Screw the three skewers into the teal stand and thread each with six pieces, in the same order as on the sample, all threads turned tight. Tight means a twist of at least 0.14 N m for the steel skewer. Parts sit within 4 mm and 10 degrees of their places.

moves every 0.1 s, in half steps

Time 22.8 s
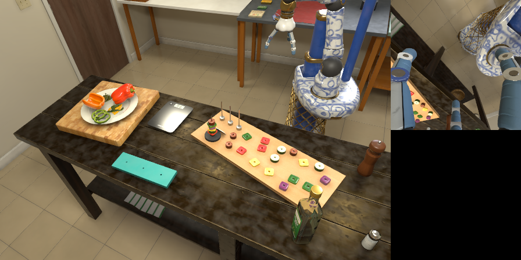C543 R593678586500600500600500491142t500418647i571541647m429541647e662643621

hold
R500496500
R500484500e500484500
R500470500e500466500
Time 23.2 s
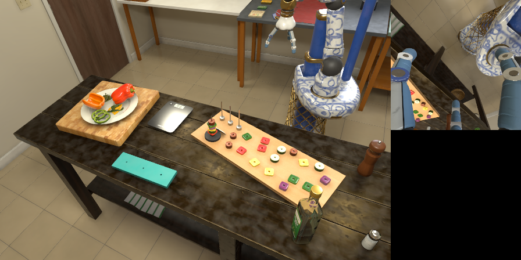C543 R593675586500600500600500491142t500418647i571541647m429541647e662641621

R500458500e500458500
R500448500e498458497
R500448500e497458495
R500458500e499460498
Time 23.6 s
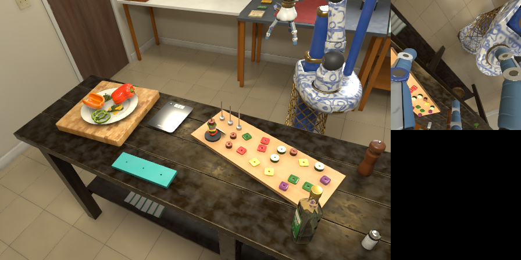C543 R593664586500600500600500491142t500418647i571541647m429541647e662632620

R500464500e500460500
R500460500e500460500
R500460500e500460500
R500460500e500460500
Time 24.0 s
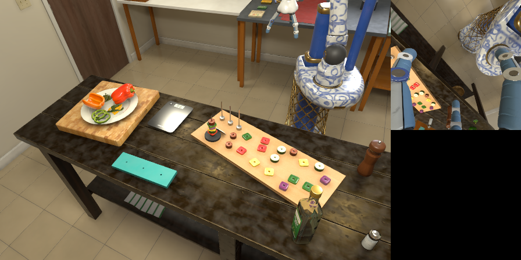C543 R593656587500600500600500491142t500418647i571541647m429541647e662623620

R500462500e500460500
R500468500e501460504
R500480500e502468506
hold
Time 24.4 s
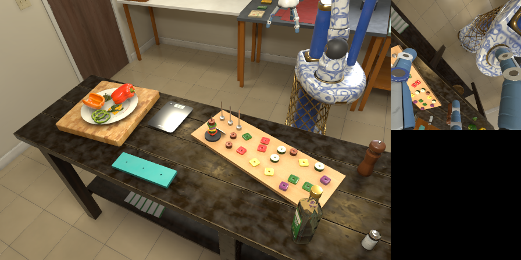C543 R593650587500600500600500491142t500418647i571541647m429541647e662615621

hold
hold
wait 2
Rt500504502i498499501m502499501
Rt500530509i489495505m510494505
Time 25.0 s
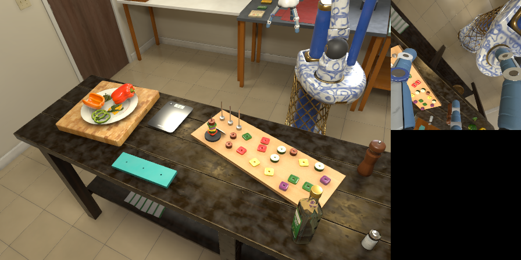C543 R593650587500600500600500491142t500419647i571541647m429541647e662614621

Rt500563508i470485510m529483510
Rt500588494i449475508m549471508
Rt500583477i451476504m547472504
Ri467484499m531481500
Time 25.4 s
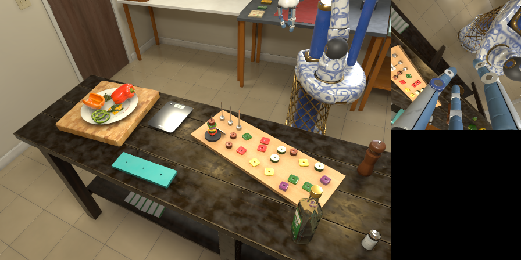C543 R593650587500600500600500491034t500507648i528520657m470517657e662614621

Rt500523486i485492498
hold
Rt500505496
Rt500505496m500500499 B500499500
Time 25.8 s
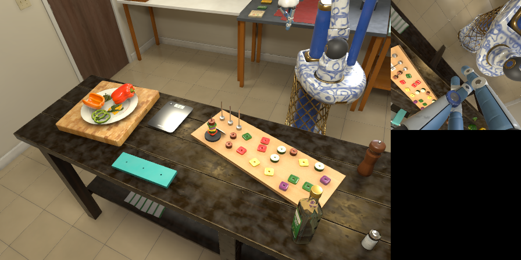C543 R593650587500600500600500491028t500530633i513513655m484508656e662614621

Rm499501500 B501495498
R499500498m500500499 B503490496
B504485494
Rm501500500 B505480492
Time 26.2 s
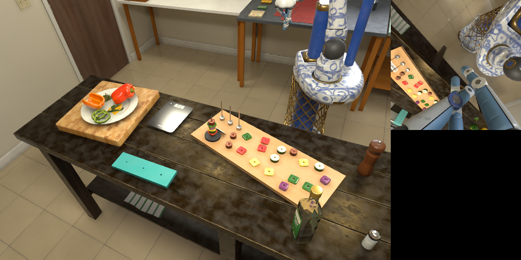C543 R589650586500600500599500490030t500534630i513512655m485508655e658614620

B506474491
B507469489
B509464487
B510460485
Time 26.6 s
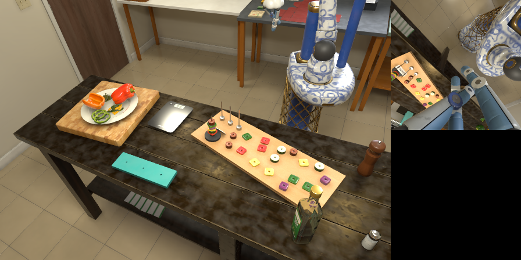C543 R574650588500600500599500486030t500534630i513512655m485508656e645614619

B510455483
B511452482
B512449481
B513445480
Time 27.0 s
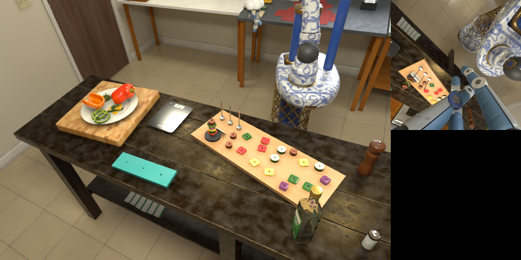C543 R552650590500600500598500481030t500534630i513512655m485508656e623614617

B513443479
B513441478
B514440477
B514438477
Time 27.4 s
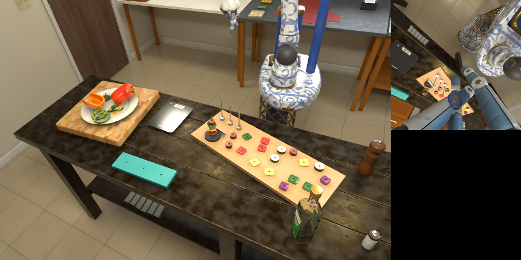C543 R524650595499600500597500474030t500534630i513512655m485508656e597614617

B514438477
B514438477
B514438477
B514439477
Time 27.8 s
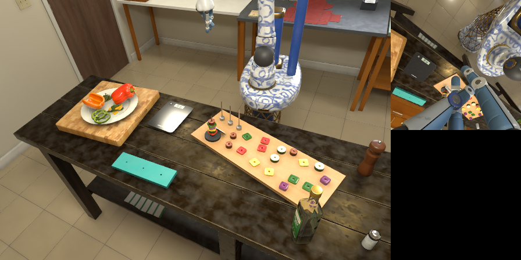C543 R494650602500600500594500467030t500534630i513512655m485508656e569614619

B514440478
B514441479
B513445480
B512448480
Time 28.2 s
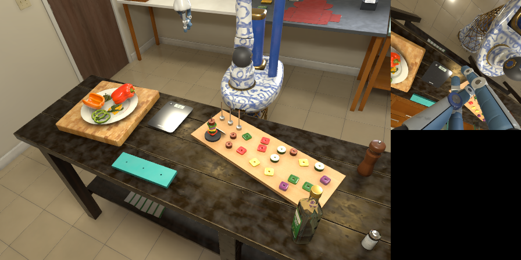C543 R467650611500600500592500461030t500534630i513512655m485508656e544614623

B511451481
B510455483
B510458485
B509464487
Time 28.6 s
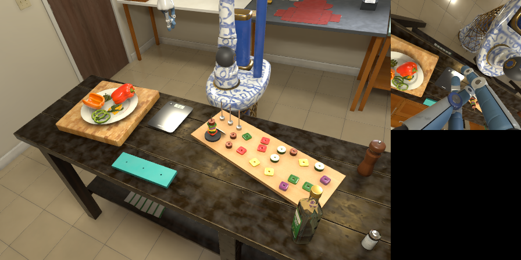C543 R447650619500600500590500456030t500534630i513512655m485508656e524614627

B508468488
B507472489
B505478492
B504483494
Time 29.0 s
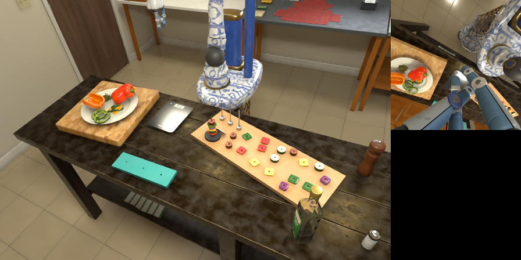C543 R434650625500600500588500453030t500534630i513512655m485508656e511614630

B503488496
B502494498
hold
hold
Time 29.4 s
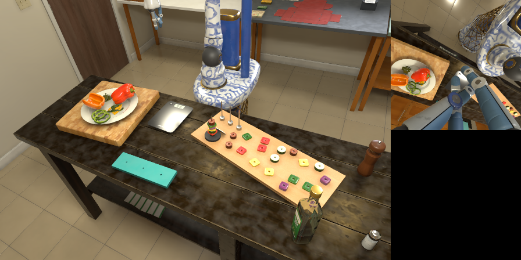C543 R431650626500600500588500452030t500534630i513512655m485508656e508614630

hold
hold
hold
hold
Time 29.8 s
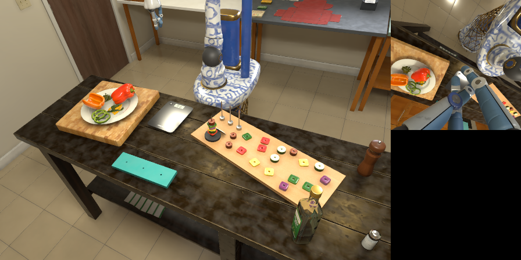C543 R431650626500600500588500452030t500534630i513512655m485508656e508614630

R499498498
R490496488502504503500
R475490469505512508500
R459484445507518514500
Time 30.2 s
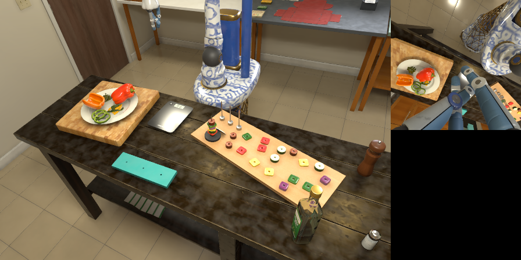C543 R427648621495600503585506447030t500534630i513512655m485508656e507614628

R443480420508524519500
R428480394508530523500
R417484363505534530500
R412494333499536534500
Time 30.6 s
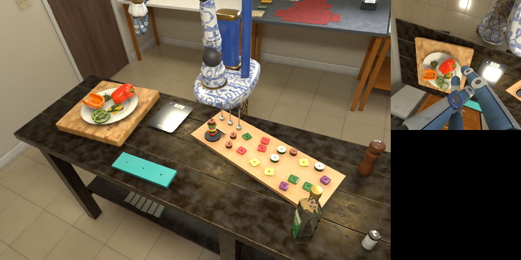C543 R411644595478597511567523430030t500534630i513512655m485508656e499611612

R412510309491538534500
R419530283483538533500
R430554263475536531500e446526389
R446580251466534525500e444538393
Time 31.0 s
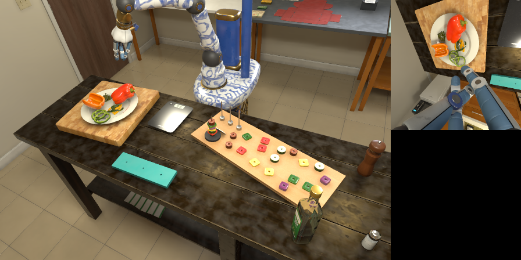C543 R394653545460591507538524411030t500534630i513512655m485508656e487614587

R464606248456534517500e446548392
R487626250449536507500e452558395
R511638265447536496500e456566404
R528644288447536489500e461572415
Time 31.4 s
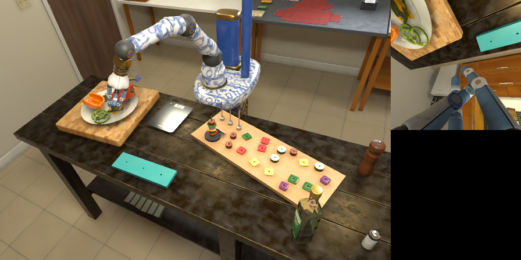C543 R393682491459590487510491401030t500534630i513512655m485508656e475628562

R541648311447538482500e466574427
R550638340450536475500e472572439
R554624367455534472500e477566450
R549606393462532472500e481560460
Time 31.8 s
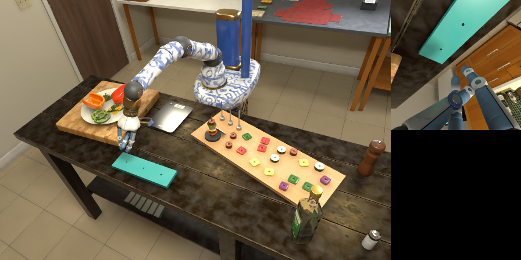C543 R404712457470590468477461411030t500534630i513512655m485508656e468646546

R543586419469528475500e483548470
R534566442477522479500e488538482
R524542463485514484500
R512520482490508492500
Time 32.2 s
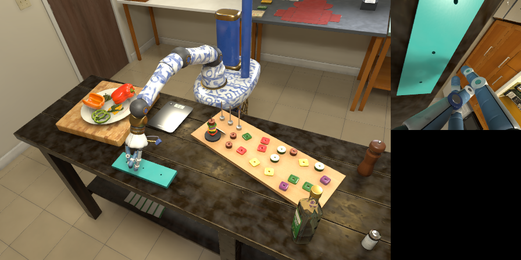C543 R411724446477589460458454422030t500534630i513512655m485508656e466656541

hold
hold
hold
hold
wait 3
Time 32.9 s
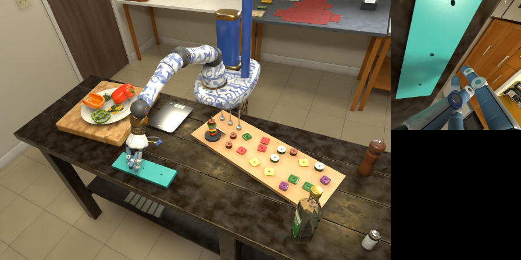C543 R412725445477588459458453423030t500534630i513512655m485508656e466656541

hold
R491516494500496500500
R484534487501494502500
R484546487502492503500
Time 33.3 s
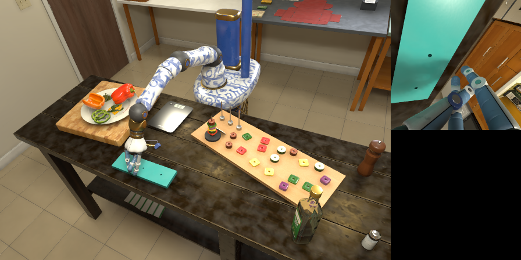C543 R409730444478588459460453421030t500534630i513512655m485508656e464660539

R489548491503488505500
R495540496503490505500
R499532498502494503500
R500522500
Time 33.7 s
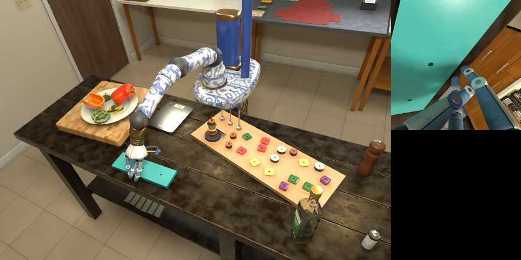C543 R408738443478589459467454418030t500534630i513512655m485508656e462667537

R502512503
R505506508
R510500515
R513498520
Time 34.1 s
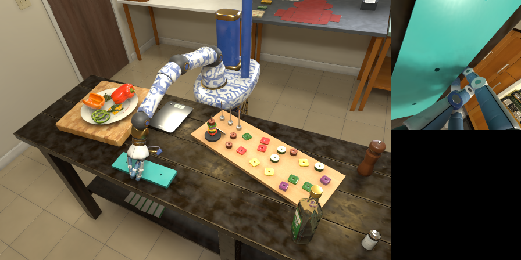C543 R410739445478588459467454418030t500534630i513513655m485509656e463664538

R513498520
R510500515
Ri500495500m501494499
Ri499494500m502493499
Ri499493499m503491499
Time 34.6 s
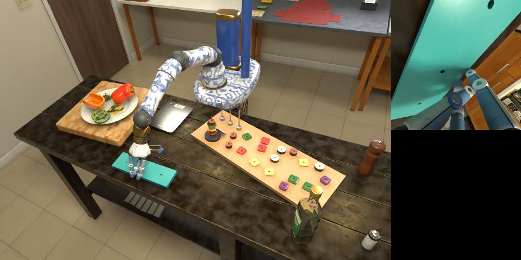C543 R411739446478588459467453418038t500534630i513519656m483516656e463659540

Ri499492499m504490498
R503498505505500497500i498491499m505489498
R503498505510500493500i499490499m504488498
R504500507513500491500i498489499m506486497
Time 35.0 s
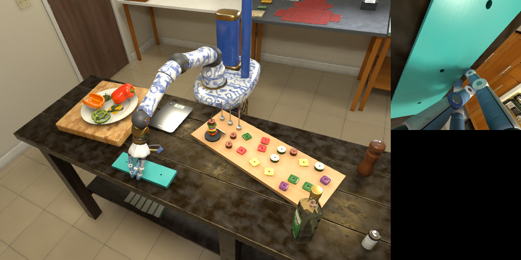C543 R411739446480591463466458416037t500534630i512519655m483516656e463662539

R507500510514500493500i498488499m506485497
R509500513511500495500m507484496
R513500516508500495500i498486498
R513500520507500496500i501483499m506479496
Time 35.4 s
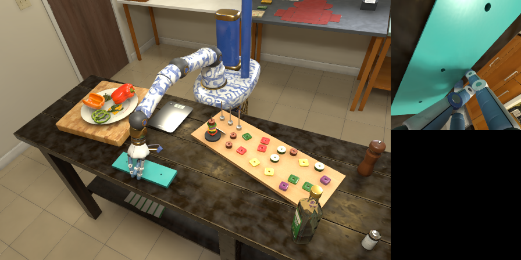C543 R411739447483593468465464413039t500534630i511521655m482518656e462667537

R514500522507500496500i501481499m505478496
Ri500479498m506477496
Ri500478497m507475495
Ri501478497m509477495
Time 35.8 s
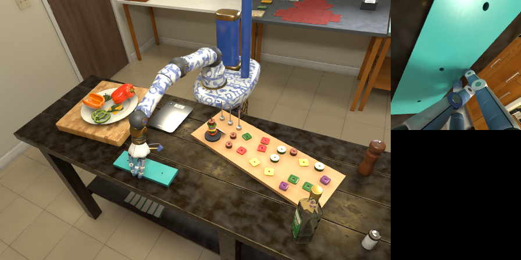C543 R412739448484594470465466413036t500534630i511518655m482515657e462666537

Ri501481498m510475493
Ri501480497m510475493
Ri501479497m510474492
Ri501480497m510475492
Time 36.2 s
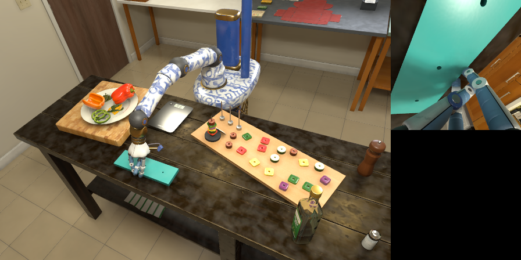C543 R412739448484594470465466413031t500534630i512513655m483510656e462666537

Ri500480497m510475492
Rm510477492
Ri500483497
Rm510479492
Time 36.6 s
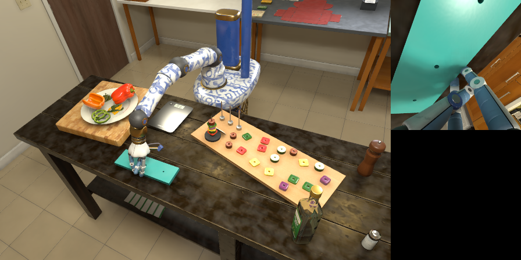C543 R412738449484594470465466413028t500534630i512509655m484506655e462666538

Ri501486498
R511504517m511480493
R521504529i501487498m511481493
R530504542508500497500i500487498
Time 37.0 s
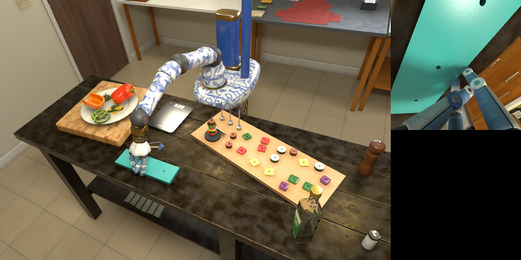C543 R413739451484594470465466413032t500534630i512514655m483511656e463662539

R536502551511500495500
R537502552512502492500m511476492
R540500553513502491500i501481497m511475492
R540500553514500493500i501480497m511474492
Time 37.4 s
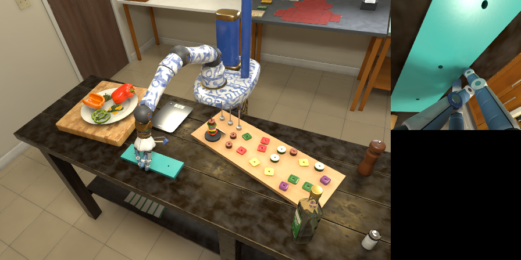C543 R419738459487596476463473411034t500534630i512516655m483512656e465654542

R540500553513500491500i501479497m512473491
R540500553512500492500i501478497m512472491
R537500552
R537502552i501479497m513473490
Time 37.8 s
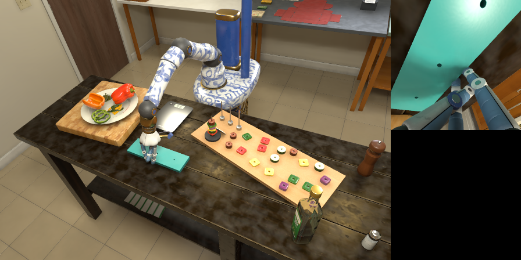C543 R425738467489597480463477410032t500534630i512514655m483510656e468647546

R538502554505500497500
R538502554i501479497
R540502553m513474490
R539502551i502479496m514474489
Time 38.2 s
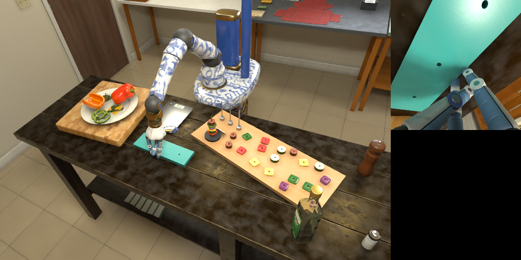C543 R430738475489597480463477410031t500534630i512513655m483507656e472639551

R535502546i503480497
R530500538i503480497m514476489
R519500526
R510500512m514478490
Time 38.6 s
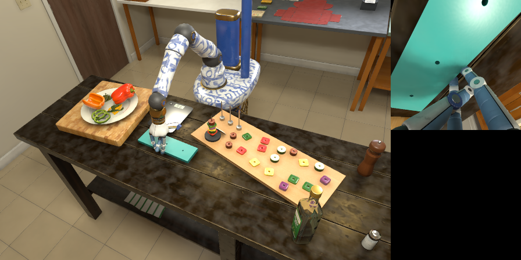C543 R433738480489597480463478410027t500534630i513509655m485503655e474635554

R504500499
R500490493
R499472491505500497500i502490498m511483491
R503448493508500495500i501494499m511487492
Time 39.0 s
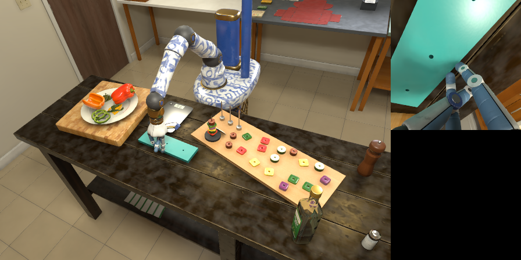C543 R433734477491598483462481409025t500534630i515497653m492490649e473637552

R512424500514500493500i500498499m508491494
R519412500519500490500i498511502m497509504
R531412499521500488500i498515502m491516508
R534422501519500490500i499513502m492515507
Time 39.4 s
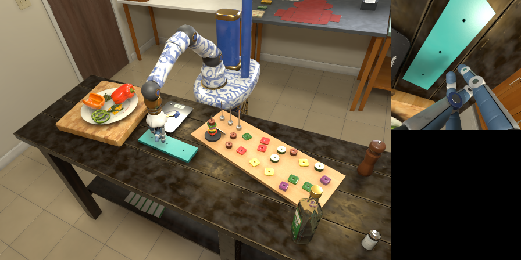C543 R438716478498600496462496408023t500534630i513507655m491496652e475636552

R528440503512500492500i499507501m492515505
R517462501505500497500
R507482500
R503496501502500499500
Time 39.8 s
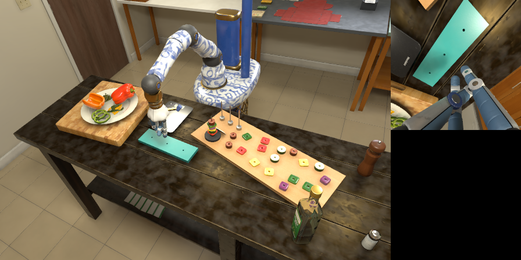C543 R441709479500600500462500408029t500534630i513512656m486507655e476636552

Ri501501500
hold
R500498500t500496504i504502501m497502501
Rt500473518i516508502m484509502
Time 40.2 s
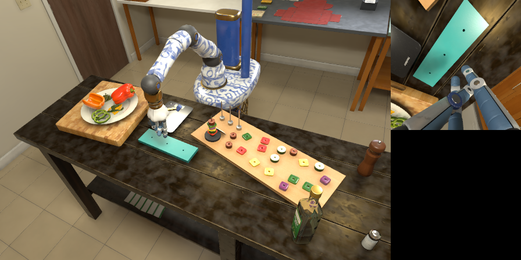C543 R441709479500600500462500408031t500531632i516514656m484509656e476636551

Rt500442526i536518499m465521500
Rt500414519i545522493m457525495
Rt500414502i543521490m459525490
Rt500440493i530515489m472517490
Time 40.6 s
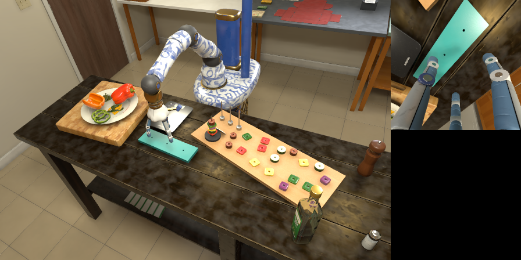C543 R441709479500600500462500408116t500440656i559535652m440535651e476636551

hold
Rt500486493
hold
Rt500495498
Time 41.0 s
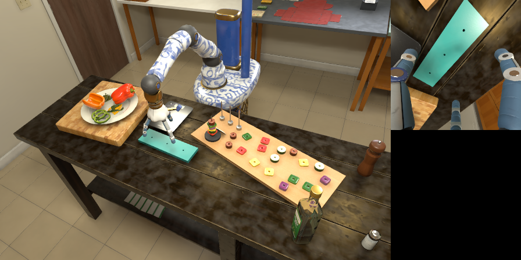C543 R441709479500600500462500408142t500419647i570541647m429541647e476636551

hold
R501498502t500505500i498499500m503498500
R514494510t500513500i493496500m507496500
R532486520500502500500t500512500i490494500m510494500
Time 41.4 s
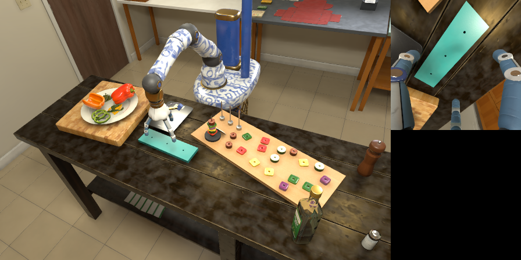C543 R444708480500600500461500408134t500427647i566538647m434538647e477635552

R554478534500506500500t500510500i490494500m510494500
R571470546500510500500t500506500i491494500m510494500
R584464555500516500500t500505500i490494500m510494500
R592462559502522499500t500504500i490494500m510494500
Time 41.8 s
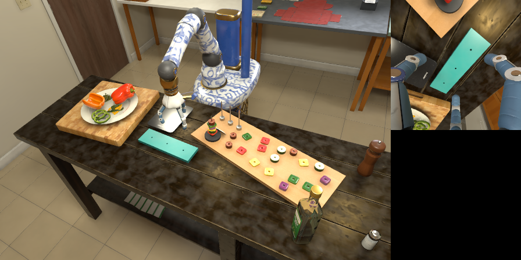C543 R460701491500600499452499412109t500436647i553531647m447531647e486624564

R596468562502526499500t500505500i490495500m510494500
R598474565502530499500t500507500i490495500m510494500
R599484567502532499500t500508500i490494500m510494500
R601494566502532499500t500508500i490494497m510494497
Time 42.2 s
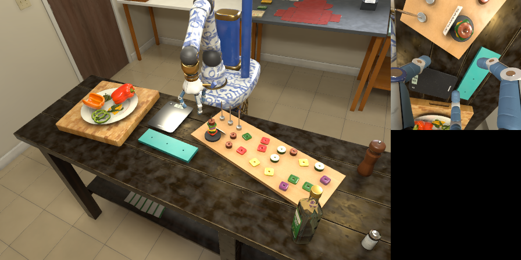C543 R482697505499600499434499425085t500444647i542524647m458524647e497615581

R599498564503530498500t500509500i490494493m510494492
R599500564503526498500t500509500i490494489m510494489
R591506558502518499500t500509500i490494489m511494489
R577510552502512499500t500511494i490494492m510495493
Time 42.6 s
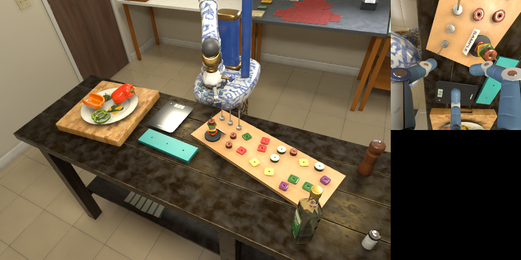C543 R502698519499600499422499437057t500455647i528516635m472516635e503611596

R559510538t500512489i491495496m509495496
R539510522502502499500t500512487i492495499m508495499
R519506511502502499500t500511491i495497500m505497500
Rt500508496i495497500m505498500
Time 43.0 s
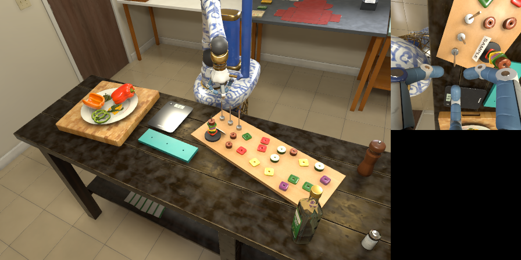C543 R510700524499600500420499439034t500470633i520511633m481511633e504611600

Rt500506499i495498500m504498500
Rt500505500
Rt500505500
Rt500507500
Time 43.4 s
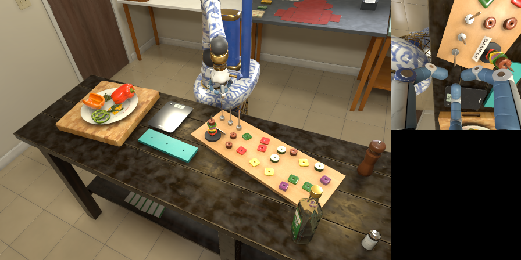C543 R509700523500600500420500439024t500477633i516509633m484509633e504611600

hold
R498510501t500501499i498498499m502499499
R499532503t500502498i495497497m506497497
R501554504t500501500i501500500m500499500
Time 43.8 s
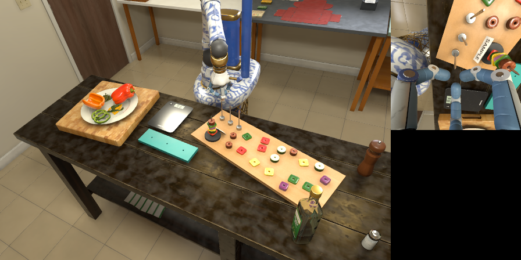C543 R509705524500600500420500439016t500481632i513508631m487508631e504611599

R499574503i502501501m499501501
R499574503
R500556500
R500532500m499500500
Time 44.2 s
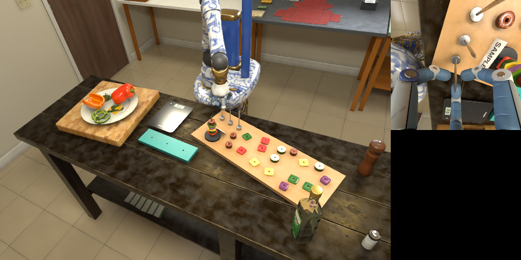C543 R509719524500600501420500439019t500482633i515509633m485509633e503612592

R501512502
hold
hold
Rt500505500i495497500m504498500
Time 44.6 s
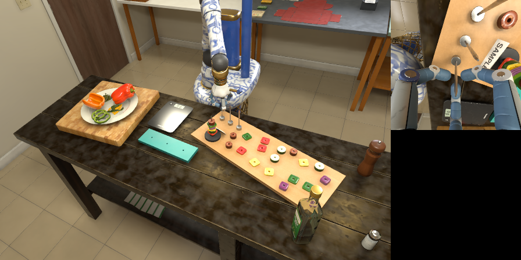C543 R510720524500600500420500439020t500482633i515509633m485509633e503612591

hold
Rt500505500m504498500
Rt500505500i495497500m505497500
Rt500504500i495497500
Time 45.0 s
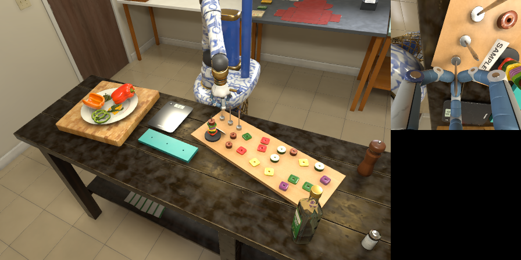C543 R510720524500600500420500439007t500489633i509506633m490506633e503612591

Rt500505500i495497500m505497500
Rt500505500i495497500m505497500
Rt500501499i498499498m501499499
Rt500503497i494497495m505497496
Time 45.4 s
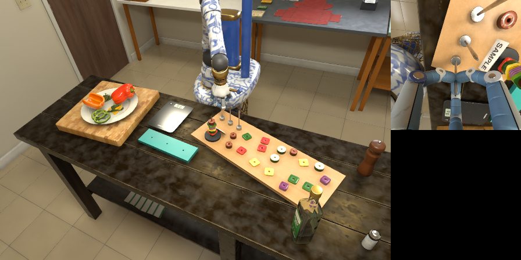C543 R510719524500600500420500439002t500491633i507504634m492505634e503612592

Rt500506494i491494491m509495491
Rt500508494i489493491m511494491
hold
Rt500507495i490494492
Rt500506496i492495493m508496494
Rt500504497i493496495m506497495
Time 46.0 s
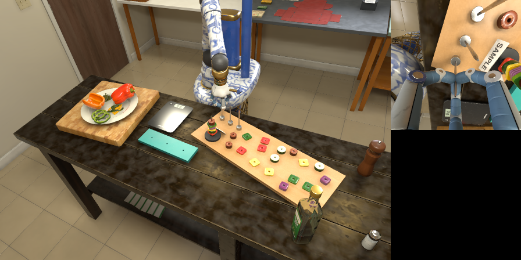C543 R510720524500600500420500439000t500492632i506504632m493504632e503612591

hold
hold
R498488501t500505497
R497474499
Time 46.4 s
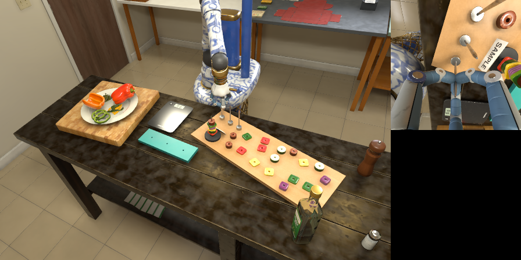C543 R509718524500600500421500439000t500491632i506504632m493504632e503612592

R496458498
R489444495
R459442481500496500500t500506496i492495494m508496494
R426452467500490500500i491495493m509495494
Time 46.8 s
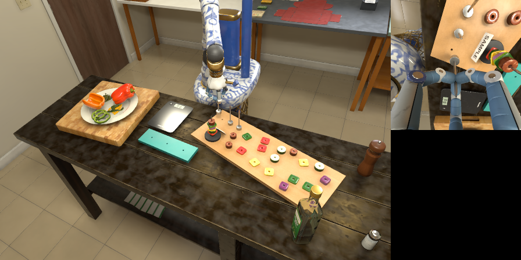C543 R503706521500600500422500437000t500492632i506504632m493504632e503611596

R403472458502482499500t500507495i490494492m510494493
R391492454500474500500
R388504457500466500500
R384510462500460500500
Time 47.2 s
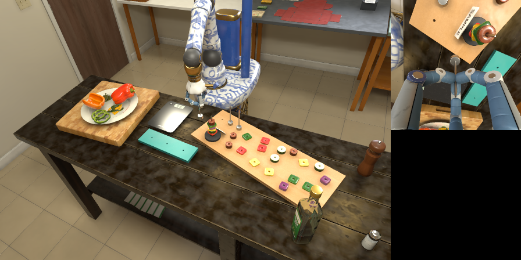C543 R479704511501600501438501422000t500492632i506504632m493504632e498613586

R382514463498456501500
R381514468498452504500
R381514473499452503500
R379514477498454501500
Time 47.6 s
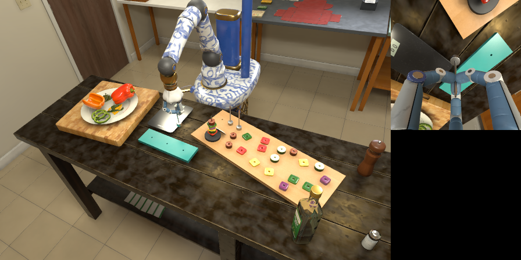C543 R452707504501600501469501405000t500492632i506504632m493504632e488618574

R378514478498460501500
R381512483498466501500
R389512487498472501500
R404512489499482503500
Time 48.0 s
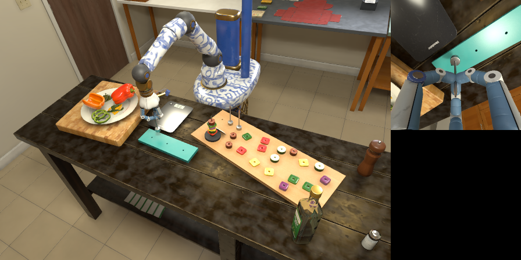C543 R427710501501600501493501400000t500492632i506504632m493504632e474627565

R430510491498492504500
R453506495
R477502498498498501500
hold
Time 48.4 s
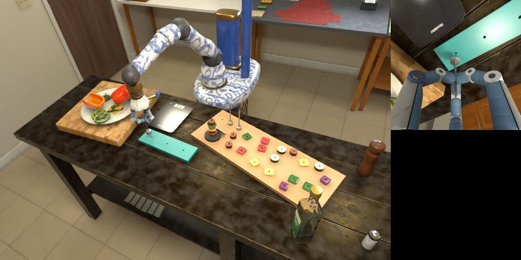C543 R418711500501600500496500400000t500492632i506504632m493504632e468632562

R500500500
hold
R500500500
R504510499
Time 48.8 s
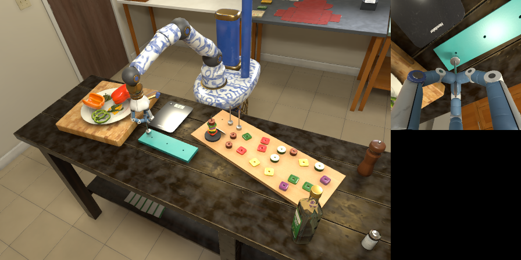C543 R418712500500600500496500400000t500492632i506504632m493504632e468632562

R510518501
R510518501
R506516501
R503514501
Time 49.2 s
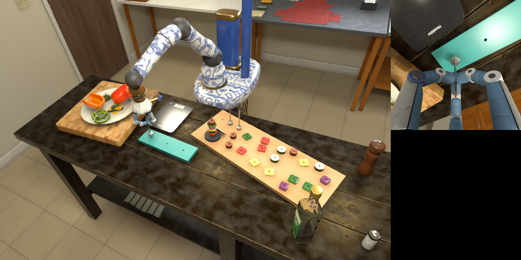C543 R420716500500600500496500400000t500492632i506504632m493504632e468632562

R500510500
R500508500
R500508500
R500510500
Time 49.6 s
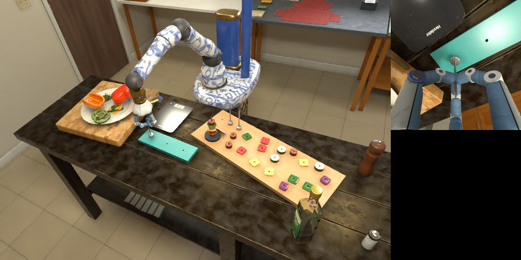C543 R420718500500600500496500400000t500492632i506504632m493504632e468632561

R500510500
R500506500
Ri490495492m508495493
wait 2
Rt500504497i495497496m504497497
Rt500500501i499500500m501500500
Rt500499500i501501500m499501500
R499504498t500499500i501501500m499501500
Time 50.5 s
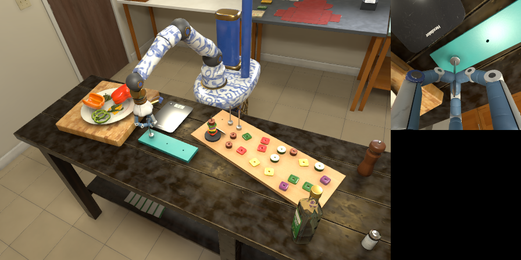C543 R420719500500600500496500400002t500489633i507503632m493503632e468632561

Rt500498500i502502500m498501500
Rt500498500i502502500m497502500
Rt500492500i508505500m493504500
Rt500492500m493504501
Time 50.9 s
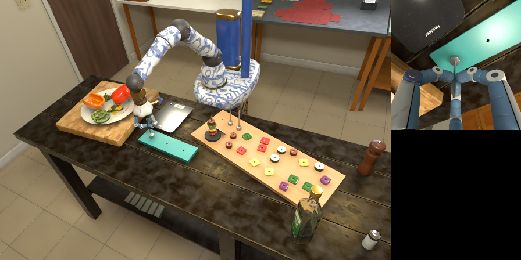C543 R420720500500600500496500400009t500485633i510505632m490505632e468633561

Rt500495500i505504500
Rt500501500
Rt500502500m499501500
hold
hold
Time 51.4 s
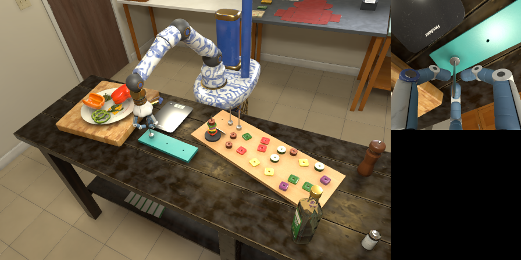C543 R420720500500600500496500400019t500482633i515509632m485509632e468633561

R500482500
R500462500
R503440501
R513426501
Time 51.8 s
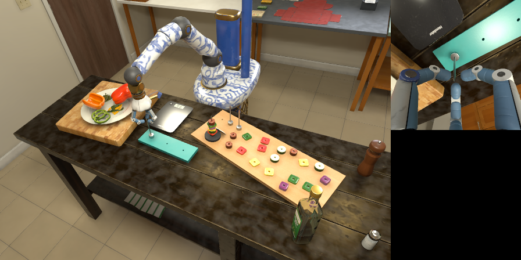C543 R420710500500600500496500400019t500482633i515509632m485509632e469631562

R547436505500498500500
R583456510502494499500
R603476514502490499500
R608492515500488500500
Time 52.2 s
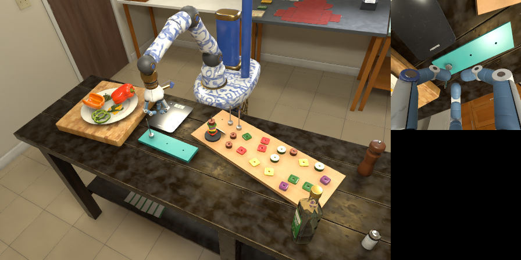C543 R439701502500600500501500400019t500482633i515509632m485509632e479623569

R611498516500484500500
R611498516502480499500
R613496515502476499500
R613496515502474499500
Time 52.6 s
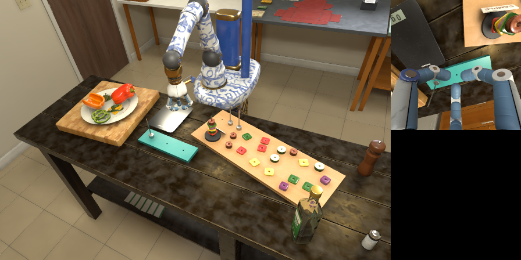C543 R464701506499600500518500402019t500482633i515509632m485509632e490616579

R610498514501476497500
R610498514501476497500
R611498513502476499500
R611498513502478499500
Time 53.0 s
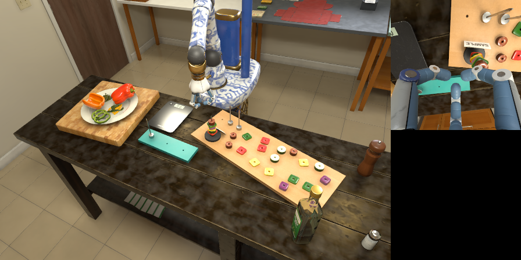C543 R489700509499600500535500406020t500482633i515509632m485509632e498613586

R610498514501480497500
R607496513501484497500
R600498513502490499500
R583498510502494499500
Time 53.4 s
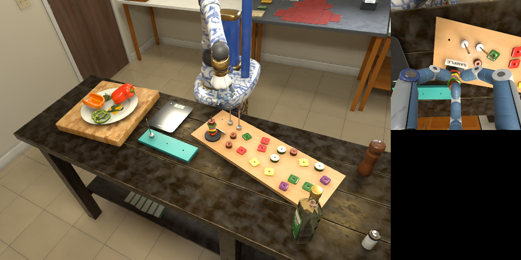C543 R512700513499600500545501411020t500482633i515509632m485509632e502612589

R560498508501496497500
R539498505
R518500502
hold
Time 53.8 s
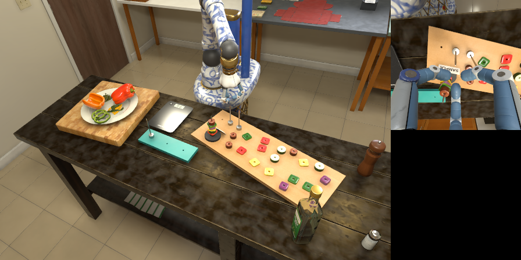C543 R519700514500600500546500411020t500482633i515509632m485509632e504612589

R500500500
hold
R500500500
R498512501
R499528503
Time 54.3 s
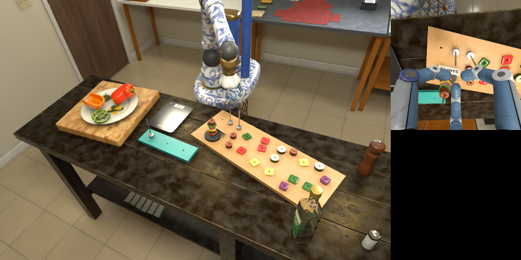C543 R519702514500600500546500411020t500482633i515509632m485509632e503612589

R501546502
R501558502
R498562501
R498556501
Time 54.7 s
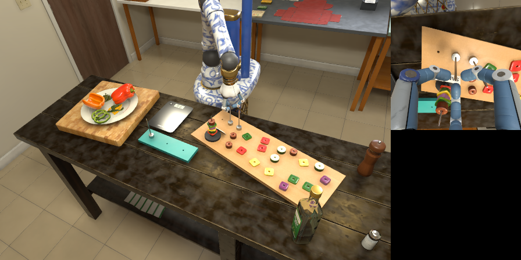C543 R519715514500600501546500411020t500482633i515509632m485509632e503613584

R500542500
R500528500
R499514503
hold
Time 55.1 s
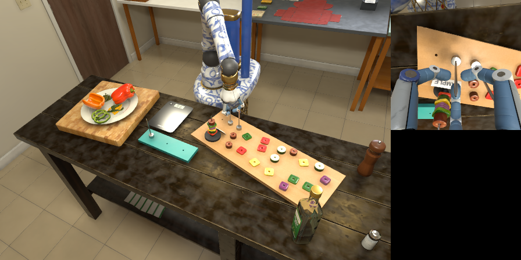C543 R519720514500600500546500411020t500482633i515509632m485509632e503614581

R500498500
Rt500503500i498499500m502499500
Rt500505500i496497500m504498500
Rt500505500
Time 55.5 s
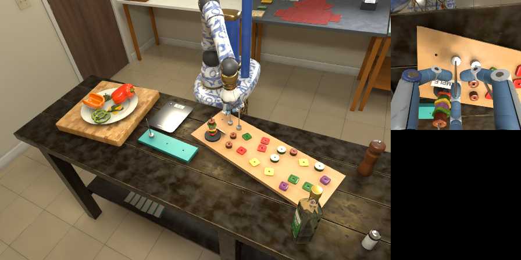C543 R519720514500600500546500411014t500486633i513508632m487508632e503614581

Rt500505500i496497500m504498500
Rt500504500i496498500m504498500
Rt500505500i496498500m504498500
Rt500505500i496498500m504497500
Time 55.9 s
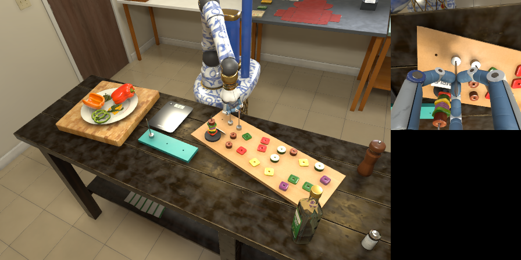C543 R519720514500600500546500411004t500491633i509505633m491505633e503614581

Rt500505500i496498500m504497500
Rt500501500i499499500m500499500
Rt500503497i496497496m504498496
Rt500506494i492495492m508496492
Rt500508493i489493490m511494491
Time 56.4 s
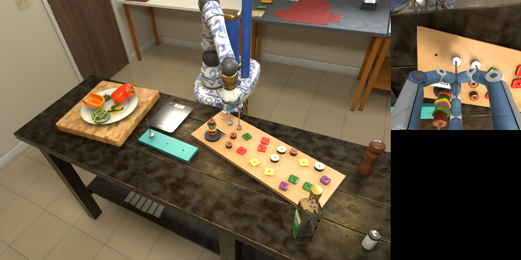C543 R519720514500600500546500411000t500493632i507505632m493504632e503614581

Ri490494492
Rt500507495
Rm509495493
Rt500505497i493496495m506497496
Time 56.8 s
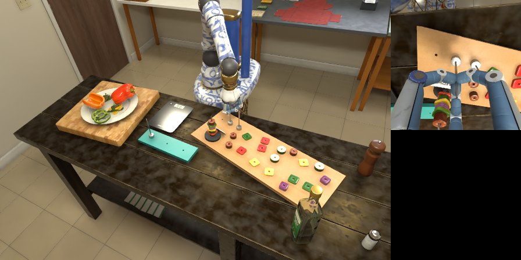C543 R519720514500600500546500411000t500493632i507504632m493504631e503614581

hold
R500498500
R500488500
R500476500
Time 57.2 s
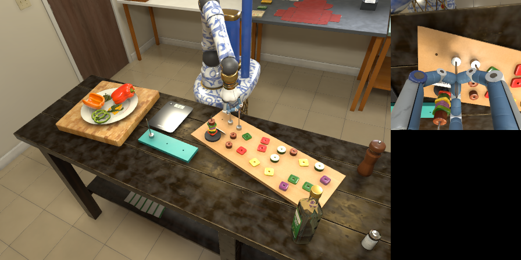C543 R519718514500600500546500411000t500493632i507505632m493504632e503614582

R498462501
R492452503
R466444503t500506496i492495494m508496495
R436446501t500506495i491494493m509495493
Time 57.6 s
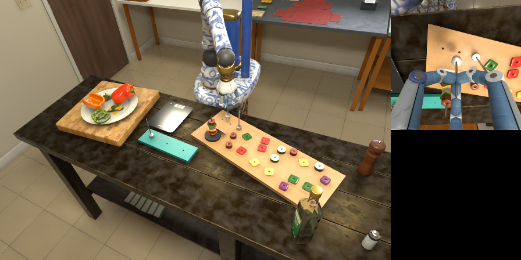C543 R514707515500600500546500411000t500493632i507505632m493504632e503613588

R411464492t500507495
R396484480
R392496471i490494493
R390498464
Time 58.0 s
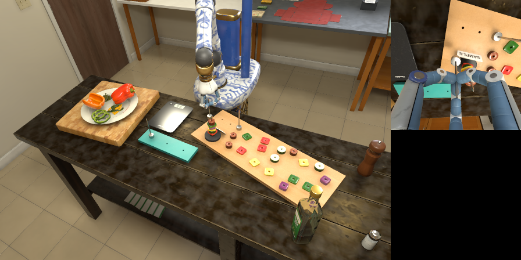C543 R491704509501600500546500411000t500493632i507504632m493504632e499613586

R393502461
R393506458
R394512455
R397516453
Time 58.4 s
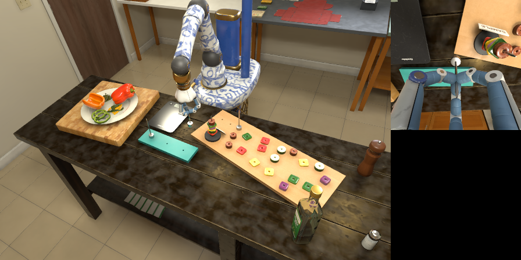C543 R467705500501600501546500411000t500493632i507504632m493504632e490617575

R397520453
R400522453
R408520458
R421518463
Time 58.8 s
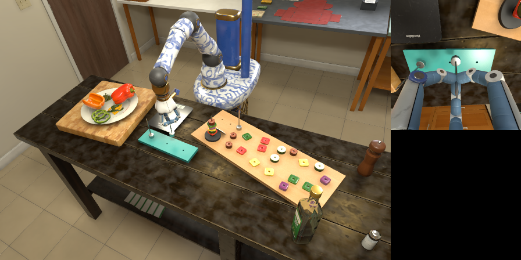C543 R446710490501600501546501411000t500493632i507504632m493504632e479626563

R444514472
R464510481
R482506490
hold
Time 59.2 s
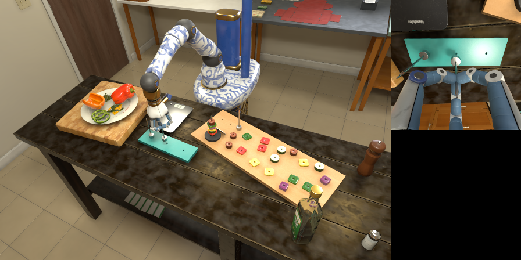C543 R439712487500600501546500411000t500493632i507504632m493504632e474632558

hold
hold
hold
R505508504
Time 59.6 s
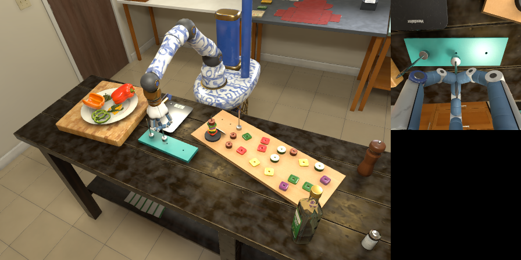C543 R439712487500600500546500411000t500493632i507504632m493504632e474632558

R509518506
R506520506
R502516503
R501512502
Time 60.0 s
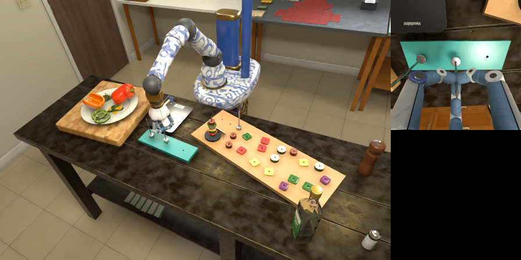C543 R440716488500600500546500411000t500493632i507504632m493504632e474631558

R501508502
R500508500
R500508500
R500510500
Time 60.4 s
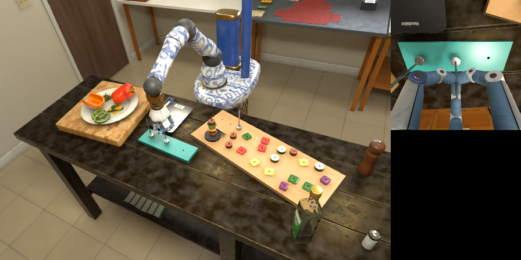C543 R440718488500600500546500411000t500493632i507504632m493504632e474632558

R500512500
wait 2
Rt500506496i493496495m507497496
Rt500502499i497499499m502499499
Rt500499500i500501500m499500500
Rt500499500i501501500m499501500
Rt500498500i502501500m498501500
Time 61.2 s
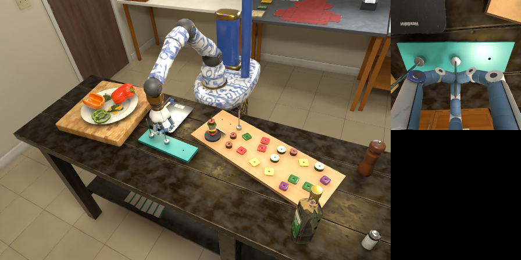C543 R440719488500600500546500411002t500490633i508504632m492504632e474632557

Rt500498500i502501500m498502500
R502502499t500494500i505503500m495503500
Rt500491499i506504500m494504500
Rm495503501
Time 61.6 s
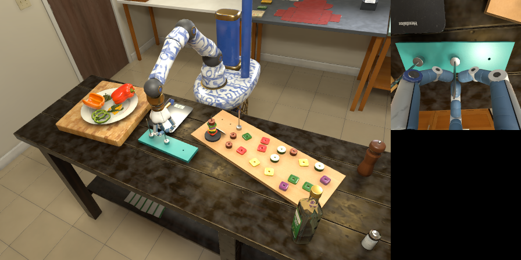C543 R440720487500600500546500411013t500484633i512507632m488507631e474632557

Rt500497500m497502501
hold
hold
R500480500t500501500
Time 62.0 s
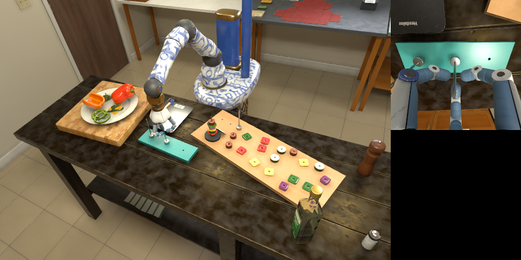C543 R440719488500600500546500411019t500481633i515509632m485508632e474632557

R500460500
R503438501
R514424503
R549434509
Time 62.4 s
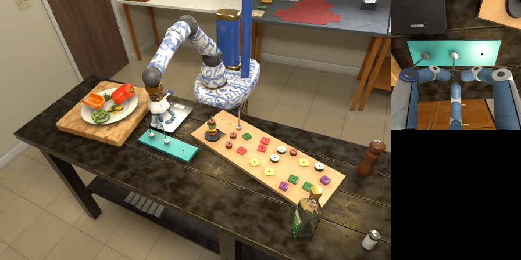C543 R443705488500600500546500411019t500482632i515509632m485508632e476629560

R584456514
R604476520
R610488521
R611494520
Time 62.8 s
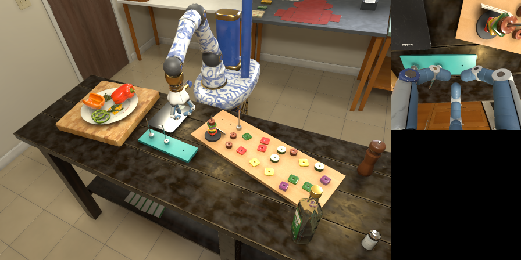C543 R466700492499600500546500411019t500482632i515509632m485508632e487621568

R614496521
R611496520
R612496522
R614496521
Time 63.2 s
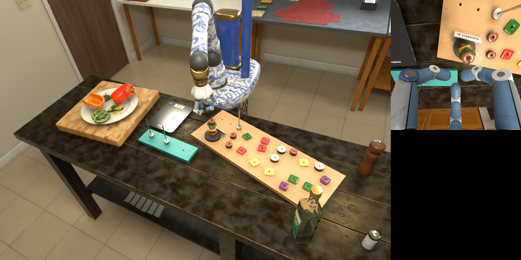C543 R491699497499600500546500411019t500482632i515509632m485508632e495617575

R613498519
R611500520
R609502520
R599502519
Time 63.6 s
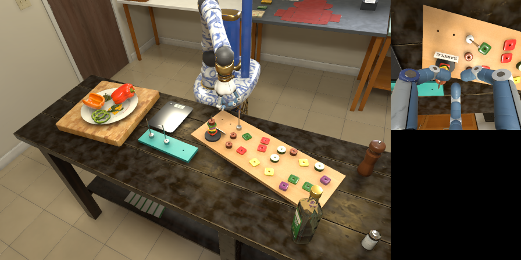C543 R516700502499600500546500411019t500482632i515509632m485508632e502615579

R586500515
R564500510
R540500507
R519500504
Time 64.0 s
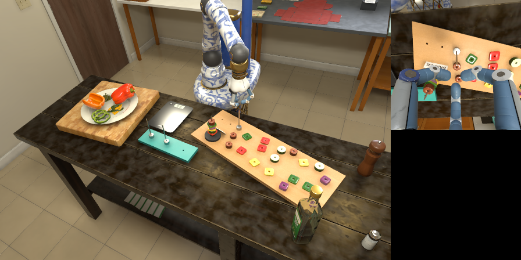C543 R529700504500600500546500411019t500482632i515509632m485508632e505615579

hold
hold
hold
hold
R499514498
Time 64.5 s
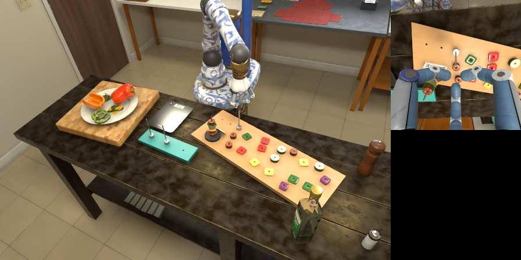C543 R529700504500600500546500411019t500482632i515509632m485508632e505615579

R499532498
R499548498
R499562498
R500566500
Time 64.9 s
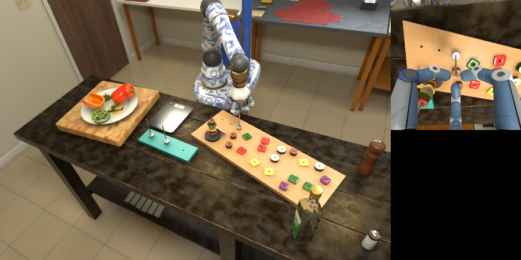C543 R529712504500600500546500411019t500482632i515509632m485508632e505616575

R500560500
R500544500
R498530501
R498514501
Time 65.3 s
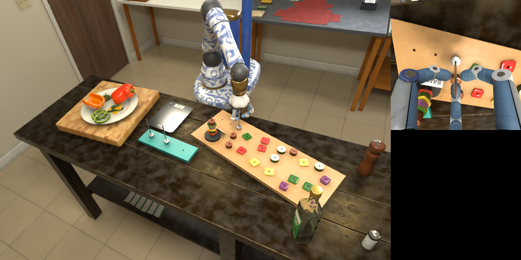C543 R529721504500600500546500411019t500482632i515509632m485508632e505618570

hold
hold
Rt500503500i498499500m502499500
Rt500505500i496498500m504498500
hold
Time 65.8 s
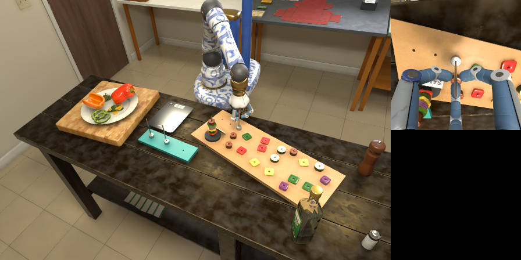C543 R529721504500600500546500411013t500485632i513508632m487507632e505618570

Rt500504500i496498500m504498500
Rt500504500i496497500m504498500
Rt500504500i496497500m504498500
Rt500504500i496497500m504498500
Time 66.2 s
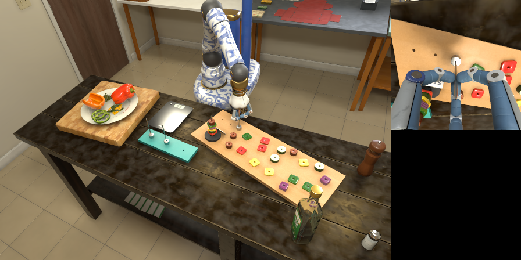C543 R529721504500600500546500411004t500490633i509505633m492505633e505618570

Rt500499500i501500500m504497500
Rt500499500i501500500m504497500
Rt500503498i497498497m502499498
Rt500507496i492495494m504498495
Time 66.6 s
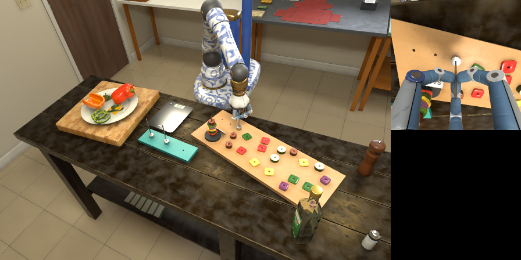C543 R528721504500600500546500411001t500490633i509505632m494503632e505618570

Rt500507496i491495494m505498495
hold
Rm505497496
hold
hold
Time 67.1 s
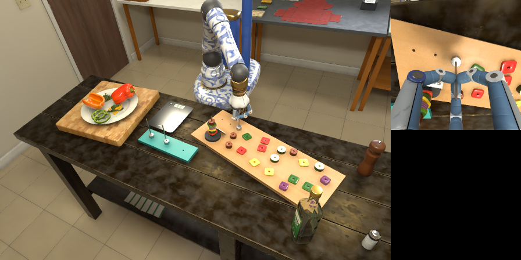C543 R529721504500600500546500411000t500491632i508505632m495503631e505618570

R500490500
R499478498
R497464495
R492452488
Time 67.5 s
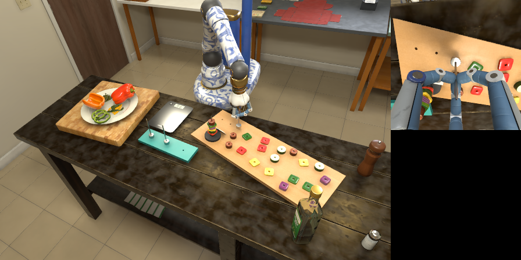C543 R528717503500600500546500411000t500491632i507505632m495503631e505618572

R481446467t500506496i492494494m506497496
R468448444t500507495i491493493m507496495
R453464425t500508495i490492492m508496494
R441482414
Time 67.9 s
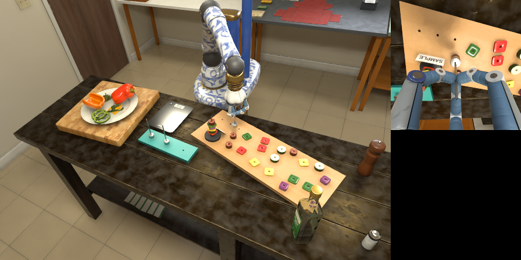C543 R522706492500600500546500411000t500491632i507505632m495503631e503620567

R428494413
R421500420
R412500436
R404502448
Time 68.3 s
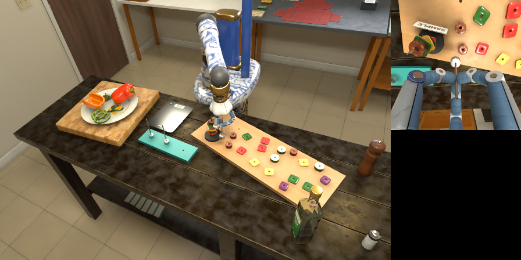C543 R504705475500600501546501411000t500492632i507505632m495503631e497629554

R396508466
R392514482
R392520497
R395522507
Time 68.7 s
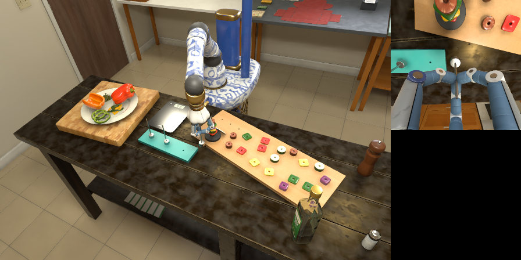C543 R481708470501600501546500411000t500492632i507505632m495503631e488634549

R405518512
R419516512
R440512511
R461508509
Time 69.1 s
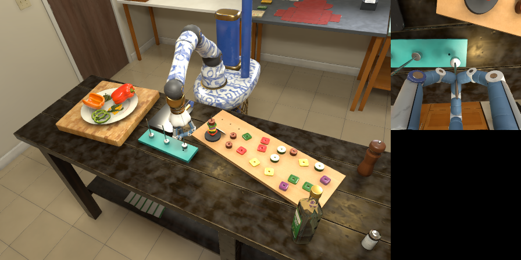C543 R463712472501600500546500411000t500492632i507505632m495503631e480636550

R482502505
hold
hold
hold
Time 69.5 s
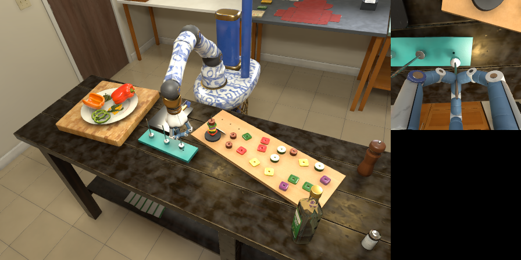C543 R460713472500600500546500411000t500492632i507505632m495503631e479636550

R501508509i491491491
R504516517
R504516517
R502516511
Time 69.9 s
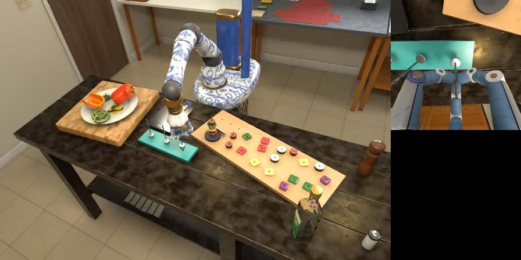C543 R461716475500600500546500411000t500492632i507505632m495503631e479634552

R501512504t500508494m507496495
R500508500
R500508500
R500508500
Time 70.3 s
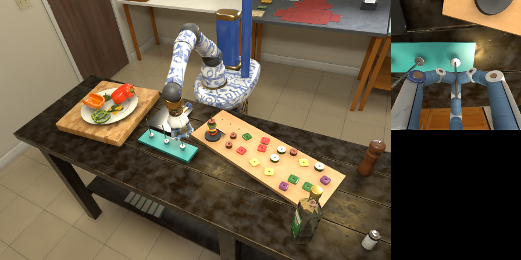C543 R461718475500600500546500411000t500491632i507505632m495503631e479635552

R500510500
R501512502
R501508502
R500502500
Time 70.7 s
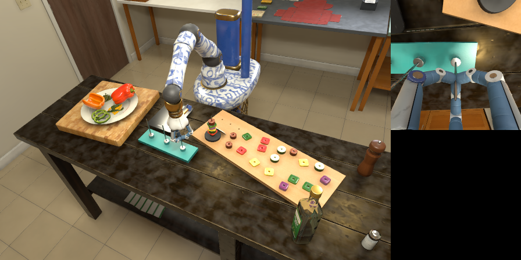C543 R460720475500600500546500411000t500492632i507504632m494503632e479635551

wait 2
Rt500504497i496496496m504498497
Rt500501500i499500500m501500500
Rt500499500i501500500m499500500
Rt500498500i502501500m499501500
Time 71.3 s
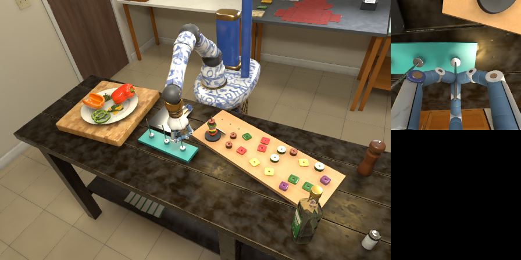C543 R460720475500600500546500411002t500490633i507505632m492504632e479635551

Rt500498500i503501500m499501500
Rt500497499m498502499
Rt500492500i506503500m493505500
Rt500493500i506503500m492505500
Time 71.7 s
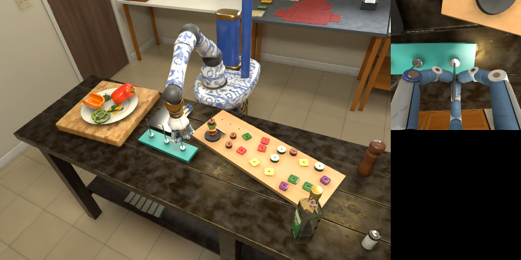C543 R461720475500600500546500411013t500484632i512507632m488507632e479635551

Rt500496500m494504500
Rm498501500
hold
Rm501500501
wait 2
R500484500
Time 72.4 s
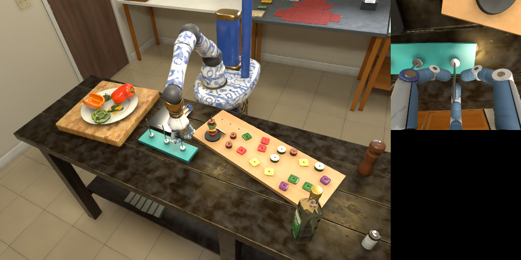C543 R461720475500600500546500411020t500482632i515509632m485509633e479635551

R500462500
R503440501
R509426499500498500500t500497501i503502501m497501500
R538434489500488500500t500491501i508505501m492504500
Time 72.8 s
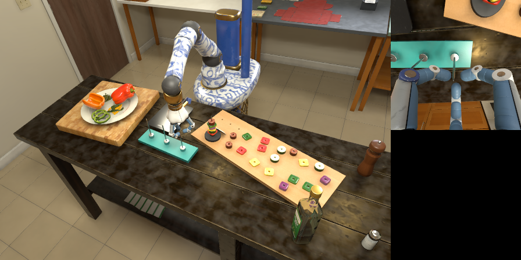C543 R462708475500600500546500411020t500482632i516509632m484509633e480633553

R571450480500476500500t500486502i512507501m488507500
R581472478500464500500t500486504i515509506m485508506
R575490479500454500500t500484511i513507511m488507511
R569498481502448499500t500487511i513508512m487507512
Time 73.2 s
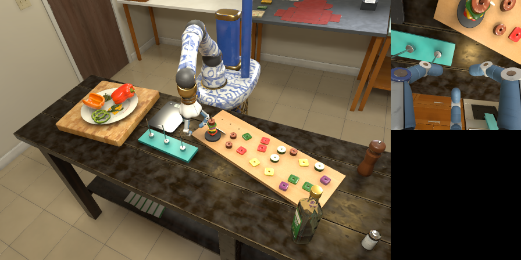C543 R478701471500600500568500427055t500464638i531518639m469518639e486632552

R564498482500446500500
R561498484500448500500t500497503m495503504
R561498486500450500500
R566498483499448498500
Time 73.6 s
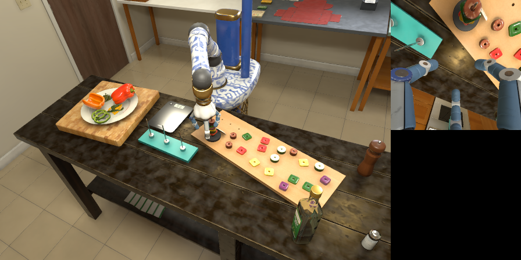C543 R492701467499600500592501460074t500456646i539523646m461523647e490634548

R569498481499450498500t500498500
R571500480500458500500
R569500481500466500500
R557498484500478500500
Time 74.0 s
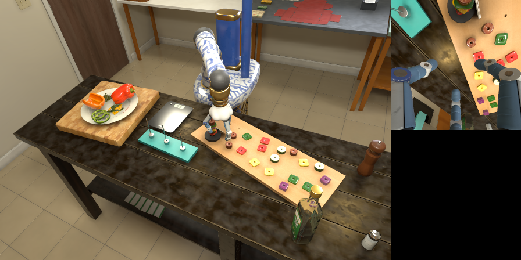C543 R508701463500600500600500492075t500455646i539523646m460523647e495638543

R538498489
R518500495499498498500
R504500499
hold
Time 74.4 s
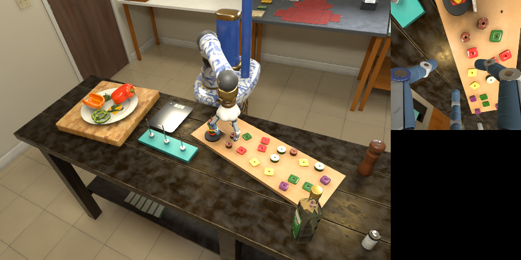C543 R513700462500600500600500497075t500455646i539523646m460523647e498640542

hold
B500499500
B500494500
B499484500
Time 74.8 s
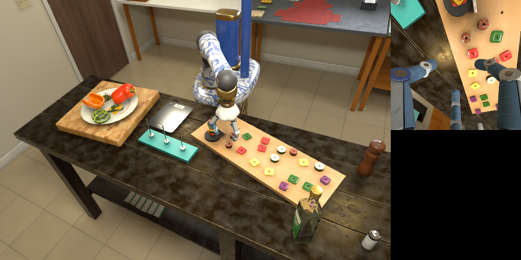C543 R512700462500600500600500496075t500455646i539523646m460523647e497640542

B498472500
B498462499
B498455499
B497450500
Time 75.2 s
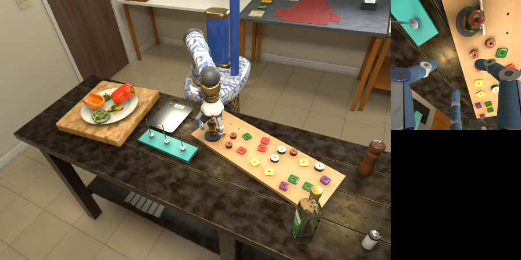C543 R496700472500600500600500496075t500455646i539523646m460523647e483640551

B497448500
B497448500
B497449500
B497456499
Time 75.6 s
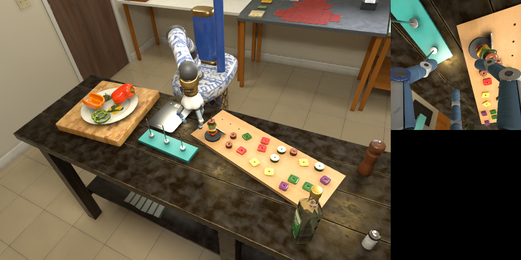C543 R476700484500600500600500496075t500455646i539523646m460523647e463640563

B498464499
B499474500
B499485500
hold
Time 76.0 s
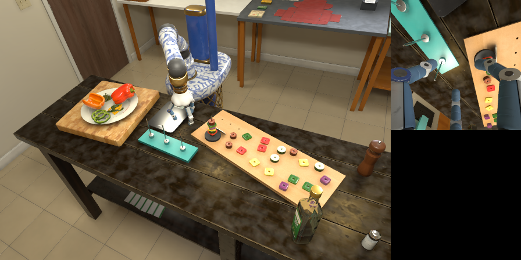C543 R467700489500600500600500496075t500455646i539523646m460523647e453640569

hold
hold
hold
hold
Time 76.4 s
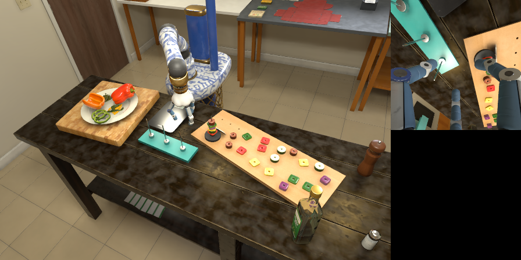C543 R468700489500600500600500496075t500455646i539523646m460523647e453640569

hold
R503508501490500507500
R506516501480500513500
R508520504473500518500
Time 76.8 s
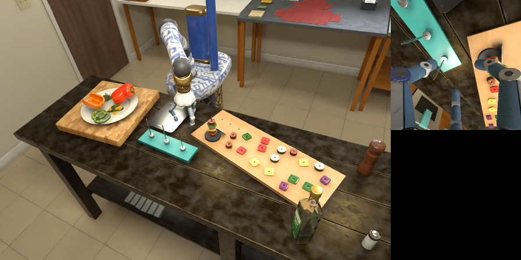C543 R469703489493599490600506496075t500455646i539523646m461523647e454636573

R504526502468500521500
R502530503462500525500
R502532506458500527500
R502536506455500527500
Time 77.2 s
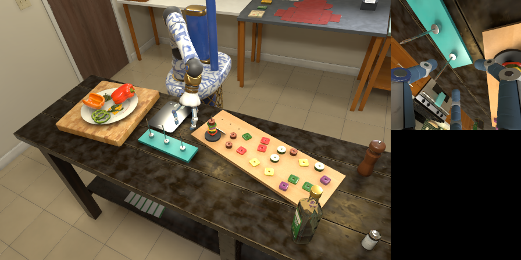C543 R469710489475589462597523491075t500455646i539523646m461523647e460627584

R501544502457500526500
R492562484470498520500
R480572465485498510500
R467562450493500504500
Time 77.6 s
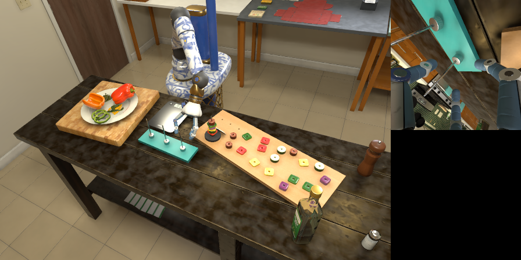C543 R465723483467577446594532487075t500455646i539523646m461523647e468628583

R464542445
R469524453
R478512467
R488504482
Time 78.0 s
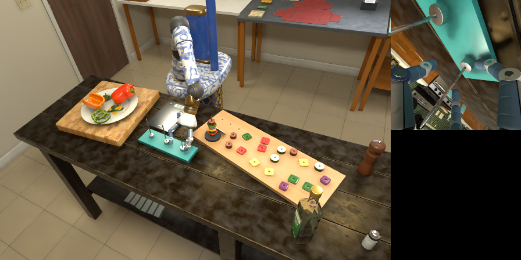C543 R460728474466577446594532487075t500455646i539523646m461523647e466635575

hold
hold
hold
R482498505
R461498506
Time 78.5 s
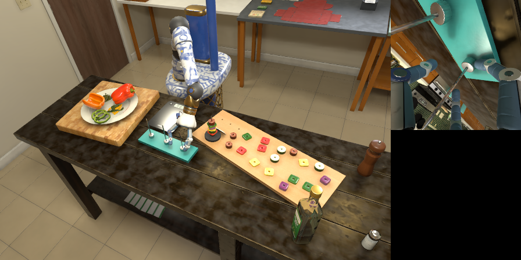C543 R458728474466577445594532487075t500455646i539523646m461523647e466635575

R457498493
R469498478
R490500478
R511500488
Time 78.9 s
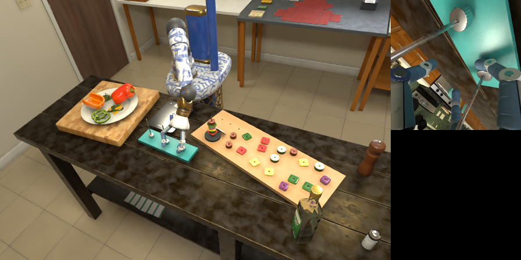C543 R452728471466577446594532487075t500455646i539523646m461523647e462636573

R517498501
R517498508
R520498508
R520500506i499505500
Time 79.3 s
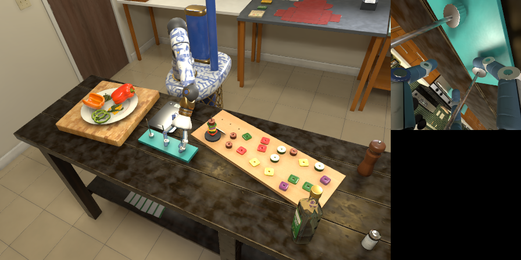C543 R454728472466576446594533487074t500455646i541518646m461523647e464636573

R523500502
R524498496i499506500
R524500489i496510501
R520502482
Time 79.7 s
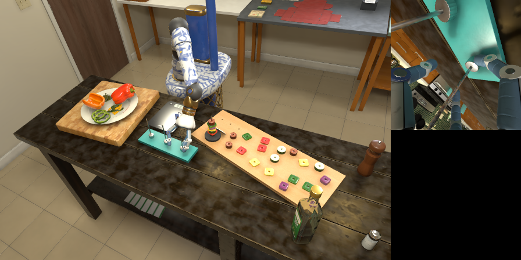C543 R459728472466577446594533487077t500455646i545519646m461523647e466636573

R510500479i492508501
R501500480i492503500
R496500483i495500500
R496500483i498497499
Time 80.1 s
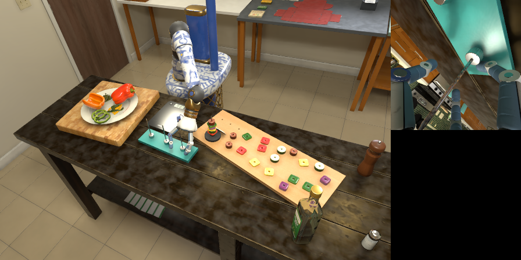C543 R460728467466577446594532487075t500455646i537528647m461523647e466639570

R508500487i502495500
R519498492i503496500
R517498515
R507500536
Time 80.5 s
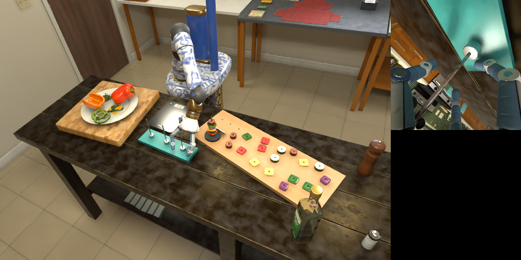C543 R463728467466577446594532487074t500455646i538523647m461523647e467640570

R490498543
R475498535
R465500523
R458500509
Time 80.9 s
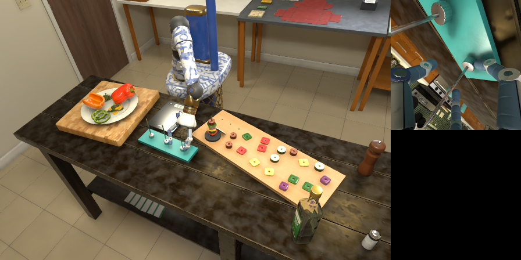C543 R458728474466576445594532487074t500455646i539523647m461523647e466634575

R457500490
R464500478
R490500481
R513500487
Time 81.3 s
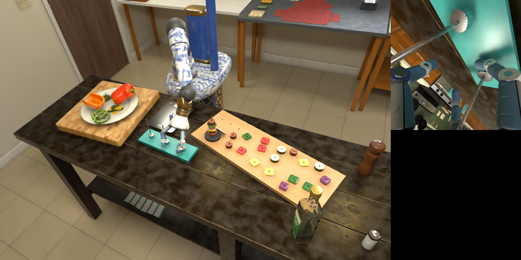C543 R451728471466577446594532487074t500455646i539523647m461523647e463636573

R519498500
R517498508
R520498508
R522500505i499505500
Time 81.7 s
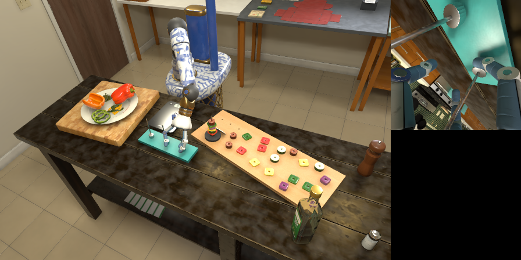C543 R454728472466576446594533487074t500455646i541518647m461523647e464636573

R522500500i499506500
R524500496i499506500
R524500489i498508500
R521500484i495509500
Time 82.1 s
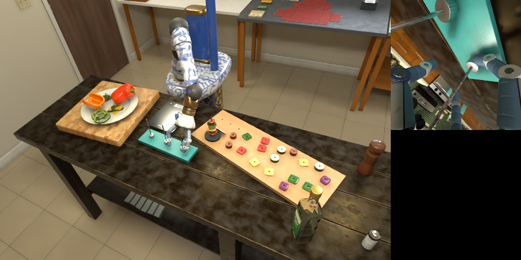C543 R459728472466577446594533487077t500455646i546516646m461523647e466636573

R510502479i492509500
R503502479i491506500
R497500481i491503500
R495498482
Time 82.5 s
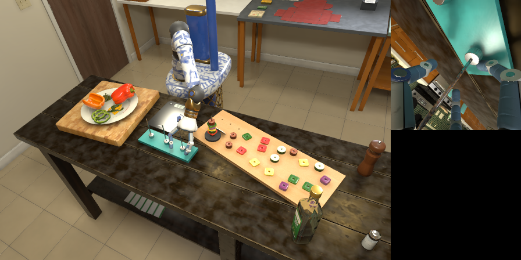C543 R460728467466577446594532487076t500455646i538527646m461523647e466639570

R506500487i498498500
R519498492i503495500
R519498514
R509500535
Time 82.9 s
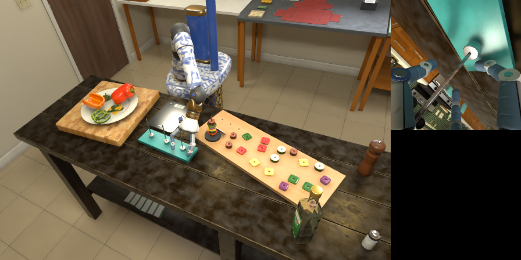C543 R463728467466577446594532487074t500455646i538524646m461523647e467640570

R491498542
R481500536
R484500520
R494500506
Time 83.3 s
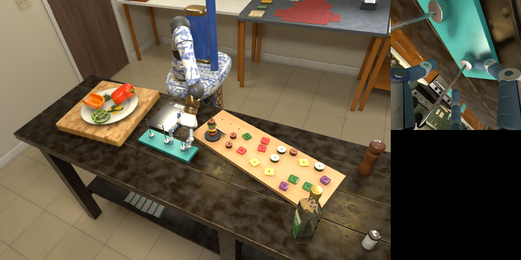C543 R460728474466576445594532487075t500455646i539523646m461523647e467635575

hold
hold
R479500504
R458500506
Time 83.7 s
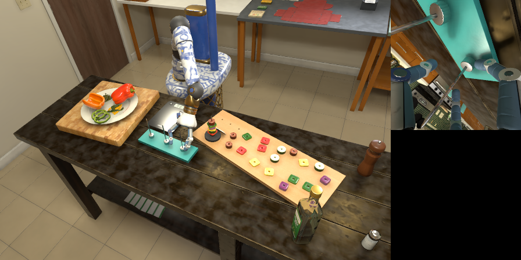C543 R458728475466577445594532487075t500455646i539523646m461523647e466635575

R457500493
R467500479
R492500477
R511500488
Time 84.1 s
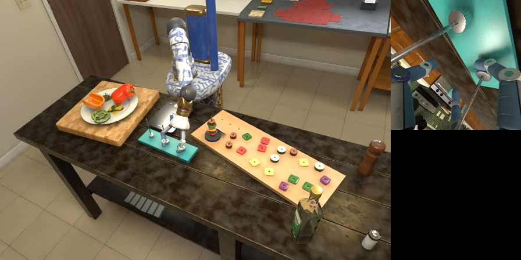C543 R452728471466577446594532487075t500455646i539523646m461523647e463636573

R519498500
R516498506
R517498508
R520498506
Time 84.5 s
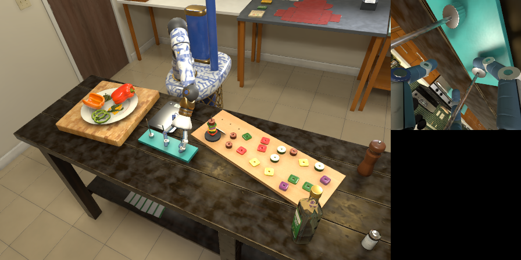C543 R454728472466576446594533487074t500455646i541518646m461523647e464636573

R522500500i499505500
R521500496
R519500490
R516500485i496509501
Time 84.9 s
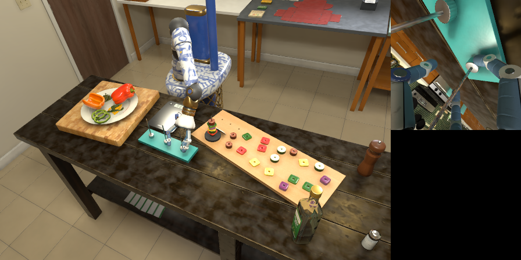C543 R458728472466577446594533487077t500455646i545517646m461523647e466636573

R513502480i493509501
R505502478i491506501
R496500479i489505500
R495500484i492501500
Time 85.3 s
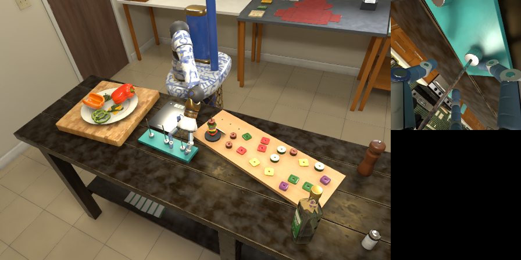C543 R460728468466577446594532487077t500455646i539528647m461523647e466639570

R507500488i494500500
R521500491i501496500
R519498514i504495500
R507498536i505495500
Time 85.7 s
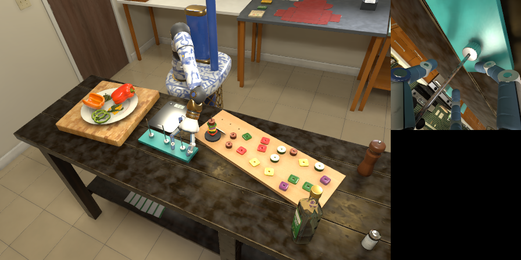C543 R462728467466577446594532487074t500455646i536525647m461523647e467640570

R491498542
R475500535
R464500521
R458500509
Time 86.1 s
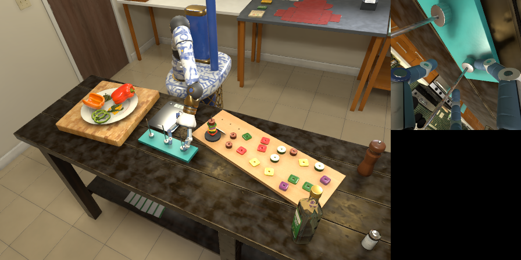C543 R458728475466576445594532487075t500455646i539523647m461523647e466634575

R460500490
R467500479
R491500479
R513500487
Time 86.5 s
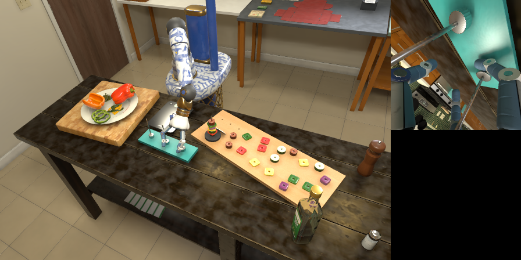C543 R452728471466577446594532487075t500455646i539523647m461523647e463636573

R518498498
R516498506
R517498508i499504500
R520498506
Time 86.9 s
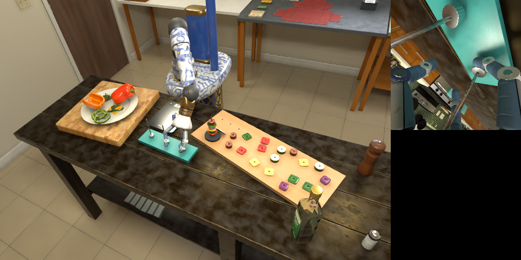C543 R455728472466576446594533487074t500455646i541518647m461523647e465636573

R522500500
R521500496
R519500490i496510500
R516500485i494511500
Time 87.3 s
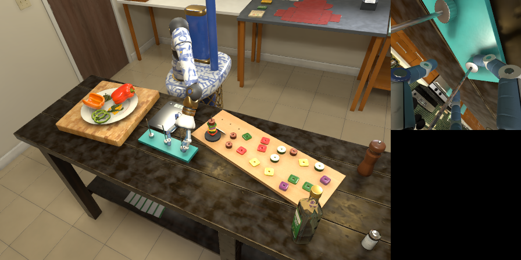C543 R458728472466577446594533487077t500455646i545517646m461523647e466636573

R511502481i492511500
R503502479i491506500
R497500481i493501500
R497498485i495500500
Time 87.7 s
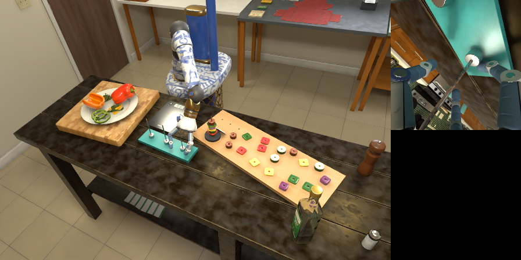C543 R460728468466577446594532487076t500455646i537529646m461523647e466639571

R508500487i498497500
R519500492i502495500
R518498512i504495500
R508498533
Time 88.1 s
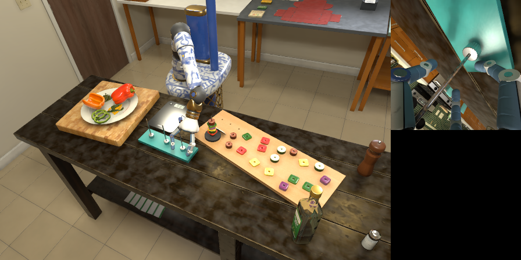C543 R462728467466577446594532487074t500455646i537524646m461523647e467640570

R493498540
R483500535
R485500522
hold
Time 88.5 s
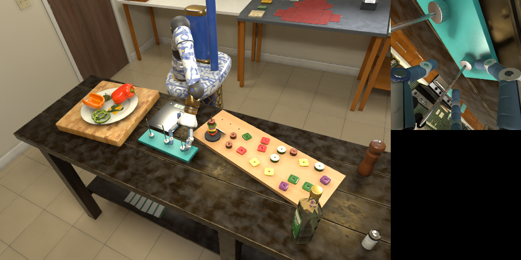C543 R460728474466576445594532487075t500455646i539523646m461523647e467635575

hold
hold
R478500503
R458498501
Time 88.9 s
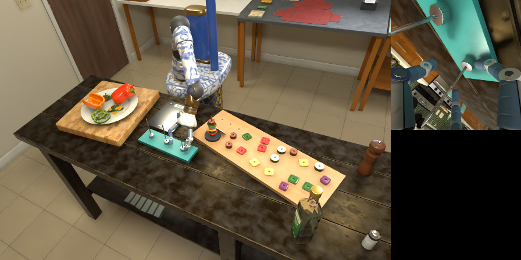C543 R458728475466577445594532487075t500455646i539523646m461523647e467634575

R456498488
R469498478
R493500478
R513500487
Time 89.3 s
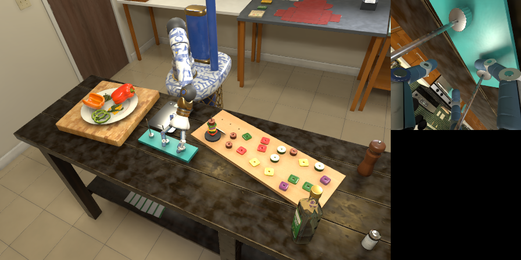C543 R452728471466577446594532487075t500455646i539523646m461523647e463636573

R518498498
R516498506
R517498508
R520498506
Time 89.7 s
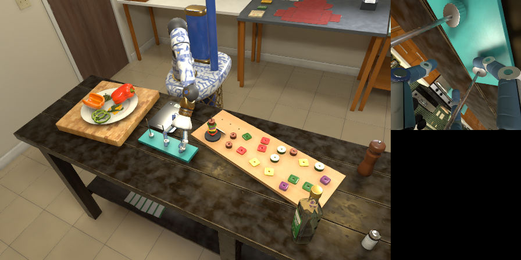C543 R454728472466576446594533487074t500455646i541518646m461523647e465636573

R522500500
R521500496i498506501
R519500490i496508501
R516500485i494510501
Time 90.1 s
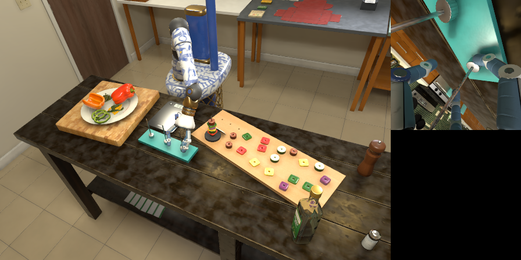C543 R458728472465577446593533487077t500455646i546514646m461523647e466637573

R513502480i492511501
R506504477i488511501
R497502478i487507500
R493500483i489502499
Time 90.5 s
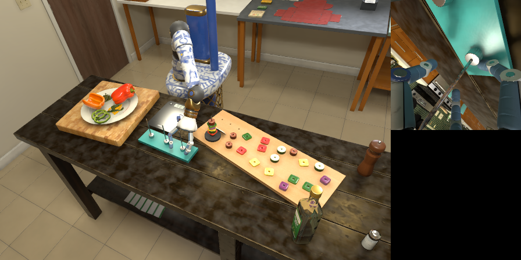C543 R460728468466577446594532487077t500455646i539529647m461523647e466639570

R508498487i492501499
R521498491i501496500
R518500512i505494500
R507500536
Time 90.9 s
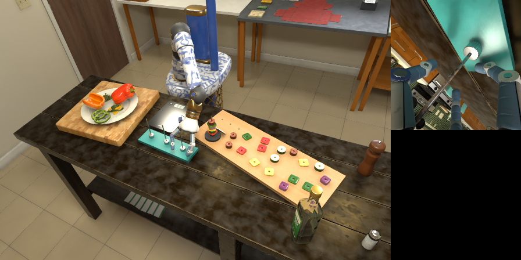C543 R462728467466577446594532487074t500455646i536526646m461523647e467640570

R493498543i504497500
R478498536
R464500521
R456500510
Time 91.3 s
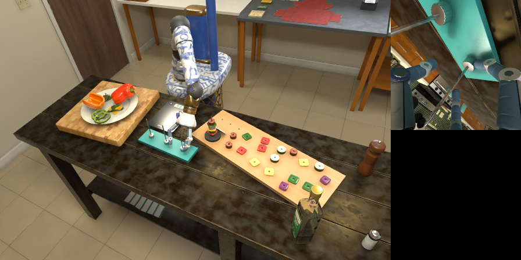C543 R458728475466576445594532487075t500455646i539523646m461523647e467634575

R458500491
R467500479
R492500477
R513500484
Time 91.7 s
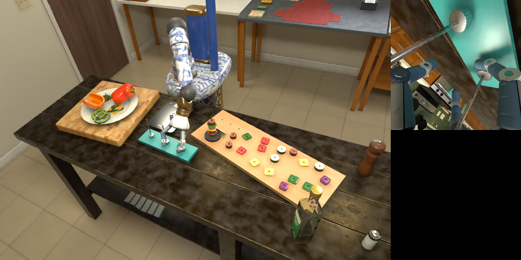C543 R452728471466577446594532487075t500455646i539523646m461523647e463636573

R519498497
R516498506
R517498508
R520498506
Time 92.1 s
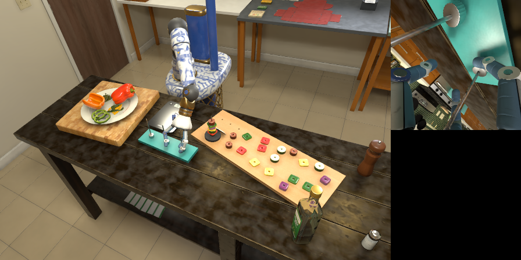C543 R454728472466577446594533487074t500455646i541517646m461523647e465636573

R522500500
R521500496
R519500490i496509501
R516500485i494511501
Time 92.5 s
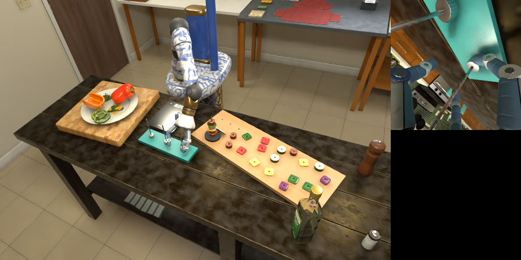C543 R458728472465577446593533487077t500455646i546515646m461523647e466637573

R511502481i492512501
R505504478i489509501
R497502478i487506500
R496498483i490501500
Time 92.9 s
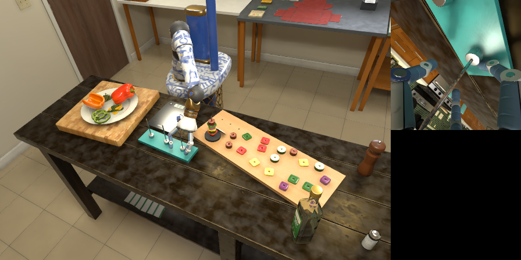C543 R460728468466577446594532487077t500455646i539529647m461523647e466639570

R507498488i495499500
R521500491i502495500
R519500511i505494500
R508498533
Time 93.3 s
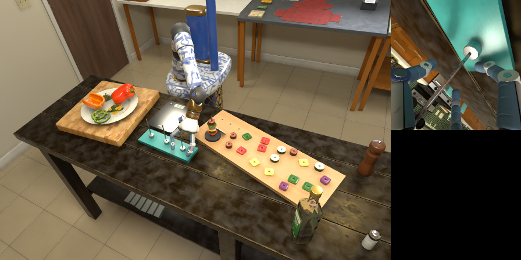C543 R463728467466577446594532487074t500455646i536525647m461523647e467640570

R491498542i503498500
R483500535
R485500522
hold
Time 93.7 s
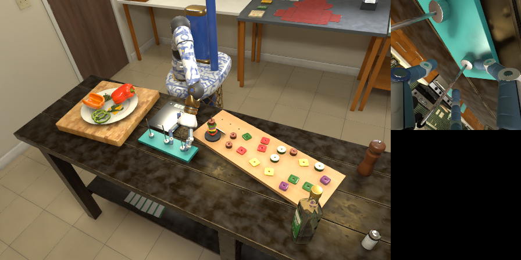C543 R460728474466576445594532487075t500455646i539523647m461523647e468635575

hold
hold
R478500503
R457500504
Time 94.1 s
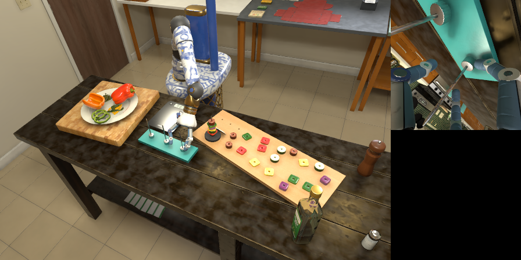C543 R458728474466577445594532487075t500455646i539523647m461523647e467635575

R458500491
R469500478
R492500477
R513500487
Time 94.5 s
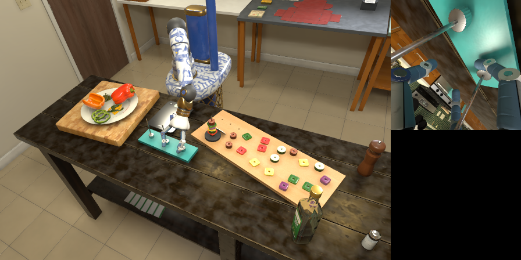C543 R452728471466577446594532487075t500455646i539523647m461523647e463636573

R519498500
R516498506
R516498506
R519498504
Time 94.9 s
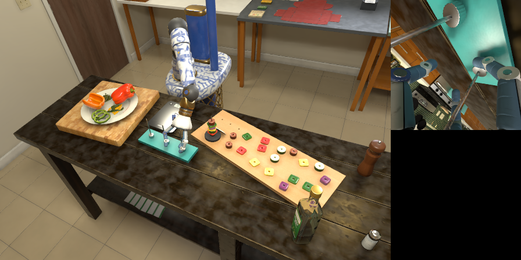C543 R454728472466577446594533487074t500455646i541518647m461523647e465636573

R522500500
R521500496i497509499
R521500491i495511500
R519500485i493513500
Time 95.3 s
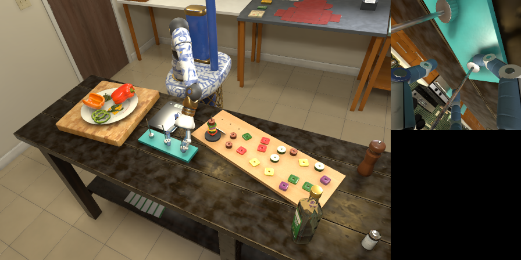C543 R458728472465577446593533487077t500455646i546516646m461523647e466637573

R513500480i491513500
R505502478i490507500
R498502482i492501500
R497498485i496498500
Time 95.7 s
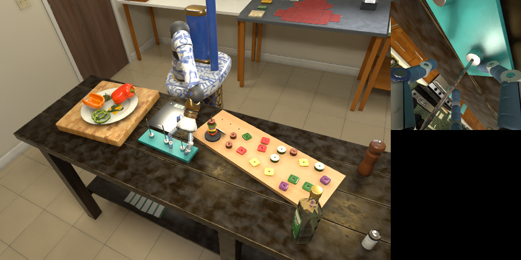C543 R460728468466577446594532487076t500455646i537529646m461523647e466639570

R508498487i501495500
R519500492i503495500
R518500512i503496501
R508498533
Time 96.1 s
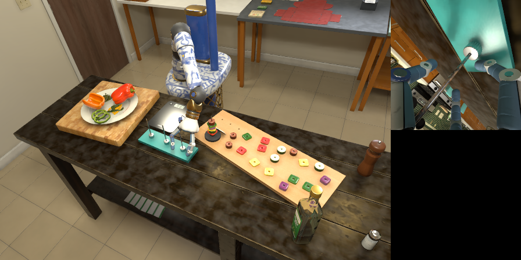C543 R462728467466577446594532487075t500455646i538524646m461523647e468640570

R493498540
R483500535
R485500522
hold
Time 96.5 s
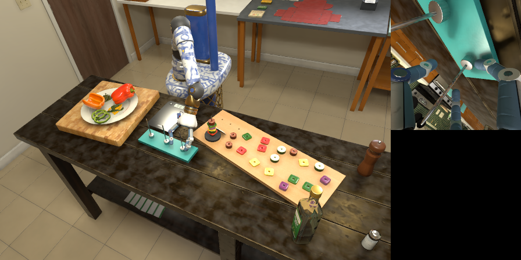C543 R460728474466576445594532487075t500455646i539523647m461523647e468635575

hold
hold
R478500503
R459500503
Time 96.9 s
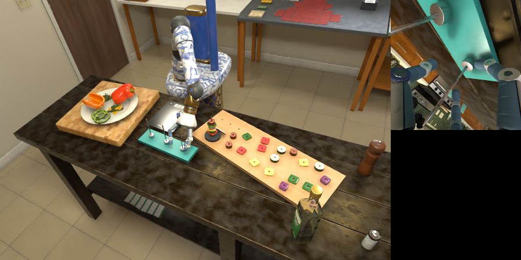C543 R458728475466577445594532487075t500455646i539523647m461523647e467635575

R457500490
R469500478
R493500478
R513498487
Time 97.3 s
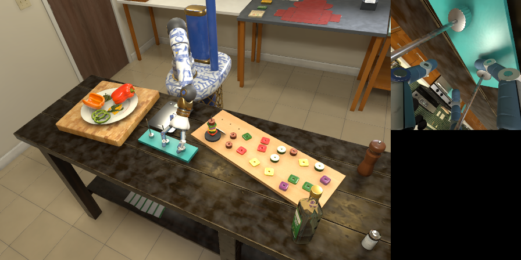C543 R452728471466577446594532487075t500455646i539523647m461523647e463636573

R518498498
R516500506
R517498508i498504499
R520498506
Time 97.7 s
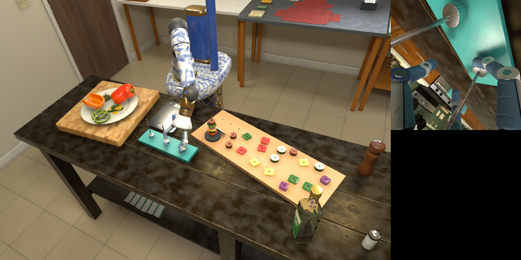C543 R454728472465576446594533487074t500455646i541517647m461523647e465636573

R522498500i499506499
R521498496
R519500490i496508500
R516500485i493509501
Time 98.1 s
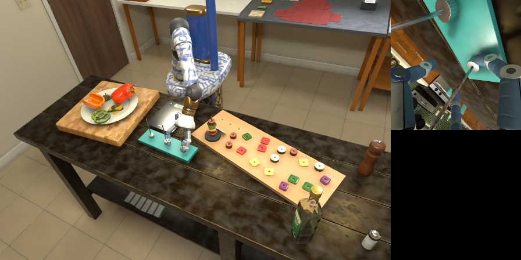C543 R458728472466577446594533487077t500455646i547517645m461523647e466637573

R511502481i491509501
R506502480i489506501
R497500481i488504500
R496500483i491500500
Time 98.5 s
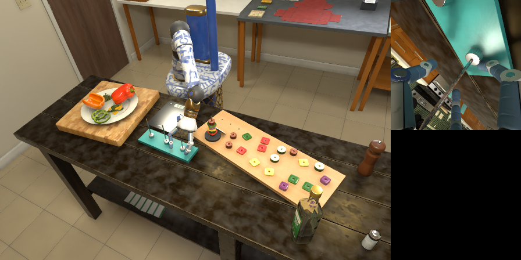C543 R460728468466577446594532487076t500455646i538529647m461523647e466639571

R507500486i493500500
R521500491i502495500
R519498514i505495500
R508498533i506495500
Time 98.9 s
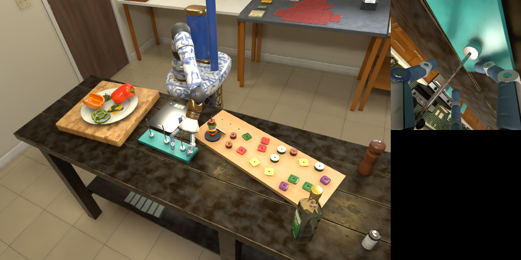C543 R462728467466577446594532487073t500455646i536525647m461523647e468640570

R493498540e494474523
R483500535e490476521
R485500522
hold
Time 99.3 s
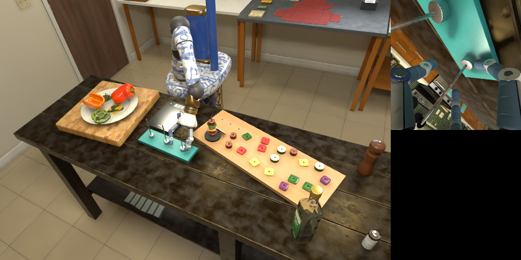C543 R460728474466576445594532487074t500455646i539523647m461523647e467635575

hold
R497500499
hold
R500500500
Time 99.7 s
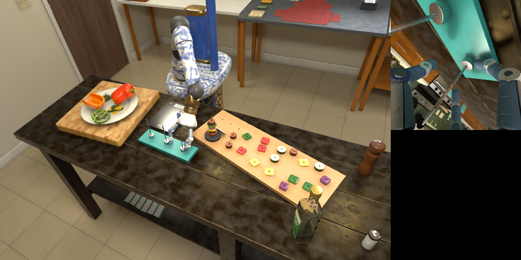C543 R460728474466577445594532487074t500455646i539523647m461523647e467635575

R489500502
R467500505
R454498499
R459498481
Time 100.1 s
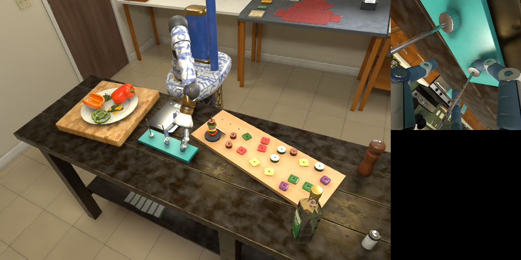C543 R454728474466577445594532487074t500455646i539523647m461523647e464634575

R479500475
R504500481
R517498493
R517498503
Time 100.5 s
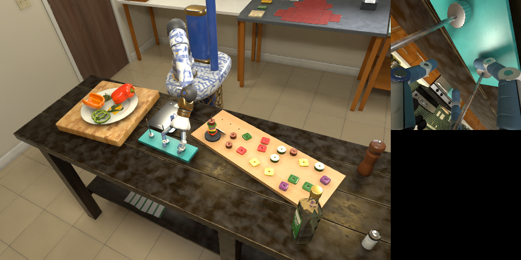C543 R453728471466577446594532487074t500455646i540520647m461523647e463636572

R517500508i499503500
R519498507i500505500
R519498504
R521500498
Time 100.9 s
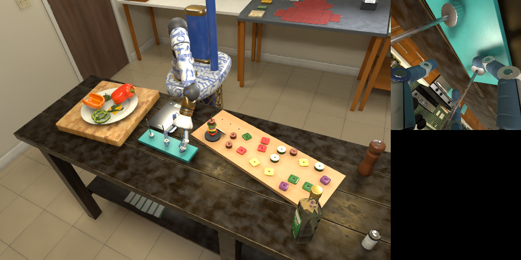C543 R455728472465576446594533487075t500455646i542517646m461523647e465636573

R520500494i499507500
R519500490
R518500483i495510501
R513502480i492512501
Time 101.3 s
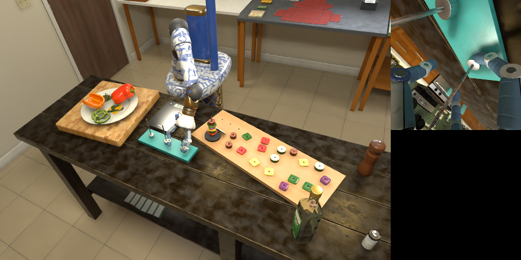C543 R459728471466577446594533487079t500455646i549516645m461523647e465637572

R512504482i488512501
R519502490i486507501
R518500505i488503500
R506498520i498497500
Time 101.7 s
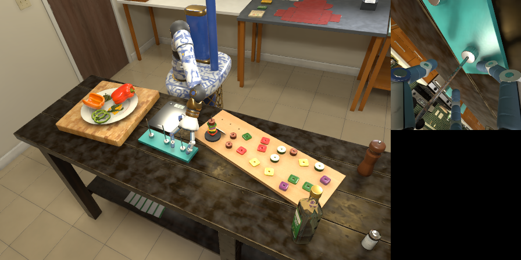C543 R462728470466577446594532487075t500455646i537528647m461523647e467638571

R492498524i502495500
R484500523i504494500
R487500516
R493500507
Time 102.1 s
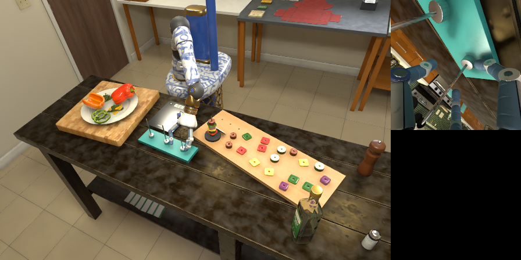C543 R460728474466576445594532487074t500455646i539523647m461523647e467635575

hold
hold
hold
R481500503
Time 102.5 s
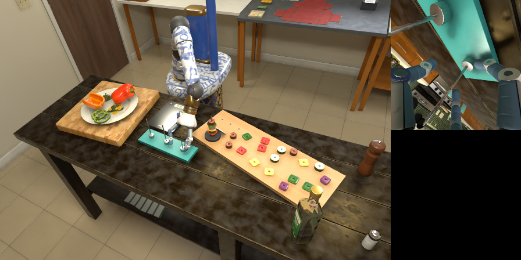C543 R459728474466577445594532487074t500455646i539523647m461523647e467635575

R459500503
R457498490
R469498478
R493500478
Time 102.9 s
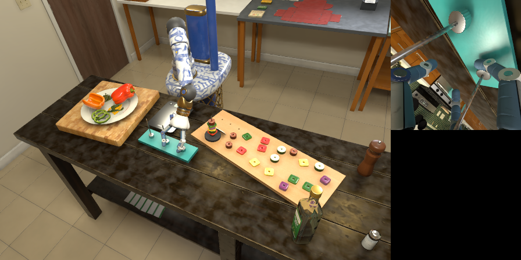C543 R451728471466577446594532487075t500455646i539522647m461523647e463635574

R515500486
R518498495
R513500501
R511500505
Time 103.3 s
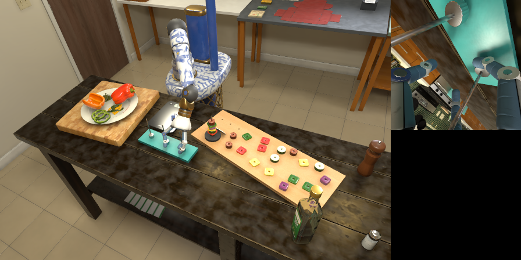C543 R453728471466577446594533487074t500455646i540518647m461523647e464637572

R511498505i499505500
R512498504i500506500
R512498504i500507500
R514498503
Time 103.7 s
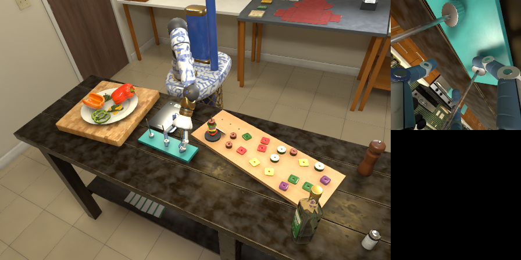C543 R455728472465576446594533487074t500455646i541517646m461523647e464636573

R514500503i499508500
R513500513i499509500
R510498522i498510500
R491498515i497510500
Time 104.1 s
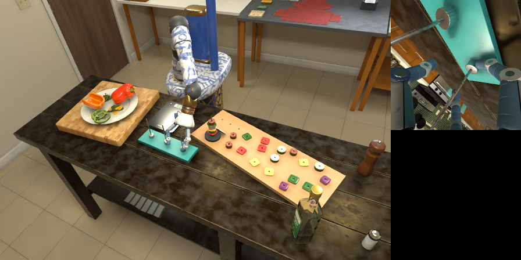C543 R457728475466576445594533487076t500455646i540525646m461523647e466634575

R471500500i498501500
R468500485i500497500
R478500478
R498500479i500497500
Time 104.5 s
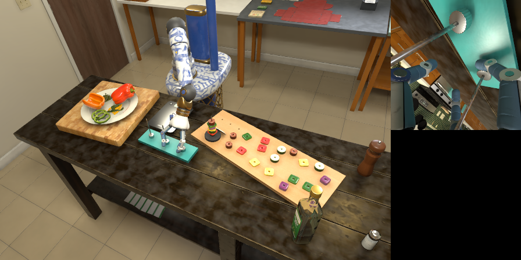C543 R451728471466577446594532487075t500455646i540524646m461523647e463635573

R517500486
R519498497
R514498503
R511498505
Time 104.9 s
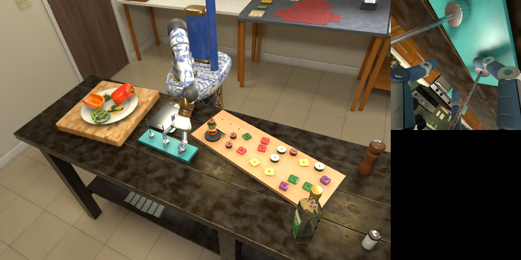C543 R453728471465576446594533487074t500455646i541518646m461523647e464637572

R511498505
R512498504i499506500
R514498503
R514498503
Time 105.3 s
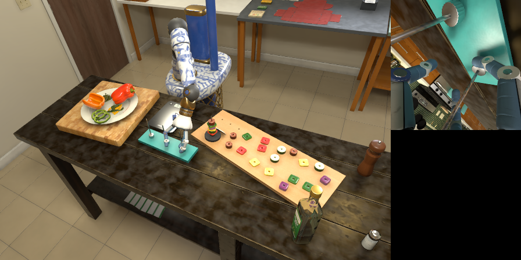C543 R455728472465576446593533487074t500455646i541516646m461523647e464636573

R514500503i499508500
R513500513i499509500
R515498523i498511500
R517498515i497510500
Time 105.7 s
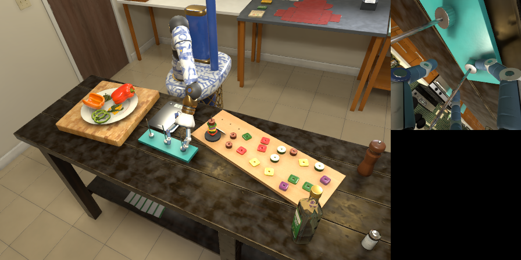C543 R458728475466576445594532487076t500455646i539525646m461523647e466634575

R517500501i499502500
R514500496i500497500
hold
hold
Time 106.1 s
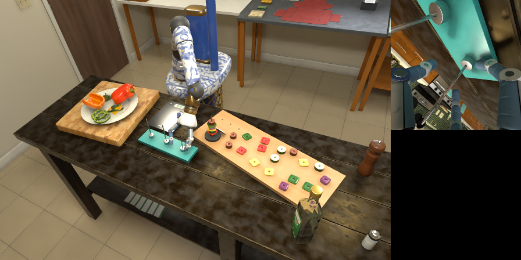C543 R460728474466577445594532487075t500455646i539524646m461523647e467635575

hold
Ri500499500
hold
R500490500
R500470500
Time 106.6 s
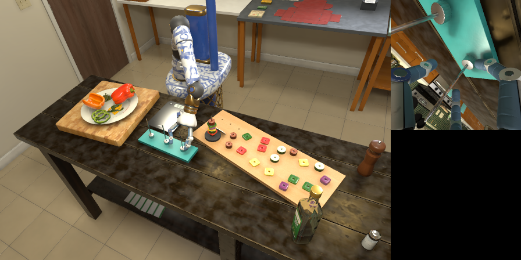C543 R460726474466577446594532487075t500455646i540523646m461523647e467634575

R500444500
R500420500499502498500
R498418501495512492500
R500436500488528479500
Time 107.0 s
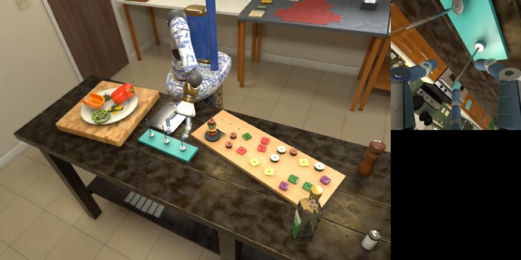C543 R460710475466577445594527479075t500455646i540523646m461523647e464629580

R501454497484540472500
R499466498480544470500
R498474501480544470500
R497478502480544470500
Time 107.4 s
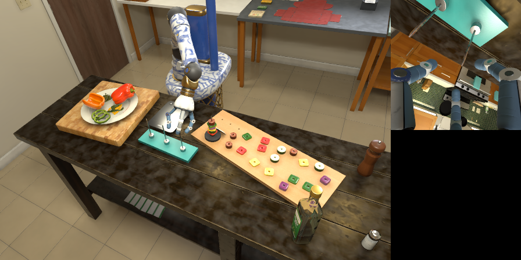C543 R460703475466577446584500446075t500455646i540523646m461523647e465627583

R493480500480544470500
R490482499480542470500
R486488500480542470500
R483494499480542470500
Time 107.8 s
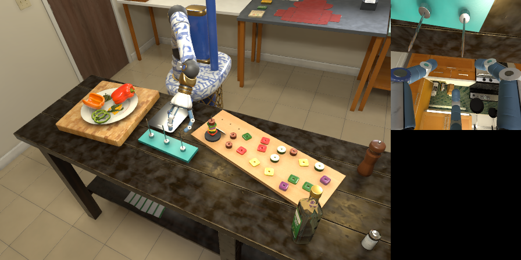C543 R457700474466577445559472424075t500455646i540523646m461523647e465626585

R481498500480544470500
R481504500482544469500
R484510501482542469500
R488516500481542472500
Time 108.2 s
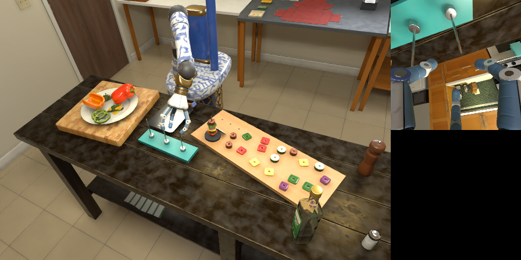C543 R453701474466577446522450416075t500455646i540523646m461523647e466626585

R494518502480544470500
R496522501480544470500
R497524499480544470500
R500528500480544470500
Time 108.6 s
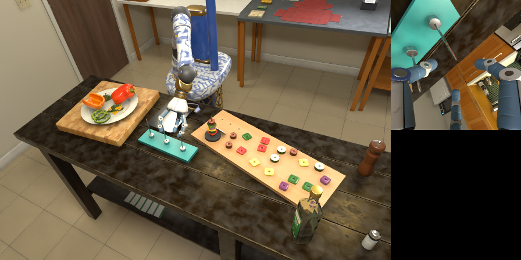C543 R452707474466577446480438424075t500455646i540523646m461523647e469627584

R500542500482538473500
R500564500488526482500
R498574501492516488500
R499568503
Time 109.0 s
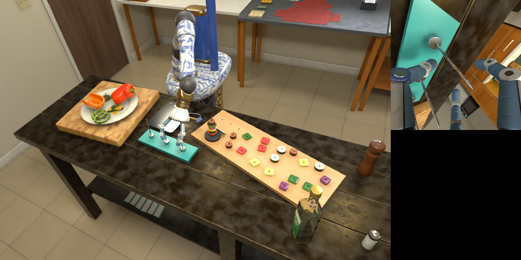C543 R452721474466577446459436435075t500455646i540523646m461523647e474632580

R501552502
R500536500
R500520500
hold
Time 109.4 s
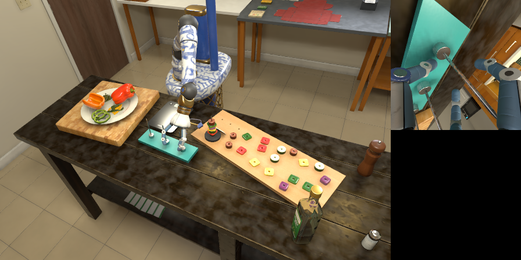C543 R453728474466577446459436435075t500455646i540523646m461523647e476635576

hold
R500500500
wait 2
R492500491
R488502482
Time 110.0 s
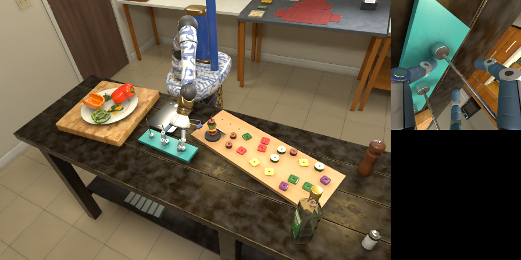C543 R452728473466577446459436435075t500455646i540523646m461523647e476636576

R500502481
R514498488
R515498497
R511498502
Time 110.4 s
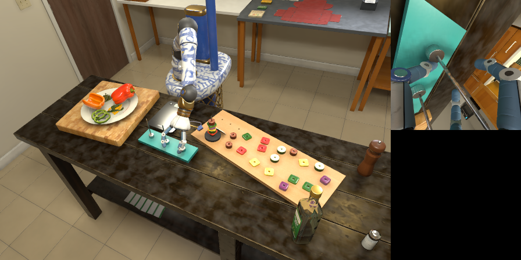C543 R452728471466577446460436435074t500455646i540523646m461523647e476637574

R513498506
R515498505
R517498503t500498500
R519498504t500497500
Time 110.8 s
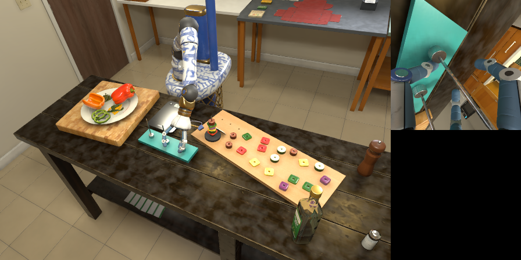C543 R453729472465576446460436435073t500457646i540523646m461523647e477637575

R521498503
R521498503t500495500
R518498512
R513498520t500494501
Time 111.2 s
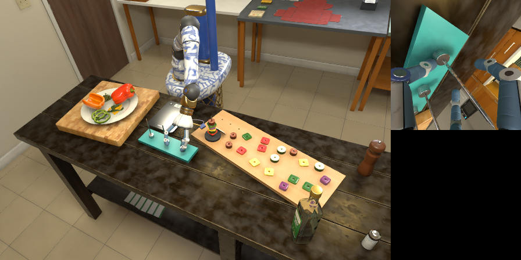C543 R456728474466577445460436434076t500453646i540523646m461523647e478636576

R491498511
R473498496t500501500
R473500484
R484500479t500503500
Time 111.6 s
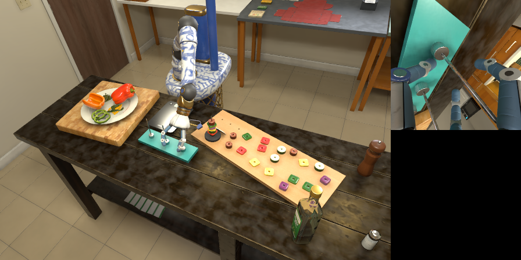C543 R451728473466577446459436435076t500453647i540523646m461523647e476636575

R502500482
R517500489t500501500
R516500499
R513498501
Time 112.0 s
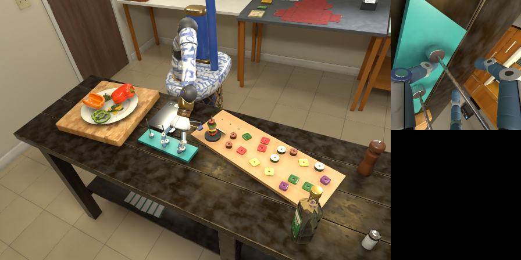C543 R452729471466577446460436435074t500456647i540523646m461523647e476637574

R514498503
R515498505t500498500
R517498503
R518498502t500497500
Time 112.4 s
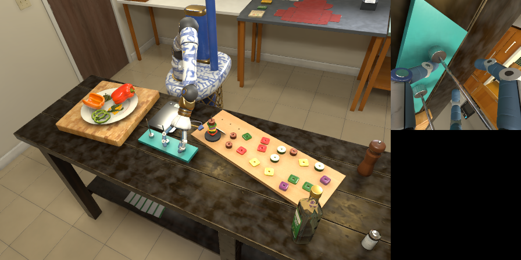C543 R453729472465577446460436435073t500457647i540523646m461523647e477637575

R520498501t500496500
R523498502t500495500
Rt500494500
R521496498
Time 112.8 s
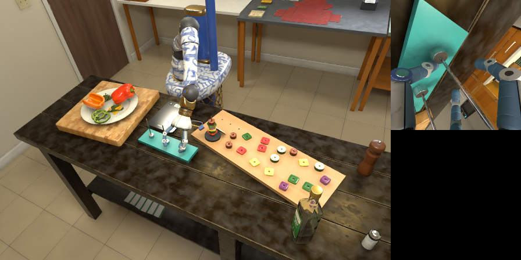C543 R454729472465576446461435434073t500458647i540523646m461523647e478637575

Rt500493500
R521498498t500493500
Rt500492500
R514498503
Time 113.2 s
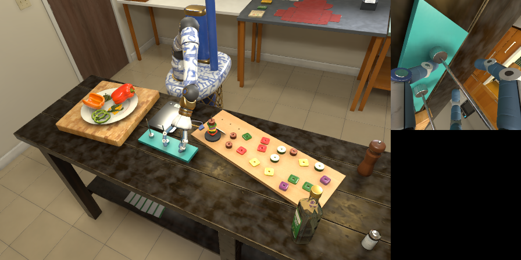C543 R454728472465576446461435434074t500456646i540523646m461523647e478637575

R505498508t500492500
R498498511t500494500
R486496512t500499500
R488476508499502498500t500504500
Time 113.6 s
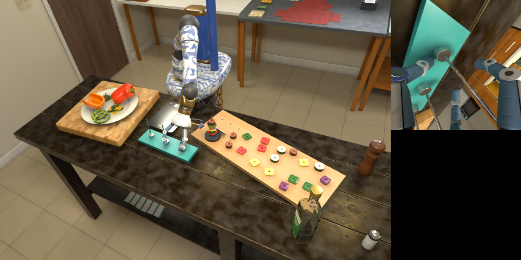C543 R453727474466577445460436435079t500449646i540523646m461523647e477635576

R497450502t500505500
R500424500t500505500
R498404501
R501398504
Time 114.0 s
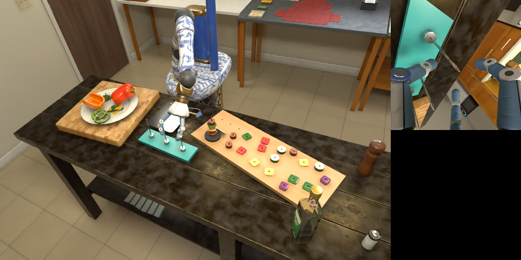C543 R453709475466576445459436435075t500454647i540523646m461523647e473629582

R502402503
R502424503
R501448502
R500470500
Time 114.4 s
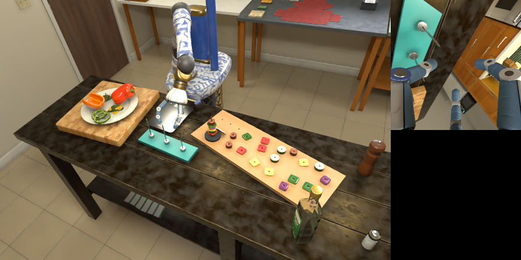C543 R453694476466577445459436435075t500454647i540523646m461523647e469625588

hold
hold
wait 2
B500499500
B500492500
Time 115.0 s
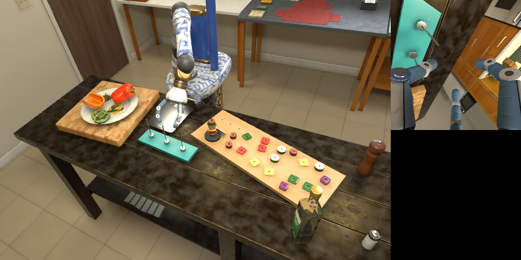C543 R453694476466577445459436435075t500454647i540523646m461523647e469624588

B500481500
R495498503 B500469500
B500459500
B500453500
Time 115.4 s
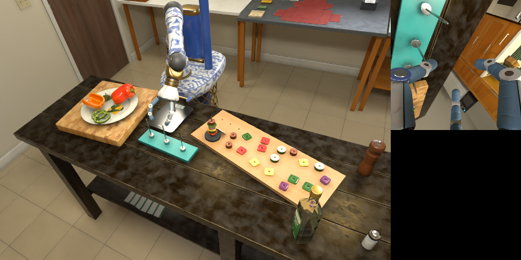C543 R442694482466577445459436435075t500454647i540523646m461523647e458624595

B500451500
B500451500
B500456500
B500465500
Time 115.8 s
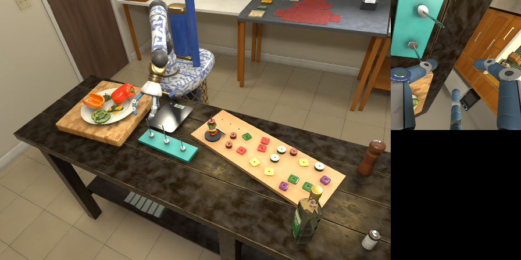C543 R423694492466577445459436435075t500454647i540523646m461523647e439624605

B500477500
B500489500
hold
hold
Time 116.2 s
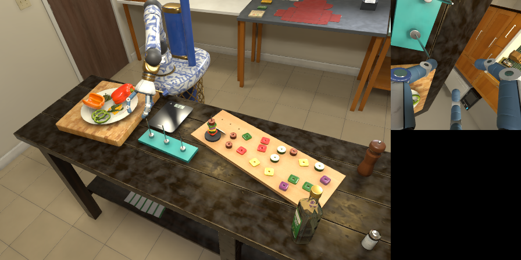C543 R418694495466577445459436435075t500454647i540523646m461523647e434624608

hold
hold
R504514509
R509534521
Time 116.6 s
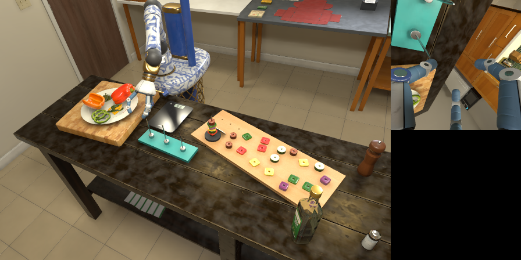C543 R418695496466577446459436435075t500454647i540523646m461523647e434624608

R508558523
R509578521
R505592511
R502596506
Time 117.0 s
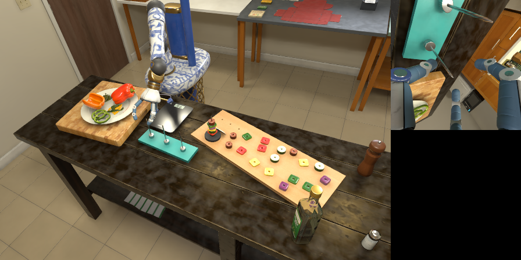C543 R420712500466577445459436435075t500454647i540523646m461523647e438626606

R499580503
R498560501
R500542500
R500528500
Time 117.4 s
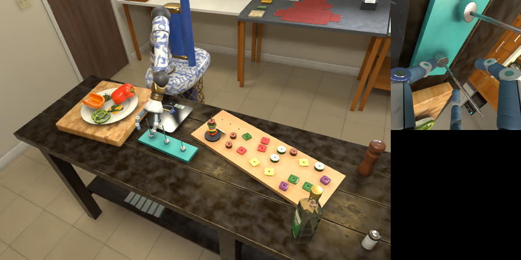C543 R420726500466577445459436435075t500454647i540523646m461523647e443631601

R499514503
hold
hold
hold
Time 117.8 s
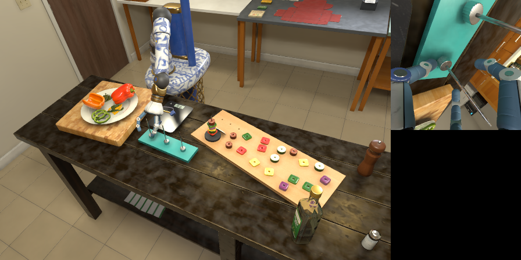C543 R420728500466577445459436435075t500454647i540523646m461523647e444632600

R479500502
R458500501
R456500491
R469498478
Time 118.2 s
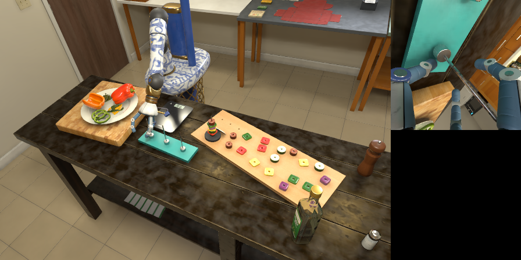C543 R412728499466577445459436435075t500454647i540523646m461523647e441632599

R490498478
R511500488
R516500502
R517498508
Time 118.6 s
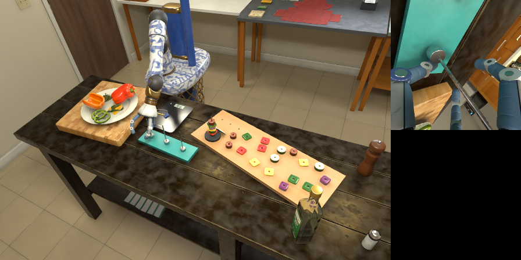C543 R413728497466577446459436435074t500456647i540523646m461523647e440633597

R522498507
R525498505
R525500498t500499500
R523500492
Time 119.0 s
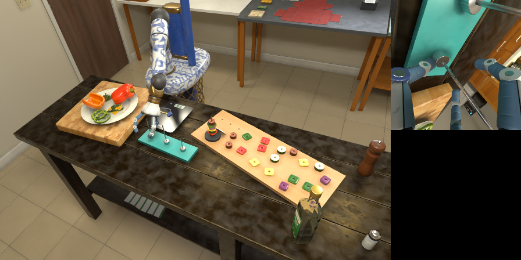C543 R417728499466577446460436435076t500452646i540523646m461523647e442633599

R520500487
R515502483t500503500
R508502480
R503500479t500505500
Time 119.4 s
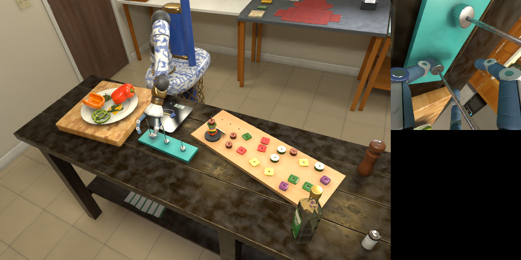C543 R420728495466577446459436435077t500451647i540523646m461523647e443634597

R496500479
R492500481t500506500
R501500483t500507500
R511500491
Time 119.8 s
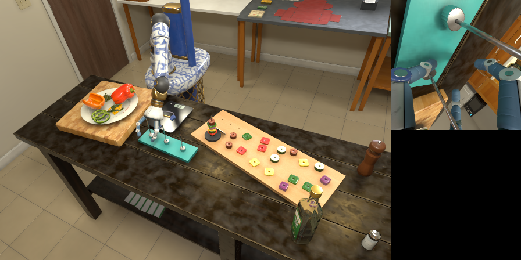C543 R421728491466577446459436435074t500456647i540523646m461523647e442637595

R514500515
R507498536t500499500
R491498542t500497500
R476500537
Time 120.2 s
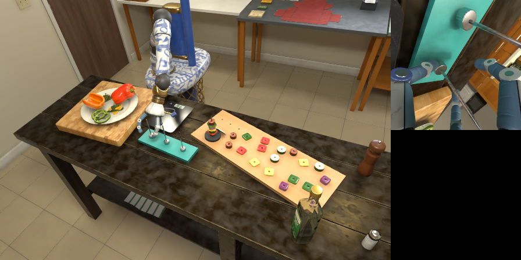C543 R420728499466577445459436435074t500456647i540523646m461523647e444634599

R465500523
R459500508
R457498490
R464498478
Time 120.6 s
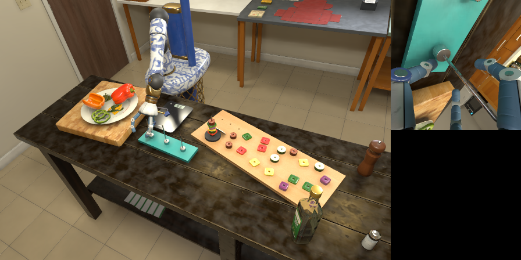C543 R412728499466577445459436435075t500455647i540523646m461523647e441632599

R488500479
R513500487
R519500500
R517498508
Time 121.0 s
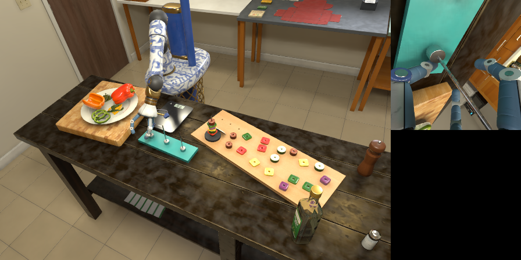C543 R413728497466577446459436435074t500456647i540523646m461523647e440634597

R522498507
R525498505t500498500
R526500500
R525500491
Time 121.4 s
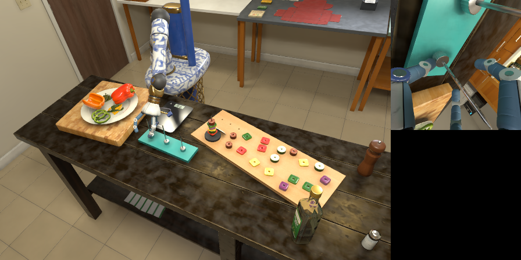C543 R417728499466577446460436435076t500452647i540523646m461523647e442633599

R519500485
R513502484t500503500
R508500480t500504500
R503500479t500505500
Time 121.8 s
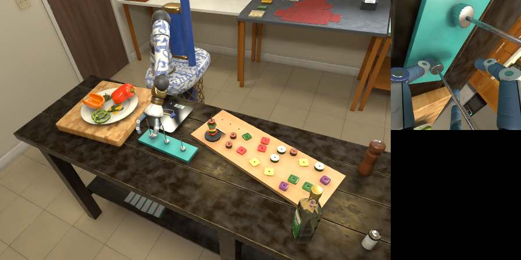C543 R420728495466577446459436435078t500451647i540523646m461523647e443635597

R496500479t500506500
R492500481t500507500
R502500484t500508500
R512500492t500507499
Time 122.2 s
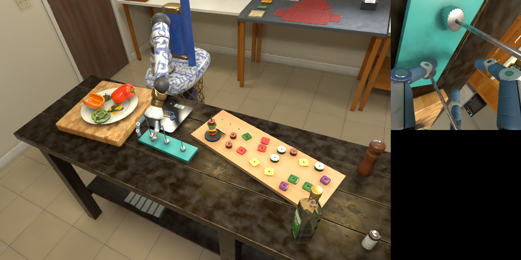C543 R421728492466577446459436435074t500457647i540523646m461523647e442637595

R513500513
R508500533t500498500
R493498540t500496500
R483498535
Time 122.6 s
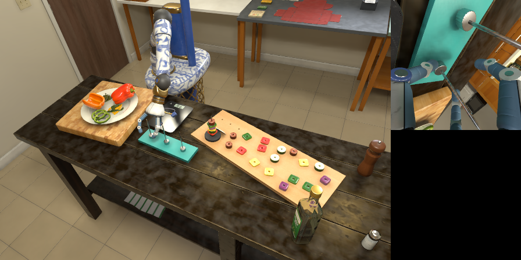C543 R421728498466577445459436435074t500456646i540523646m461523647e445634599

R485500522t500498500
hold
hold
hold
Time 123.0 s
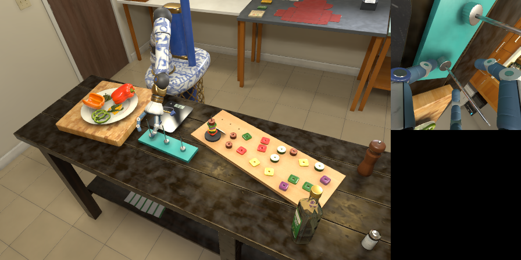C543 R420728500466577445459436435075t500455646i540523646m461523647e445632600

R478500503
R456500503
R455500489
R469500478
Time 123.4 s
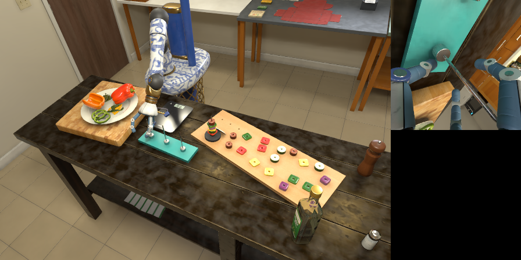C543 R412728499466577445459436435075t500455646i540523646m461523647e441632599

R493500478
R511498488
R517498501
R517498508
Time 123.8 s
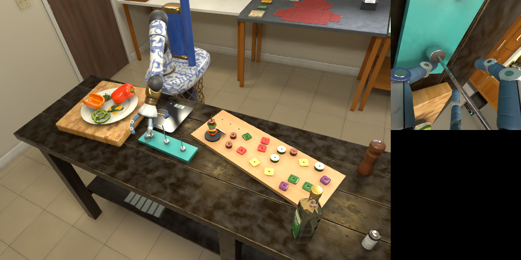C543 R413728497466577446459436435074t500455646i540523646m461523647e440634597

R522498507e504496507
R524498503
R525498498
R526500492
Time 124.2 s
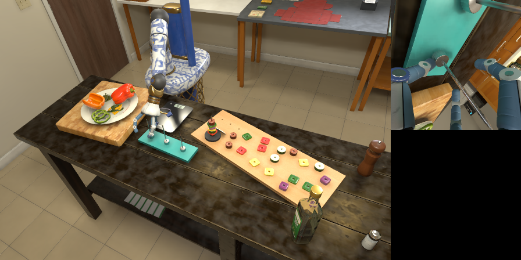C543 R417728498466577446460436435077t500452646i540523646m461523647e441633598

R522500486
R514502481t500504501
R507500481
R501500480t500506500
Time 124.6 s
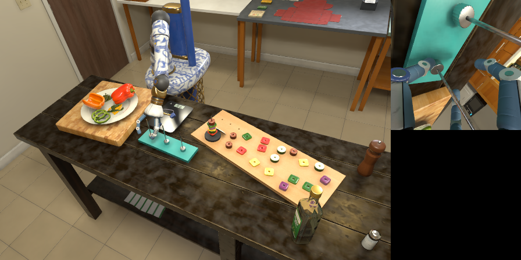C543 R420728495466577446459436435078t500450647i540523646m461523647e442634597

R496502479498500501500t500507500
R492502481t500508500
R499500484t500508500
R511500491t500507499
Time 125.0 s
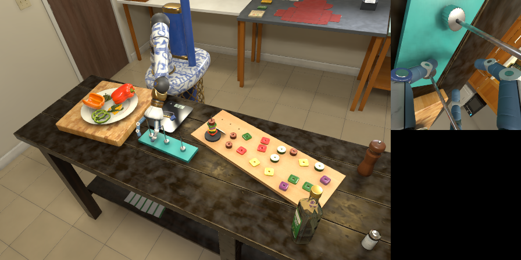C543 R421728492466577446459436435073t500457647i540523646m461523647e442637595

R514498515
R507498536t500498500
R491498542t500496500
R475500535t500496500
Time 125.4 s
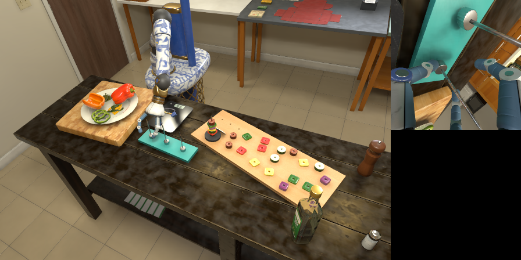C543 R421728499466576445459436435074t500456647i540523646m461523647e444634599

R464500521
R459500508
R458500491
R467500479
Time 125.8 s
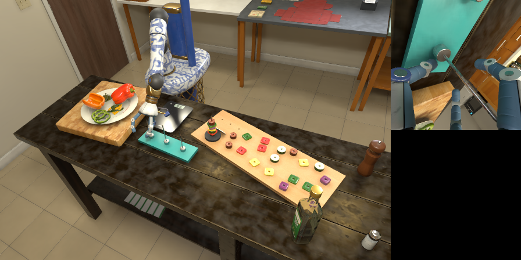C543 R412728499466577445459436435075t500455646i540523646m461523647e441632599

R490500478
R512500485
R518498498
R517498508
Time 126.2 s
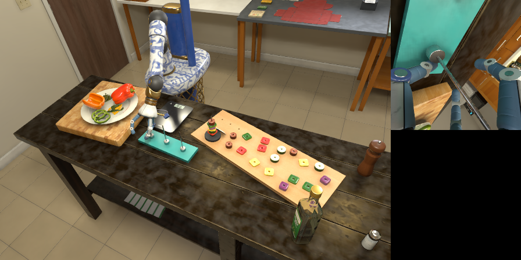C543 R413728497465577446460436435074t500456646i540523646m461523647e440634597

R522498507t500499500
R524498503
R525498498t500499500
R526500492
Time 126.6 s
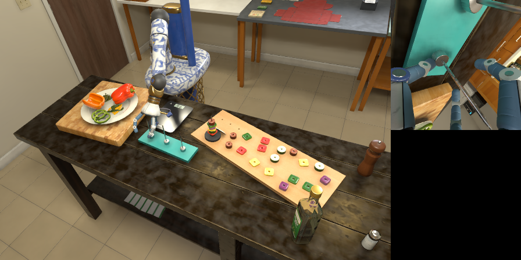C543 R417728498466577446460436434077t500452646i540523646m461523647e442633598

R522500486
R515502483t500504500
R507500481
R501500480t500506500
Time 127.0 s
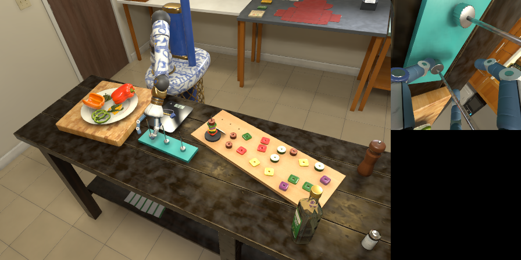C543 R420728495466577446460436434078t500450647i540523646m461523647e443635597

R496500479
R492500481t500508500
R501500483t500508500
R511500491t500508500
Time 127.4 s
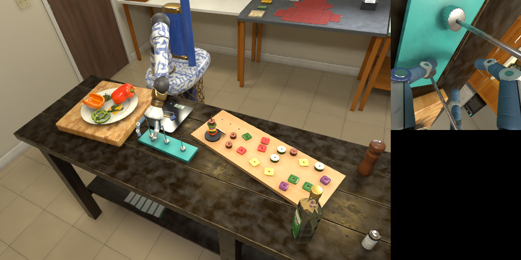C543 R421728492466577446459436435074t500456647i540523646m461523647e442637595

R513500513
R508498533t500499500
R495498539t500496500
R481500536
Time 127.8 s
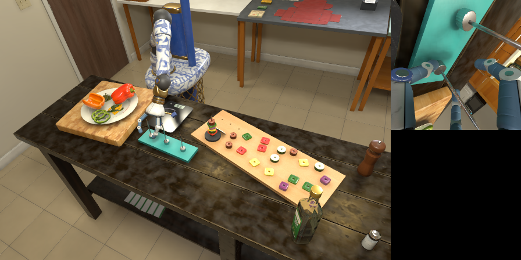C543 R421728498466576445459436435074t500456647i540523646m461523647e444634598

R485500522
hold
hold
hold
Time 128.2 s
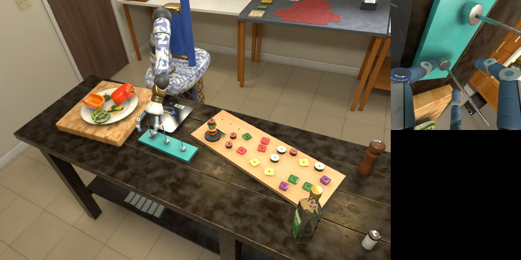C543 R420728500466577445459436435075t500455647i540523646m461523647e444633600

R478500503
R459500503
R457498490
R469498478
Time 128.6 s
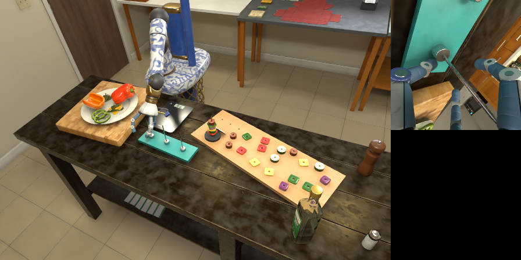C543 R412728498466577446459436435075t500455647i540523646m461523647e441632599

R491500479
R511500488
R516500499
R516498506
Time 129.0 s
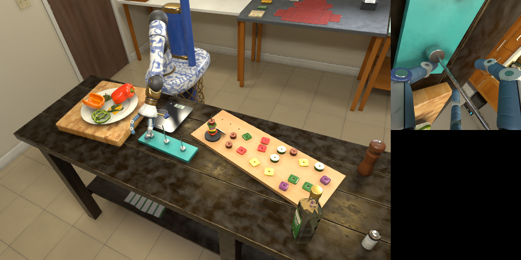C543 R413728497465577446460436435074t500456647i540523646m461523647e440634597

R522498507
R525498505t500498500
R528498499
R528500491
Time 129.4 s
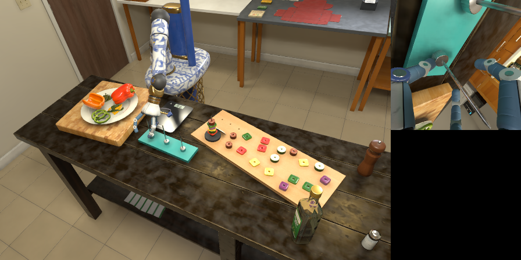C543 R417728498466577446460436434077t500452647i540523646m461523647e442633598

R521502484
R512502482t500503500
R507500481t500504500
R501500480t500505500
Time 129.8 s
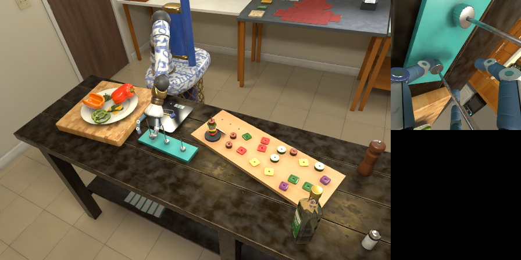C543 R420728495466577446459436435078t500450647i540523646m461523647e443635597

R496500479t500506500
R492500481t500507500
R502500484t500508499
R511500491t500508499
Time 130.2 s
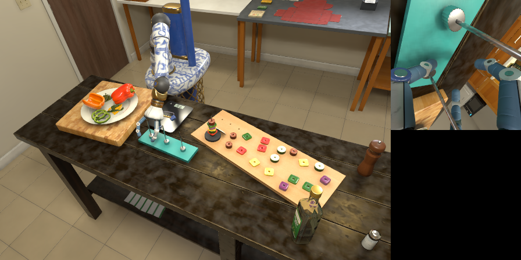C543 R421728492466577446459436435074t500456646i540523646m461523647e442637595

R513498513
R509498535t500498500
R493498540t500496501
R481500534
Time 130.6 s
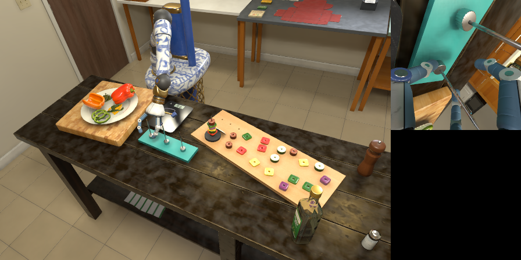C543 R421728498466576445460435435074t500456647i540523646m461523647e445634598

R485500522e492488510
R496500508
hold
hold
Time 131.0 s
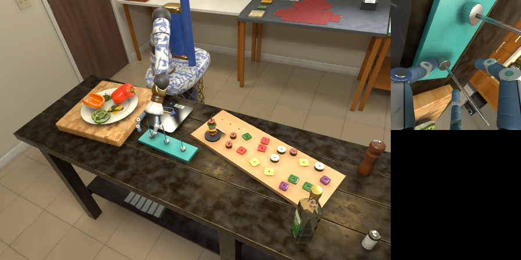C543 R420728500466577445459436435075t500455647i540523646m461523647e444632600

R478500503
R457500504
R456500491
R470498477
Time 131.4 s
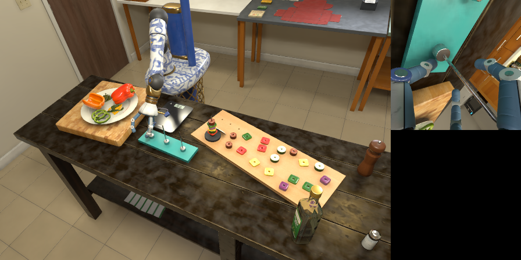C543 R412728499466577445459436435075t500455647i540523646m461523647e440632599

R493500478
R513500487
R515498497
R513498501
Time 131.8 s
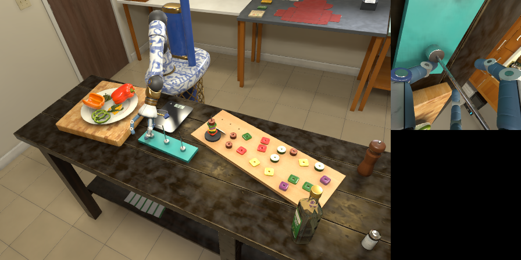C543 R412728497465577446460436435074t500455647i540523646m461523647e439634597

R514498503
R515498505
R517498503t500498499
R518498502
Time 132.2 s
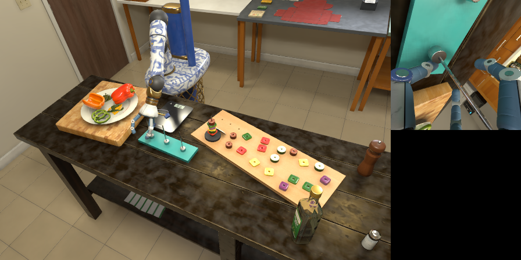C543 R413729497465576446460435435073t500457647i540523646m461523647e441634597

R521496503
R524496503t500496500
R525496512
R519498518t500496500
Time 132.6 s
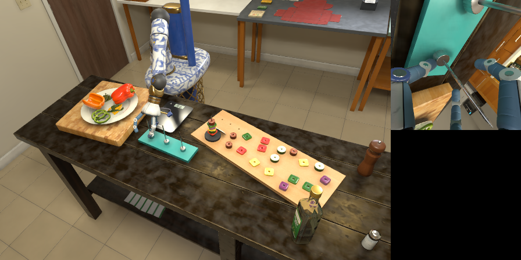C543 R417728500466576445461435435076t500453646i540523646m461523647e442633599

R493500512
R470500498t500501500
R468500485
R478500478
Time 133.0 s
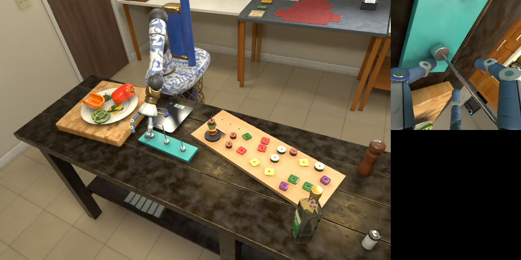C543 R412728498466577445460436435076t500454646i540523646m461523647e440633598

R500500481t500501500
R517498489
R515498497
R513498501
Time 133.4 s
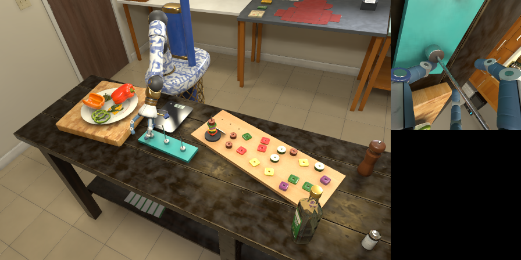C543 R412729497465577446460436435075t500455646i540523646m461523647e439634597

R514498503
R517498503
R518498502
R518496502
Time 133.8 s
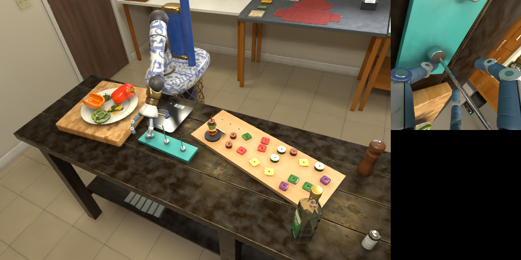C543 R413729497465576446460435435073t500457646i540523646m461523647e441634597

R521496503t500497501
R524496503
R526496514t500495500
R527496523
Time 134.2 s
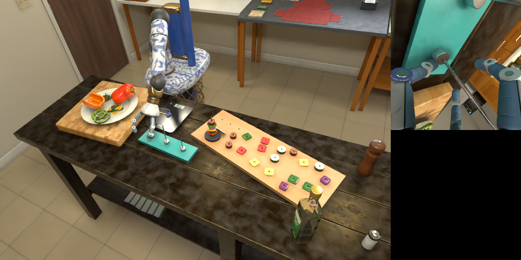C543 R416728499466576445461435435075t500454647i540523646m461523647e442633599

R528498513t500495500
R519502500t500499500
R512500497t500502500
hold
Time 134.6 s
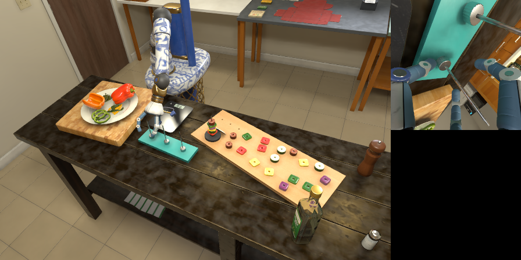C543 R420728500466576445460436435076t500453647i540523646m461523647e444632600

hold
hold
hold
R500500500
R488500500
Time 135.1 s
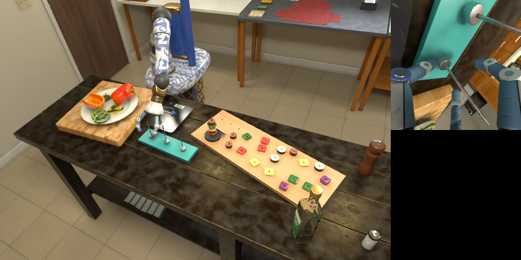C543 R420728500466577445459436435075t500454647i540523646m461523647e444632600

R466498503
R456498498
R460498483
R479500475
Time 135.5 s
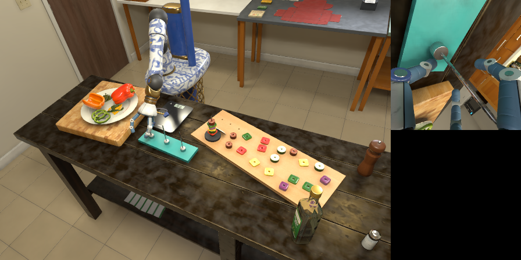C543 R411728498466577446459436435075t500454647i540523646m461523647e440633598

R505500482
R517500493
R513498501
R511498502
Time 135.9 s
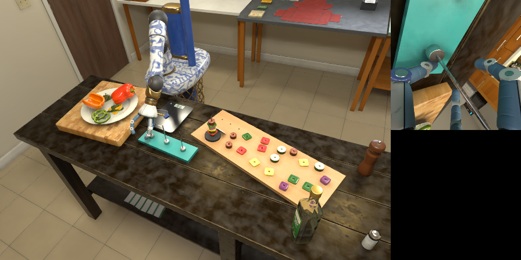C543 R413728497465577446460436435074t500456647i540523646m461523647e440634597

R512498504
R515498505t500498500
R517498503
R518498502t500497500
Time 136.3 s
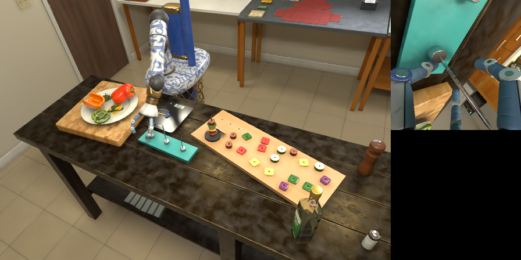C543 R413728498465576446460435435073t500457647i540523646m461523647e441634598

R520498501t500496500
R522498507t500495500
R524498518
R512496518t500495500
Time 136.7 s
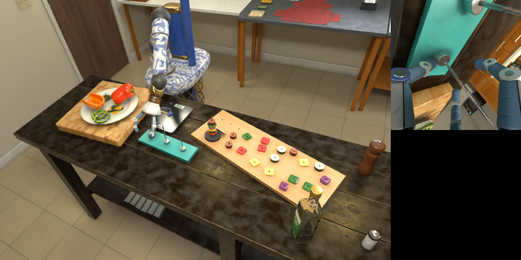C543 R417728500466576445461435435076t500453647i540523646m461523647e443632599

R480500506t500499500
R466500491t500501500
R472500480t500502500
R490500478
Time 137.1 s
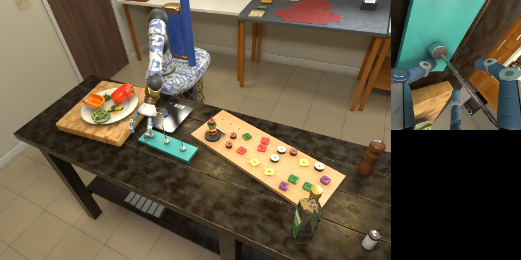C543 R411728498466577446459436435076t500454647i540523646m461523647e440633598

R509500485
R517500493
R514498500
R514498503
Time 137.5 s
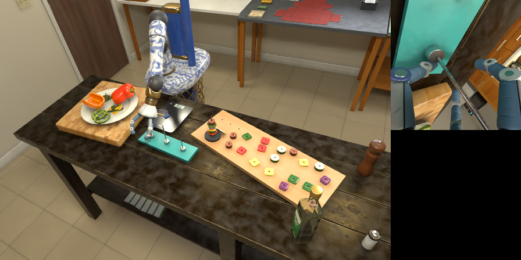C543 R412728497465577446460436435074t500455647i540523646m461523647e440634597

R514498503
R515496505
R517496503
R518498502
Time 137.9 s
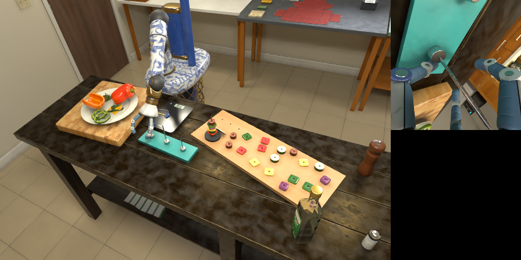C543 R413728497465576446460435435074t500457647i540523646m461523647e441634598

R522498500t500497500
R523498506
R525498520t500495500
R528496520
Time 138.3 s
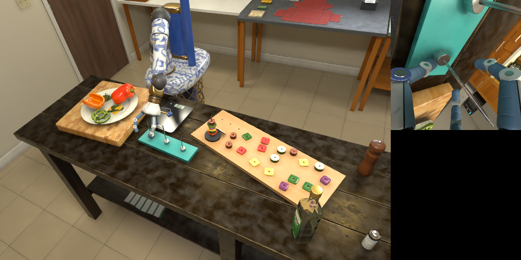C543 R417728500466576445461435435076t500454647i540523646m461523647e443633599

R523498506
R515500497t500501500
hold
R503500501
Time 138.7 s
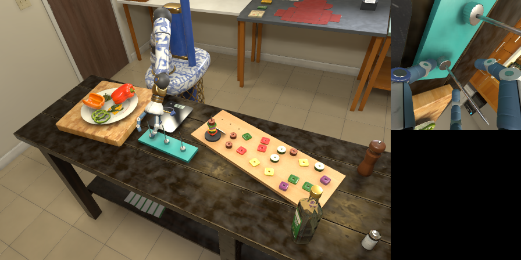C543 R420728500466577445460436435076t500454647i540523646m461523647e445632600

Rt500501500
hold
hold
R507496514
R518490531e505482526
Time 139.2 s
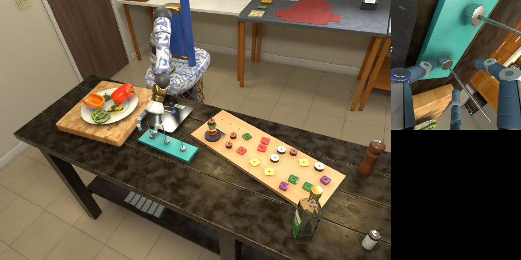C543 R421728502466577445459436435075t500454647i540523646m461523647e445632601

R532476548
R541466555
R556466538
R569474510
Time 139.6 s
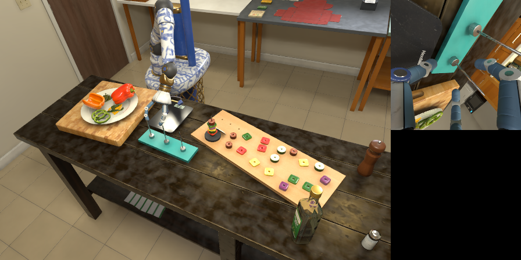C543 R432721511466576445460435435075t500454647i540523646m461523647e447626611

R577486478
R574498456
R554512440
R528524434
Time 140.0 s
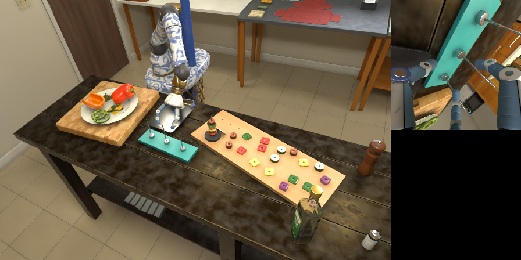C543 R445722501465577446459436435075t500454647i540523646m461523647e452631606

R495532434
R471534438
R467524450
R475512466
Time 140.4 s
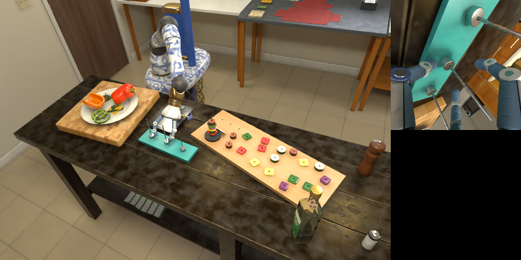C543 R441728489465577446459436435075t500454647i540523646m461523647e451641594

R487504484
hold
R499500498
hold
R496500501
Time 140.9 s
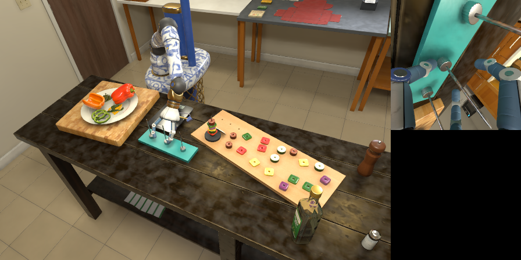C543 R440728487466577446459436435075t500454647i540523646m461523647e450642593

R479498504
R461496502
R457498490
R467500479
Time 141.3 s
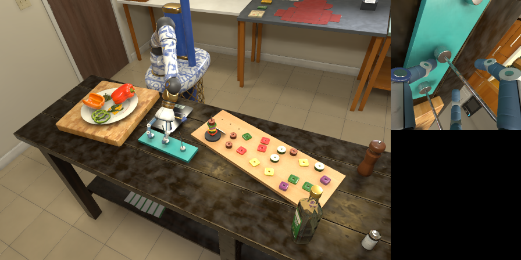C543 R433728487466577445459436435075t500454647i540523646m461523647e447641592

R490500478
R511498488
R517498501
R517500508
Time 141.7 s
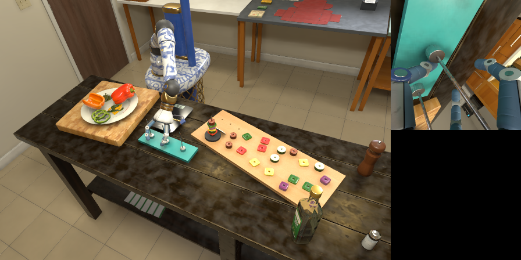C543 R433728484465577446460436435075t500455647i540523646m461523647e446643590

R522500507
R525498505
R525498498
R525500491
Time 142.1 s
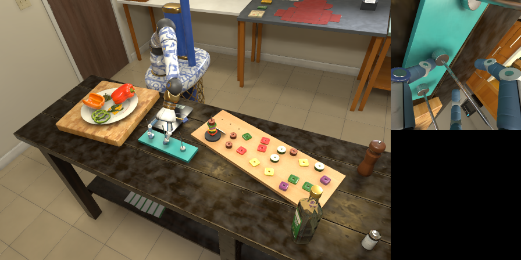C543 R436728486466577446460436434076t500452647i540523646m461523647e448643591

R522502486
R515502483
R507500481t500505500
R501500480
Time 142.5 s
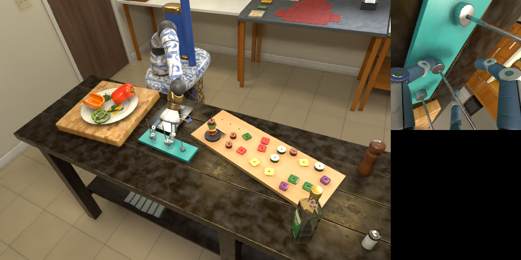C543 R440728483466577446460436434078t500451647i540523646m461523647e449645590

R496500479t500507500
R491500479
R501500483t500508500
R511500491t500508500
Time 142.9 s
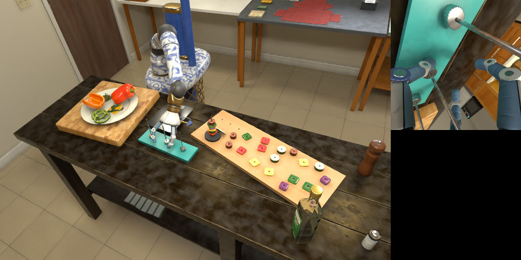C543 R441728479466577446459436435075t500455647i540523646m461523647e449649587

R514500515t500505499
R509498535t500498500
R491496542t500496500
R476500537
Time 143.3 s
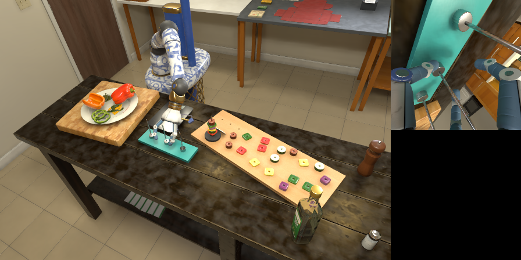C543 R442728485466576445459435435074t500457647i540523646m461523647e451644591

R463500524
R458500509
R457500490
R464500478
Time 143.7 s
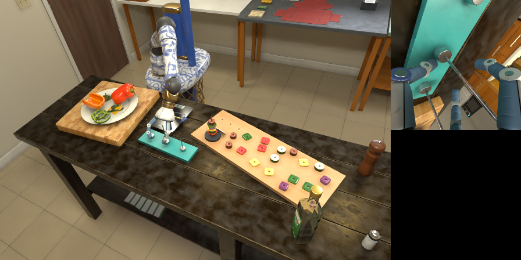C543 R433728487466576445459436435075t500455647i540523646m461523647e447641592

R491500479
R513500487
R518498498
R517498508
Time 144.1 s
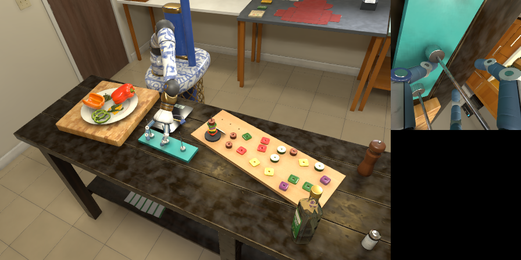C543 R433728484465577446460436435074t500456647i540523646m461523647e447643590

R522498507
R525498505t500498500
R525500498
R526500492
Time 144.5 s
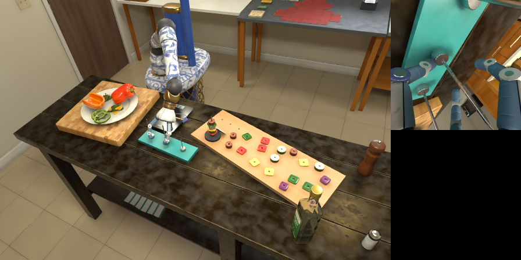C543 R436728486465577446460436434076t500452647i540523646m461523647e448643591

R522502486
R514502481t500503500
R507500481t500504500
R501500480t500506500
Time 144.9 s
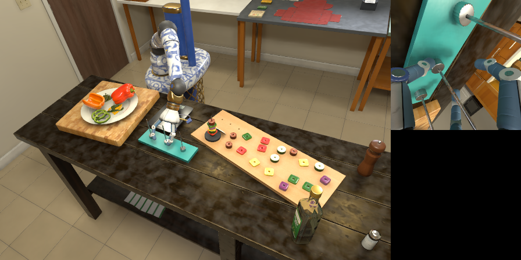C543 R440728483466577446460436434078t500450647i540523646m461523647e449645590

R496502479
R492500481t500507500
R501500483t500508500
R511500491
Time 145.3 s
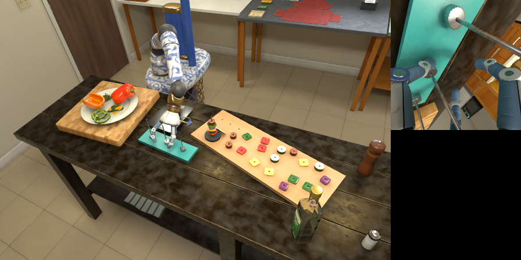C543 R441728479466577446459436435075t500454647i540523646m461523647e449648587

R513500513t500506499
R509498532t500499500
R493498540t500497500
R481500536t500496500
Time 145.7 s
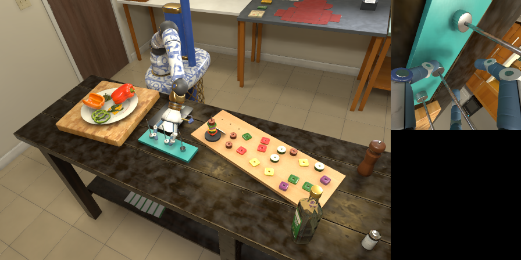C543 R442728485466576445459436435073t500457647i540523646m461523647e451644591

R485500522
hold
hold
hold
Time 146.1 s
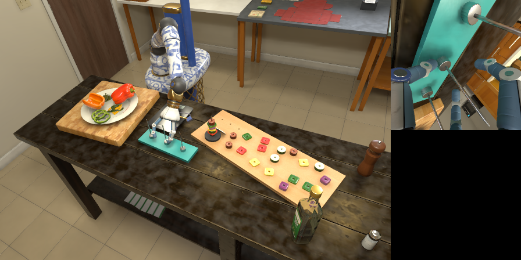C543 R440728487466577445459436435075t500455646i540523646m461523647e451642593

R478500503
R459500503
R456500491
R467500479
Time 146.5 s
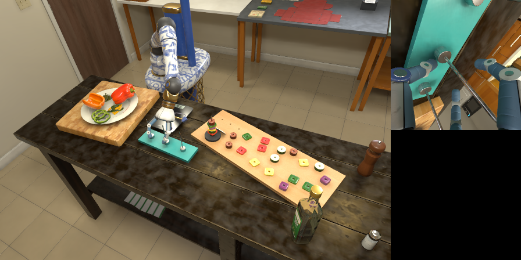C543 R433728487466577445459436435075t500455646i540523646m461523647e448642592

R493500478
R513498487
R516498499
R516500506
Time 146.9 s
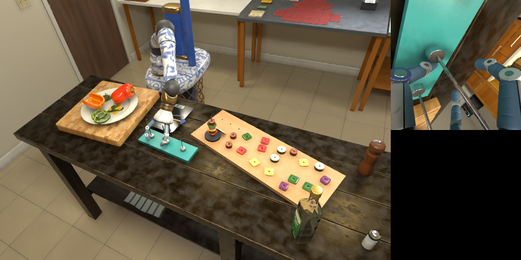C543 R433728484465577446460436435074t500455646i540523646m461523647e447644590

R522498507
R525498505t500498501
R528498499
R528500491
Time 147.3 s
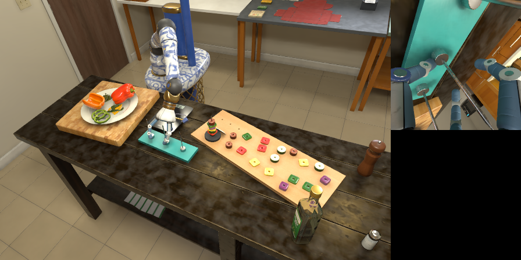C543 R436728486465577446460436434076t500452647i540523646m461523647e449643591

R523502485t500502500
R514502481
R505502482t500504499
R501502480t500506499
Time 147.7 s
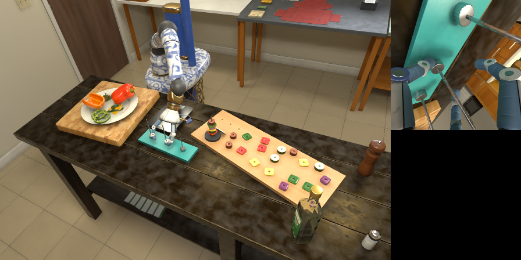C543 R440728483466577446459436434078t500450647i540523646m461523647e450645590

R496500479
R492500481t500507500
R502500484t500508500
R512500490t500508500
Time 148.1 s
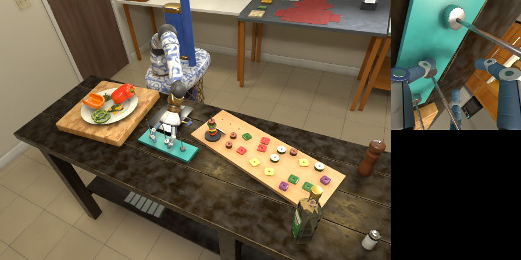C543 R441728479466577446459436435075t500454647i540523646m461523647e449649587

R513500513t500505500
R507498536t500499500
R491496542t500496500e500466526
R476500537e490468521
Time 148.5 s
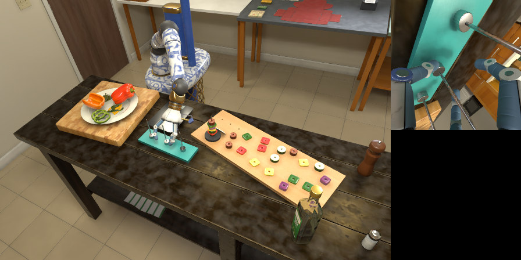C543 R442728485466576445459435435073t500457647i540523646m461523647e451644591

R465502523
R458500509
R457498490
R466500477
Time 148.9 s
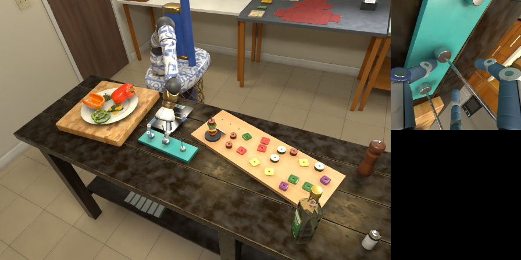C543 R433728487466576445459436435075t500455647i540523646m461523647e447641592

R490500478
R513500487
R519498500
R519498507
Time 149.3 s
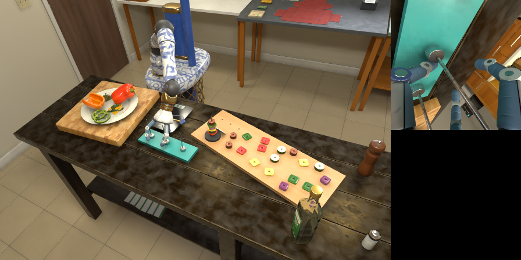C543 R433728484465577446460436435074t500456647i540523646m461523647e446643590

R522498507
R525498505
R528500499
R528500491
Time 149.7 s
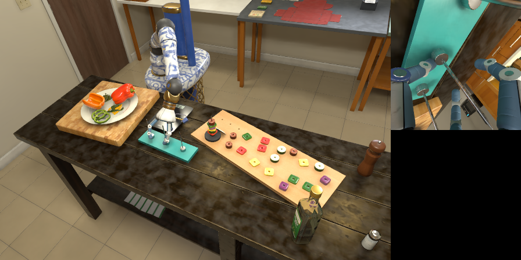C543 R436728486465577446460436434076t500453647i540523646m461523647e448643591

R522502486
R514502481
R507500481t500504500
R501500480
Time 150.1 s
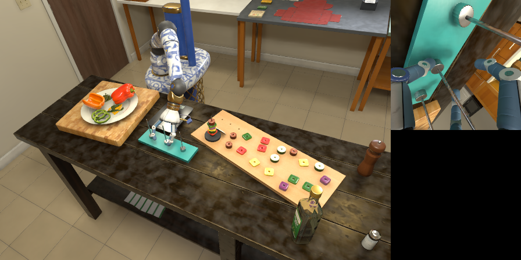C543 R440728483466577446459436434077t500451647i540523646m461523647e449645589

R494502480t500506500
R492500481
R501500483t500507500
R511500491t500507500
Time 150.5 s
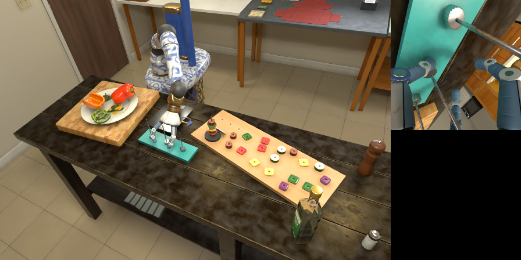C543 R441728479466577446459436435075t500454647i540523646m461523647e448648587

R513500513
R509498535t500499500
R496498541t500497500
R483500535
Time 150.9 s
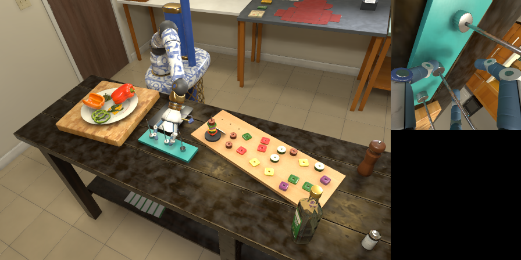C543 R442728485466576445459435435074t500457647i540523646m461523647e450644591

R484500520t500498500
hold
hold
hold
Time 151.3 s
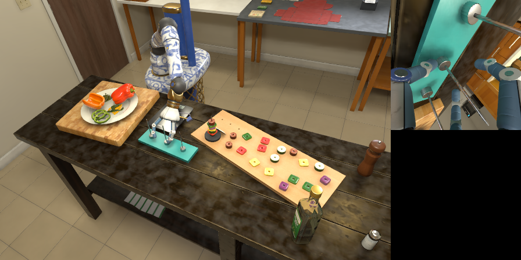C543 R440728487466577445459436435075t500455647i540523646m461523647e450642593

R479500504
R457500504
R456498491
R469500478
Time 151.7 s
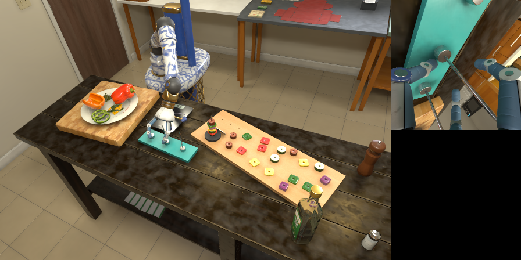C543 R433728487466577445459436435075t500455647i540523646m461523647e447641592

R490500478
R511500488
R517500501
R517498508
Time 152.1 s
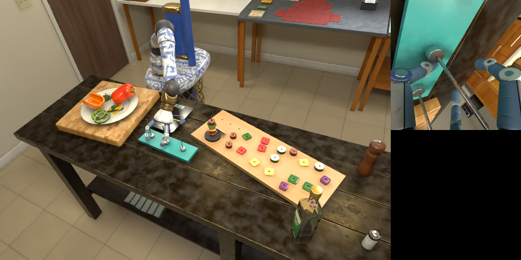C543 R433728484465577446460436435074t500456647i540523646m461523647e446643590

R522498507t500498500
R525498505
R528498499t500498500
R528500491
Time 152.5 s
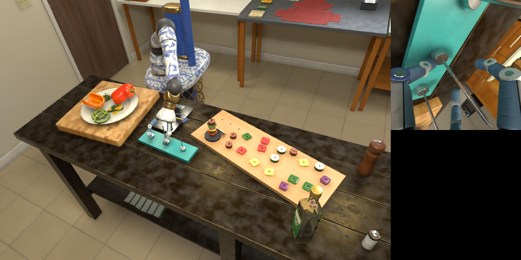C543 R436728486465577446460436434077t500452647i540523646m461523647e448643591

R520502487
R512502482t500503500
R507500481t500504500
R501500480t500505500
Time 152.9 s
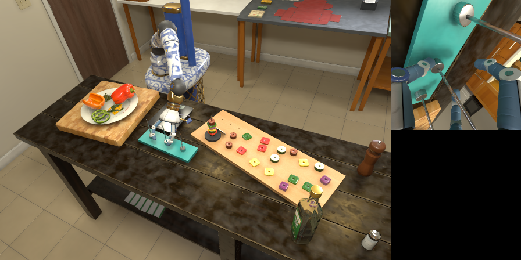C543 R440728483466577446459436434078t500450647i540523646m461523647e449645589

R494502480t500507500
R492500481
R501500483t500508499
R511500491t500508499
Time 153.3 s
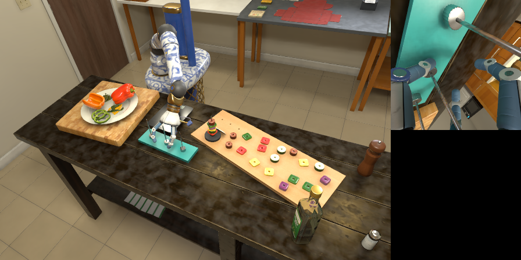C543 R441728479466577446459436435075t500454647i540523646m461523647e448648587

R513500513t500506499
R510498534t500499500
R495498539t500496501
R481500536
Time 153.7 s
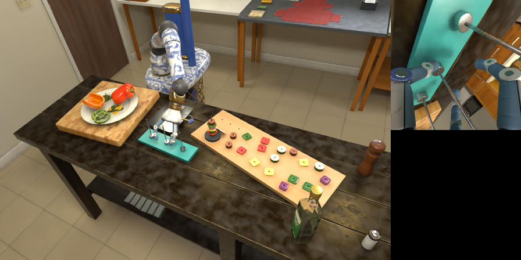C543 R442728485466576445459435435073t500457646i540523646m461523647e450644591

R485500522
Rt500499500
hold
hold
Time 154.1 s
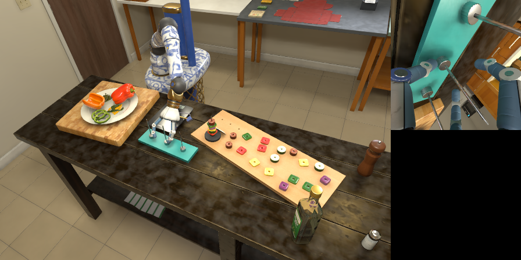C543 R440728487466577445459436435075t500455647i540523646m461523647e450642593

R478500503
R457500504
R456500491
R469500478
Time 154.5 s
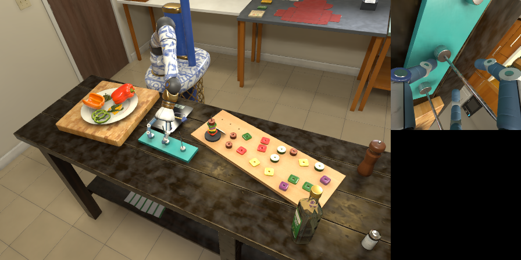C543 R433728487466577445459436435075t500454647i540523646m461523647e447641592

R493500478
R513498487
R517498496
R516500502
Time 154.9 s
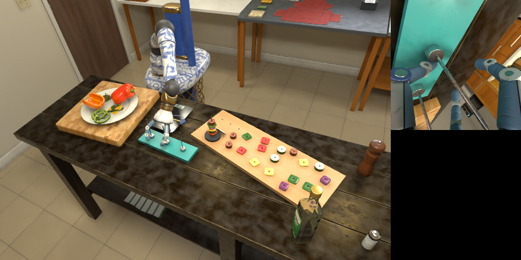C543 R433728484465577446460436435075t500455647i540523646m461523647e446644590

R514500503
R517498503
R518498502
R521498503t500497500
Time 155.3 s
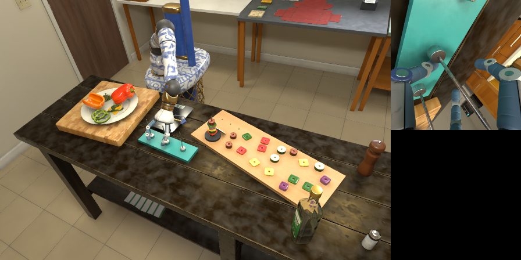C543 R433728485465576446460435435073t500457647i540523646m461523647e447643590

R523498502t500496500
R524496503t500495500
R526496514
R524498522t500494500
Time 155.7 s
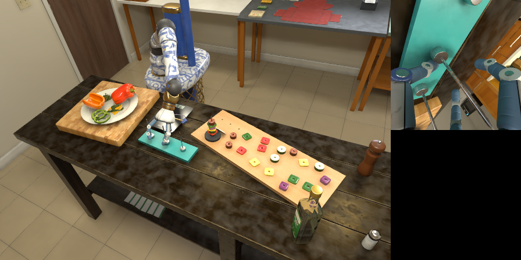C543 R435728486465576446461435435074t500455647i540523646m461523647e449642592

R502498513t500496500
R470498498t500500499
R466500484t500502500
R478500478
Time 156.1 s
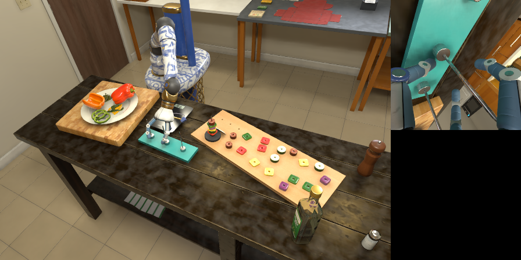C543 R433728486466577445460436435076t500453646i540523646m461523647e447642592

R500500481
R516500487t500501500
R517500496
R514498500
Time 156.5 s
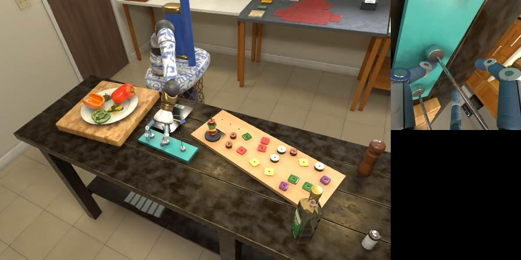C543 R433728484465577446460436435075t500455646i540523646m461523647e447644590

R516498502
R517498503
R518498502
R520498501t500498500
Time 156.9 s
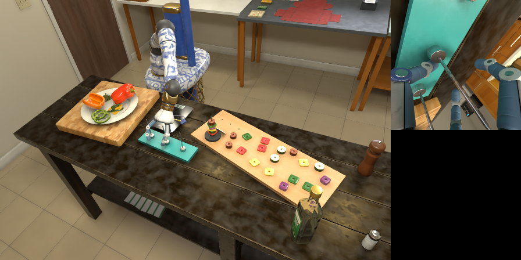C543 R433728485465576446460435435073t500457646i540523646m461523647e447643590

R523496502t500497500
R524496503t500496500
R526496514t500495500
R530496523t500494500
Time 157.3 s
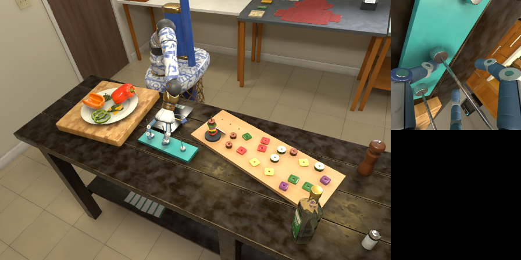C543 R435728486465576446461435435074t500456646i540523646m461523647e449643592

R530498513
R519500500t500499500
Rt500502500
R504500499
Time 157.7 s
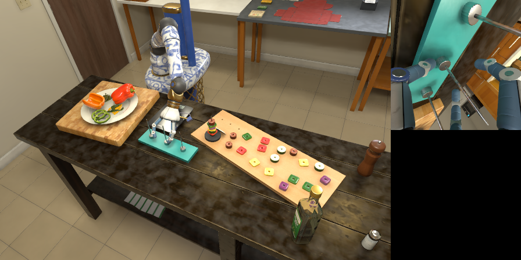C543 R440728487466577445460436435076t500453646i540523646m461523647e451642593

hold
hold
hold
hold
R508494516
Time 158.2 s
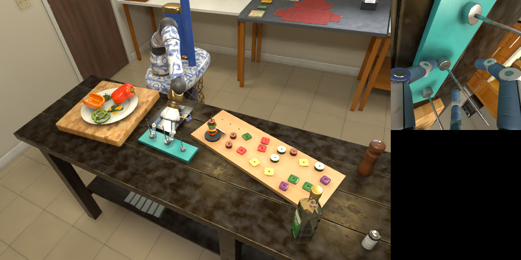C543 R440728488466577446459436435075t500454646i540523646m461523647e451642593

R518488531
R529474548
R535464556502500499500
R530448550514500493500
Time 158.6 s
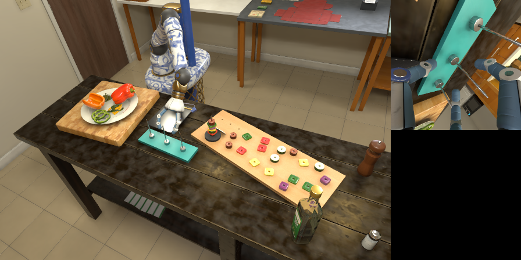C543 R447722499467578446459437434075t500454646i540523646m461523647e453635601

R521438536529500486500
R508442516541498478500
R501450502546494475500
R499456496547490474500
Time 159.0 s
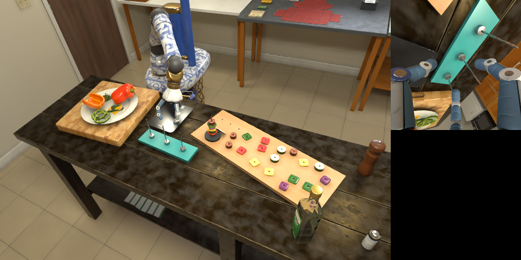C543 R449710503481594471454466418075t500454646i540523646m461523647e441633599

R498456494547488474500t500503499i498499499m503498498
R499454496543488474500t500508494i493496493m507496492
R501456502533488478500t500511489i489494487m510494487
R503462512520490487500t500511492i495497498m504498498
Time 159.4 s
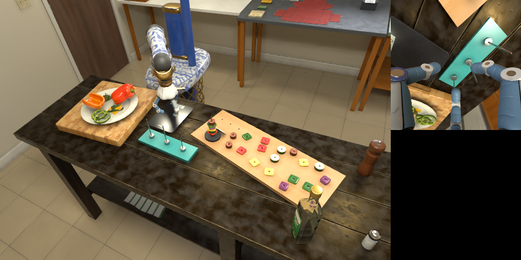C543 R450700503499600498459497409055t500464639i530518638m470518637e435646585

R505472518508494495500t500511497i488493496m512493497
R504484514t500499500i499499496m502499496
Rt500497499i499500495m501500495
Rt500497497i503502497m497502496
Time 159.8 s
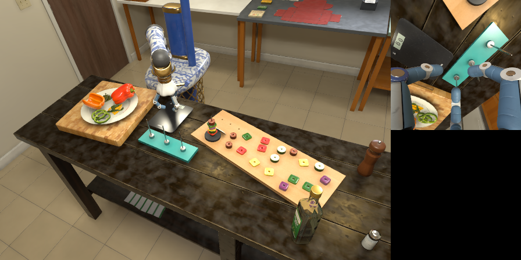C543 R451698506500600500460500408048t500466637i527516634m473516635e434646585

Rt500504497i497498498m503498498
R500498500t500499500i501500499m499500499
Rt500501500i498499499m502499499 B500502500
Rt500499499i503501500m497502500 B500507500
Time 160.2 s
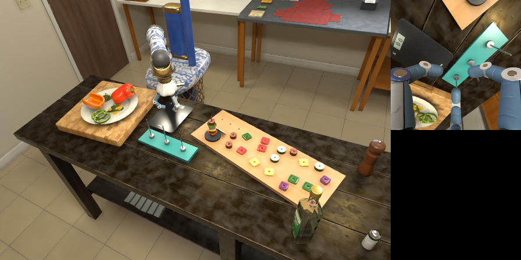C543 R451697505500600500460500408046t500467635i527515633m474515633e435646584

B500512500
B500516501
B500521501
B500525500
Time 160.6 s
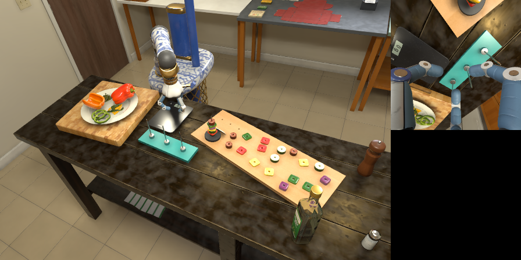C543 R459697501500600500460500408049t500468634i529516633m471517633e441646581

B500529501
B500533501
B500537501
B500540501
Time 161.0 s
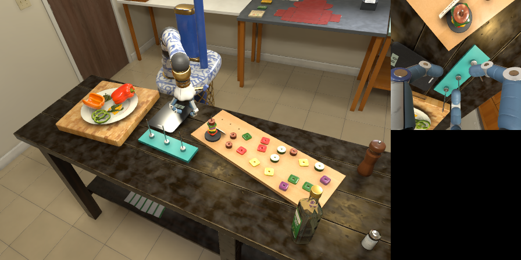C543 R473698494500600500461500408049t500468634i529516633m471517633e454646574

B500543501
B500544501
B500546501
B500548501
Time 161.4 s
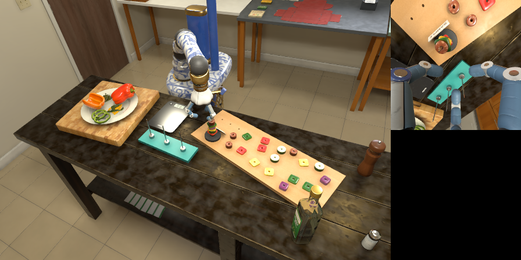C543 R491697485500600500461500408049t500468634i529516633m471517633e471646565

B500548501
B500548501
B500549501
B500547502
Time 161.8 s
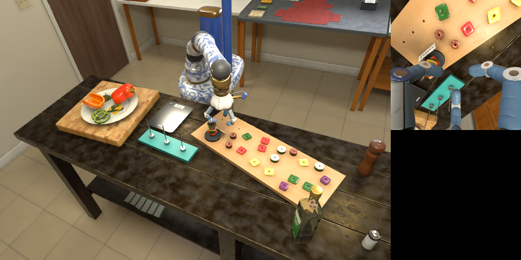C543 R511698474500600500461500408049t500468634i529516633m471517633e491646554

B500546501
B500545501
B500542501
B500539501
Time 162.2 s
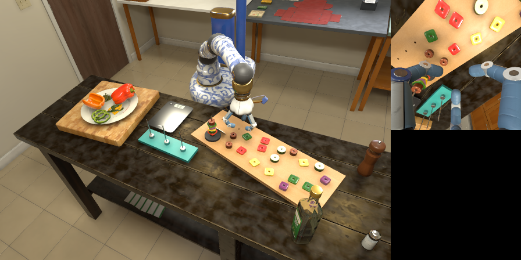C543 R528698465500600500462500408049t500468634i529516633m471517633e509646545

B500537501
B500533501
B500529501
B500526501
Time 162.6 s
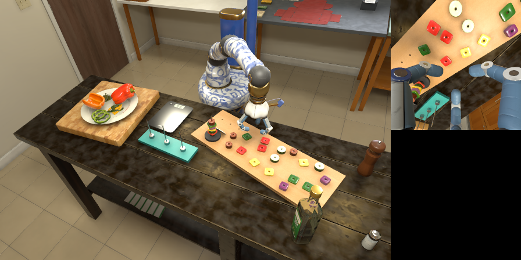C543 R541697459500600500462500408049t500468634i529516633m471517633e522646538

B500521500
B500516500
B500512500
B500507500
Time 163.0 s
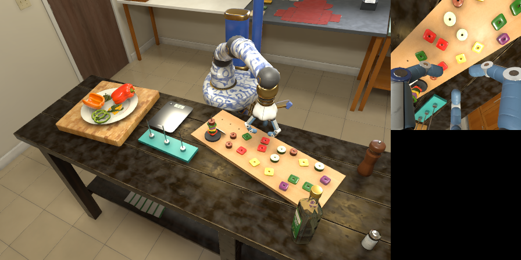C543 R547698456500600500462500408049t500468634i529516633m471517633e529646535

hold
hold
hold
hold
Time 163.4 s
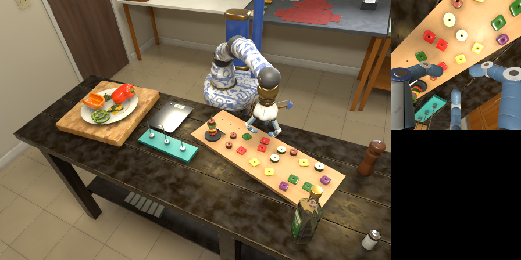C543 R547698456500600500462500407049t500468634i529516633m471517633e529646534

R503514508500494500500
R504528517500488500500
R504534521500476500500
R506536520500464500500
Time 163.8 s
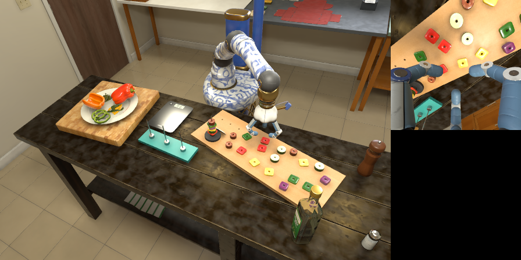C543 R548704459500600500476500403049t500468634i529516633m471517633e529642538

R505536518500456500500
R503534519500450500500
R506532520502448499500
R506534520502448499500
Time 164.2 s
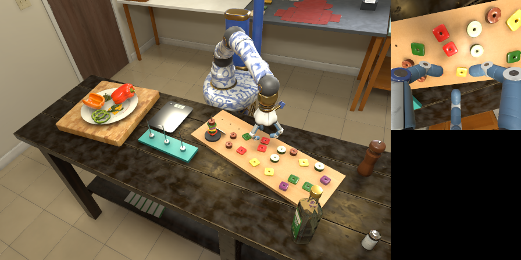C543 R550712463500600500514500401049t500468634i529516633m471517633e527638540

R506536520500448500500
R505534518500450500500
R506534520500456500500
R506536520502462499500
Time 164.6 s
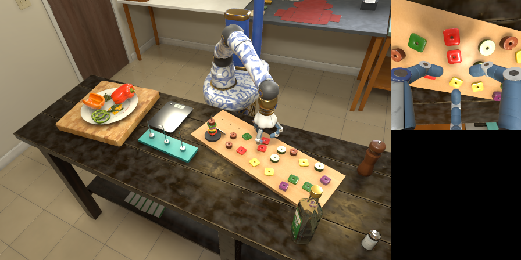C543 R551720468499600500549500413049t500468634i529516633m471517633e525637542

R503534519502474499500
R504528517499486498500
R502516511
hold
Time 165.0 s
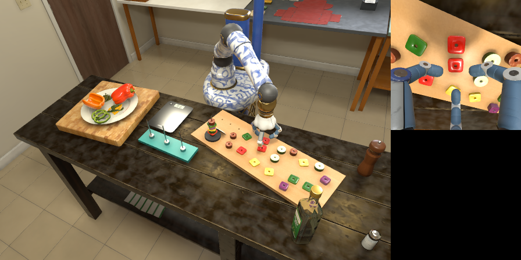C543 R551725470500600500557500418049t500468634i529516633m471517633e524636542

hold
hold
R499520498
R498542497501498502500
R498556494
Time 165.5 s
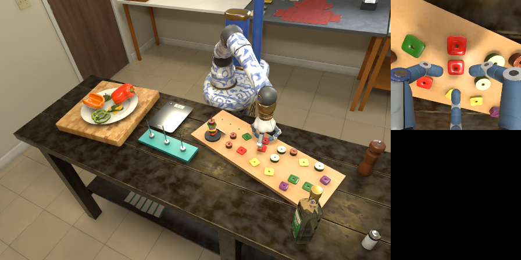C543 R551730470500600500557500418049t500468634i529516633m471517633e524638541

R499558498500500500500
R498546501
R500528500
R500514500
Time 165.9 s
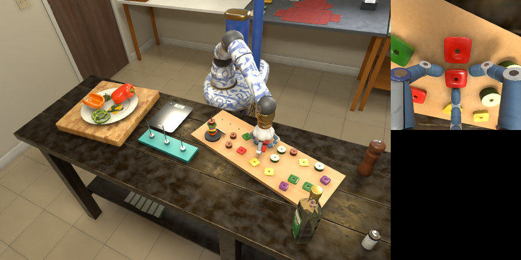C543 R551740469500600500557500418049t500468634i529516633m471517633e525641537

Rm500500501
Rt500499500i500501501
Rt500502499i497499500m503498500
Rt500504499i495498500m505497500
hold
Ri495498500m505497500
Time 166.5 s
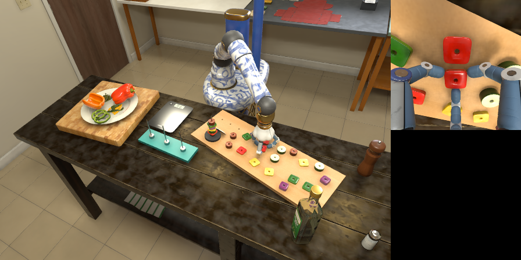C543 R551740469500600500557500418042t500471633i525514633m475514633e525641537

Ri496498500m504497500
Rt500497501i499500500m501500500
Rt500499500i497498498m503499498
Rt500502499i495497497m505497497
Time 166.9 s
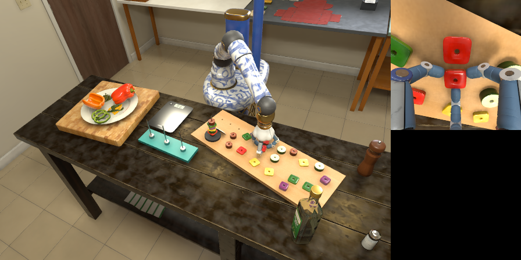C543 R551740469500600500557500418040t500470633i524514632m477513632e525641537

Rt500504498i493496496m507496496
Rt500503499
Rt500505498i492496497m508496497
hold
Rt500503499i495498499m505498499
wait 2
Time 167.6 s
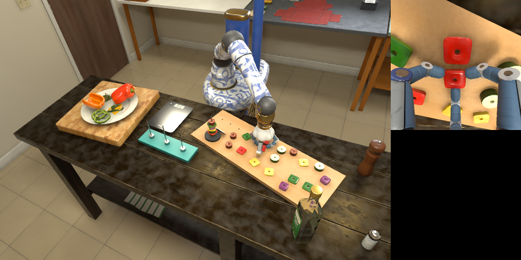C543 R551740469500600500557500418037t500471632i523512632m478512632e525641537

R500490500
R498478501
R492462503
R483450504
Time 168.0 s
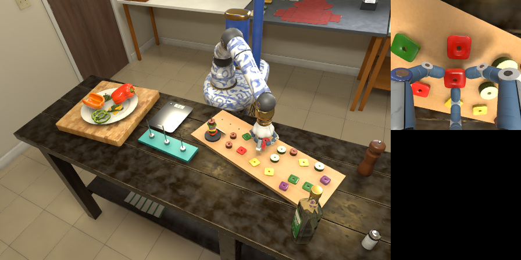C543 R550734470500600500558500418037t500471632i523513632m478512632e524639539

R459442510
R434438517
R416436522i494497497m506498497
R408438524500502500500t500504499i493497497m507497497
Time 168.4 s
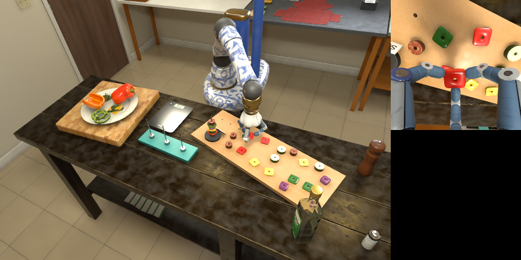C543 R534720474500600499557500418037t500471632i523512632m478512632e517631547

R406440524t500504498i492496496m508497496
R406438524503502501500t500505498m508496496
R404438525503504501500
R401442524
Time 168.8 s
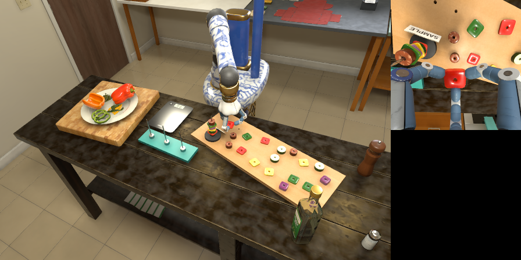C543 R513707479500600500556500417036t500471632i522512632m479512632e510624557

R401450524501504502500
R398460527501506502500
R393474527
R389488528502504499500
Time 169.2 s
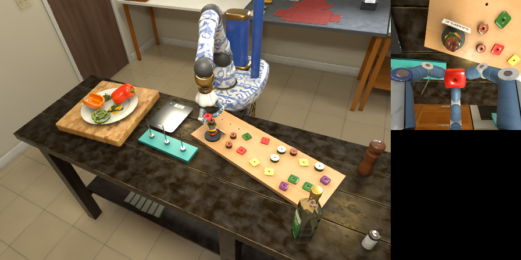C543 R490699485500600500553500415036t500471632i522512632m479512632e504621563

R389496528502506499500
R387498529501506502500
R390498529
R387498529500504500500
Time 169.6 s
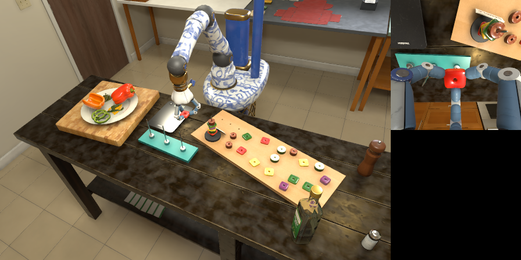C543 R464699491500600500550500413036t500471632i522512632m479512632e496622565

R389498528500504500500
R389498528499504503500
R390498529499504503500
R392498528
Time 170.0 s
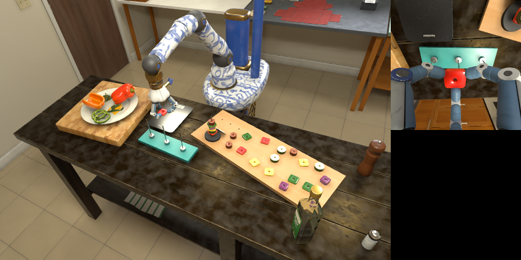C543 R439698497500600500548500412036t500471632i522512632m479512632e486626564

R401498524500502500500
R413498521
R437500517
R460500512
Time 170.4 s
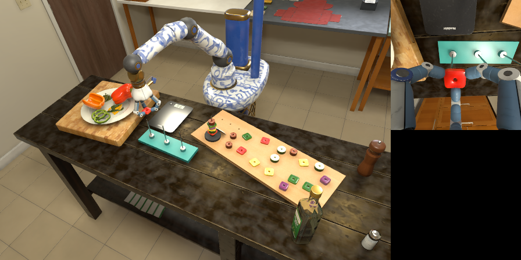C543 R422698501501600500547500412036t500471632i522512632m479512632e476633562

R482498505
R494500502
hold
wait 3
R502500499
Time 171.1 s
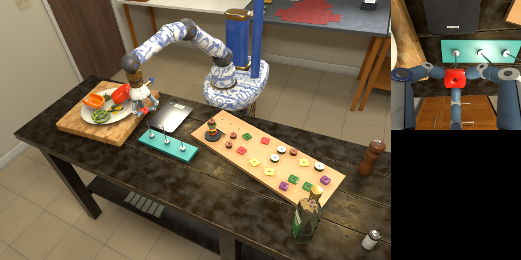C543 R421698502500600500547500412036t500471632i522512632m479512632e475634562

hold
R502500499
hold
hold
hold
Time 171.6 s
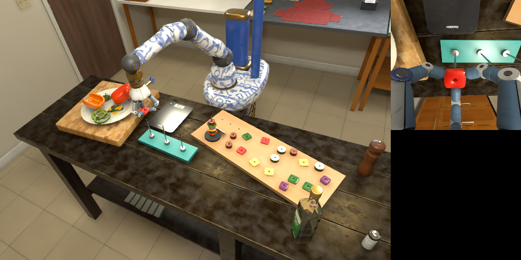C543 R421698502500600500547500412036t500471632i522512632m479512632e475634562

R499516498500504500500
R498532494500508500500
R498540494500508500500
R498542497
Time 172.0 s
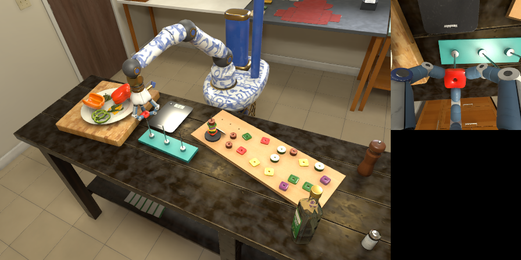C543 R421704501500600500543500410036t500471632i522512632m479512632e474635561

R500536500
R500528500
R500526500
R500530500t500504499
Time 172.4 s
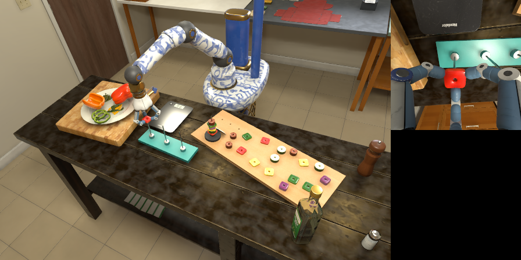C543 R421711500500600500543500410036t500471632i522512632m479512632e474636560

R500542500t500503499m507497496
R501554502t500502500i494497497m506498497
R500560500
R500558500t500503499i493497497m507497497
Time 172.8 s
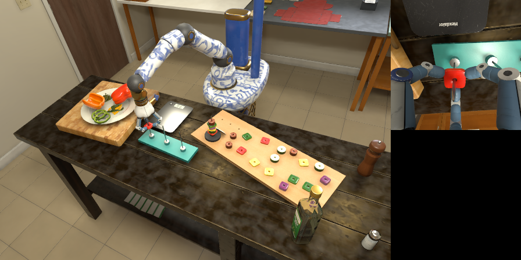C543 R421723500500600500543500410037t500471633i522512632m479512632e472638559

R501544502t500504498i492496496m507497496
R501530502i494497497m506498497
R500514500t500501499i498499499m502499499
Rt500499500i501500500m499500500
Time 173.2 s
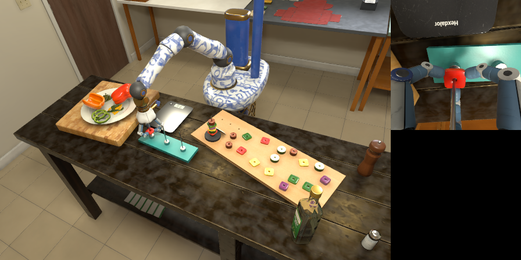C543 R421730500500600500543500410037t500471633i522512632m478512632e471640558

Rt500498500i501501500m499501500
Rt500498500i502501500m499501500
Rt500497500i502501500m498502500
Rt500496502i505503501m495503501
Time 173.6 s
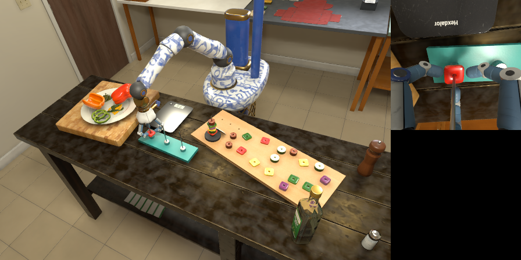C543 R421730500500600500543500410043t500467633i525513632m476513632e471640558

Rt500498501i504503501m495503501
Rt500500501
Rt500501500m498502501
hold
hold
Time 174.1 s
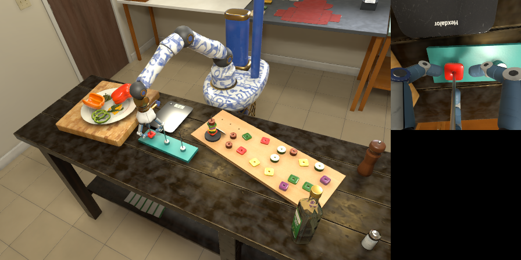C543 R421730500500600500543500410049t500467634i528516633m472516634e471640558

R500480500
R500458500
R501434502
R502412499
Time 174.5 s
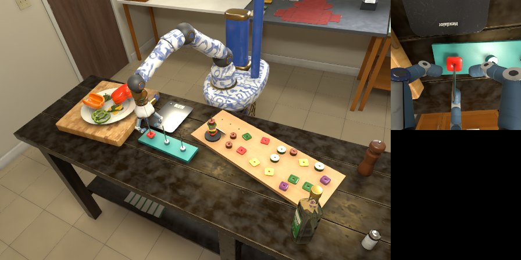C543 R421718501500600500543500410050t500467634i528516633m472516634e473637560

R513400494
R533402488
R568438477
R598474464
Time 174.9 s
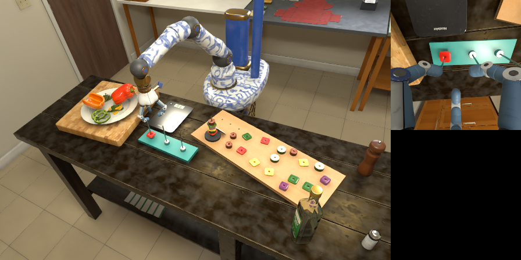C543 R432702497500600500543500410050t500467634i528516633m472517634e479632562

R611494461
R613498461
R611500461
R611500461
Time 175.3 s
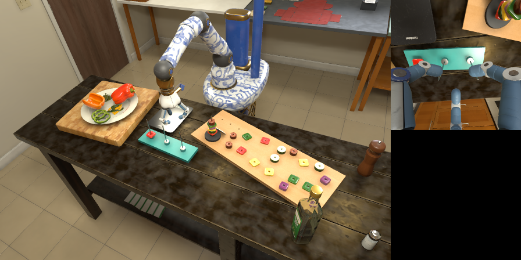C543 R457702488500600500543500410050t500467634i528516633m472517634e490626561

R615500460
R611500461
R611502461
R612506460
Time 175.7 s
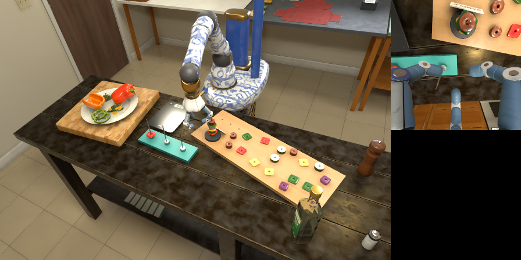C543 R482702479500600500543500410050t500467634i528516633m472517634e499625558

R611512461500500500500
R609518462
R609526462
R609532462
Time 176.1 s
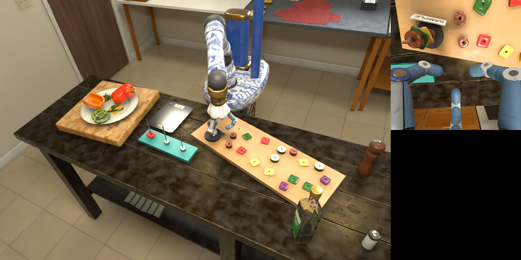C543 R507707471499600501542501409050t500467634i528516633m472517634e507628551

R607534463
R607532463
R607532463
R606532461
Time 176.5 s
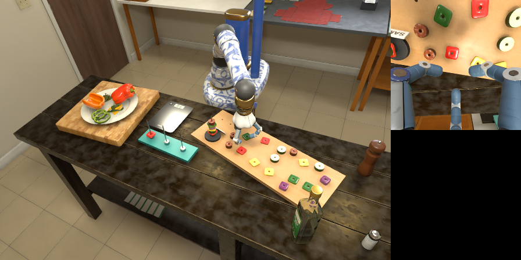C543 R531714463499600501542501409050t500467634i528516633m472517634e516636542

R608532460
R607532463
R598530467
R583526469
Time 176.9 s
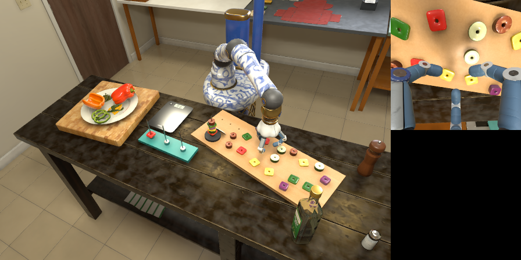C543 R554721455500600501542501409050t500467634i528516633m472517634e528649532

R561520477
R541512485
R520504494
hold
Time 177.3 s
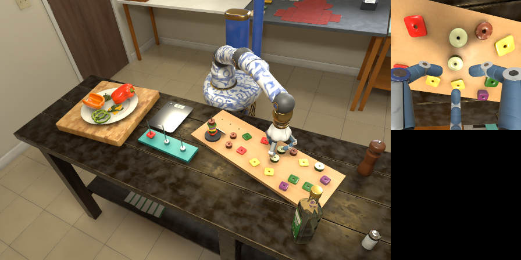C543 R562723452500600501542501409050t500467634i528516633m472517634e535658528

hold
hold
R500520500
R498542501
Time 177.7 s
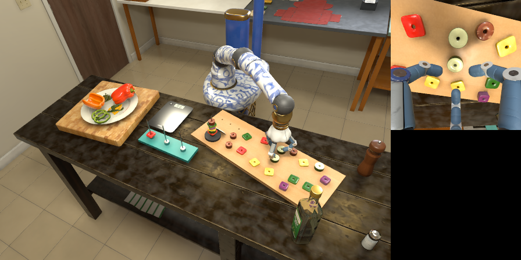C543 R562727452500600500542500409050t500467634i528516633m472517634e534658528

R497556499
R498558501
R498546501
R498528501
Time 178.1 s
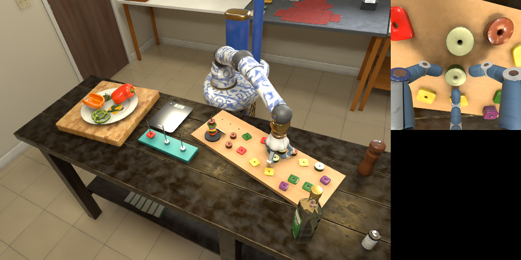C543 R561738452500600500542500409050t500467634i528516633m472517634e534660527

R500512500
R500504500
hold
Rt500503499i497499500m502499499
Rt500505499i496498500m504497499
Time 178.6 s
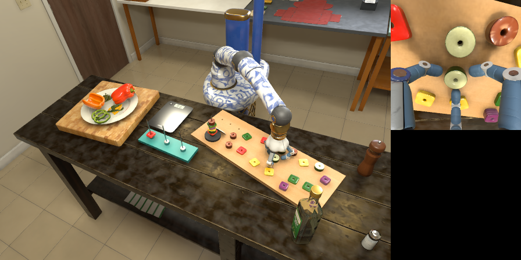C543 R561739452500600500542500409049t500467634i528516633m472516634e534660527

Rt500505499i496498499
Ri496498499m504498499
Ri495497499m505497499
Rt500502500m505498500
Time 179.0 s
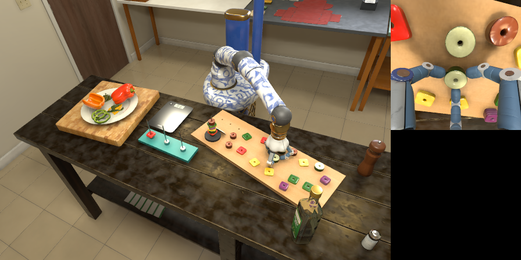C543 R561739452500600500542500409038t500472633i523513633m477513633e534660527

Rt500506500i496498500m504498500
Rt500501499i499500499m501500499
Rt500503498i496498498m503498498
Rt500504497i493496496m507496496
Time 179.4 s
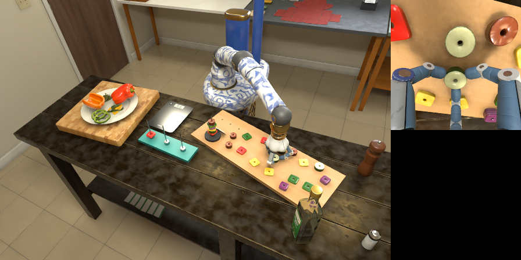C543 R561739452500600500542500409035t500474633i522513632m478513633e534660527

Ri492495496m508495496
Rt500505498
hold
Rm506496496
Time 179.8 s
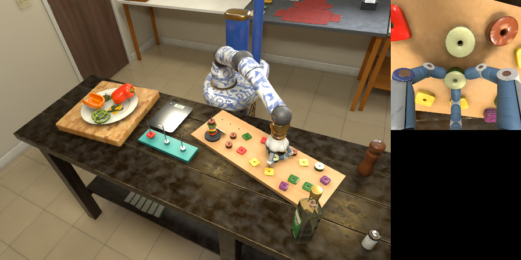C543 R561739452500600500542500409034t500474632i521512632m479512632e534660527

hold
R500498500
R498488501
R498478501
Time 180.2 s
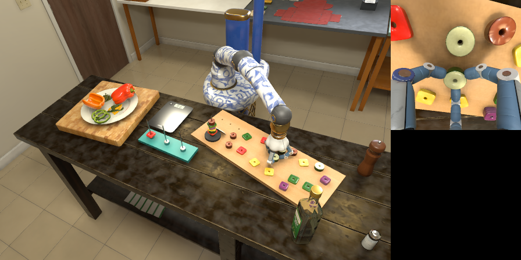C543 R561737452500600500542500409034t500474633i521512632m479512632e534660527

R493464504
R483454507
R455450515
R428450526
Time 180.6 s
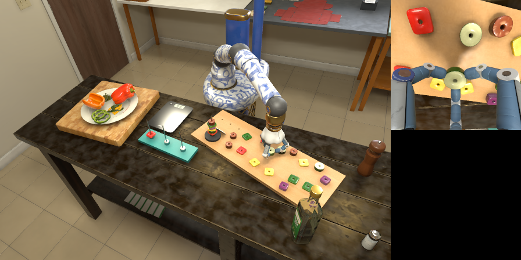C543 R554727455500600500543500409034t500474633i521512632m479512632e531653530

R409454533
R400458534
R399462535
R399462535
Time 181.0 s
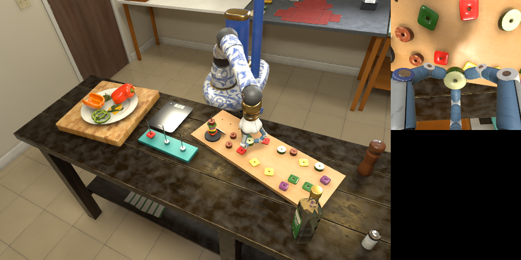C543 R532718462500600499543499410034t500474633i521512632m479512632e519639539

R399460535
R399462535
R397462537
R397462537
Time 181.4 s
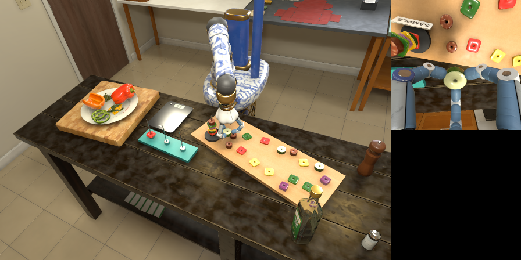C543 R509710470500600500543500410034t500474633i521512632m479512632e509630549

R397466537
R396470535
R394478536
R393482537
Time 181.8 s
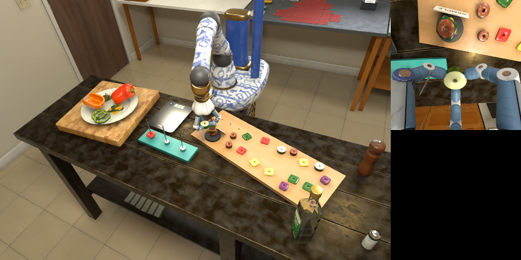C543 R486704478500600500543500410034t500474633i521512632m479512632e501626556

R394486536
R394486536
R395488538
R394490539
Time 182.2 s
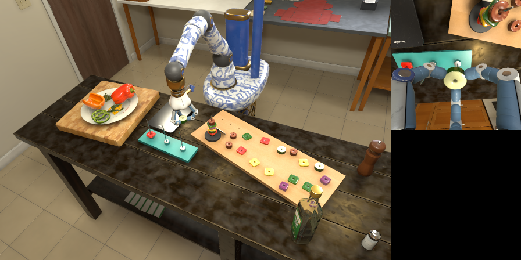C543 R462701486500600500543500410034t500474633i521512632m479512632e494626560

R393492537t500505497m506497497
R393492537
R391492538
R394490536
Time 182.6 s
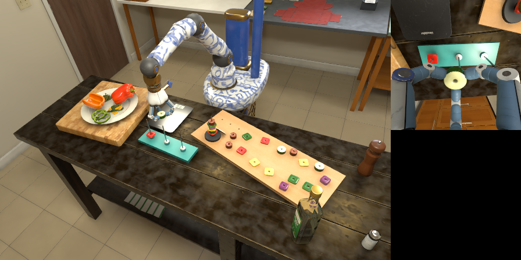C543 R438699494500600500543500410033t500474632i521512632m479512632e484629561

R407492533
R419494529
R439496521
R461498514
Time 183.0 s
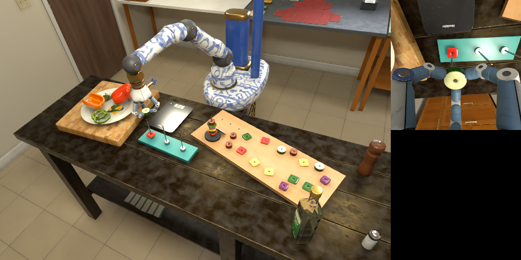C543 R421698500500600500543500410033t500474632i521512632m479512632e475634561

R481498508
R494498502
hold
hold
R501516502
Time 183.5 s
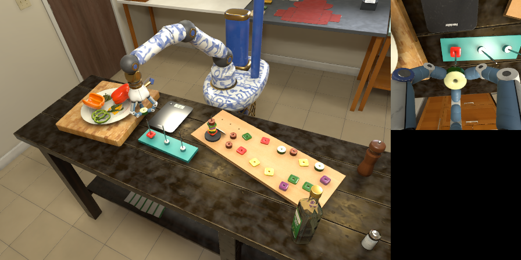C543 R420698500500600500543500409033t500474632i521512632m479512632e474635561

R501532502
R500540500
R500540500
R501532502
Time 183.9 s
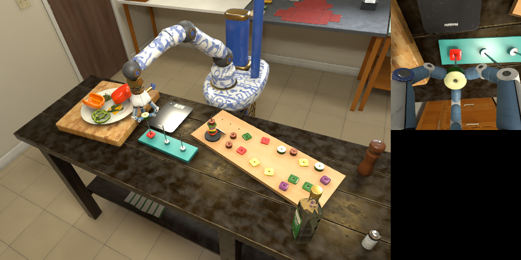C543 R420706500500600500543501409033t500474632i521512632m479512632e474635561

R501524502
R500526500
R500534500
R500544500
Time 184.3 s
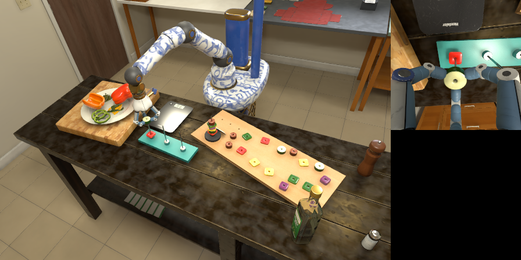C543 R420713500500600500543501409033t500474632i521512632m479512632e473636560

R500554500
R500560500
R500560500
R501546502
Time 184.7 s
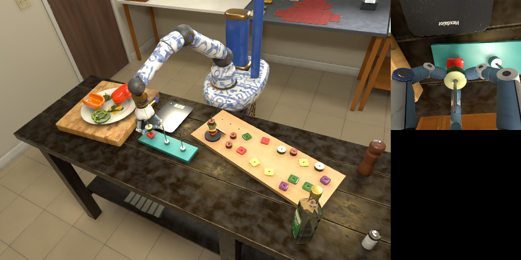C543 R420726500500600500543501410033t500474632i521512632m479512632e471639559

R501528502t500503499i494498497m505497498
R500514500t500501499i498499499m502499499
Rt500499500i501500500m499500500
Rt500499500i501500500m499501500
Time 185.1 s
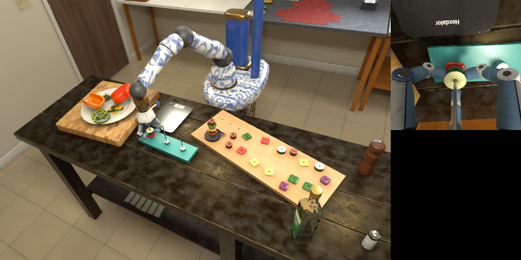C543 R420730500500600500543501410035t500473632i522512632m478513632e471640558

R500498500499500498500t500498500i502501500m499501500
Rt500498500i502501500m498501500
Rt500495501i506503500m495503500
Ri505503501m495503501
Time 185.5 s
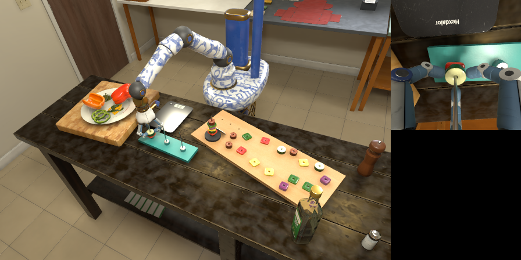C543 R420730500500600500543500409041t500470633i524514633m476514632e470640558

hold
hold
hold
hold
R500482500
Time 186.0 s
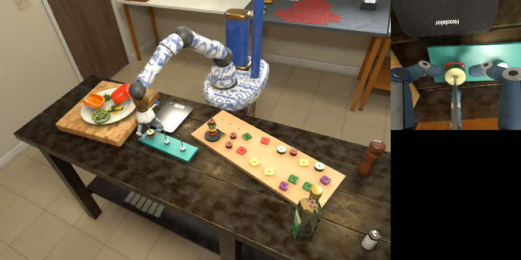C543 R420730500500600500543500410049t500467633i528516633m472516633e470640558

R500460500
R503434501
R503416501
R511402495
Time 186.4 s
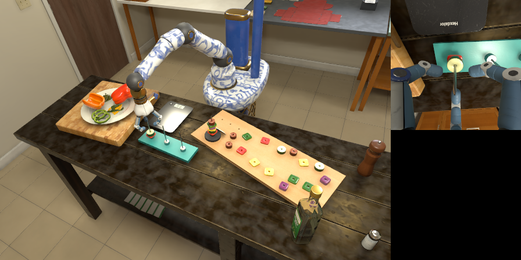C543 R420716500500600500543500409049t500467633i528516633m472516633e473636560

R526402488
R559432473
R591472460
R605492452
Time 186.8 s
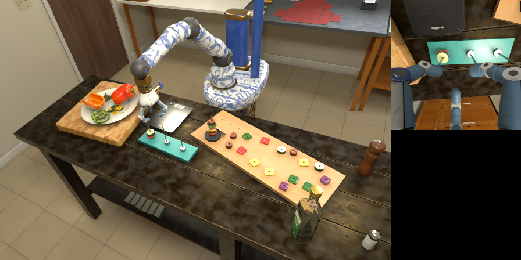C543 R433702495500600500543500410049t500467633i528516633m472516633e480631561

R608498453500498500500
R605500455
R606500454500498500500
R605500452500496500500
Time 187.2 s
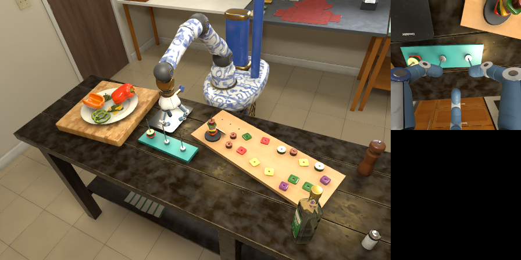C543 R457701485499600500544500410049t500467633i528516633m472516633e490628558

R605504452
R606512454501498497500
R603522456501496497500
R602530455500496500500
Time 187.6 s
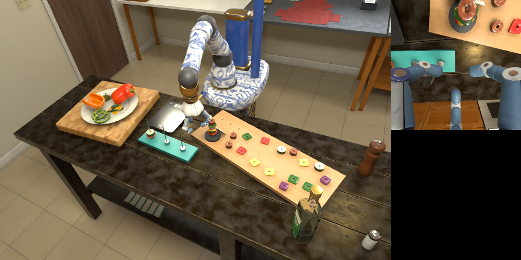C543 R480704474500600500546500411049t500467633i528516633m472516633e498629553

R602534455
R600536456499496498500
R600536456499496498500
R600534456
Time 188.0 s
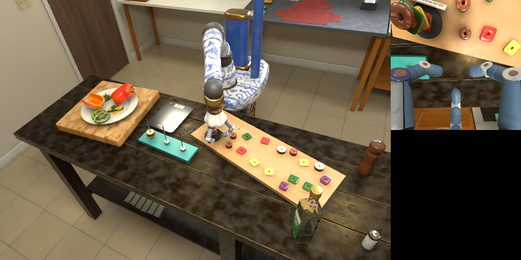C543 R503712464500600501548501412049t500467633i528516633m472516633e506635544

R602534455498498501500
R600536456
R598536457499498498500
R591532460
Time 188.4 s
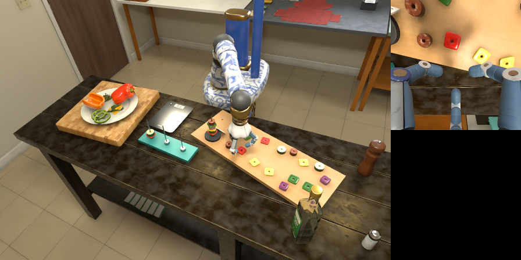C543 R526720455499600501549501413049t500467633i528516633m472516633e516645534

R576528467
R556520475497498499500
R537512483
R518506491
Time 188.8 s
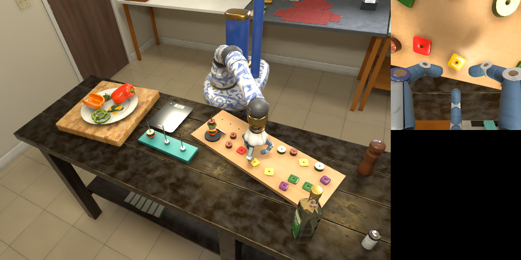C543 R539725449500600500550500413049t500467633i528516633m472516633e523655528

hold
hold
hold
hold
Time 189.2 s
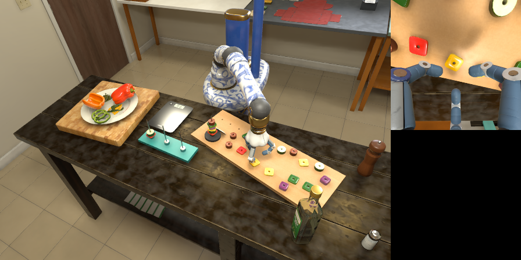C543 R540725449500600500550500413049t500467633i528516633m472516633e523655528

hold
R498520501500502500500
R498542501
R497556499
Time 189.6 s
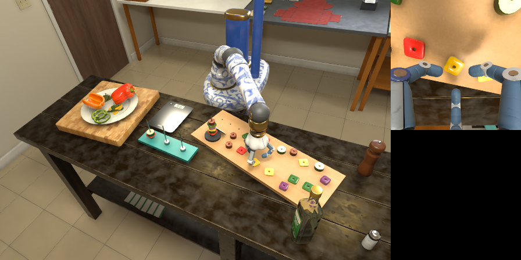C543 R540731449500600500549500413049t500467633i528516633m472516633e523656528

R498560501
R500546500
R500528500
R500512500
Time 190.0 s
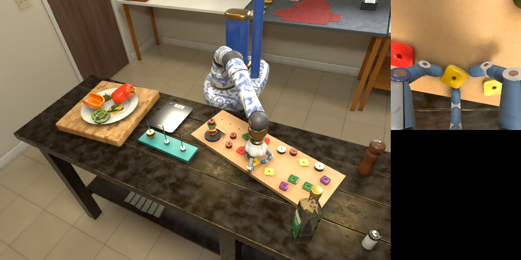C543 R540740448500600500549500413049t500467633i528516633m472516633e523659526

hold
Rt500503500i498499500m502499500
Rt500505500i496498500m504498500
hold
Ri495498500m505497500
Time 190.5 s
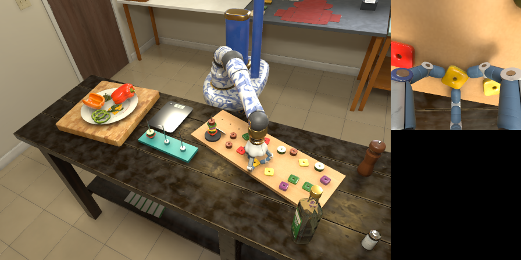C543 R540740448500600500549500413041t500471633i525514633m475514633e523659526

Rt500504500i495498500m504497500
Rt500502500i499500500m501500500
R501504502t500504498i497498498m503498498
Rt500506497i494497496m506497496
Rt500507497i492495496m508495496
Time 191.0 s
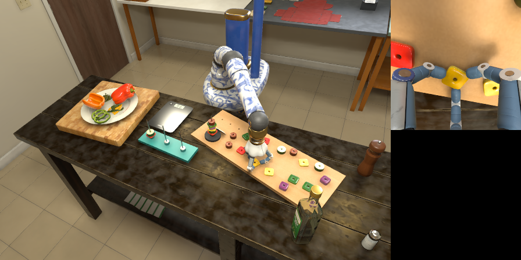C543 R540740449500600500549500413037t500474632i523514632m477514632e523659526

hold
Ri493496497m507496497
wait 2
R498490501
R497478502
R491462504
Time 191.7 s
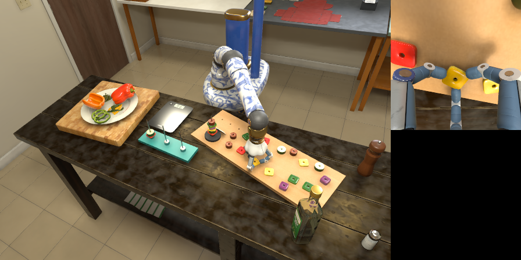C543 R539738449500600500549500413036t500474633i523514632m477514632e523658527

R478450510
R450446523
R424446533500498500500
R408448542502494499500
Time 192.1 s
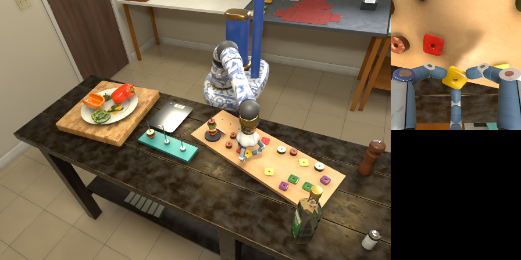C543 R529727453500600499550499413036t500474633i523514632m477514632e517647532

R402450543502492499500
R400452544501490502500
R400452544501486502500
R400454544502484499500
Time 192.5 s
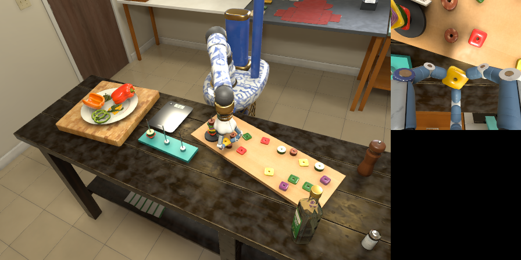C543 R507716463500600499557499418036t500474633i523514632m477514632e506636543

R398454545502484499500
R397454544501484502500
R398456545501484502500
R398462545503482501500
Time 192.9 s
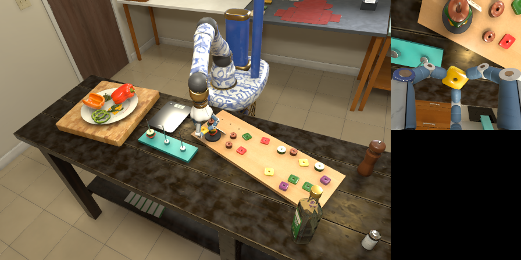C543 R484706473500600499567499426036t500474633i523514632m477514632e497630552

R395466545503482501500
R394476546500482500500
R392486547500482500500
R392490547501484502500
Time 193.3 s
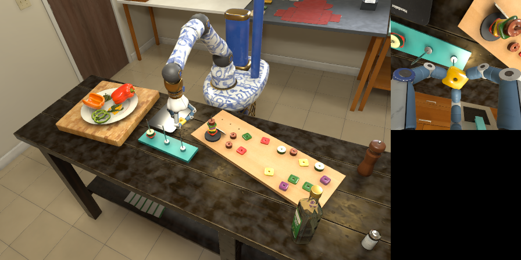C543 R460701483501600499577499436036t500474633i523514632m477514632e489628559

R392492547501484502500
R390492548500486500500
R392492547500490500500
R402494543501492502500
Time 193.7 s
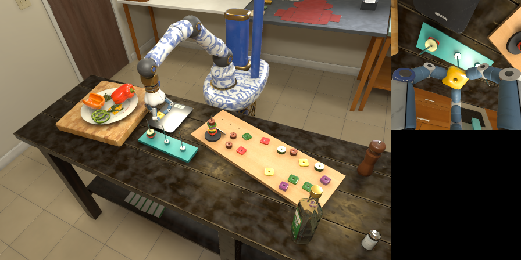C543 R435699493501600499583499445036t500474633i523514632m477514632e479631562

R417494538
R438494529
R457496519500500500500
R479498509
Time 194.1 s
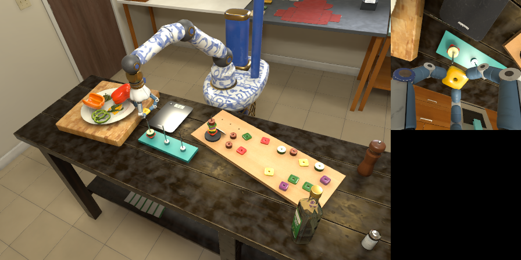C543 R421698500501600500584499446036t500474633i523514632m477514632e472635563

hold
hold
hold
R501520502501498502500
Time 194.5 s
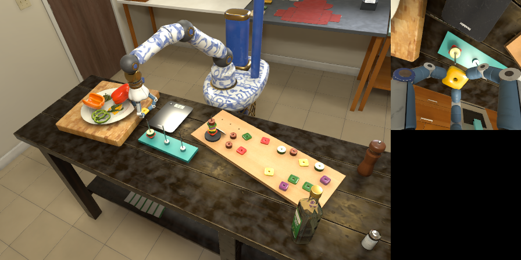C543 R420698500500600500584500446036t500474633i523514632m477514632e472635563

R502540503
R501546502500498500500
R501546502
R500538500
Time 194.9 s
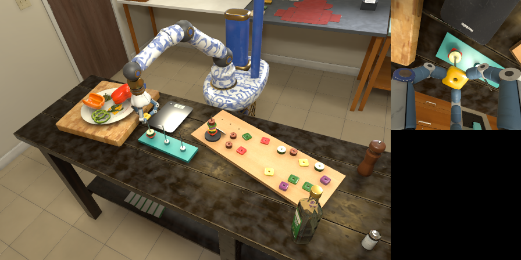C543 R420707501500600500585500448036t500474633i523514632m477514632e471636563

R500530500
R500536500
R500546500m507497497
R500558500
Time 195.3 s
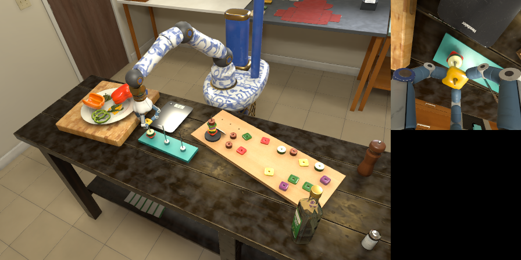C543 R420716501500600500585500448036t500474633i523514632m477514632e470637562

R501566502
R500556500
R500538500t500504498i495497498m505497498
R501518502t500501499i498499499m502499499
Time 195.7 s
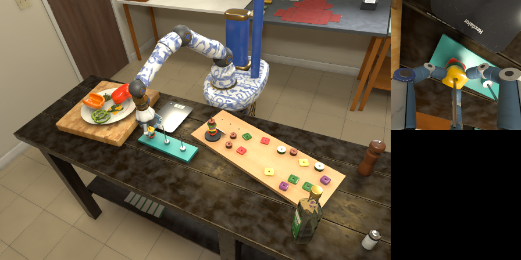C543 R420728500500600500585500448037t500474633i523514632m477514632e468640561

Rt500499500i501500500m499500500
R500498500t500499500i501501500m499501500
Rt500498500i501501500m499501500
Rt500498500i502501500m498501500
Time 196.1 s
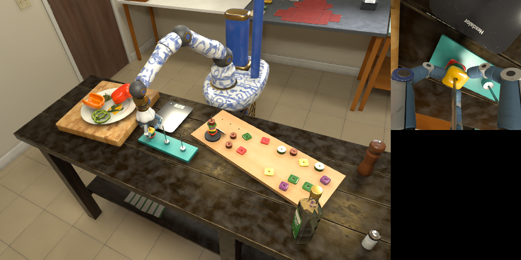C543 R420729501500600500585500448041t500472633i525515633m475515633e468640561

Rt500495501i504502501m496502501
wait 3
Rm499500500
hold
hold
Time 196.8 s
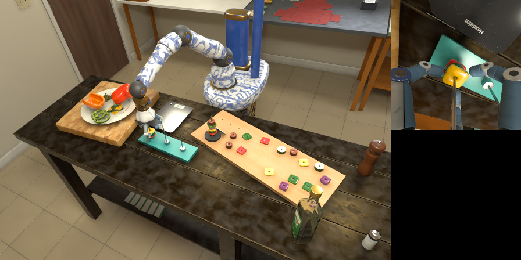C543 R420729501500600500585500448049t500468634i528517633m472517633e468640561

R500480500
R500458500
R500432500
R503414498t500502499i498498499m503498499
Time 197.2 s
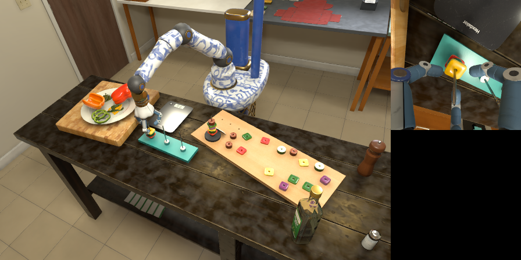C543 R420720501500600500585500447050t500468634i528517633m471517633e470638562

R517402489t500503499i495497498m505497498
R536408479t500501499i498499499m502499499
R566444462500506500500t500503498i495497497m505497497
R591480445500510500500t500507496i490494495m510494495
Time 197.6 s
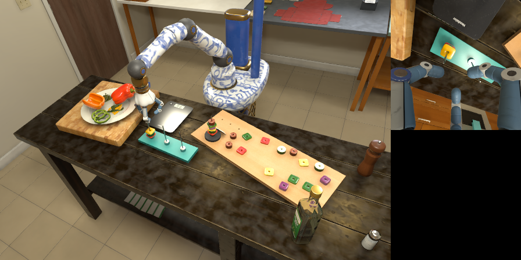C543 R429702496499600499584500446042t500470632i525515632m475515632e476633562

R601496438502514499500t500499501i499499500m501499500
R601498438502518499500t500498502i504502503m496502503
R604500439499522498500t500496502
R604500439499526498500
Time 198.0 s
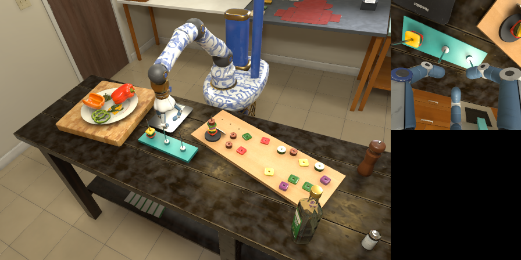C543 R452701482500600500576500435041t500470633i525514632m476514632e485632556

R602502440500528500500m498501500
R599506440500526500500i501501500
R601518438500526500500
R597532441499526498500
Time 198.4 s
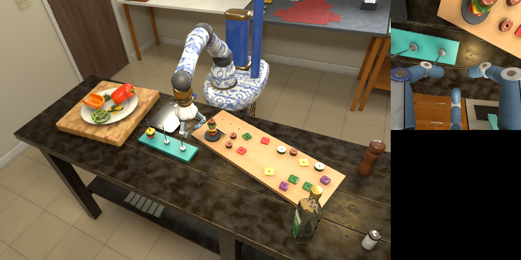C543 R475703469499600501560501420044t500470632i526515633m474515633e494635547

R594544443499524498500
R594548446498522501500
R592548444498518501500
R591548445499514498500
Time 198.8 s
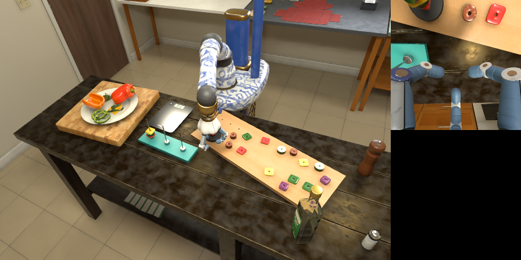C543 R496713456499600501546501411045t500470632i526515633m474515632e503644536

R582546451499510498500
R572540457497508499500
R553528468
R535518480
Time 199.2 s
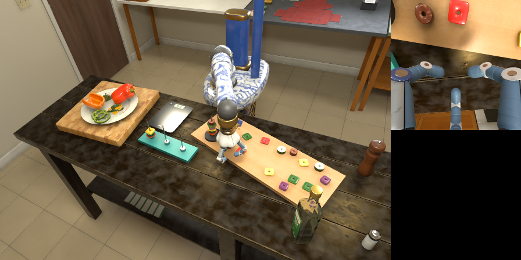C543 R512722447500600500540501408045t500470632i526515633m474515632e511656528

R517508489
R505502497
hold
R500498500500500500500
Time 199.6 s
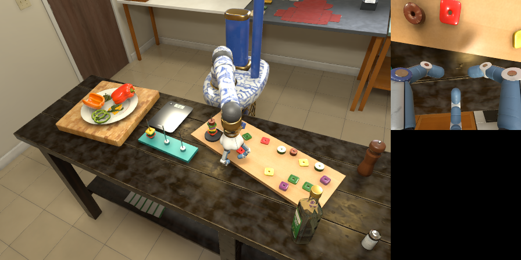C543 R514723445500600500540500408045t500470632i526515633m474515632e512657527

hold
hold
hold
B500504500
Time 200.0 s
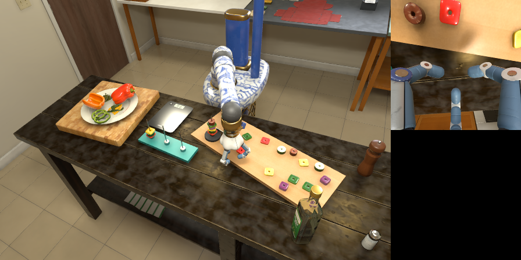C543 R514723445500600500540500408045t500470632i526515633m474515632e512658527

B500512500
B501520499
B501527499
B500533499
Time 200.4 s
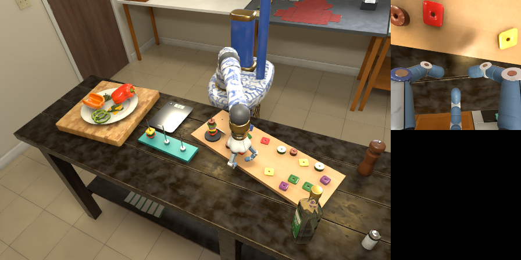C543 R523723440500600500540500408045t500470632i526515633m474515632e519658522

B501538499
B501543499
B501546499
B501547499
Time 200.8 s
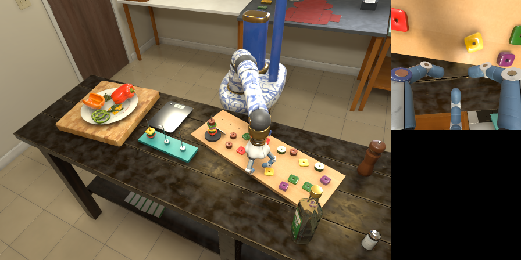C543 R539723431500600500540500408045t500470632i526515633m474515632e536658513

B501547499
R498500501 B501546498
B501543499
B501537499
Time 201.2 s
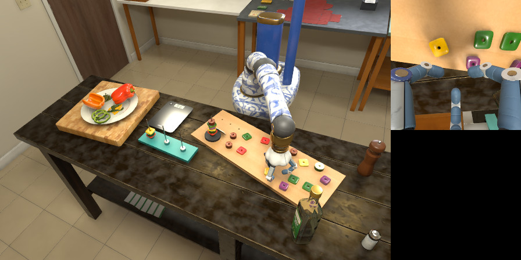C543 R556723421500600500540500408045t500470632i526515633m474515632e553658504

B501532499
B500526499
B500518500
B500510500
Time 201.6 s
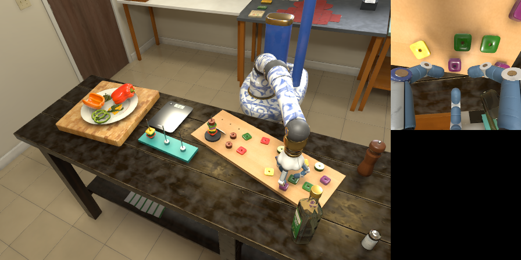C543 R565723416500600500539500408045t500470632i526515633m474515632e563658498

hold
hold
hold
hold
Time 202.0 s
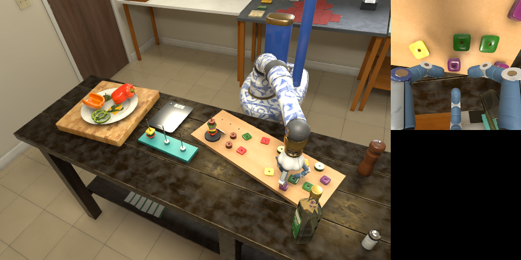C543 R565723416500600500539500408045t500470632i526515633m474515632e563658498

R496520501
R490542499
R490554499
R496558501
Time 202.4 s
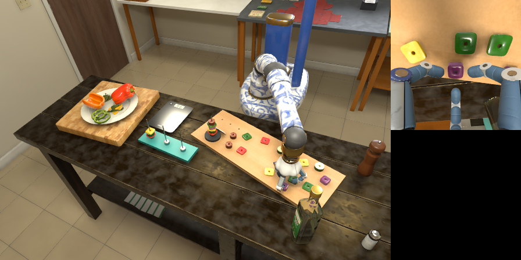C543 R563733416500600500539500408045t500470632i526515633m474515632e562659497

R498544501
R498528501
R498514501
hold
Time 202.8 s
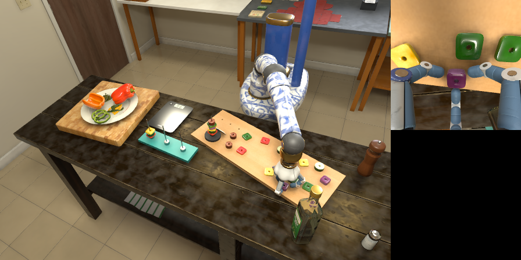C543 R563739416500600500539500408045t500470632i526515633m474515632e562661496

hold
Rt500501500i497498500m502499500
Rt500503500i495497500m504498500
Rt500505500
Rt500506500i495497499m504498500
Ri495497499m504498500
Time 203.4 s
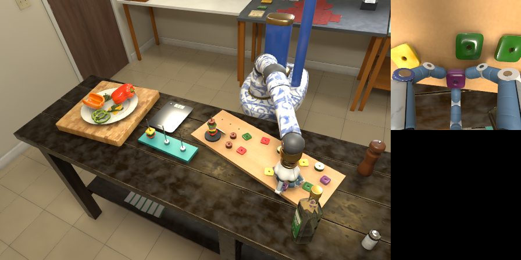C543 R563739416500600500539500408035t500474632i522513633m478513632e562661496

Rt500503500i495497500m504497500
Rt500499499i499499499m501499499
Rt500501498i496498497m504498497
Rt500504497i494496495m506497496
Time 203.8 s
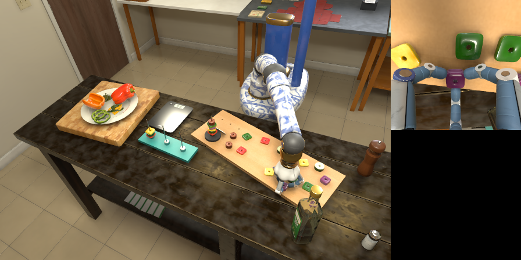C543 R563739416500600500539500408033t500475632i520511633m479512632e562661496

Ri493496496m507497496
hold
Rm506497497
hold
hold
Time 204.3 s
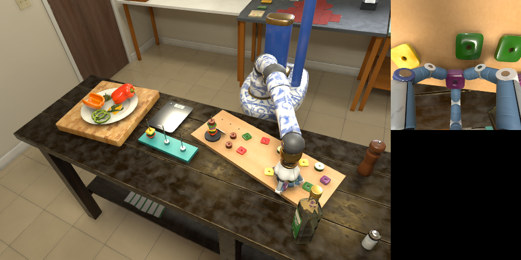C543 R563739416500600500539500408031t500475632i520511632m479512632e562661496

R498490501
R497478502
R488466508
R477458515
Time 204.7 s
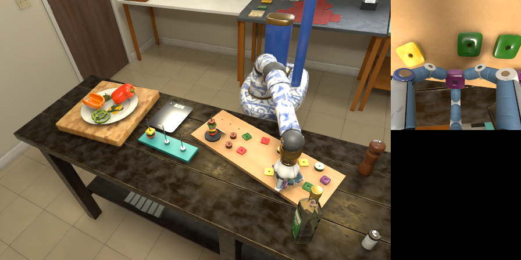C543 R561734417500600500539500408031t500476632i520511632m479512632e561658497

R453460531
R430464543
R415466553
R409468558502498499500
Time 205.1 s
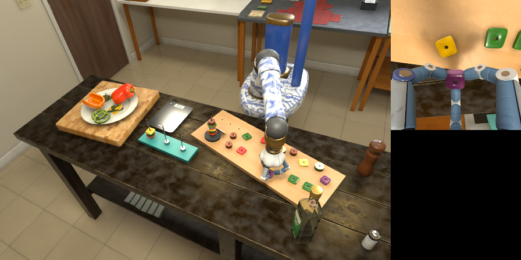C543 R547726426500600499539500408031t500476632i520511632m480512632e554647505

R409468558
R406468557500498500500
R409470558
R407468559503498501500
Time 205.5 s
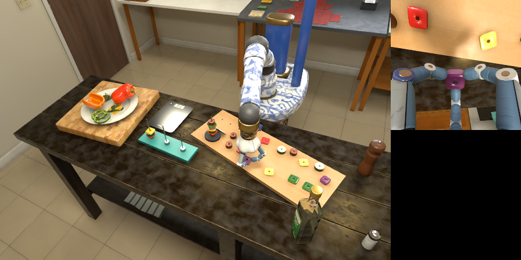C543 R527719438500600499541499409031t500476632i520511632m480512632e545638516

R406468557503496501500
R406470557
R407470559500496500500
R409470558
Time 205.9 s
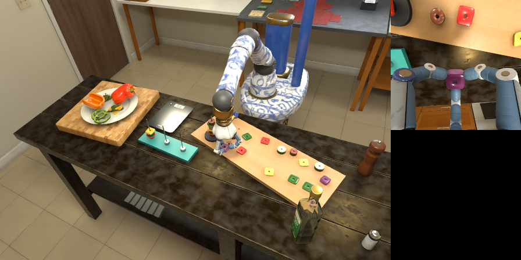C543 R505712451500600499544499410031t500476632i520511632m480512632e538634524

R409470558501498502500
R408470556501498502500
R408470556502498499500
R406470557502498499500
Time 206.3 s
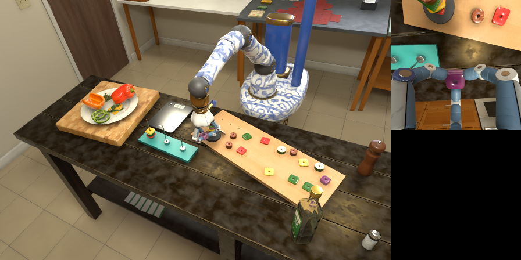C543 R484706464500600500545499411031t500476632i520511632m480512632e530633530

R407472559501498502500
R410472557501498502500
R419476551
R428484543
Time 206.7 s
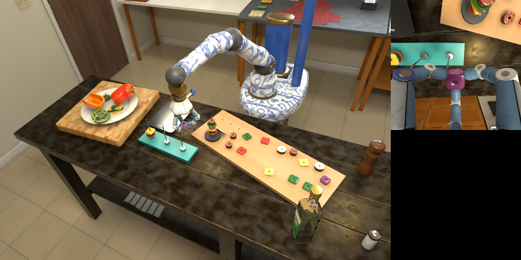C543 R464699476500600500546500411031t500476632i520511632m480512632e522637534

R447488532i495496497m505496497
R468490521
R485494510
hold
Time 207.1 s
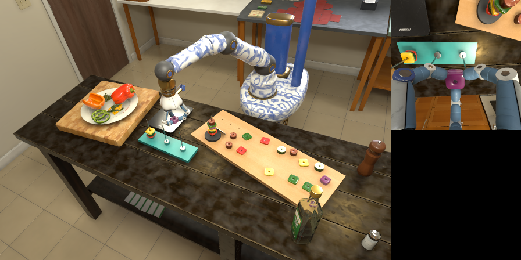C543 R456697481500600500546500411031t500475632i520511632m479511631e517641535

hold
R500500500
hold
B500494500
B500483500
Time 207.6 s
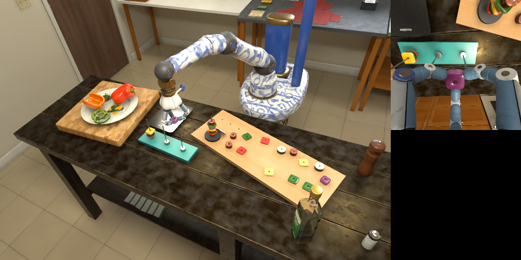C543 R456697482500600501546501411031t500475632i520511632m479511631e516641535

B500472500
B500464500
B500458500
B500454500
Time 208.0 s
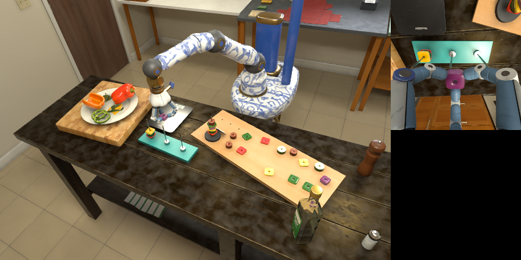C543 R442697489500600501546501411031t500475632i520511632m479511631e503641542

B500453500
B500457500
B500463500
B500471500
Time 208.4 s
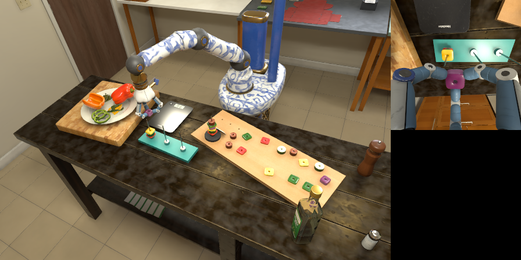C543 R425698498500600500546500411031t500475632i520511632m479511631e486641551

B500481500
hold
hold
R502502499
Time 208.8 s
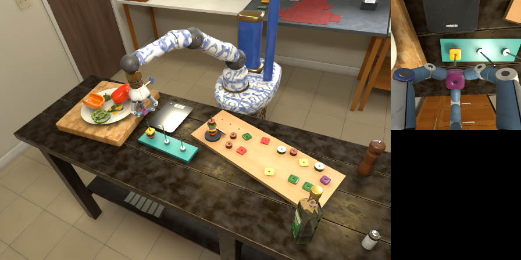C543 R421697500500600500546500411031t500475632i520511632m479511631e482641554

R497518502
R495536503
R498542501
R498542501498498501500
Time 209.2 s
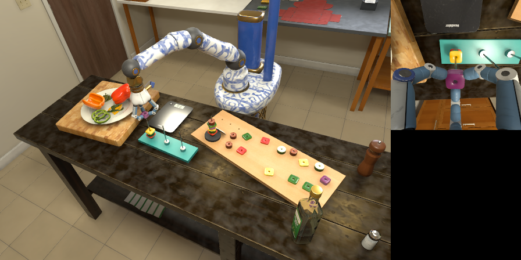C543 R420704501500600501546500411031t500475632i520511632m479511631e481641554

R498534501
R500528500
R502532499
R501540502
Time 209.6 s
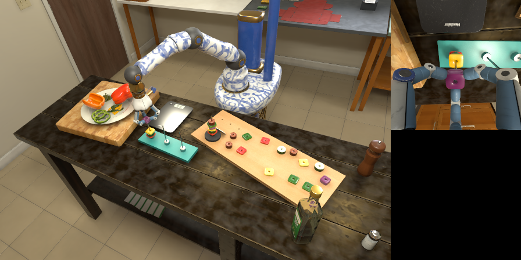C543 R420712501500600500547500412031t500475632i520511632m479511631e481641554

R500554500i495495497m505497498
R500562500
R500552500
R500534500t500503499i496497498m504498499
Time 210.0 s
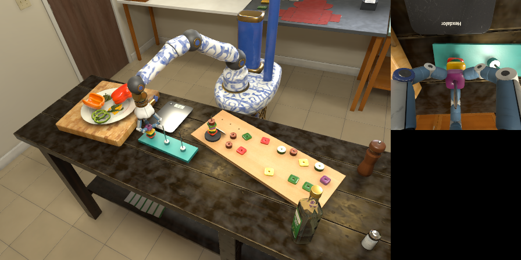C543 R420724501500600500547500412031t500475632i520510632m480511632e479643554

R500516500t500501499i498499499m501499499
Rt500499500i500501500m499500500
Rt500499500i501501500m499501500
Rt500498500i502501500m498501500
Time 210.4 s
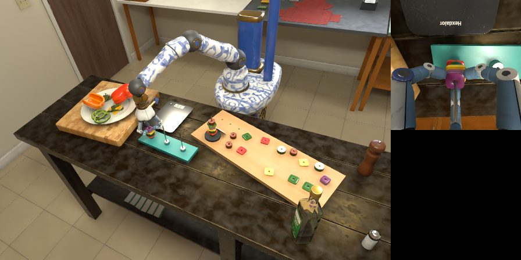C543 R420726501500600500547500412034t500474632i521511632m478512632e479644553

Rt500498500i502501500m498501500
Rt500496500i503502500m497502500
Rt500497500i504502500
Ri503502500m498502500
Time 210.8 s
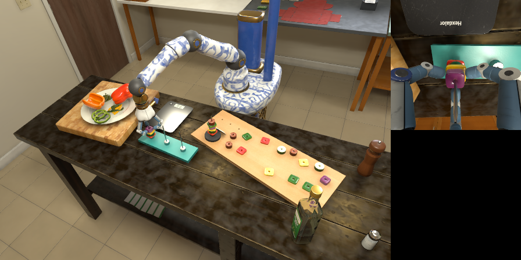C543 R420726501500600500547500412040t500470632i524513632m476513632e479644553

Ri502502500
hold
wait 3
R499500503
hold
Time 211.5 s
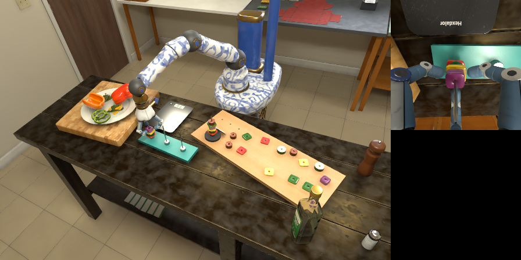C543 R420726501500600500547500412043t500470632i526515632m475515632e479644553

hold
hold
R500480500
R500458500
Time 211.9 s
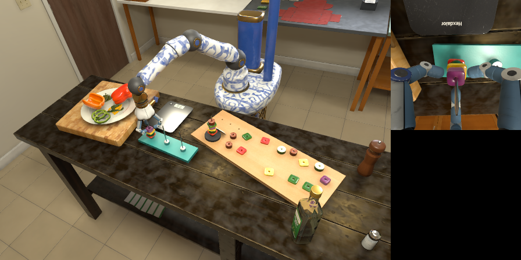C543 R420723501500600500547500412044t500470632i526515632m475515632e479643554

R500434500
R504414499t500498502i503502502m497502502
R527410497
R555420493
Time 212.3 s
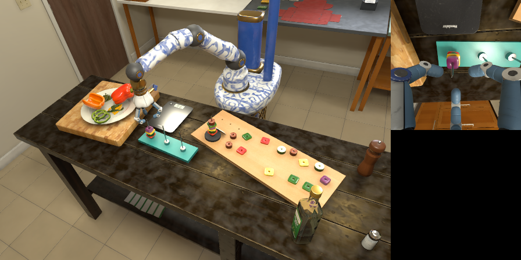C543 R424705501499600499547500412048t500468634i528516634m472516634e483638555

R586448489m499501500
R607478487502502499500
R615494486
R618496487
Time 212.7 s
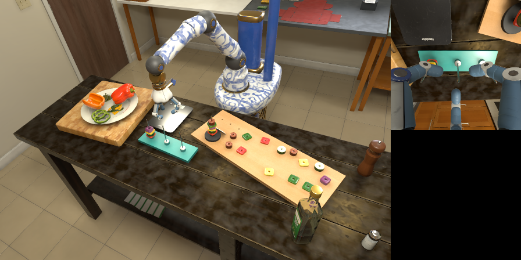C543 R448700498499600500546500411049t500468634i529516634m472517634e497626559

R617496488
R618496487
R620496486
R618496487
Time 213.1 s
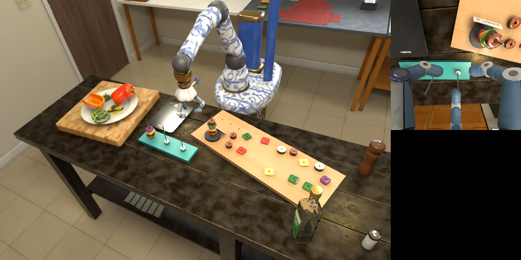C543 R474700495499600500546500411049t500468634i529516634m472517634e511619564

R618498487501502497500
R615498486
R617500485
R615506486
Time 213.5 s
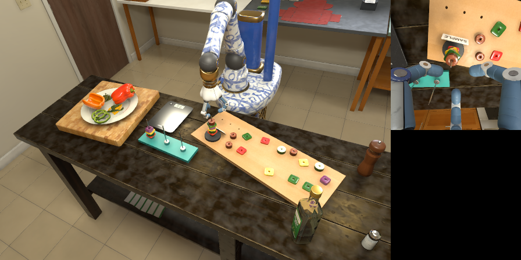C543 R501700492499600500545500411049t500468634i529517634m472517634e520615568

R611522487
R604540487
R595562488
R587576491500500500500
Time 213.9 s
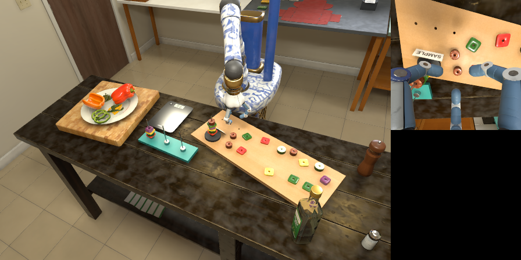C543 R523711490499600500545501411049t500468634i529517634m472517634e525616565

R574574492
R561566494
R546550496
R531532496
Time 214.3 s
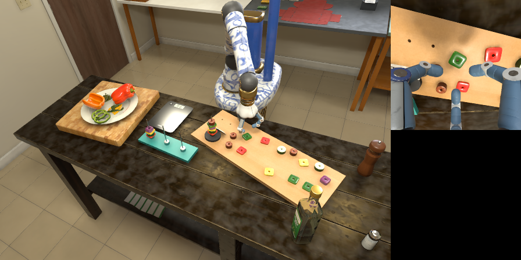C543 R536724488499600501545501411049t500468634i529517634m472517634e526618557

R516516499
hold
hold
hold
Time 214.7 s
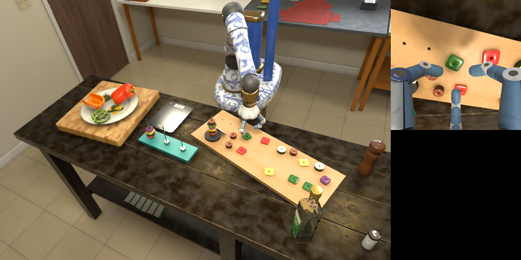C543 R537725488500600500545500411049t500468634i529517634m472517634e527619556

R497520499
R497542499
R499556498
R500558500
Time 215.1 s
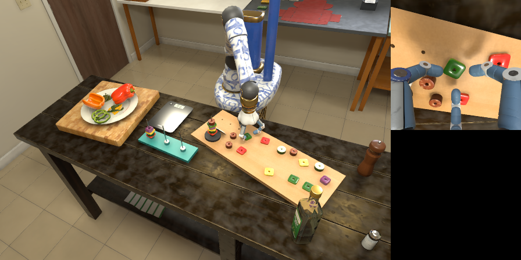C543 R537735488500600500545501411049t500468634i529517634m472517634e526621552

R498546501
R498530501
hold
hold
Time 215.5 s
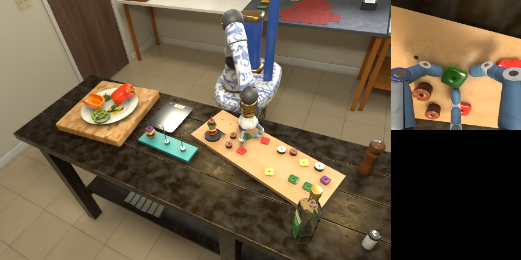C543 R537740488500600500545500411049t500468634i528517633m472517633e525624548

R500504500t500504499i496497499m504497499
hold
Rt500504499
Ri496498500m504498500
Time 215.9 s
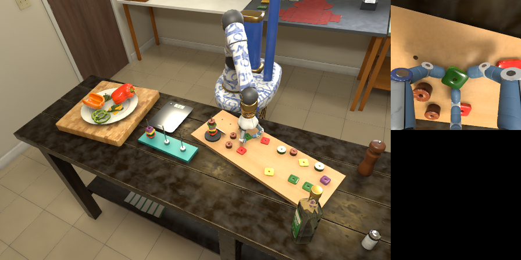C543 R537740488500600500545500411040t500472633i524514632m476514632e525624548

Ri496498500m504498500
Rt500502500i499500500m501500500
Rt500505499i498499499m502499499
Rt500507497i495497497m505497497
Rt500507497i493496496m507496496
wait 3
R500488500
R498476501
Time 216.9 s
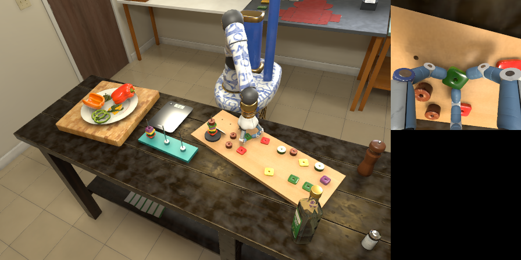C543 R537740488500600500545500411037t500475632i523514631m477514631e526623548

R498460501
R493444500
R478426503
R462412504
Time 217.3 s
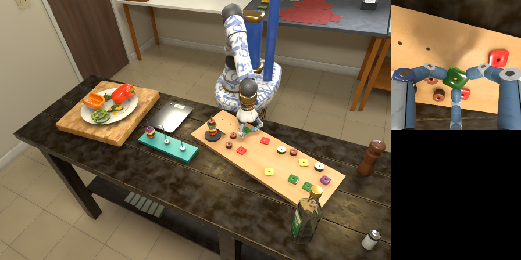C543 R534727488500600500545500411037t500475632i523514631m477514631e526619556

R442408507502498499500
R426412508502496499500
R416418507500492500500
R410428509500490500500
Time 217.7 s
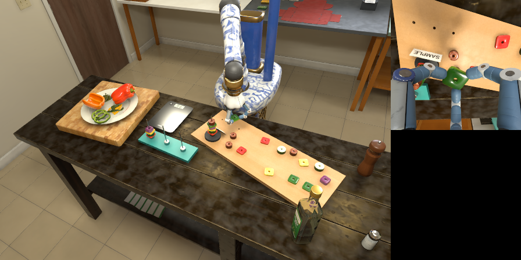C543 R519708490500600499548499412037t500475632i523514631m477514631e524615566

R400446511503488501500
R389466513503484501500
R383482512500480500500
R385494514500480500500
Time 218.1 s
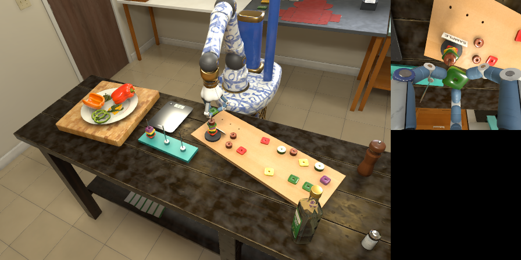C543 R495699492501600500559499419037t500475632i523514631m477514631e519616567

R382498513501478502500
R382498513499478503500
R382498513499478503500
R382498513501478502500
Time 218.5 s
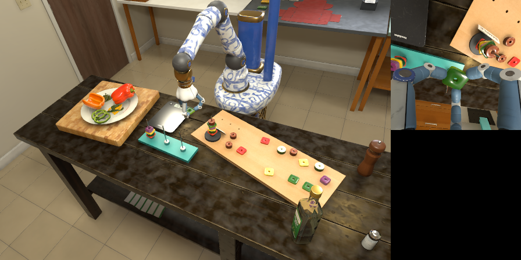C543 R469698495501600500572500430037t500475632i523514631m477514631e509619564

R382500513500478500500
R385500514498480501500
R385498514499484503500
R386498513499488503500
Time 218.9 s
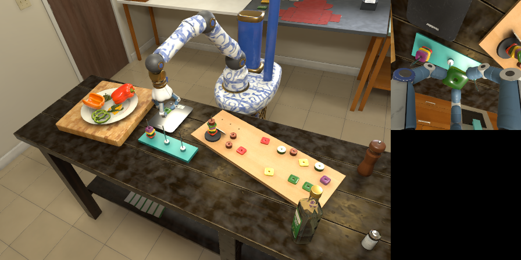C543 R443698498501600501582500442037t500475632i523514631m477514631e495628559

R395500512498490501500
R408500510498494501500
R432498506499498503500
R456500503
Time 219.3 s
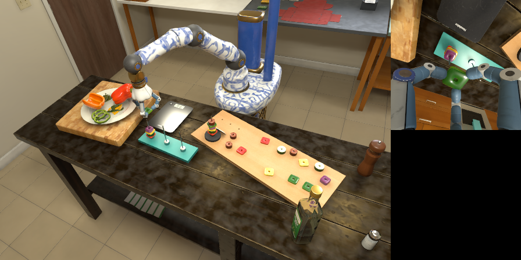C543 R422698500501600500584499446037t500475632i523514631m477514631e482640555

R479500502
hold
hold
hold
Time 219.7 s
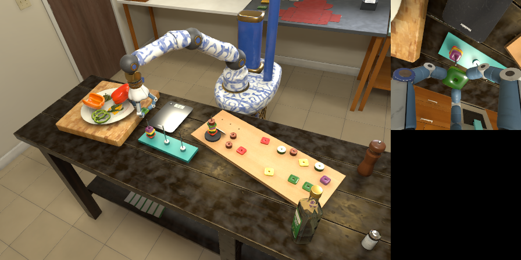C543 R420698501500600500584500446037t500475632i523514631m477514631e480642555

hold
R499516498
R502534499500502500500
R502542499
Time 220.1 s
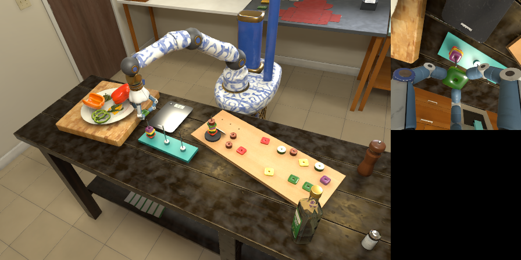C543 R420702500500600500584500446037t500475632i523514631m477514631e480641555

R502544499500502500500
R501538502
R501528502
R500526500
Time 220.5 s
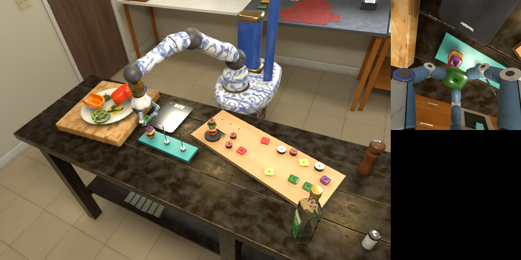C543 R420710500500600500584500445037t500475632i523514631m477514631e480642555

R500530500
R500540500
R500546500
R500540500
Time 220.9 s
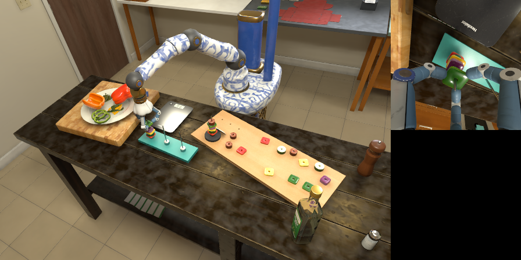C543 R420719500500600500584500445037t500475632i523514631m477514631e479643555

R500528500t500504498i495497498m505498498
R501514502t500501499i498499499m502499499
R500504500t500499500i501500500m499500500
Rt500499500i501501500m499500500
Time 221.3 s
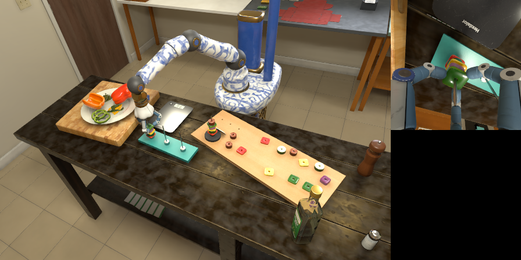C543 R420723500500600500584500445039t500473632i524514632m476514632e478644554

Rt500498500i502501500m498501500
Rt500498500i502501500m498501500
Rt500496500i503502502m497502502
Rt500496501m498501501
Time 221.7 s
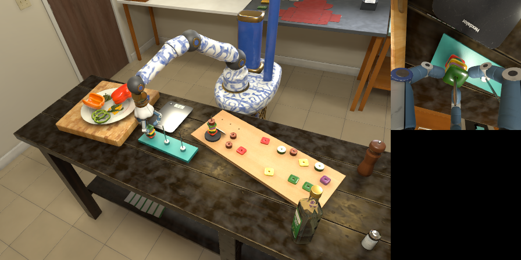C543 R420723500500600500584500445045t500470632i527516633m474516633e478644554

Rm498501501
Rt500498501i501500500
hold
Rm499500501
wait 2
R500482500
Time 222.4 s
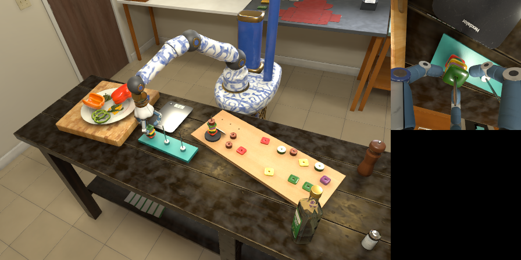C543 R420722500500600500584500445049t500467634i528516633m472516634e478644554

R500460500
R501438502
R506422498t500502499i498499499m502499499
R535422491i497498499m503499499
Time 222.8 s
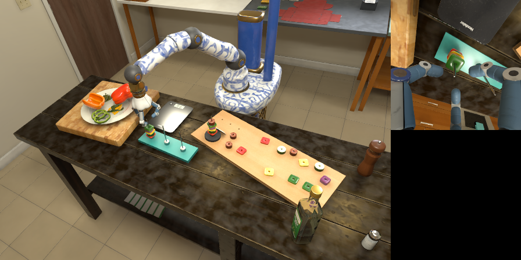C543 R421707500500600500584500445047t500468633i528516633m472516634e480641555

R567438482500498500500t500506497i491495496m509495496
R592462476500496500500t500500501i498499499m501499499
R606486471502496499500t500505498i493496497m506496496
R612496470501494497500t500498501i504502502m497502501
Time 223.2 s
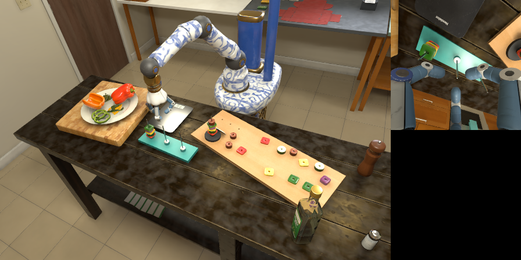C543 R443701494499600500585501447036t500472632i521512630m478513631e492630557

R613496471501494497500t500499500
R611494472500492500500
R608496472500492500500i502501501
R610496471501492497500
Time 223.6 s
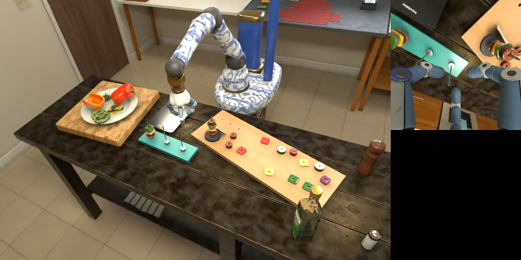C543 R468700488499600500588501453043t500470632i526515633m475515632e504623559

R610496471501490497500
R610496471501492497500
R610500471502492499500
R610508471500492500500
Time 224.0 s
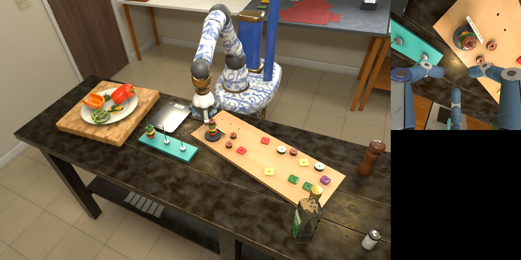C543 R493700482499600500591501458044t500470632i526515633m474515632e513620559

R606520471
R596542475499498498500
R584562478
R551574486501498497500
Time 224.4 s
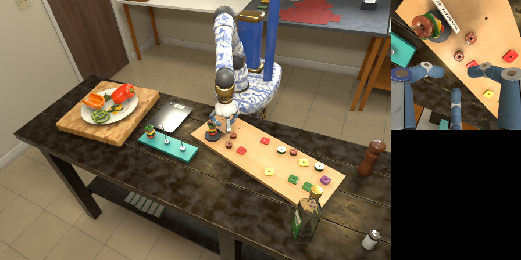C543 R513711477500600500592500460044t500470632i526515633m474515632e518621554

R521578496
R504564499
R500540500498500501500
R500520500
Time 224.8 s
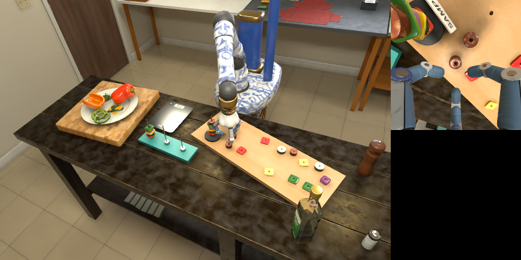C543 R514723476500600500592500460044t500470632i526515633m474515632e517624549

hold
R498500501
hold
R501502502
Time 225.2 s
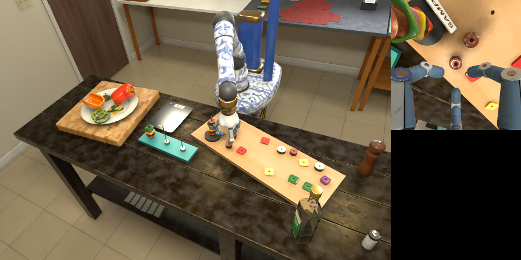C543 R514723476500600500592500460044t500470632i526515633m474515632e516625549

R498520501
R498540501
R497556499
R499558498
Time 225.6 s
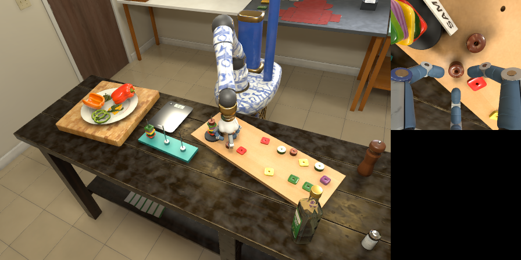C543 R514733476500600500592500460044t500470632i526515633m474515632e515627546

R500546500
R501530502
R499512503
hold
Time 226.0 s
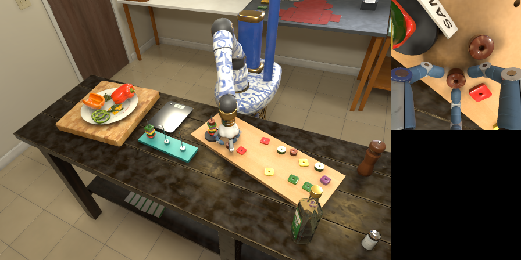C543 R514739476500600500592500460044t500470632i526515633m474515632e514629543

hold
Rt500504500i497499500m502499500
Rt500506500i495498500m504497500
Ri495497500
Rt500504500i495497500m504498500
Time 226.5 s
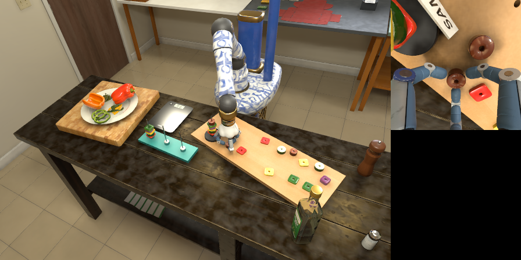C543 R514739476500600500592500460035t500475632i522513633m477513632e514629543

Rt500503500i495497500m504498500
Ri495497500m504498500
Rt500499500i499500499m504498500
Rt500500499i497498498m502499499
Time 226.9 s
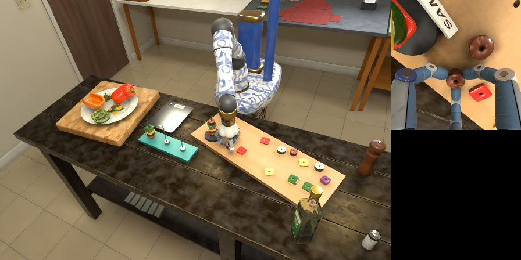C543 R514739476500600500592500460030t500476633i519511633m480511633e514629543

Rt500502498i495497496m504497497
hold
hold
Ri496498498m504499498
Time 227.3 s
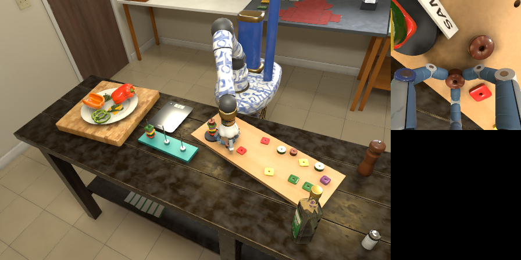C543 R514739476500600500592500460028t500477632i518510632m480510632e514629543

hold
hold
R500490500m504498498
R500476500
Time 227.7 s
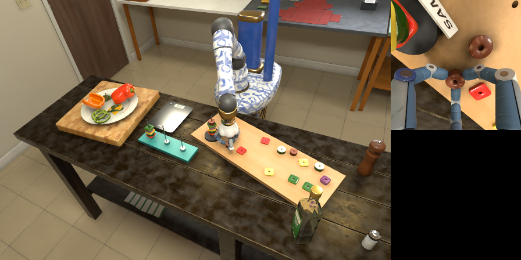C543 R514737476500600500592500460028t500477632i518510632m481511632e514629543

R500460500
R500444500
R499422498
R497404499
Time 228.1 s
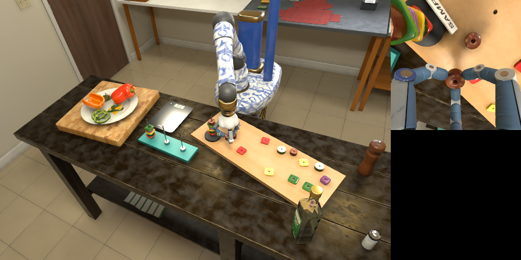C543 R513722476500600500592500460028t500477632i518510632m481511632e516625549

R480398506t500503499i495497498m505497497
R457402511502502499500t500504498i494497497m506497496
R428424518502506499500
R406448524500510500500i494497497
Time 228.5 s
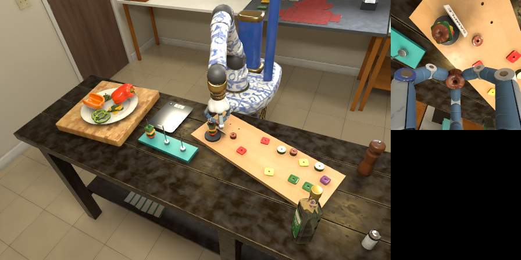C543 R502703479500600500591500458027t500477632i518510632m481510631e516621556

R391468527500514500500
R387482529502518499500
R387492529502522499500
R388496530501524502500t500503499i495497498m504497498
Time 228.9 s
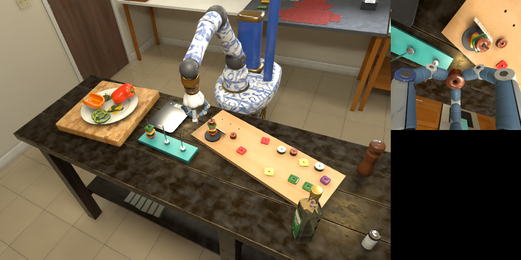C543 R476700486501600500583499444027t500477632i518510632m481511631e509621559

R388496530499526503500i496497498
R388496530501526502500i495497498
R387496529501526502500t500504498i494497497m505497497
R388496530500524500500t500503498i495497497
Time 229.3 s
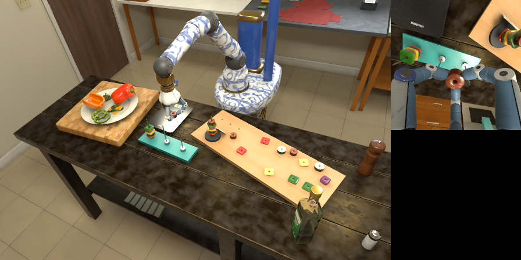C543 R451699492501600500570500429027t500477632i518510632m481510631e500626558

R388494530498522501500t500504498i494497497
R387496529499518503500
R398498527501514502500
R414498523501510502500
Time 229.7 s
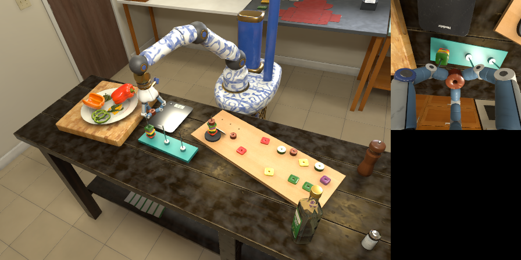C543 R428698498501600500561500421027t500477632i518510632m481510631e487635555

R437496517
R457498511
R479500504498500501500
hold
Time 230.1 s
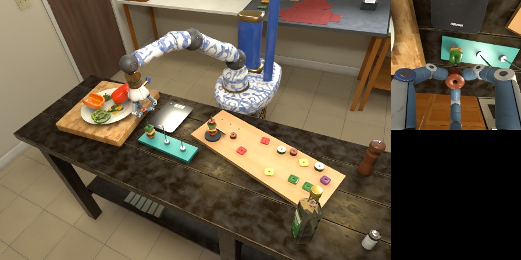C543 R420698500501600500560500420027t500477632i518510632m481510631e481642553

hold
hold
R502520499
R503538501
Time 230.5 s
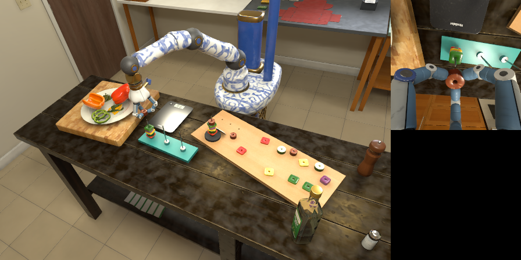C543 R420701500500600500560500420027t500477632i518510632m481510631e481641554

R504544502
R501542502
R500534500
R500530500
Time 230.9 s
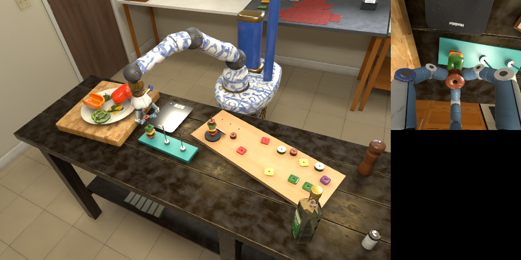C543 R420709500500600500560500420027t500477632i518510632m481510631e481641554

R501538502
R500546500
R500542500
R500532500t500503498i496497497m504497498
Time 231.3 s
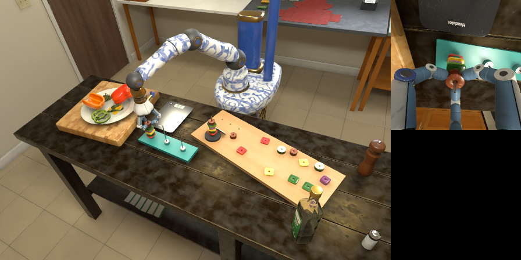C543 R420719501500600500560500420027t500477632i518510632m481510631e480642554

R500516500t500501499i499499499m501499499
Rt500499500i501500500m499500500
Rt500499500i501501500m499501500
Rt500498500i501501500m499501500
R500500500t500497500i502501500m498501500
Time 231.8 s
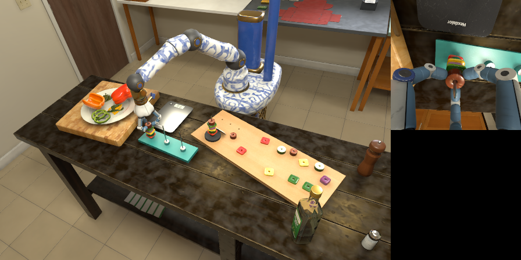C543 R420720501500600500560500420031t500475632i520511632m479511632e480643554

Rt500494500i506504500m495503500
Rt500496500
Rt500497501
Rm498502501
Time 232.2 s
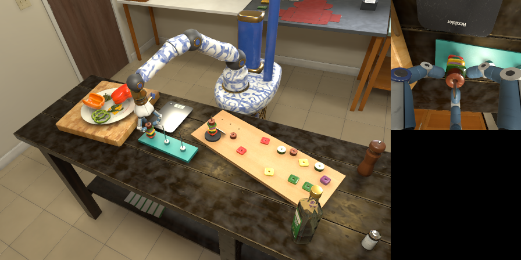C543 R420720501500600500560500420043t500470632i525514633m475514632e480643554

Ri501501500
hold
hold
R501482502
R503460501t500498501i502502501m498502501
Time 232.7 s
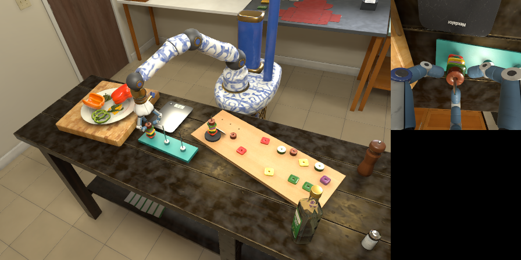C543 R420717501500600500560500420044t500470633i526515633m474515633e480642554

R504434499
R512420497t500498501i502501501m498501501
R548434493
R585454487
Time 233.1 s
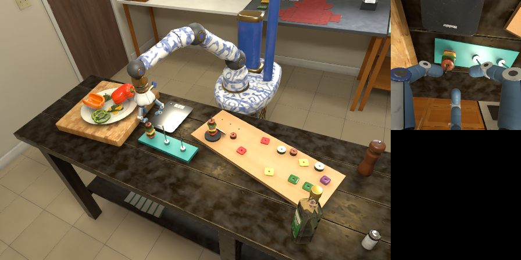C543 R428703499500600500560500420049t500468634i528516634m472516634e485637555

R608474486
R614490485502502499500
R613496483
R615496482502502499500
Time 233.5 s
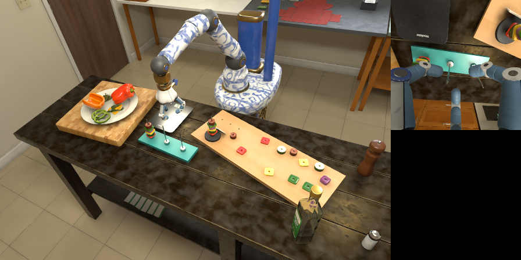C543 R453700496499600500559500419049t500468634i528516634m472516634e500625560

R618496482
R616496484499502498500
R613496483499504498500
R616496484
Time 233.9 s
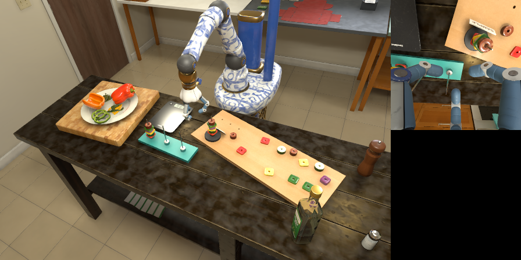C543 R479699492499600499557500418049t500468634i528516634m472516634e512618564

R614498485502502499500
R613500483502504499500
R615506482
R613514483501502497500
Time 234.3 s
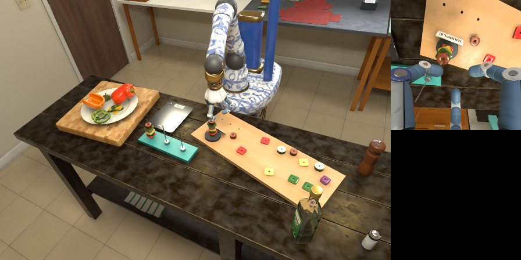C543 R505701489499600500555501417049t500468634i528516634m472516634e521616565

R607528485
R604542484499502498500
R603550485
R603552485500502500500
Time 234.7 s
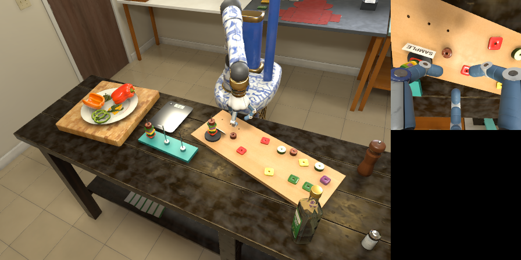C543 R529710485499600500554500416049t500467634i528516634m472516634e525617562

R603552485
R598552486499502498500
R589548487
R578540487
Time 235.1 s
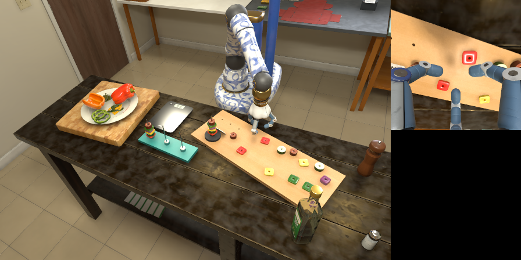C543 R550721482499600500553501415049t500467634i528516634m472516634e530620553

R558530490
R538518496
R519508500
hold
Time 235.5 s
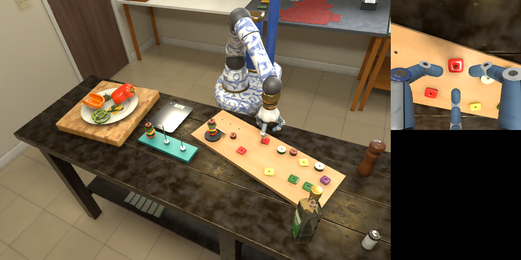C543 R557725482500600500553500415049t500467634i528516634m472516634e533623548

hold
hold
R498520497
R497542495500498500500
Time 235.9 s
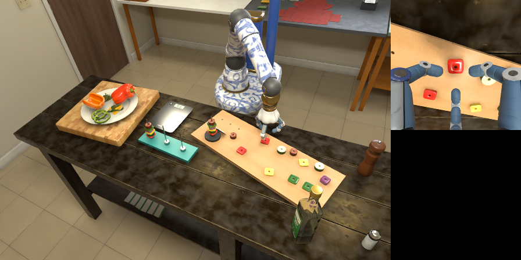C543 R557728481500600500553500415049t500467634i528516634m472516634e533623547

R497556495
R499560498
R500546500
R500528500
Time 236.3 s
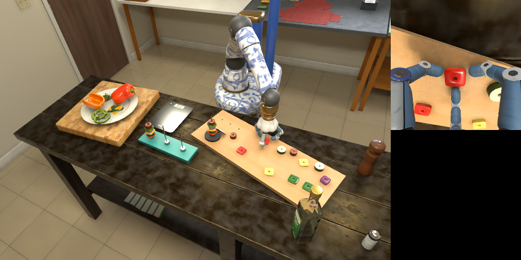C543 R557739480500600500554500416049t500467634i528516634m472516634e533628541

R498512501
R498504501
hold
Rt500503499i498499499m502499499
Rt500505499i496498499m504498499
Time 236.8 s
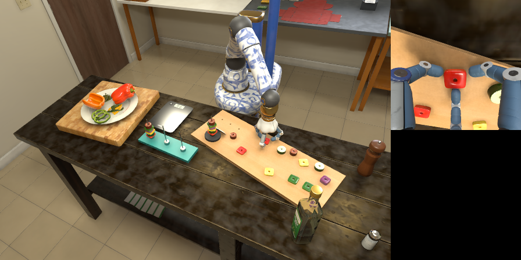C543 R557740480500600500554500416047t500469633i527516633m473516633e533628541

hold
Ri496498500m504497500
Rt500503500i496498500m504498500
Ri499500500m500499500
Rt500505499i497498499m503499499
Rt500506497i495497497m506497497
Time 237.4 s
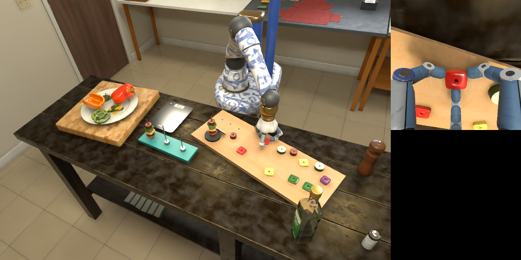C543 R557740480500600500554500416039t500474633i524514632m476514632e533628541

Rt500507497i493495496m507496496
hold
Rt500504498i495496497m505497497
Ri496497498m504497498
hold
R500498500t500503499
R498488501
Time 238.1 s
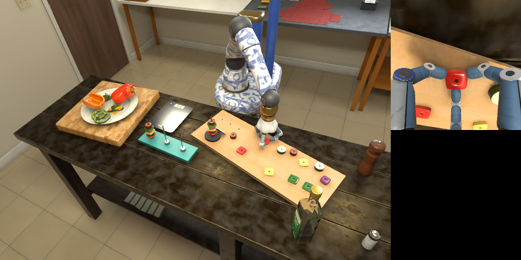C543 R557740480500600500554500416037t500474632i524514632m477514632e533628541

R496476501
R488462500
R477448501
R448440505
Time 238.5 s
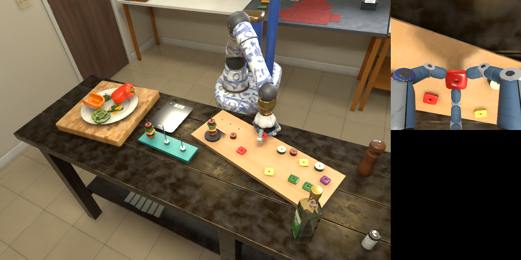C543 R552730481500600500554500416037t500474633i524514632m477514632e532625545

R421436507t500504498i495497498
R405434508t500505498i494497498m505497498
R401436505502502499500t500506497i493497497m506497497
R398436505
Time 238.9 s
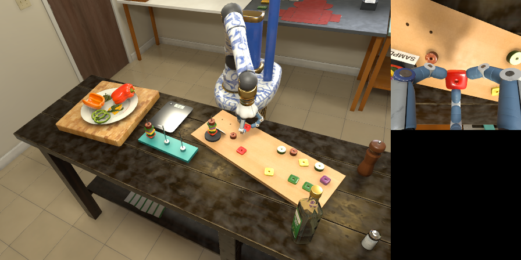C543 R531716482501600500553499415037t500475632i523514632m477514632e526620555

R397436508501502502500i494496497
R397436508501504502500
R397440508
R390454508501504502500
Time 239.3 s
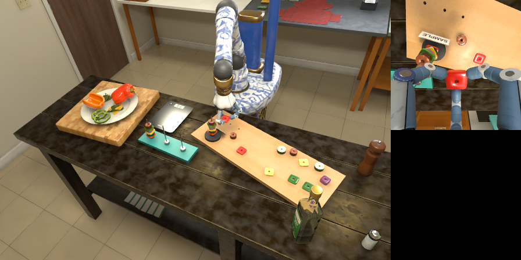C543 R508702484500600500551500414037t500475632i523514632m477514632e521618561

R386468508
R381482509500504500500
R381494509500504500500
R378498508501504502500
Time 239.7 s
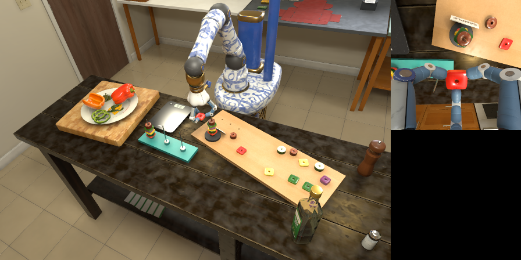C543 R481699486501600500549500413037t500475632i523514632m477514632e513620560

R378498508
R381498509500502500500
R384496509498502501500
R391496509499502503500
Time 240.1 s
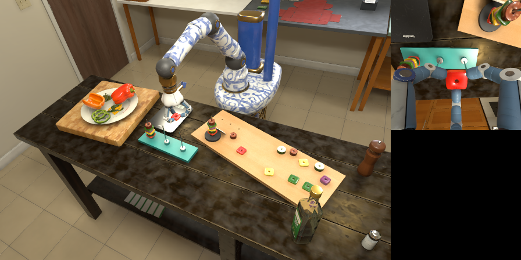C543 R455698487501600500547500412037t500475632i523514632m477514632e501627555

R406498507
R428500504
R452500503
R477498501
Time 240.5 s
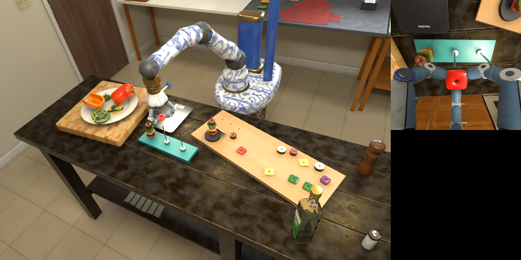C543 R440698488501600501547500412037t500475632i523514632m477514632e492634551

Rt500503499i496497498m504498499
hold
hold
R501516502498504501500t500503498
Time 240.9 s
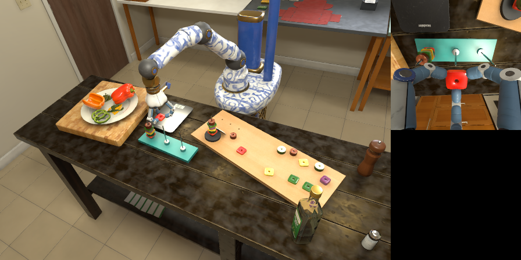C543 R440698488500600500547500412037t500475633i523514632m477514632e491635551

R501534504
R501542504500504500500
R499542503t500504498i495497497m505497497
R500536500500502500500
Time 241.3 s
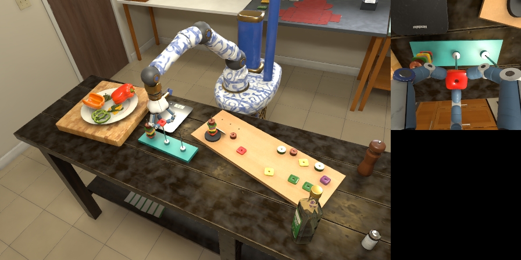C543 R440707489500600500544500410037t500475632i523514632m477514632e491634552

R501528502
R500526500m505497498
R500530500
R500542500
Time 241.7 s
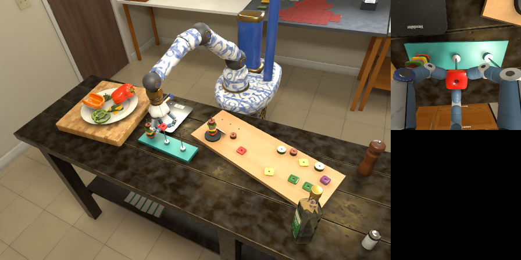C543 R440714489500600500544500410037t500475632i523514632m477514632e490635551

R501554502
R500560500
R500558500t500505498i494497498m506496497
R501544502i494496497
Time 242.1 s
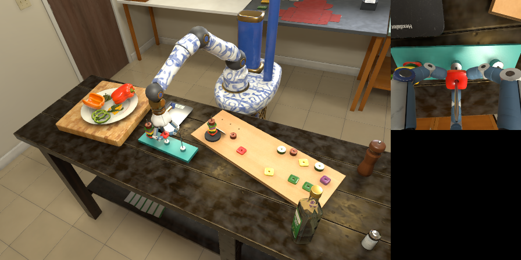C543 R440727489500600500544500410037t500475632i523514632m477514632e488638549

R501528502t500504498i495497498m505497498
R501514502t500501499i498499499m502499499
R500504500t500499500i501500500m500501500
Rt500498500m499501500
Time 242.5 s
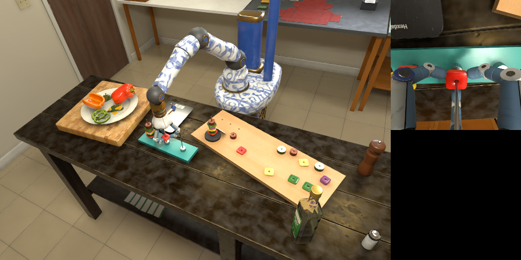C543 R440730489500600500544500410039t500474632i524515632m476515632e488639549

Rt500498500i502501500m498501500
Rt500497500i502501500m498501500
Rt500496500i504502502m497502501
Rt500496501i503501502
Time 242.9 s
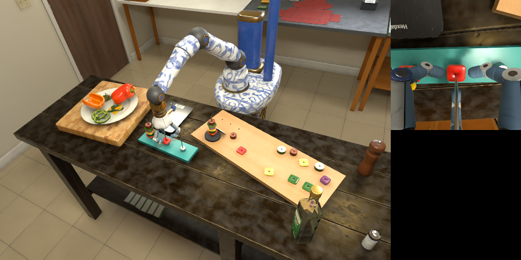C543 R440730489500600500544500410046t500470632i527516633m473516633e488639549

Rm498501501
Rt500498501
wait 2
R500480500
R500458500
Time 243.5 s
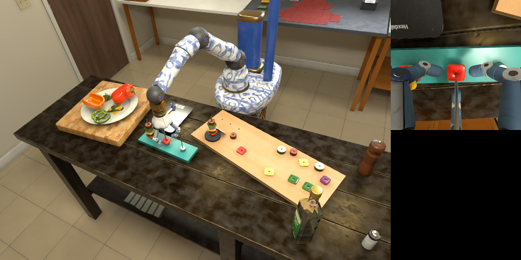C543 R440728489500600500544500410049t500467633i528517634m472517633e488639549

R500434500
R502414499
R512400497
R530402495
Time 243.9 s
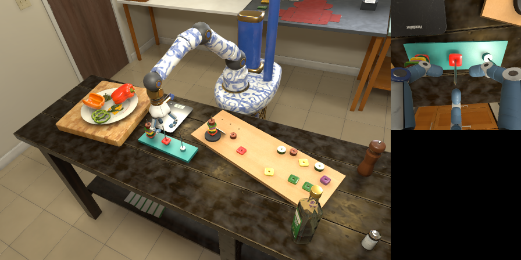C543 R441710489500600500544500410049t500467633i528517634m472517633e492634552

R566434488502498499500
R601472479502494499500
R616492476502492499500
R616496476499490498500
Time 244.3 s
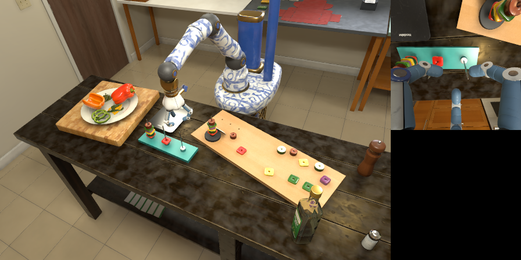C543 R461701485499600500547500412049t500467633i528517634m472517633e502627554

R613498478499486498500
R614498477502484499500
R616500476502484499500
R614504477500482500500
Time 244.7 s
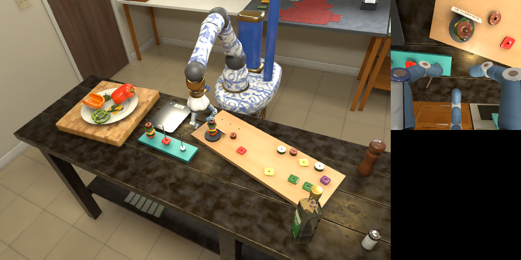C543 R487701480499600500557500418049t500467633i528517634m472517633e512622556

R613512478499480498500
R613520476501480497500
R612528477502482499500
R610532478500482500500
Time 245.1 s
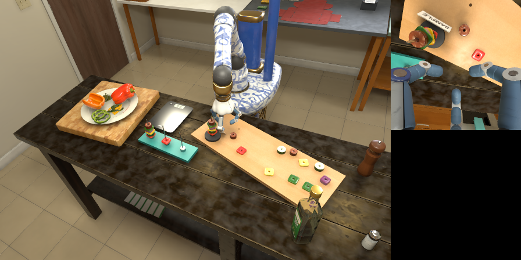C543 R512705475499600500568501427049t500467633i528517634m472517633e519622553

R610532478499482498500
R608534479499482498500
R610534478499484498500
R613534478499486498500
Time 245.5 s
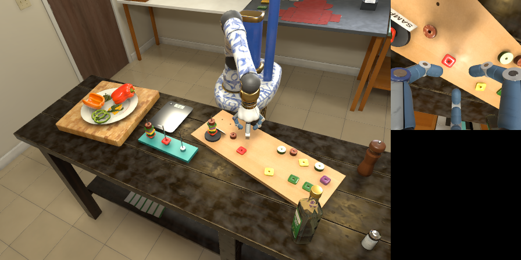C543 R537713470500600500578500437049t500467633i528517634m472517633e525625546

R610532478499488498500
R607532477500490500500
R599530480500492500500
R586526484
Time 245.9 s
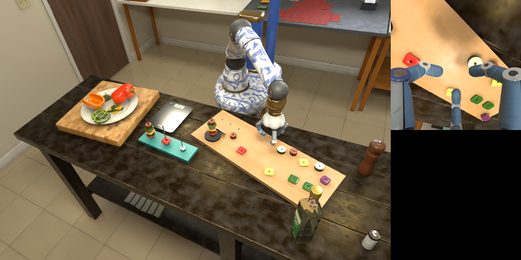C543 R561720466499600501582501443049t500467633i528517634m472517633e534631537

R562518488499498498500
R541512490
R518506495
R504500499
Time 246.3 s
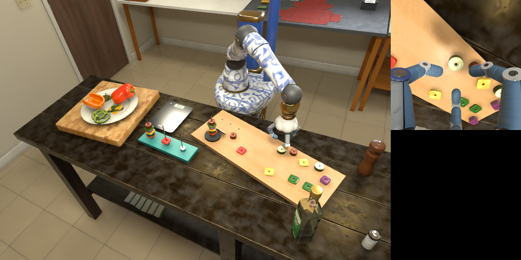C543 R571724464500600501583501444049t500467633i528517634m472517633e539635533

hold
hold
R500522500
R498542501
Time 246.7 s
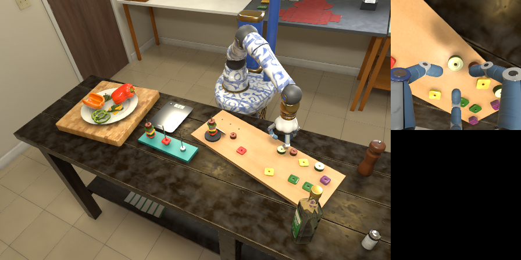C543 R571725464500600500583500444049t500467633i528517634m472517633e539635533

R497554499
R499556498
R500546500
R501528502
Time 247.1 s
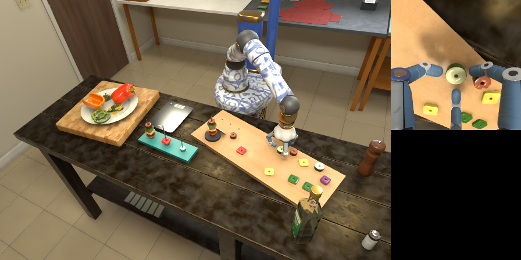C543 R571737463500600501583500444049t500467633i528517634m472517633e539639529

R501512502
R500502500
hold
Rt500503499i498499499m502498499
Rt500505499i496498499m504497499
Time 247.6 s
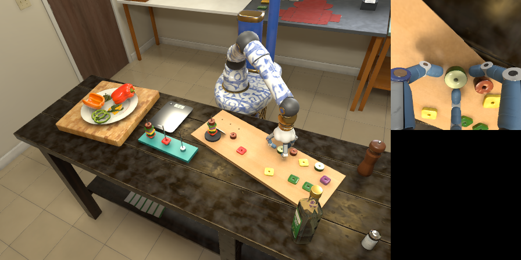C543 R571738463500600500583500444047t500469633i527516633m473516633e539640529

hold
Ri497498500m505497500
Ri495497500m504497500
Rt500504500m504497500
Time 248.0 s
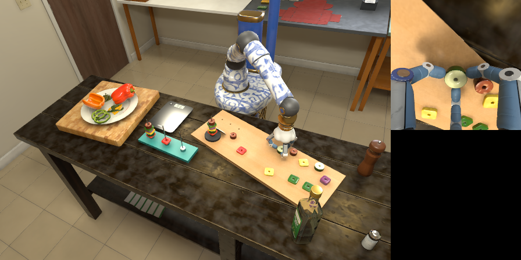C543 R571738463500600500583500444037t500472633i523514633m478513633e539640529

Rt500506500i495497499m504497500
Rt500501500i498499499m502499499
Rt500502498i495497497m504498497
Rt500503497i493495495m507496495
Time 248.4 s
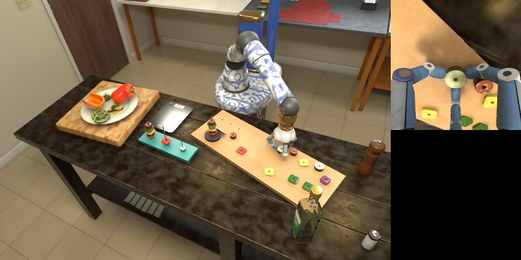C543 R571738463500600500583500444035t500474633i522513633m479512632e539640529

Rt500505497i492495495m508496495
hold
Rm507497497
Ri493496497
hold
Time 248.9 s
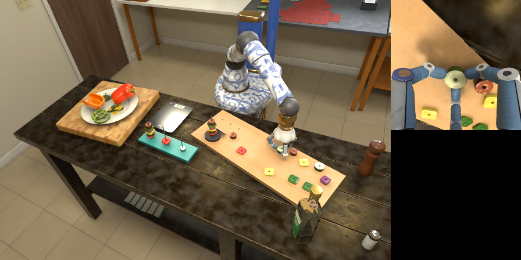C543 R571738463500600500583500444033t500474632i521512632m479512632e539640529

R500498500
R498488501
R497476502
R489460502
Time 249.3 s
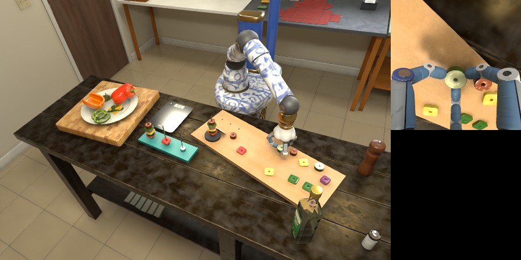C543 R571736464500600500583500444034t500474632i522512632m480512632e539638530

R478450503
R446448509500502500500
R416452517500504500500
R394454522500506500500
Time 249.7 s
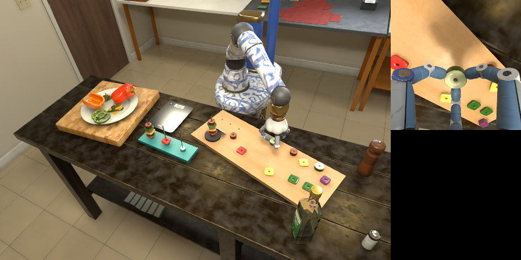C543 R559725466500600500582500443033t500474632i522512632m480512632e533632536

R390458522500508500500
R389460520500512500500
R387462522503514501500
R387462522503516501500
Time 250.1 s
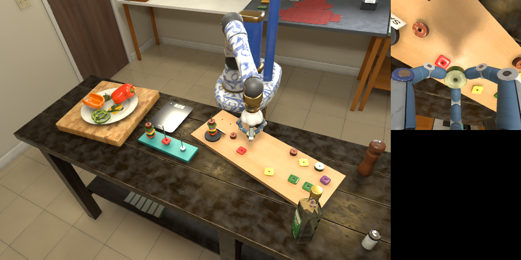C543 R534716470500600500577499436033t500474632i522512632m480512632e524625546

R389460520500518500500
R387460522501518502500
R387460524501518502500
R387464522501520502500
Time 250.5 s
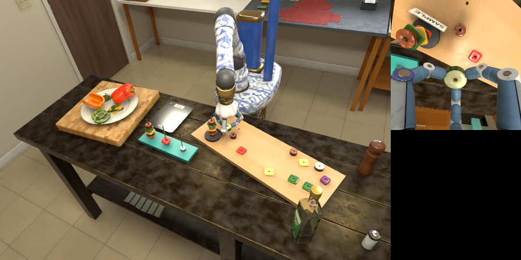C543 R509707475500600499567499426033t500474632i522512632m480512632e518622553

R387468522501520502500
R384476521500518500500
R381484523500518500500i492497496m506496497
R381490523501518502500
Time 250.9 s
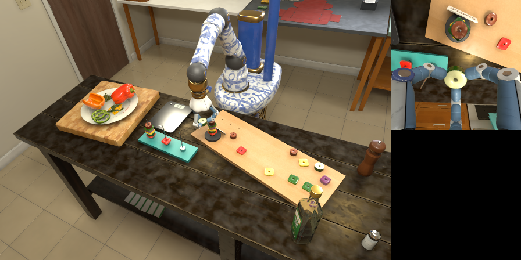C543 R483701480501600500556499417034t500474632i521512632m480512632e510623555

R383490522501516502500
R384490524500514500500
R384490524500512500500
R392492521501508502500
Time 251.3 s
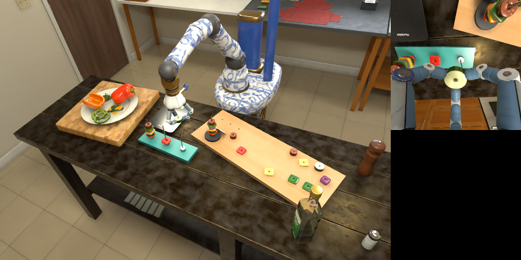C543 R457699485501600500546499411033t500474632i521513632m479511632e500628553

R407494516499506503500
R432494513
R454496511
R479498504
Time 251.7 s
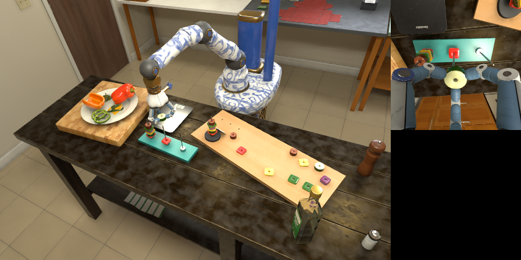C543 R440698488500600500544500410033t500474632i521513632m479511632e492634551

hold
R500500500
R500500500t500505497i494496497
R500502500
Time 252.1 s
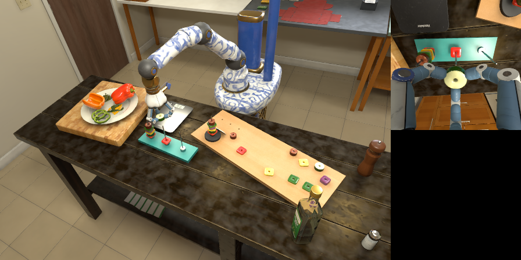C543 R440698488500600500544500410033t500474632i521513632m479511632e491635551

R502516499
R502530499
R501538502
R501538502
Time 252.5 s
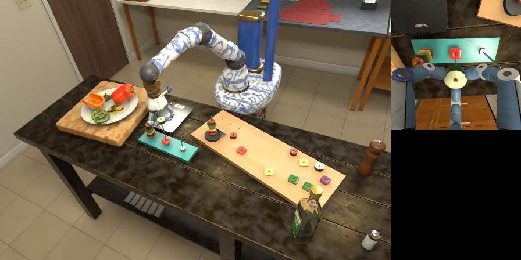C543 R440704488500600500544500410033t500474632i521513632m479512632e491635551

R500532500
R500526500
R500526500
R500532500
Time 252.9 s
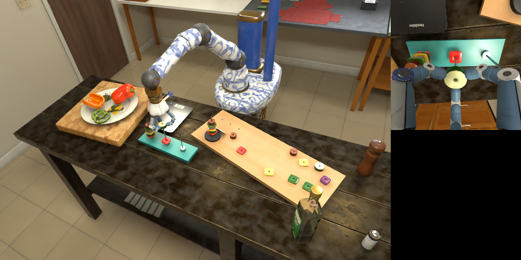C543 R440710488500600500544500410033t500474632i521513632m479512632e490636551

R500546500e488508500
R501558502
R500562500
R500560500
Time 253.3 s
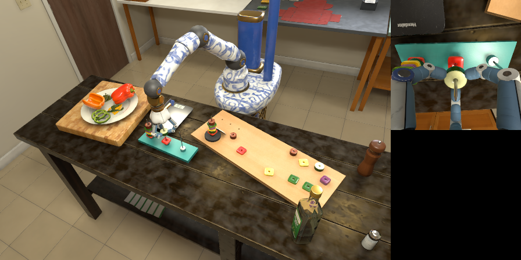C543 R440723488500600500544500410033t500474632i521513632m479512632e488638550

R500544500
R501528502t500504498i495497498m505498498
R501514502t500501499i498499499m502499499
Rt500499500i501500500m499500500
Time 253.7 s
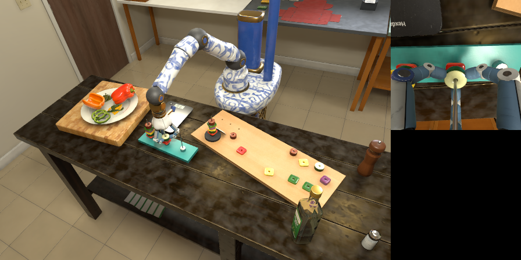C543 R440730488500600500544500410034t500474632i521513632m479512632e487640549

Rt500499500i501501500m499500500
R500498500t500498500i501501500m499501500
Rt500498500i502501500m498501500
Rt500495501i505503500m494503500
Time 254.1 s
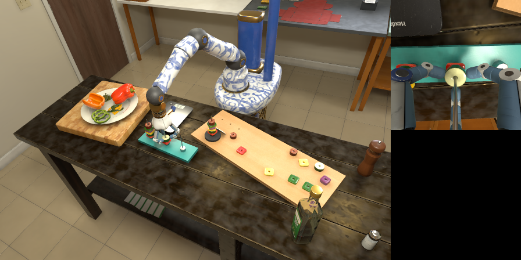C543 R440730488500600500544500410039t500471632i524514633m477513632e487640549

Ri505503501m494503501
Rt500497502i504502501m496503501
hold
hold
hold
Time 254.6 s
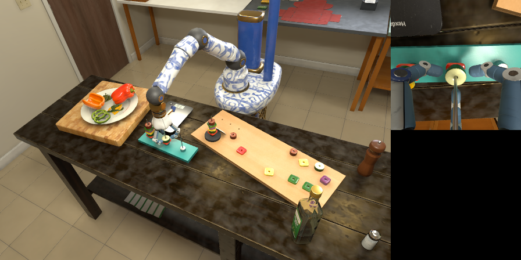C543 R440730488500600500544500410049t500467634i528516634m472516633e487640549

R500480500
R500458500
R500432500
R502412499
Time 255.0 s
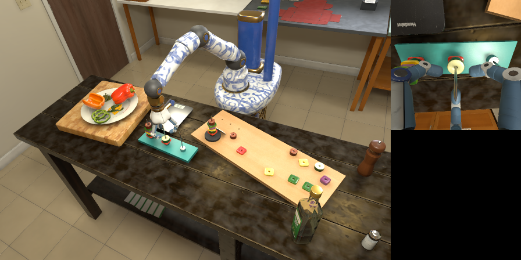C543 R440718488500600500544500410049t500467634i528516634m472516633e488637550

R514400493
R532402484
R566436469
R595476455502502499500
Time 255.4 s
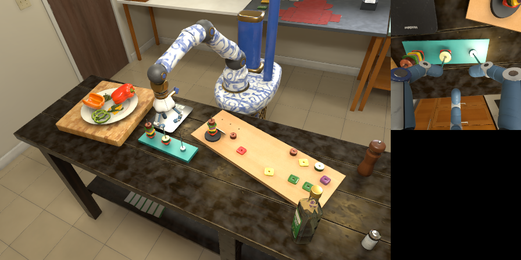C543 R451702483500600500544500410049t500467634i528516634m472516633e494633551

R609496447502504499500
R609502447502506499500
R607508449500508500500
R607516449499508498500
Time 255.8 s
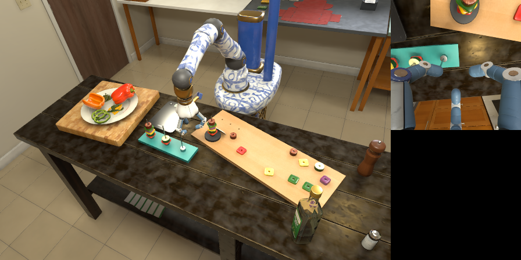C543 R475703471499600500539500408049t500467634i528516634m472516633e504630547

R607522451499506498500
R604528451500508500500
R604530451500508500500
R604532451499508498500
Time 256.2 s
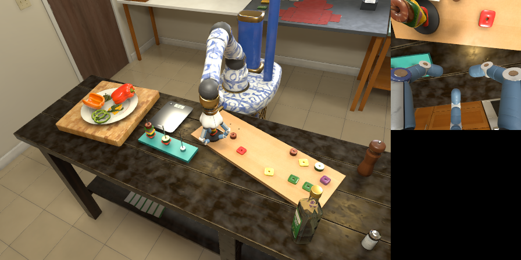C543 R499709460500600500533501406049t500467634i528516634m472516633e512632540

R606532450499508498500
R604532451500508500500
R604530451500508500500
R604530451497506499500
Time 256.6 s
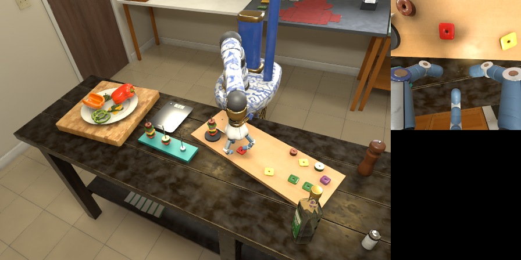C543 R522716449500600501527501404049t500467634i528516634m472516633e522639530

R604532451497504499500
R604532451499504498500
R595528455499504498500
R580524462
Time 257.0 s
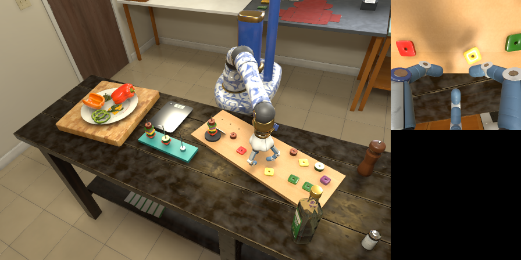C543 R544723439500600501524501403049t500467634i528516634m472516633e533651520

R561518472
R540512481498500501500
R518506491
R505502497
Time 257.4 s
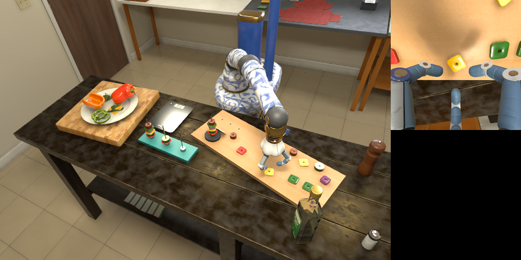C543 R552725436499600500524501403049t500467634i528516634m472516633e539659516

hold
hold
R497520499
R497542499
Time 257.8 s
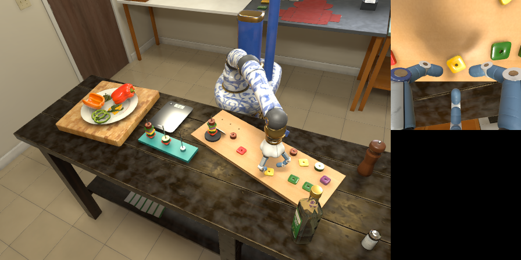C543 R552729436500600500524500403049t500467634i528516634m472516633e539660516

R497554499
R500556500499502498500
R500546500
R498528501
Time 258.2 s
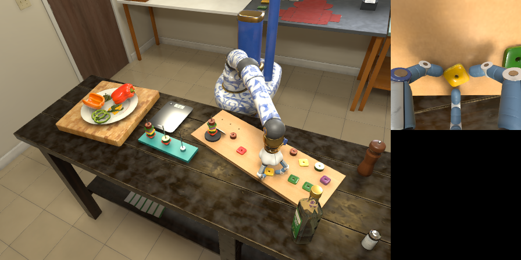C543 R552740435500600500523500403049t500467634i528516634m472516633e538662515

R498512501
R500504500
R500504500
Rt500503499i498498499m502499499
Rt500505499i496497499m504497499
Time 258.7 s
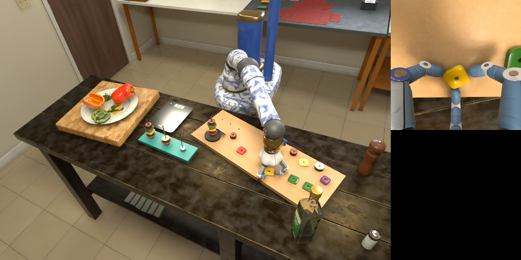C543 R552740435500600500523500403047t500469633i527516633m473516633e538662514

hold
Ri496498500m504498500
Rt500503500i496498500m504498500
Ri499499500m501500500
Rt500505498i496498498m504498498
Rt500507497i493496496m506496496
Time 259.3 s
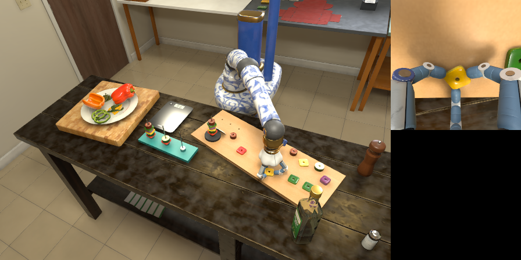C543 R552740436500600500523500403038t500474632i524514632m476514632e538662514

Rm507496496
hold
Rt500504499i496497499m504498499
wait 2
R498490501t500504498i495497497m505496497
R497478502t500505498i494496497m506496497
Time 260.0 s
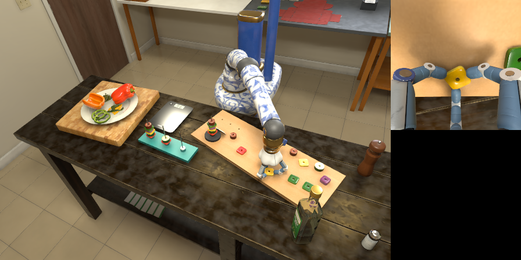C543 R551739436500600500523500403037t500474632i524514632m477514632e538662515

R489466505t500503499i496497498m504497498
R478456510
R452454522
R428456536500502500500t500504498i496498498
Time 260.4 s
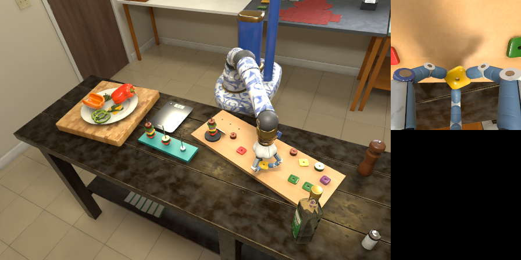C543 R543730439500600499523499403037t500474633i524514632m477514632e534655518

R412458544500504500500
R407460544503504501500t500505498i495497498m505497498
R404460547503506501500t500505497i494496497m506496497
R404462547500508500500
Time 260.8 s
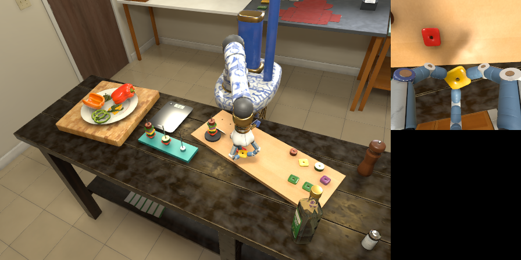C543 R522721449500600499519499402037t500475632i523514632m477514632e524641528

R402462548500508500500t500505497
R401462546503510501500t500504498i495497498m505497498
R404462544503510501500t500505498i494496497m506496497
R404462547503510501500
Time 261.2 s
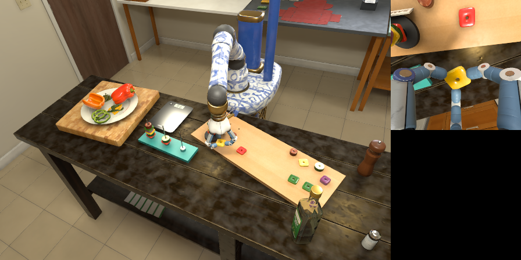C543 R501713459500600499512499401037t500475632i523514632m477514632e516634537

R402460548501510502500t500503498i496497498m504497498
R402462548500510500500
R404464547500510500500
R403464545503510501500t500504499i496498498
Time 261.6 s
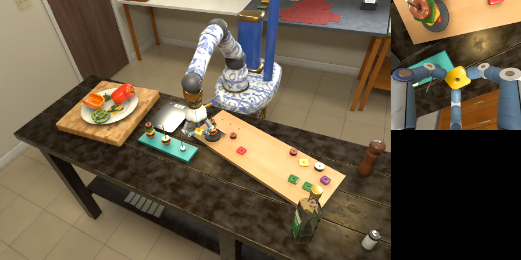C543 R479704470500600499504499400037t500474632i524514632m477514632e509630544

R401472546503510501500
R399480547500508500500i495497498m505497498
R400484549500506500500t500505498
R400486549501506502500
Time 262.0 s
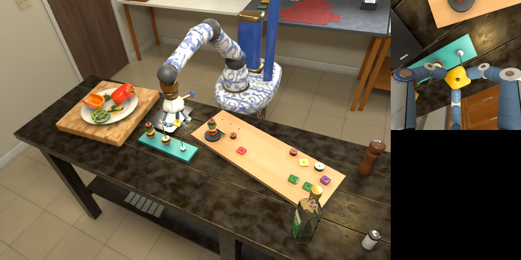C543 R456699480501600500498500400037t500475633i523514632m477514632e501631548

R410490542501506502500
R423492536i494496497
R444492527t500504498i495497498
R463496517t500503498i496497498m504497498
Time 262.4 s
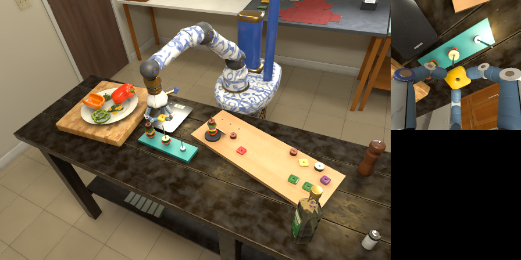C543 R441698487500600500496500400037t500475633i523514632m477514632e493634550

R481498508
R494500502
hold
hold
R501516502
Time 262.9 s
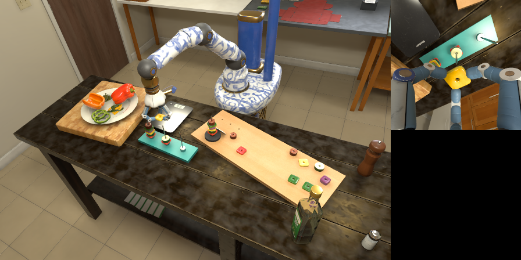C543 R439698488500600500496500400037t500474632i523514632m477514632e492635550

R502532503500502500500
R499540503
R499544503
R501538502
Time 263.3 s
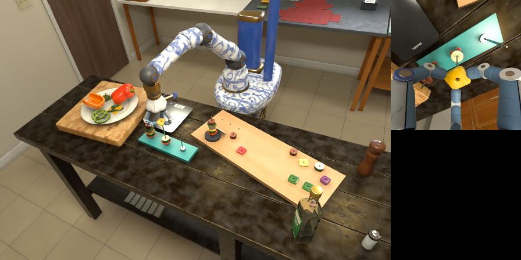C543 R439706489500600500495500400037t500474632i523514632m476514632e492635550

R500528500t500504498i495497498m505497498
R500526500i496498498m504498498
R500528500
R500536500
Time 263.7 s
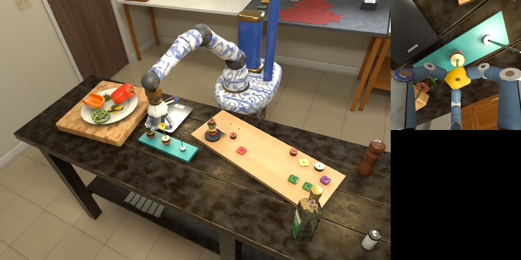C543 R439713488500600500495500400037t500475632i523514632m477514632e491636549

R501548502
R500556500
R500558500
R500546500
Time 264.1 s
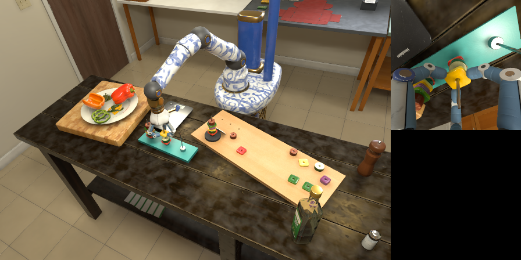C543 R439725489500600500495500400037t500475632i523514632m477514632e490639548

R500528500t500503499
R501514502t500501500i499499500m501499500
Rt500499500i501500500m499500500
R500498500t500499500i501501500m499501500
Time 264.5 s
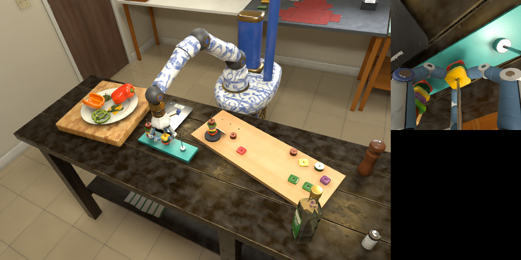C543 R439729489500600500495500400039t500474633i524515633m476514632e489639547

Rt500498500i502501500m498501500
Rt500497500i502501500m498501500
Rt500496500i503502502m497502502
Rt500496501i502501501m498501501
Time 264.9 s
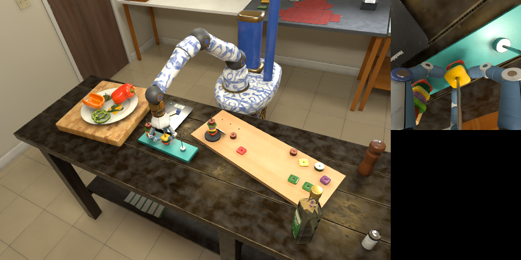C543 R439729489500600500495500400044t500471632i526516633m474516633e489639547

Rt500497501i502501501m498501501
Ri501500500m499500500
hold
hold
R500482500
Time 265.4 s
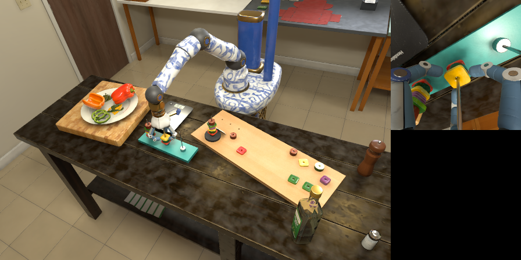C543 R439729489500600500495500400049t500468633i528517634m472516634e489639547

R500460500
R500436500
R502418499t500502499i498499499m502499499
R510404493i497498499m503498499
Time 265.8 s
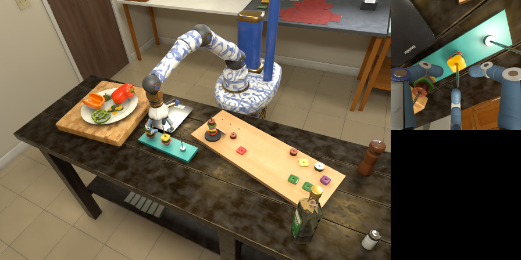C543 R440713488500600500495500400047t500469633i527516633m473516633e491636549

R524404482t500506497i492495496m509495496
R553438460500494500500t500501500i498499499m502499499
R577476442500490500500t500505498i494496496m506496496
R581496442502490499500t500498501i503502501m496502501
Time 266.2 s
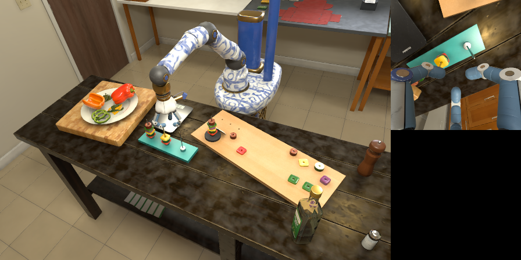C543 R453701479500600500500500400035t500473631i522513630m478513630e497634547

R573500447502492499500
R553502460499494498500
R536502474m498501501
R517502489
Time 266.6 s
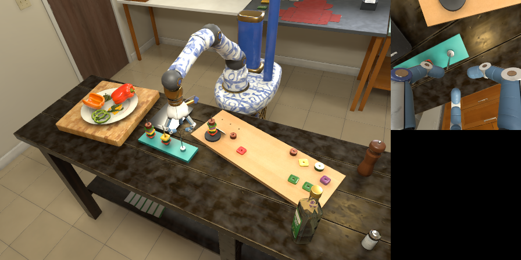C543 R463702471500600500504500400043t500470632i525515632m474515632e501634543

R503500498500500500500
hold
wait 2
R500500500 B500503500
B500510500
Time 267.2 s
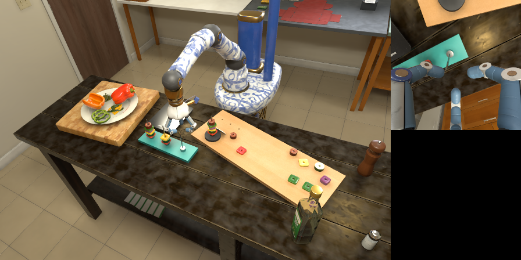C543 R464702471500600500504500400044t500470632i526515632m474515632e502634543

B500517500
B500524500
B500530500
B500535500
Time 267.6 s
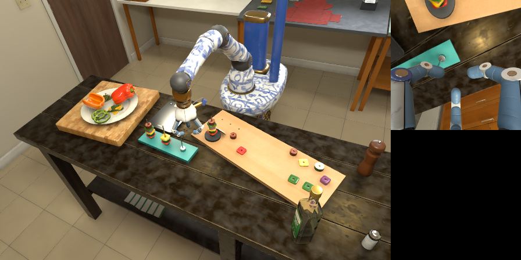C543 R473702466500600500504500400044t500470632i526515632m474515632e511634538

B500541500
B500545500
B500548499
B500550499
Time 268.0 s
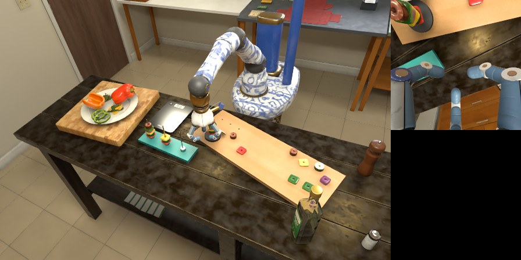C543 R490702457500600500504500400044t500470632i526515632m474515632e528634529

B500552500
B500553500
B500553500
B500550500
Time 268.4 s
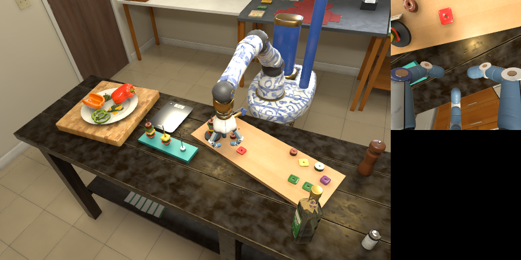C543 R511702446500600500504500400044t500470632i526515632m474515632e549634517

B500548500
B500545500
B500540500
B500535500
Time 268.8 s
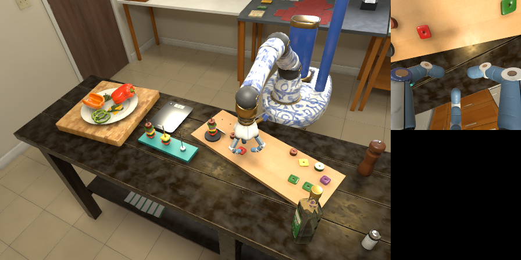C543 R528702436500600500504500400044t500470632i526515632m474515632e566634508

B500529499
B500523499
B500517500
B501510500
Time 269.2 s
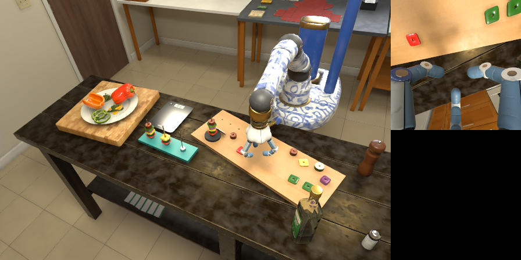C543 R537702431500600500504500400044t500470632i526515632m474515632e575634503

hold
hold
hold
hold
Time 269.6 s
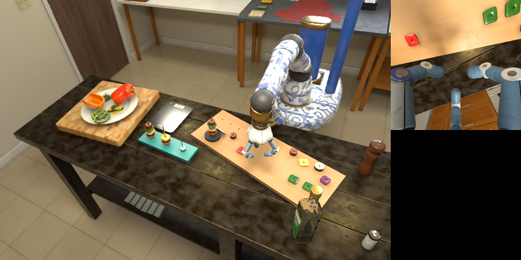C543 R538702431500600500503500400044t500470632i526515632m474515632e576634502

hold
hold
hold
hold
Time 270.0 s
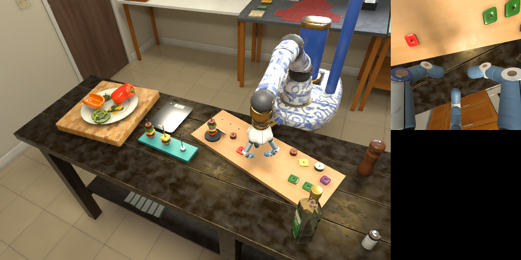C543 R538702431500600500504500400044t500470632i526515632m474515632e576634502

R513506491500502500500
R531514477500504500500
R550522463500514500500
R562528452500526500500
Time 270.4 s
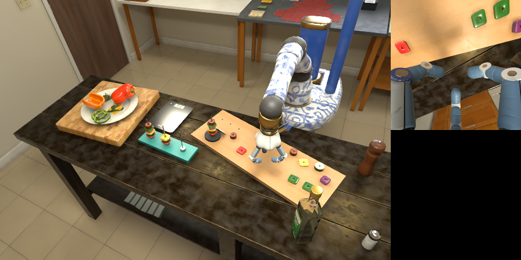C543 R546706425500600500495500400044t500470632i526515632m474515632e578636499

R572532446500540500500
R576534445500550500500
R575532446500554500500
R570530447498554501500
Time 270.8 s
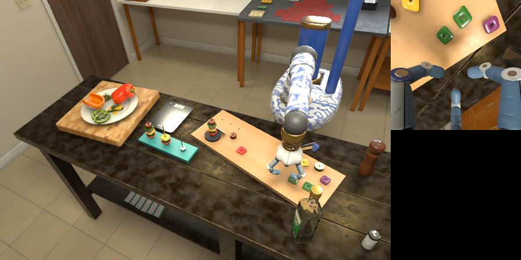C543 R563713412500600501458501409044t500470632i526515632m474515632e586641491

R574534444498554501500
R575534443500552500500
R572532446500542500500
R565530453498530501500
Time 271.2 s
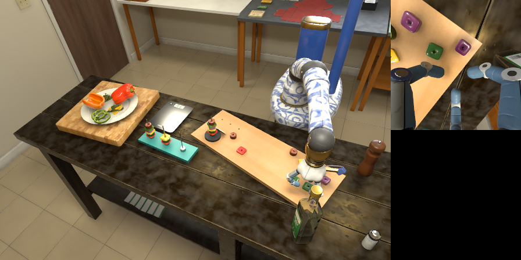C543 R579721400500600501429501429044t500470632i526515632m474515632e594652481

R550522463497516499500
R532514476497506499500
R516508487
hold
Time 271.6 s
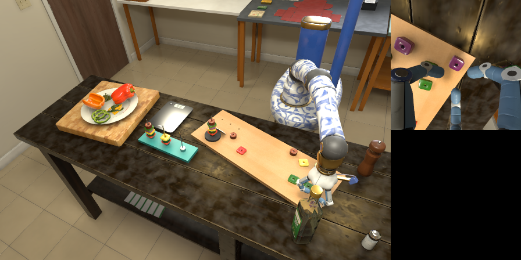C543 R585724396500600500426500433044t500470632i526515632m474515632e597658476

R500498500
hold
hold
hold
R494520499500502500500
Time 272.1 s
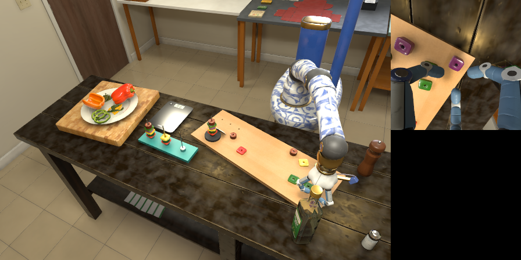C543 R585723396500600500426500433044t500470632i526515632m474515632e597658476

R493542497
R494556499502502499500
R498560501
R498546501
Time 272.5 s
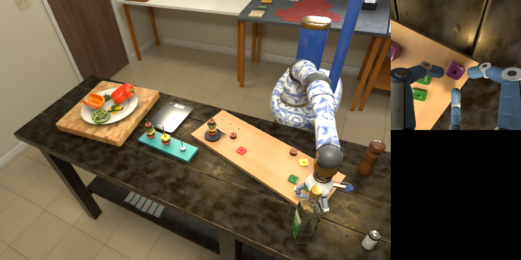C543 R584735395500600501425501434044t500470632i526515632m474515632e597661475

R500528500
R500514500
hold
hold
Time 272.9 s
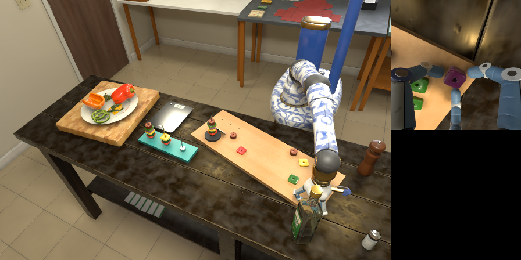C543 R584739395500600500425501434044t500470632i526515632m474515632e597662474

Rt500504500i498499500m502499500
Rt500506500i496498500m504498500
Rt500506500
Rt500504500i496497500m504498500
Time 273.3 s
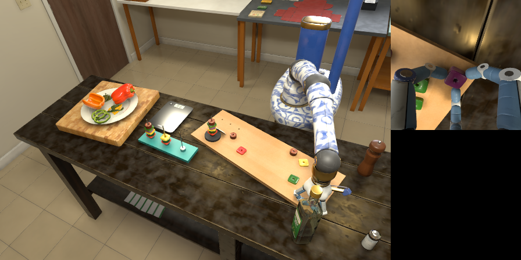C543 R584739395500600500425500434035t500476632i522513632m477513632e597662474

Rt500503500i496497500m504498500
Ri499499500m504498500
Rt500499499i499499499m501499499
Rt500501498i496498497m504498497
Ri495497497
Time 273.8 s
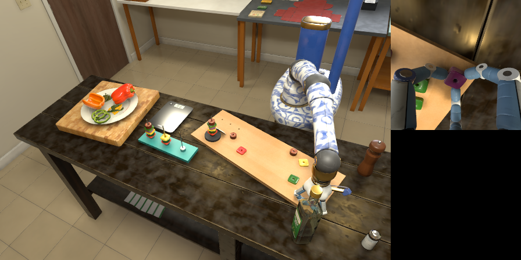C543 R584739395500600500425500434032t500476632i521512632m479512632e597662474

Rm504498498
hold
hold
R498488501
R495476503
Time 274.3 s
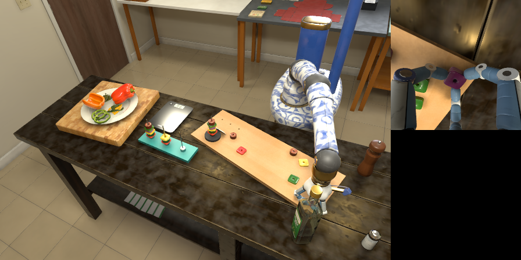C543 R584738396500600500425500434032t500476632i521512632m479512632e597662475

R485464510
R473456520
R450456537500498500500
R425458554500496500500
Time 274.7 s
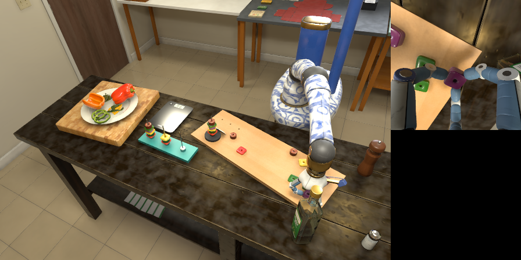C543 R577729400500600500425500434032t500476632i521512632m479512632e594654479

R412460563500494500500
R409462565502492499500t500503499i495498498m504498498
R409464565502490499500m505497498
R409464565501488502500t500504498i494497497m506497497
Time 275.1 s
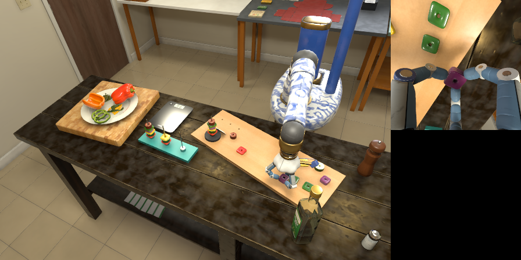C543 R557721414501600500429500429031t500476632i521512632m479511632e585643489

R407464566501488502500
R407464566502488499500
R406464564502488499500
R407464566501486502500
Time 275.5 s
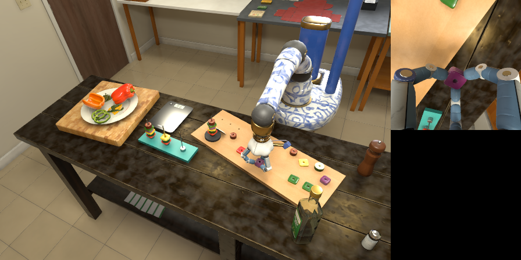C543 R536713429501600500436500423031t500477631i521512632m479511632e577638498

R407462566501488502500
R407464566502490499500
R406466564502490499500
R409466565500492500500
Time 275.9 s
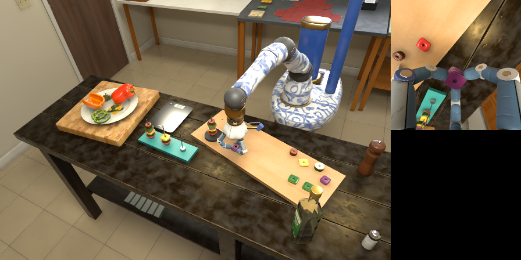C543 R515705443501600500444500417031t500477631i521512632m479511632e568638505

R419468558501494502500
R430472551501496502500
R448480537
R464486526t500502499i495497498m504497498
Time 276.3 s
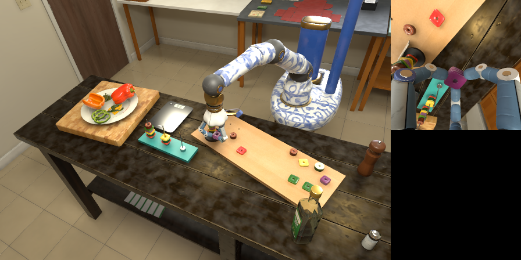C543 R499698455500600500447500416031t500477631i521512632m479511632e560641508

R482494512i496498498m503498498
Rt500501500
hold
hold
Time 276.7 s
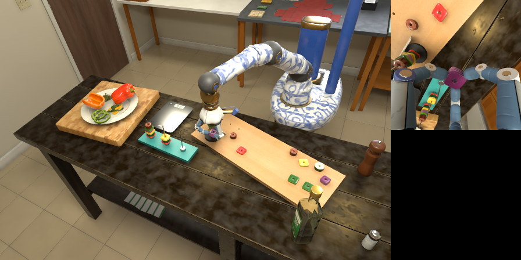C543 R497698456500600500446500416031t500476632i521511632m479511631e558642508

hold
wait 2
R502498499
hold
hold
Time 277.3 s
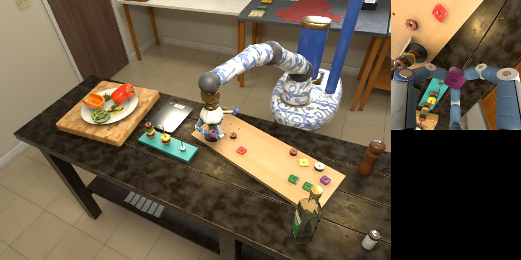C543 R497698456500600500446500416031t500476632i521511632m479511631e558642508

hold
B500498500
R500500500 B500492500
B500483500
B500474500
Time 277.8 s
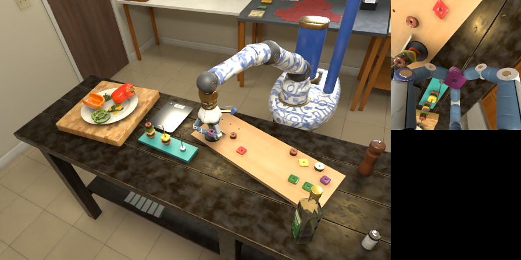C543 R494698458500600500446500416031t500476632i521511632m479511631e555642510

Rt500502499i497498499m503499499 B500467500
B500460500
B500455500
B500451500
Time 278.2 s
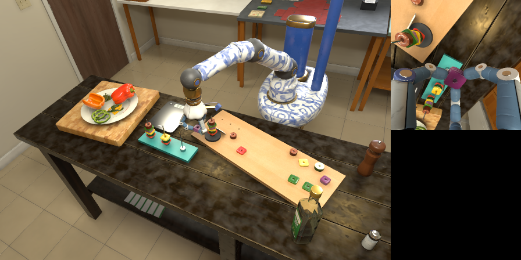C543 R478698466500600500446500416032t500476632i521511632m479511632e540642518

B500448500
B500447500
B500447500
B500450500
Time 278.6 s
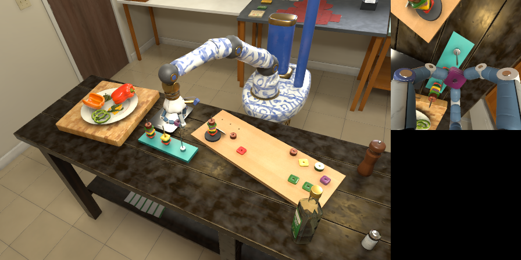C543 R458698477500600500446500416032t500476632i521511632m479511632e519642530

B500454500
B500460500
B500466500
B500473500
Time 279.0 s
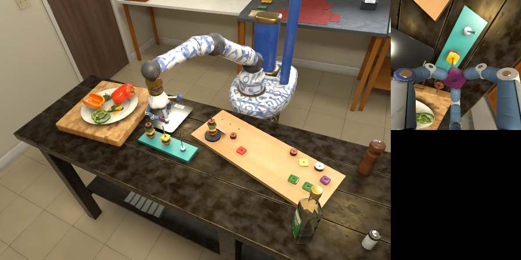C543 R442698486500600500446500416032t500476632i521511632m479511632e503642538

B500482500
Rm503498499 B500491500
hold
hold
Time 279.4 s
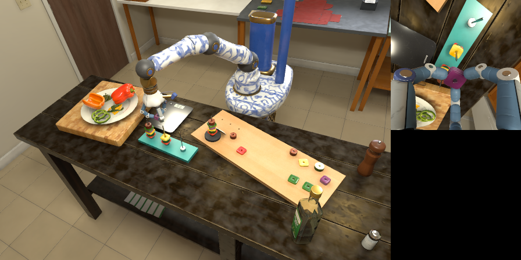C543 R437698488500600500446500416032t500476632i521511632m479511632e499642541

hold
R506516498500498500500
R514534496500496500500
R514542496
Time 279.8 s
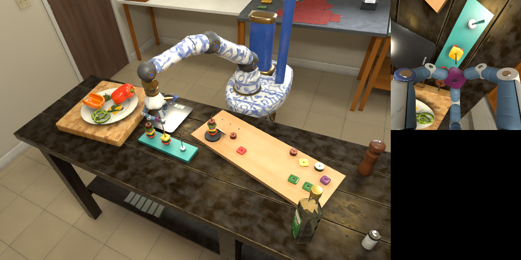C543 R439702488500600500448500415032t500476632i521511632m479511632e500641541

R509542499500498500500t500503498i496497498m504498498
R503536501
R500528500
R500532500i495497497
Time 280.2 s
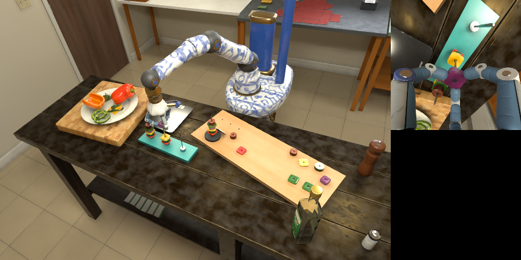C543 R440710488500600500448500414031t500476632i521511632m479511632e501641541

R500542500m505498498
R500554500
R501562502
R500552500498500501500t500503499m505497498
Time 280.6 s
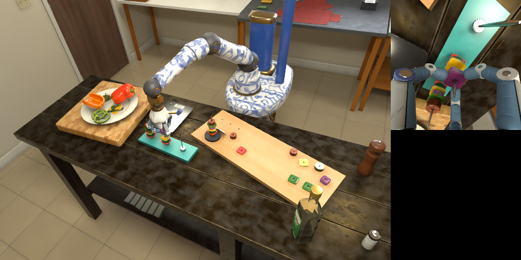C543 R440722488500600501448501414031t500476632i521511632m479511632e499643540

R500534500i496498498m504498498
R501516502t500501499i499499499m501499499
Rt500499500i501500500m500501500
Ri501501500m499501500
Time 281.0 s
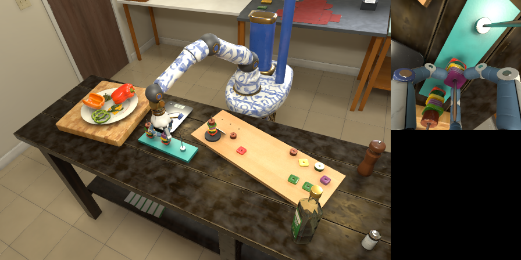C543 R440726488500600500448500414032t500476632i522511632m479511632e499643540

Rt500498500i501501500m498501500
Rt500497500i502501500m498501500
Rt500496500i503502500m497502500
Rm497502500
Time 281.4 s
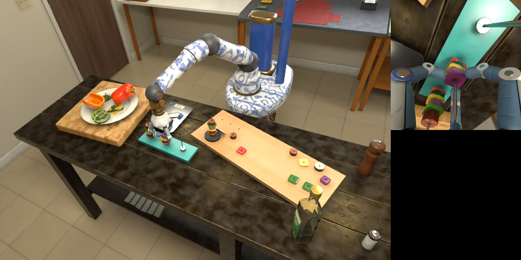C543 R440726488500600500448500414038t500472632i524512632m477513632e499643540

Ri502502500
hold
Rt500499501
Ri501501501
Rm500501501
hold
Rm500501500
R500496500
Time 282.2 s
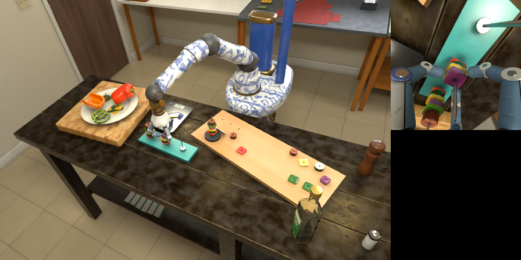C543 R440726488500600500448500414044t500470633i526515633m474515633e499643540

R500482500
R500462500
R500436500
R503416498t500498500i502501500m498501500
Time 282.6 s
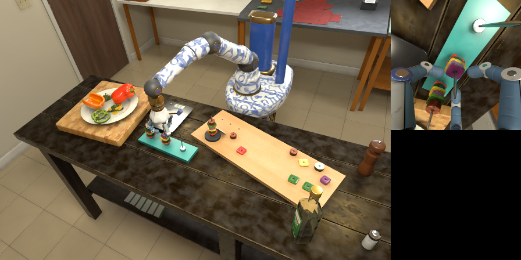C543 R440718488500600500448500414044t500470633i526515633m474515632e500641541

R522410490t500497501i502502501m497501501
R545420478
R575450465502504499500
R597482455502506499500i501500500
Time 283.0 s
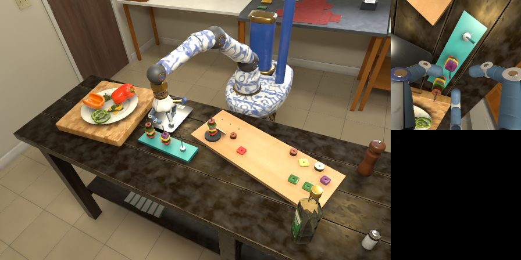C543 R450702483500600500447500415049t500467634i528517634m472516633e507636541

R604498451502510499500
R604502451499512498500
R605508452499514498500
R603514453500516500500
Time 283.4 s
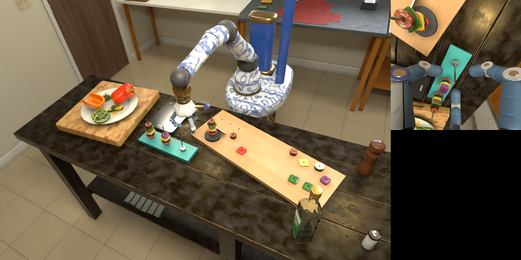C543 R473702472500600500440500420049t500467634i529516634m472516633e519630539

R604518451500518500500
R604522451499518498500
R602522452499518498500
R602522455502520499500
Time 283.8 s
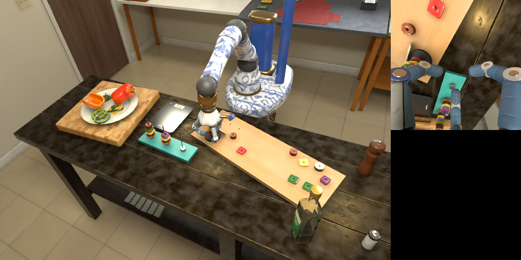C543 R497707461500600500429500430049t500467634i529516634m472516633e528629535

R601524453500522500500
R602524452499522498500
R603524453499520498500
R601524453500518500500
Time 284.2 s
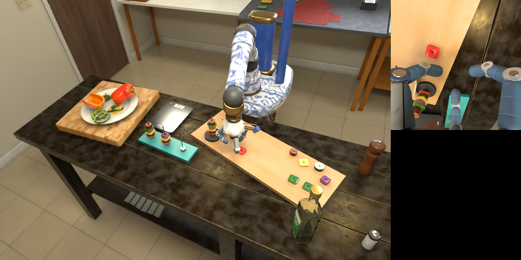C543 R520712451500600500418500442049t500467634i529516634m472516633e537632528

R602524452500518500500
R602524452498518501500
R602524452497516499500
R602524452499514498500
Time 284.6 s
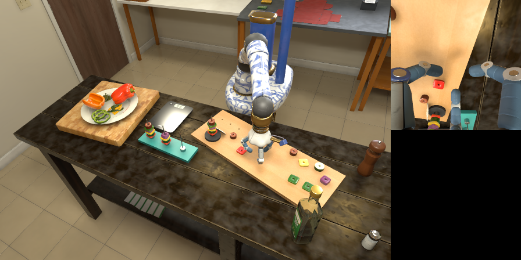C543 R543718440500600500411500454050t500467634i529516634m472516633e547640520

R602524452499512498500
R601522453497510499500
R592522458498508501500
R580520464
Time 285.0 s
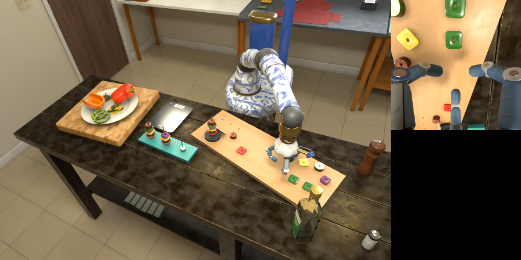C543 R566723430499600500408500462050t500467634i529516634m472516633e558654511

R558514472499502498500
R538508482
R519504492
R505502497
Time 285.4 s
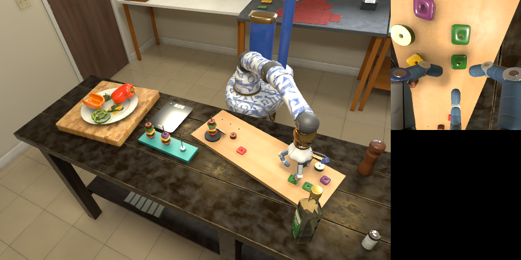C543 R575725426500600500407500463050t500467634i529516634m472516633e562664506

R499500498
hold
hold
hold
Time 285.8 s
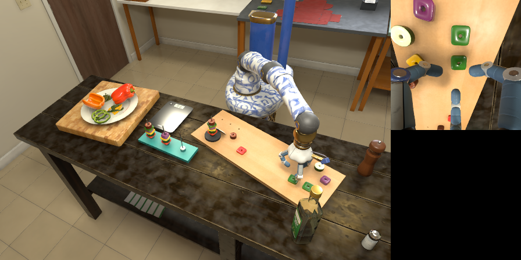C543 R575725426500600500407500463050t500467634i529516634m472516633e562664506

hold
R498498501
hold
hold
hold
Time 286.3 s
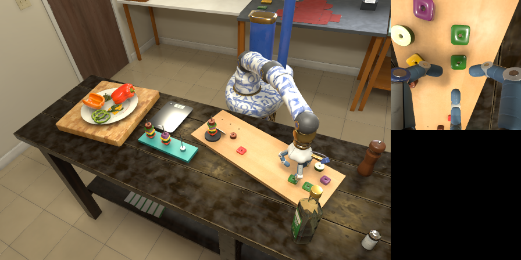C543 R575725426500600500407500463050t500467634i529516634m472516633e562664506

R498520494
R496542491
R497556492
R499558496
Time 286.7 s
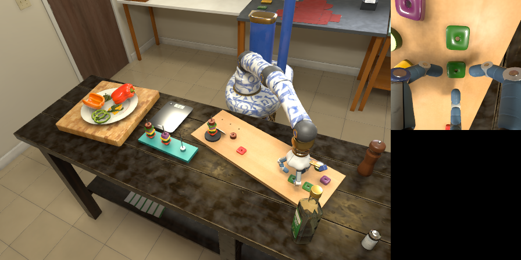C543 R574735425500600500407500463050t500467634i529516634m472516633e562668505

R501546497
R500530500
R500514500
hold
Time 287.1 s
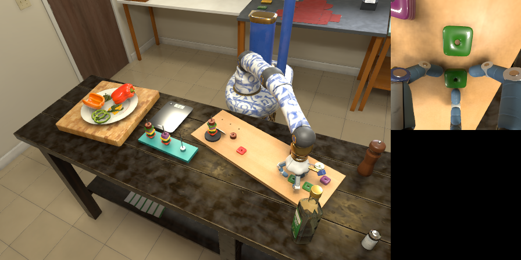C543 R575740424500600500407500463049t500467633i529516633m472516633e562670504

Ri500500501
Rt500503500i497498500m503499500
Rt500505500i495497500m505498500
hold
Ri495497500m505497500
Rt500502500i499500500m504497500
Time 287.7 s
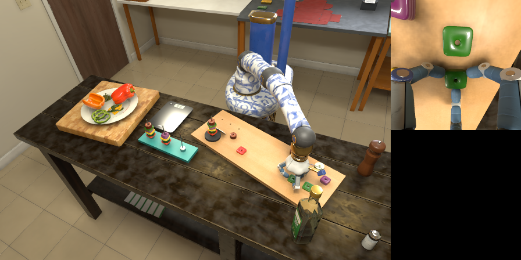C543 R575740424500600500407500463040t500471633i524514633m476514633e562670504

Rm500499500
Rt500505498i497498498m502498498
Rt500507497i494496497m505497497
Rt500507497i492495496m507496496
hold
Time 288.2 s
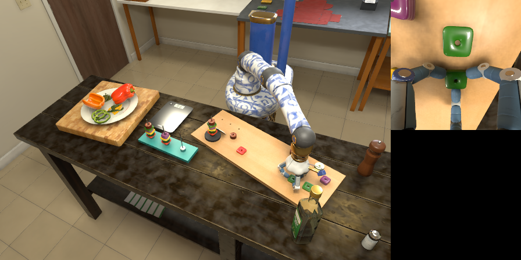C543 R575740424500600500407500463037t500474632i523514632m478513632e562670504

hold
R498490501
R497476502
R487458506
R474450512
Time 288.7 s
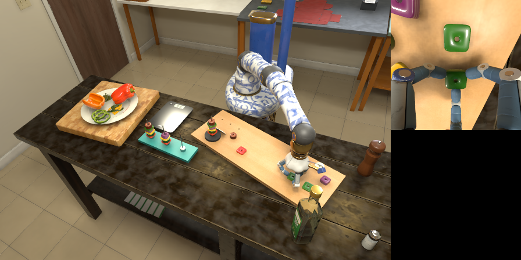C543 R573735425500600500407500463036t500474632i523513632m478513632e561667505

R445452526500494500500
R418458539500490500500
R402462550500482500500
R395466552503474501500
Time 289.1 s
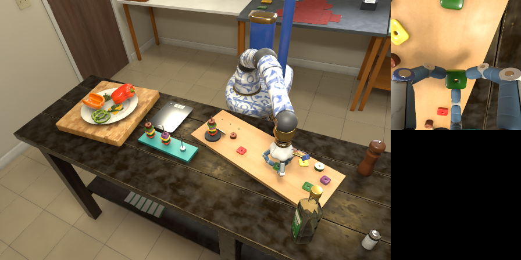C543 R557726433500600499411500455036t500474632i523513632m478513632e553649513

R395468552503468501500
R394468550500462500500
R394468550500456500500
R394468553503452501500
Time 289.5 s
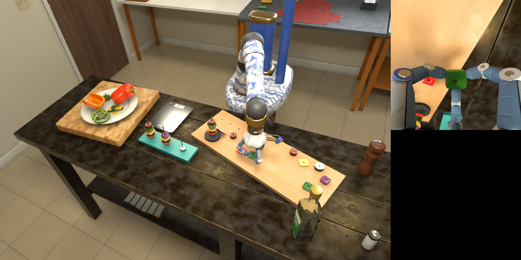C543 R533719444500600499427499431036t500474632i523513632m478513632e541637523

R393468551503448501500
R393468551501446502500
R397468551500444500500
R394468550502442499500
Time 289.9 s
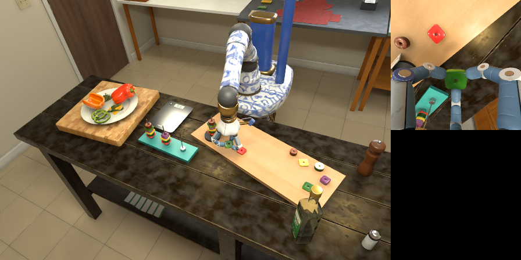C543 R510712455500600499462499408036t500474632i523513632m478513632e530631532

R393470551503444501500
R394470550501446502500
R395468552500446500500
R393470551500448500500
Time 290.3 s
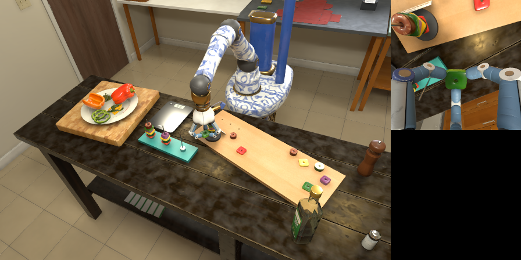C543 R486705466500600499503499400036t500474632i523513632m478513632e520629539

R393474551501454502500
R393478551503458501500
R393482551500464500500
R393486551500470500500
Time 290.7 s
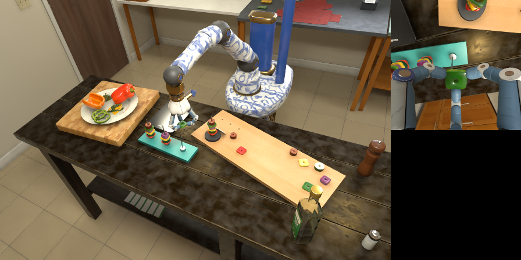C543 R461700478501600500535500406036t500474632i523513632m478513632e509632543

R400488549501478502500
R415490542501486502500t500506497m507497497
R437494532
R458496520500498500500
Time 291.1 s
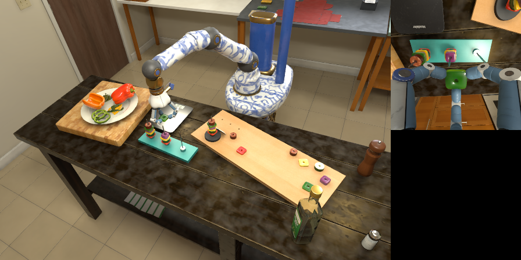C543 R443698487501600500546500411036t500474632i523514632m478514632e500639545

R479498509
hold
R500498500499500503500
hold
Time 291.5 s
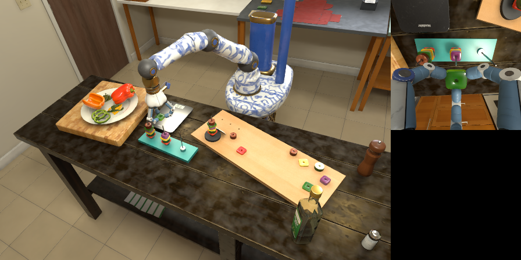C543 R440698488500600500547500412036t500474632i523514632m478514632e498640545

hold
R501516502
R501534502
R501542502
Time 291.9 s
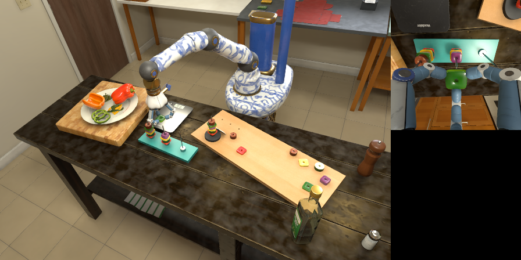C543 R440701488500600500547500412036t500474632i523514632m478514632e498640545

R501544502500502500500
R501538502
R500528500
R500526500
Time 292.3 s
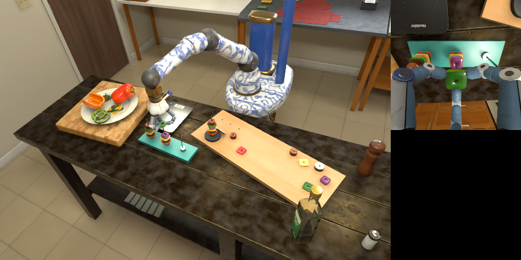C543 R440710489500600500546500411036t500474632i523514632m478514632e498640545

R500530500
R500540500
R500548500
R501542502
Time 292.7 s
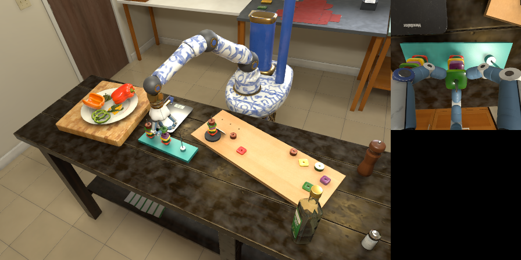C543 R440719489500600500546500411036t500474632i523514632m478514632e497641545

R501530502t500504498i495497498m505497498
R500514500t500501499i498499499m502499499
R500504500t500499500i501500500m499500500
Rt500499500i501500500m499501500
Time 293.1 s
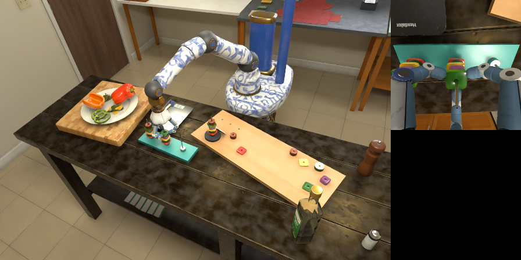C543 R440723489500600500546500411038t500473632i524514632m477514632e496642544

Rt500498500i501501500m498501500
Rt500498500i502501500m498501500
Rt500495501i504502502m496502501
hold
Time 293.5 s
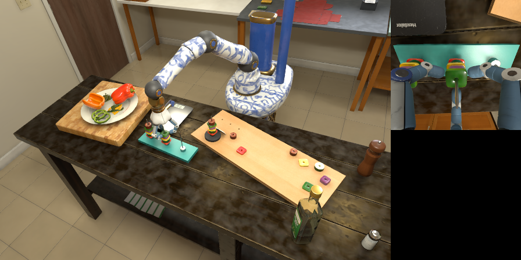C543 R440723489500600500546500411046t500469633i527516633m474516633e496642544

Rt500497501i502501501m497501501
Rm498500501
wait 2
R500482500
R500460500
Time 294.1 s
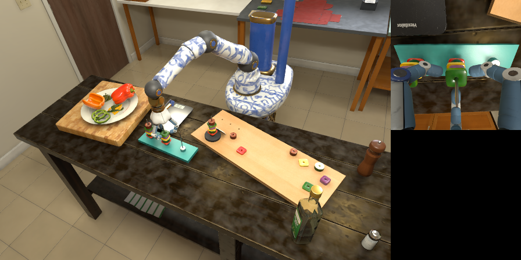C543 R440721489500600500546500411049t500467633i528516634m472516634e497642545

R500438500
R506424501t500503499i498499499m502499499
R533424500t500502499i497498499m503498499
R565432500t500506497i492495496m509495496
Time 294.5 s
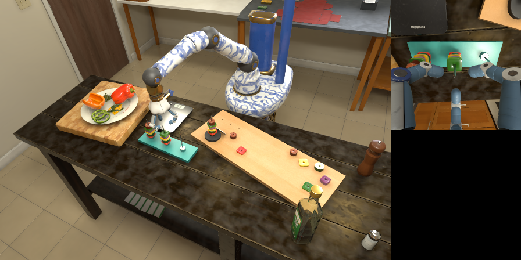C543 R443706489500600500546500411046t500469633i527516633m473516633e500637546

R590458503t500500499i498499499m502499499
R605484503t500505498i494496496m507496496
R612492503t500498501i503502501m497502501
R612494503
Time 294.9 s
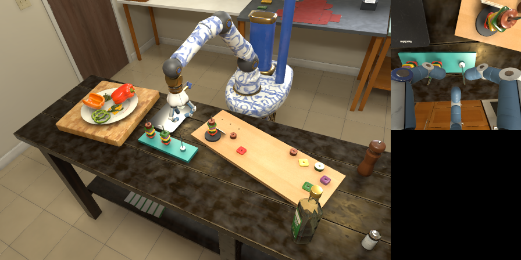C543 R465700489499600499546500411035t500473631i522512630m479512630e515624553

R614496502
R614496502t500499501i502501501
R614498502
R614500502
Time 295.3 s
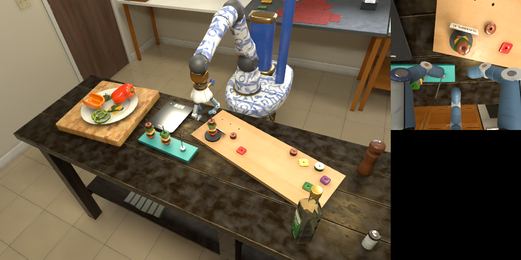C543 R491699490499600499546500411043t500470633i526515632m475515632e529617560

R612506503
R609518502
R594544501
R577568500
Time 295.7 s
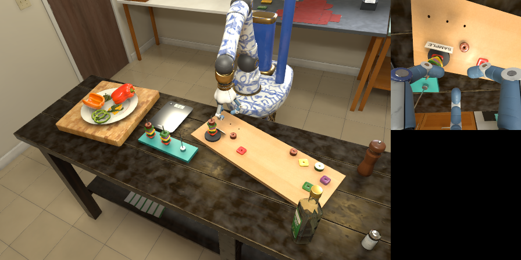C543 R514704491499600500546500411043t500470633i526515632m475515632e537614564

R546578501
R518576502
R503562501
R500542500
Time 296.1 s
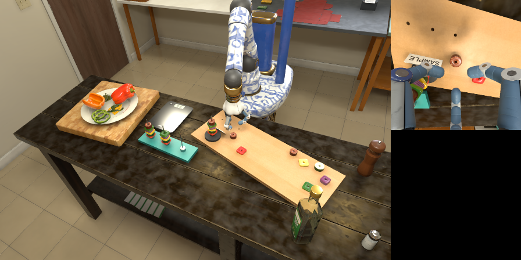C543 R520721491500600500546500411043t500470633i526515632m475515632e535616558

R500520500
hold
hold
hold
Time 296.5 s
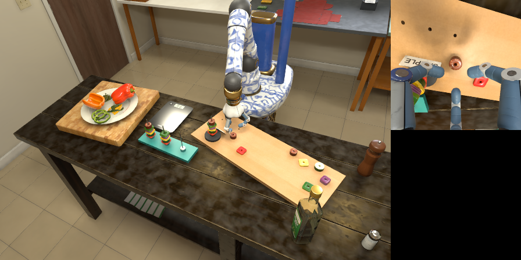C543 R520723491500600500546500411043t500470633i526515632m475515632e535616557

R498520501
R497544499
R497556499
R500558500
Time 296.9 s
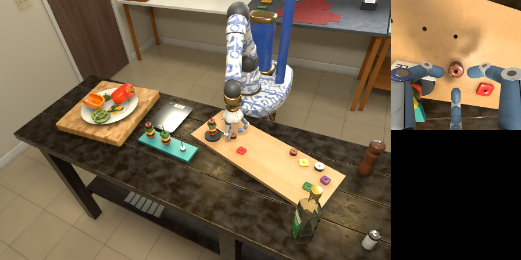C543 R520733491500600500546500411043t500470633i526515632m475515632e532618553

R500546500500500500500
R500528500
R500512500
hold
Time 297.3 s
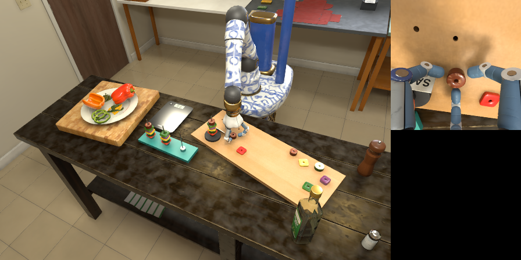C543 R520739491500600500546500411043t500470633i526515632m475515632e530620549

R500500500
Rt500504500i498499500m502499500
Rt500506500i496498500m504498500
Rt500506500
Rt500504500i496498500m504498500
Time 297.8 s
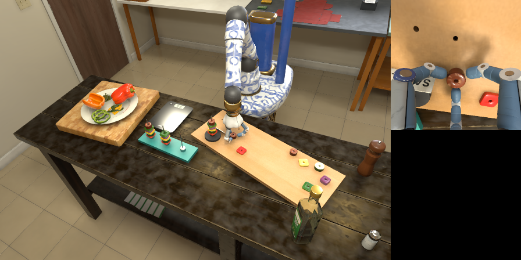C543 R520739490500600500546500411035t500475633i523513632m477513632e530620549

Rt500503500i496498500m504498500
Ri496498500m503498500
Rt500503500i496497501m503497501
Rt500499500i500499500m500499500
Rt500501498i497498498m503498498
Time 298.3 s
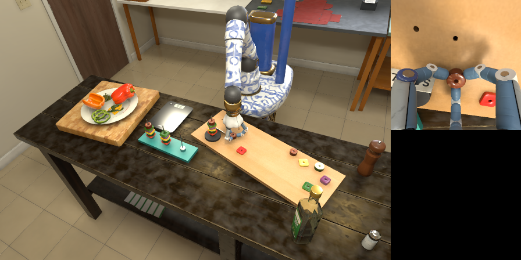C543 R520739490500600500546500411029t500478633i520511633m480511633e530620549

Rt500503497i494497496m506497496
Rt500505497i493496495m507497496
Rt500503498i495497496m505498497
Rt500502499i496498498m503499498
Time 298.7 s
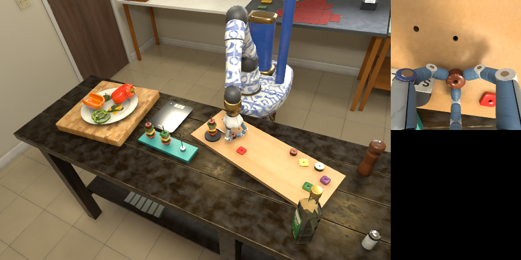C543 R520739490500600500546500411027t500478632i519511632m481511632e530620549

hold
hold
R500490500
R500476500
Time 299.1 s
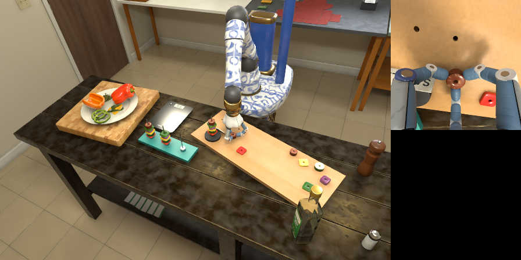C543 R520738490500600500546500411028t500478632i519511632m481511631e530620549

R500460500
R500446500
R498426501
R496406501t500503499i495497498m505498498
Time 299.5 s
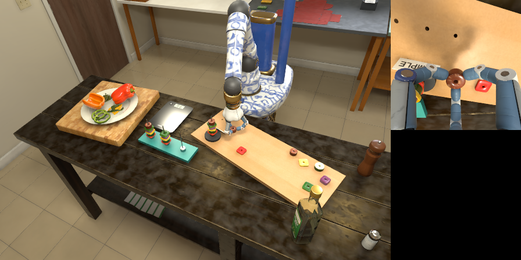C543 R520726491500600500546500411028t500478632i519511632m481511631e534617556

R486396500i494496497m506497498
R470396498t500504498m506497497
R438414497
R410438497
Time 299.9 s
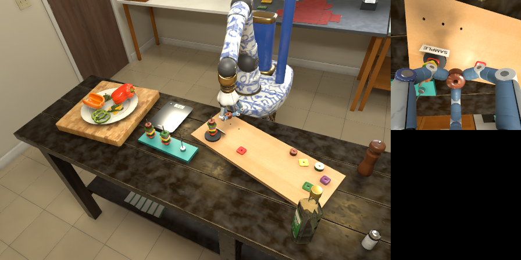C543 R513704490500600500546500411027t500478632i519510632m482510631e537614563

R391464495
R385484497
R384494498
R381498497
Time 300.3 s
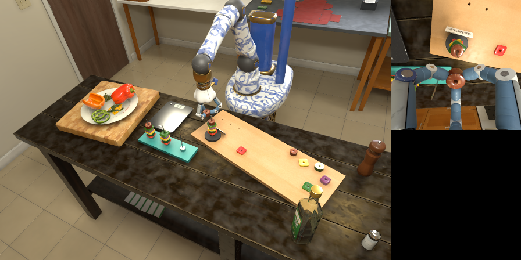C543 R488699490501600500546500411027t500478632i519510632m482510631e527618558

R382498496
R385498497
R384498498
R384498498
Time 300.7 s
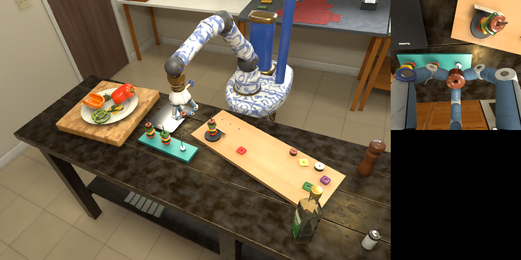C543 R462698489501600501546500411027t500478632i519510632m482510631e513626551

R394500498
R410500497
R434500498
R457500497
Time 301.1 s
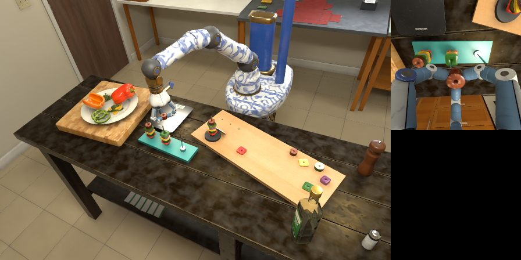C543 R442698488501600501546500411027t500478632i519510632m482510631e500639545

R477500498
R493500500t500502500i496498498m503498499
hold
Rt500502499
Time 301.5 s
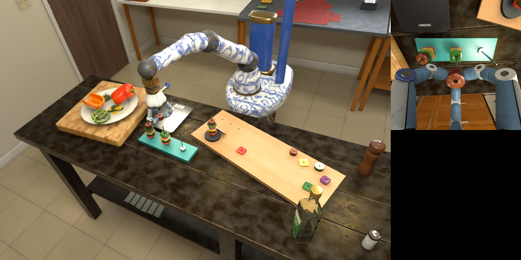C543 R439697488500600500546500411028t500477633i519510632m481510632e498641544

R500504500
R501520502
R503536501
R503542501
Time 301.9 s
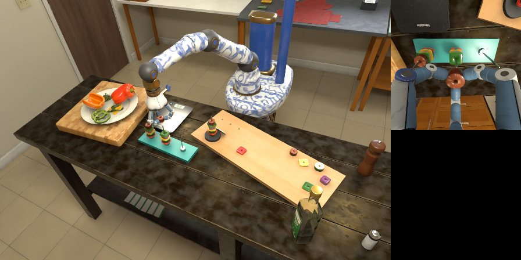C543 R440702488500600500546500411028t500477632i519511632m481510632e498641544

R500542500
R500534500t500503498i496497497m504498497
R500530500t500502499i497497498m503498498
R501538502
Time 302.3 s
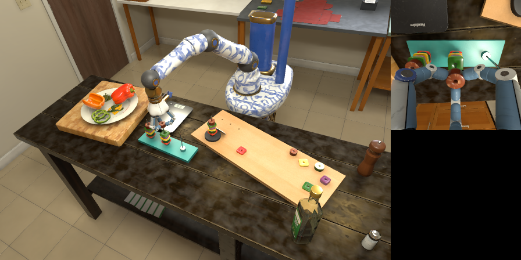C543 R440710488500600500546500411028t500477632i519510632m481510632e498641544

R501546502
R500542500t500503499i496498498
R500532500t500502499i497498499m503499499e491506504
R500516500t500501500i499499500m501500500
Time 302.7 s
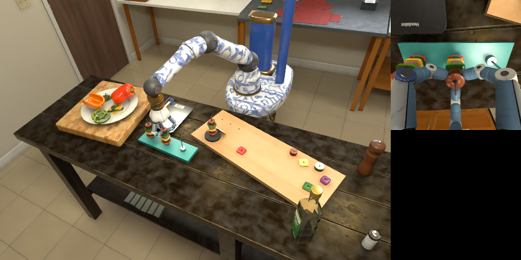C543 R440720488500600501546500411028t500477632i519510632m481510632e496642544

R500504500t500499500i501500500m499500500
Rt500498500i501501500m499500500
Rt500498500i502501500m498501500
Rt500497500m498501500
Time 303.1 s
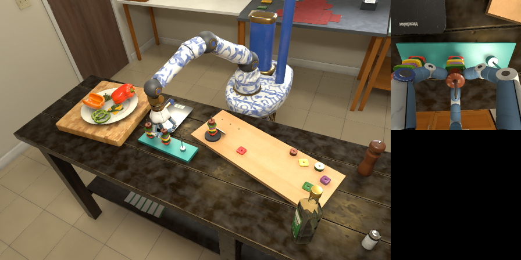C543 R440720488500600500546500411031t500475633i521511633m480511632e496642544

Rt500495500i505503500m495503500
Rm495503500
Ri504503500m496503500
hold
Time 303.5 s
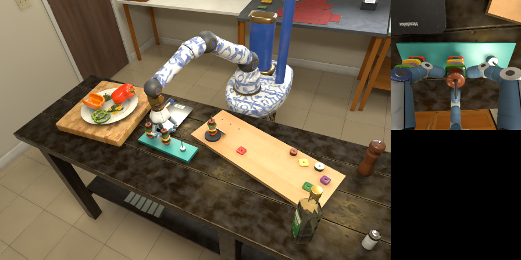C543 R440720488500600500546500411042t500470633i525514633m475514632e496642544

hold
hold
R500480500
R500456500t500497501i502502501m497502501
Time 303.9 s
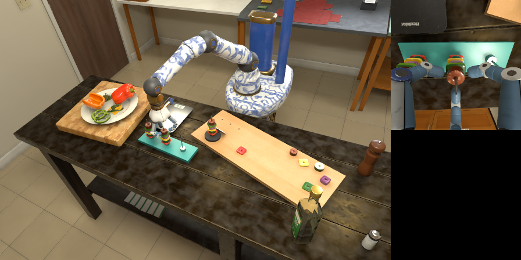C543 R440717488500600500546500411044t500470633i526515633m474515632e496642545

R506430498
R517418496
R556434487m499501501
R596462478500504500500
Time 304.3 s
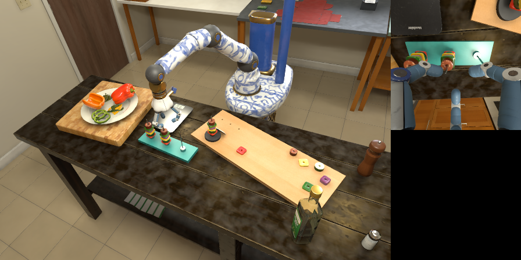C543 R448702486500600500546500411049t500467634i528516634m471516633e501636546

R614484473500508500500
R618496472501508497500
R617502474501510497500
R617504474500512500500
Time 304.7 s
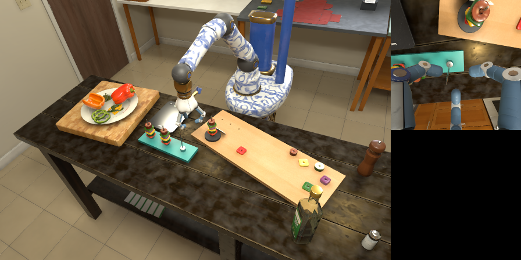C543 R475702480499600500539500408049t500467634i528516634m471517634e516626548

R618508472500514500500
R616512472501514497500
R614522473501512497500
R612534474502510499500
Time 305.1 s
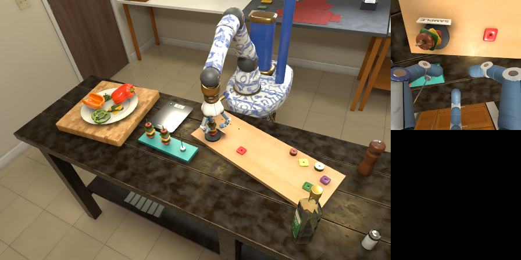C543 R501706474499600500529500404049t500467634i528516634m471517634e526622548

R604550477500508500500
R596564478499508498500
R583564481
R571558484499502498500
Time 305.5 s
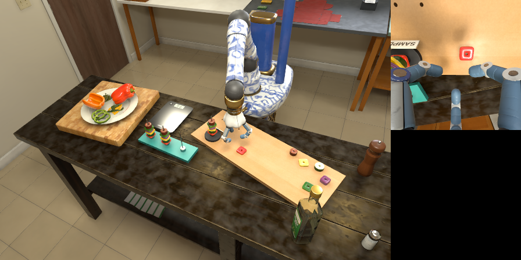C543 R521720469500600500525500403049t500467634i528516634m471517634e532623543

R553544489
R535528491
R517514496
R504504499
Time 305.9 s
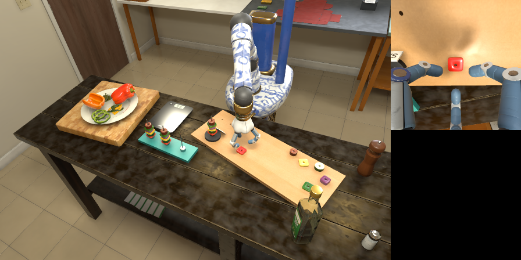C543 R528725468500600500524500403049t500467634i528516634m471517634e534624540

R500500500500500500500
R500498500
R500502500
R498520501
R497540499
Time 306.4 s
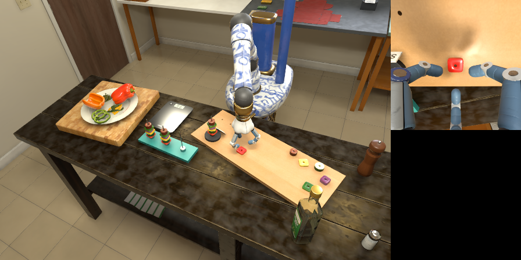C543 R528727468500600500524500403049t500467634i528516634m471517634e533625539

R499554498500498500500
R500558500
R498546501
R498528501
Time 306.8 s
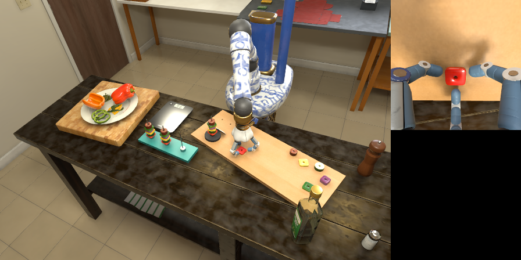C543 R528739468500600500525500403049t500467634i528516634m471517634e532629534

R500512500
hold
hold
Rt500503499i498499499m503498499
Rt500505499i496498499m505497499
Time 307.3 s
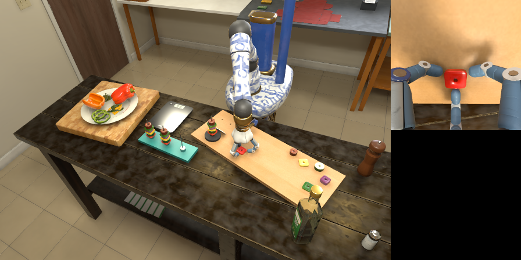C543 R528740468500600500525500403049t500468633i528516633m472516633e532629533

hold
Ri496497500m504498500
Ri496497500m504498500
hold
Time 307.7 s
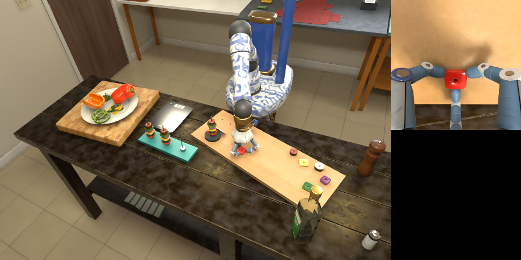C543 R528740468500600500525500403039t500471633i524513633m476513633e532630533

Rt500502499i494497498m506497498
Rt500505497i492496496m508495496
Rt500506497i491495496m509495496
hold
Rt500503499i494497498m506497498
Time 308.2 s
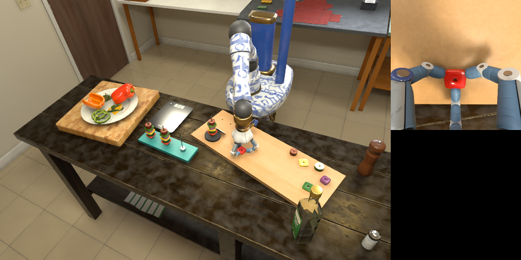C543 R528740468500600500525500403036t500472632i522512632m478512632e532630533

hold
hold
R498490501m506497497
R498478501
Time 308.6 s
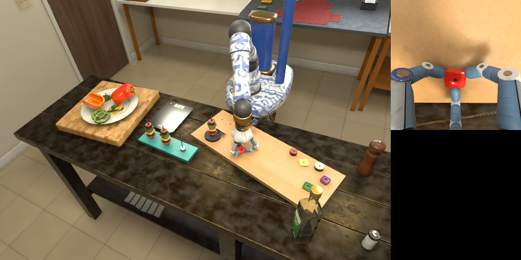C543 R528739468500600500525500403037t500472633i523512633m478512633e532629534

R496460501
R491444501
R473430503
R453418505
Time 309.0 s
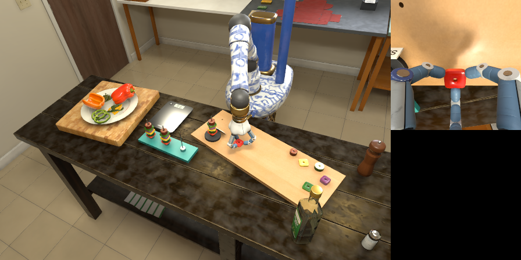C543 R523725468500600499525500403037t500472633i523512633m478512633e532625539

R432420509502496499500t500504498i493496496m507496496
R414428511502492499500t500505498i492496496m507495496
R401438510500488500500m508495496
R397450510500486500500i492496496
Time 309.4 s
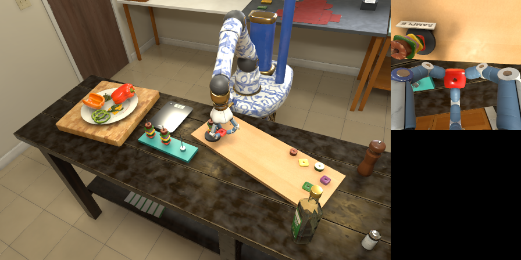C543 R504710470500600499532499405036t500472633i522512633m478511632e528623545

R392460514500486500500
R387468514501484502500
R387470514501484502500
R389472513500486500500
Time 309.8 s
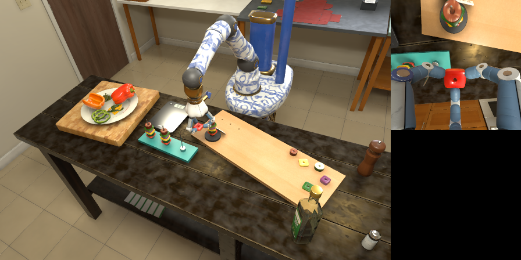C543 R479702473501600500543500410036t500472633i522512633m478511632e518627545

R398476512500490500500
R413480509501494502500
R436484508
R458490506
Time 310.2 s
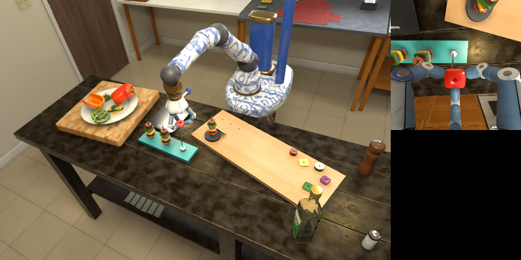C543 R462698476501600501547500411036t500472633i522512633m478511632e509634542

R479496502t500504498i494496496m506496497
Rt500503498i495497497m505497497
R500500500
Rm505497498
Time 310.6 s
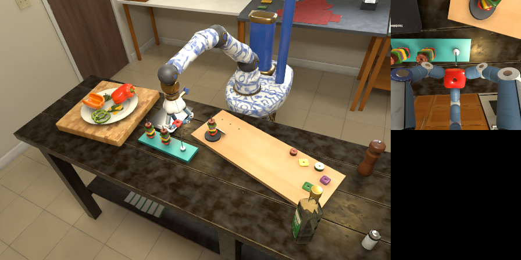C543 R460698476500600500546500411037t500471632i522512632m478511632e507635541

R500502500
R502516499
R503532498498502501500
R504540499
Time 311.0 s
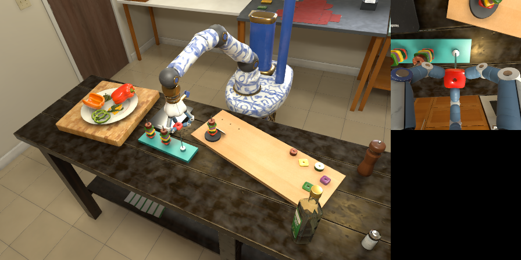C543 R460703475500600500546500411037t500471632i522512632m477511633e507635541

R503542501500502500500
R502536499t500504498i494496497m507497496
R500528500
R501526502t500504499
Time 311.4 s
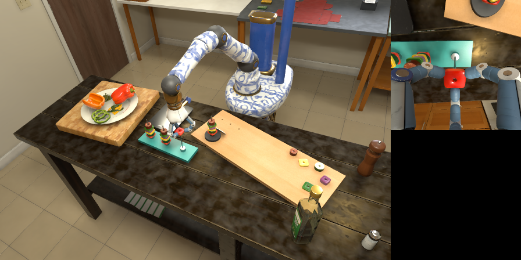C543 R461710475500600500545500411037t500471632i522512632m478511632e507636541

R500530500
R500542500
R500552500i495497498m505497498
R500560500
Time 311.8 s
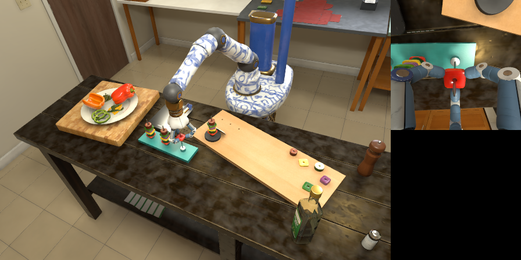C543 R461721475500600500545500411037t500471633i523511632m478511632e506637540

R500560500i494497497
R500546500t500505498i493496497m506496497
R501528502t500504498i495497497m505497497
R501514502t500501499i498499499m502499499
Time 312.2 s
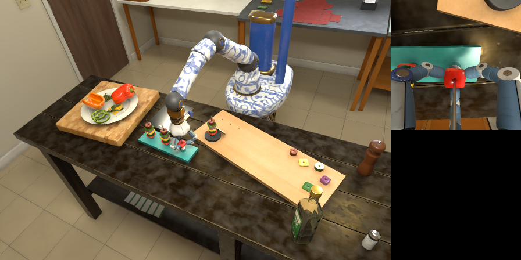C543 R461730475500600500545500411037t500471633i523512632m477511632e504640538

Rt500499500i501500500m500501500
Rt500498500i501501500m499501500
Rt500498500i502501500m498501500
Rt500497500i502501500m498501500
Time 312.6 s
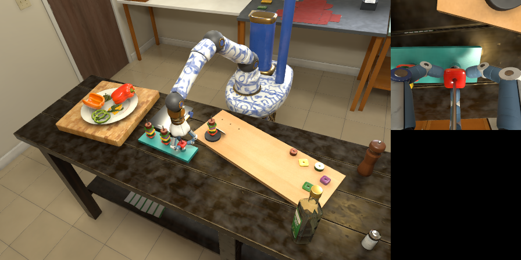C543 R461730475500600500545500411041t500469633i524513633m476512633e504640538

Rt500496502i505503501m495503501
Rt500498501m496503501
Ri503503501m497503501
Rt500501500
hold
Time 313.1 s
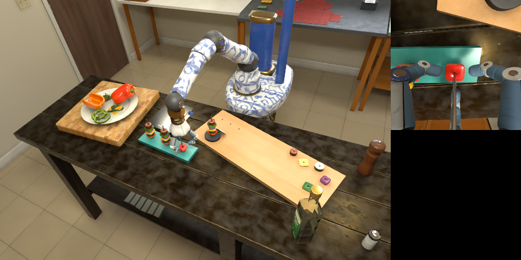C543 R461730475500600500545500411050t500467634i529516634m472516634e504640538

hold
R500480500
R500458500
R500434500
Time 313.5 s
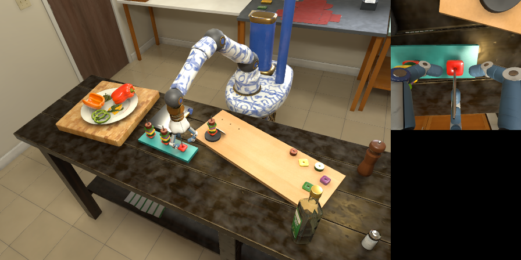C543 R461724475500600500545500411050t500467634i529516634m472516634e505638539

R502414499
R512400497
R531404492
R564440482
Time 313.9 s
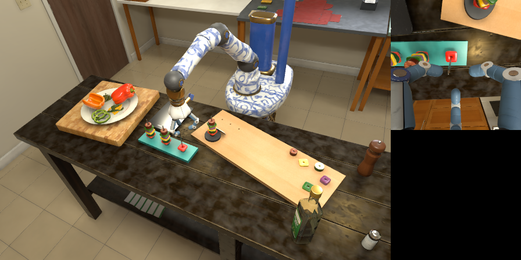C543 R466703474499600500545500411050t500467634i529516634m471516634e509633542

R597480472
R612504470
R614514470
R612518470
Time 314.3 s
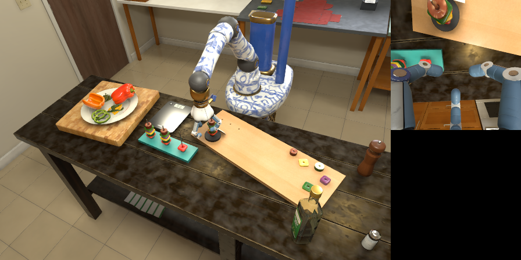C543 R490704467499600500545500411050t500467634i529516634m471516634e520628542

R613518469
R612518470
R612518470
R612518470
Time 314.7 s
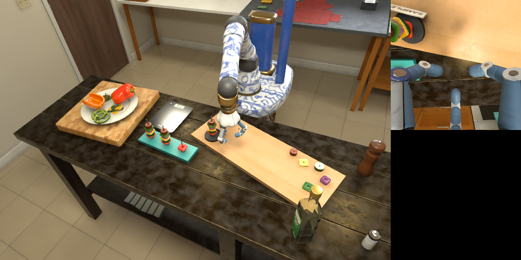C543 R516709460499600500545500411050t500467634i529516634m471516634e529627539

R612518470
R612518470
R612518470
R612518470
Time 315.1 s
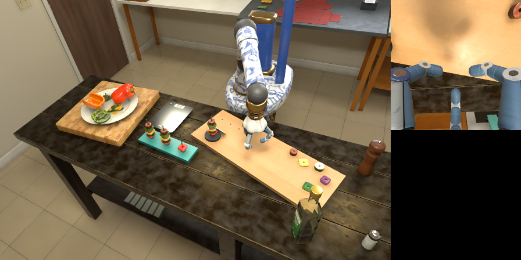C543 R541713454500600500545501411050t500467634i529516634m471516634e537629533

R613518469
R613518469
R612518470
R612518470
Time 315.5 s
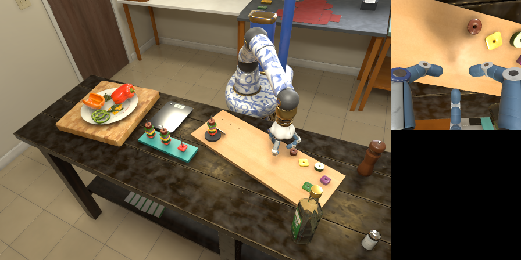C543 R566717447500600501545501411050t500467634i529516634m471516634e547635525

R612518470
R612518470
R610518471
R599516473
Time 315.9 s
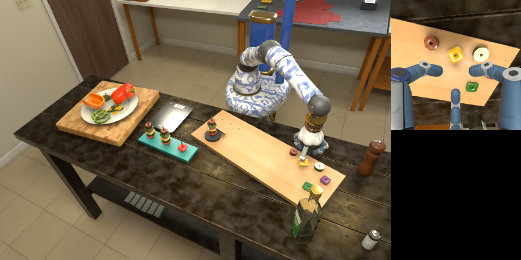C543 R591721441500600501545501411050t500467634i529516634m471516634e560646516

R587516476
R566512483
R543506489
R520502494
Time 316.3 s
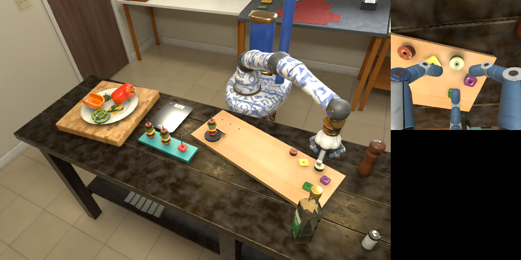C543 R604723437500600501545500411050t500467634i529516634m471516634e570657511

hold
hold
hold
R499520498
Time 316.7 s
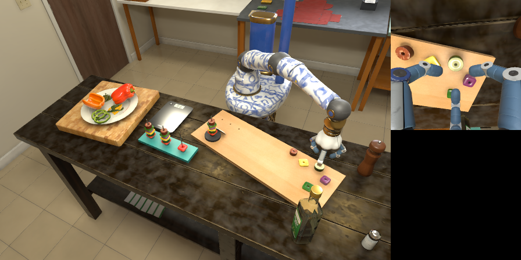C543 R604724437500600500545500411050t500467634i529516634m471516634e570657511

R498542497
R496556498
R497560499
R498546501
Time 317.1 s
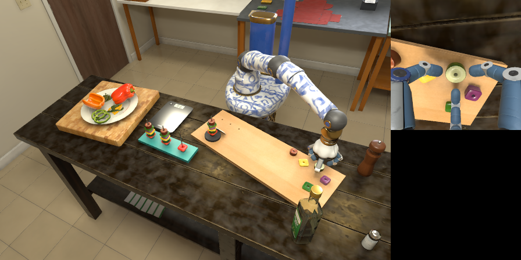C543 R604736437500600500545500411050t500467634i529516634m471516634e570660510

R500528500
R500514500
hold
hold
Rt500503499i498499499m502499499
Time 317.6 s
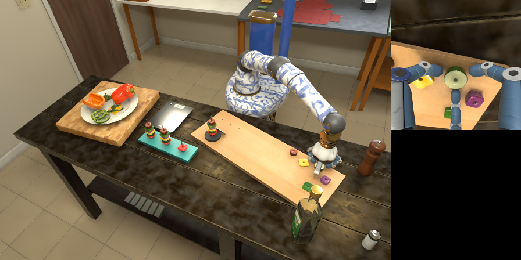C543 R604739437500600500545500411050t500467634i529516634m472516634e570661509

Rt500505499i496498499m504498499
hold
Ri497498499m504498499
Ri495497500m505497500
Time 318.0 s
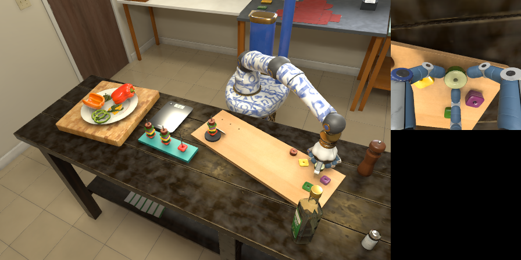C543 R604739437500600500545500411040t500472633i525514633m476514633e570661509

hold
Rt500506500i496498500m505498500
Ri500500499m501500500
Rt500501498i497499498m503499498
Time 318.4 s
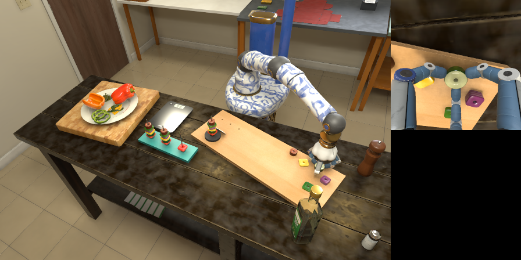C543 R604739437500600500545500411036t500475634i523514633m478513634e570661509

Rt500502497i494496496m506496496
Rt500504497i491494495m508494495
hold
Ri492496497
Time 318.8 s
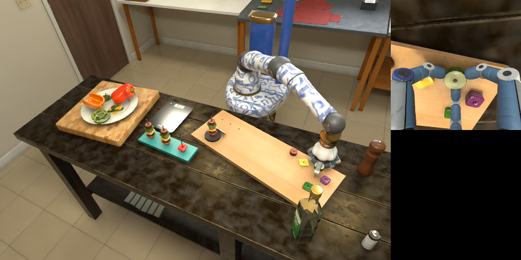C543 R604739437500600500545500411034t500473632i521512632m479511632e570661509

hold
hold
R498488501m507497496
R497474502
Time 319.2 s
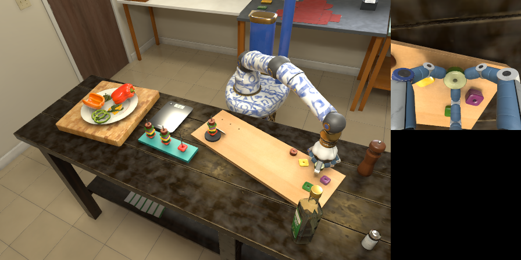C543 R604737437500600500545500411034t500473633i521512632m479512632e570661509

R488462503
R474452508
R442454517
R411462525
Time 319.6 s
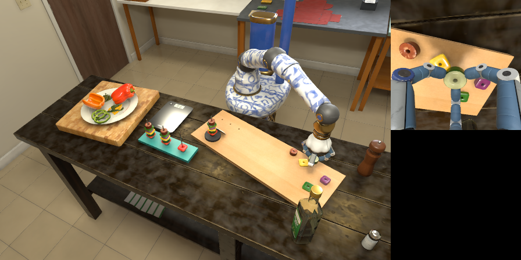C543 R594728439500600500545499411034t500473633i521512632m479512632e565652513

R393470530
R388472530e430442536
R387472531
R387474531
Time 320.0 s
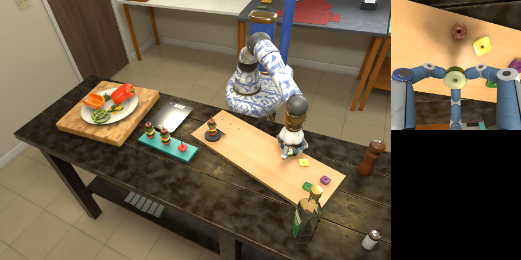C543 R569722446501600499545499411034t500473633i521512632m479512632e550638521

R387474531
R387474531
R384474531
R384474531
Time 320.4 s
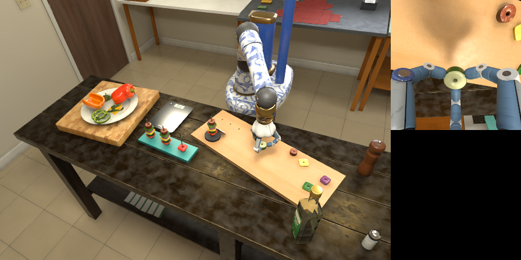C543 R543716453500600499545499411034t500473633i521512632m479512632e539631530

R388476530
R387476531
R387474531
R387474531
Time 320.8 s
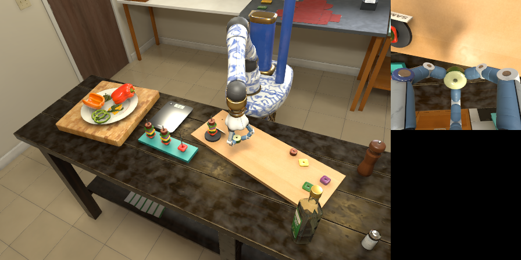C543 R518710460500600500545500411034t500473633i521512632m479512632e530627537

R387474531
R386474530
R387474531
R387476531
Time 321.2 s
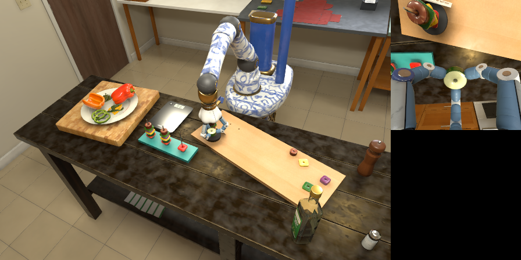C543 R492705466500600500545500411034t500473633i521512632m479512632e522627541

R386476530t500505497m506496497
R388476530
R399478528
R411482525
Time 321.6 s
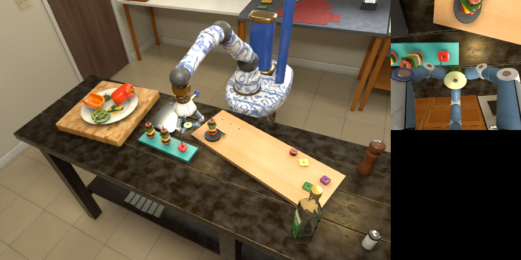C543 R468699473500600500545500411034t500474632i521512632m479511632e512632542

R433486518
R456490512
R478494507
hold
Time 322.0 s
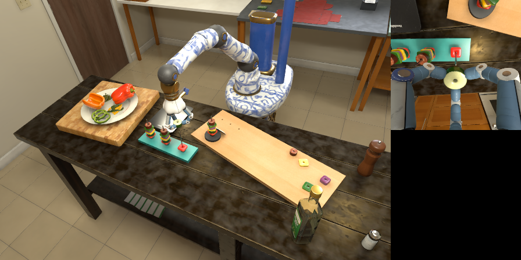C543 R460698475500600500545500411034t500474632i521512632m479511632e507635541

hold
hold
hold
hold
R502516499
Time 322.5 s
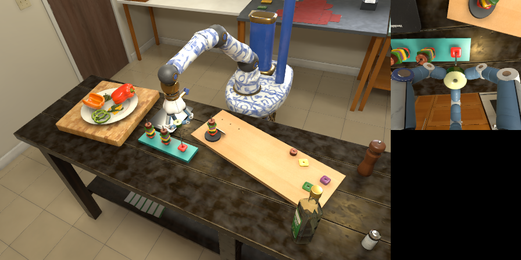C543 R460698475500600500545500411034t500474632i521512632m479511632e507635541

R502532499
R502540499
R500540500
R500532500
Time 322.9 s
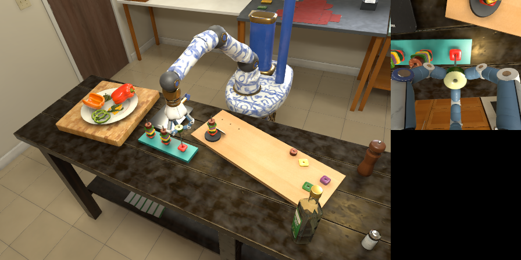C543 R460706475500600500545500411034t500474632i521512632m479511632e507636541

R500526500
R500526500
R500532500i492496496m507497498
R501544502
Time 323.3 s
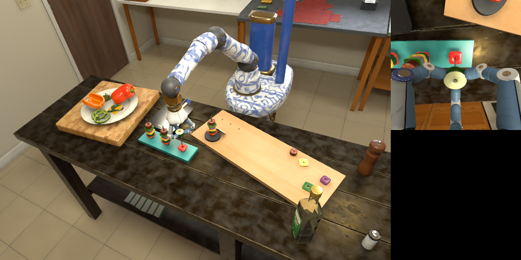C543 R460713475500600500545500411034t500474632i521512632m479512632e506637540

R501556502
R500562500
R500558500
R500544500
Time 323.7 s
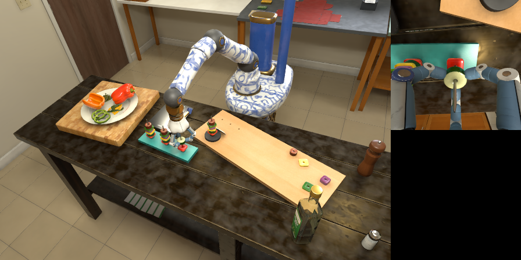C543 R460726475500600500545500411034t500474632i521512632m479512633e504639539

R500528500t500504498i494497497m506497497
R501514502t500501499i498499499m502499499
Rt500499500i501500500m499500500
Rt500499500i501501500m499501500
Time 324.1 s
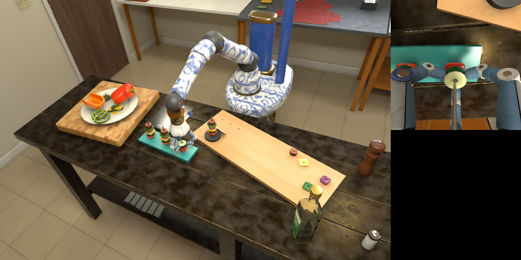C543 R460730475500600500545500411036t500473632i522513633m478512633e503640538

Rt500498500i501501500m499501500
Rt500497500i502501500m498501500
Rt500495501i505503500m494504500
Rt500496502i506503501m494504500
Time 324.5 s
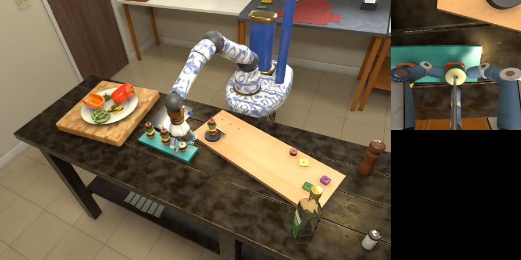C543 R460730475500600500545500411044t500469633i525515633m474515634e503640538

hold
Ri502501501
hold
hold
R500482500
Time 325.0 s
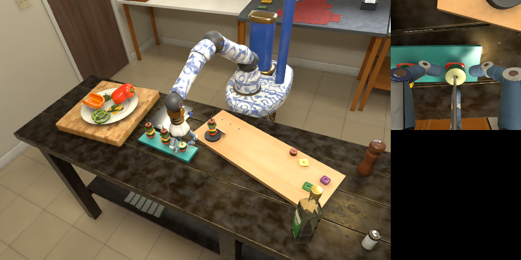C543 R460730475500600500545500411050t500467634i528517634m471517634e503640538

R499460498
R500434500m500499500
R503414501
R512400497
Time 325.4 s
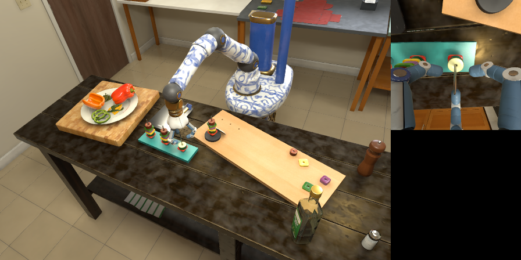C543 R460716475500600500545500411050t500467634i528517634m471516634e506637541

R531404492
R566440483500504500500
R597480477500506500500
R611504472502508499500
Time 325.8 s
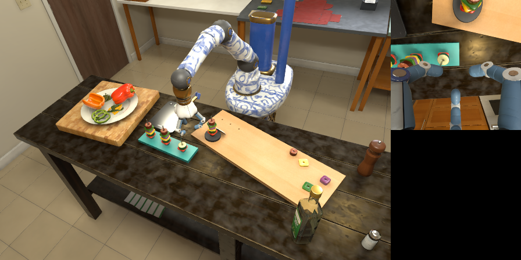C543 R474702472499600499543500410050t500467634i528517634m471516634e514630542

R613516471501512497500
R611522472501514497500
R612522474500514500500
R612522474500516500500
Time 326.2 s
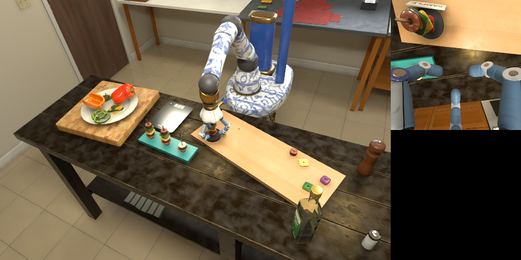C543 R499707465499600500533500406050t500467634i528517634m471516634e525626541

R609522473499520498500
R611522472499520498500
R614522473500520500500
R612522474500520500500
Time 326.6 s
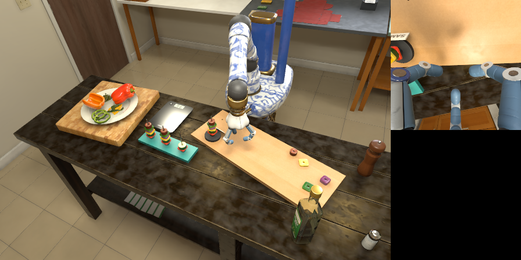C543 R525712460499600500518500402050t500467634i528517634m471516634e534626537

R609522473499520498500
R611522472499520498500
R611522472500518500500
R611522472500516500500
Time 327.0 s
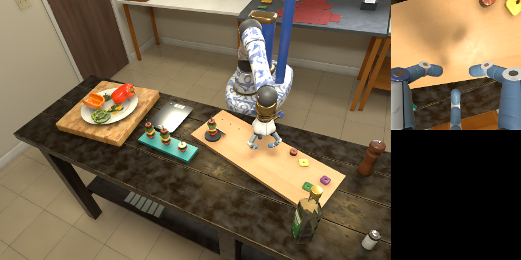C543 R550717454499600500503500400050t500467634i528517634m471516634e543629531

R611522472499516498500
R612522474499514498500
R609522473499510498500
R599520476499508498500
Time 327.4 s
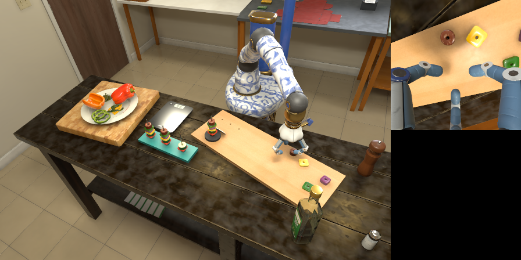C543 R575722448500600500492500400050t500467634i528517634m471516634e554637523

R585516480
R564512484497502499500
R541508490
R521504496
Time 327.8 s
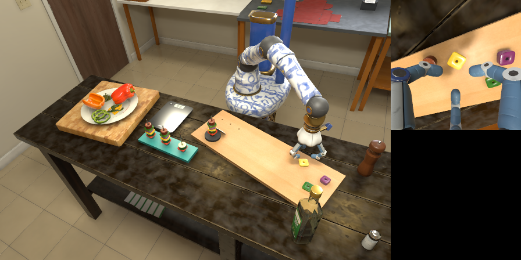C543 R590725444500600500490500401050t500467634i528517634m471516634e562643519

hold
R500500500500500500500
R497498499
hold
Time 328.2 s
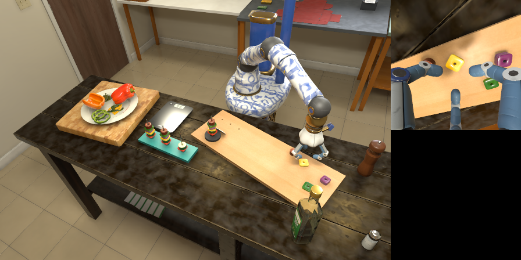C543 R590725444500600500490500401050t500467634i528517634m471516634e562643518

R498502501
R497520499
R496540498
R499554498
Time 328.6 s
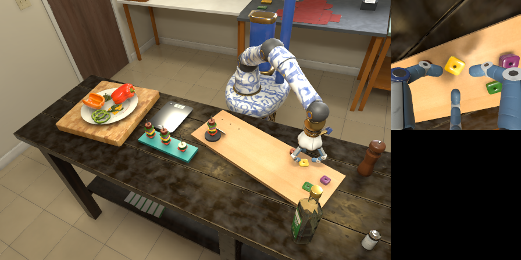C543 R590731444500600500490500401050t500467634i528517634m471516634e562645517

R500558500
R500546500
R498528501
R498514501
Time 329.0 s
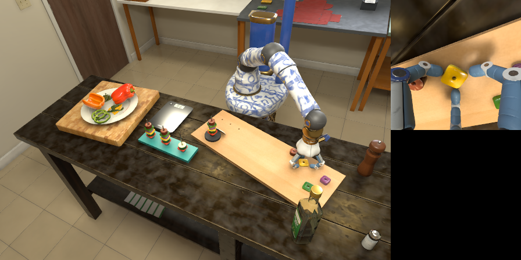C543 R590740444500600500490500401050t500467634i528517634m471516634e563648515

hold
hold
Rt500504499i496497499m505498499
hold
Rt500504499
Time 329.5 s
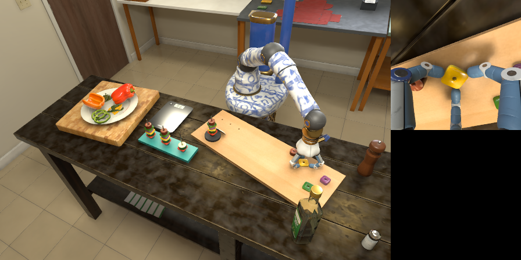C543 R590740444500600499490499401042t500471633i525514632m475515633e563648515

Ri495498500m505497500
Ri496498500
Rt500497501i499500500m501500500
Rt500499500i498499498m502499498
Rt500502499i495497497m505497497
Rt500503498i493496496m507496496
Rt500503499
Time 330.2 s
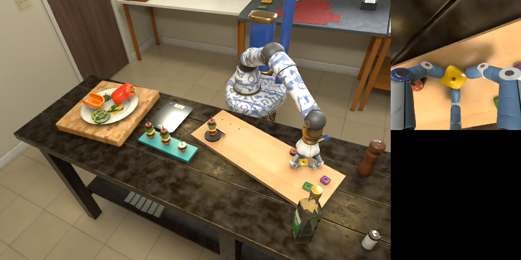C543 R590740444500600500490500401038t500471632i523512631m477512631e563648515

Rt500505498i492496497m508496497
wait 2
Ri492497497m508497497
hold
R500494500
R500484500
R496468501
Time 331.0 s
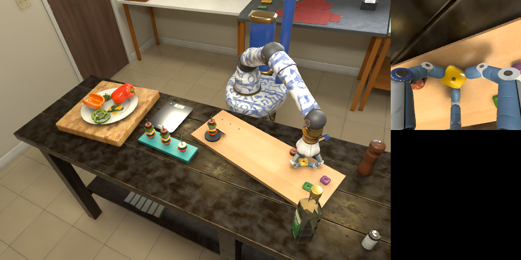C543 R590739444500600499490499401037t500471632i523512632m478512632e563647515

R489450502
R468444509
R433450518502502499500
R404458522502504499500
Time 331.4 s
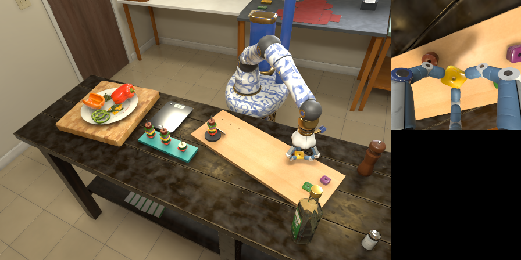C543 R582728446500600499489499401037t500471632i523512632m478512632e558640520

R391466527500506500500
R387472529501510502500
R387472529503512501500e447472532
R383472526502514499500
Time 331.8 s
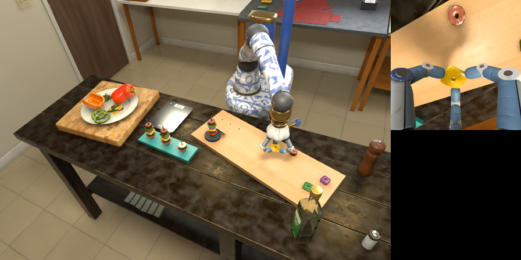C543 R557721452500600499483499402037t500471632i523512632m478512632e546632528

R382472528500516500500
R386472530501516502500
R387472529501516502500
R386472527503518501500
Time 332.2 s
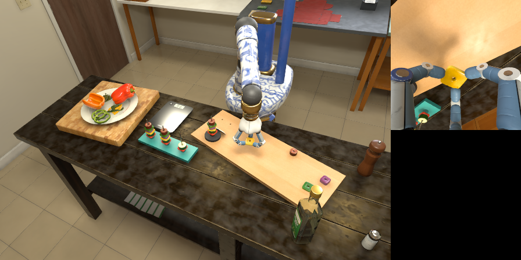C543 R531715458500600499471499404037t500471632i523512632m478512632e537627535

R386472527503518501500
R384472528501516502500
R386472527500516500500
R386472527500516500500
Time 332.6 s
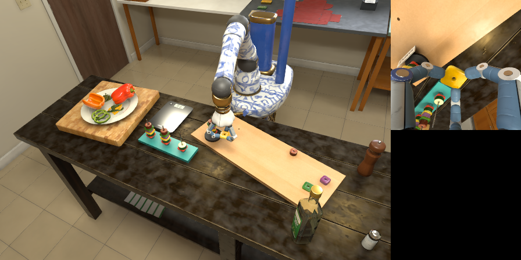C543 R505708464501600500458500409037t500471632i523512632m478512632e529626539

R386474527501516502500
R386474527501514502500
R386472527501510502500
R391474527500508500500
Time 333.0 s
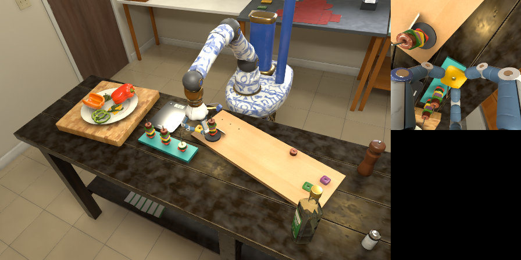C543 R479702470500600500449500414037t500471632i523512632m478512632e520630539

R401478524498506501500
R419482519
R444486513
R468492506
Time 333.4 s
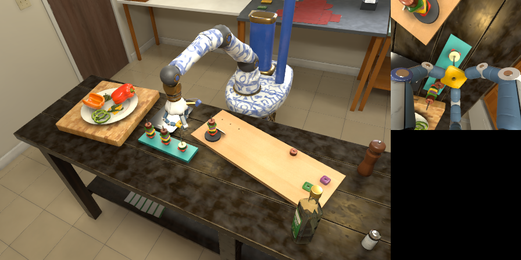C543 R461698474501600500447500415037t500472632i523512632m478512632e511635538

R488496503
hold
hold
R500500500
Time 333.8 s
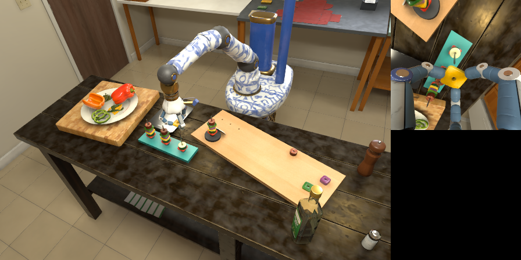C543 R459698474500600500447500415037t500472632i523512632m478512632e510636538

R500510500500502500500
R500530500
R500544500500502500500
R500548500
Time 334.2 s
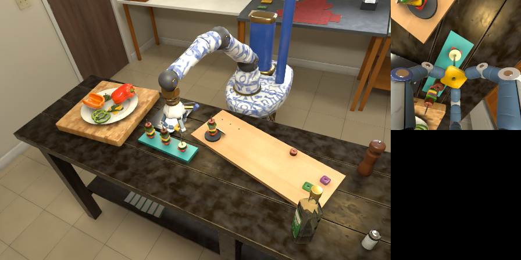C543 R459705474500600500446500416037t500472632i523512632m478512632e510636538

R501542502
R501532502
R498530501
R498540501
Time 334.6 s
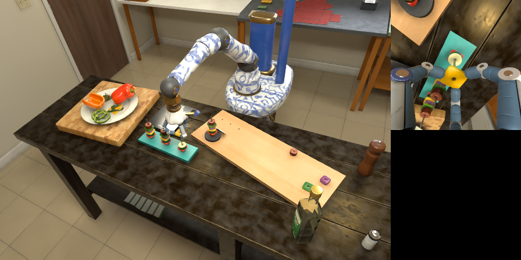C543 R459713474500600500446500416037t500472632i523512632m478512632e509637537

R500552500
R500564500
R500562500
R501546502
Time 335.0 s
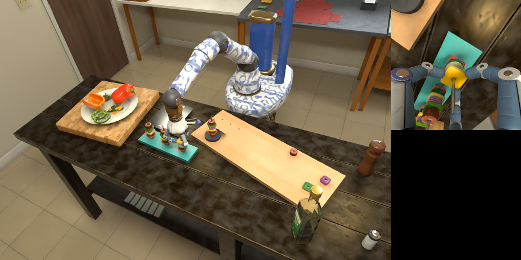C543 R459726474500600500446500416037t500472632i523512632m478512632e508639535

R501528502t500502499i496498498m504498498
R500510500t500501500i499500500m501500500
Rt500499500i501500500m499500500
Rt500498500i501501500m499501500
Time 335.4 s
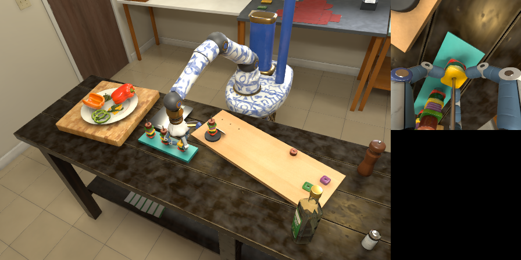C543 R459729474500600500446500416040t500470632i524513633m476513633e507640535

Rt500497500i502501500m498501500
Rt500497500m498501499
Rt500497502i504503501m495503501
Rt500499501m496503501
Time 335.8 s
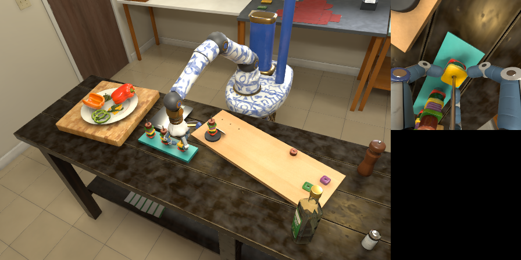C543 R459729474500600500446500416047t500467633i527515633m473515633e507640535

Rt500500501
hold
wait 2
R500482500
R500460500
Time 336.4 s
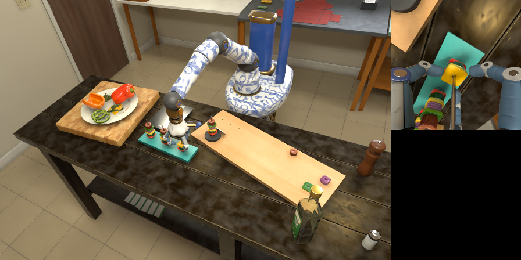C543 R459727474500600500446500416049t500467633i528516633m471516633e508640535

R500434500
R502416499t500503499i498499499m503499499
R513404494i496498498m505498498
R531406489t500502499i498499499m502499499
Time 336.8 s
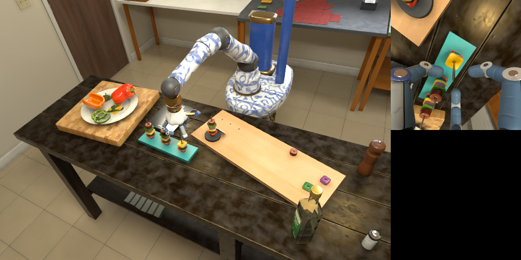C543 R461710474500600499446499416045t500469633i527515633m474515633e510636538

R564440477t500502498i496498498m504498498
R595482466502498499500t500506497i491495496m508495496
R607506463t500498501i499500500m501499500
R609516462500496500500t500498502i503502502m497502502
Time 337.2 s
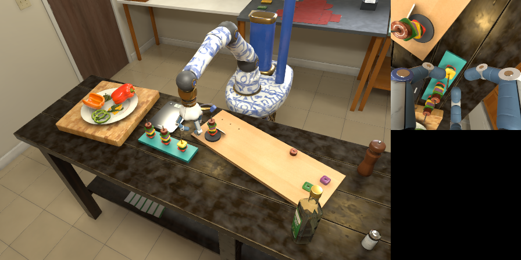C543 R479703468500600500446500416034t500473631i521512630m479512630e520631538

R609520462500496500500t500497502
R607520463502496499500
R606520461502494499500
R606520461499494498500m499500500
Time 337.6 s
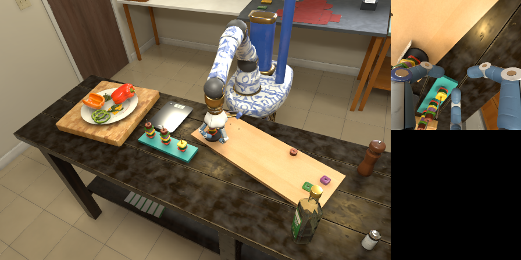C543 R504707459499600501450500414043t500470633i526515633m475515633e529629535

R607520463499494498500
R607522463500494500500
R606522461500494500500
R606520461499494498500
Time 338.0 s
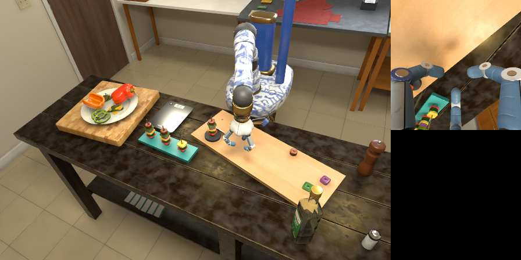C543 R528712451499600501453500411044t500470633i526515633m474515633e537632529

R607520463499494498500
R607520463499494498500
R607522463500494500500
R606522461498494501500
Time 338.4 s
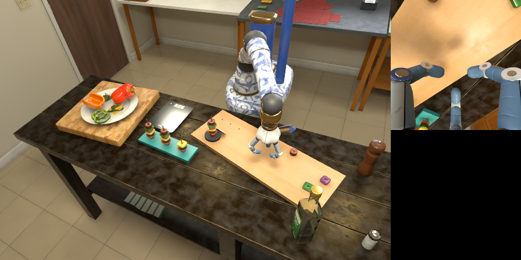C543 R552717443500600501458501409044t500470633i526515633m474515633e547638522

R608520460497496499500
R606520464499498498500
R595520466499498498500
R581516471
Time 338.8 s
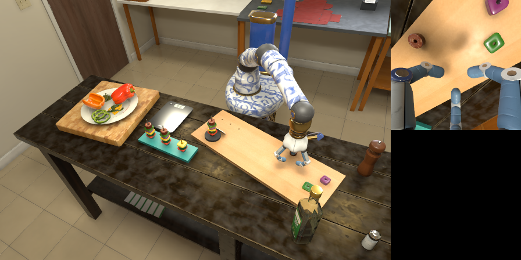C543 R575721434500600501459501409044t500470633i526515633m474515633e558650513

R561512479
R542508487
R520504494
hold
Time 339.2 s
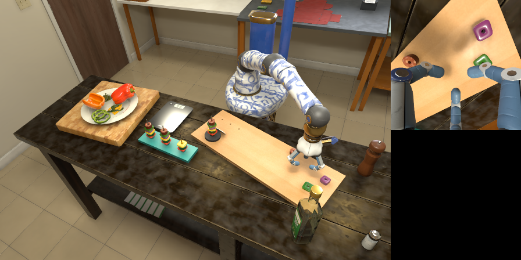C543 R585723431500600500460500408044t500470633i526515633m474515633e564657510

hold
R499498498500498500500
hold
R500500500
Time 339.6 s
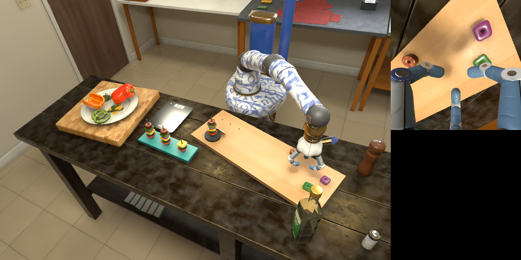C543 R585723431500600500460500408044t500470633i526515633m474515633e564658509

hold
B500506500
B500516500
B500526500
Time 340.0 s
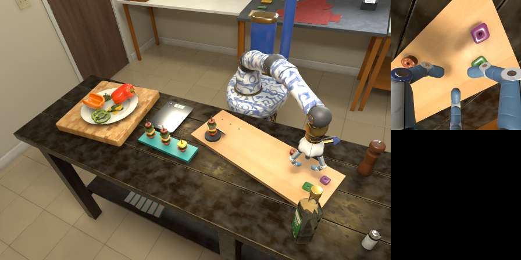C543 R587723430500600500460500408044t500470633i526515633m474515633e567658508

B500532500
B500534500
B500532500
B500526500
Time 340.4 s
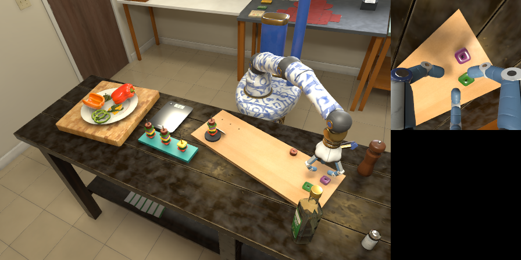C543 R601723423500600500460500408044t500470633i526515633m474515633e579658501

B500516500
hold
hold
hold
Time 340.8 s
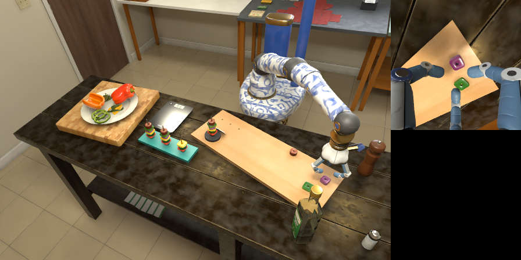C543 R604723421500600500460500408044t500470633i526515633m474515633e583658499

hold
hold
hold
hold
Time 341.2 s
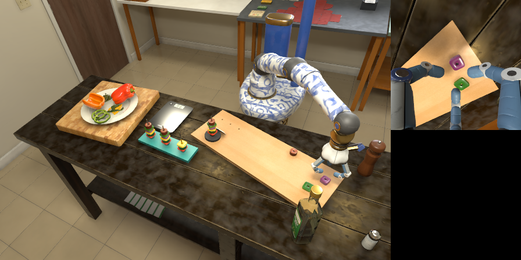C543 R604723421500600500460500408044t500470633i526515633m474515633e583658499

hold
R500520500
R497542499500502500500
R497556499
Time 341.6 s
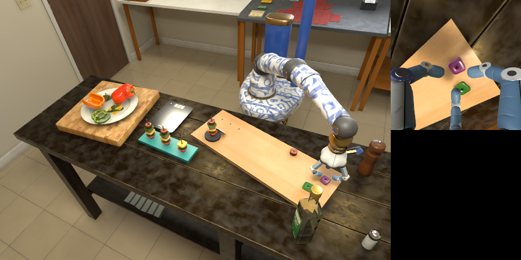C543 R604730421500600500460500408044t500470633i526515633m474515633e583659499

R499558498
R500546500
R498528501
R498512501
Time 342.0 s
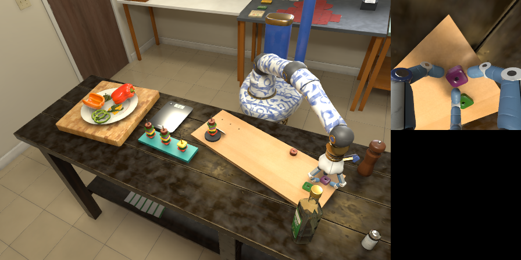C543 R604738421500600500460500408044t500470633i526515633m474515633e583661497

hold
R500500500
Rt500504500i498499500m502499500
Rt500506500i496498500m504498500
Rt500506500m504498500
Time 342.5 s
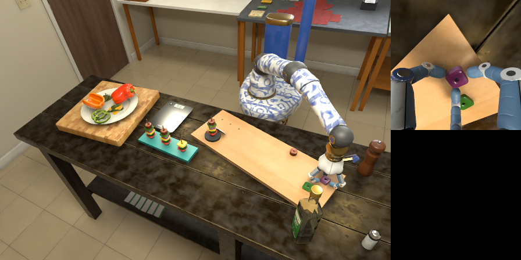C543 R604739420500600500460500408039t500473633i524514633m475514633e583661497

Rt500504500i496497500m504498500
Rt500503500i496497500m504498500
Rt500498500i500499500m504497500
Rt500499499i498499499m502499499
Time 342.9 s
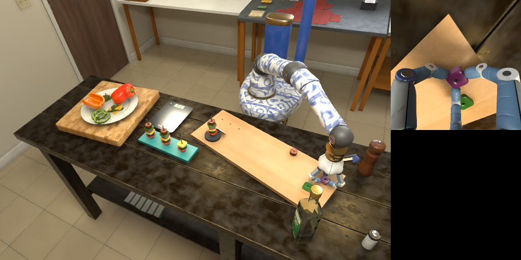C543 R604739420500600500460500408033t500475633i522512633m479512633e583661497

Rt500502498i495498497m504498497
Rt500504498m504498497
Ri495498497
hold
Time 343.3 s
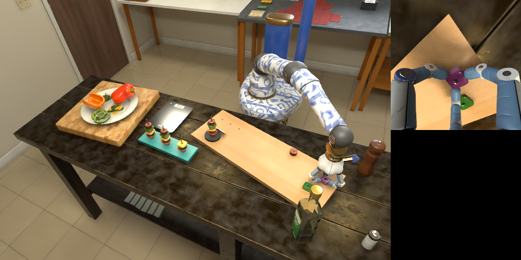C543 R604739420500600500460500408032t500476632i521512632m479512632e583661497

Rt500502499
hold
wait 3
R502500499
hold
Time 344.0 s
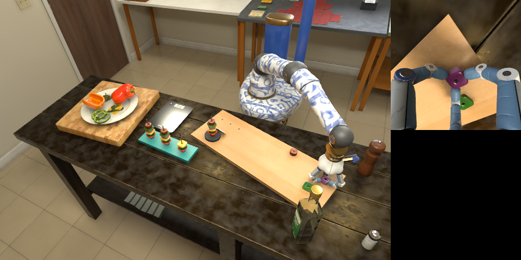C543 R604739420500600500460500408032t500476632i521512632m479512632e583661497

hold
hold
R497488502
R495478503
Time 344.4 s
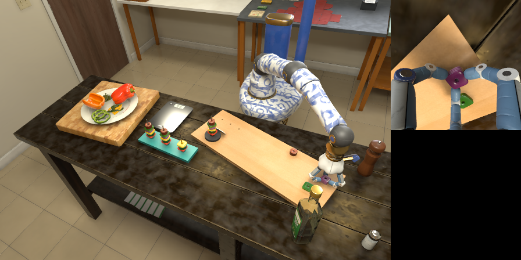C543 R604737420500600500460500408032t500476632i521512632m479512632e583661498

R486466507
R472460511i497497499
R445462522
R420468531500498500500
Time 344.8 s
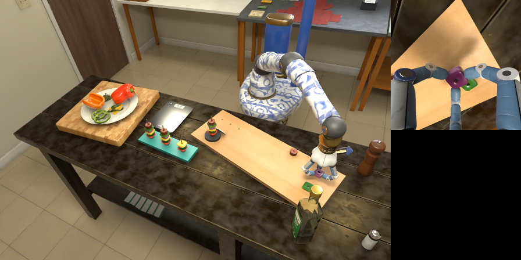C543 R594729424500600500460500408032t500476632i521511632m479512632e578653501

R403470538500496500500i495497498m504497498
R396472542500494500500t500503498i494497497m504497497
R396474542502494499500t500504498m505496497
R395474540503492501500m506497497
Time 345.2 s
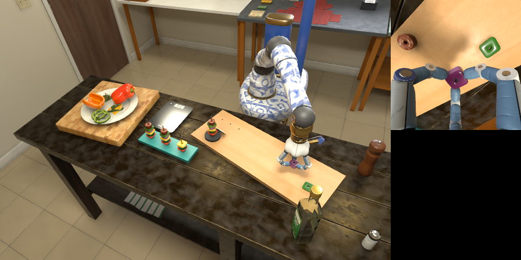C543 R571724433501600499464500407031t500476632i521511632m479511632e567639510

R397476539501490502500
R396476542501490502500i494496497
R396474542502490499500
R395474540502490499500
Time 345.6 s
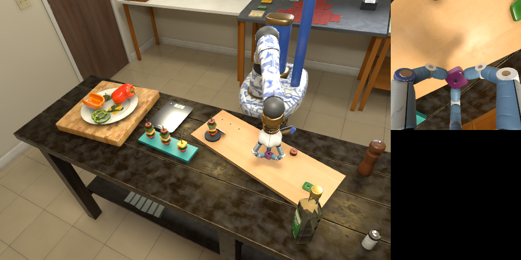C543 R547718442501600499472499404031t500476632i521511632m480511632e556632519

R397474539501490502500
R395474540501488502500
R393474542501488502500
R395476540500490500500
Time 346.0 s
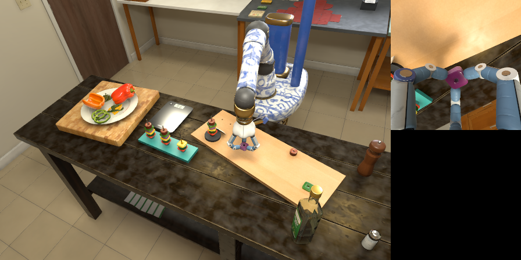C543 R524712451500600499481499402031t500476632i521511632m480511632e548628526

R398476541502490499500
R396476542503488501500
R395476540501490502500
R397476539500490500500
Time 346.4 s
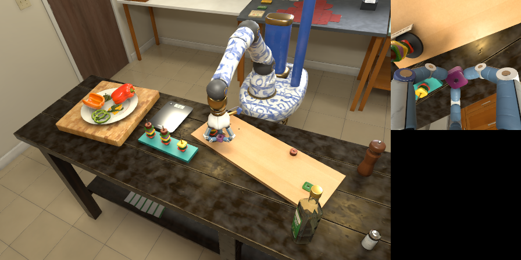C543 R500707460500600500489500401031t500476632i521511632m480511632e539629530

R395476540500490500500
R395476540501492502500
R395476540501494502500
R399476540500496500500
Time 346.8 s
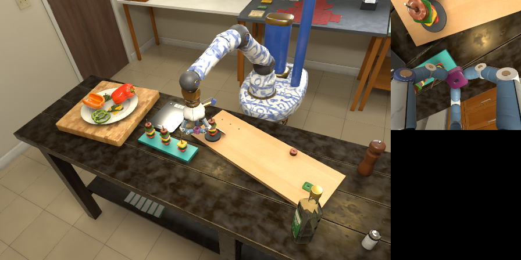C543 R477701469501600500495500400031t500476632i521511632m480511632e529633532

R409478536m505496497
R420482531499498503500
R441488522499498503500
R461490514
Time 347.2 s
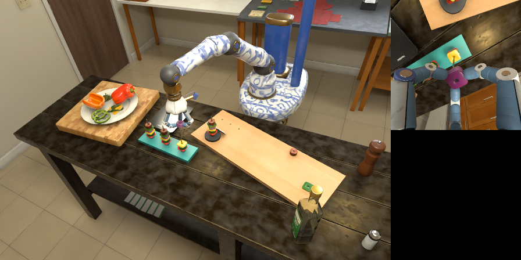C543 R461698475500600500496500400031t500476632i521511632m479511632e520640532

R481496508t500503498i496497497m504497498
Rt500502499i497498498m503498499
R500498500
hold
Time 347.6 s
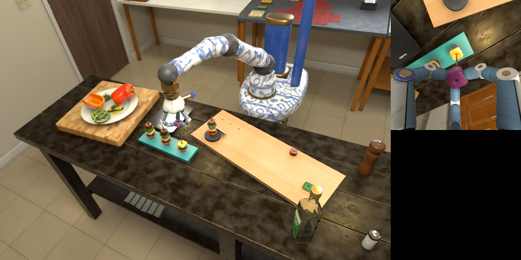C543 R459697476500600500496500400032t500476632i521511632m479510632e518641531

hold
R501518497500504500500
R501538497500508500500
R499544498500506500500
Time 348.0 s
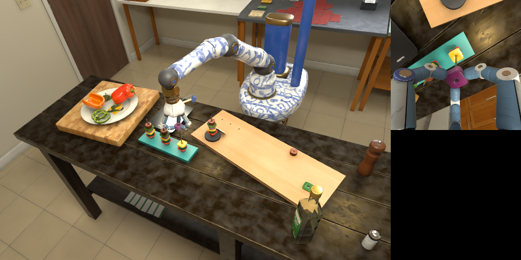C543 R459703475500600500493500400032t500476632i521511632m479510632e518642531

R500540500500504500500
R500534500i497497498
R500528500
R500532500
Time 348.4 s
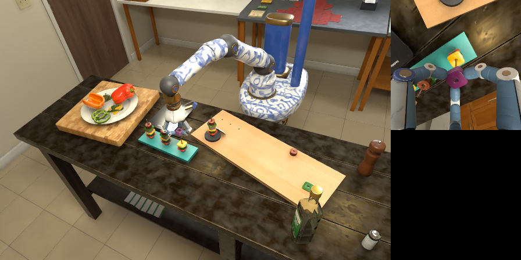C543 R459711475500600500491500400032t500475632i521510632m479511632e518642531

R500540500m503498498
R501554502
R501562502
R500552500
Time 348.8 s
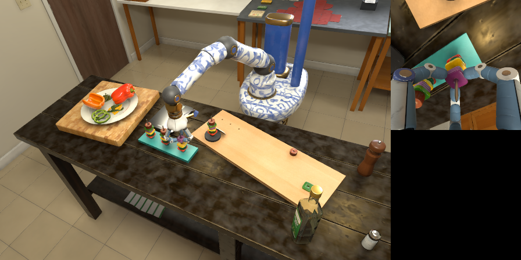C543 R459723475500600500491500400032t500475632i521510632m479510632e517644530

R500534500
R501516502t500501500i499499500m501499500
Rt500499500i501500500m499500500
Rt500498500i501501500m499501500
Rt500498500i502501500m498501500
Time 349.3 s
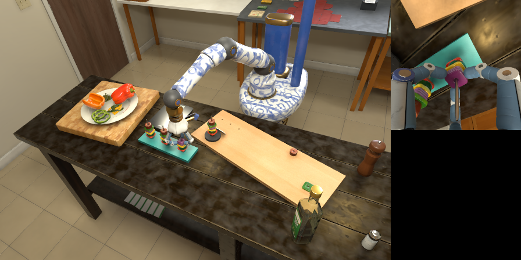C543 R459726475500600500491500400034t500474633i522511632m478511632e516644530

Rt500498500i502501500m498501500
Rt500496500i503502500m497502500
Rt500497500i503503500m497503500
hold
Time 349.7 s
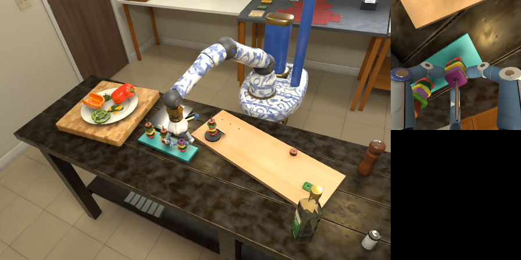C543 R459726475500600500491500400041t500470632i525513632m475513632e516644530

hold
hold
Ri500501500
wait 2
R500480500
R500458500
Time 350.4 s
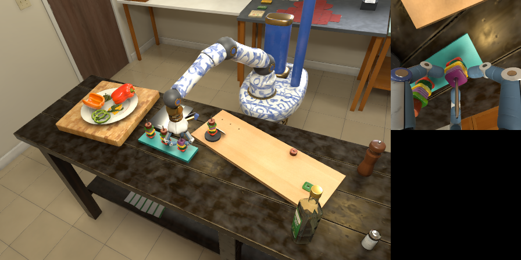C543 R459725475500600500491500400044t500470633i526515632m474514632e517644530

R500432500
R505414497t500498501i502501501m498502501
R524412486t500497501i503501501
R550422474m498502501
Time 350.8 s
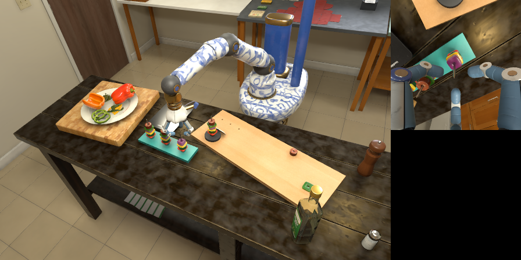C543 R462707474500600500491500400047t500468633i527516633m473516633e520640531

R578458463
R598496452
R605514448502502499500
R607520449
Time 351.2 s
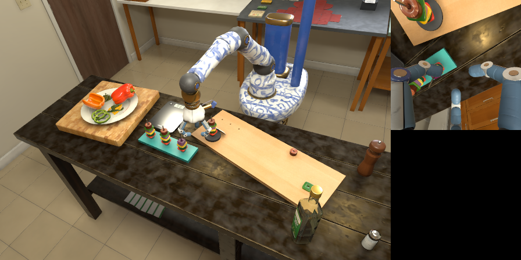C543 R482704464500600500491500400049t500467633i528516633m472516633e530634529

R606520450499502498500
R606522450499504498500
R606522450
R606522450500502500500
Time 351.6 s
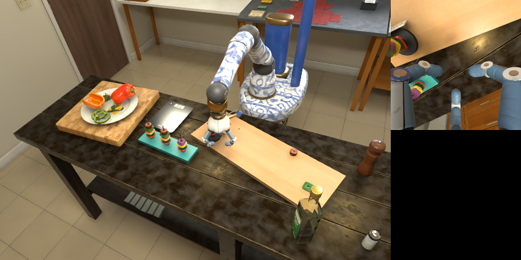C543 R506708453500600500489500401049t500467633i529516633m472516633e540632525

R606520450500504500500
R604520451
R603522449499502498500
R605522448499504498500
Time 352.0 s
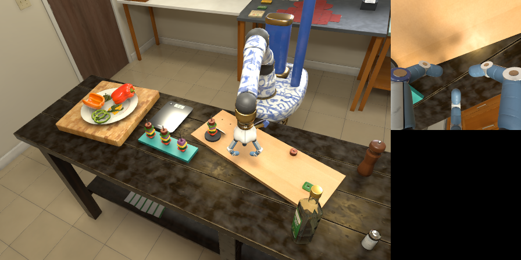C543 R530713442500600500486500401049t500467633i529516633m472516633e548634519

R605522448
R606522450498502501500
R606522450498502501500
R607522449499502498500
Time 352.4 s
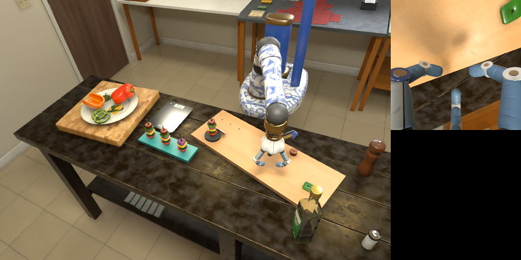C543 R554718430500600500484500401049t500467633i529516633m472516633e558640510

R605522448499502498500
R603522449
R595520455
R583516459
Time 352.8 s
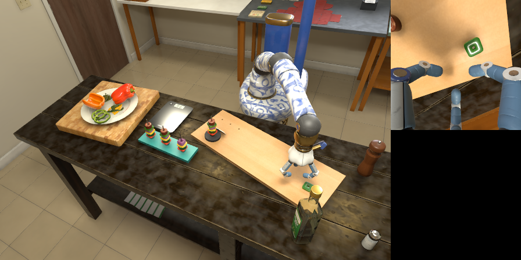C543 R576723419500600501483501401049t500467633i529516633m472517633e569654500

R561512472
R540510481
R519504490
hold
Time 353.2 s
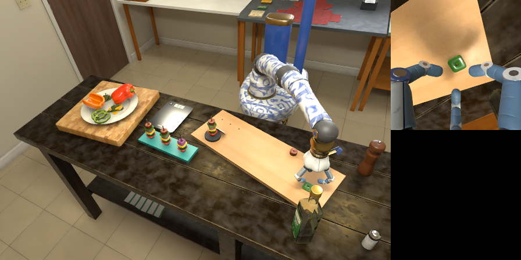C543 R586725415500600500483500402049t500467633i529516633m472517633e575664495

hold
R498500501500502500500
hold
hold
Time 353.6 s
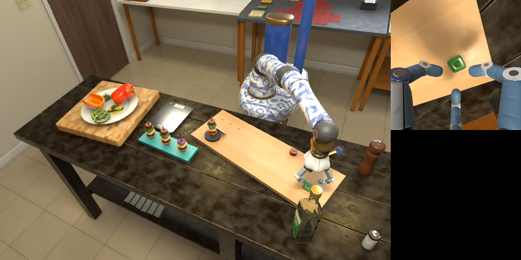C543 R586725415500600500482500402049t500467633i529516633m472517633e575664495

R497518499
R494542499500502500500
R496556498
R497558499
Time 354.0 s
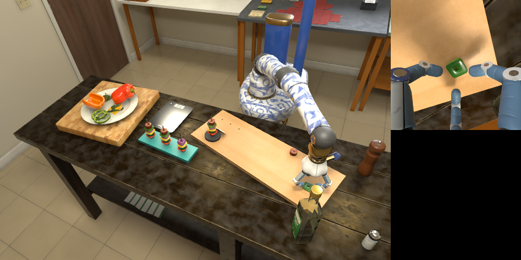C543 R586733415500600501481501402049t500467633i529516633m472517633e574665495

R500544500
R500528500
hold
R498504501
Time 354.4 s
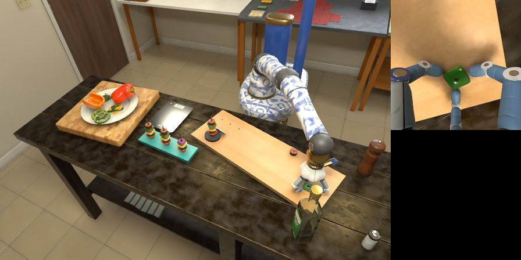C543 R586740415500600500481500402049t500467633i528516633m472517633e574666494

Ri500501501m499500501
Rt500503499i497499500m502498500
R500504500500500500500t500505500i495498500m504497500
hold
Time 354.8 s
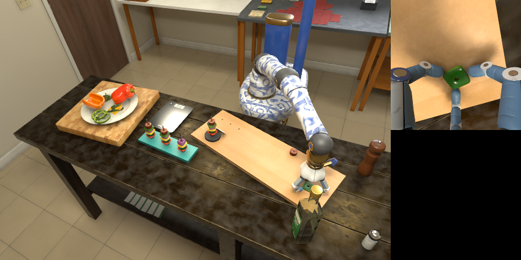C543 R586740414500600500481500402045t500469633i527515633m473515633e574666494

Rt500503500i495498500m505497500
Ri496497500m504498500
Rt500503499i499499499m501500499
Rt500506498i497498498m503498498
Rt500508498i494497497m506497497
Rt500507497i493496496m507496496
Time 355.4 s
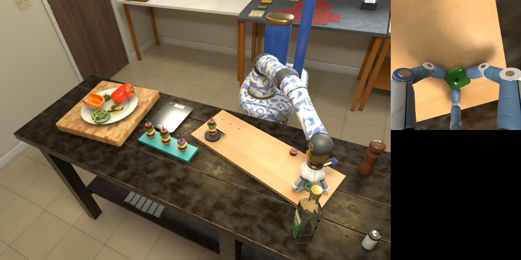C543 R586740415500600500481500402037t500474632i523514632m477514632e574666494

hold
Rt500505498m507495497
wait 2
R498490501
R497478502
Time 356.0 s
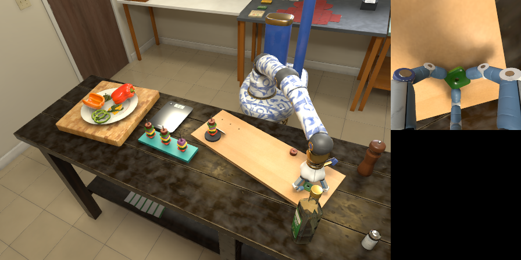C543 R585739415500600500481500402037t500474632i523514631m477514632e574666494

R487464506
R474456512
R449458524
R423464536
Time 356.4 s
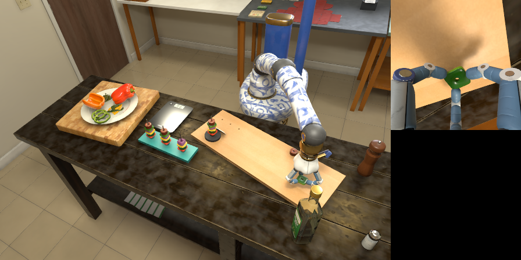C543 R577730419500600500481500402037t500474633i523514631m477514632e570657498

R408468546500498500500
R402470550
R400470549503498501500
R400470549503496501500
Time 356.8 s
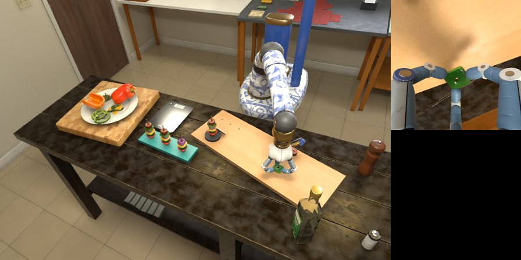C543 R555724429500600499483499401037t500474633i523514631m477514632e560643507

R400472549502496499500
R399472550500496500500
R400472549501494502500
R400470549503494501500
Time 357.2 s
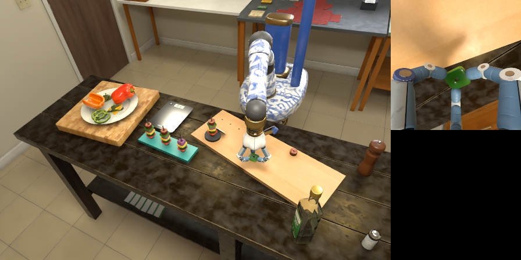C543 R532718440500600499487499401037t500474633i523514631m477514632e550635517

R400472549502496499500
R399472550500496500500
R400472549501494502500
R400472549
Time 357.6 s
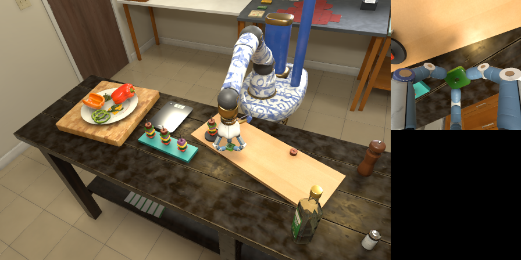C543 R510711451500600499491499400037t500474633i523514631m477514632e542632524

R400472549500496500500t500506497i494496498m507496497
R400472549500496500500
R400472549503496501500
R400472549503496501500
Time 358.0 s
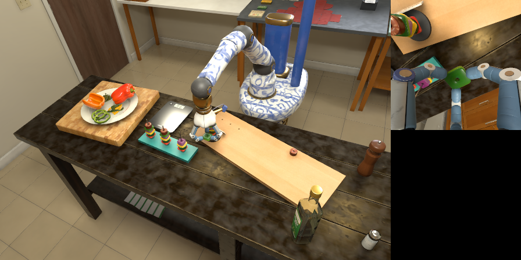C543 R487705462500600500494500400037t500475632i523514632m477514632e533633528

R399472547500496500500
R402474548
R412478544
R423480536501498502500
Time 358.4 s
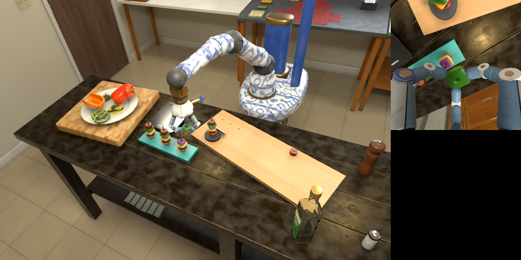C543 R466699472501600500496500400037t500475632i523514632m477514632e523638531

R444484527
R463490517
R482494509
hold
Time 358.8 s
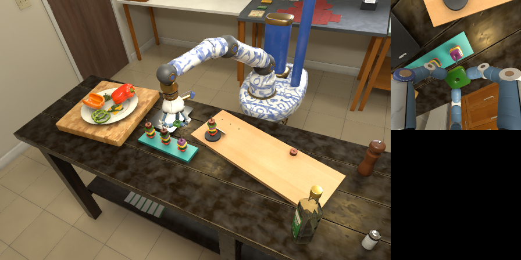C543 R459697475500600500497500400037t500475632i523514632m477514632e518643531

R500500500
hold
R500504500i493497497
R503516501500502500500
R504532502
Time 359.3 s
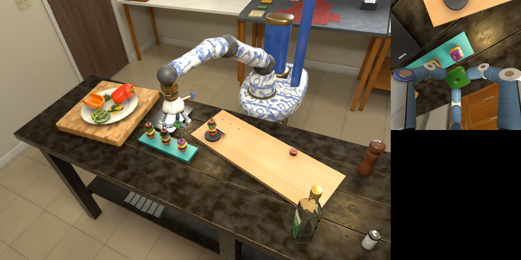C543 R459699475500600500496500400037t500475632i523514632m477514632e518642531

R504542502498502501500
R502544503
R501538502500502500500
R500530500
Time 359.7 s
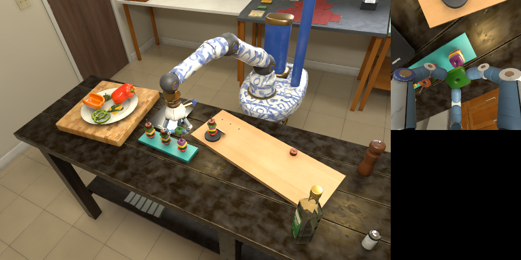C543 R459708476500600500495500400037t500475632i523515632m477514632e518641532

R500528500
R500530500
R500540500
R500548500
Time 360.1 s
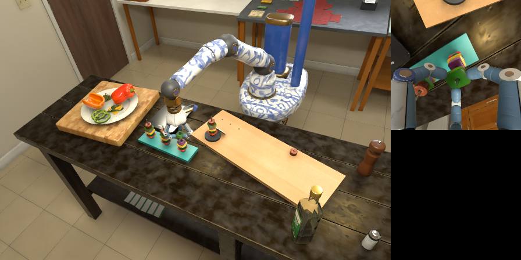C543 R459716476500600500494500400037t500475632i523515632m477514632e518642531

R500540500
R501528502t500504498i495497497m505497497
R501516502t500501499i498499499m502499499
Rt500499500i501500500m499500500
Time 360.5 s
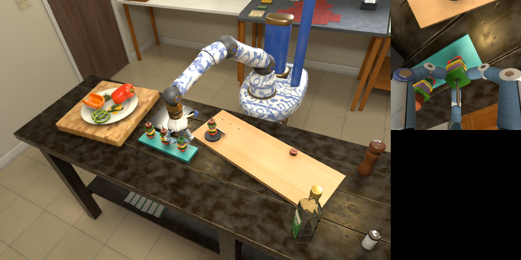C543 R459723476500600500494500400037t500475632i523515632m477514632e517643531

Rt500499500i501501500m499500500
Rt500498500i502501500m499501500
Rt500498500i502501500m498501500
Rt500495501i504502502m496502501
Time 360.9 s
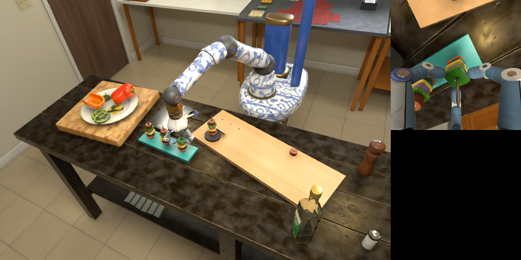C543 R459723476500600500494500400042t500472632i525516633m475515633e517643531

Rt500495501i503501501
hold
hold
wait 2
R500482500
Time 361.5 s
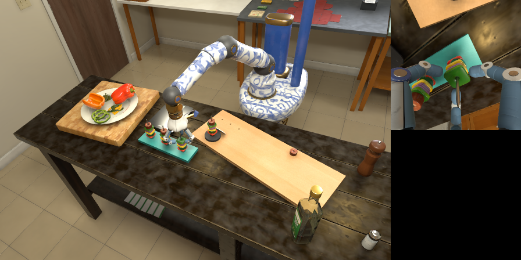C543 R459723476500600500494500400049t500467633i528517634m472517633e517643531

R500460500
R502434499
R509418499t500503499i498498499m502498499
R536424496i496497498m504497498
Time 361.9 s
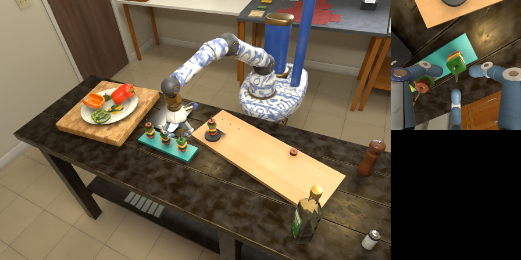C543 R460710476500600500494500400049t500468633i528517633m472517633e519640532

R568442491t500502499i499499499m502499499
R594472486t500503499i496497498m505497498
R609500483t500507497i491495495m509495495
R614516485t500498501i499499500m501499500
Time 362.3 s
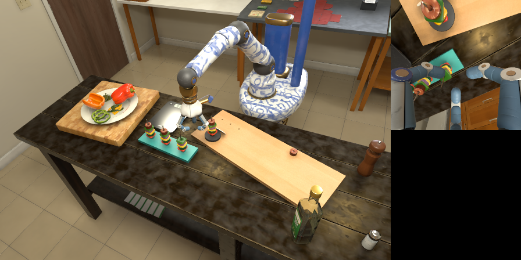C543 R480703473500600500495500400037t500473631i523513631m478513631e531629535

R611520487t500497501i503502502m496502502
R610520485m494503503e543474515
R610520482
R612522484
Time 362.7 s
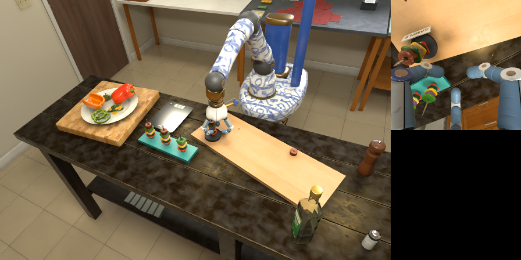C543 R505708469499600500494500400043t500470632i525515632m474515632e542623538

R613522486
R612520484
R612520484
R612522484
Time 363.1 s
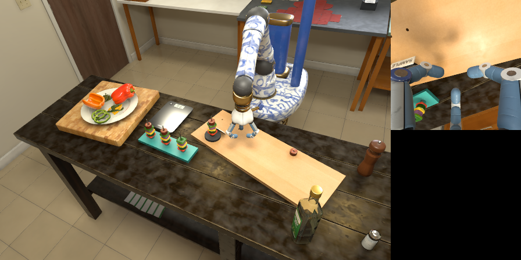C543 R530713466500600500494500400044t500470632i525515633m474515632e551620539

R612522484
R612522484
R613522483
R612522484
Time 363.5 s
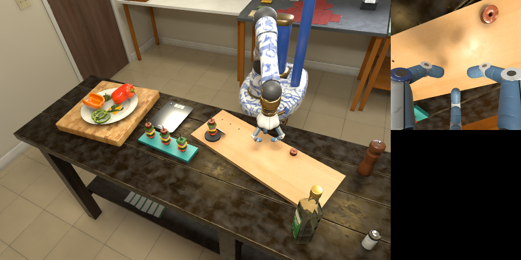C543 R555718463500600500494500400044t500470632i525515633m474515632e558620536

R610520485
R599518487
R583516488
R561512491
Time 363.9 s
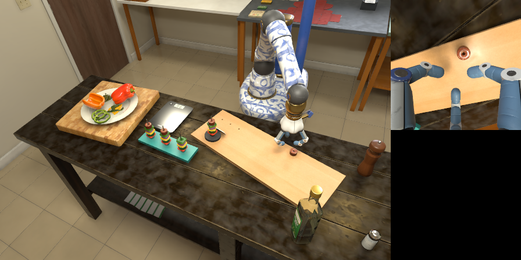C543 R578722460500600500494500400044t500470632i525515633m474515632e564622531

R542508494
R522504497
hold
R500500500500500500500
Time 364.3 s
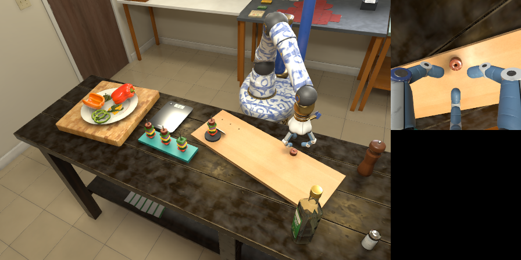C543 R583723459500600500494500400044t500470632i525515633m474515632e566623529

hold
R498502501
R497520499
R496540498
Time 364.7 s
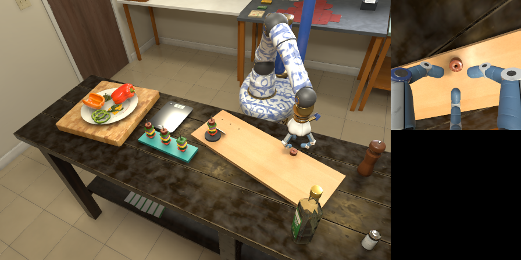C543 R583727459500600500494500400044t500470632i525515633m474515632e566624528

R498556497
R498558501
R499546503
R500530500
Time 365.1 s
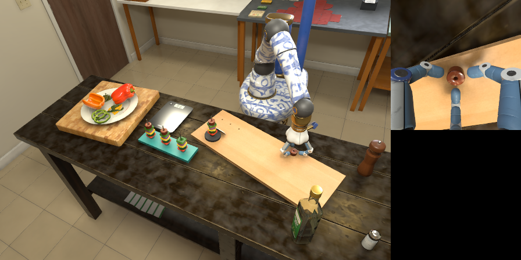C543 R583738459500600500494500400044t500470632i525515633m474515632e566627523

R500514500
hold
hold
Rt500501500i498499500m502499500
Rt500503500i496497500m504498500
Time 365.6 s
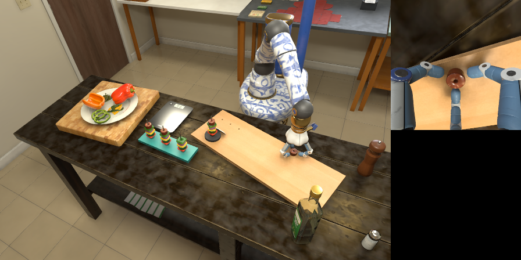C543 R583739459500600500494500400042t500470632i525514633m475514632e566628522

hold
Rt500505500i496497500m504498500
Rt500505500i496498500m504498500
Ri496498500m504498500
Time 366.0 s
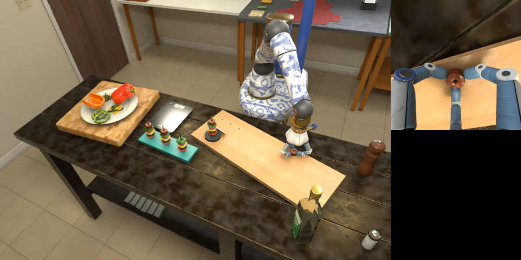C543 R583739459500600500494500400031t500476632i520511633m479512632e566628522

Rt500503500i495498500m504498500
Rt500498500i499500500m504498500
Rt500500499i498499498m502499499
Rt500503498i495497496m504497497
Ri493496496m505497496
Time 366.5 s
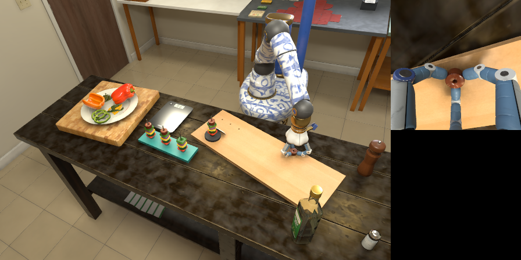C543 R583739459500600500494500400029t500476632i519510632m481511632e566628522

Rt500503499i495498498m504498497
hold
hold
R497488499
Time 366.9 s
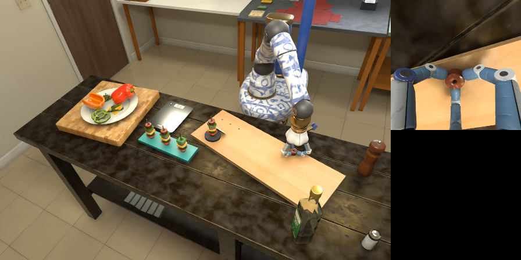C543 R583739459500600500494500400028t500476632i518510632m481510632e566628522

R493474500
R481462503
R464456507
R433460511
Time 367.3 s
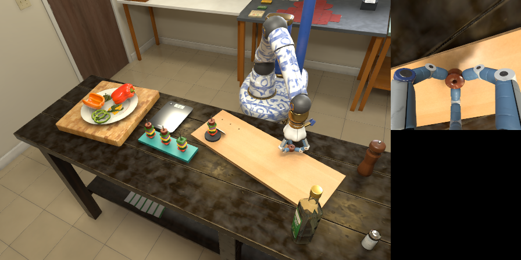C543 R578731459500600500495500400028t500476632i518510632m481510632e564625527

R405464512
R390466515
R384466516t500503498m505499498
R384468516t500504498i494497497m505498498
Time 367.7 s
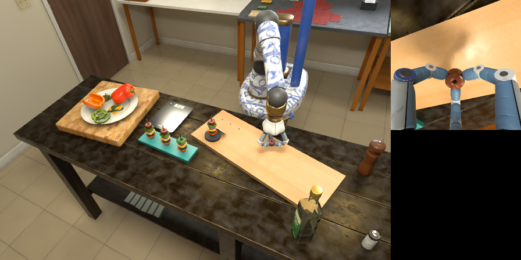C543 R555724462500600500495500400028t500476632i518510632m481510632e557621534

R383468515m506498498
R381468516m506497497
R384468516
R384468516i493497496
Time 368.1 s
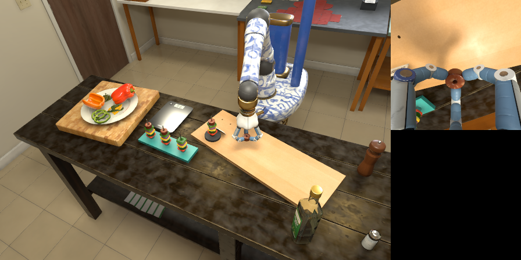C543 R529716466500600500495500400027t500477632i518510632m482511632e550621537

R384470516
R383470515
R383468515
R384468516
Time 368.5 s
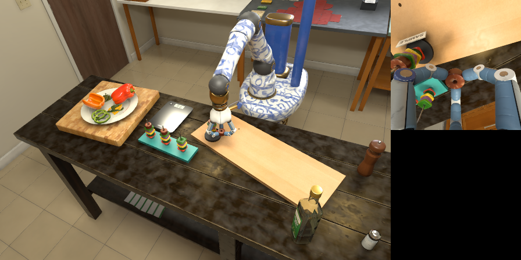C543 R502709469500600500495500400027t500477632i518510632m482511632e540624537

R386470515
R384470516
R384470516
R395472514
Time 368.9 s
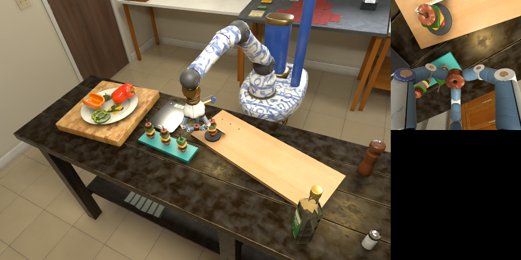C543 R476702473500600500495500400027t500477632i518510632m482511632e528632535

R407476511
R431482507
R456488505
R478494503
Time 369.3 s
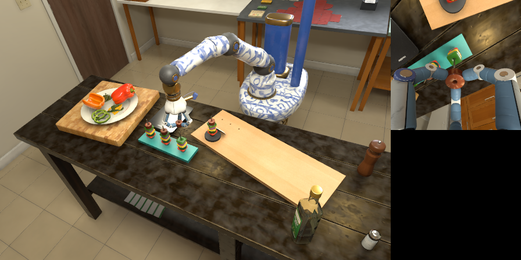C543 R460698475500600500494500400027t500477632i518510632m482511632e519641531

hold
hold
hold
hold
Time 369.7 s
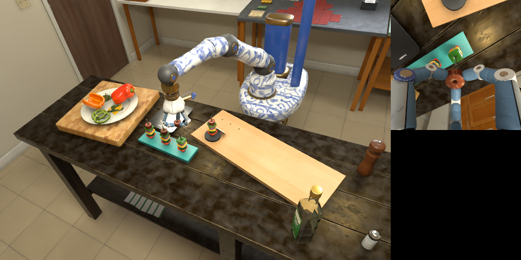C543 R460698475500600500494500400027t500477632i518510632m482511632e518642531

hold
R502518499
R503538498
R502544499
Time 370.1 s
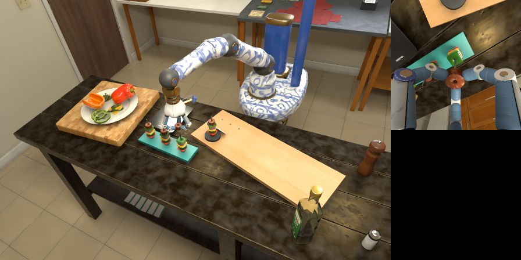C543 R460703475500600500494500400027t500477632i518510632m482511632e518642531

R501542502
R501536502
R500530500
R500536500
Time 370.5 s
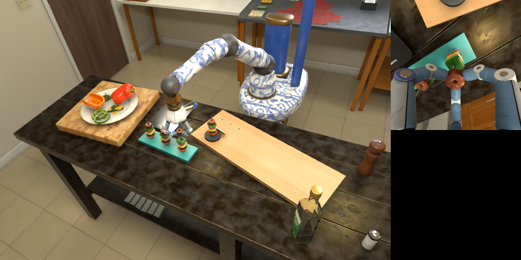C543 R460712475500600500494500400027t500477632i518510632m482511632e518642531

R500546500
R500542500
R500532500i495498498m505498498
R501518502t500501499i498499499m502499499
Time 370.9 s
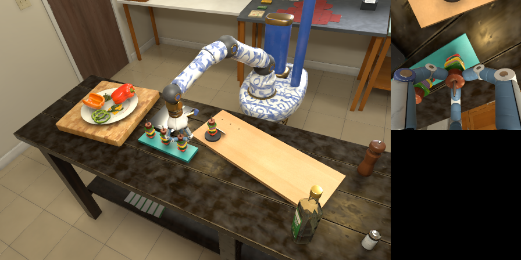C543 R460720475500600500494500400027t500477632i518511632m482511632e517643531

Rt500499500i501500500m499500500
Rt500498500i501501500m499501500
Rt500498500i501501500m498501500
Rt500498500i502501500m498501500
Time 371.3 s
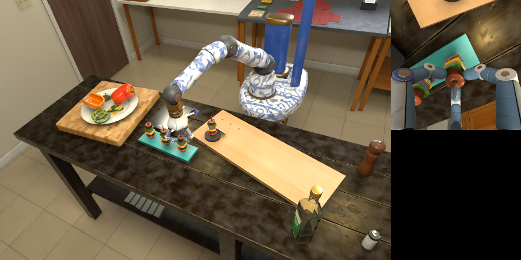C543 R460720475500600500494500400032t500474632i519511632m480512632e517643531

Rt500495500i506503500m495503500
Ri506503500m495503500
Rt500497501
hold
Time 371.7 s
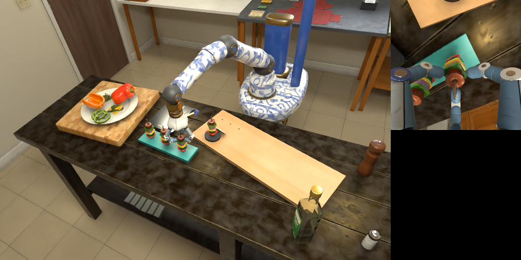C543 R460720475500600500494500400043t500470633i525515632m475514632e517643531

Ri501501500m499501500
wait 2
R500486500
R500472500
R500456500
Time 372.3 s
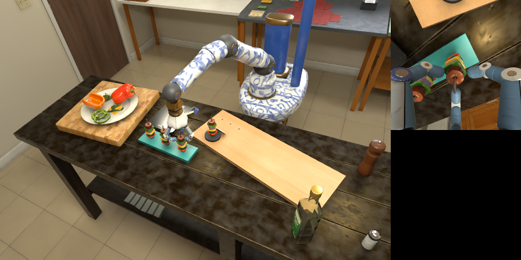C543 R460717475500600500494500400044t500470633i526515633m474515632e518642531

R500440500
R499422506
R497416517
R490442554494504502500
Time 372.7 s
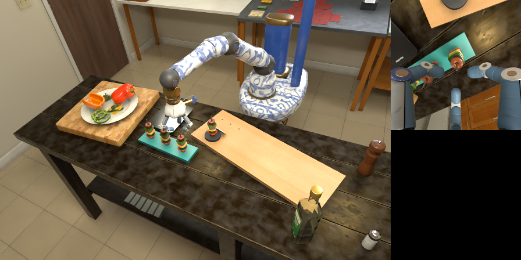C543 R460701476499600500494500400044t500470633i526515633m474515632e519640533

R483476590484512505500
R484494599473520510500
R489504589467526515500
R490514576461530514500
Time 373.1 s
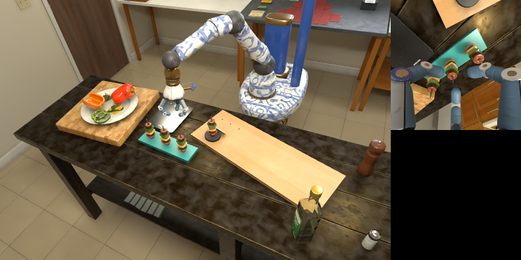C543 R456699496490598482481480404044t500470633i526515632m474515632e528624552

R492528565460528512500
R495554547459528510500
R496574531459526508500
R497580524470518505500
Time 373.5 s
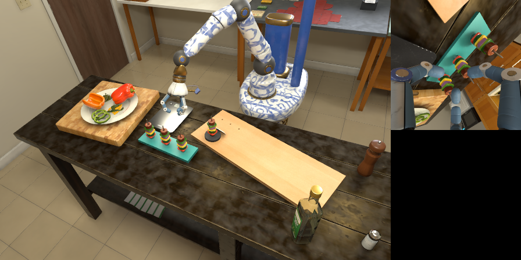C543 R454710506476586456465450421044t500470633i526515632m474515632e534618564

R497578521481512503500
R499562513
R500540507
R502518503
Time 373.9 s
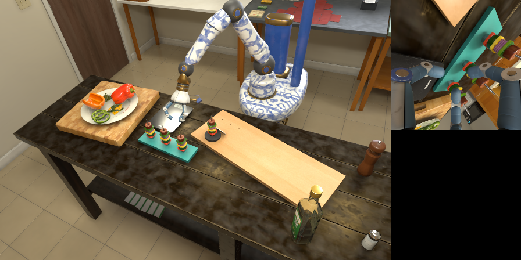C543 R453723509473582450462443428044t500470633i526515632m474515632e528621568

R503506501
hold
R499500498
hold
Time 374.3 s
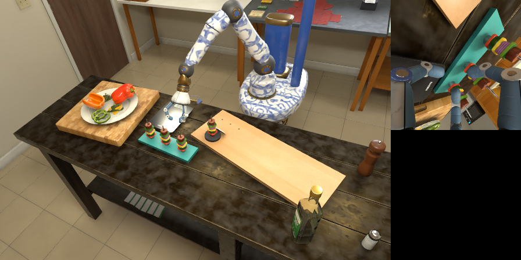C543 R453724509473582450462443427044t500470633i526515632m474515632e527621569

Rt500506504i496498503m504497503
Rt500526509i494498515m503498515
Rt500544506i490498521m506496521
Rt500554494i491499518m509494517
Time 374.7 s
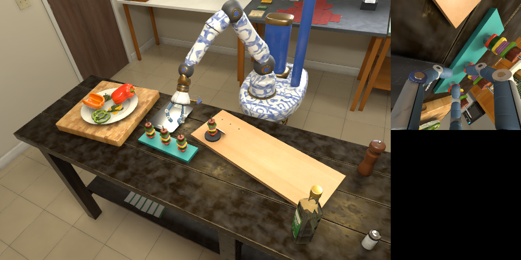C543 R453724509473582450462443427026t500493642i523515647m475514647e527621569

Rt500539488i490497508
Rt500521489m508495502
Rt500506495
Rt500504497
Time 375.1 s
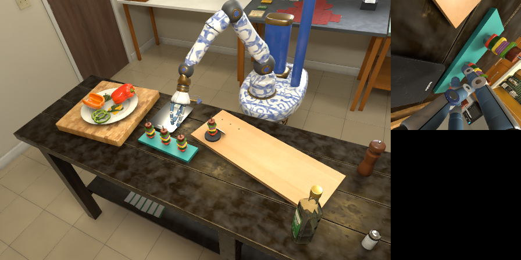C543 R453724509473582450462443427030t500532631i514512656m484509655e527621569

R500502500t500502498i499500500
R493516493
R487534484499498503500
R485544481501494504500
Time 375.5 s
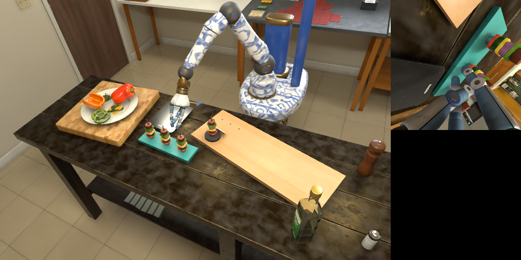C543 R452728507473582450463443427030t500534629i513512656m485508655e523624568

R485546484503492505500
R490544488503494505500
R495538492
R498524497
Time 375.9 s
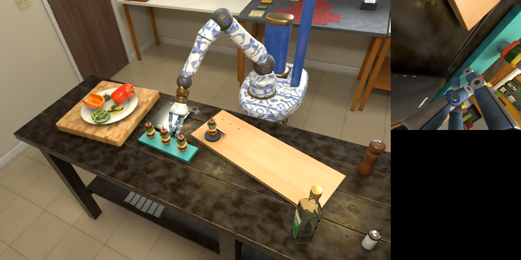C543 R449737504472582450467443425030t500534629i513512656m485508655e515629568

R499512498
R497504495
R492500488
R490500485
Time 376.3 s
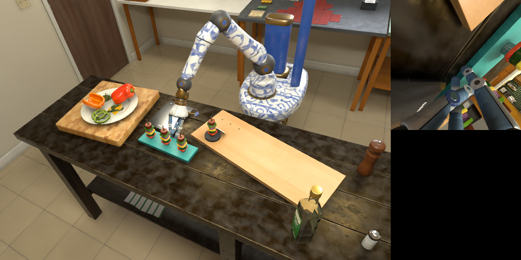C543 R449739503472582450467443425029t500534629i513511655m485507655e514631567

R488500482
R484502475i499504500
R480504470i500506501
R475504462498498501500i500510501m496508502
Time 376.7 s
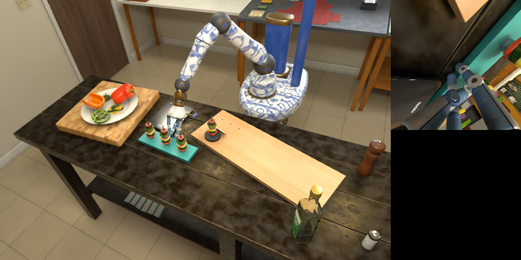C543 R447739500473582450467443424023t500534629i514498654m489496652e513632564

R470504455i499515502m496515504
R466506445i497521502m495520505
R465504439i498526504m494525507
R462504439i500532505m487531509
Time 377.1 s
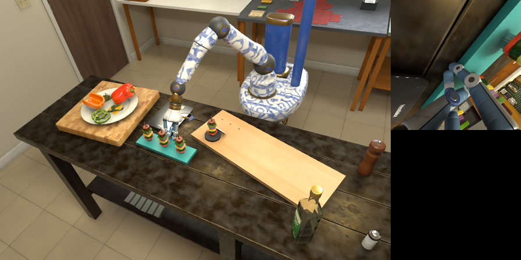C543 R442739494474583450467444424025t500534630i510489649m494487648e511635558

R463502440i502534506m485534509
R463502440i501534505m485535508
R462502439i504537505m485536507
R465500439i506535504m487534505
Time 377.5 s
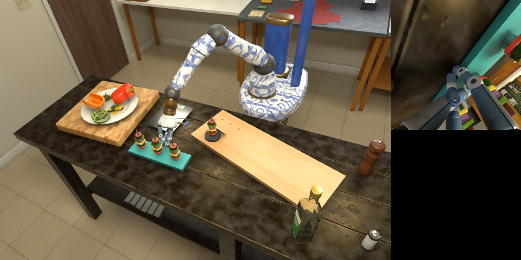C543 R436739485474583451467444424019t500534630i507499652m488498654e508640550

R467500443i506533503m486530504
R466500441i507534503m488530503
R466500441i508535502m490530502
R467500438i509537502m494528501
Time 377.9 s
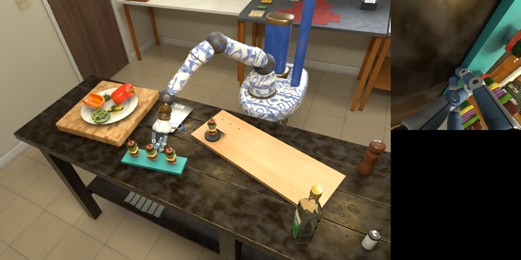C543 R430739477474583451467444424026t500534629i507505652m480507656e506646544

R468500440i510537501m496527500
R472500447i511536501m499523499
R478500452i511535501m497521499
R491500472i511534501m502515498
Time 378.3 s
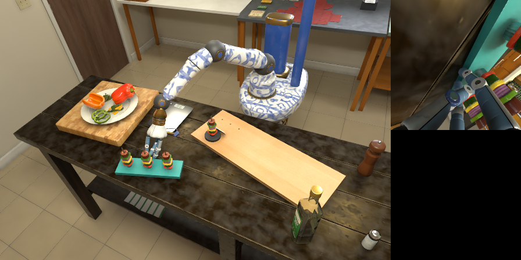C543 R425739471473583450467444424036t500534629i508511653m476520657e504652539

R506498491i512534501m505513498
R516486506i515533500m504504499
R525468517498500501500i517533500m503492500
R538446528502500499500t500499502i517526499m504481500
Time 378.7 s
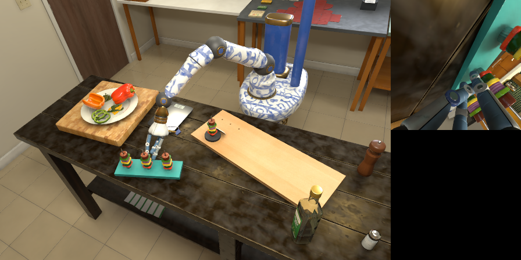C543 R428736472472582449468443425058t500534629i515538655m480530656e507647541

R542432539507500496500t500500501i501487502m504480500
R545424540520500487500i493478501m504486500
R546424534536498479500i493477501m503492499
R539432530544498476500i496486500
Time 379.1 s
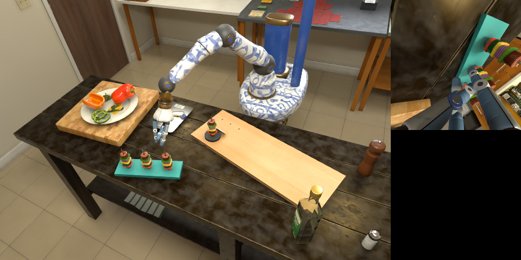C543 R438721481480590462464457417037t500534630i515522656m484510656e518636541

R533436528547500474500i498490499
R534438530546502475500
R538438528542502477500
R534446526530500483500
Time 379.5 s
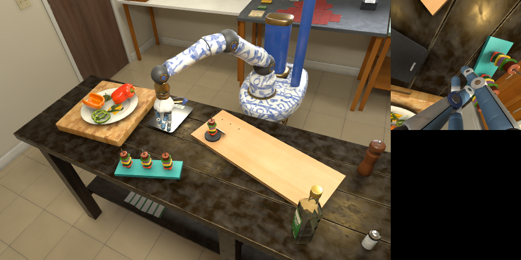C543 R446707488496600492459492409029t500534630i513512655m485508655e519639534

R523460521516500492500
R513478513
hold
hold
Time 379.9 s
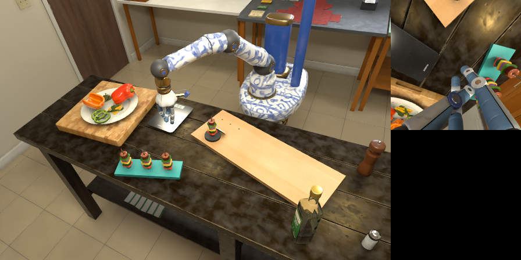C543 R450702491499600499459499409030t500534630i513512655m485508655e520638534

hold
R505516489497498499500
R510534479494496502500
R513550470484492505500
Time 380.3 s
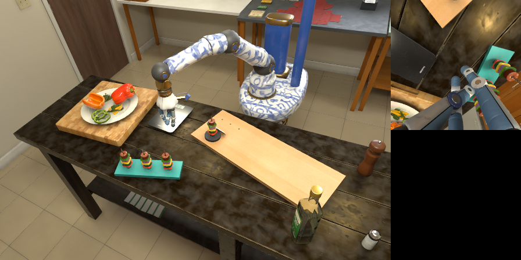C543 R451706489499600497460497408030t500534630i513512655m485508655e520638533

R517562465472488509500
R519562466464484511500
R519560466462482515500
R517556467462482515500
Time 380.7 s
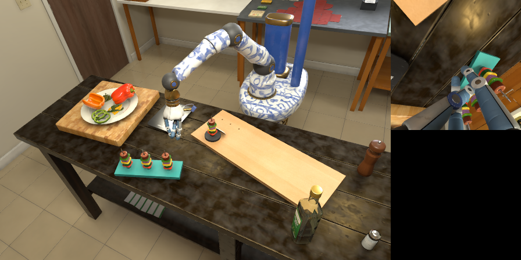C543 R454719480493596473473473408030t500534630i513512655m485508655e523633538

R515556468463482517500
R511558469466484518500
R505556471471488514500
R498544475481494510500
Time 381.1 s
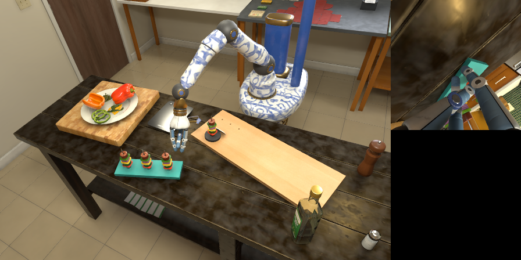C543 R457732472487586450488449415030t500534630i513512655m485508655e518633545

R492534481487496506500
R493526483
R494520487497498502500
R497514492
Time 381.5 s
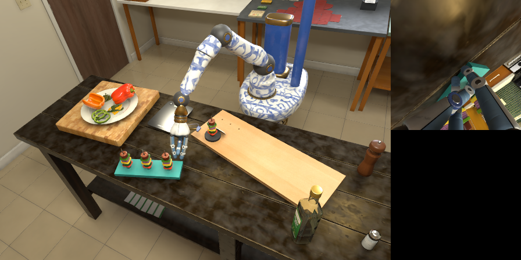C543 R455738468486582445491444418030t500534630i513512655m485508655e513638546

R499508498
R495504496
R493502490
R493500486
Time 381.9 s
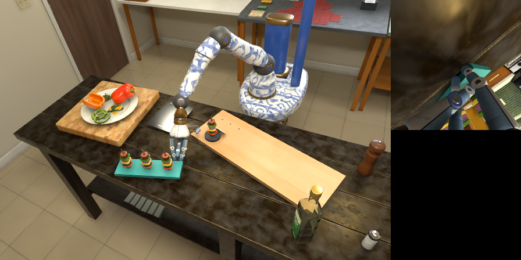C543 R454740467486582445491443418030t500534630i513512655m485508655e511639545

R493498483
R490498478
R487500473m501500500
R485502467i499509501m498503501
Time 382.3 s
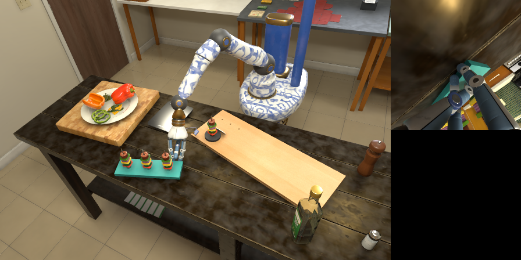C543 R453739464486582445491444418023t500534630i514501654m488502653e511641542

R485504462i498513501m496507502
R485502459i499517502m493509503
R487500458i499519503m494513504
R488500460i503522504m491513505
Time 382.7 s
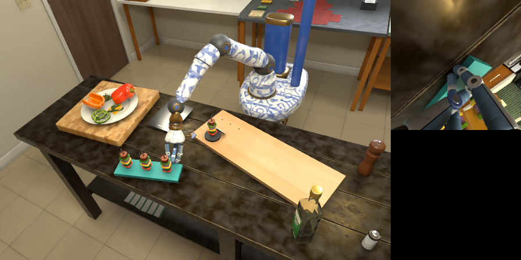C543 R450739458486583446491444417019t500534630i509499652m489497652e510645537

R490500466i501522503m491514505
R496500483i500521502m493514504
R505496504i502518502m496517503
R511486517i503520502m497514502e510476515
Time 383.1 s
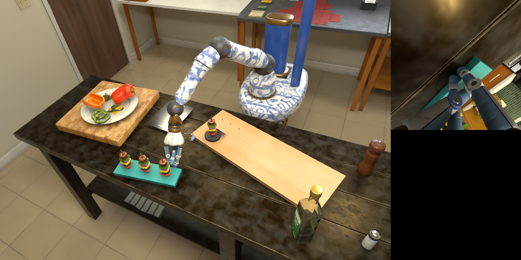C543 R449740456486583446491444417024t500534630i508509654m485504655e510646537

R514474524i505517501m498514501
R514456536i506513501m495510501
R512440547502500499500i504495501m499497500
R512426554512500497500i501490500m501492499
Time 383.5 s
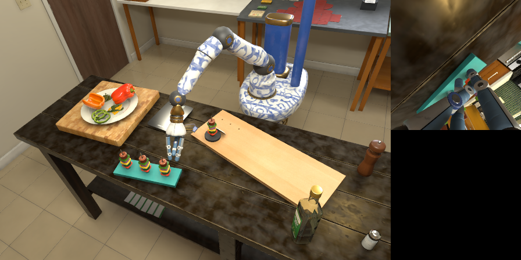C543 R452730464486582445491444418042t500534630i514525656m482517657e515637543

R511420553526500492500i499488499
R509424547536500489500i499493499m502495499
R507428543543500489500i500497500
R507430543547500488500
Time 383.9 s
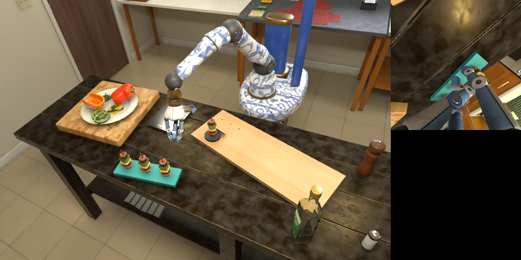C543 R455714476491594466488465407030t500534630i513513655m485508655e524631540

R510430544547500488500
R510432544542500487500
R509436542534500490500
R507448536523500495500
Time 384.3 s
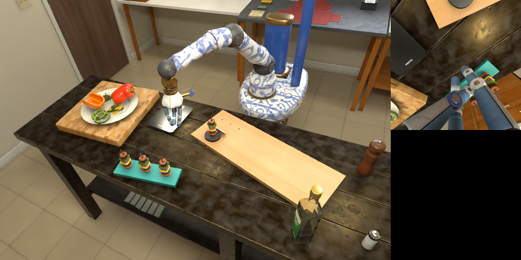C543 R457699486499600495487495401030t500534630i513513656m485508655e524634536

R505464526
R502482513
R501494504503500498500
hold
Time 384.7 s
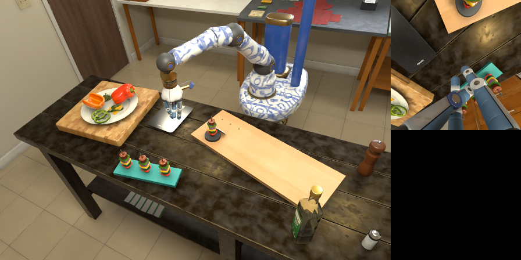C543 R457694490500600500487500401030t500534630i513513656m485508655e524633536

hold
hold
Rt500485511i509504501m491505501
Rt500454524i528514501m473516501
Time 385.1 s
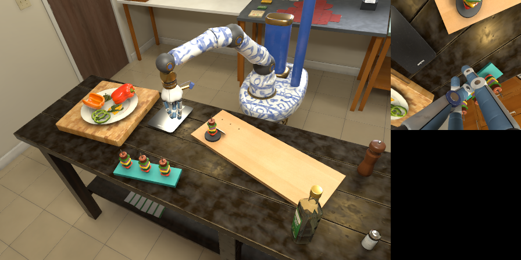C543 R457694490500600500487500401030t500526636i517514656m481510656e524634536

Rt500424524i542520497m456527496
Rt500405507i548523491m456527492
Ri536518490m466520490
Rt500463492
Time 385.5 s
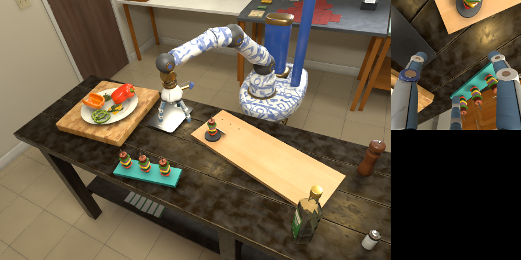C543 R457694490500600500487500401133t500428651i565538650m434538650e524634536

Rt500484494
Rm497502498
hold
hold
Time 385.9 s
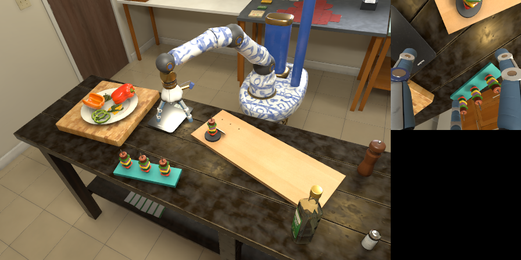C543 R457694490500600500487500401142t500418647i571541647m429541647e524634536

hold
hold
hold
hold
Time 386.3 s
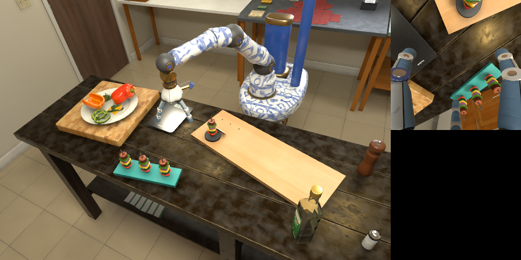C543 R457694490500600500487500401142t500418647i571541647m429541647e524634536

hold
hold
hold
hold
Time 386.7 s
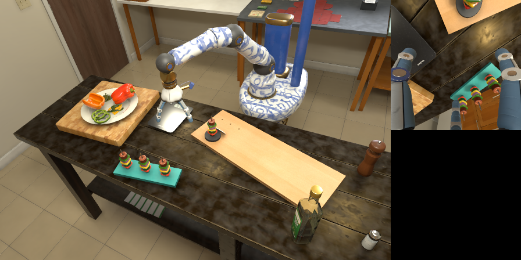C543 R457694490500600500487500401142t500418647i571541647m429541647e524634536

done
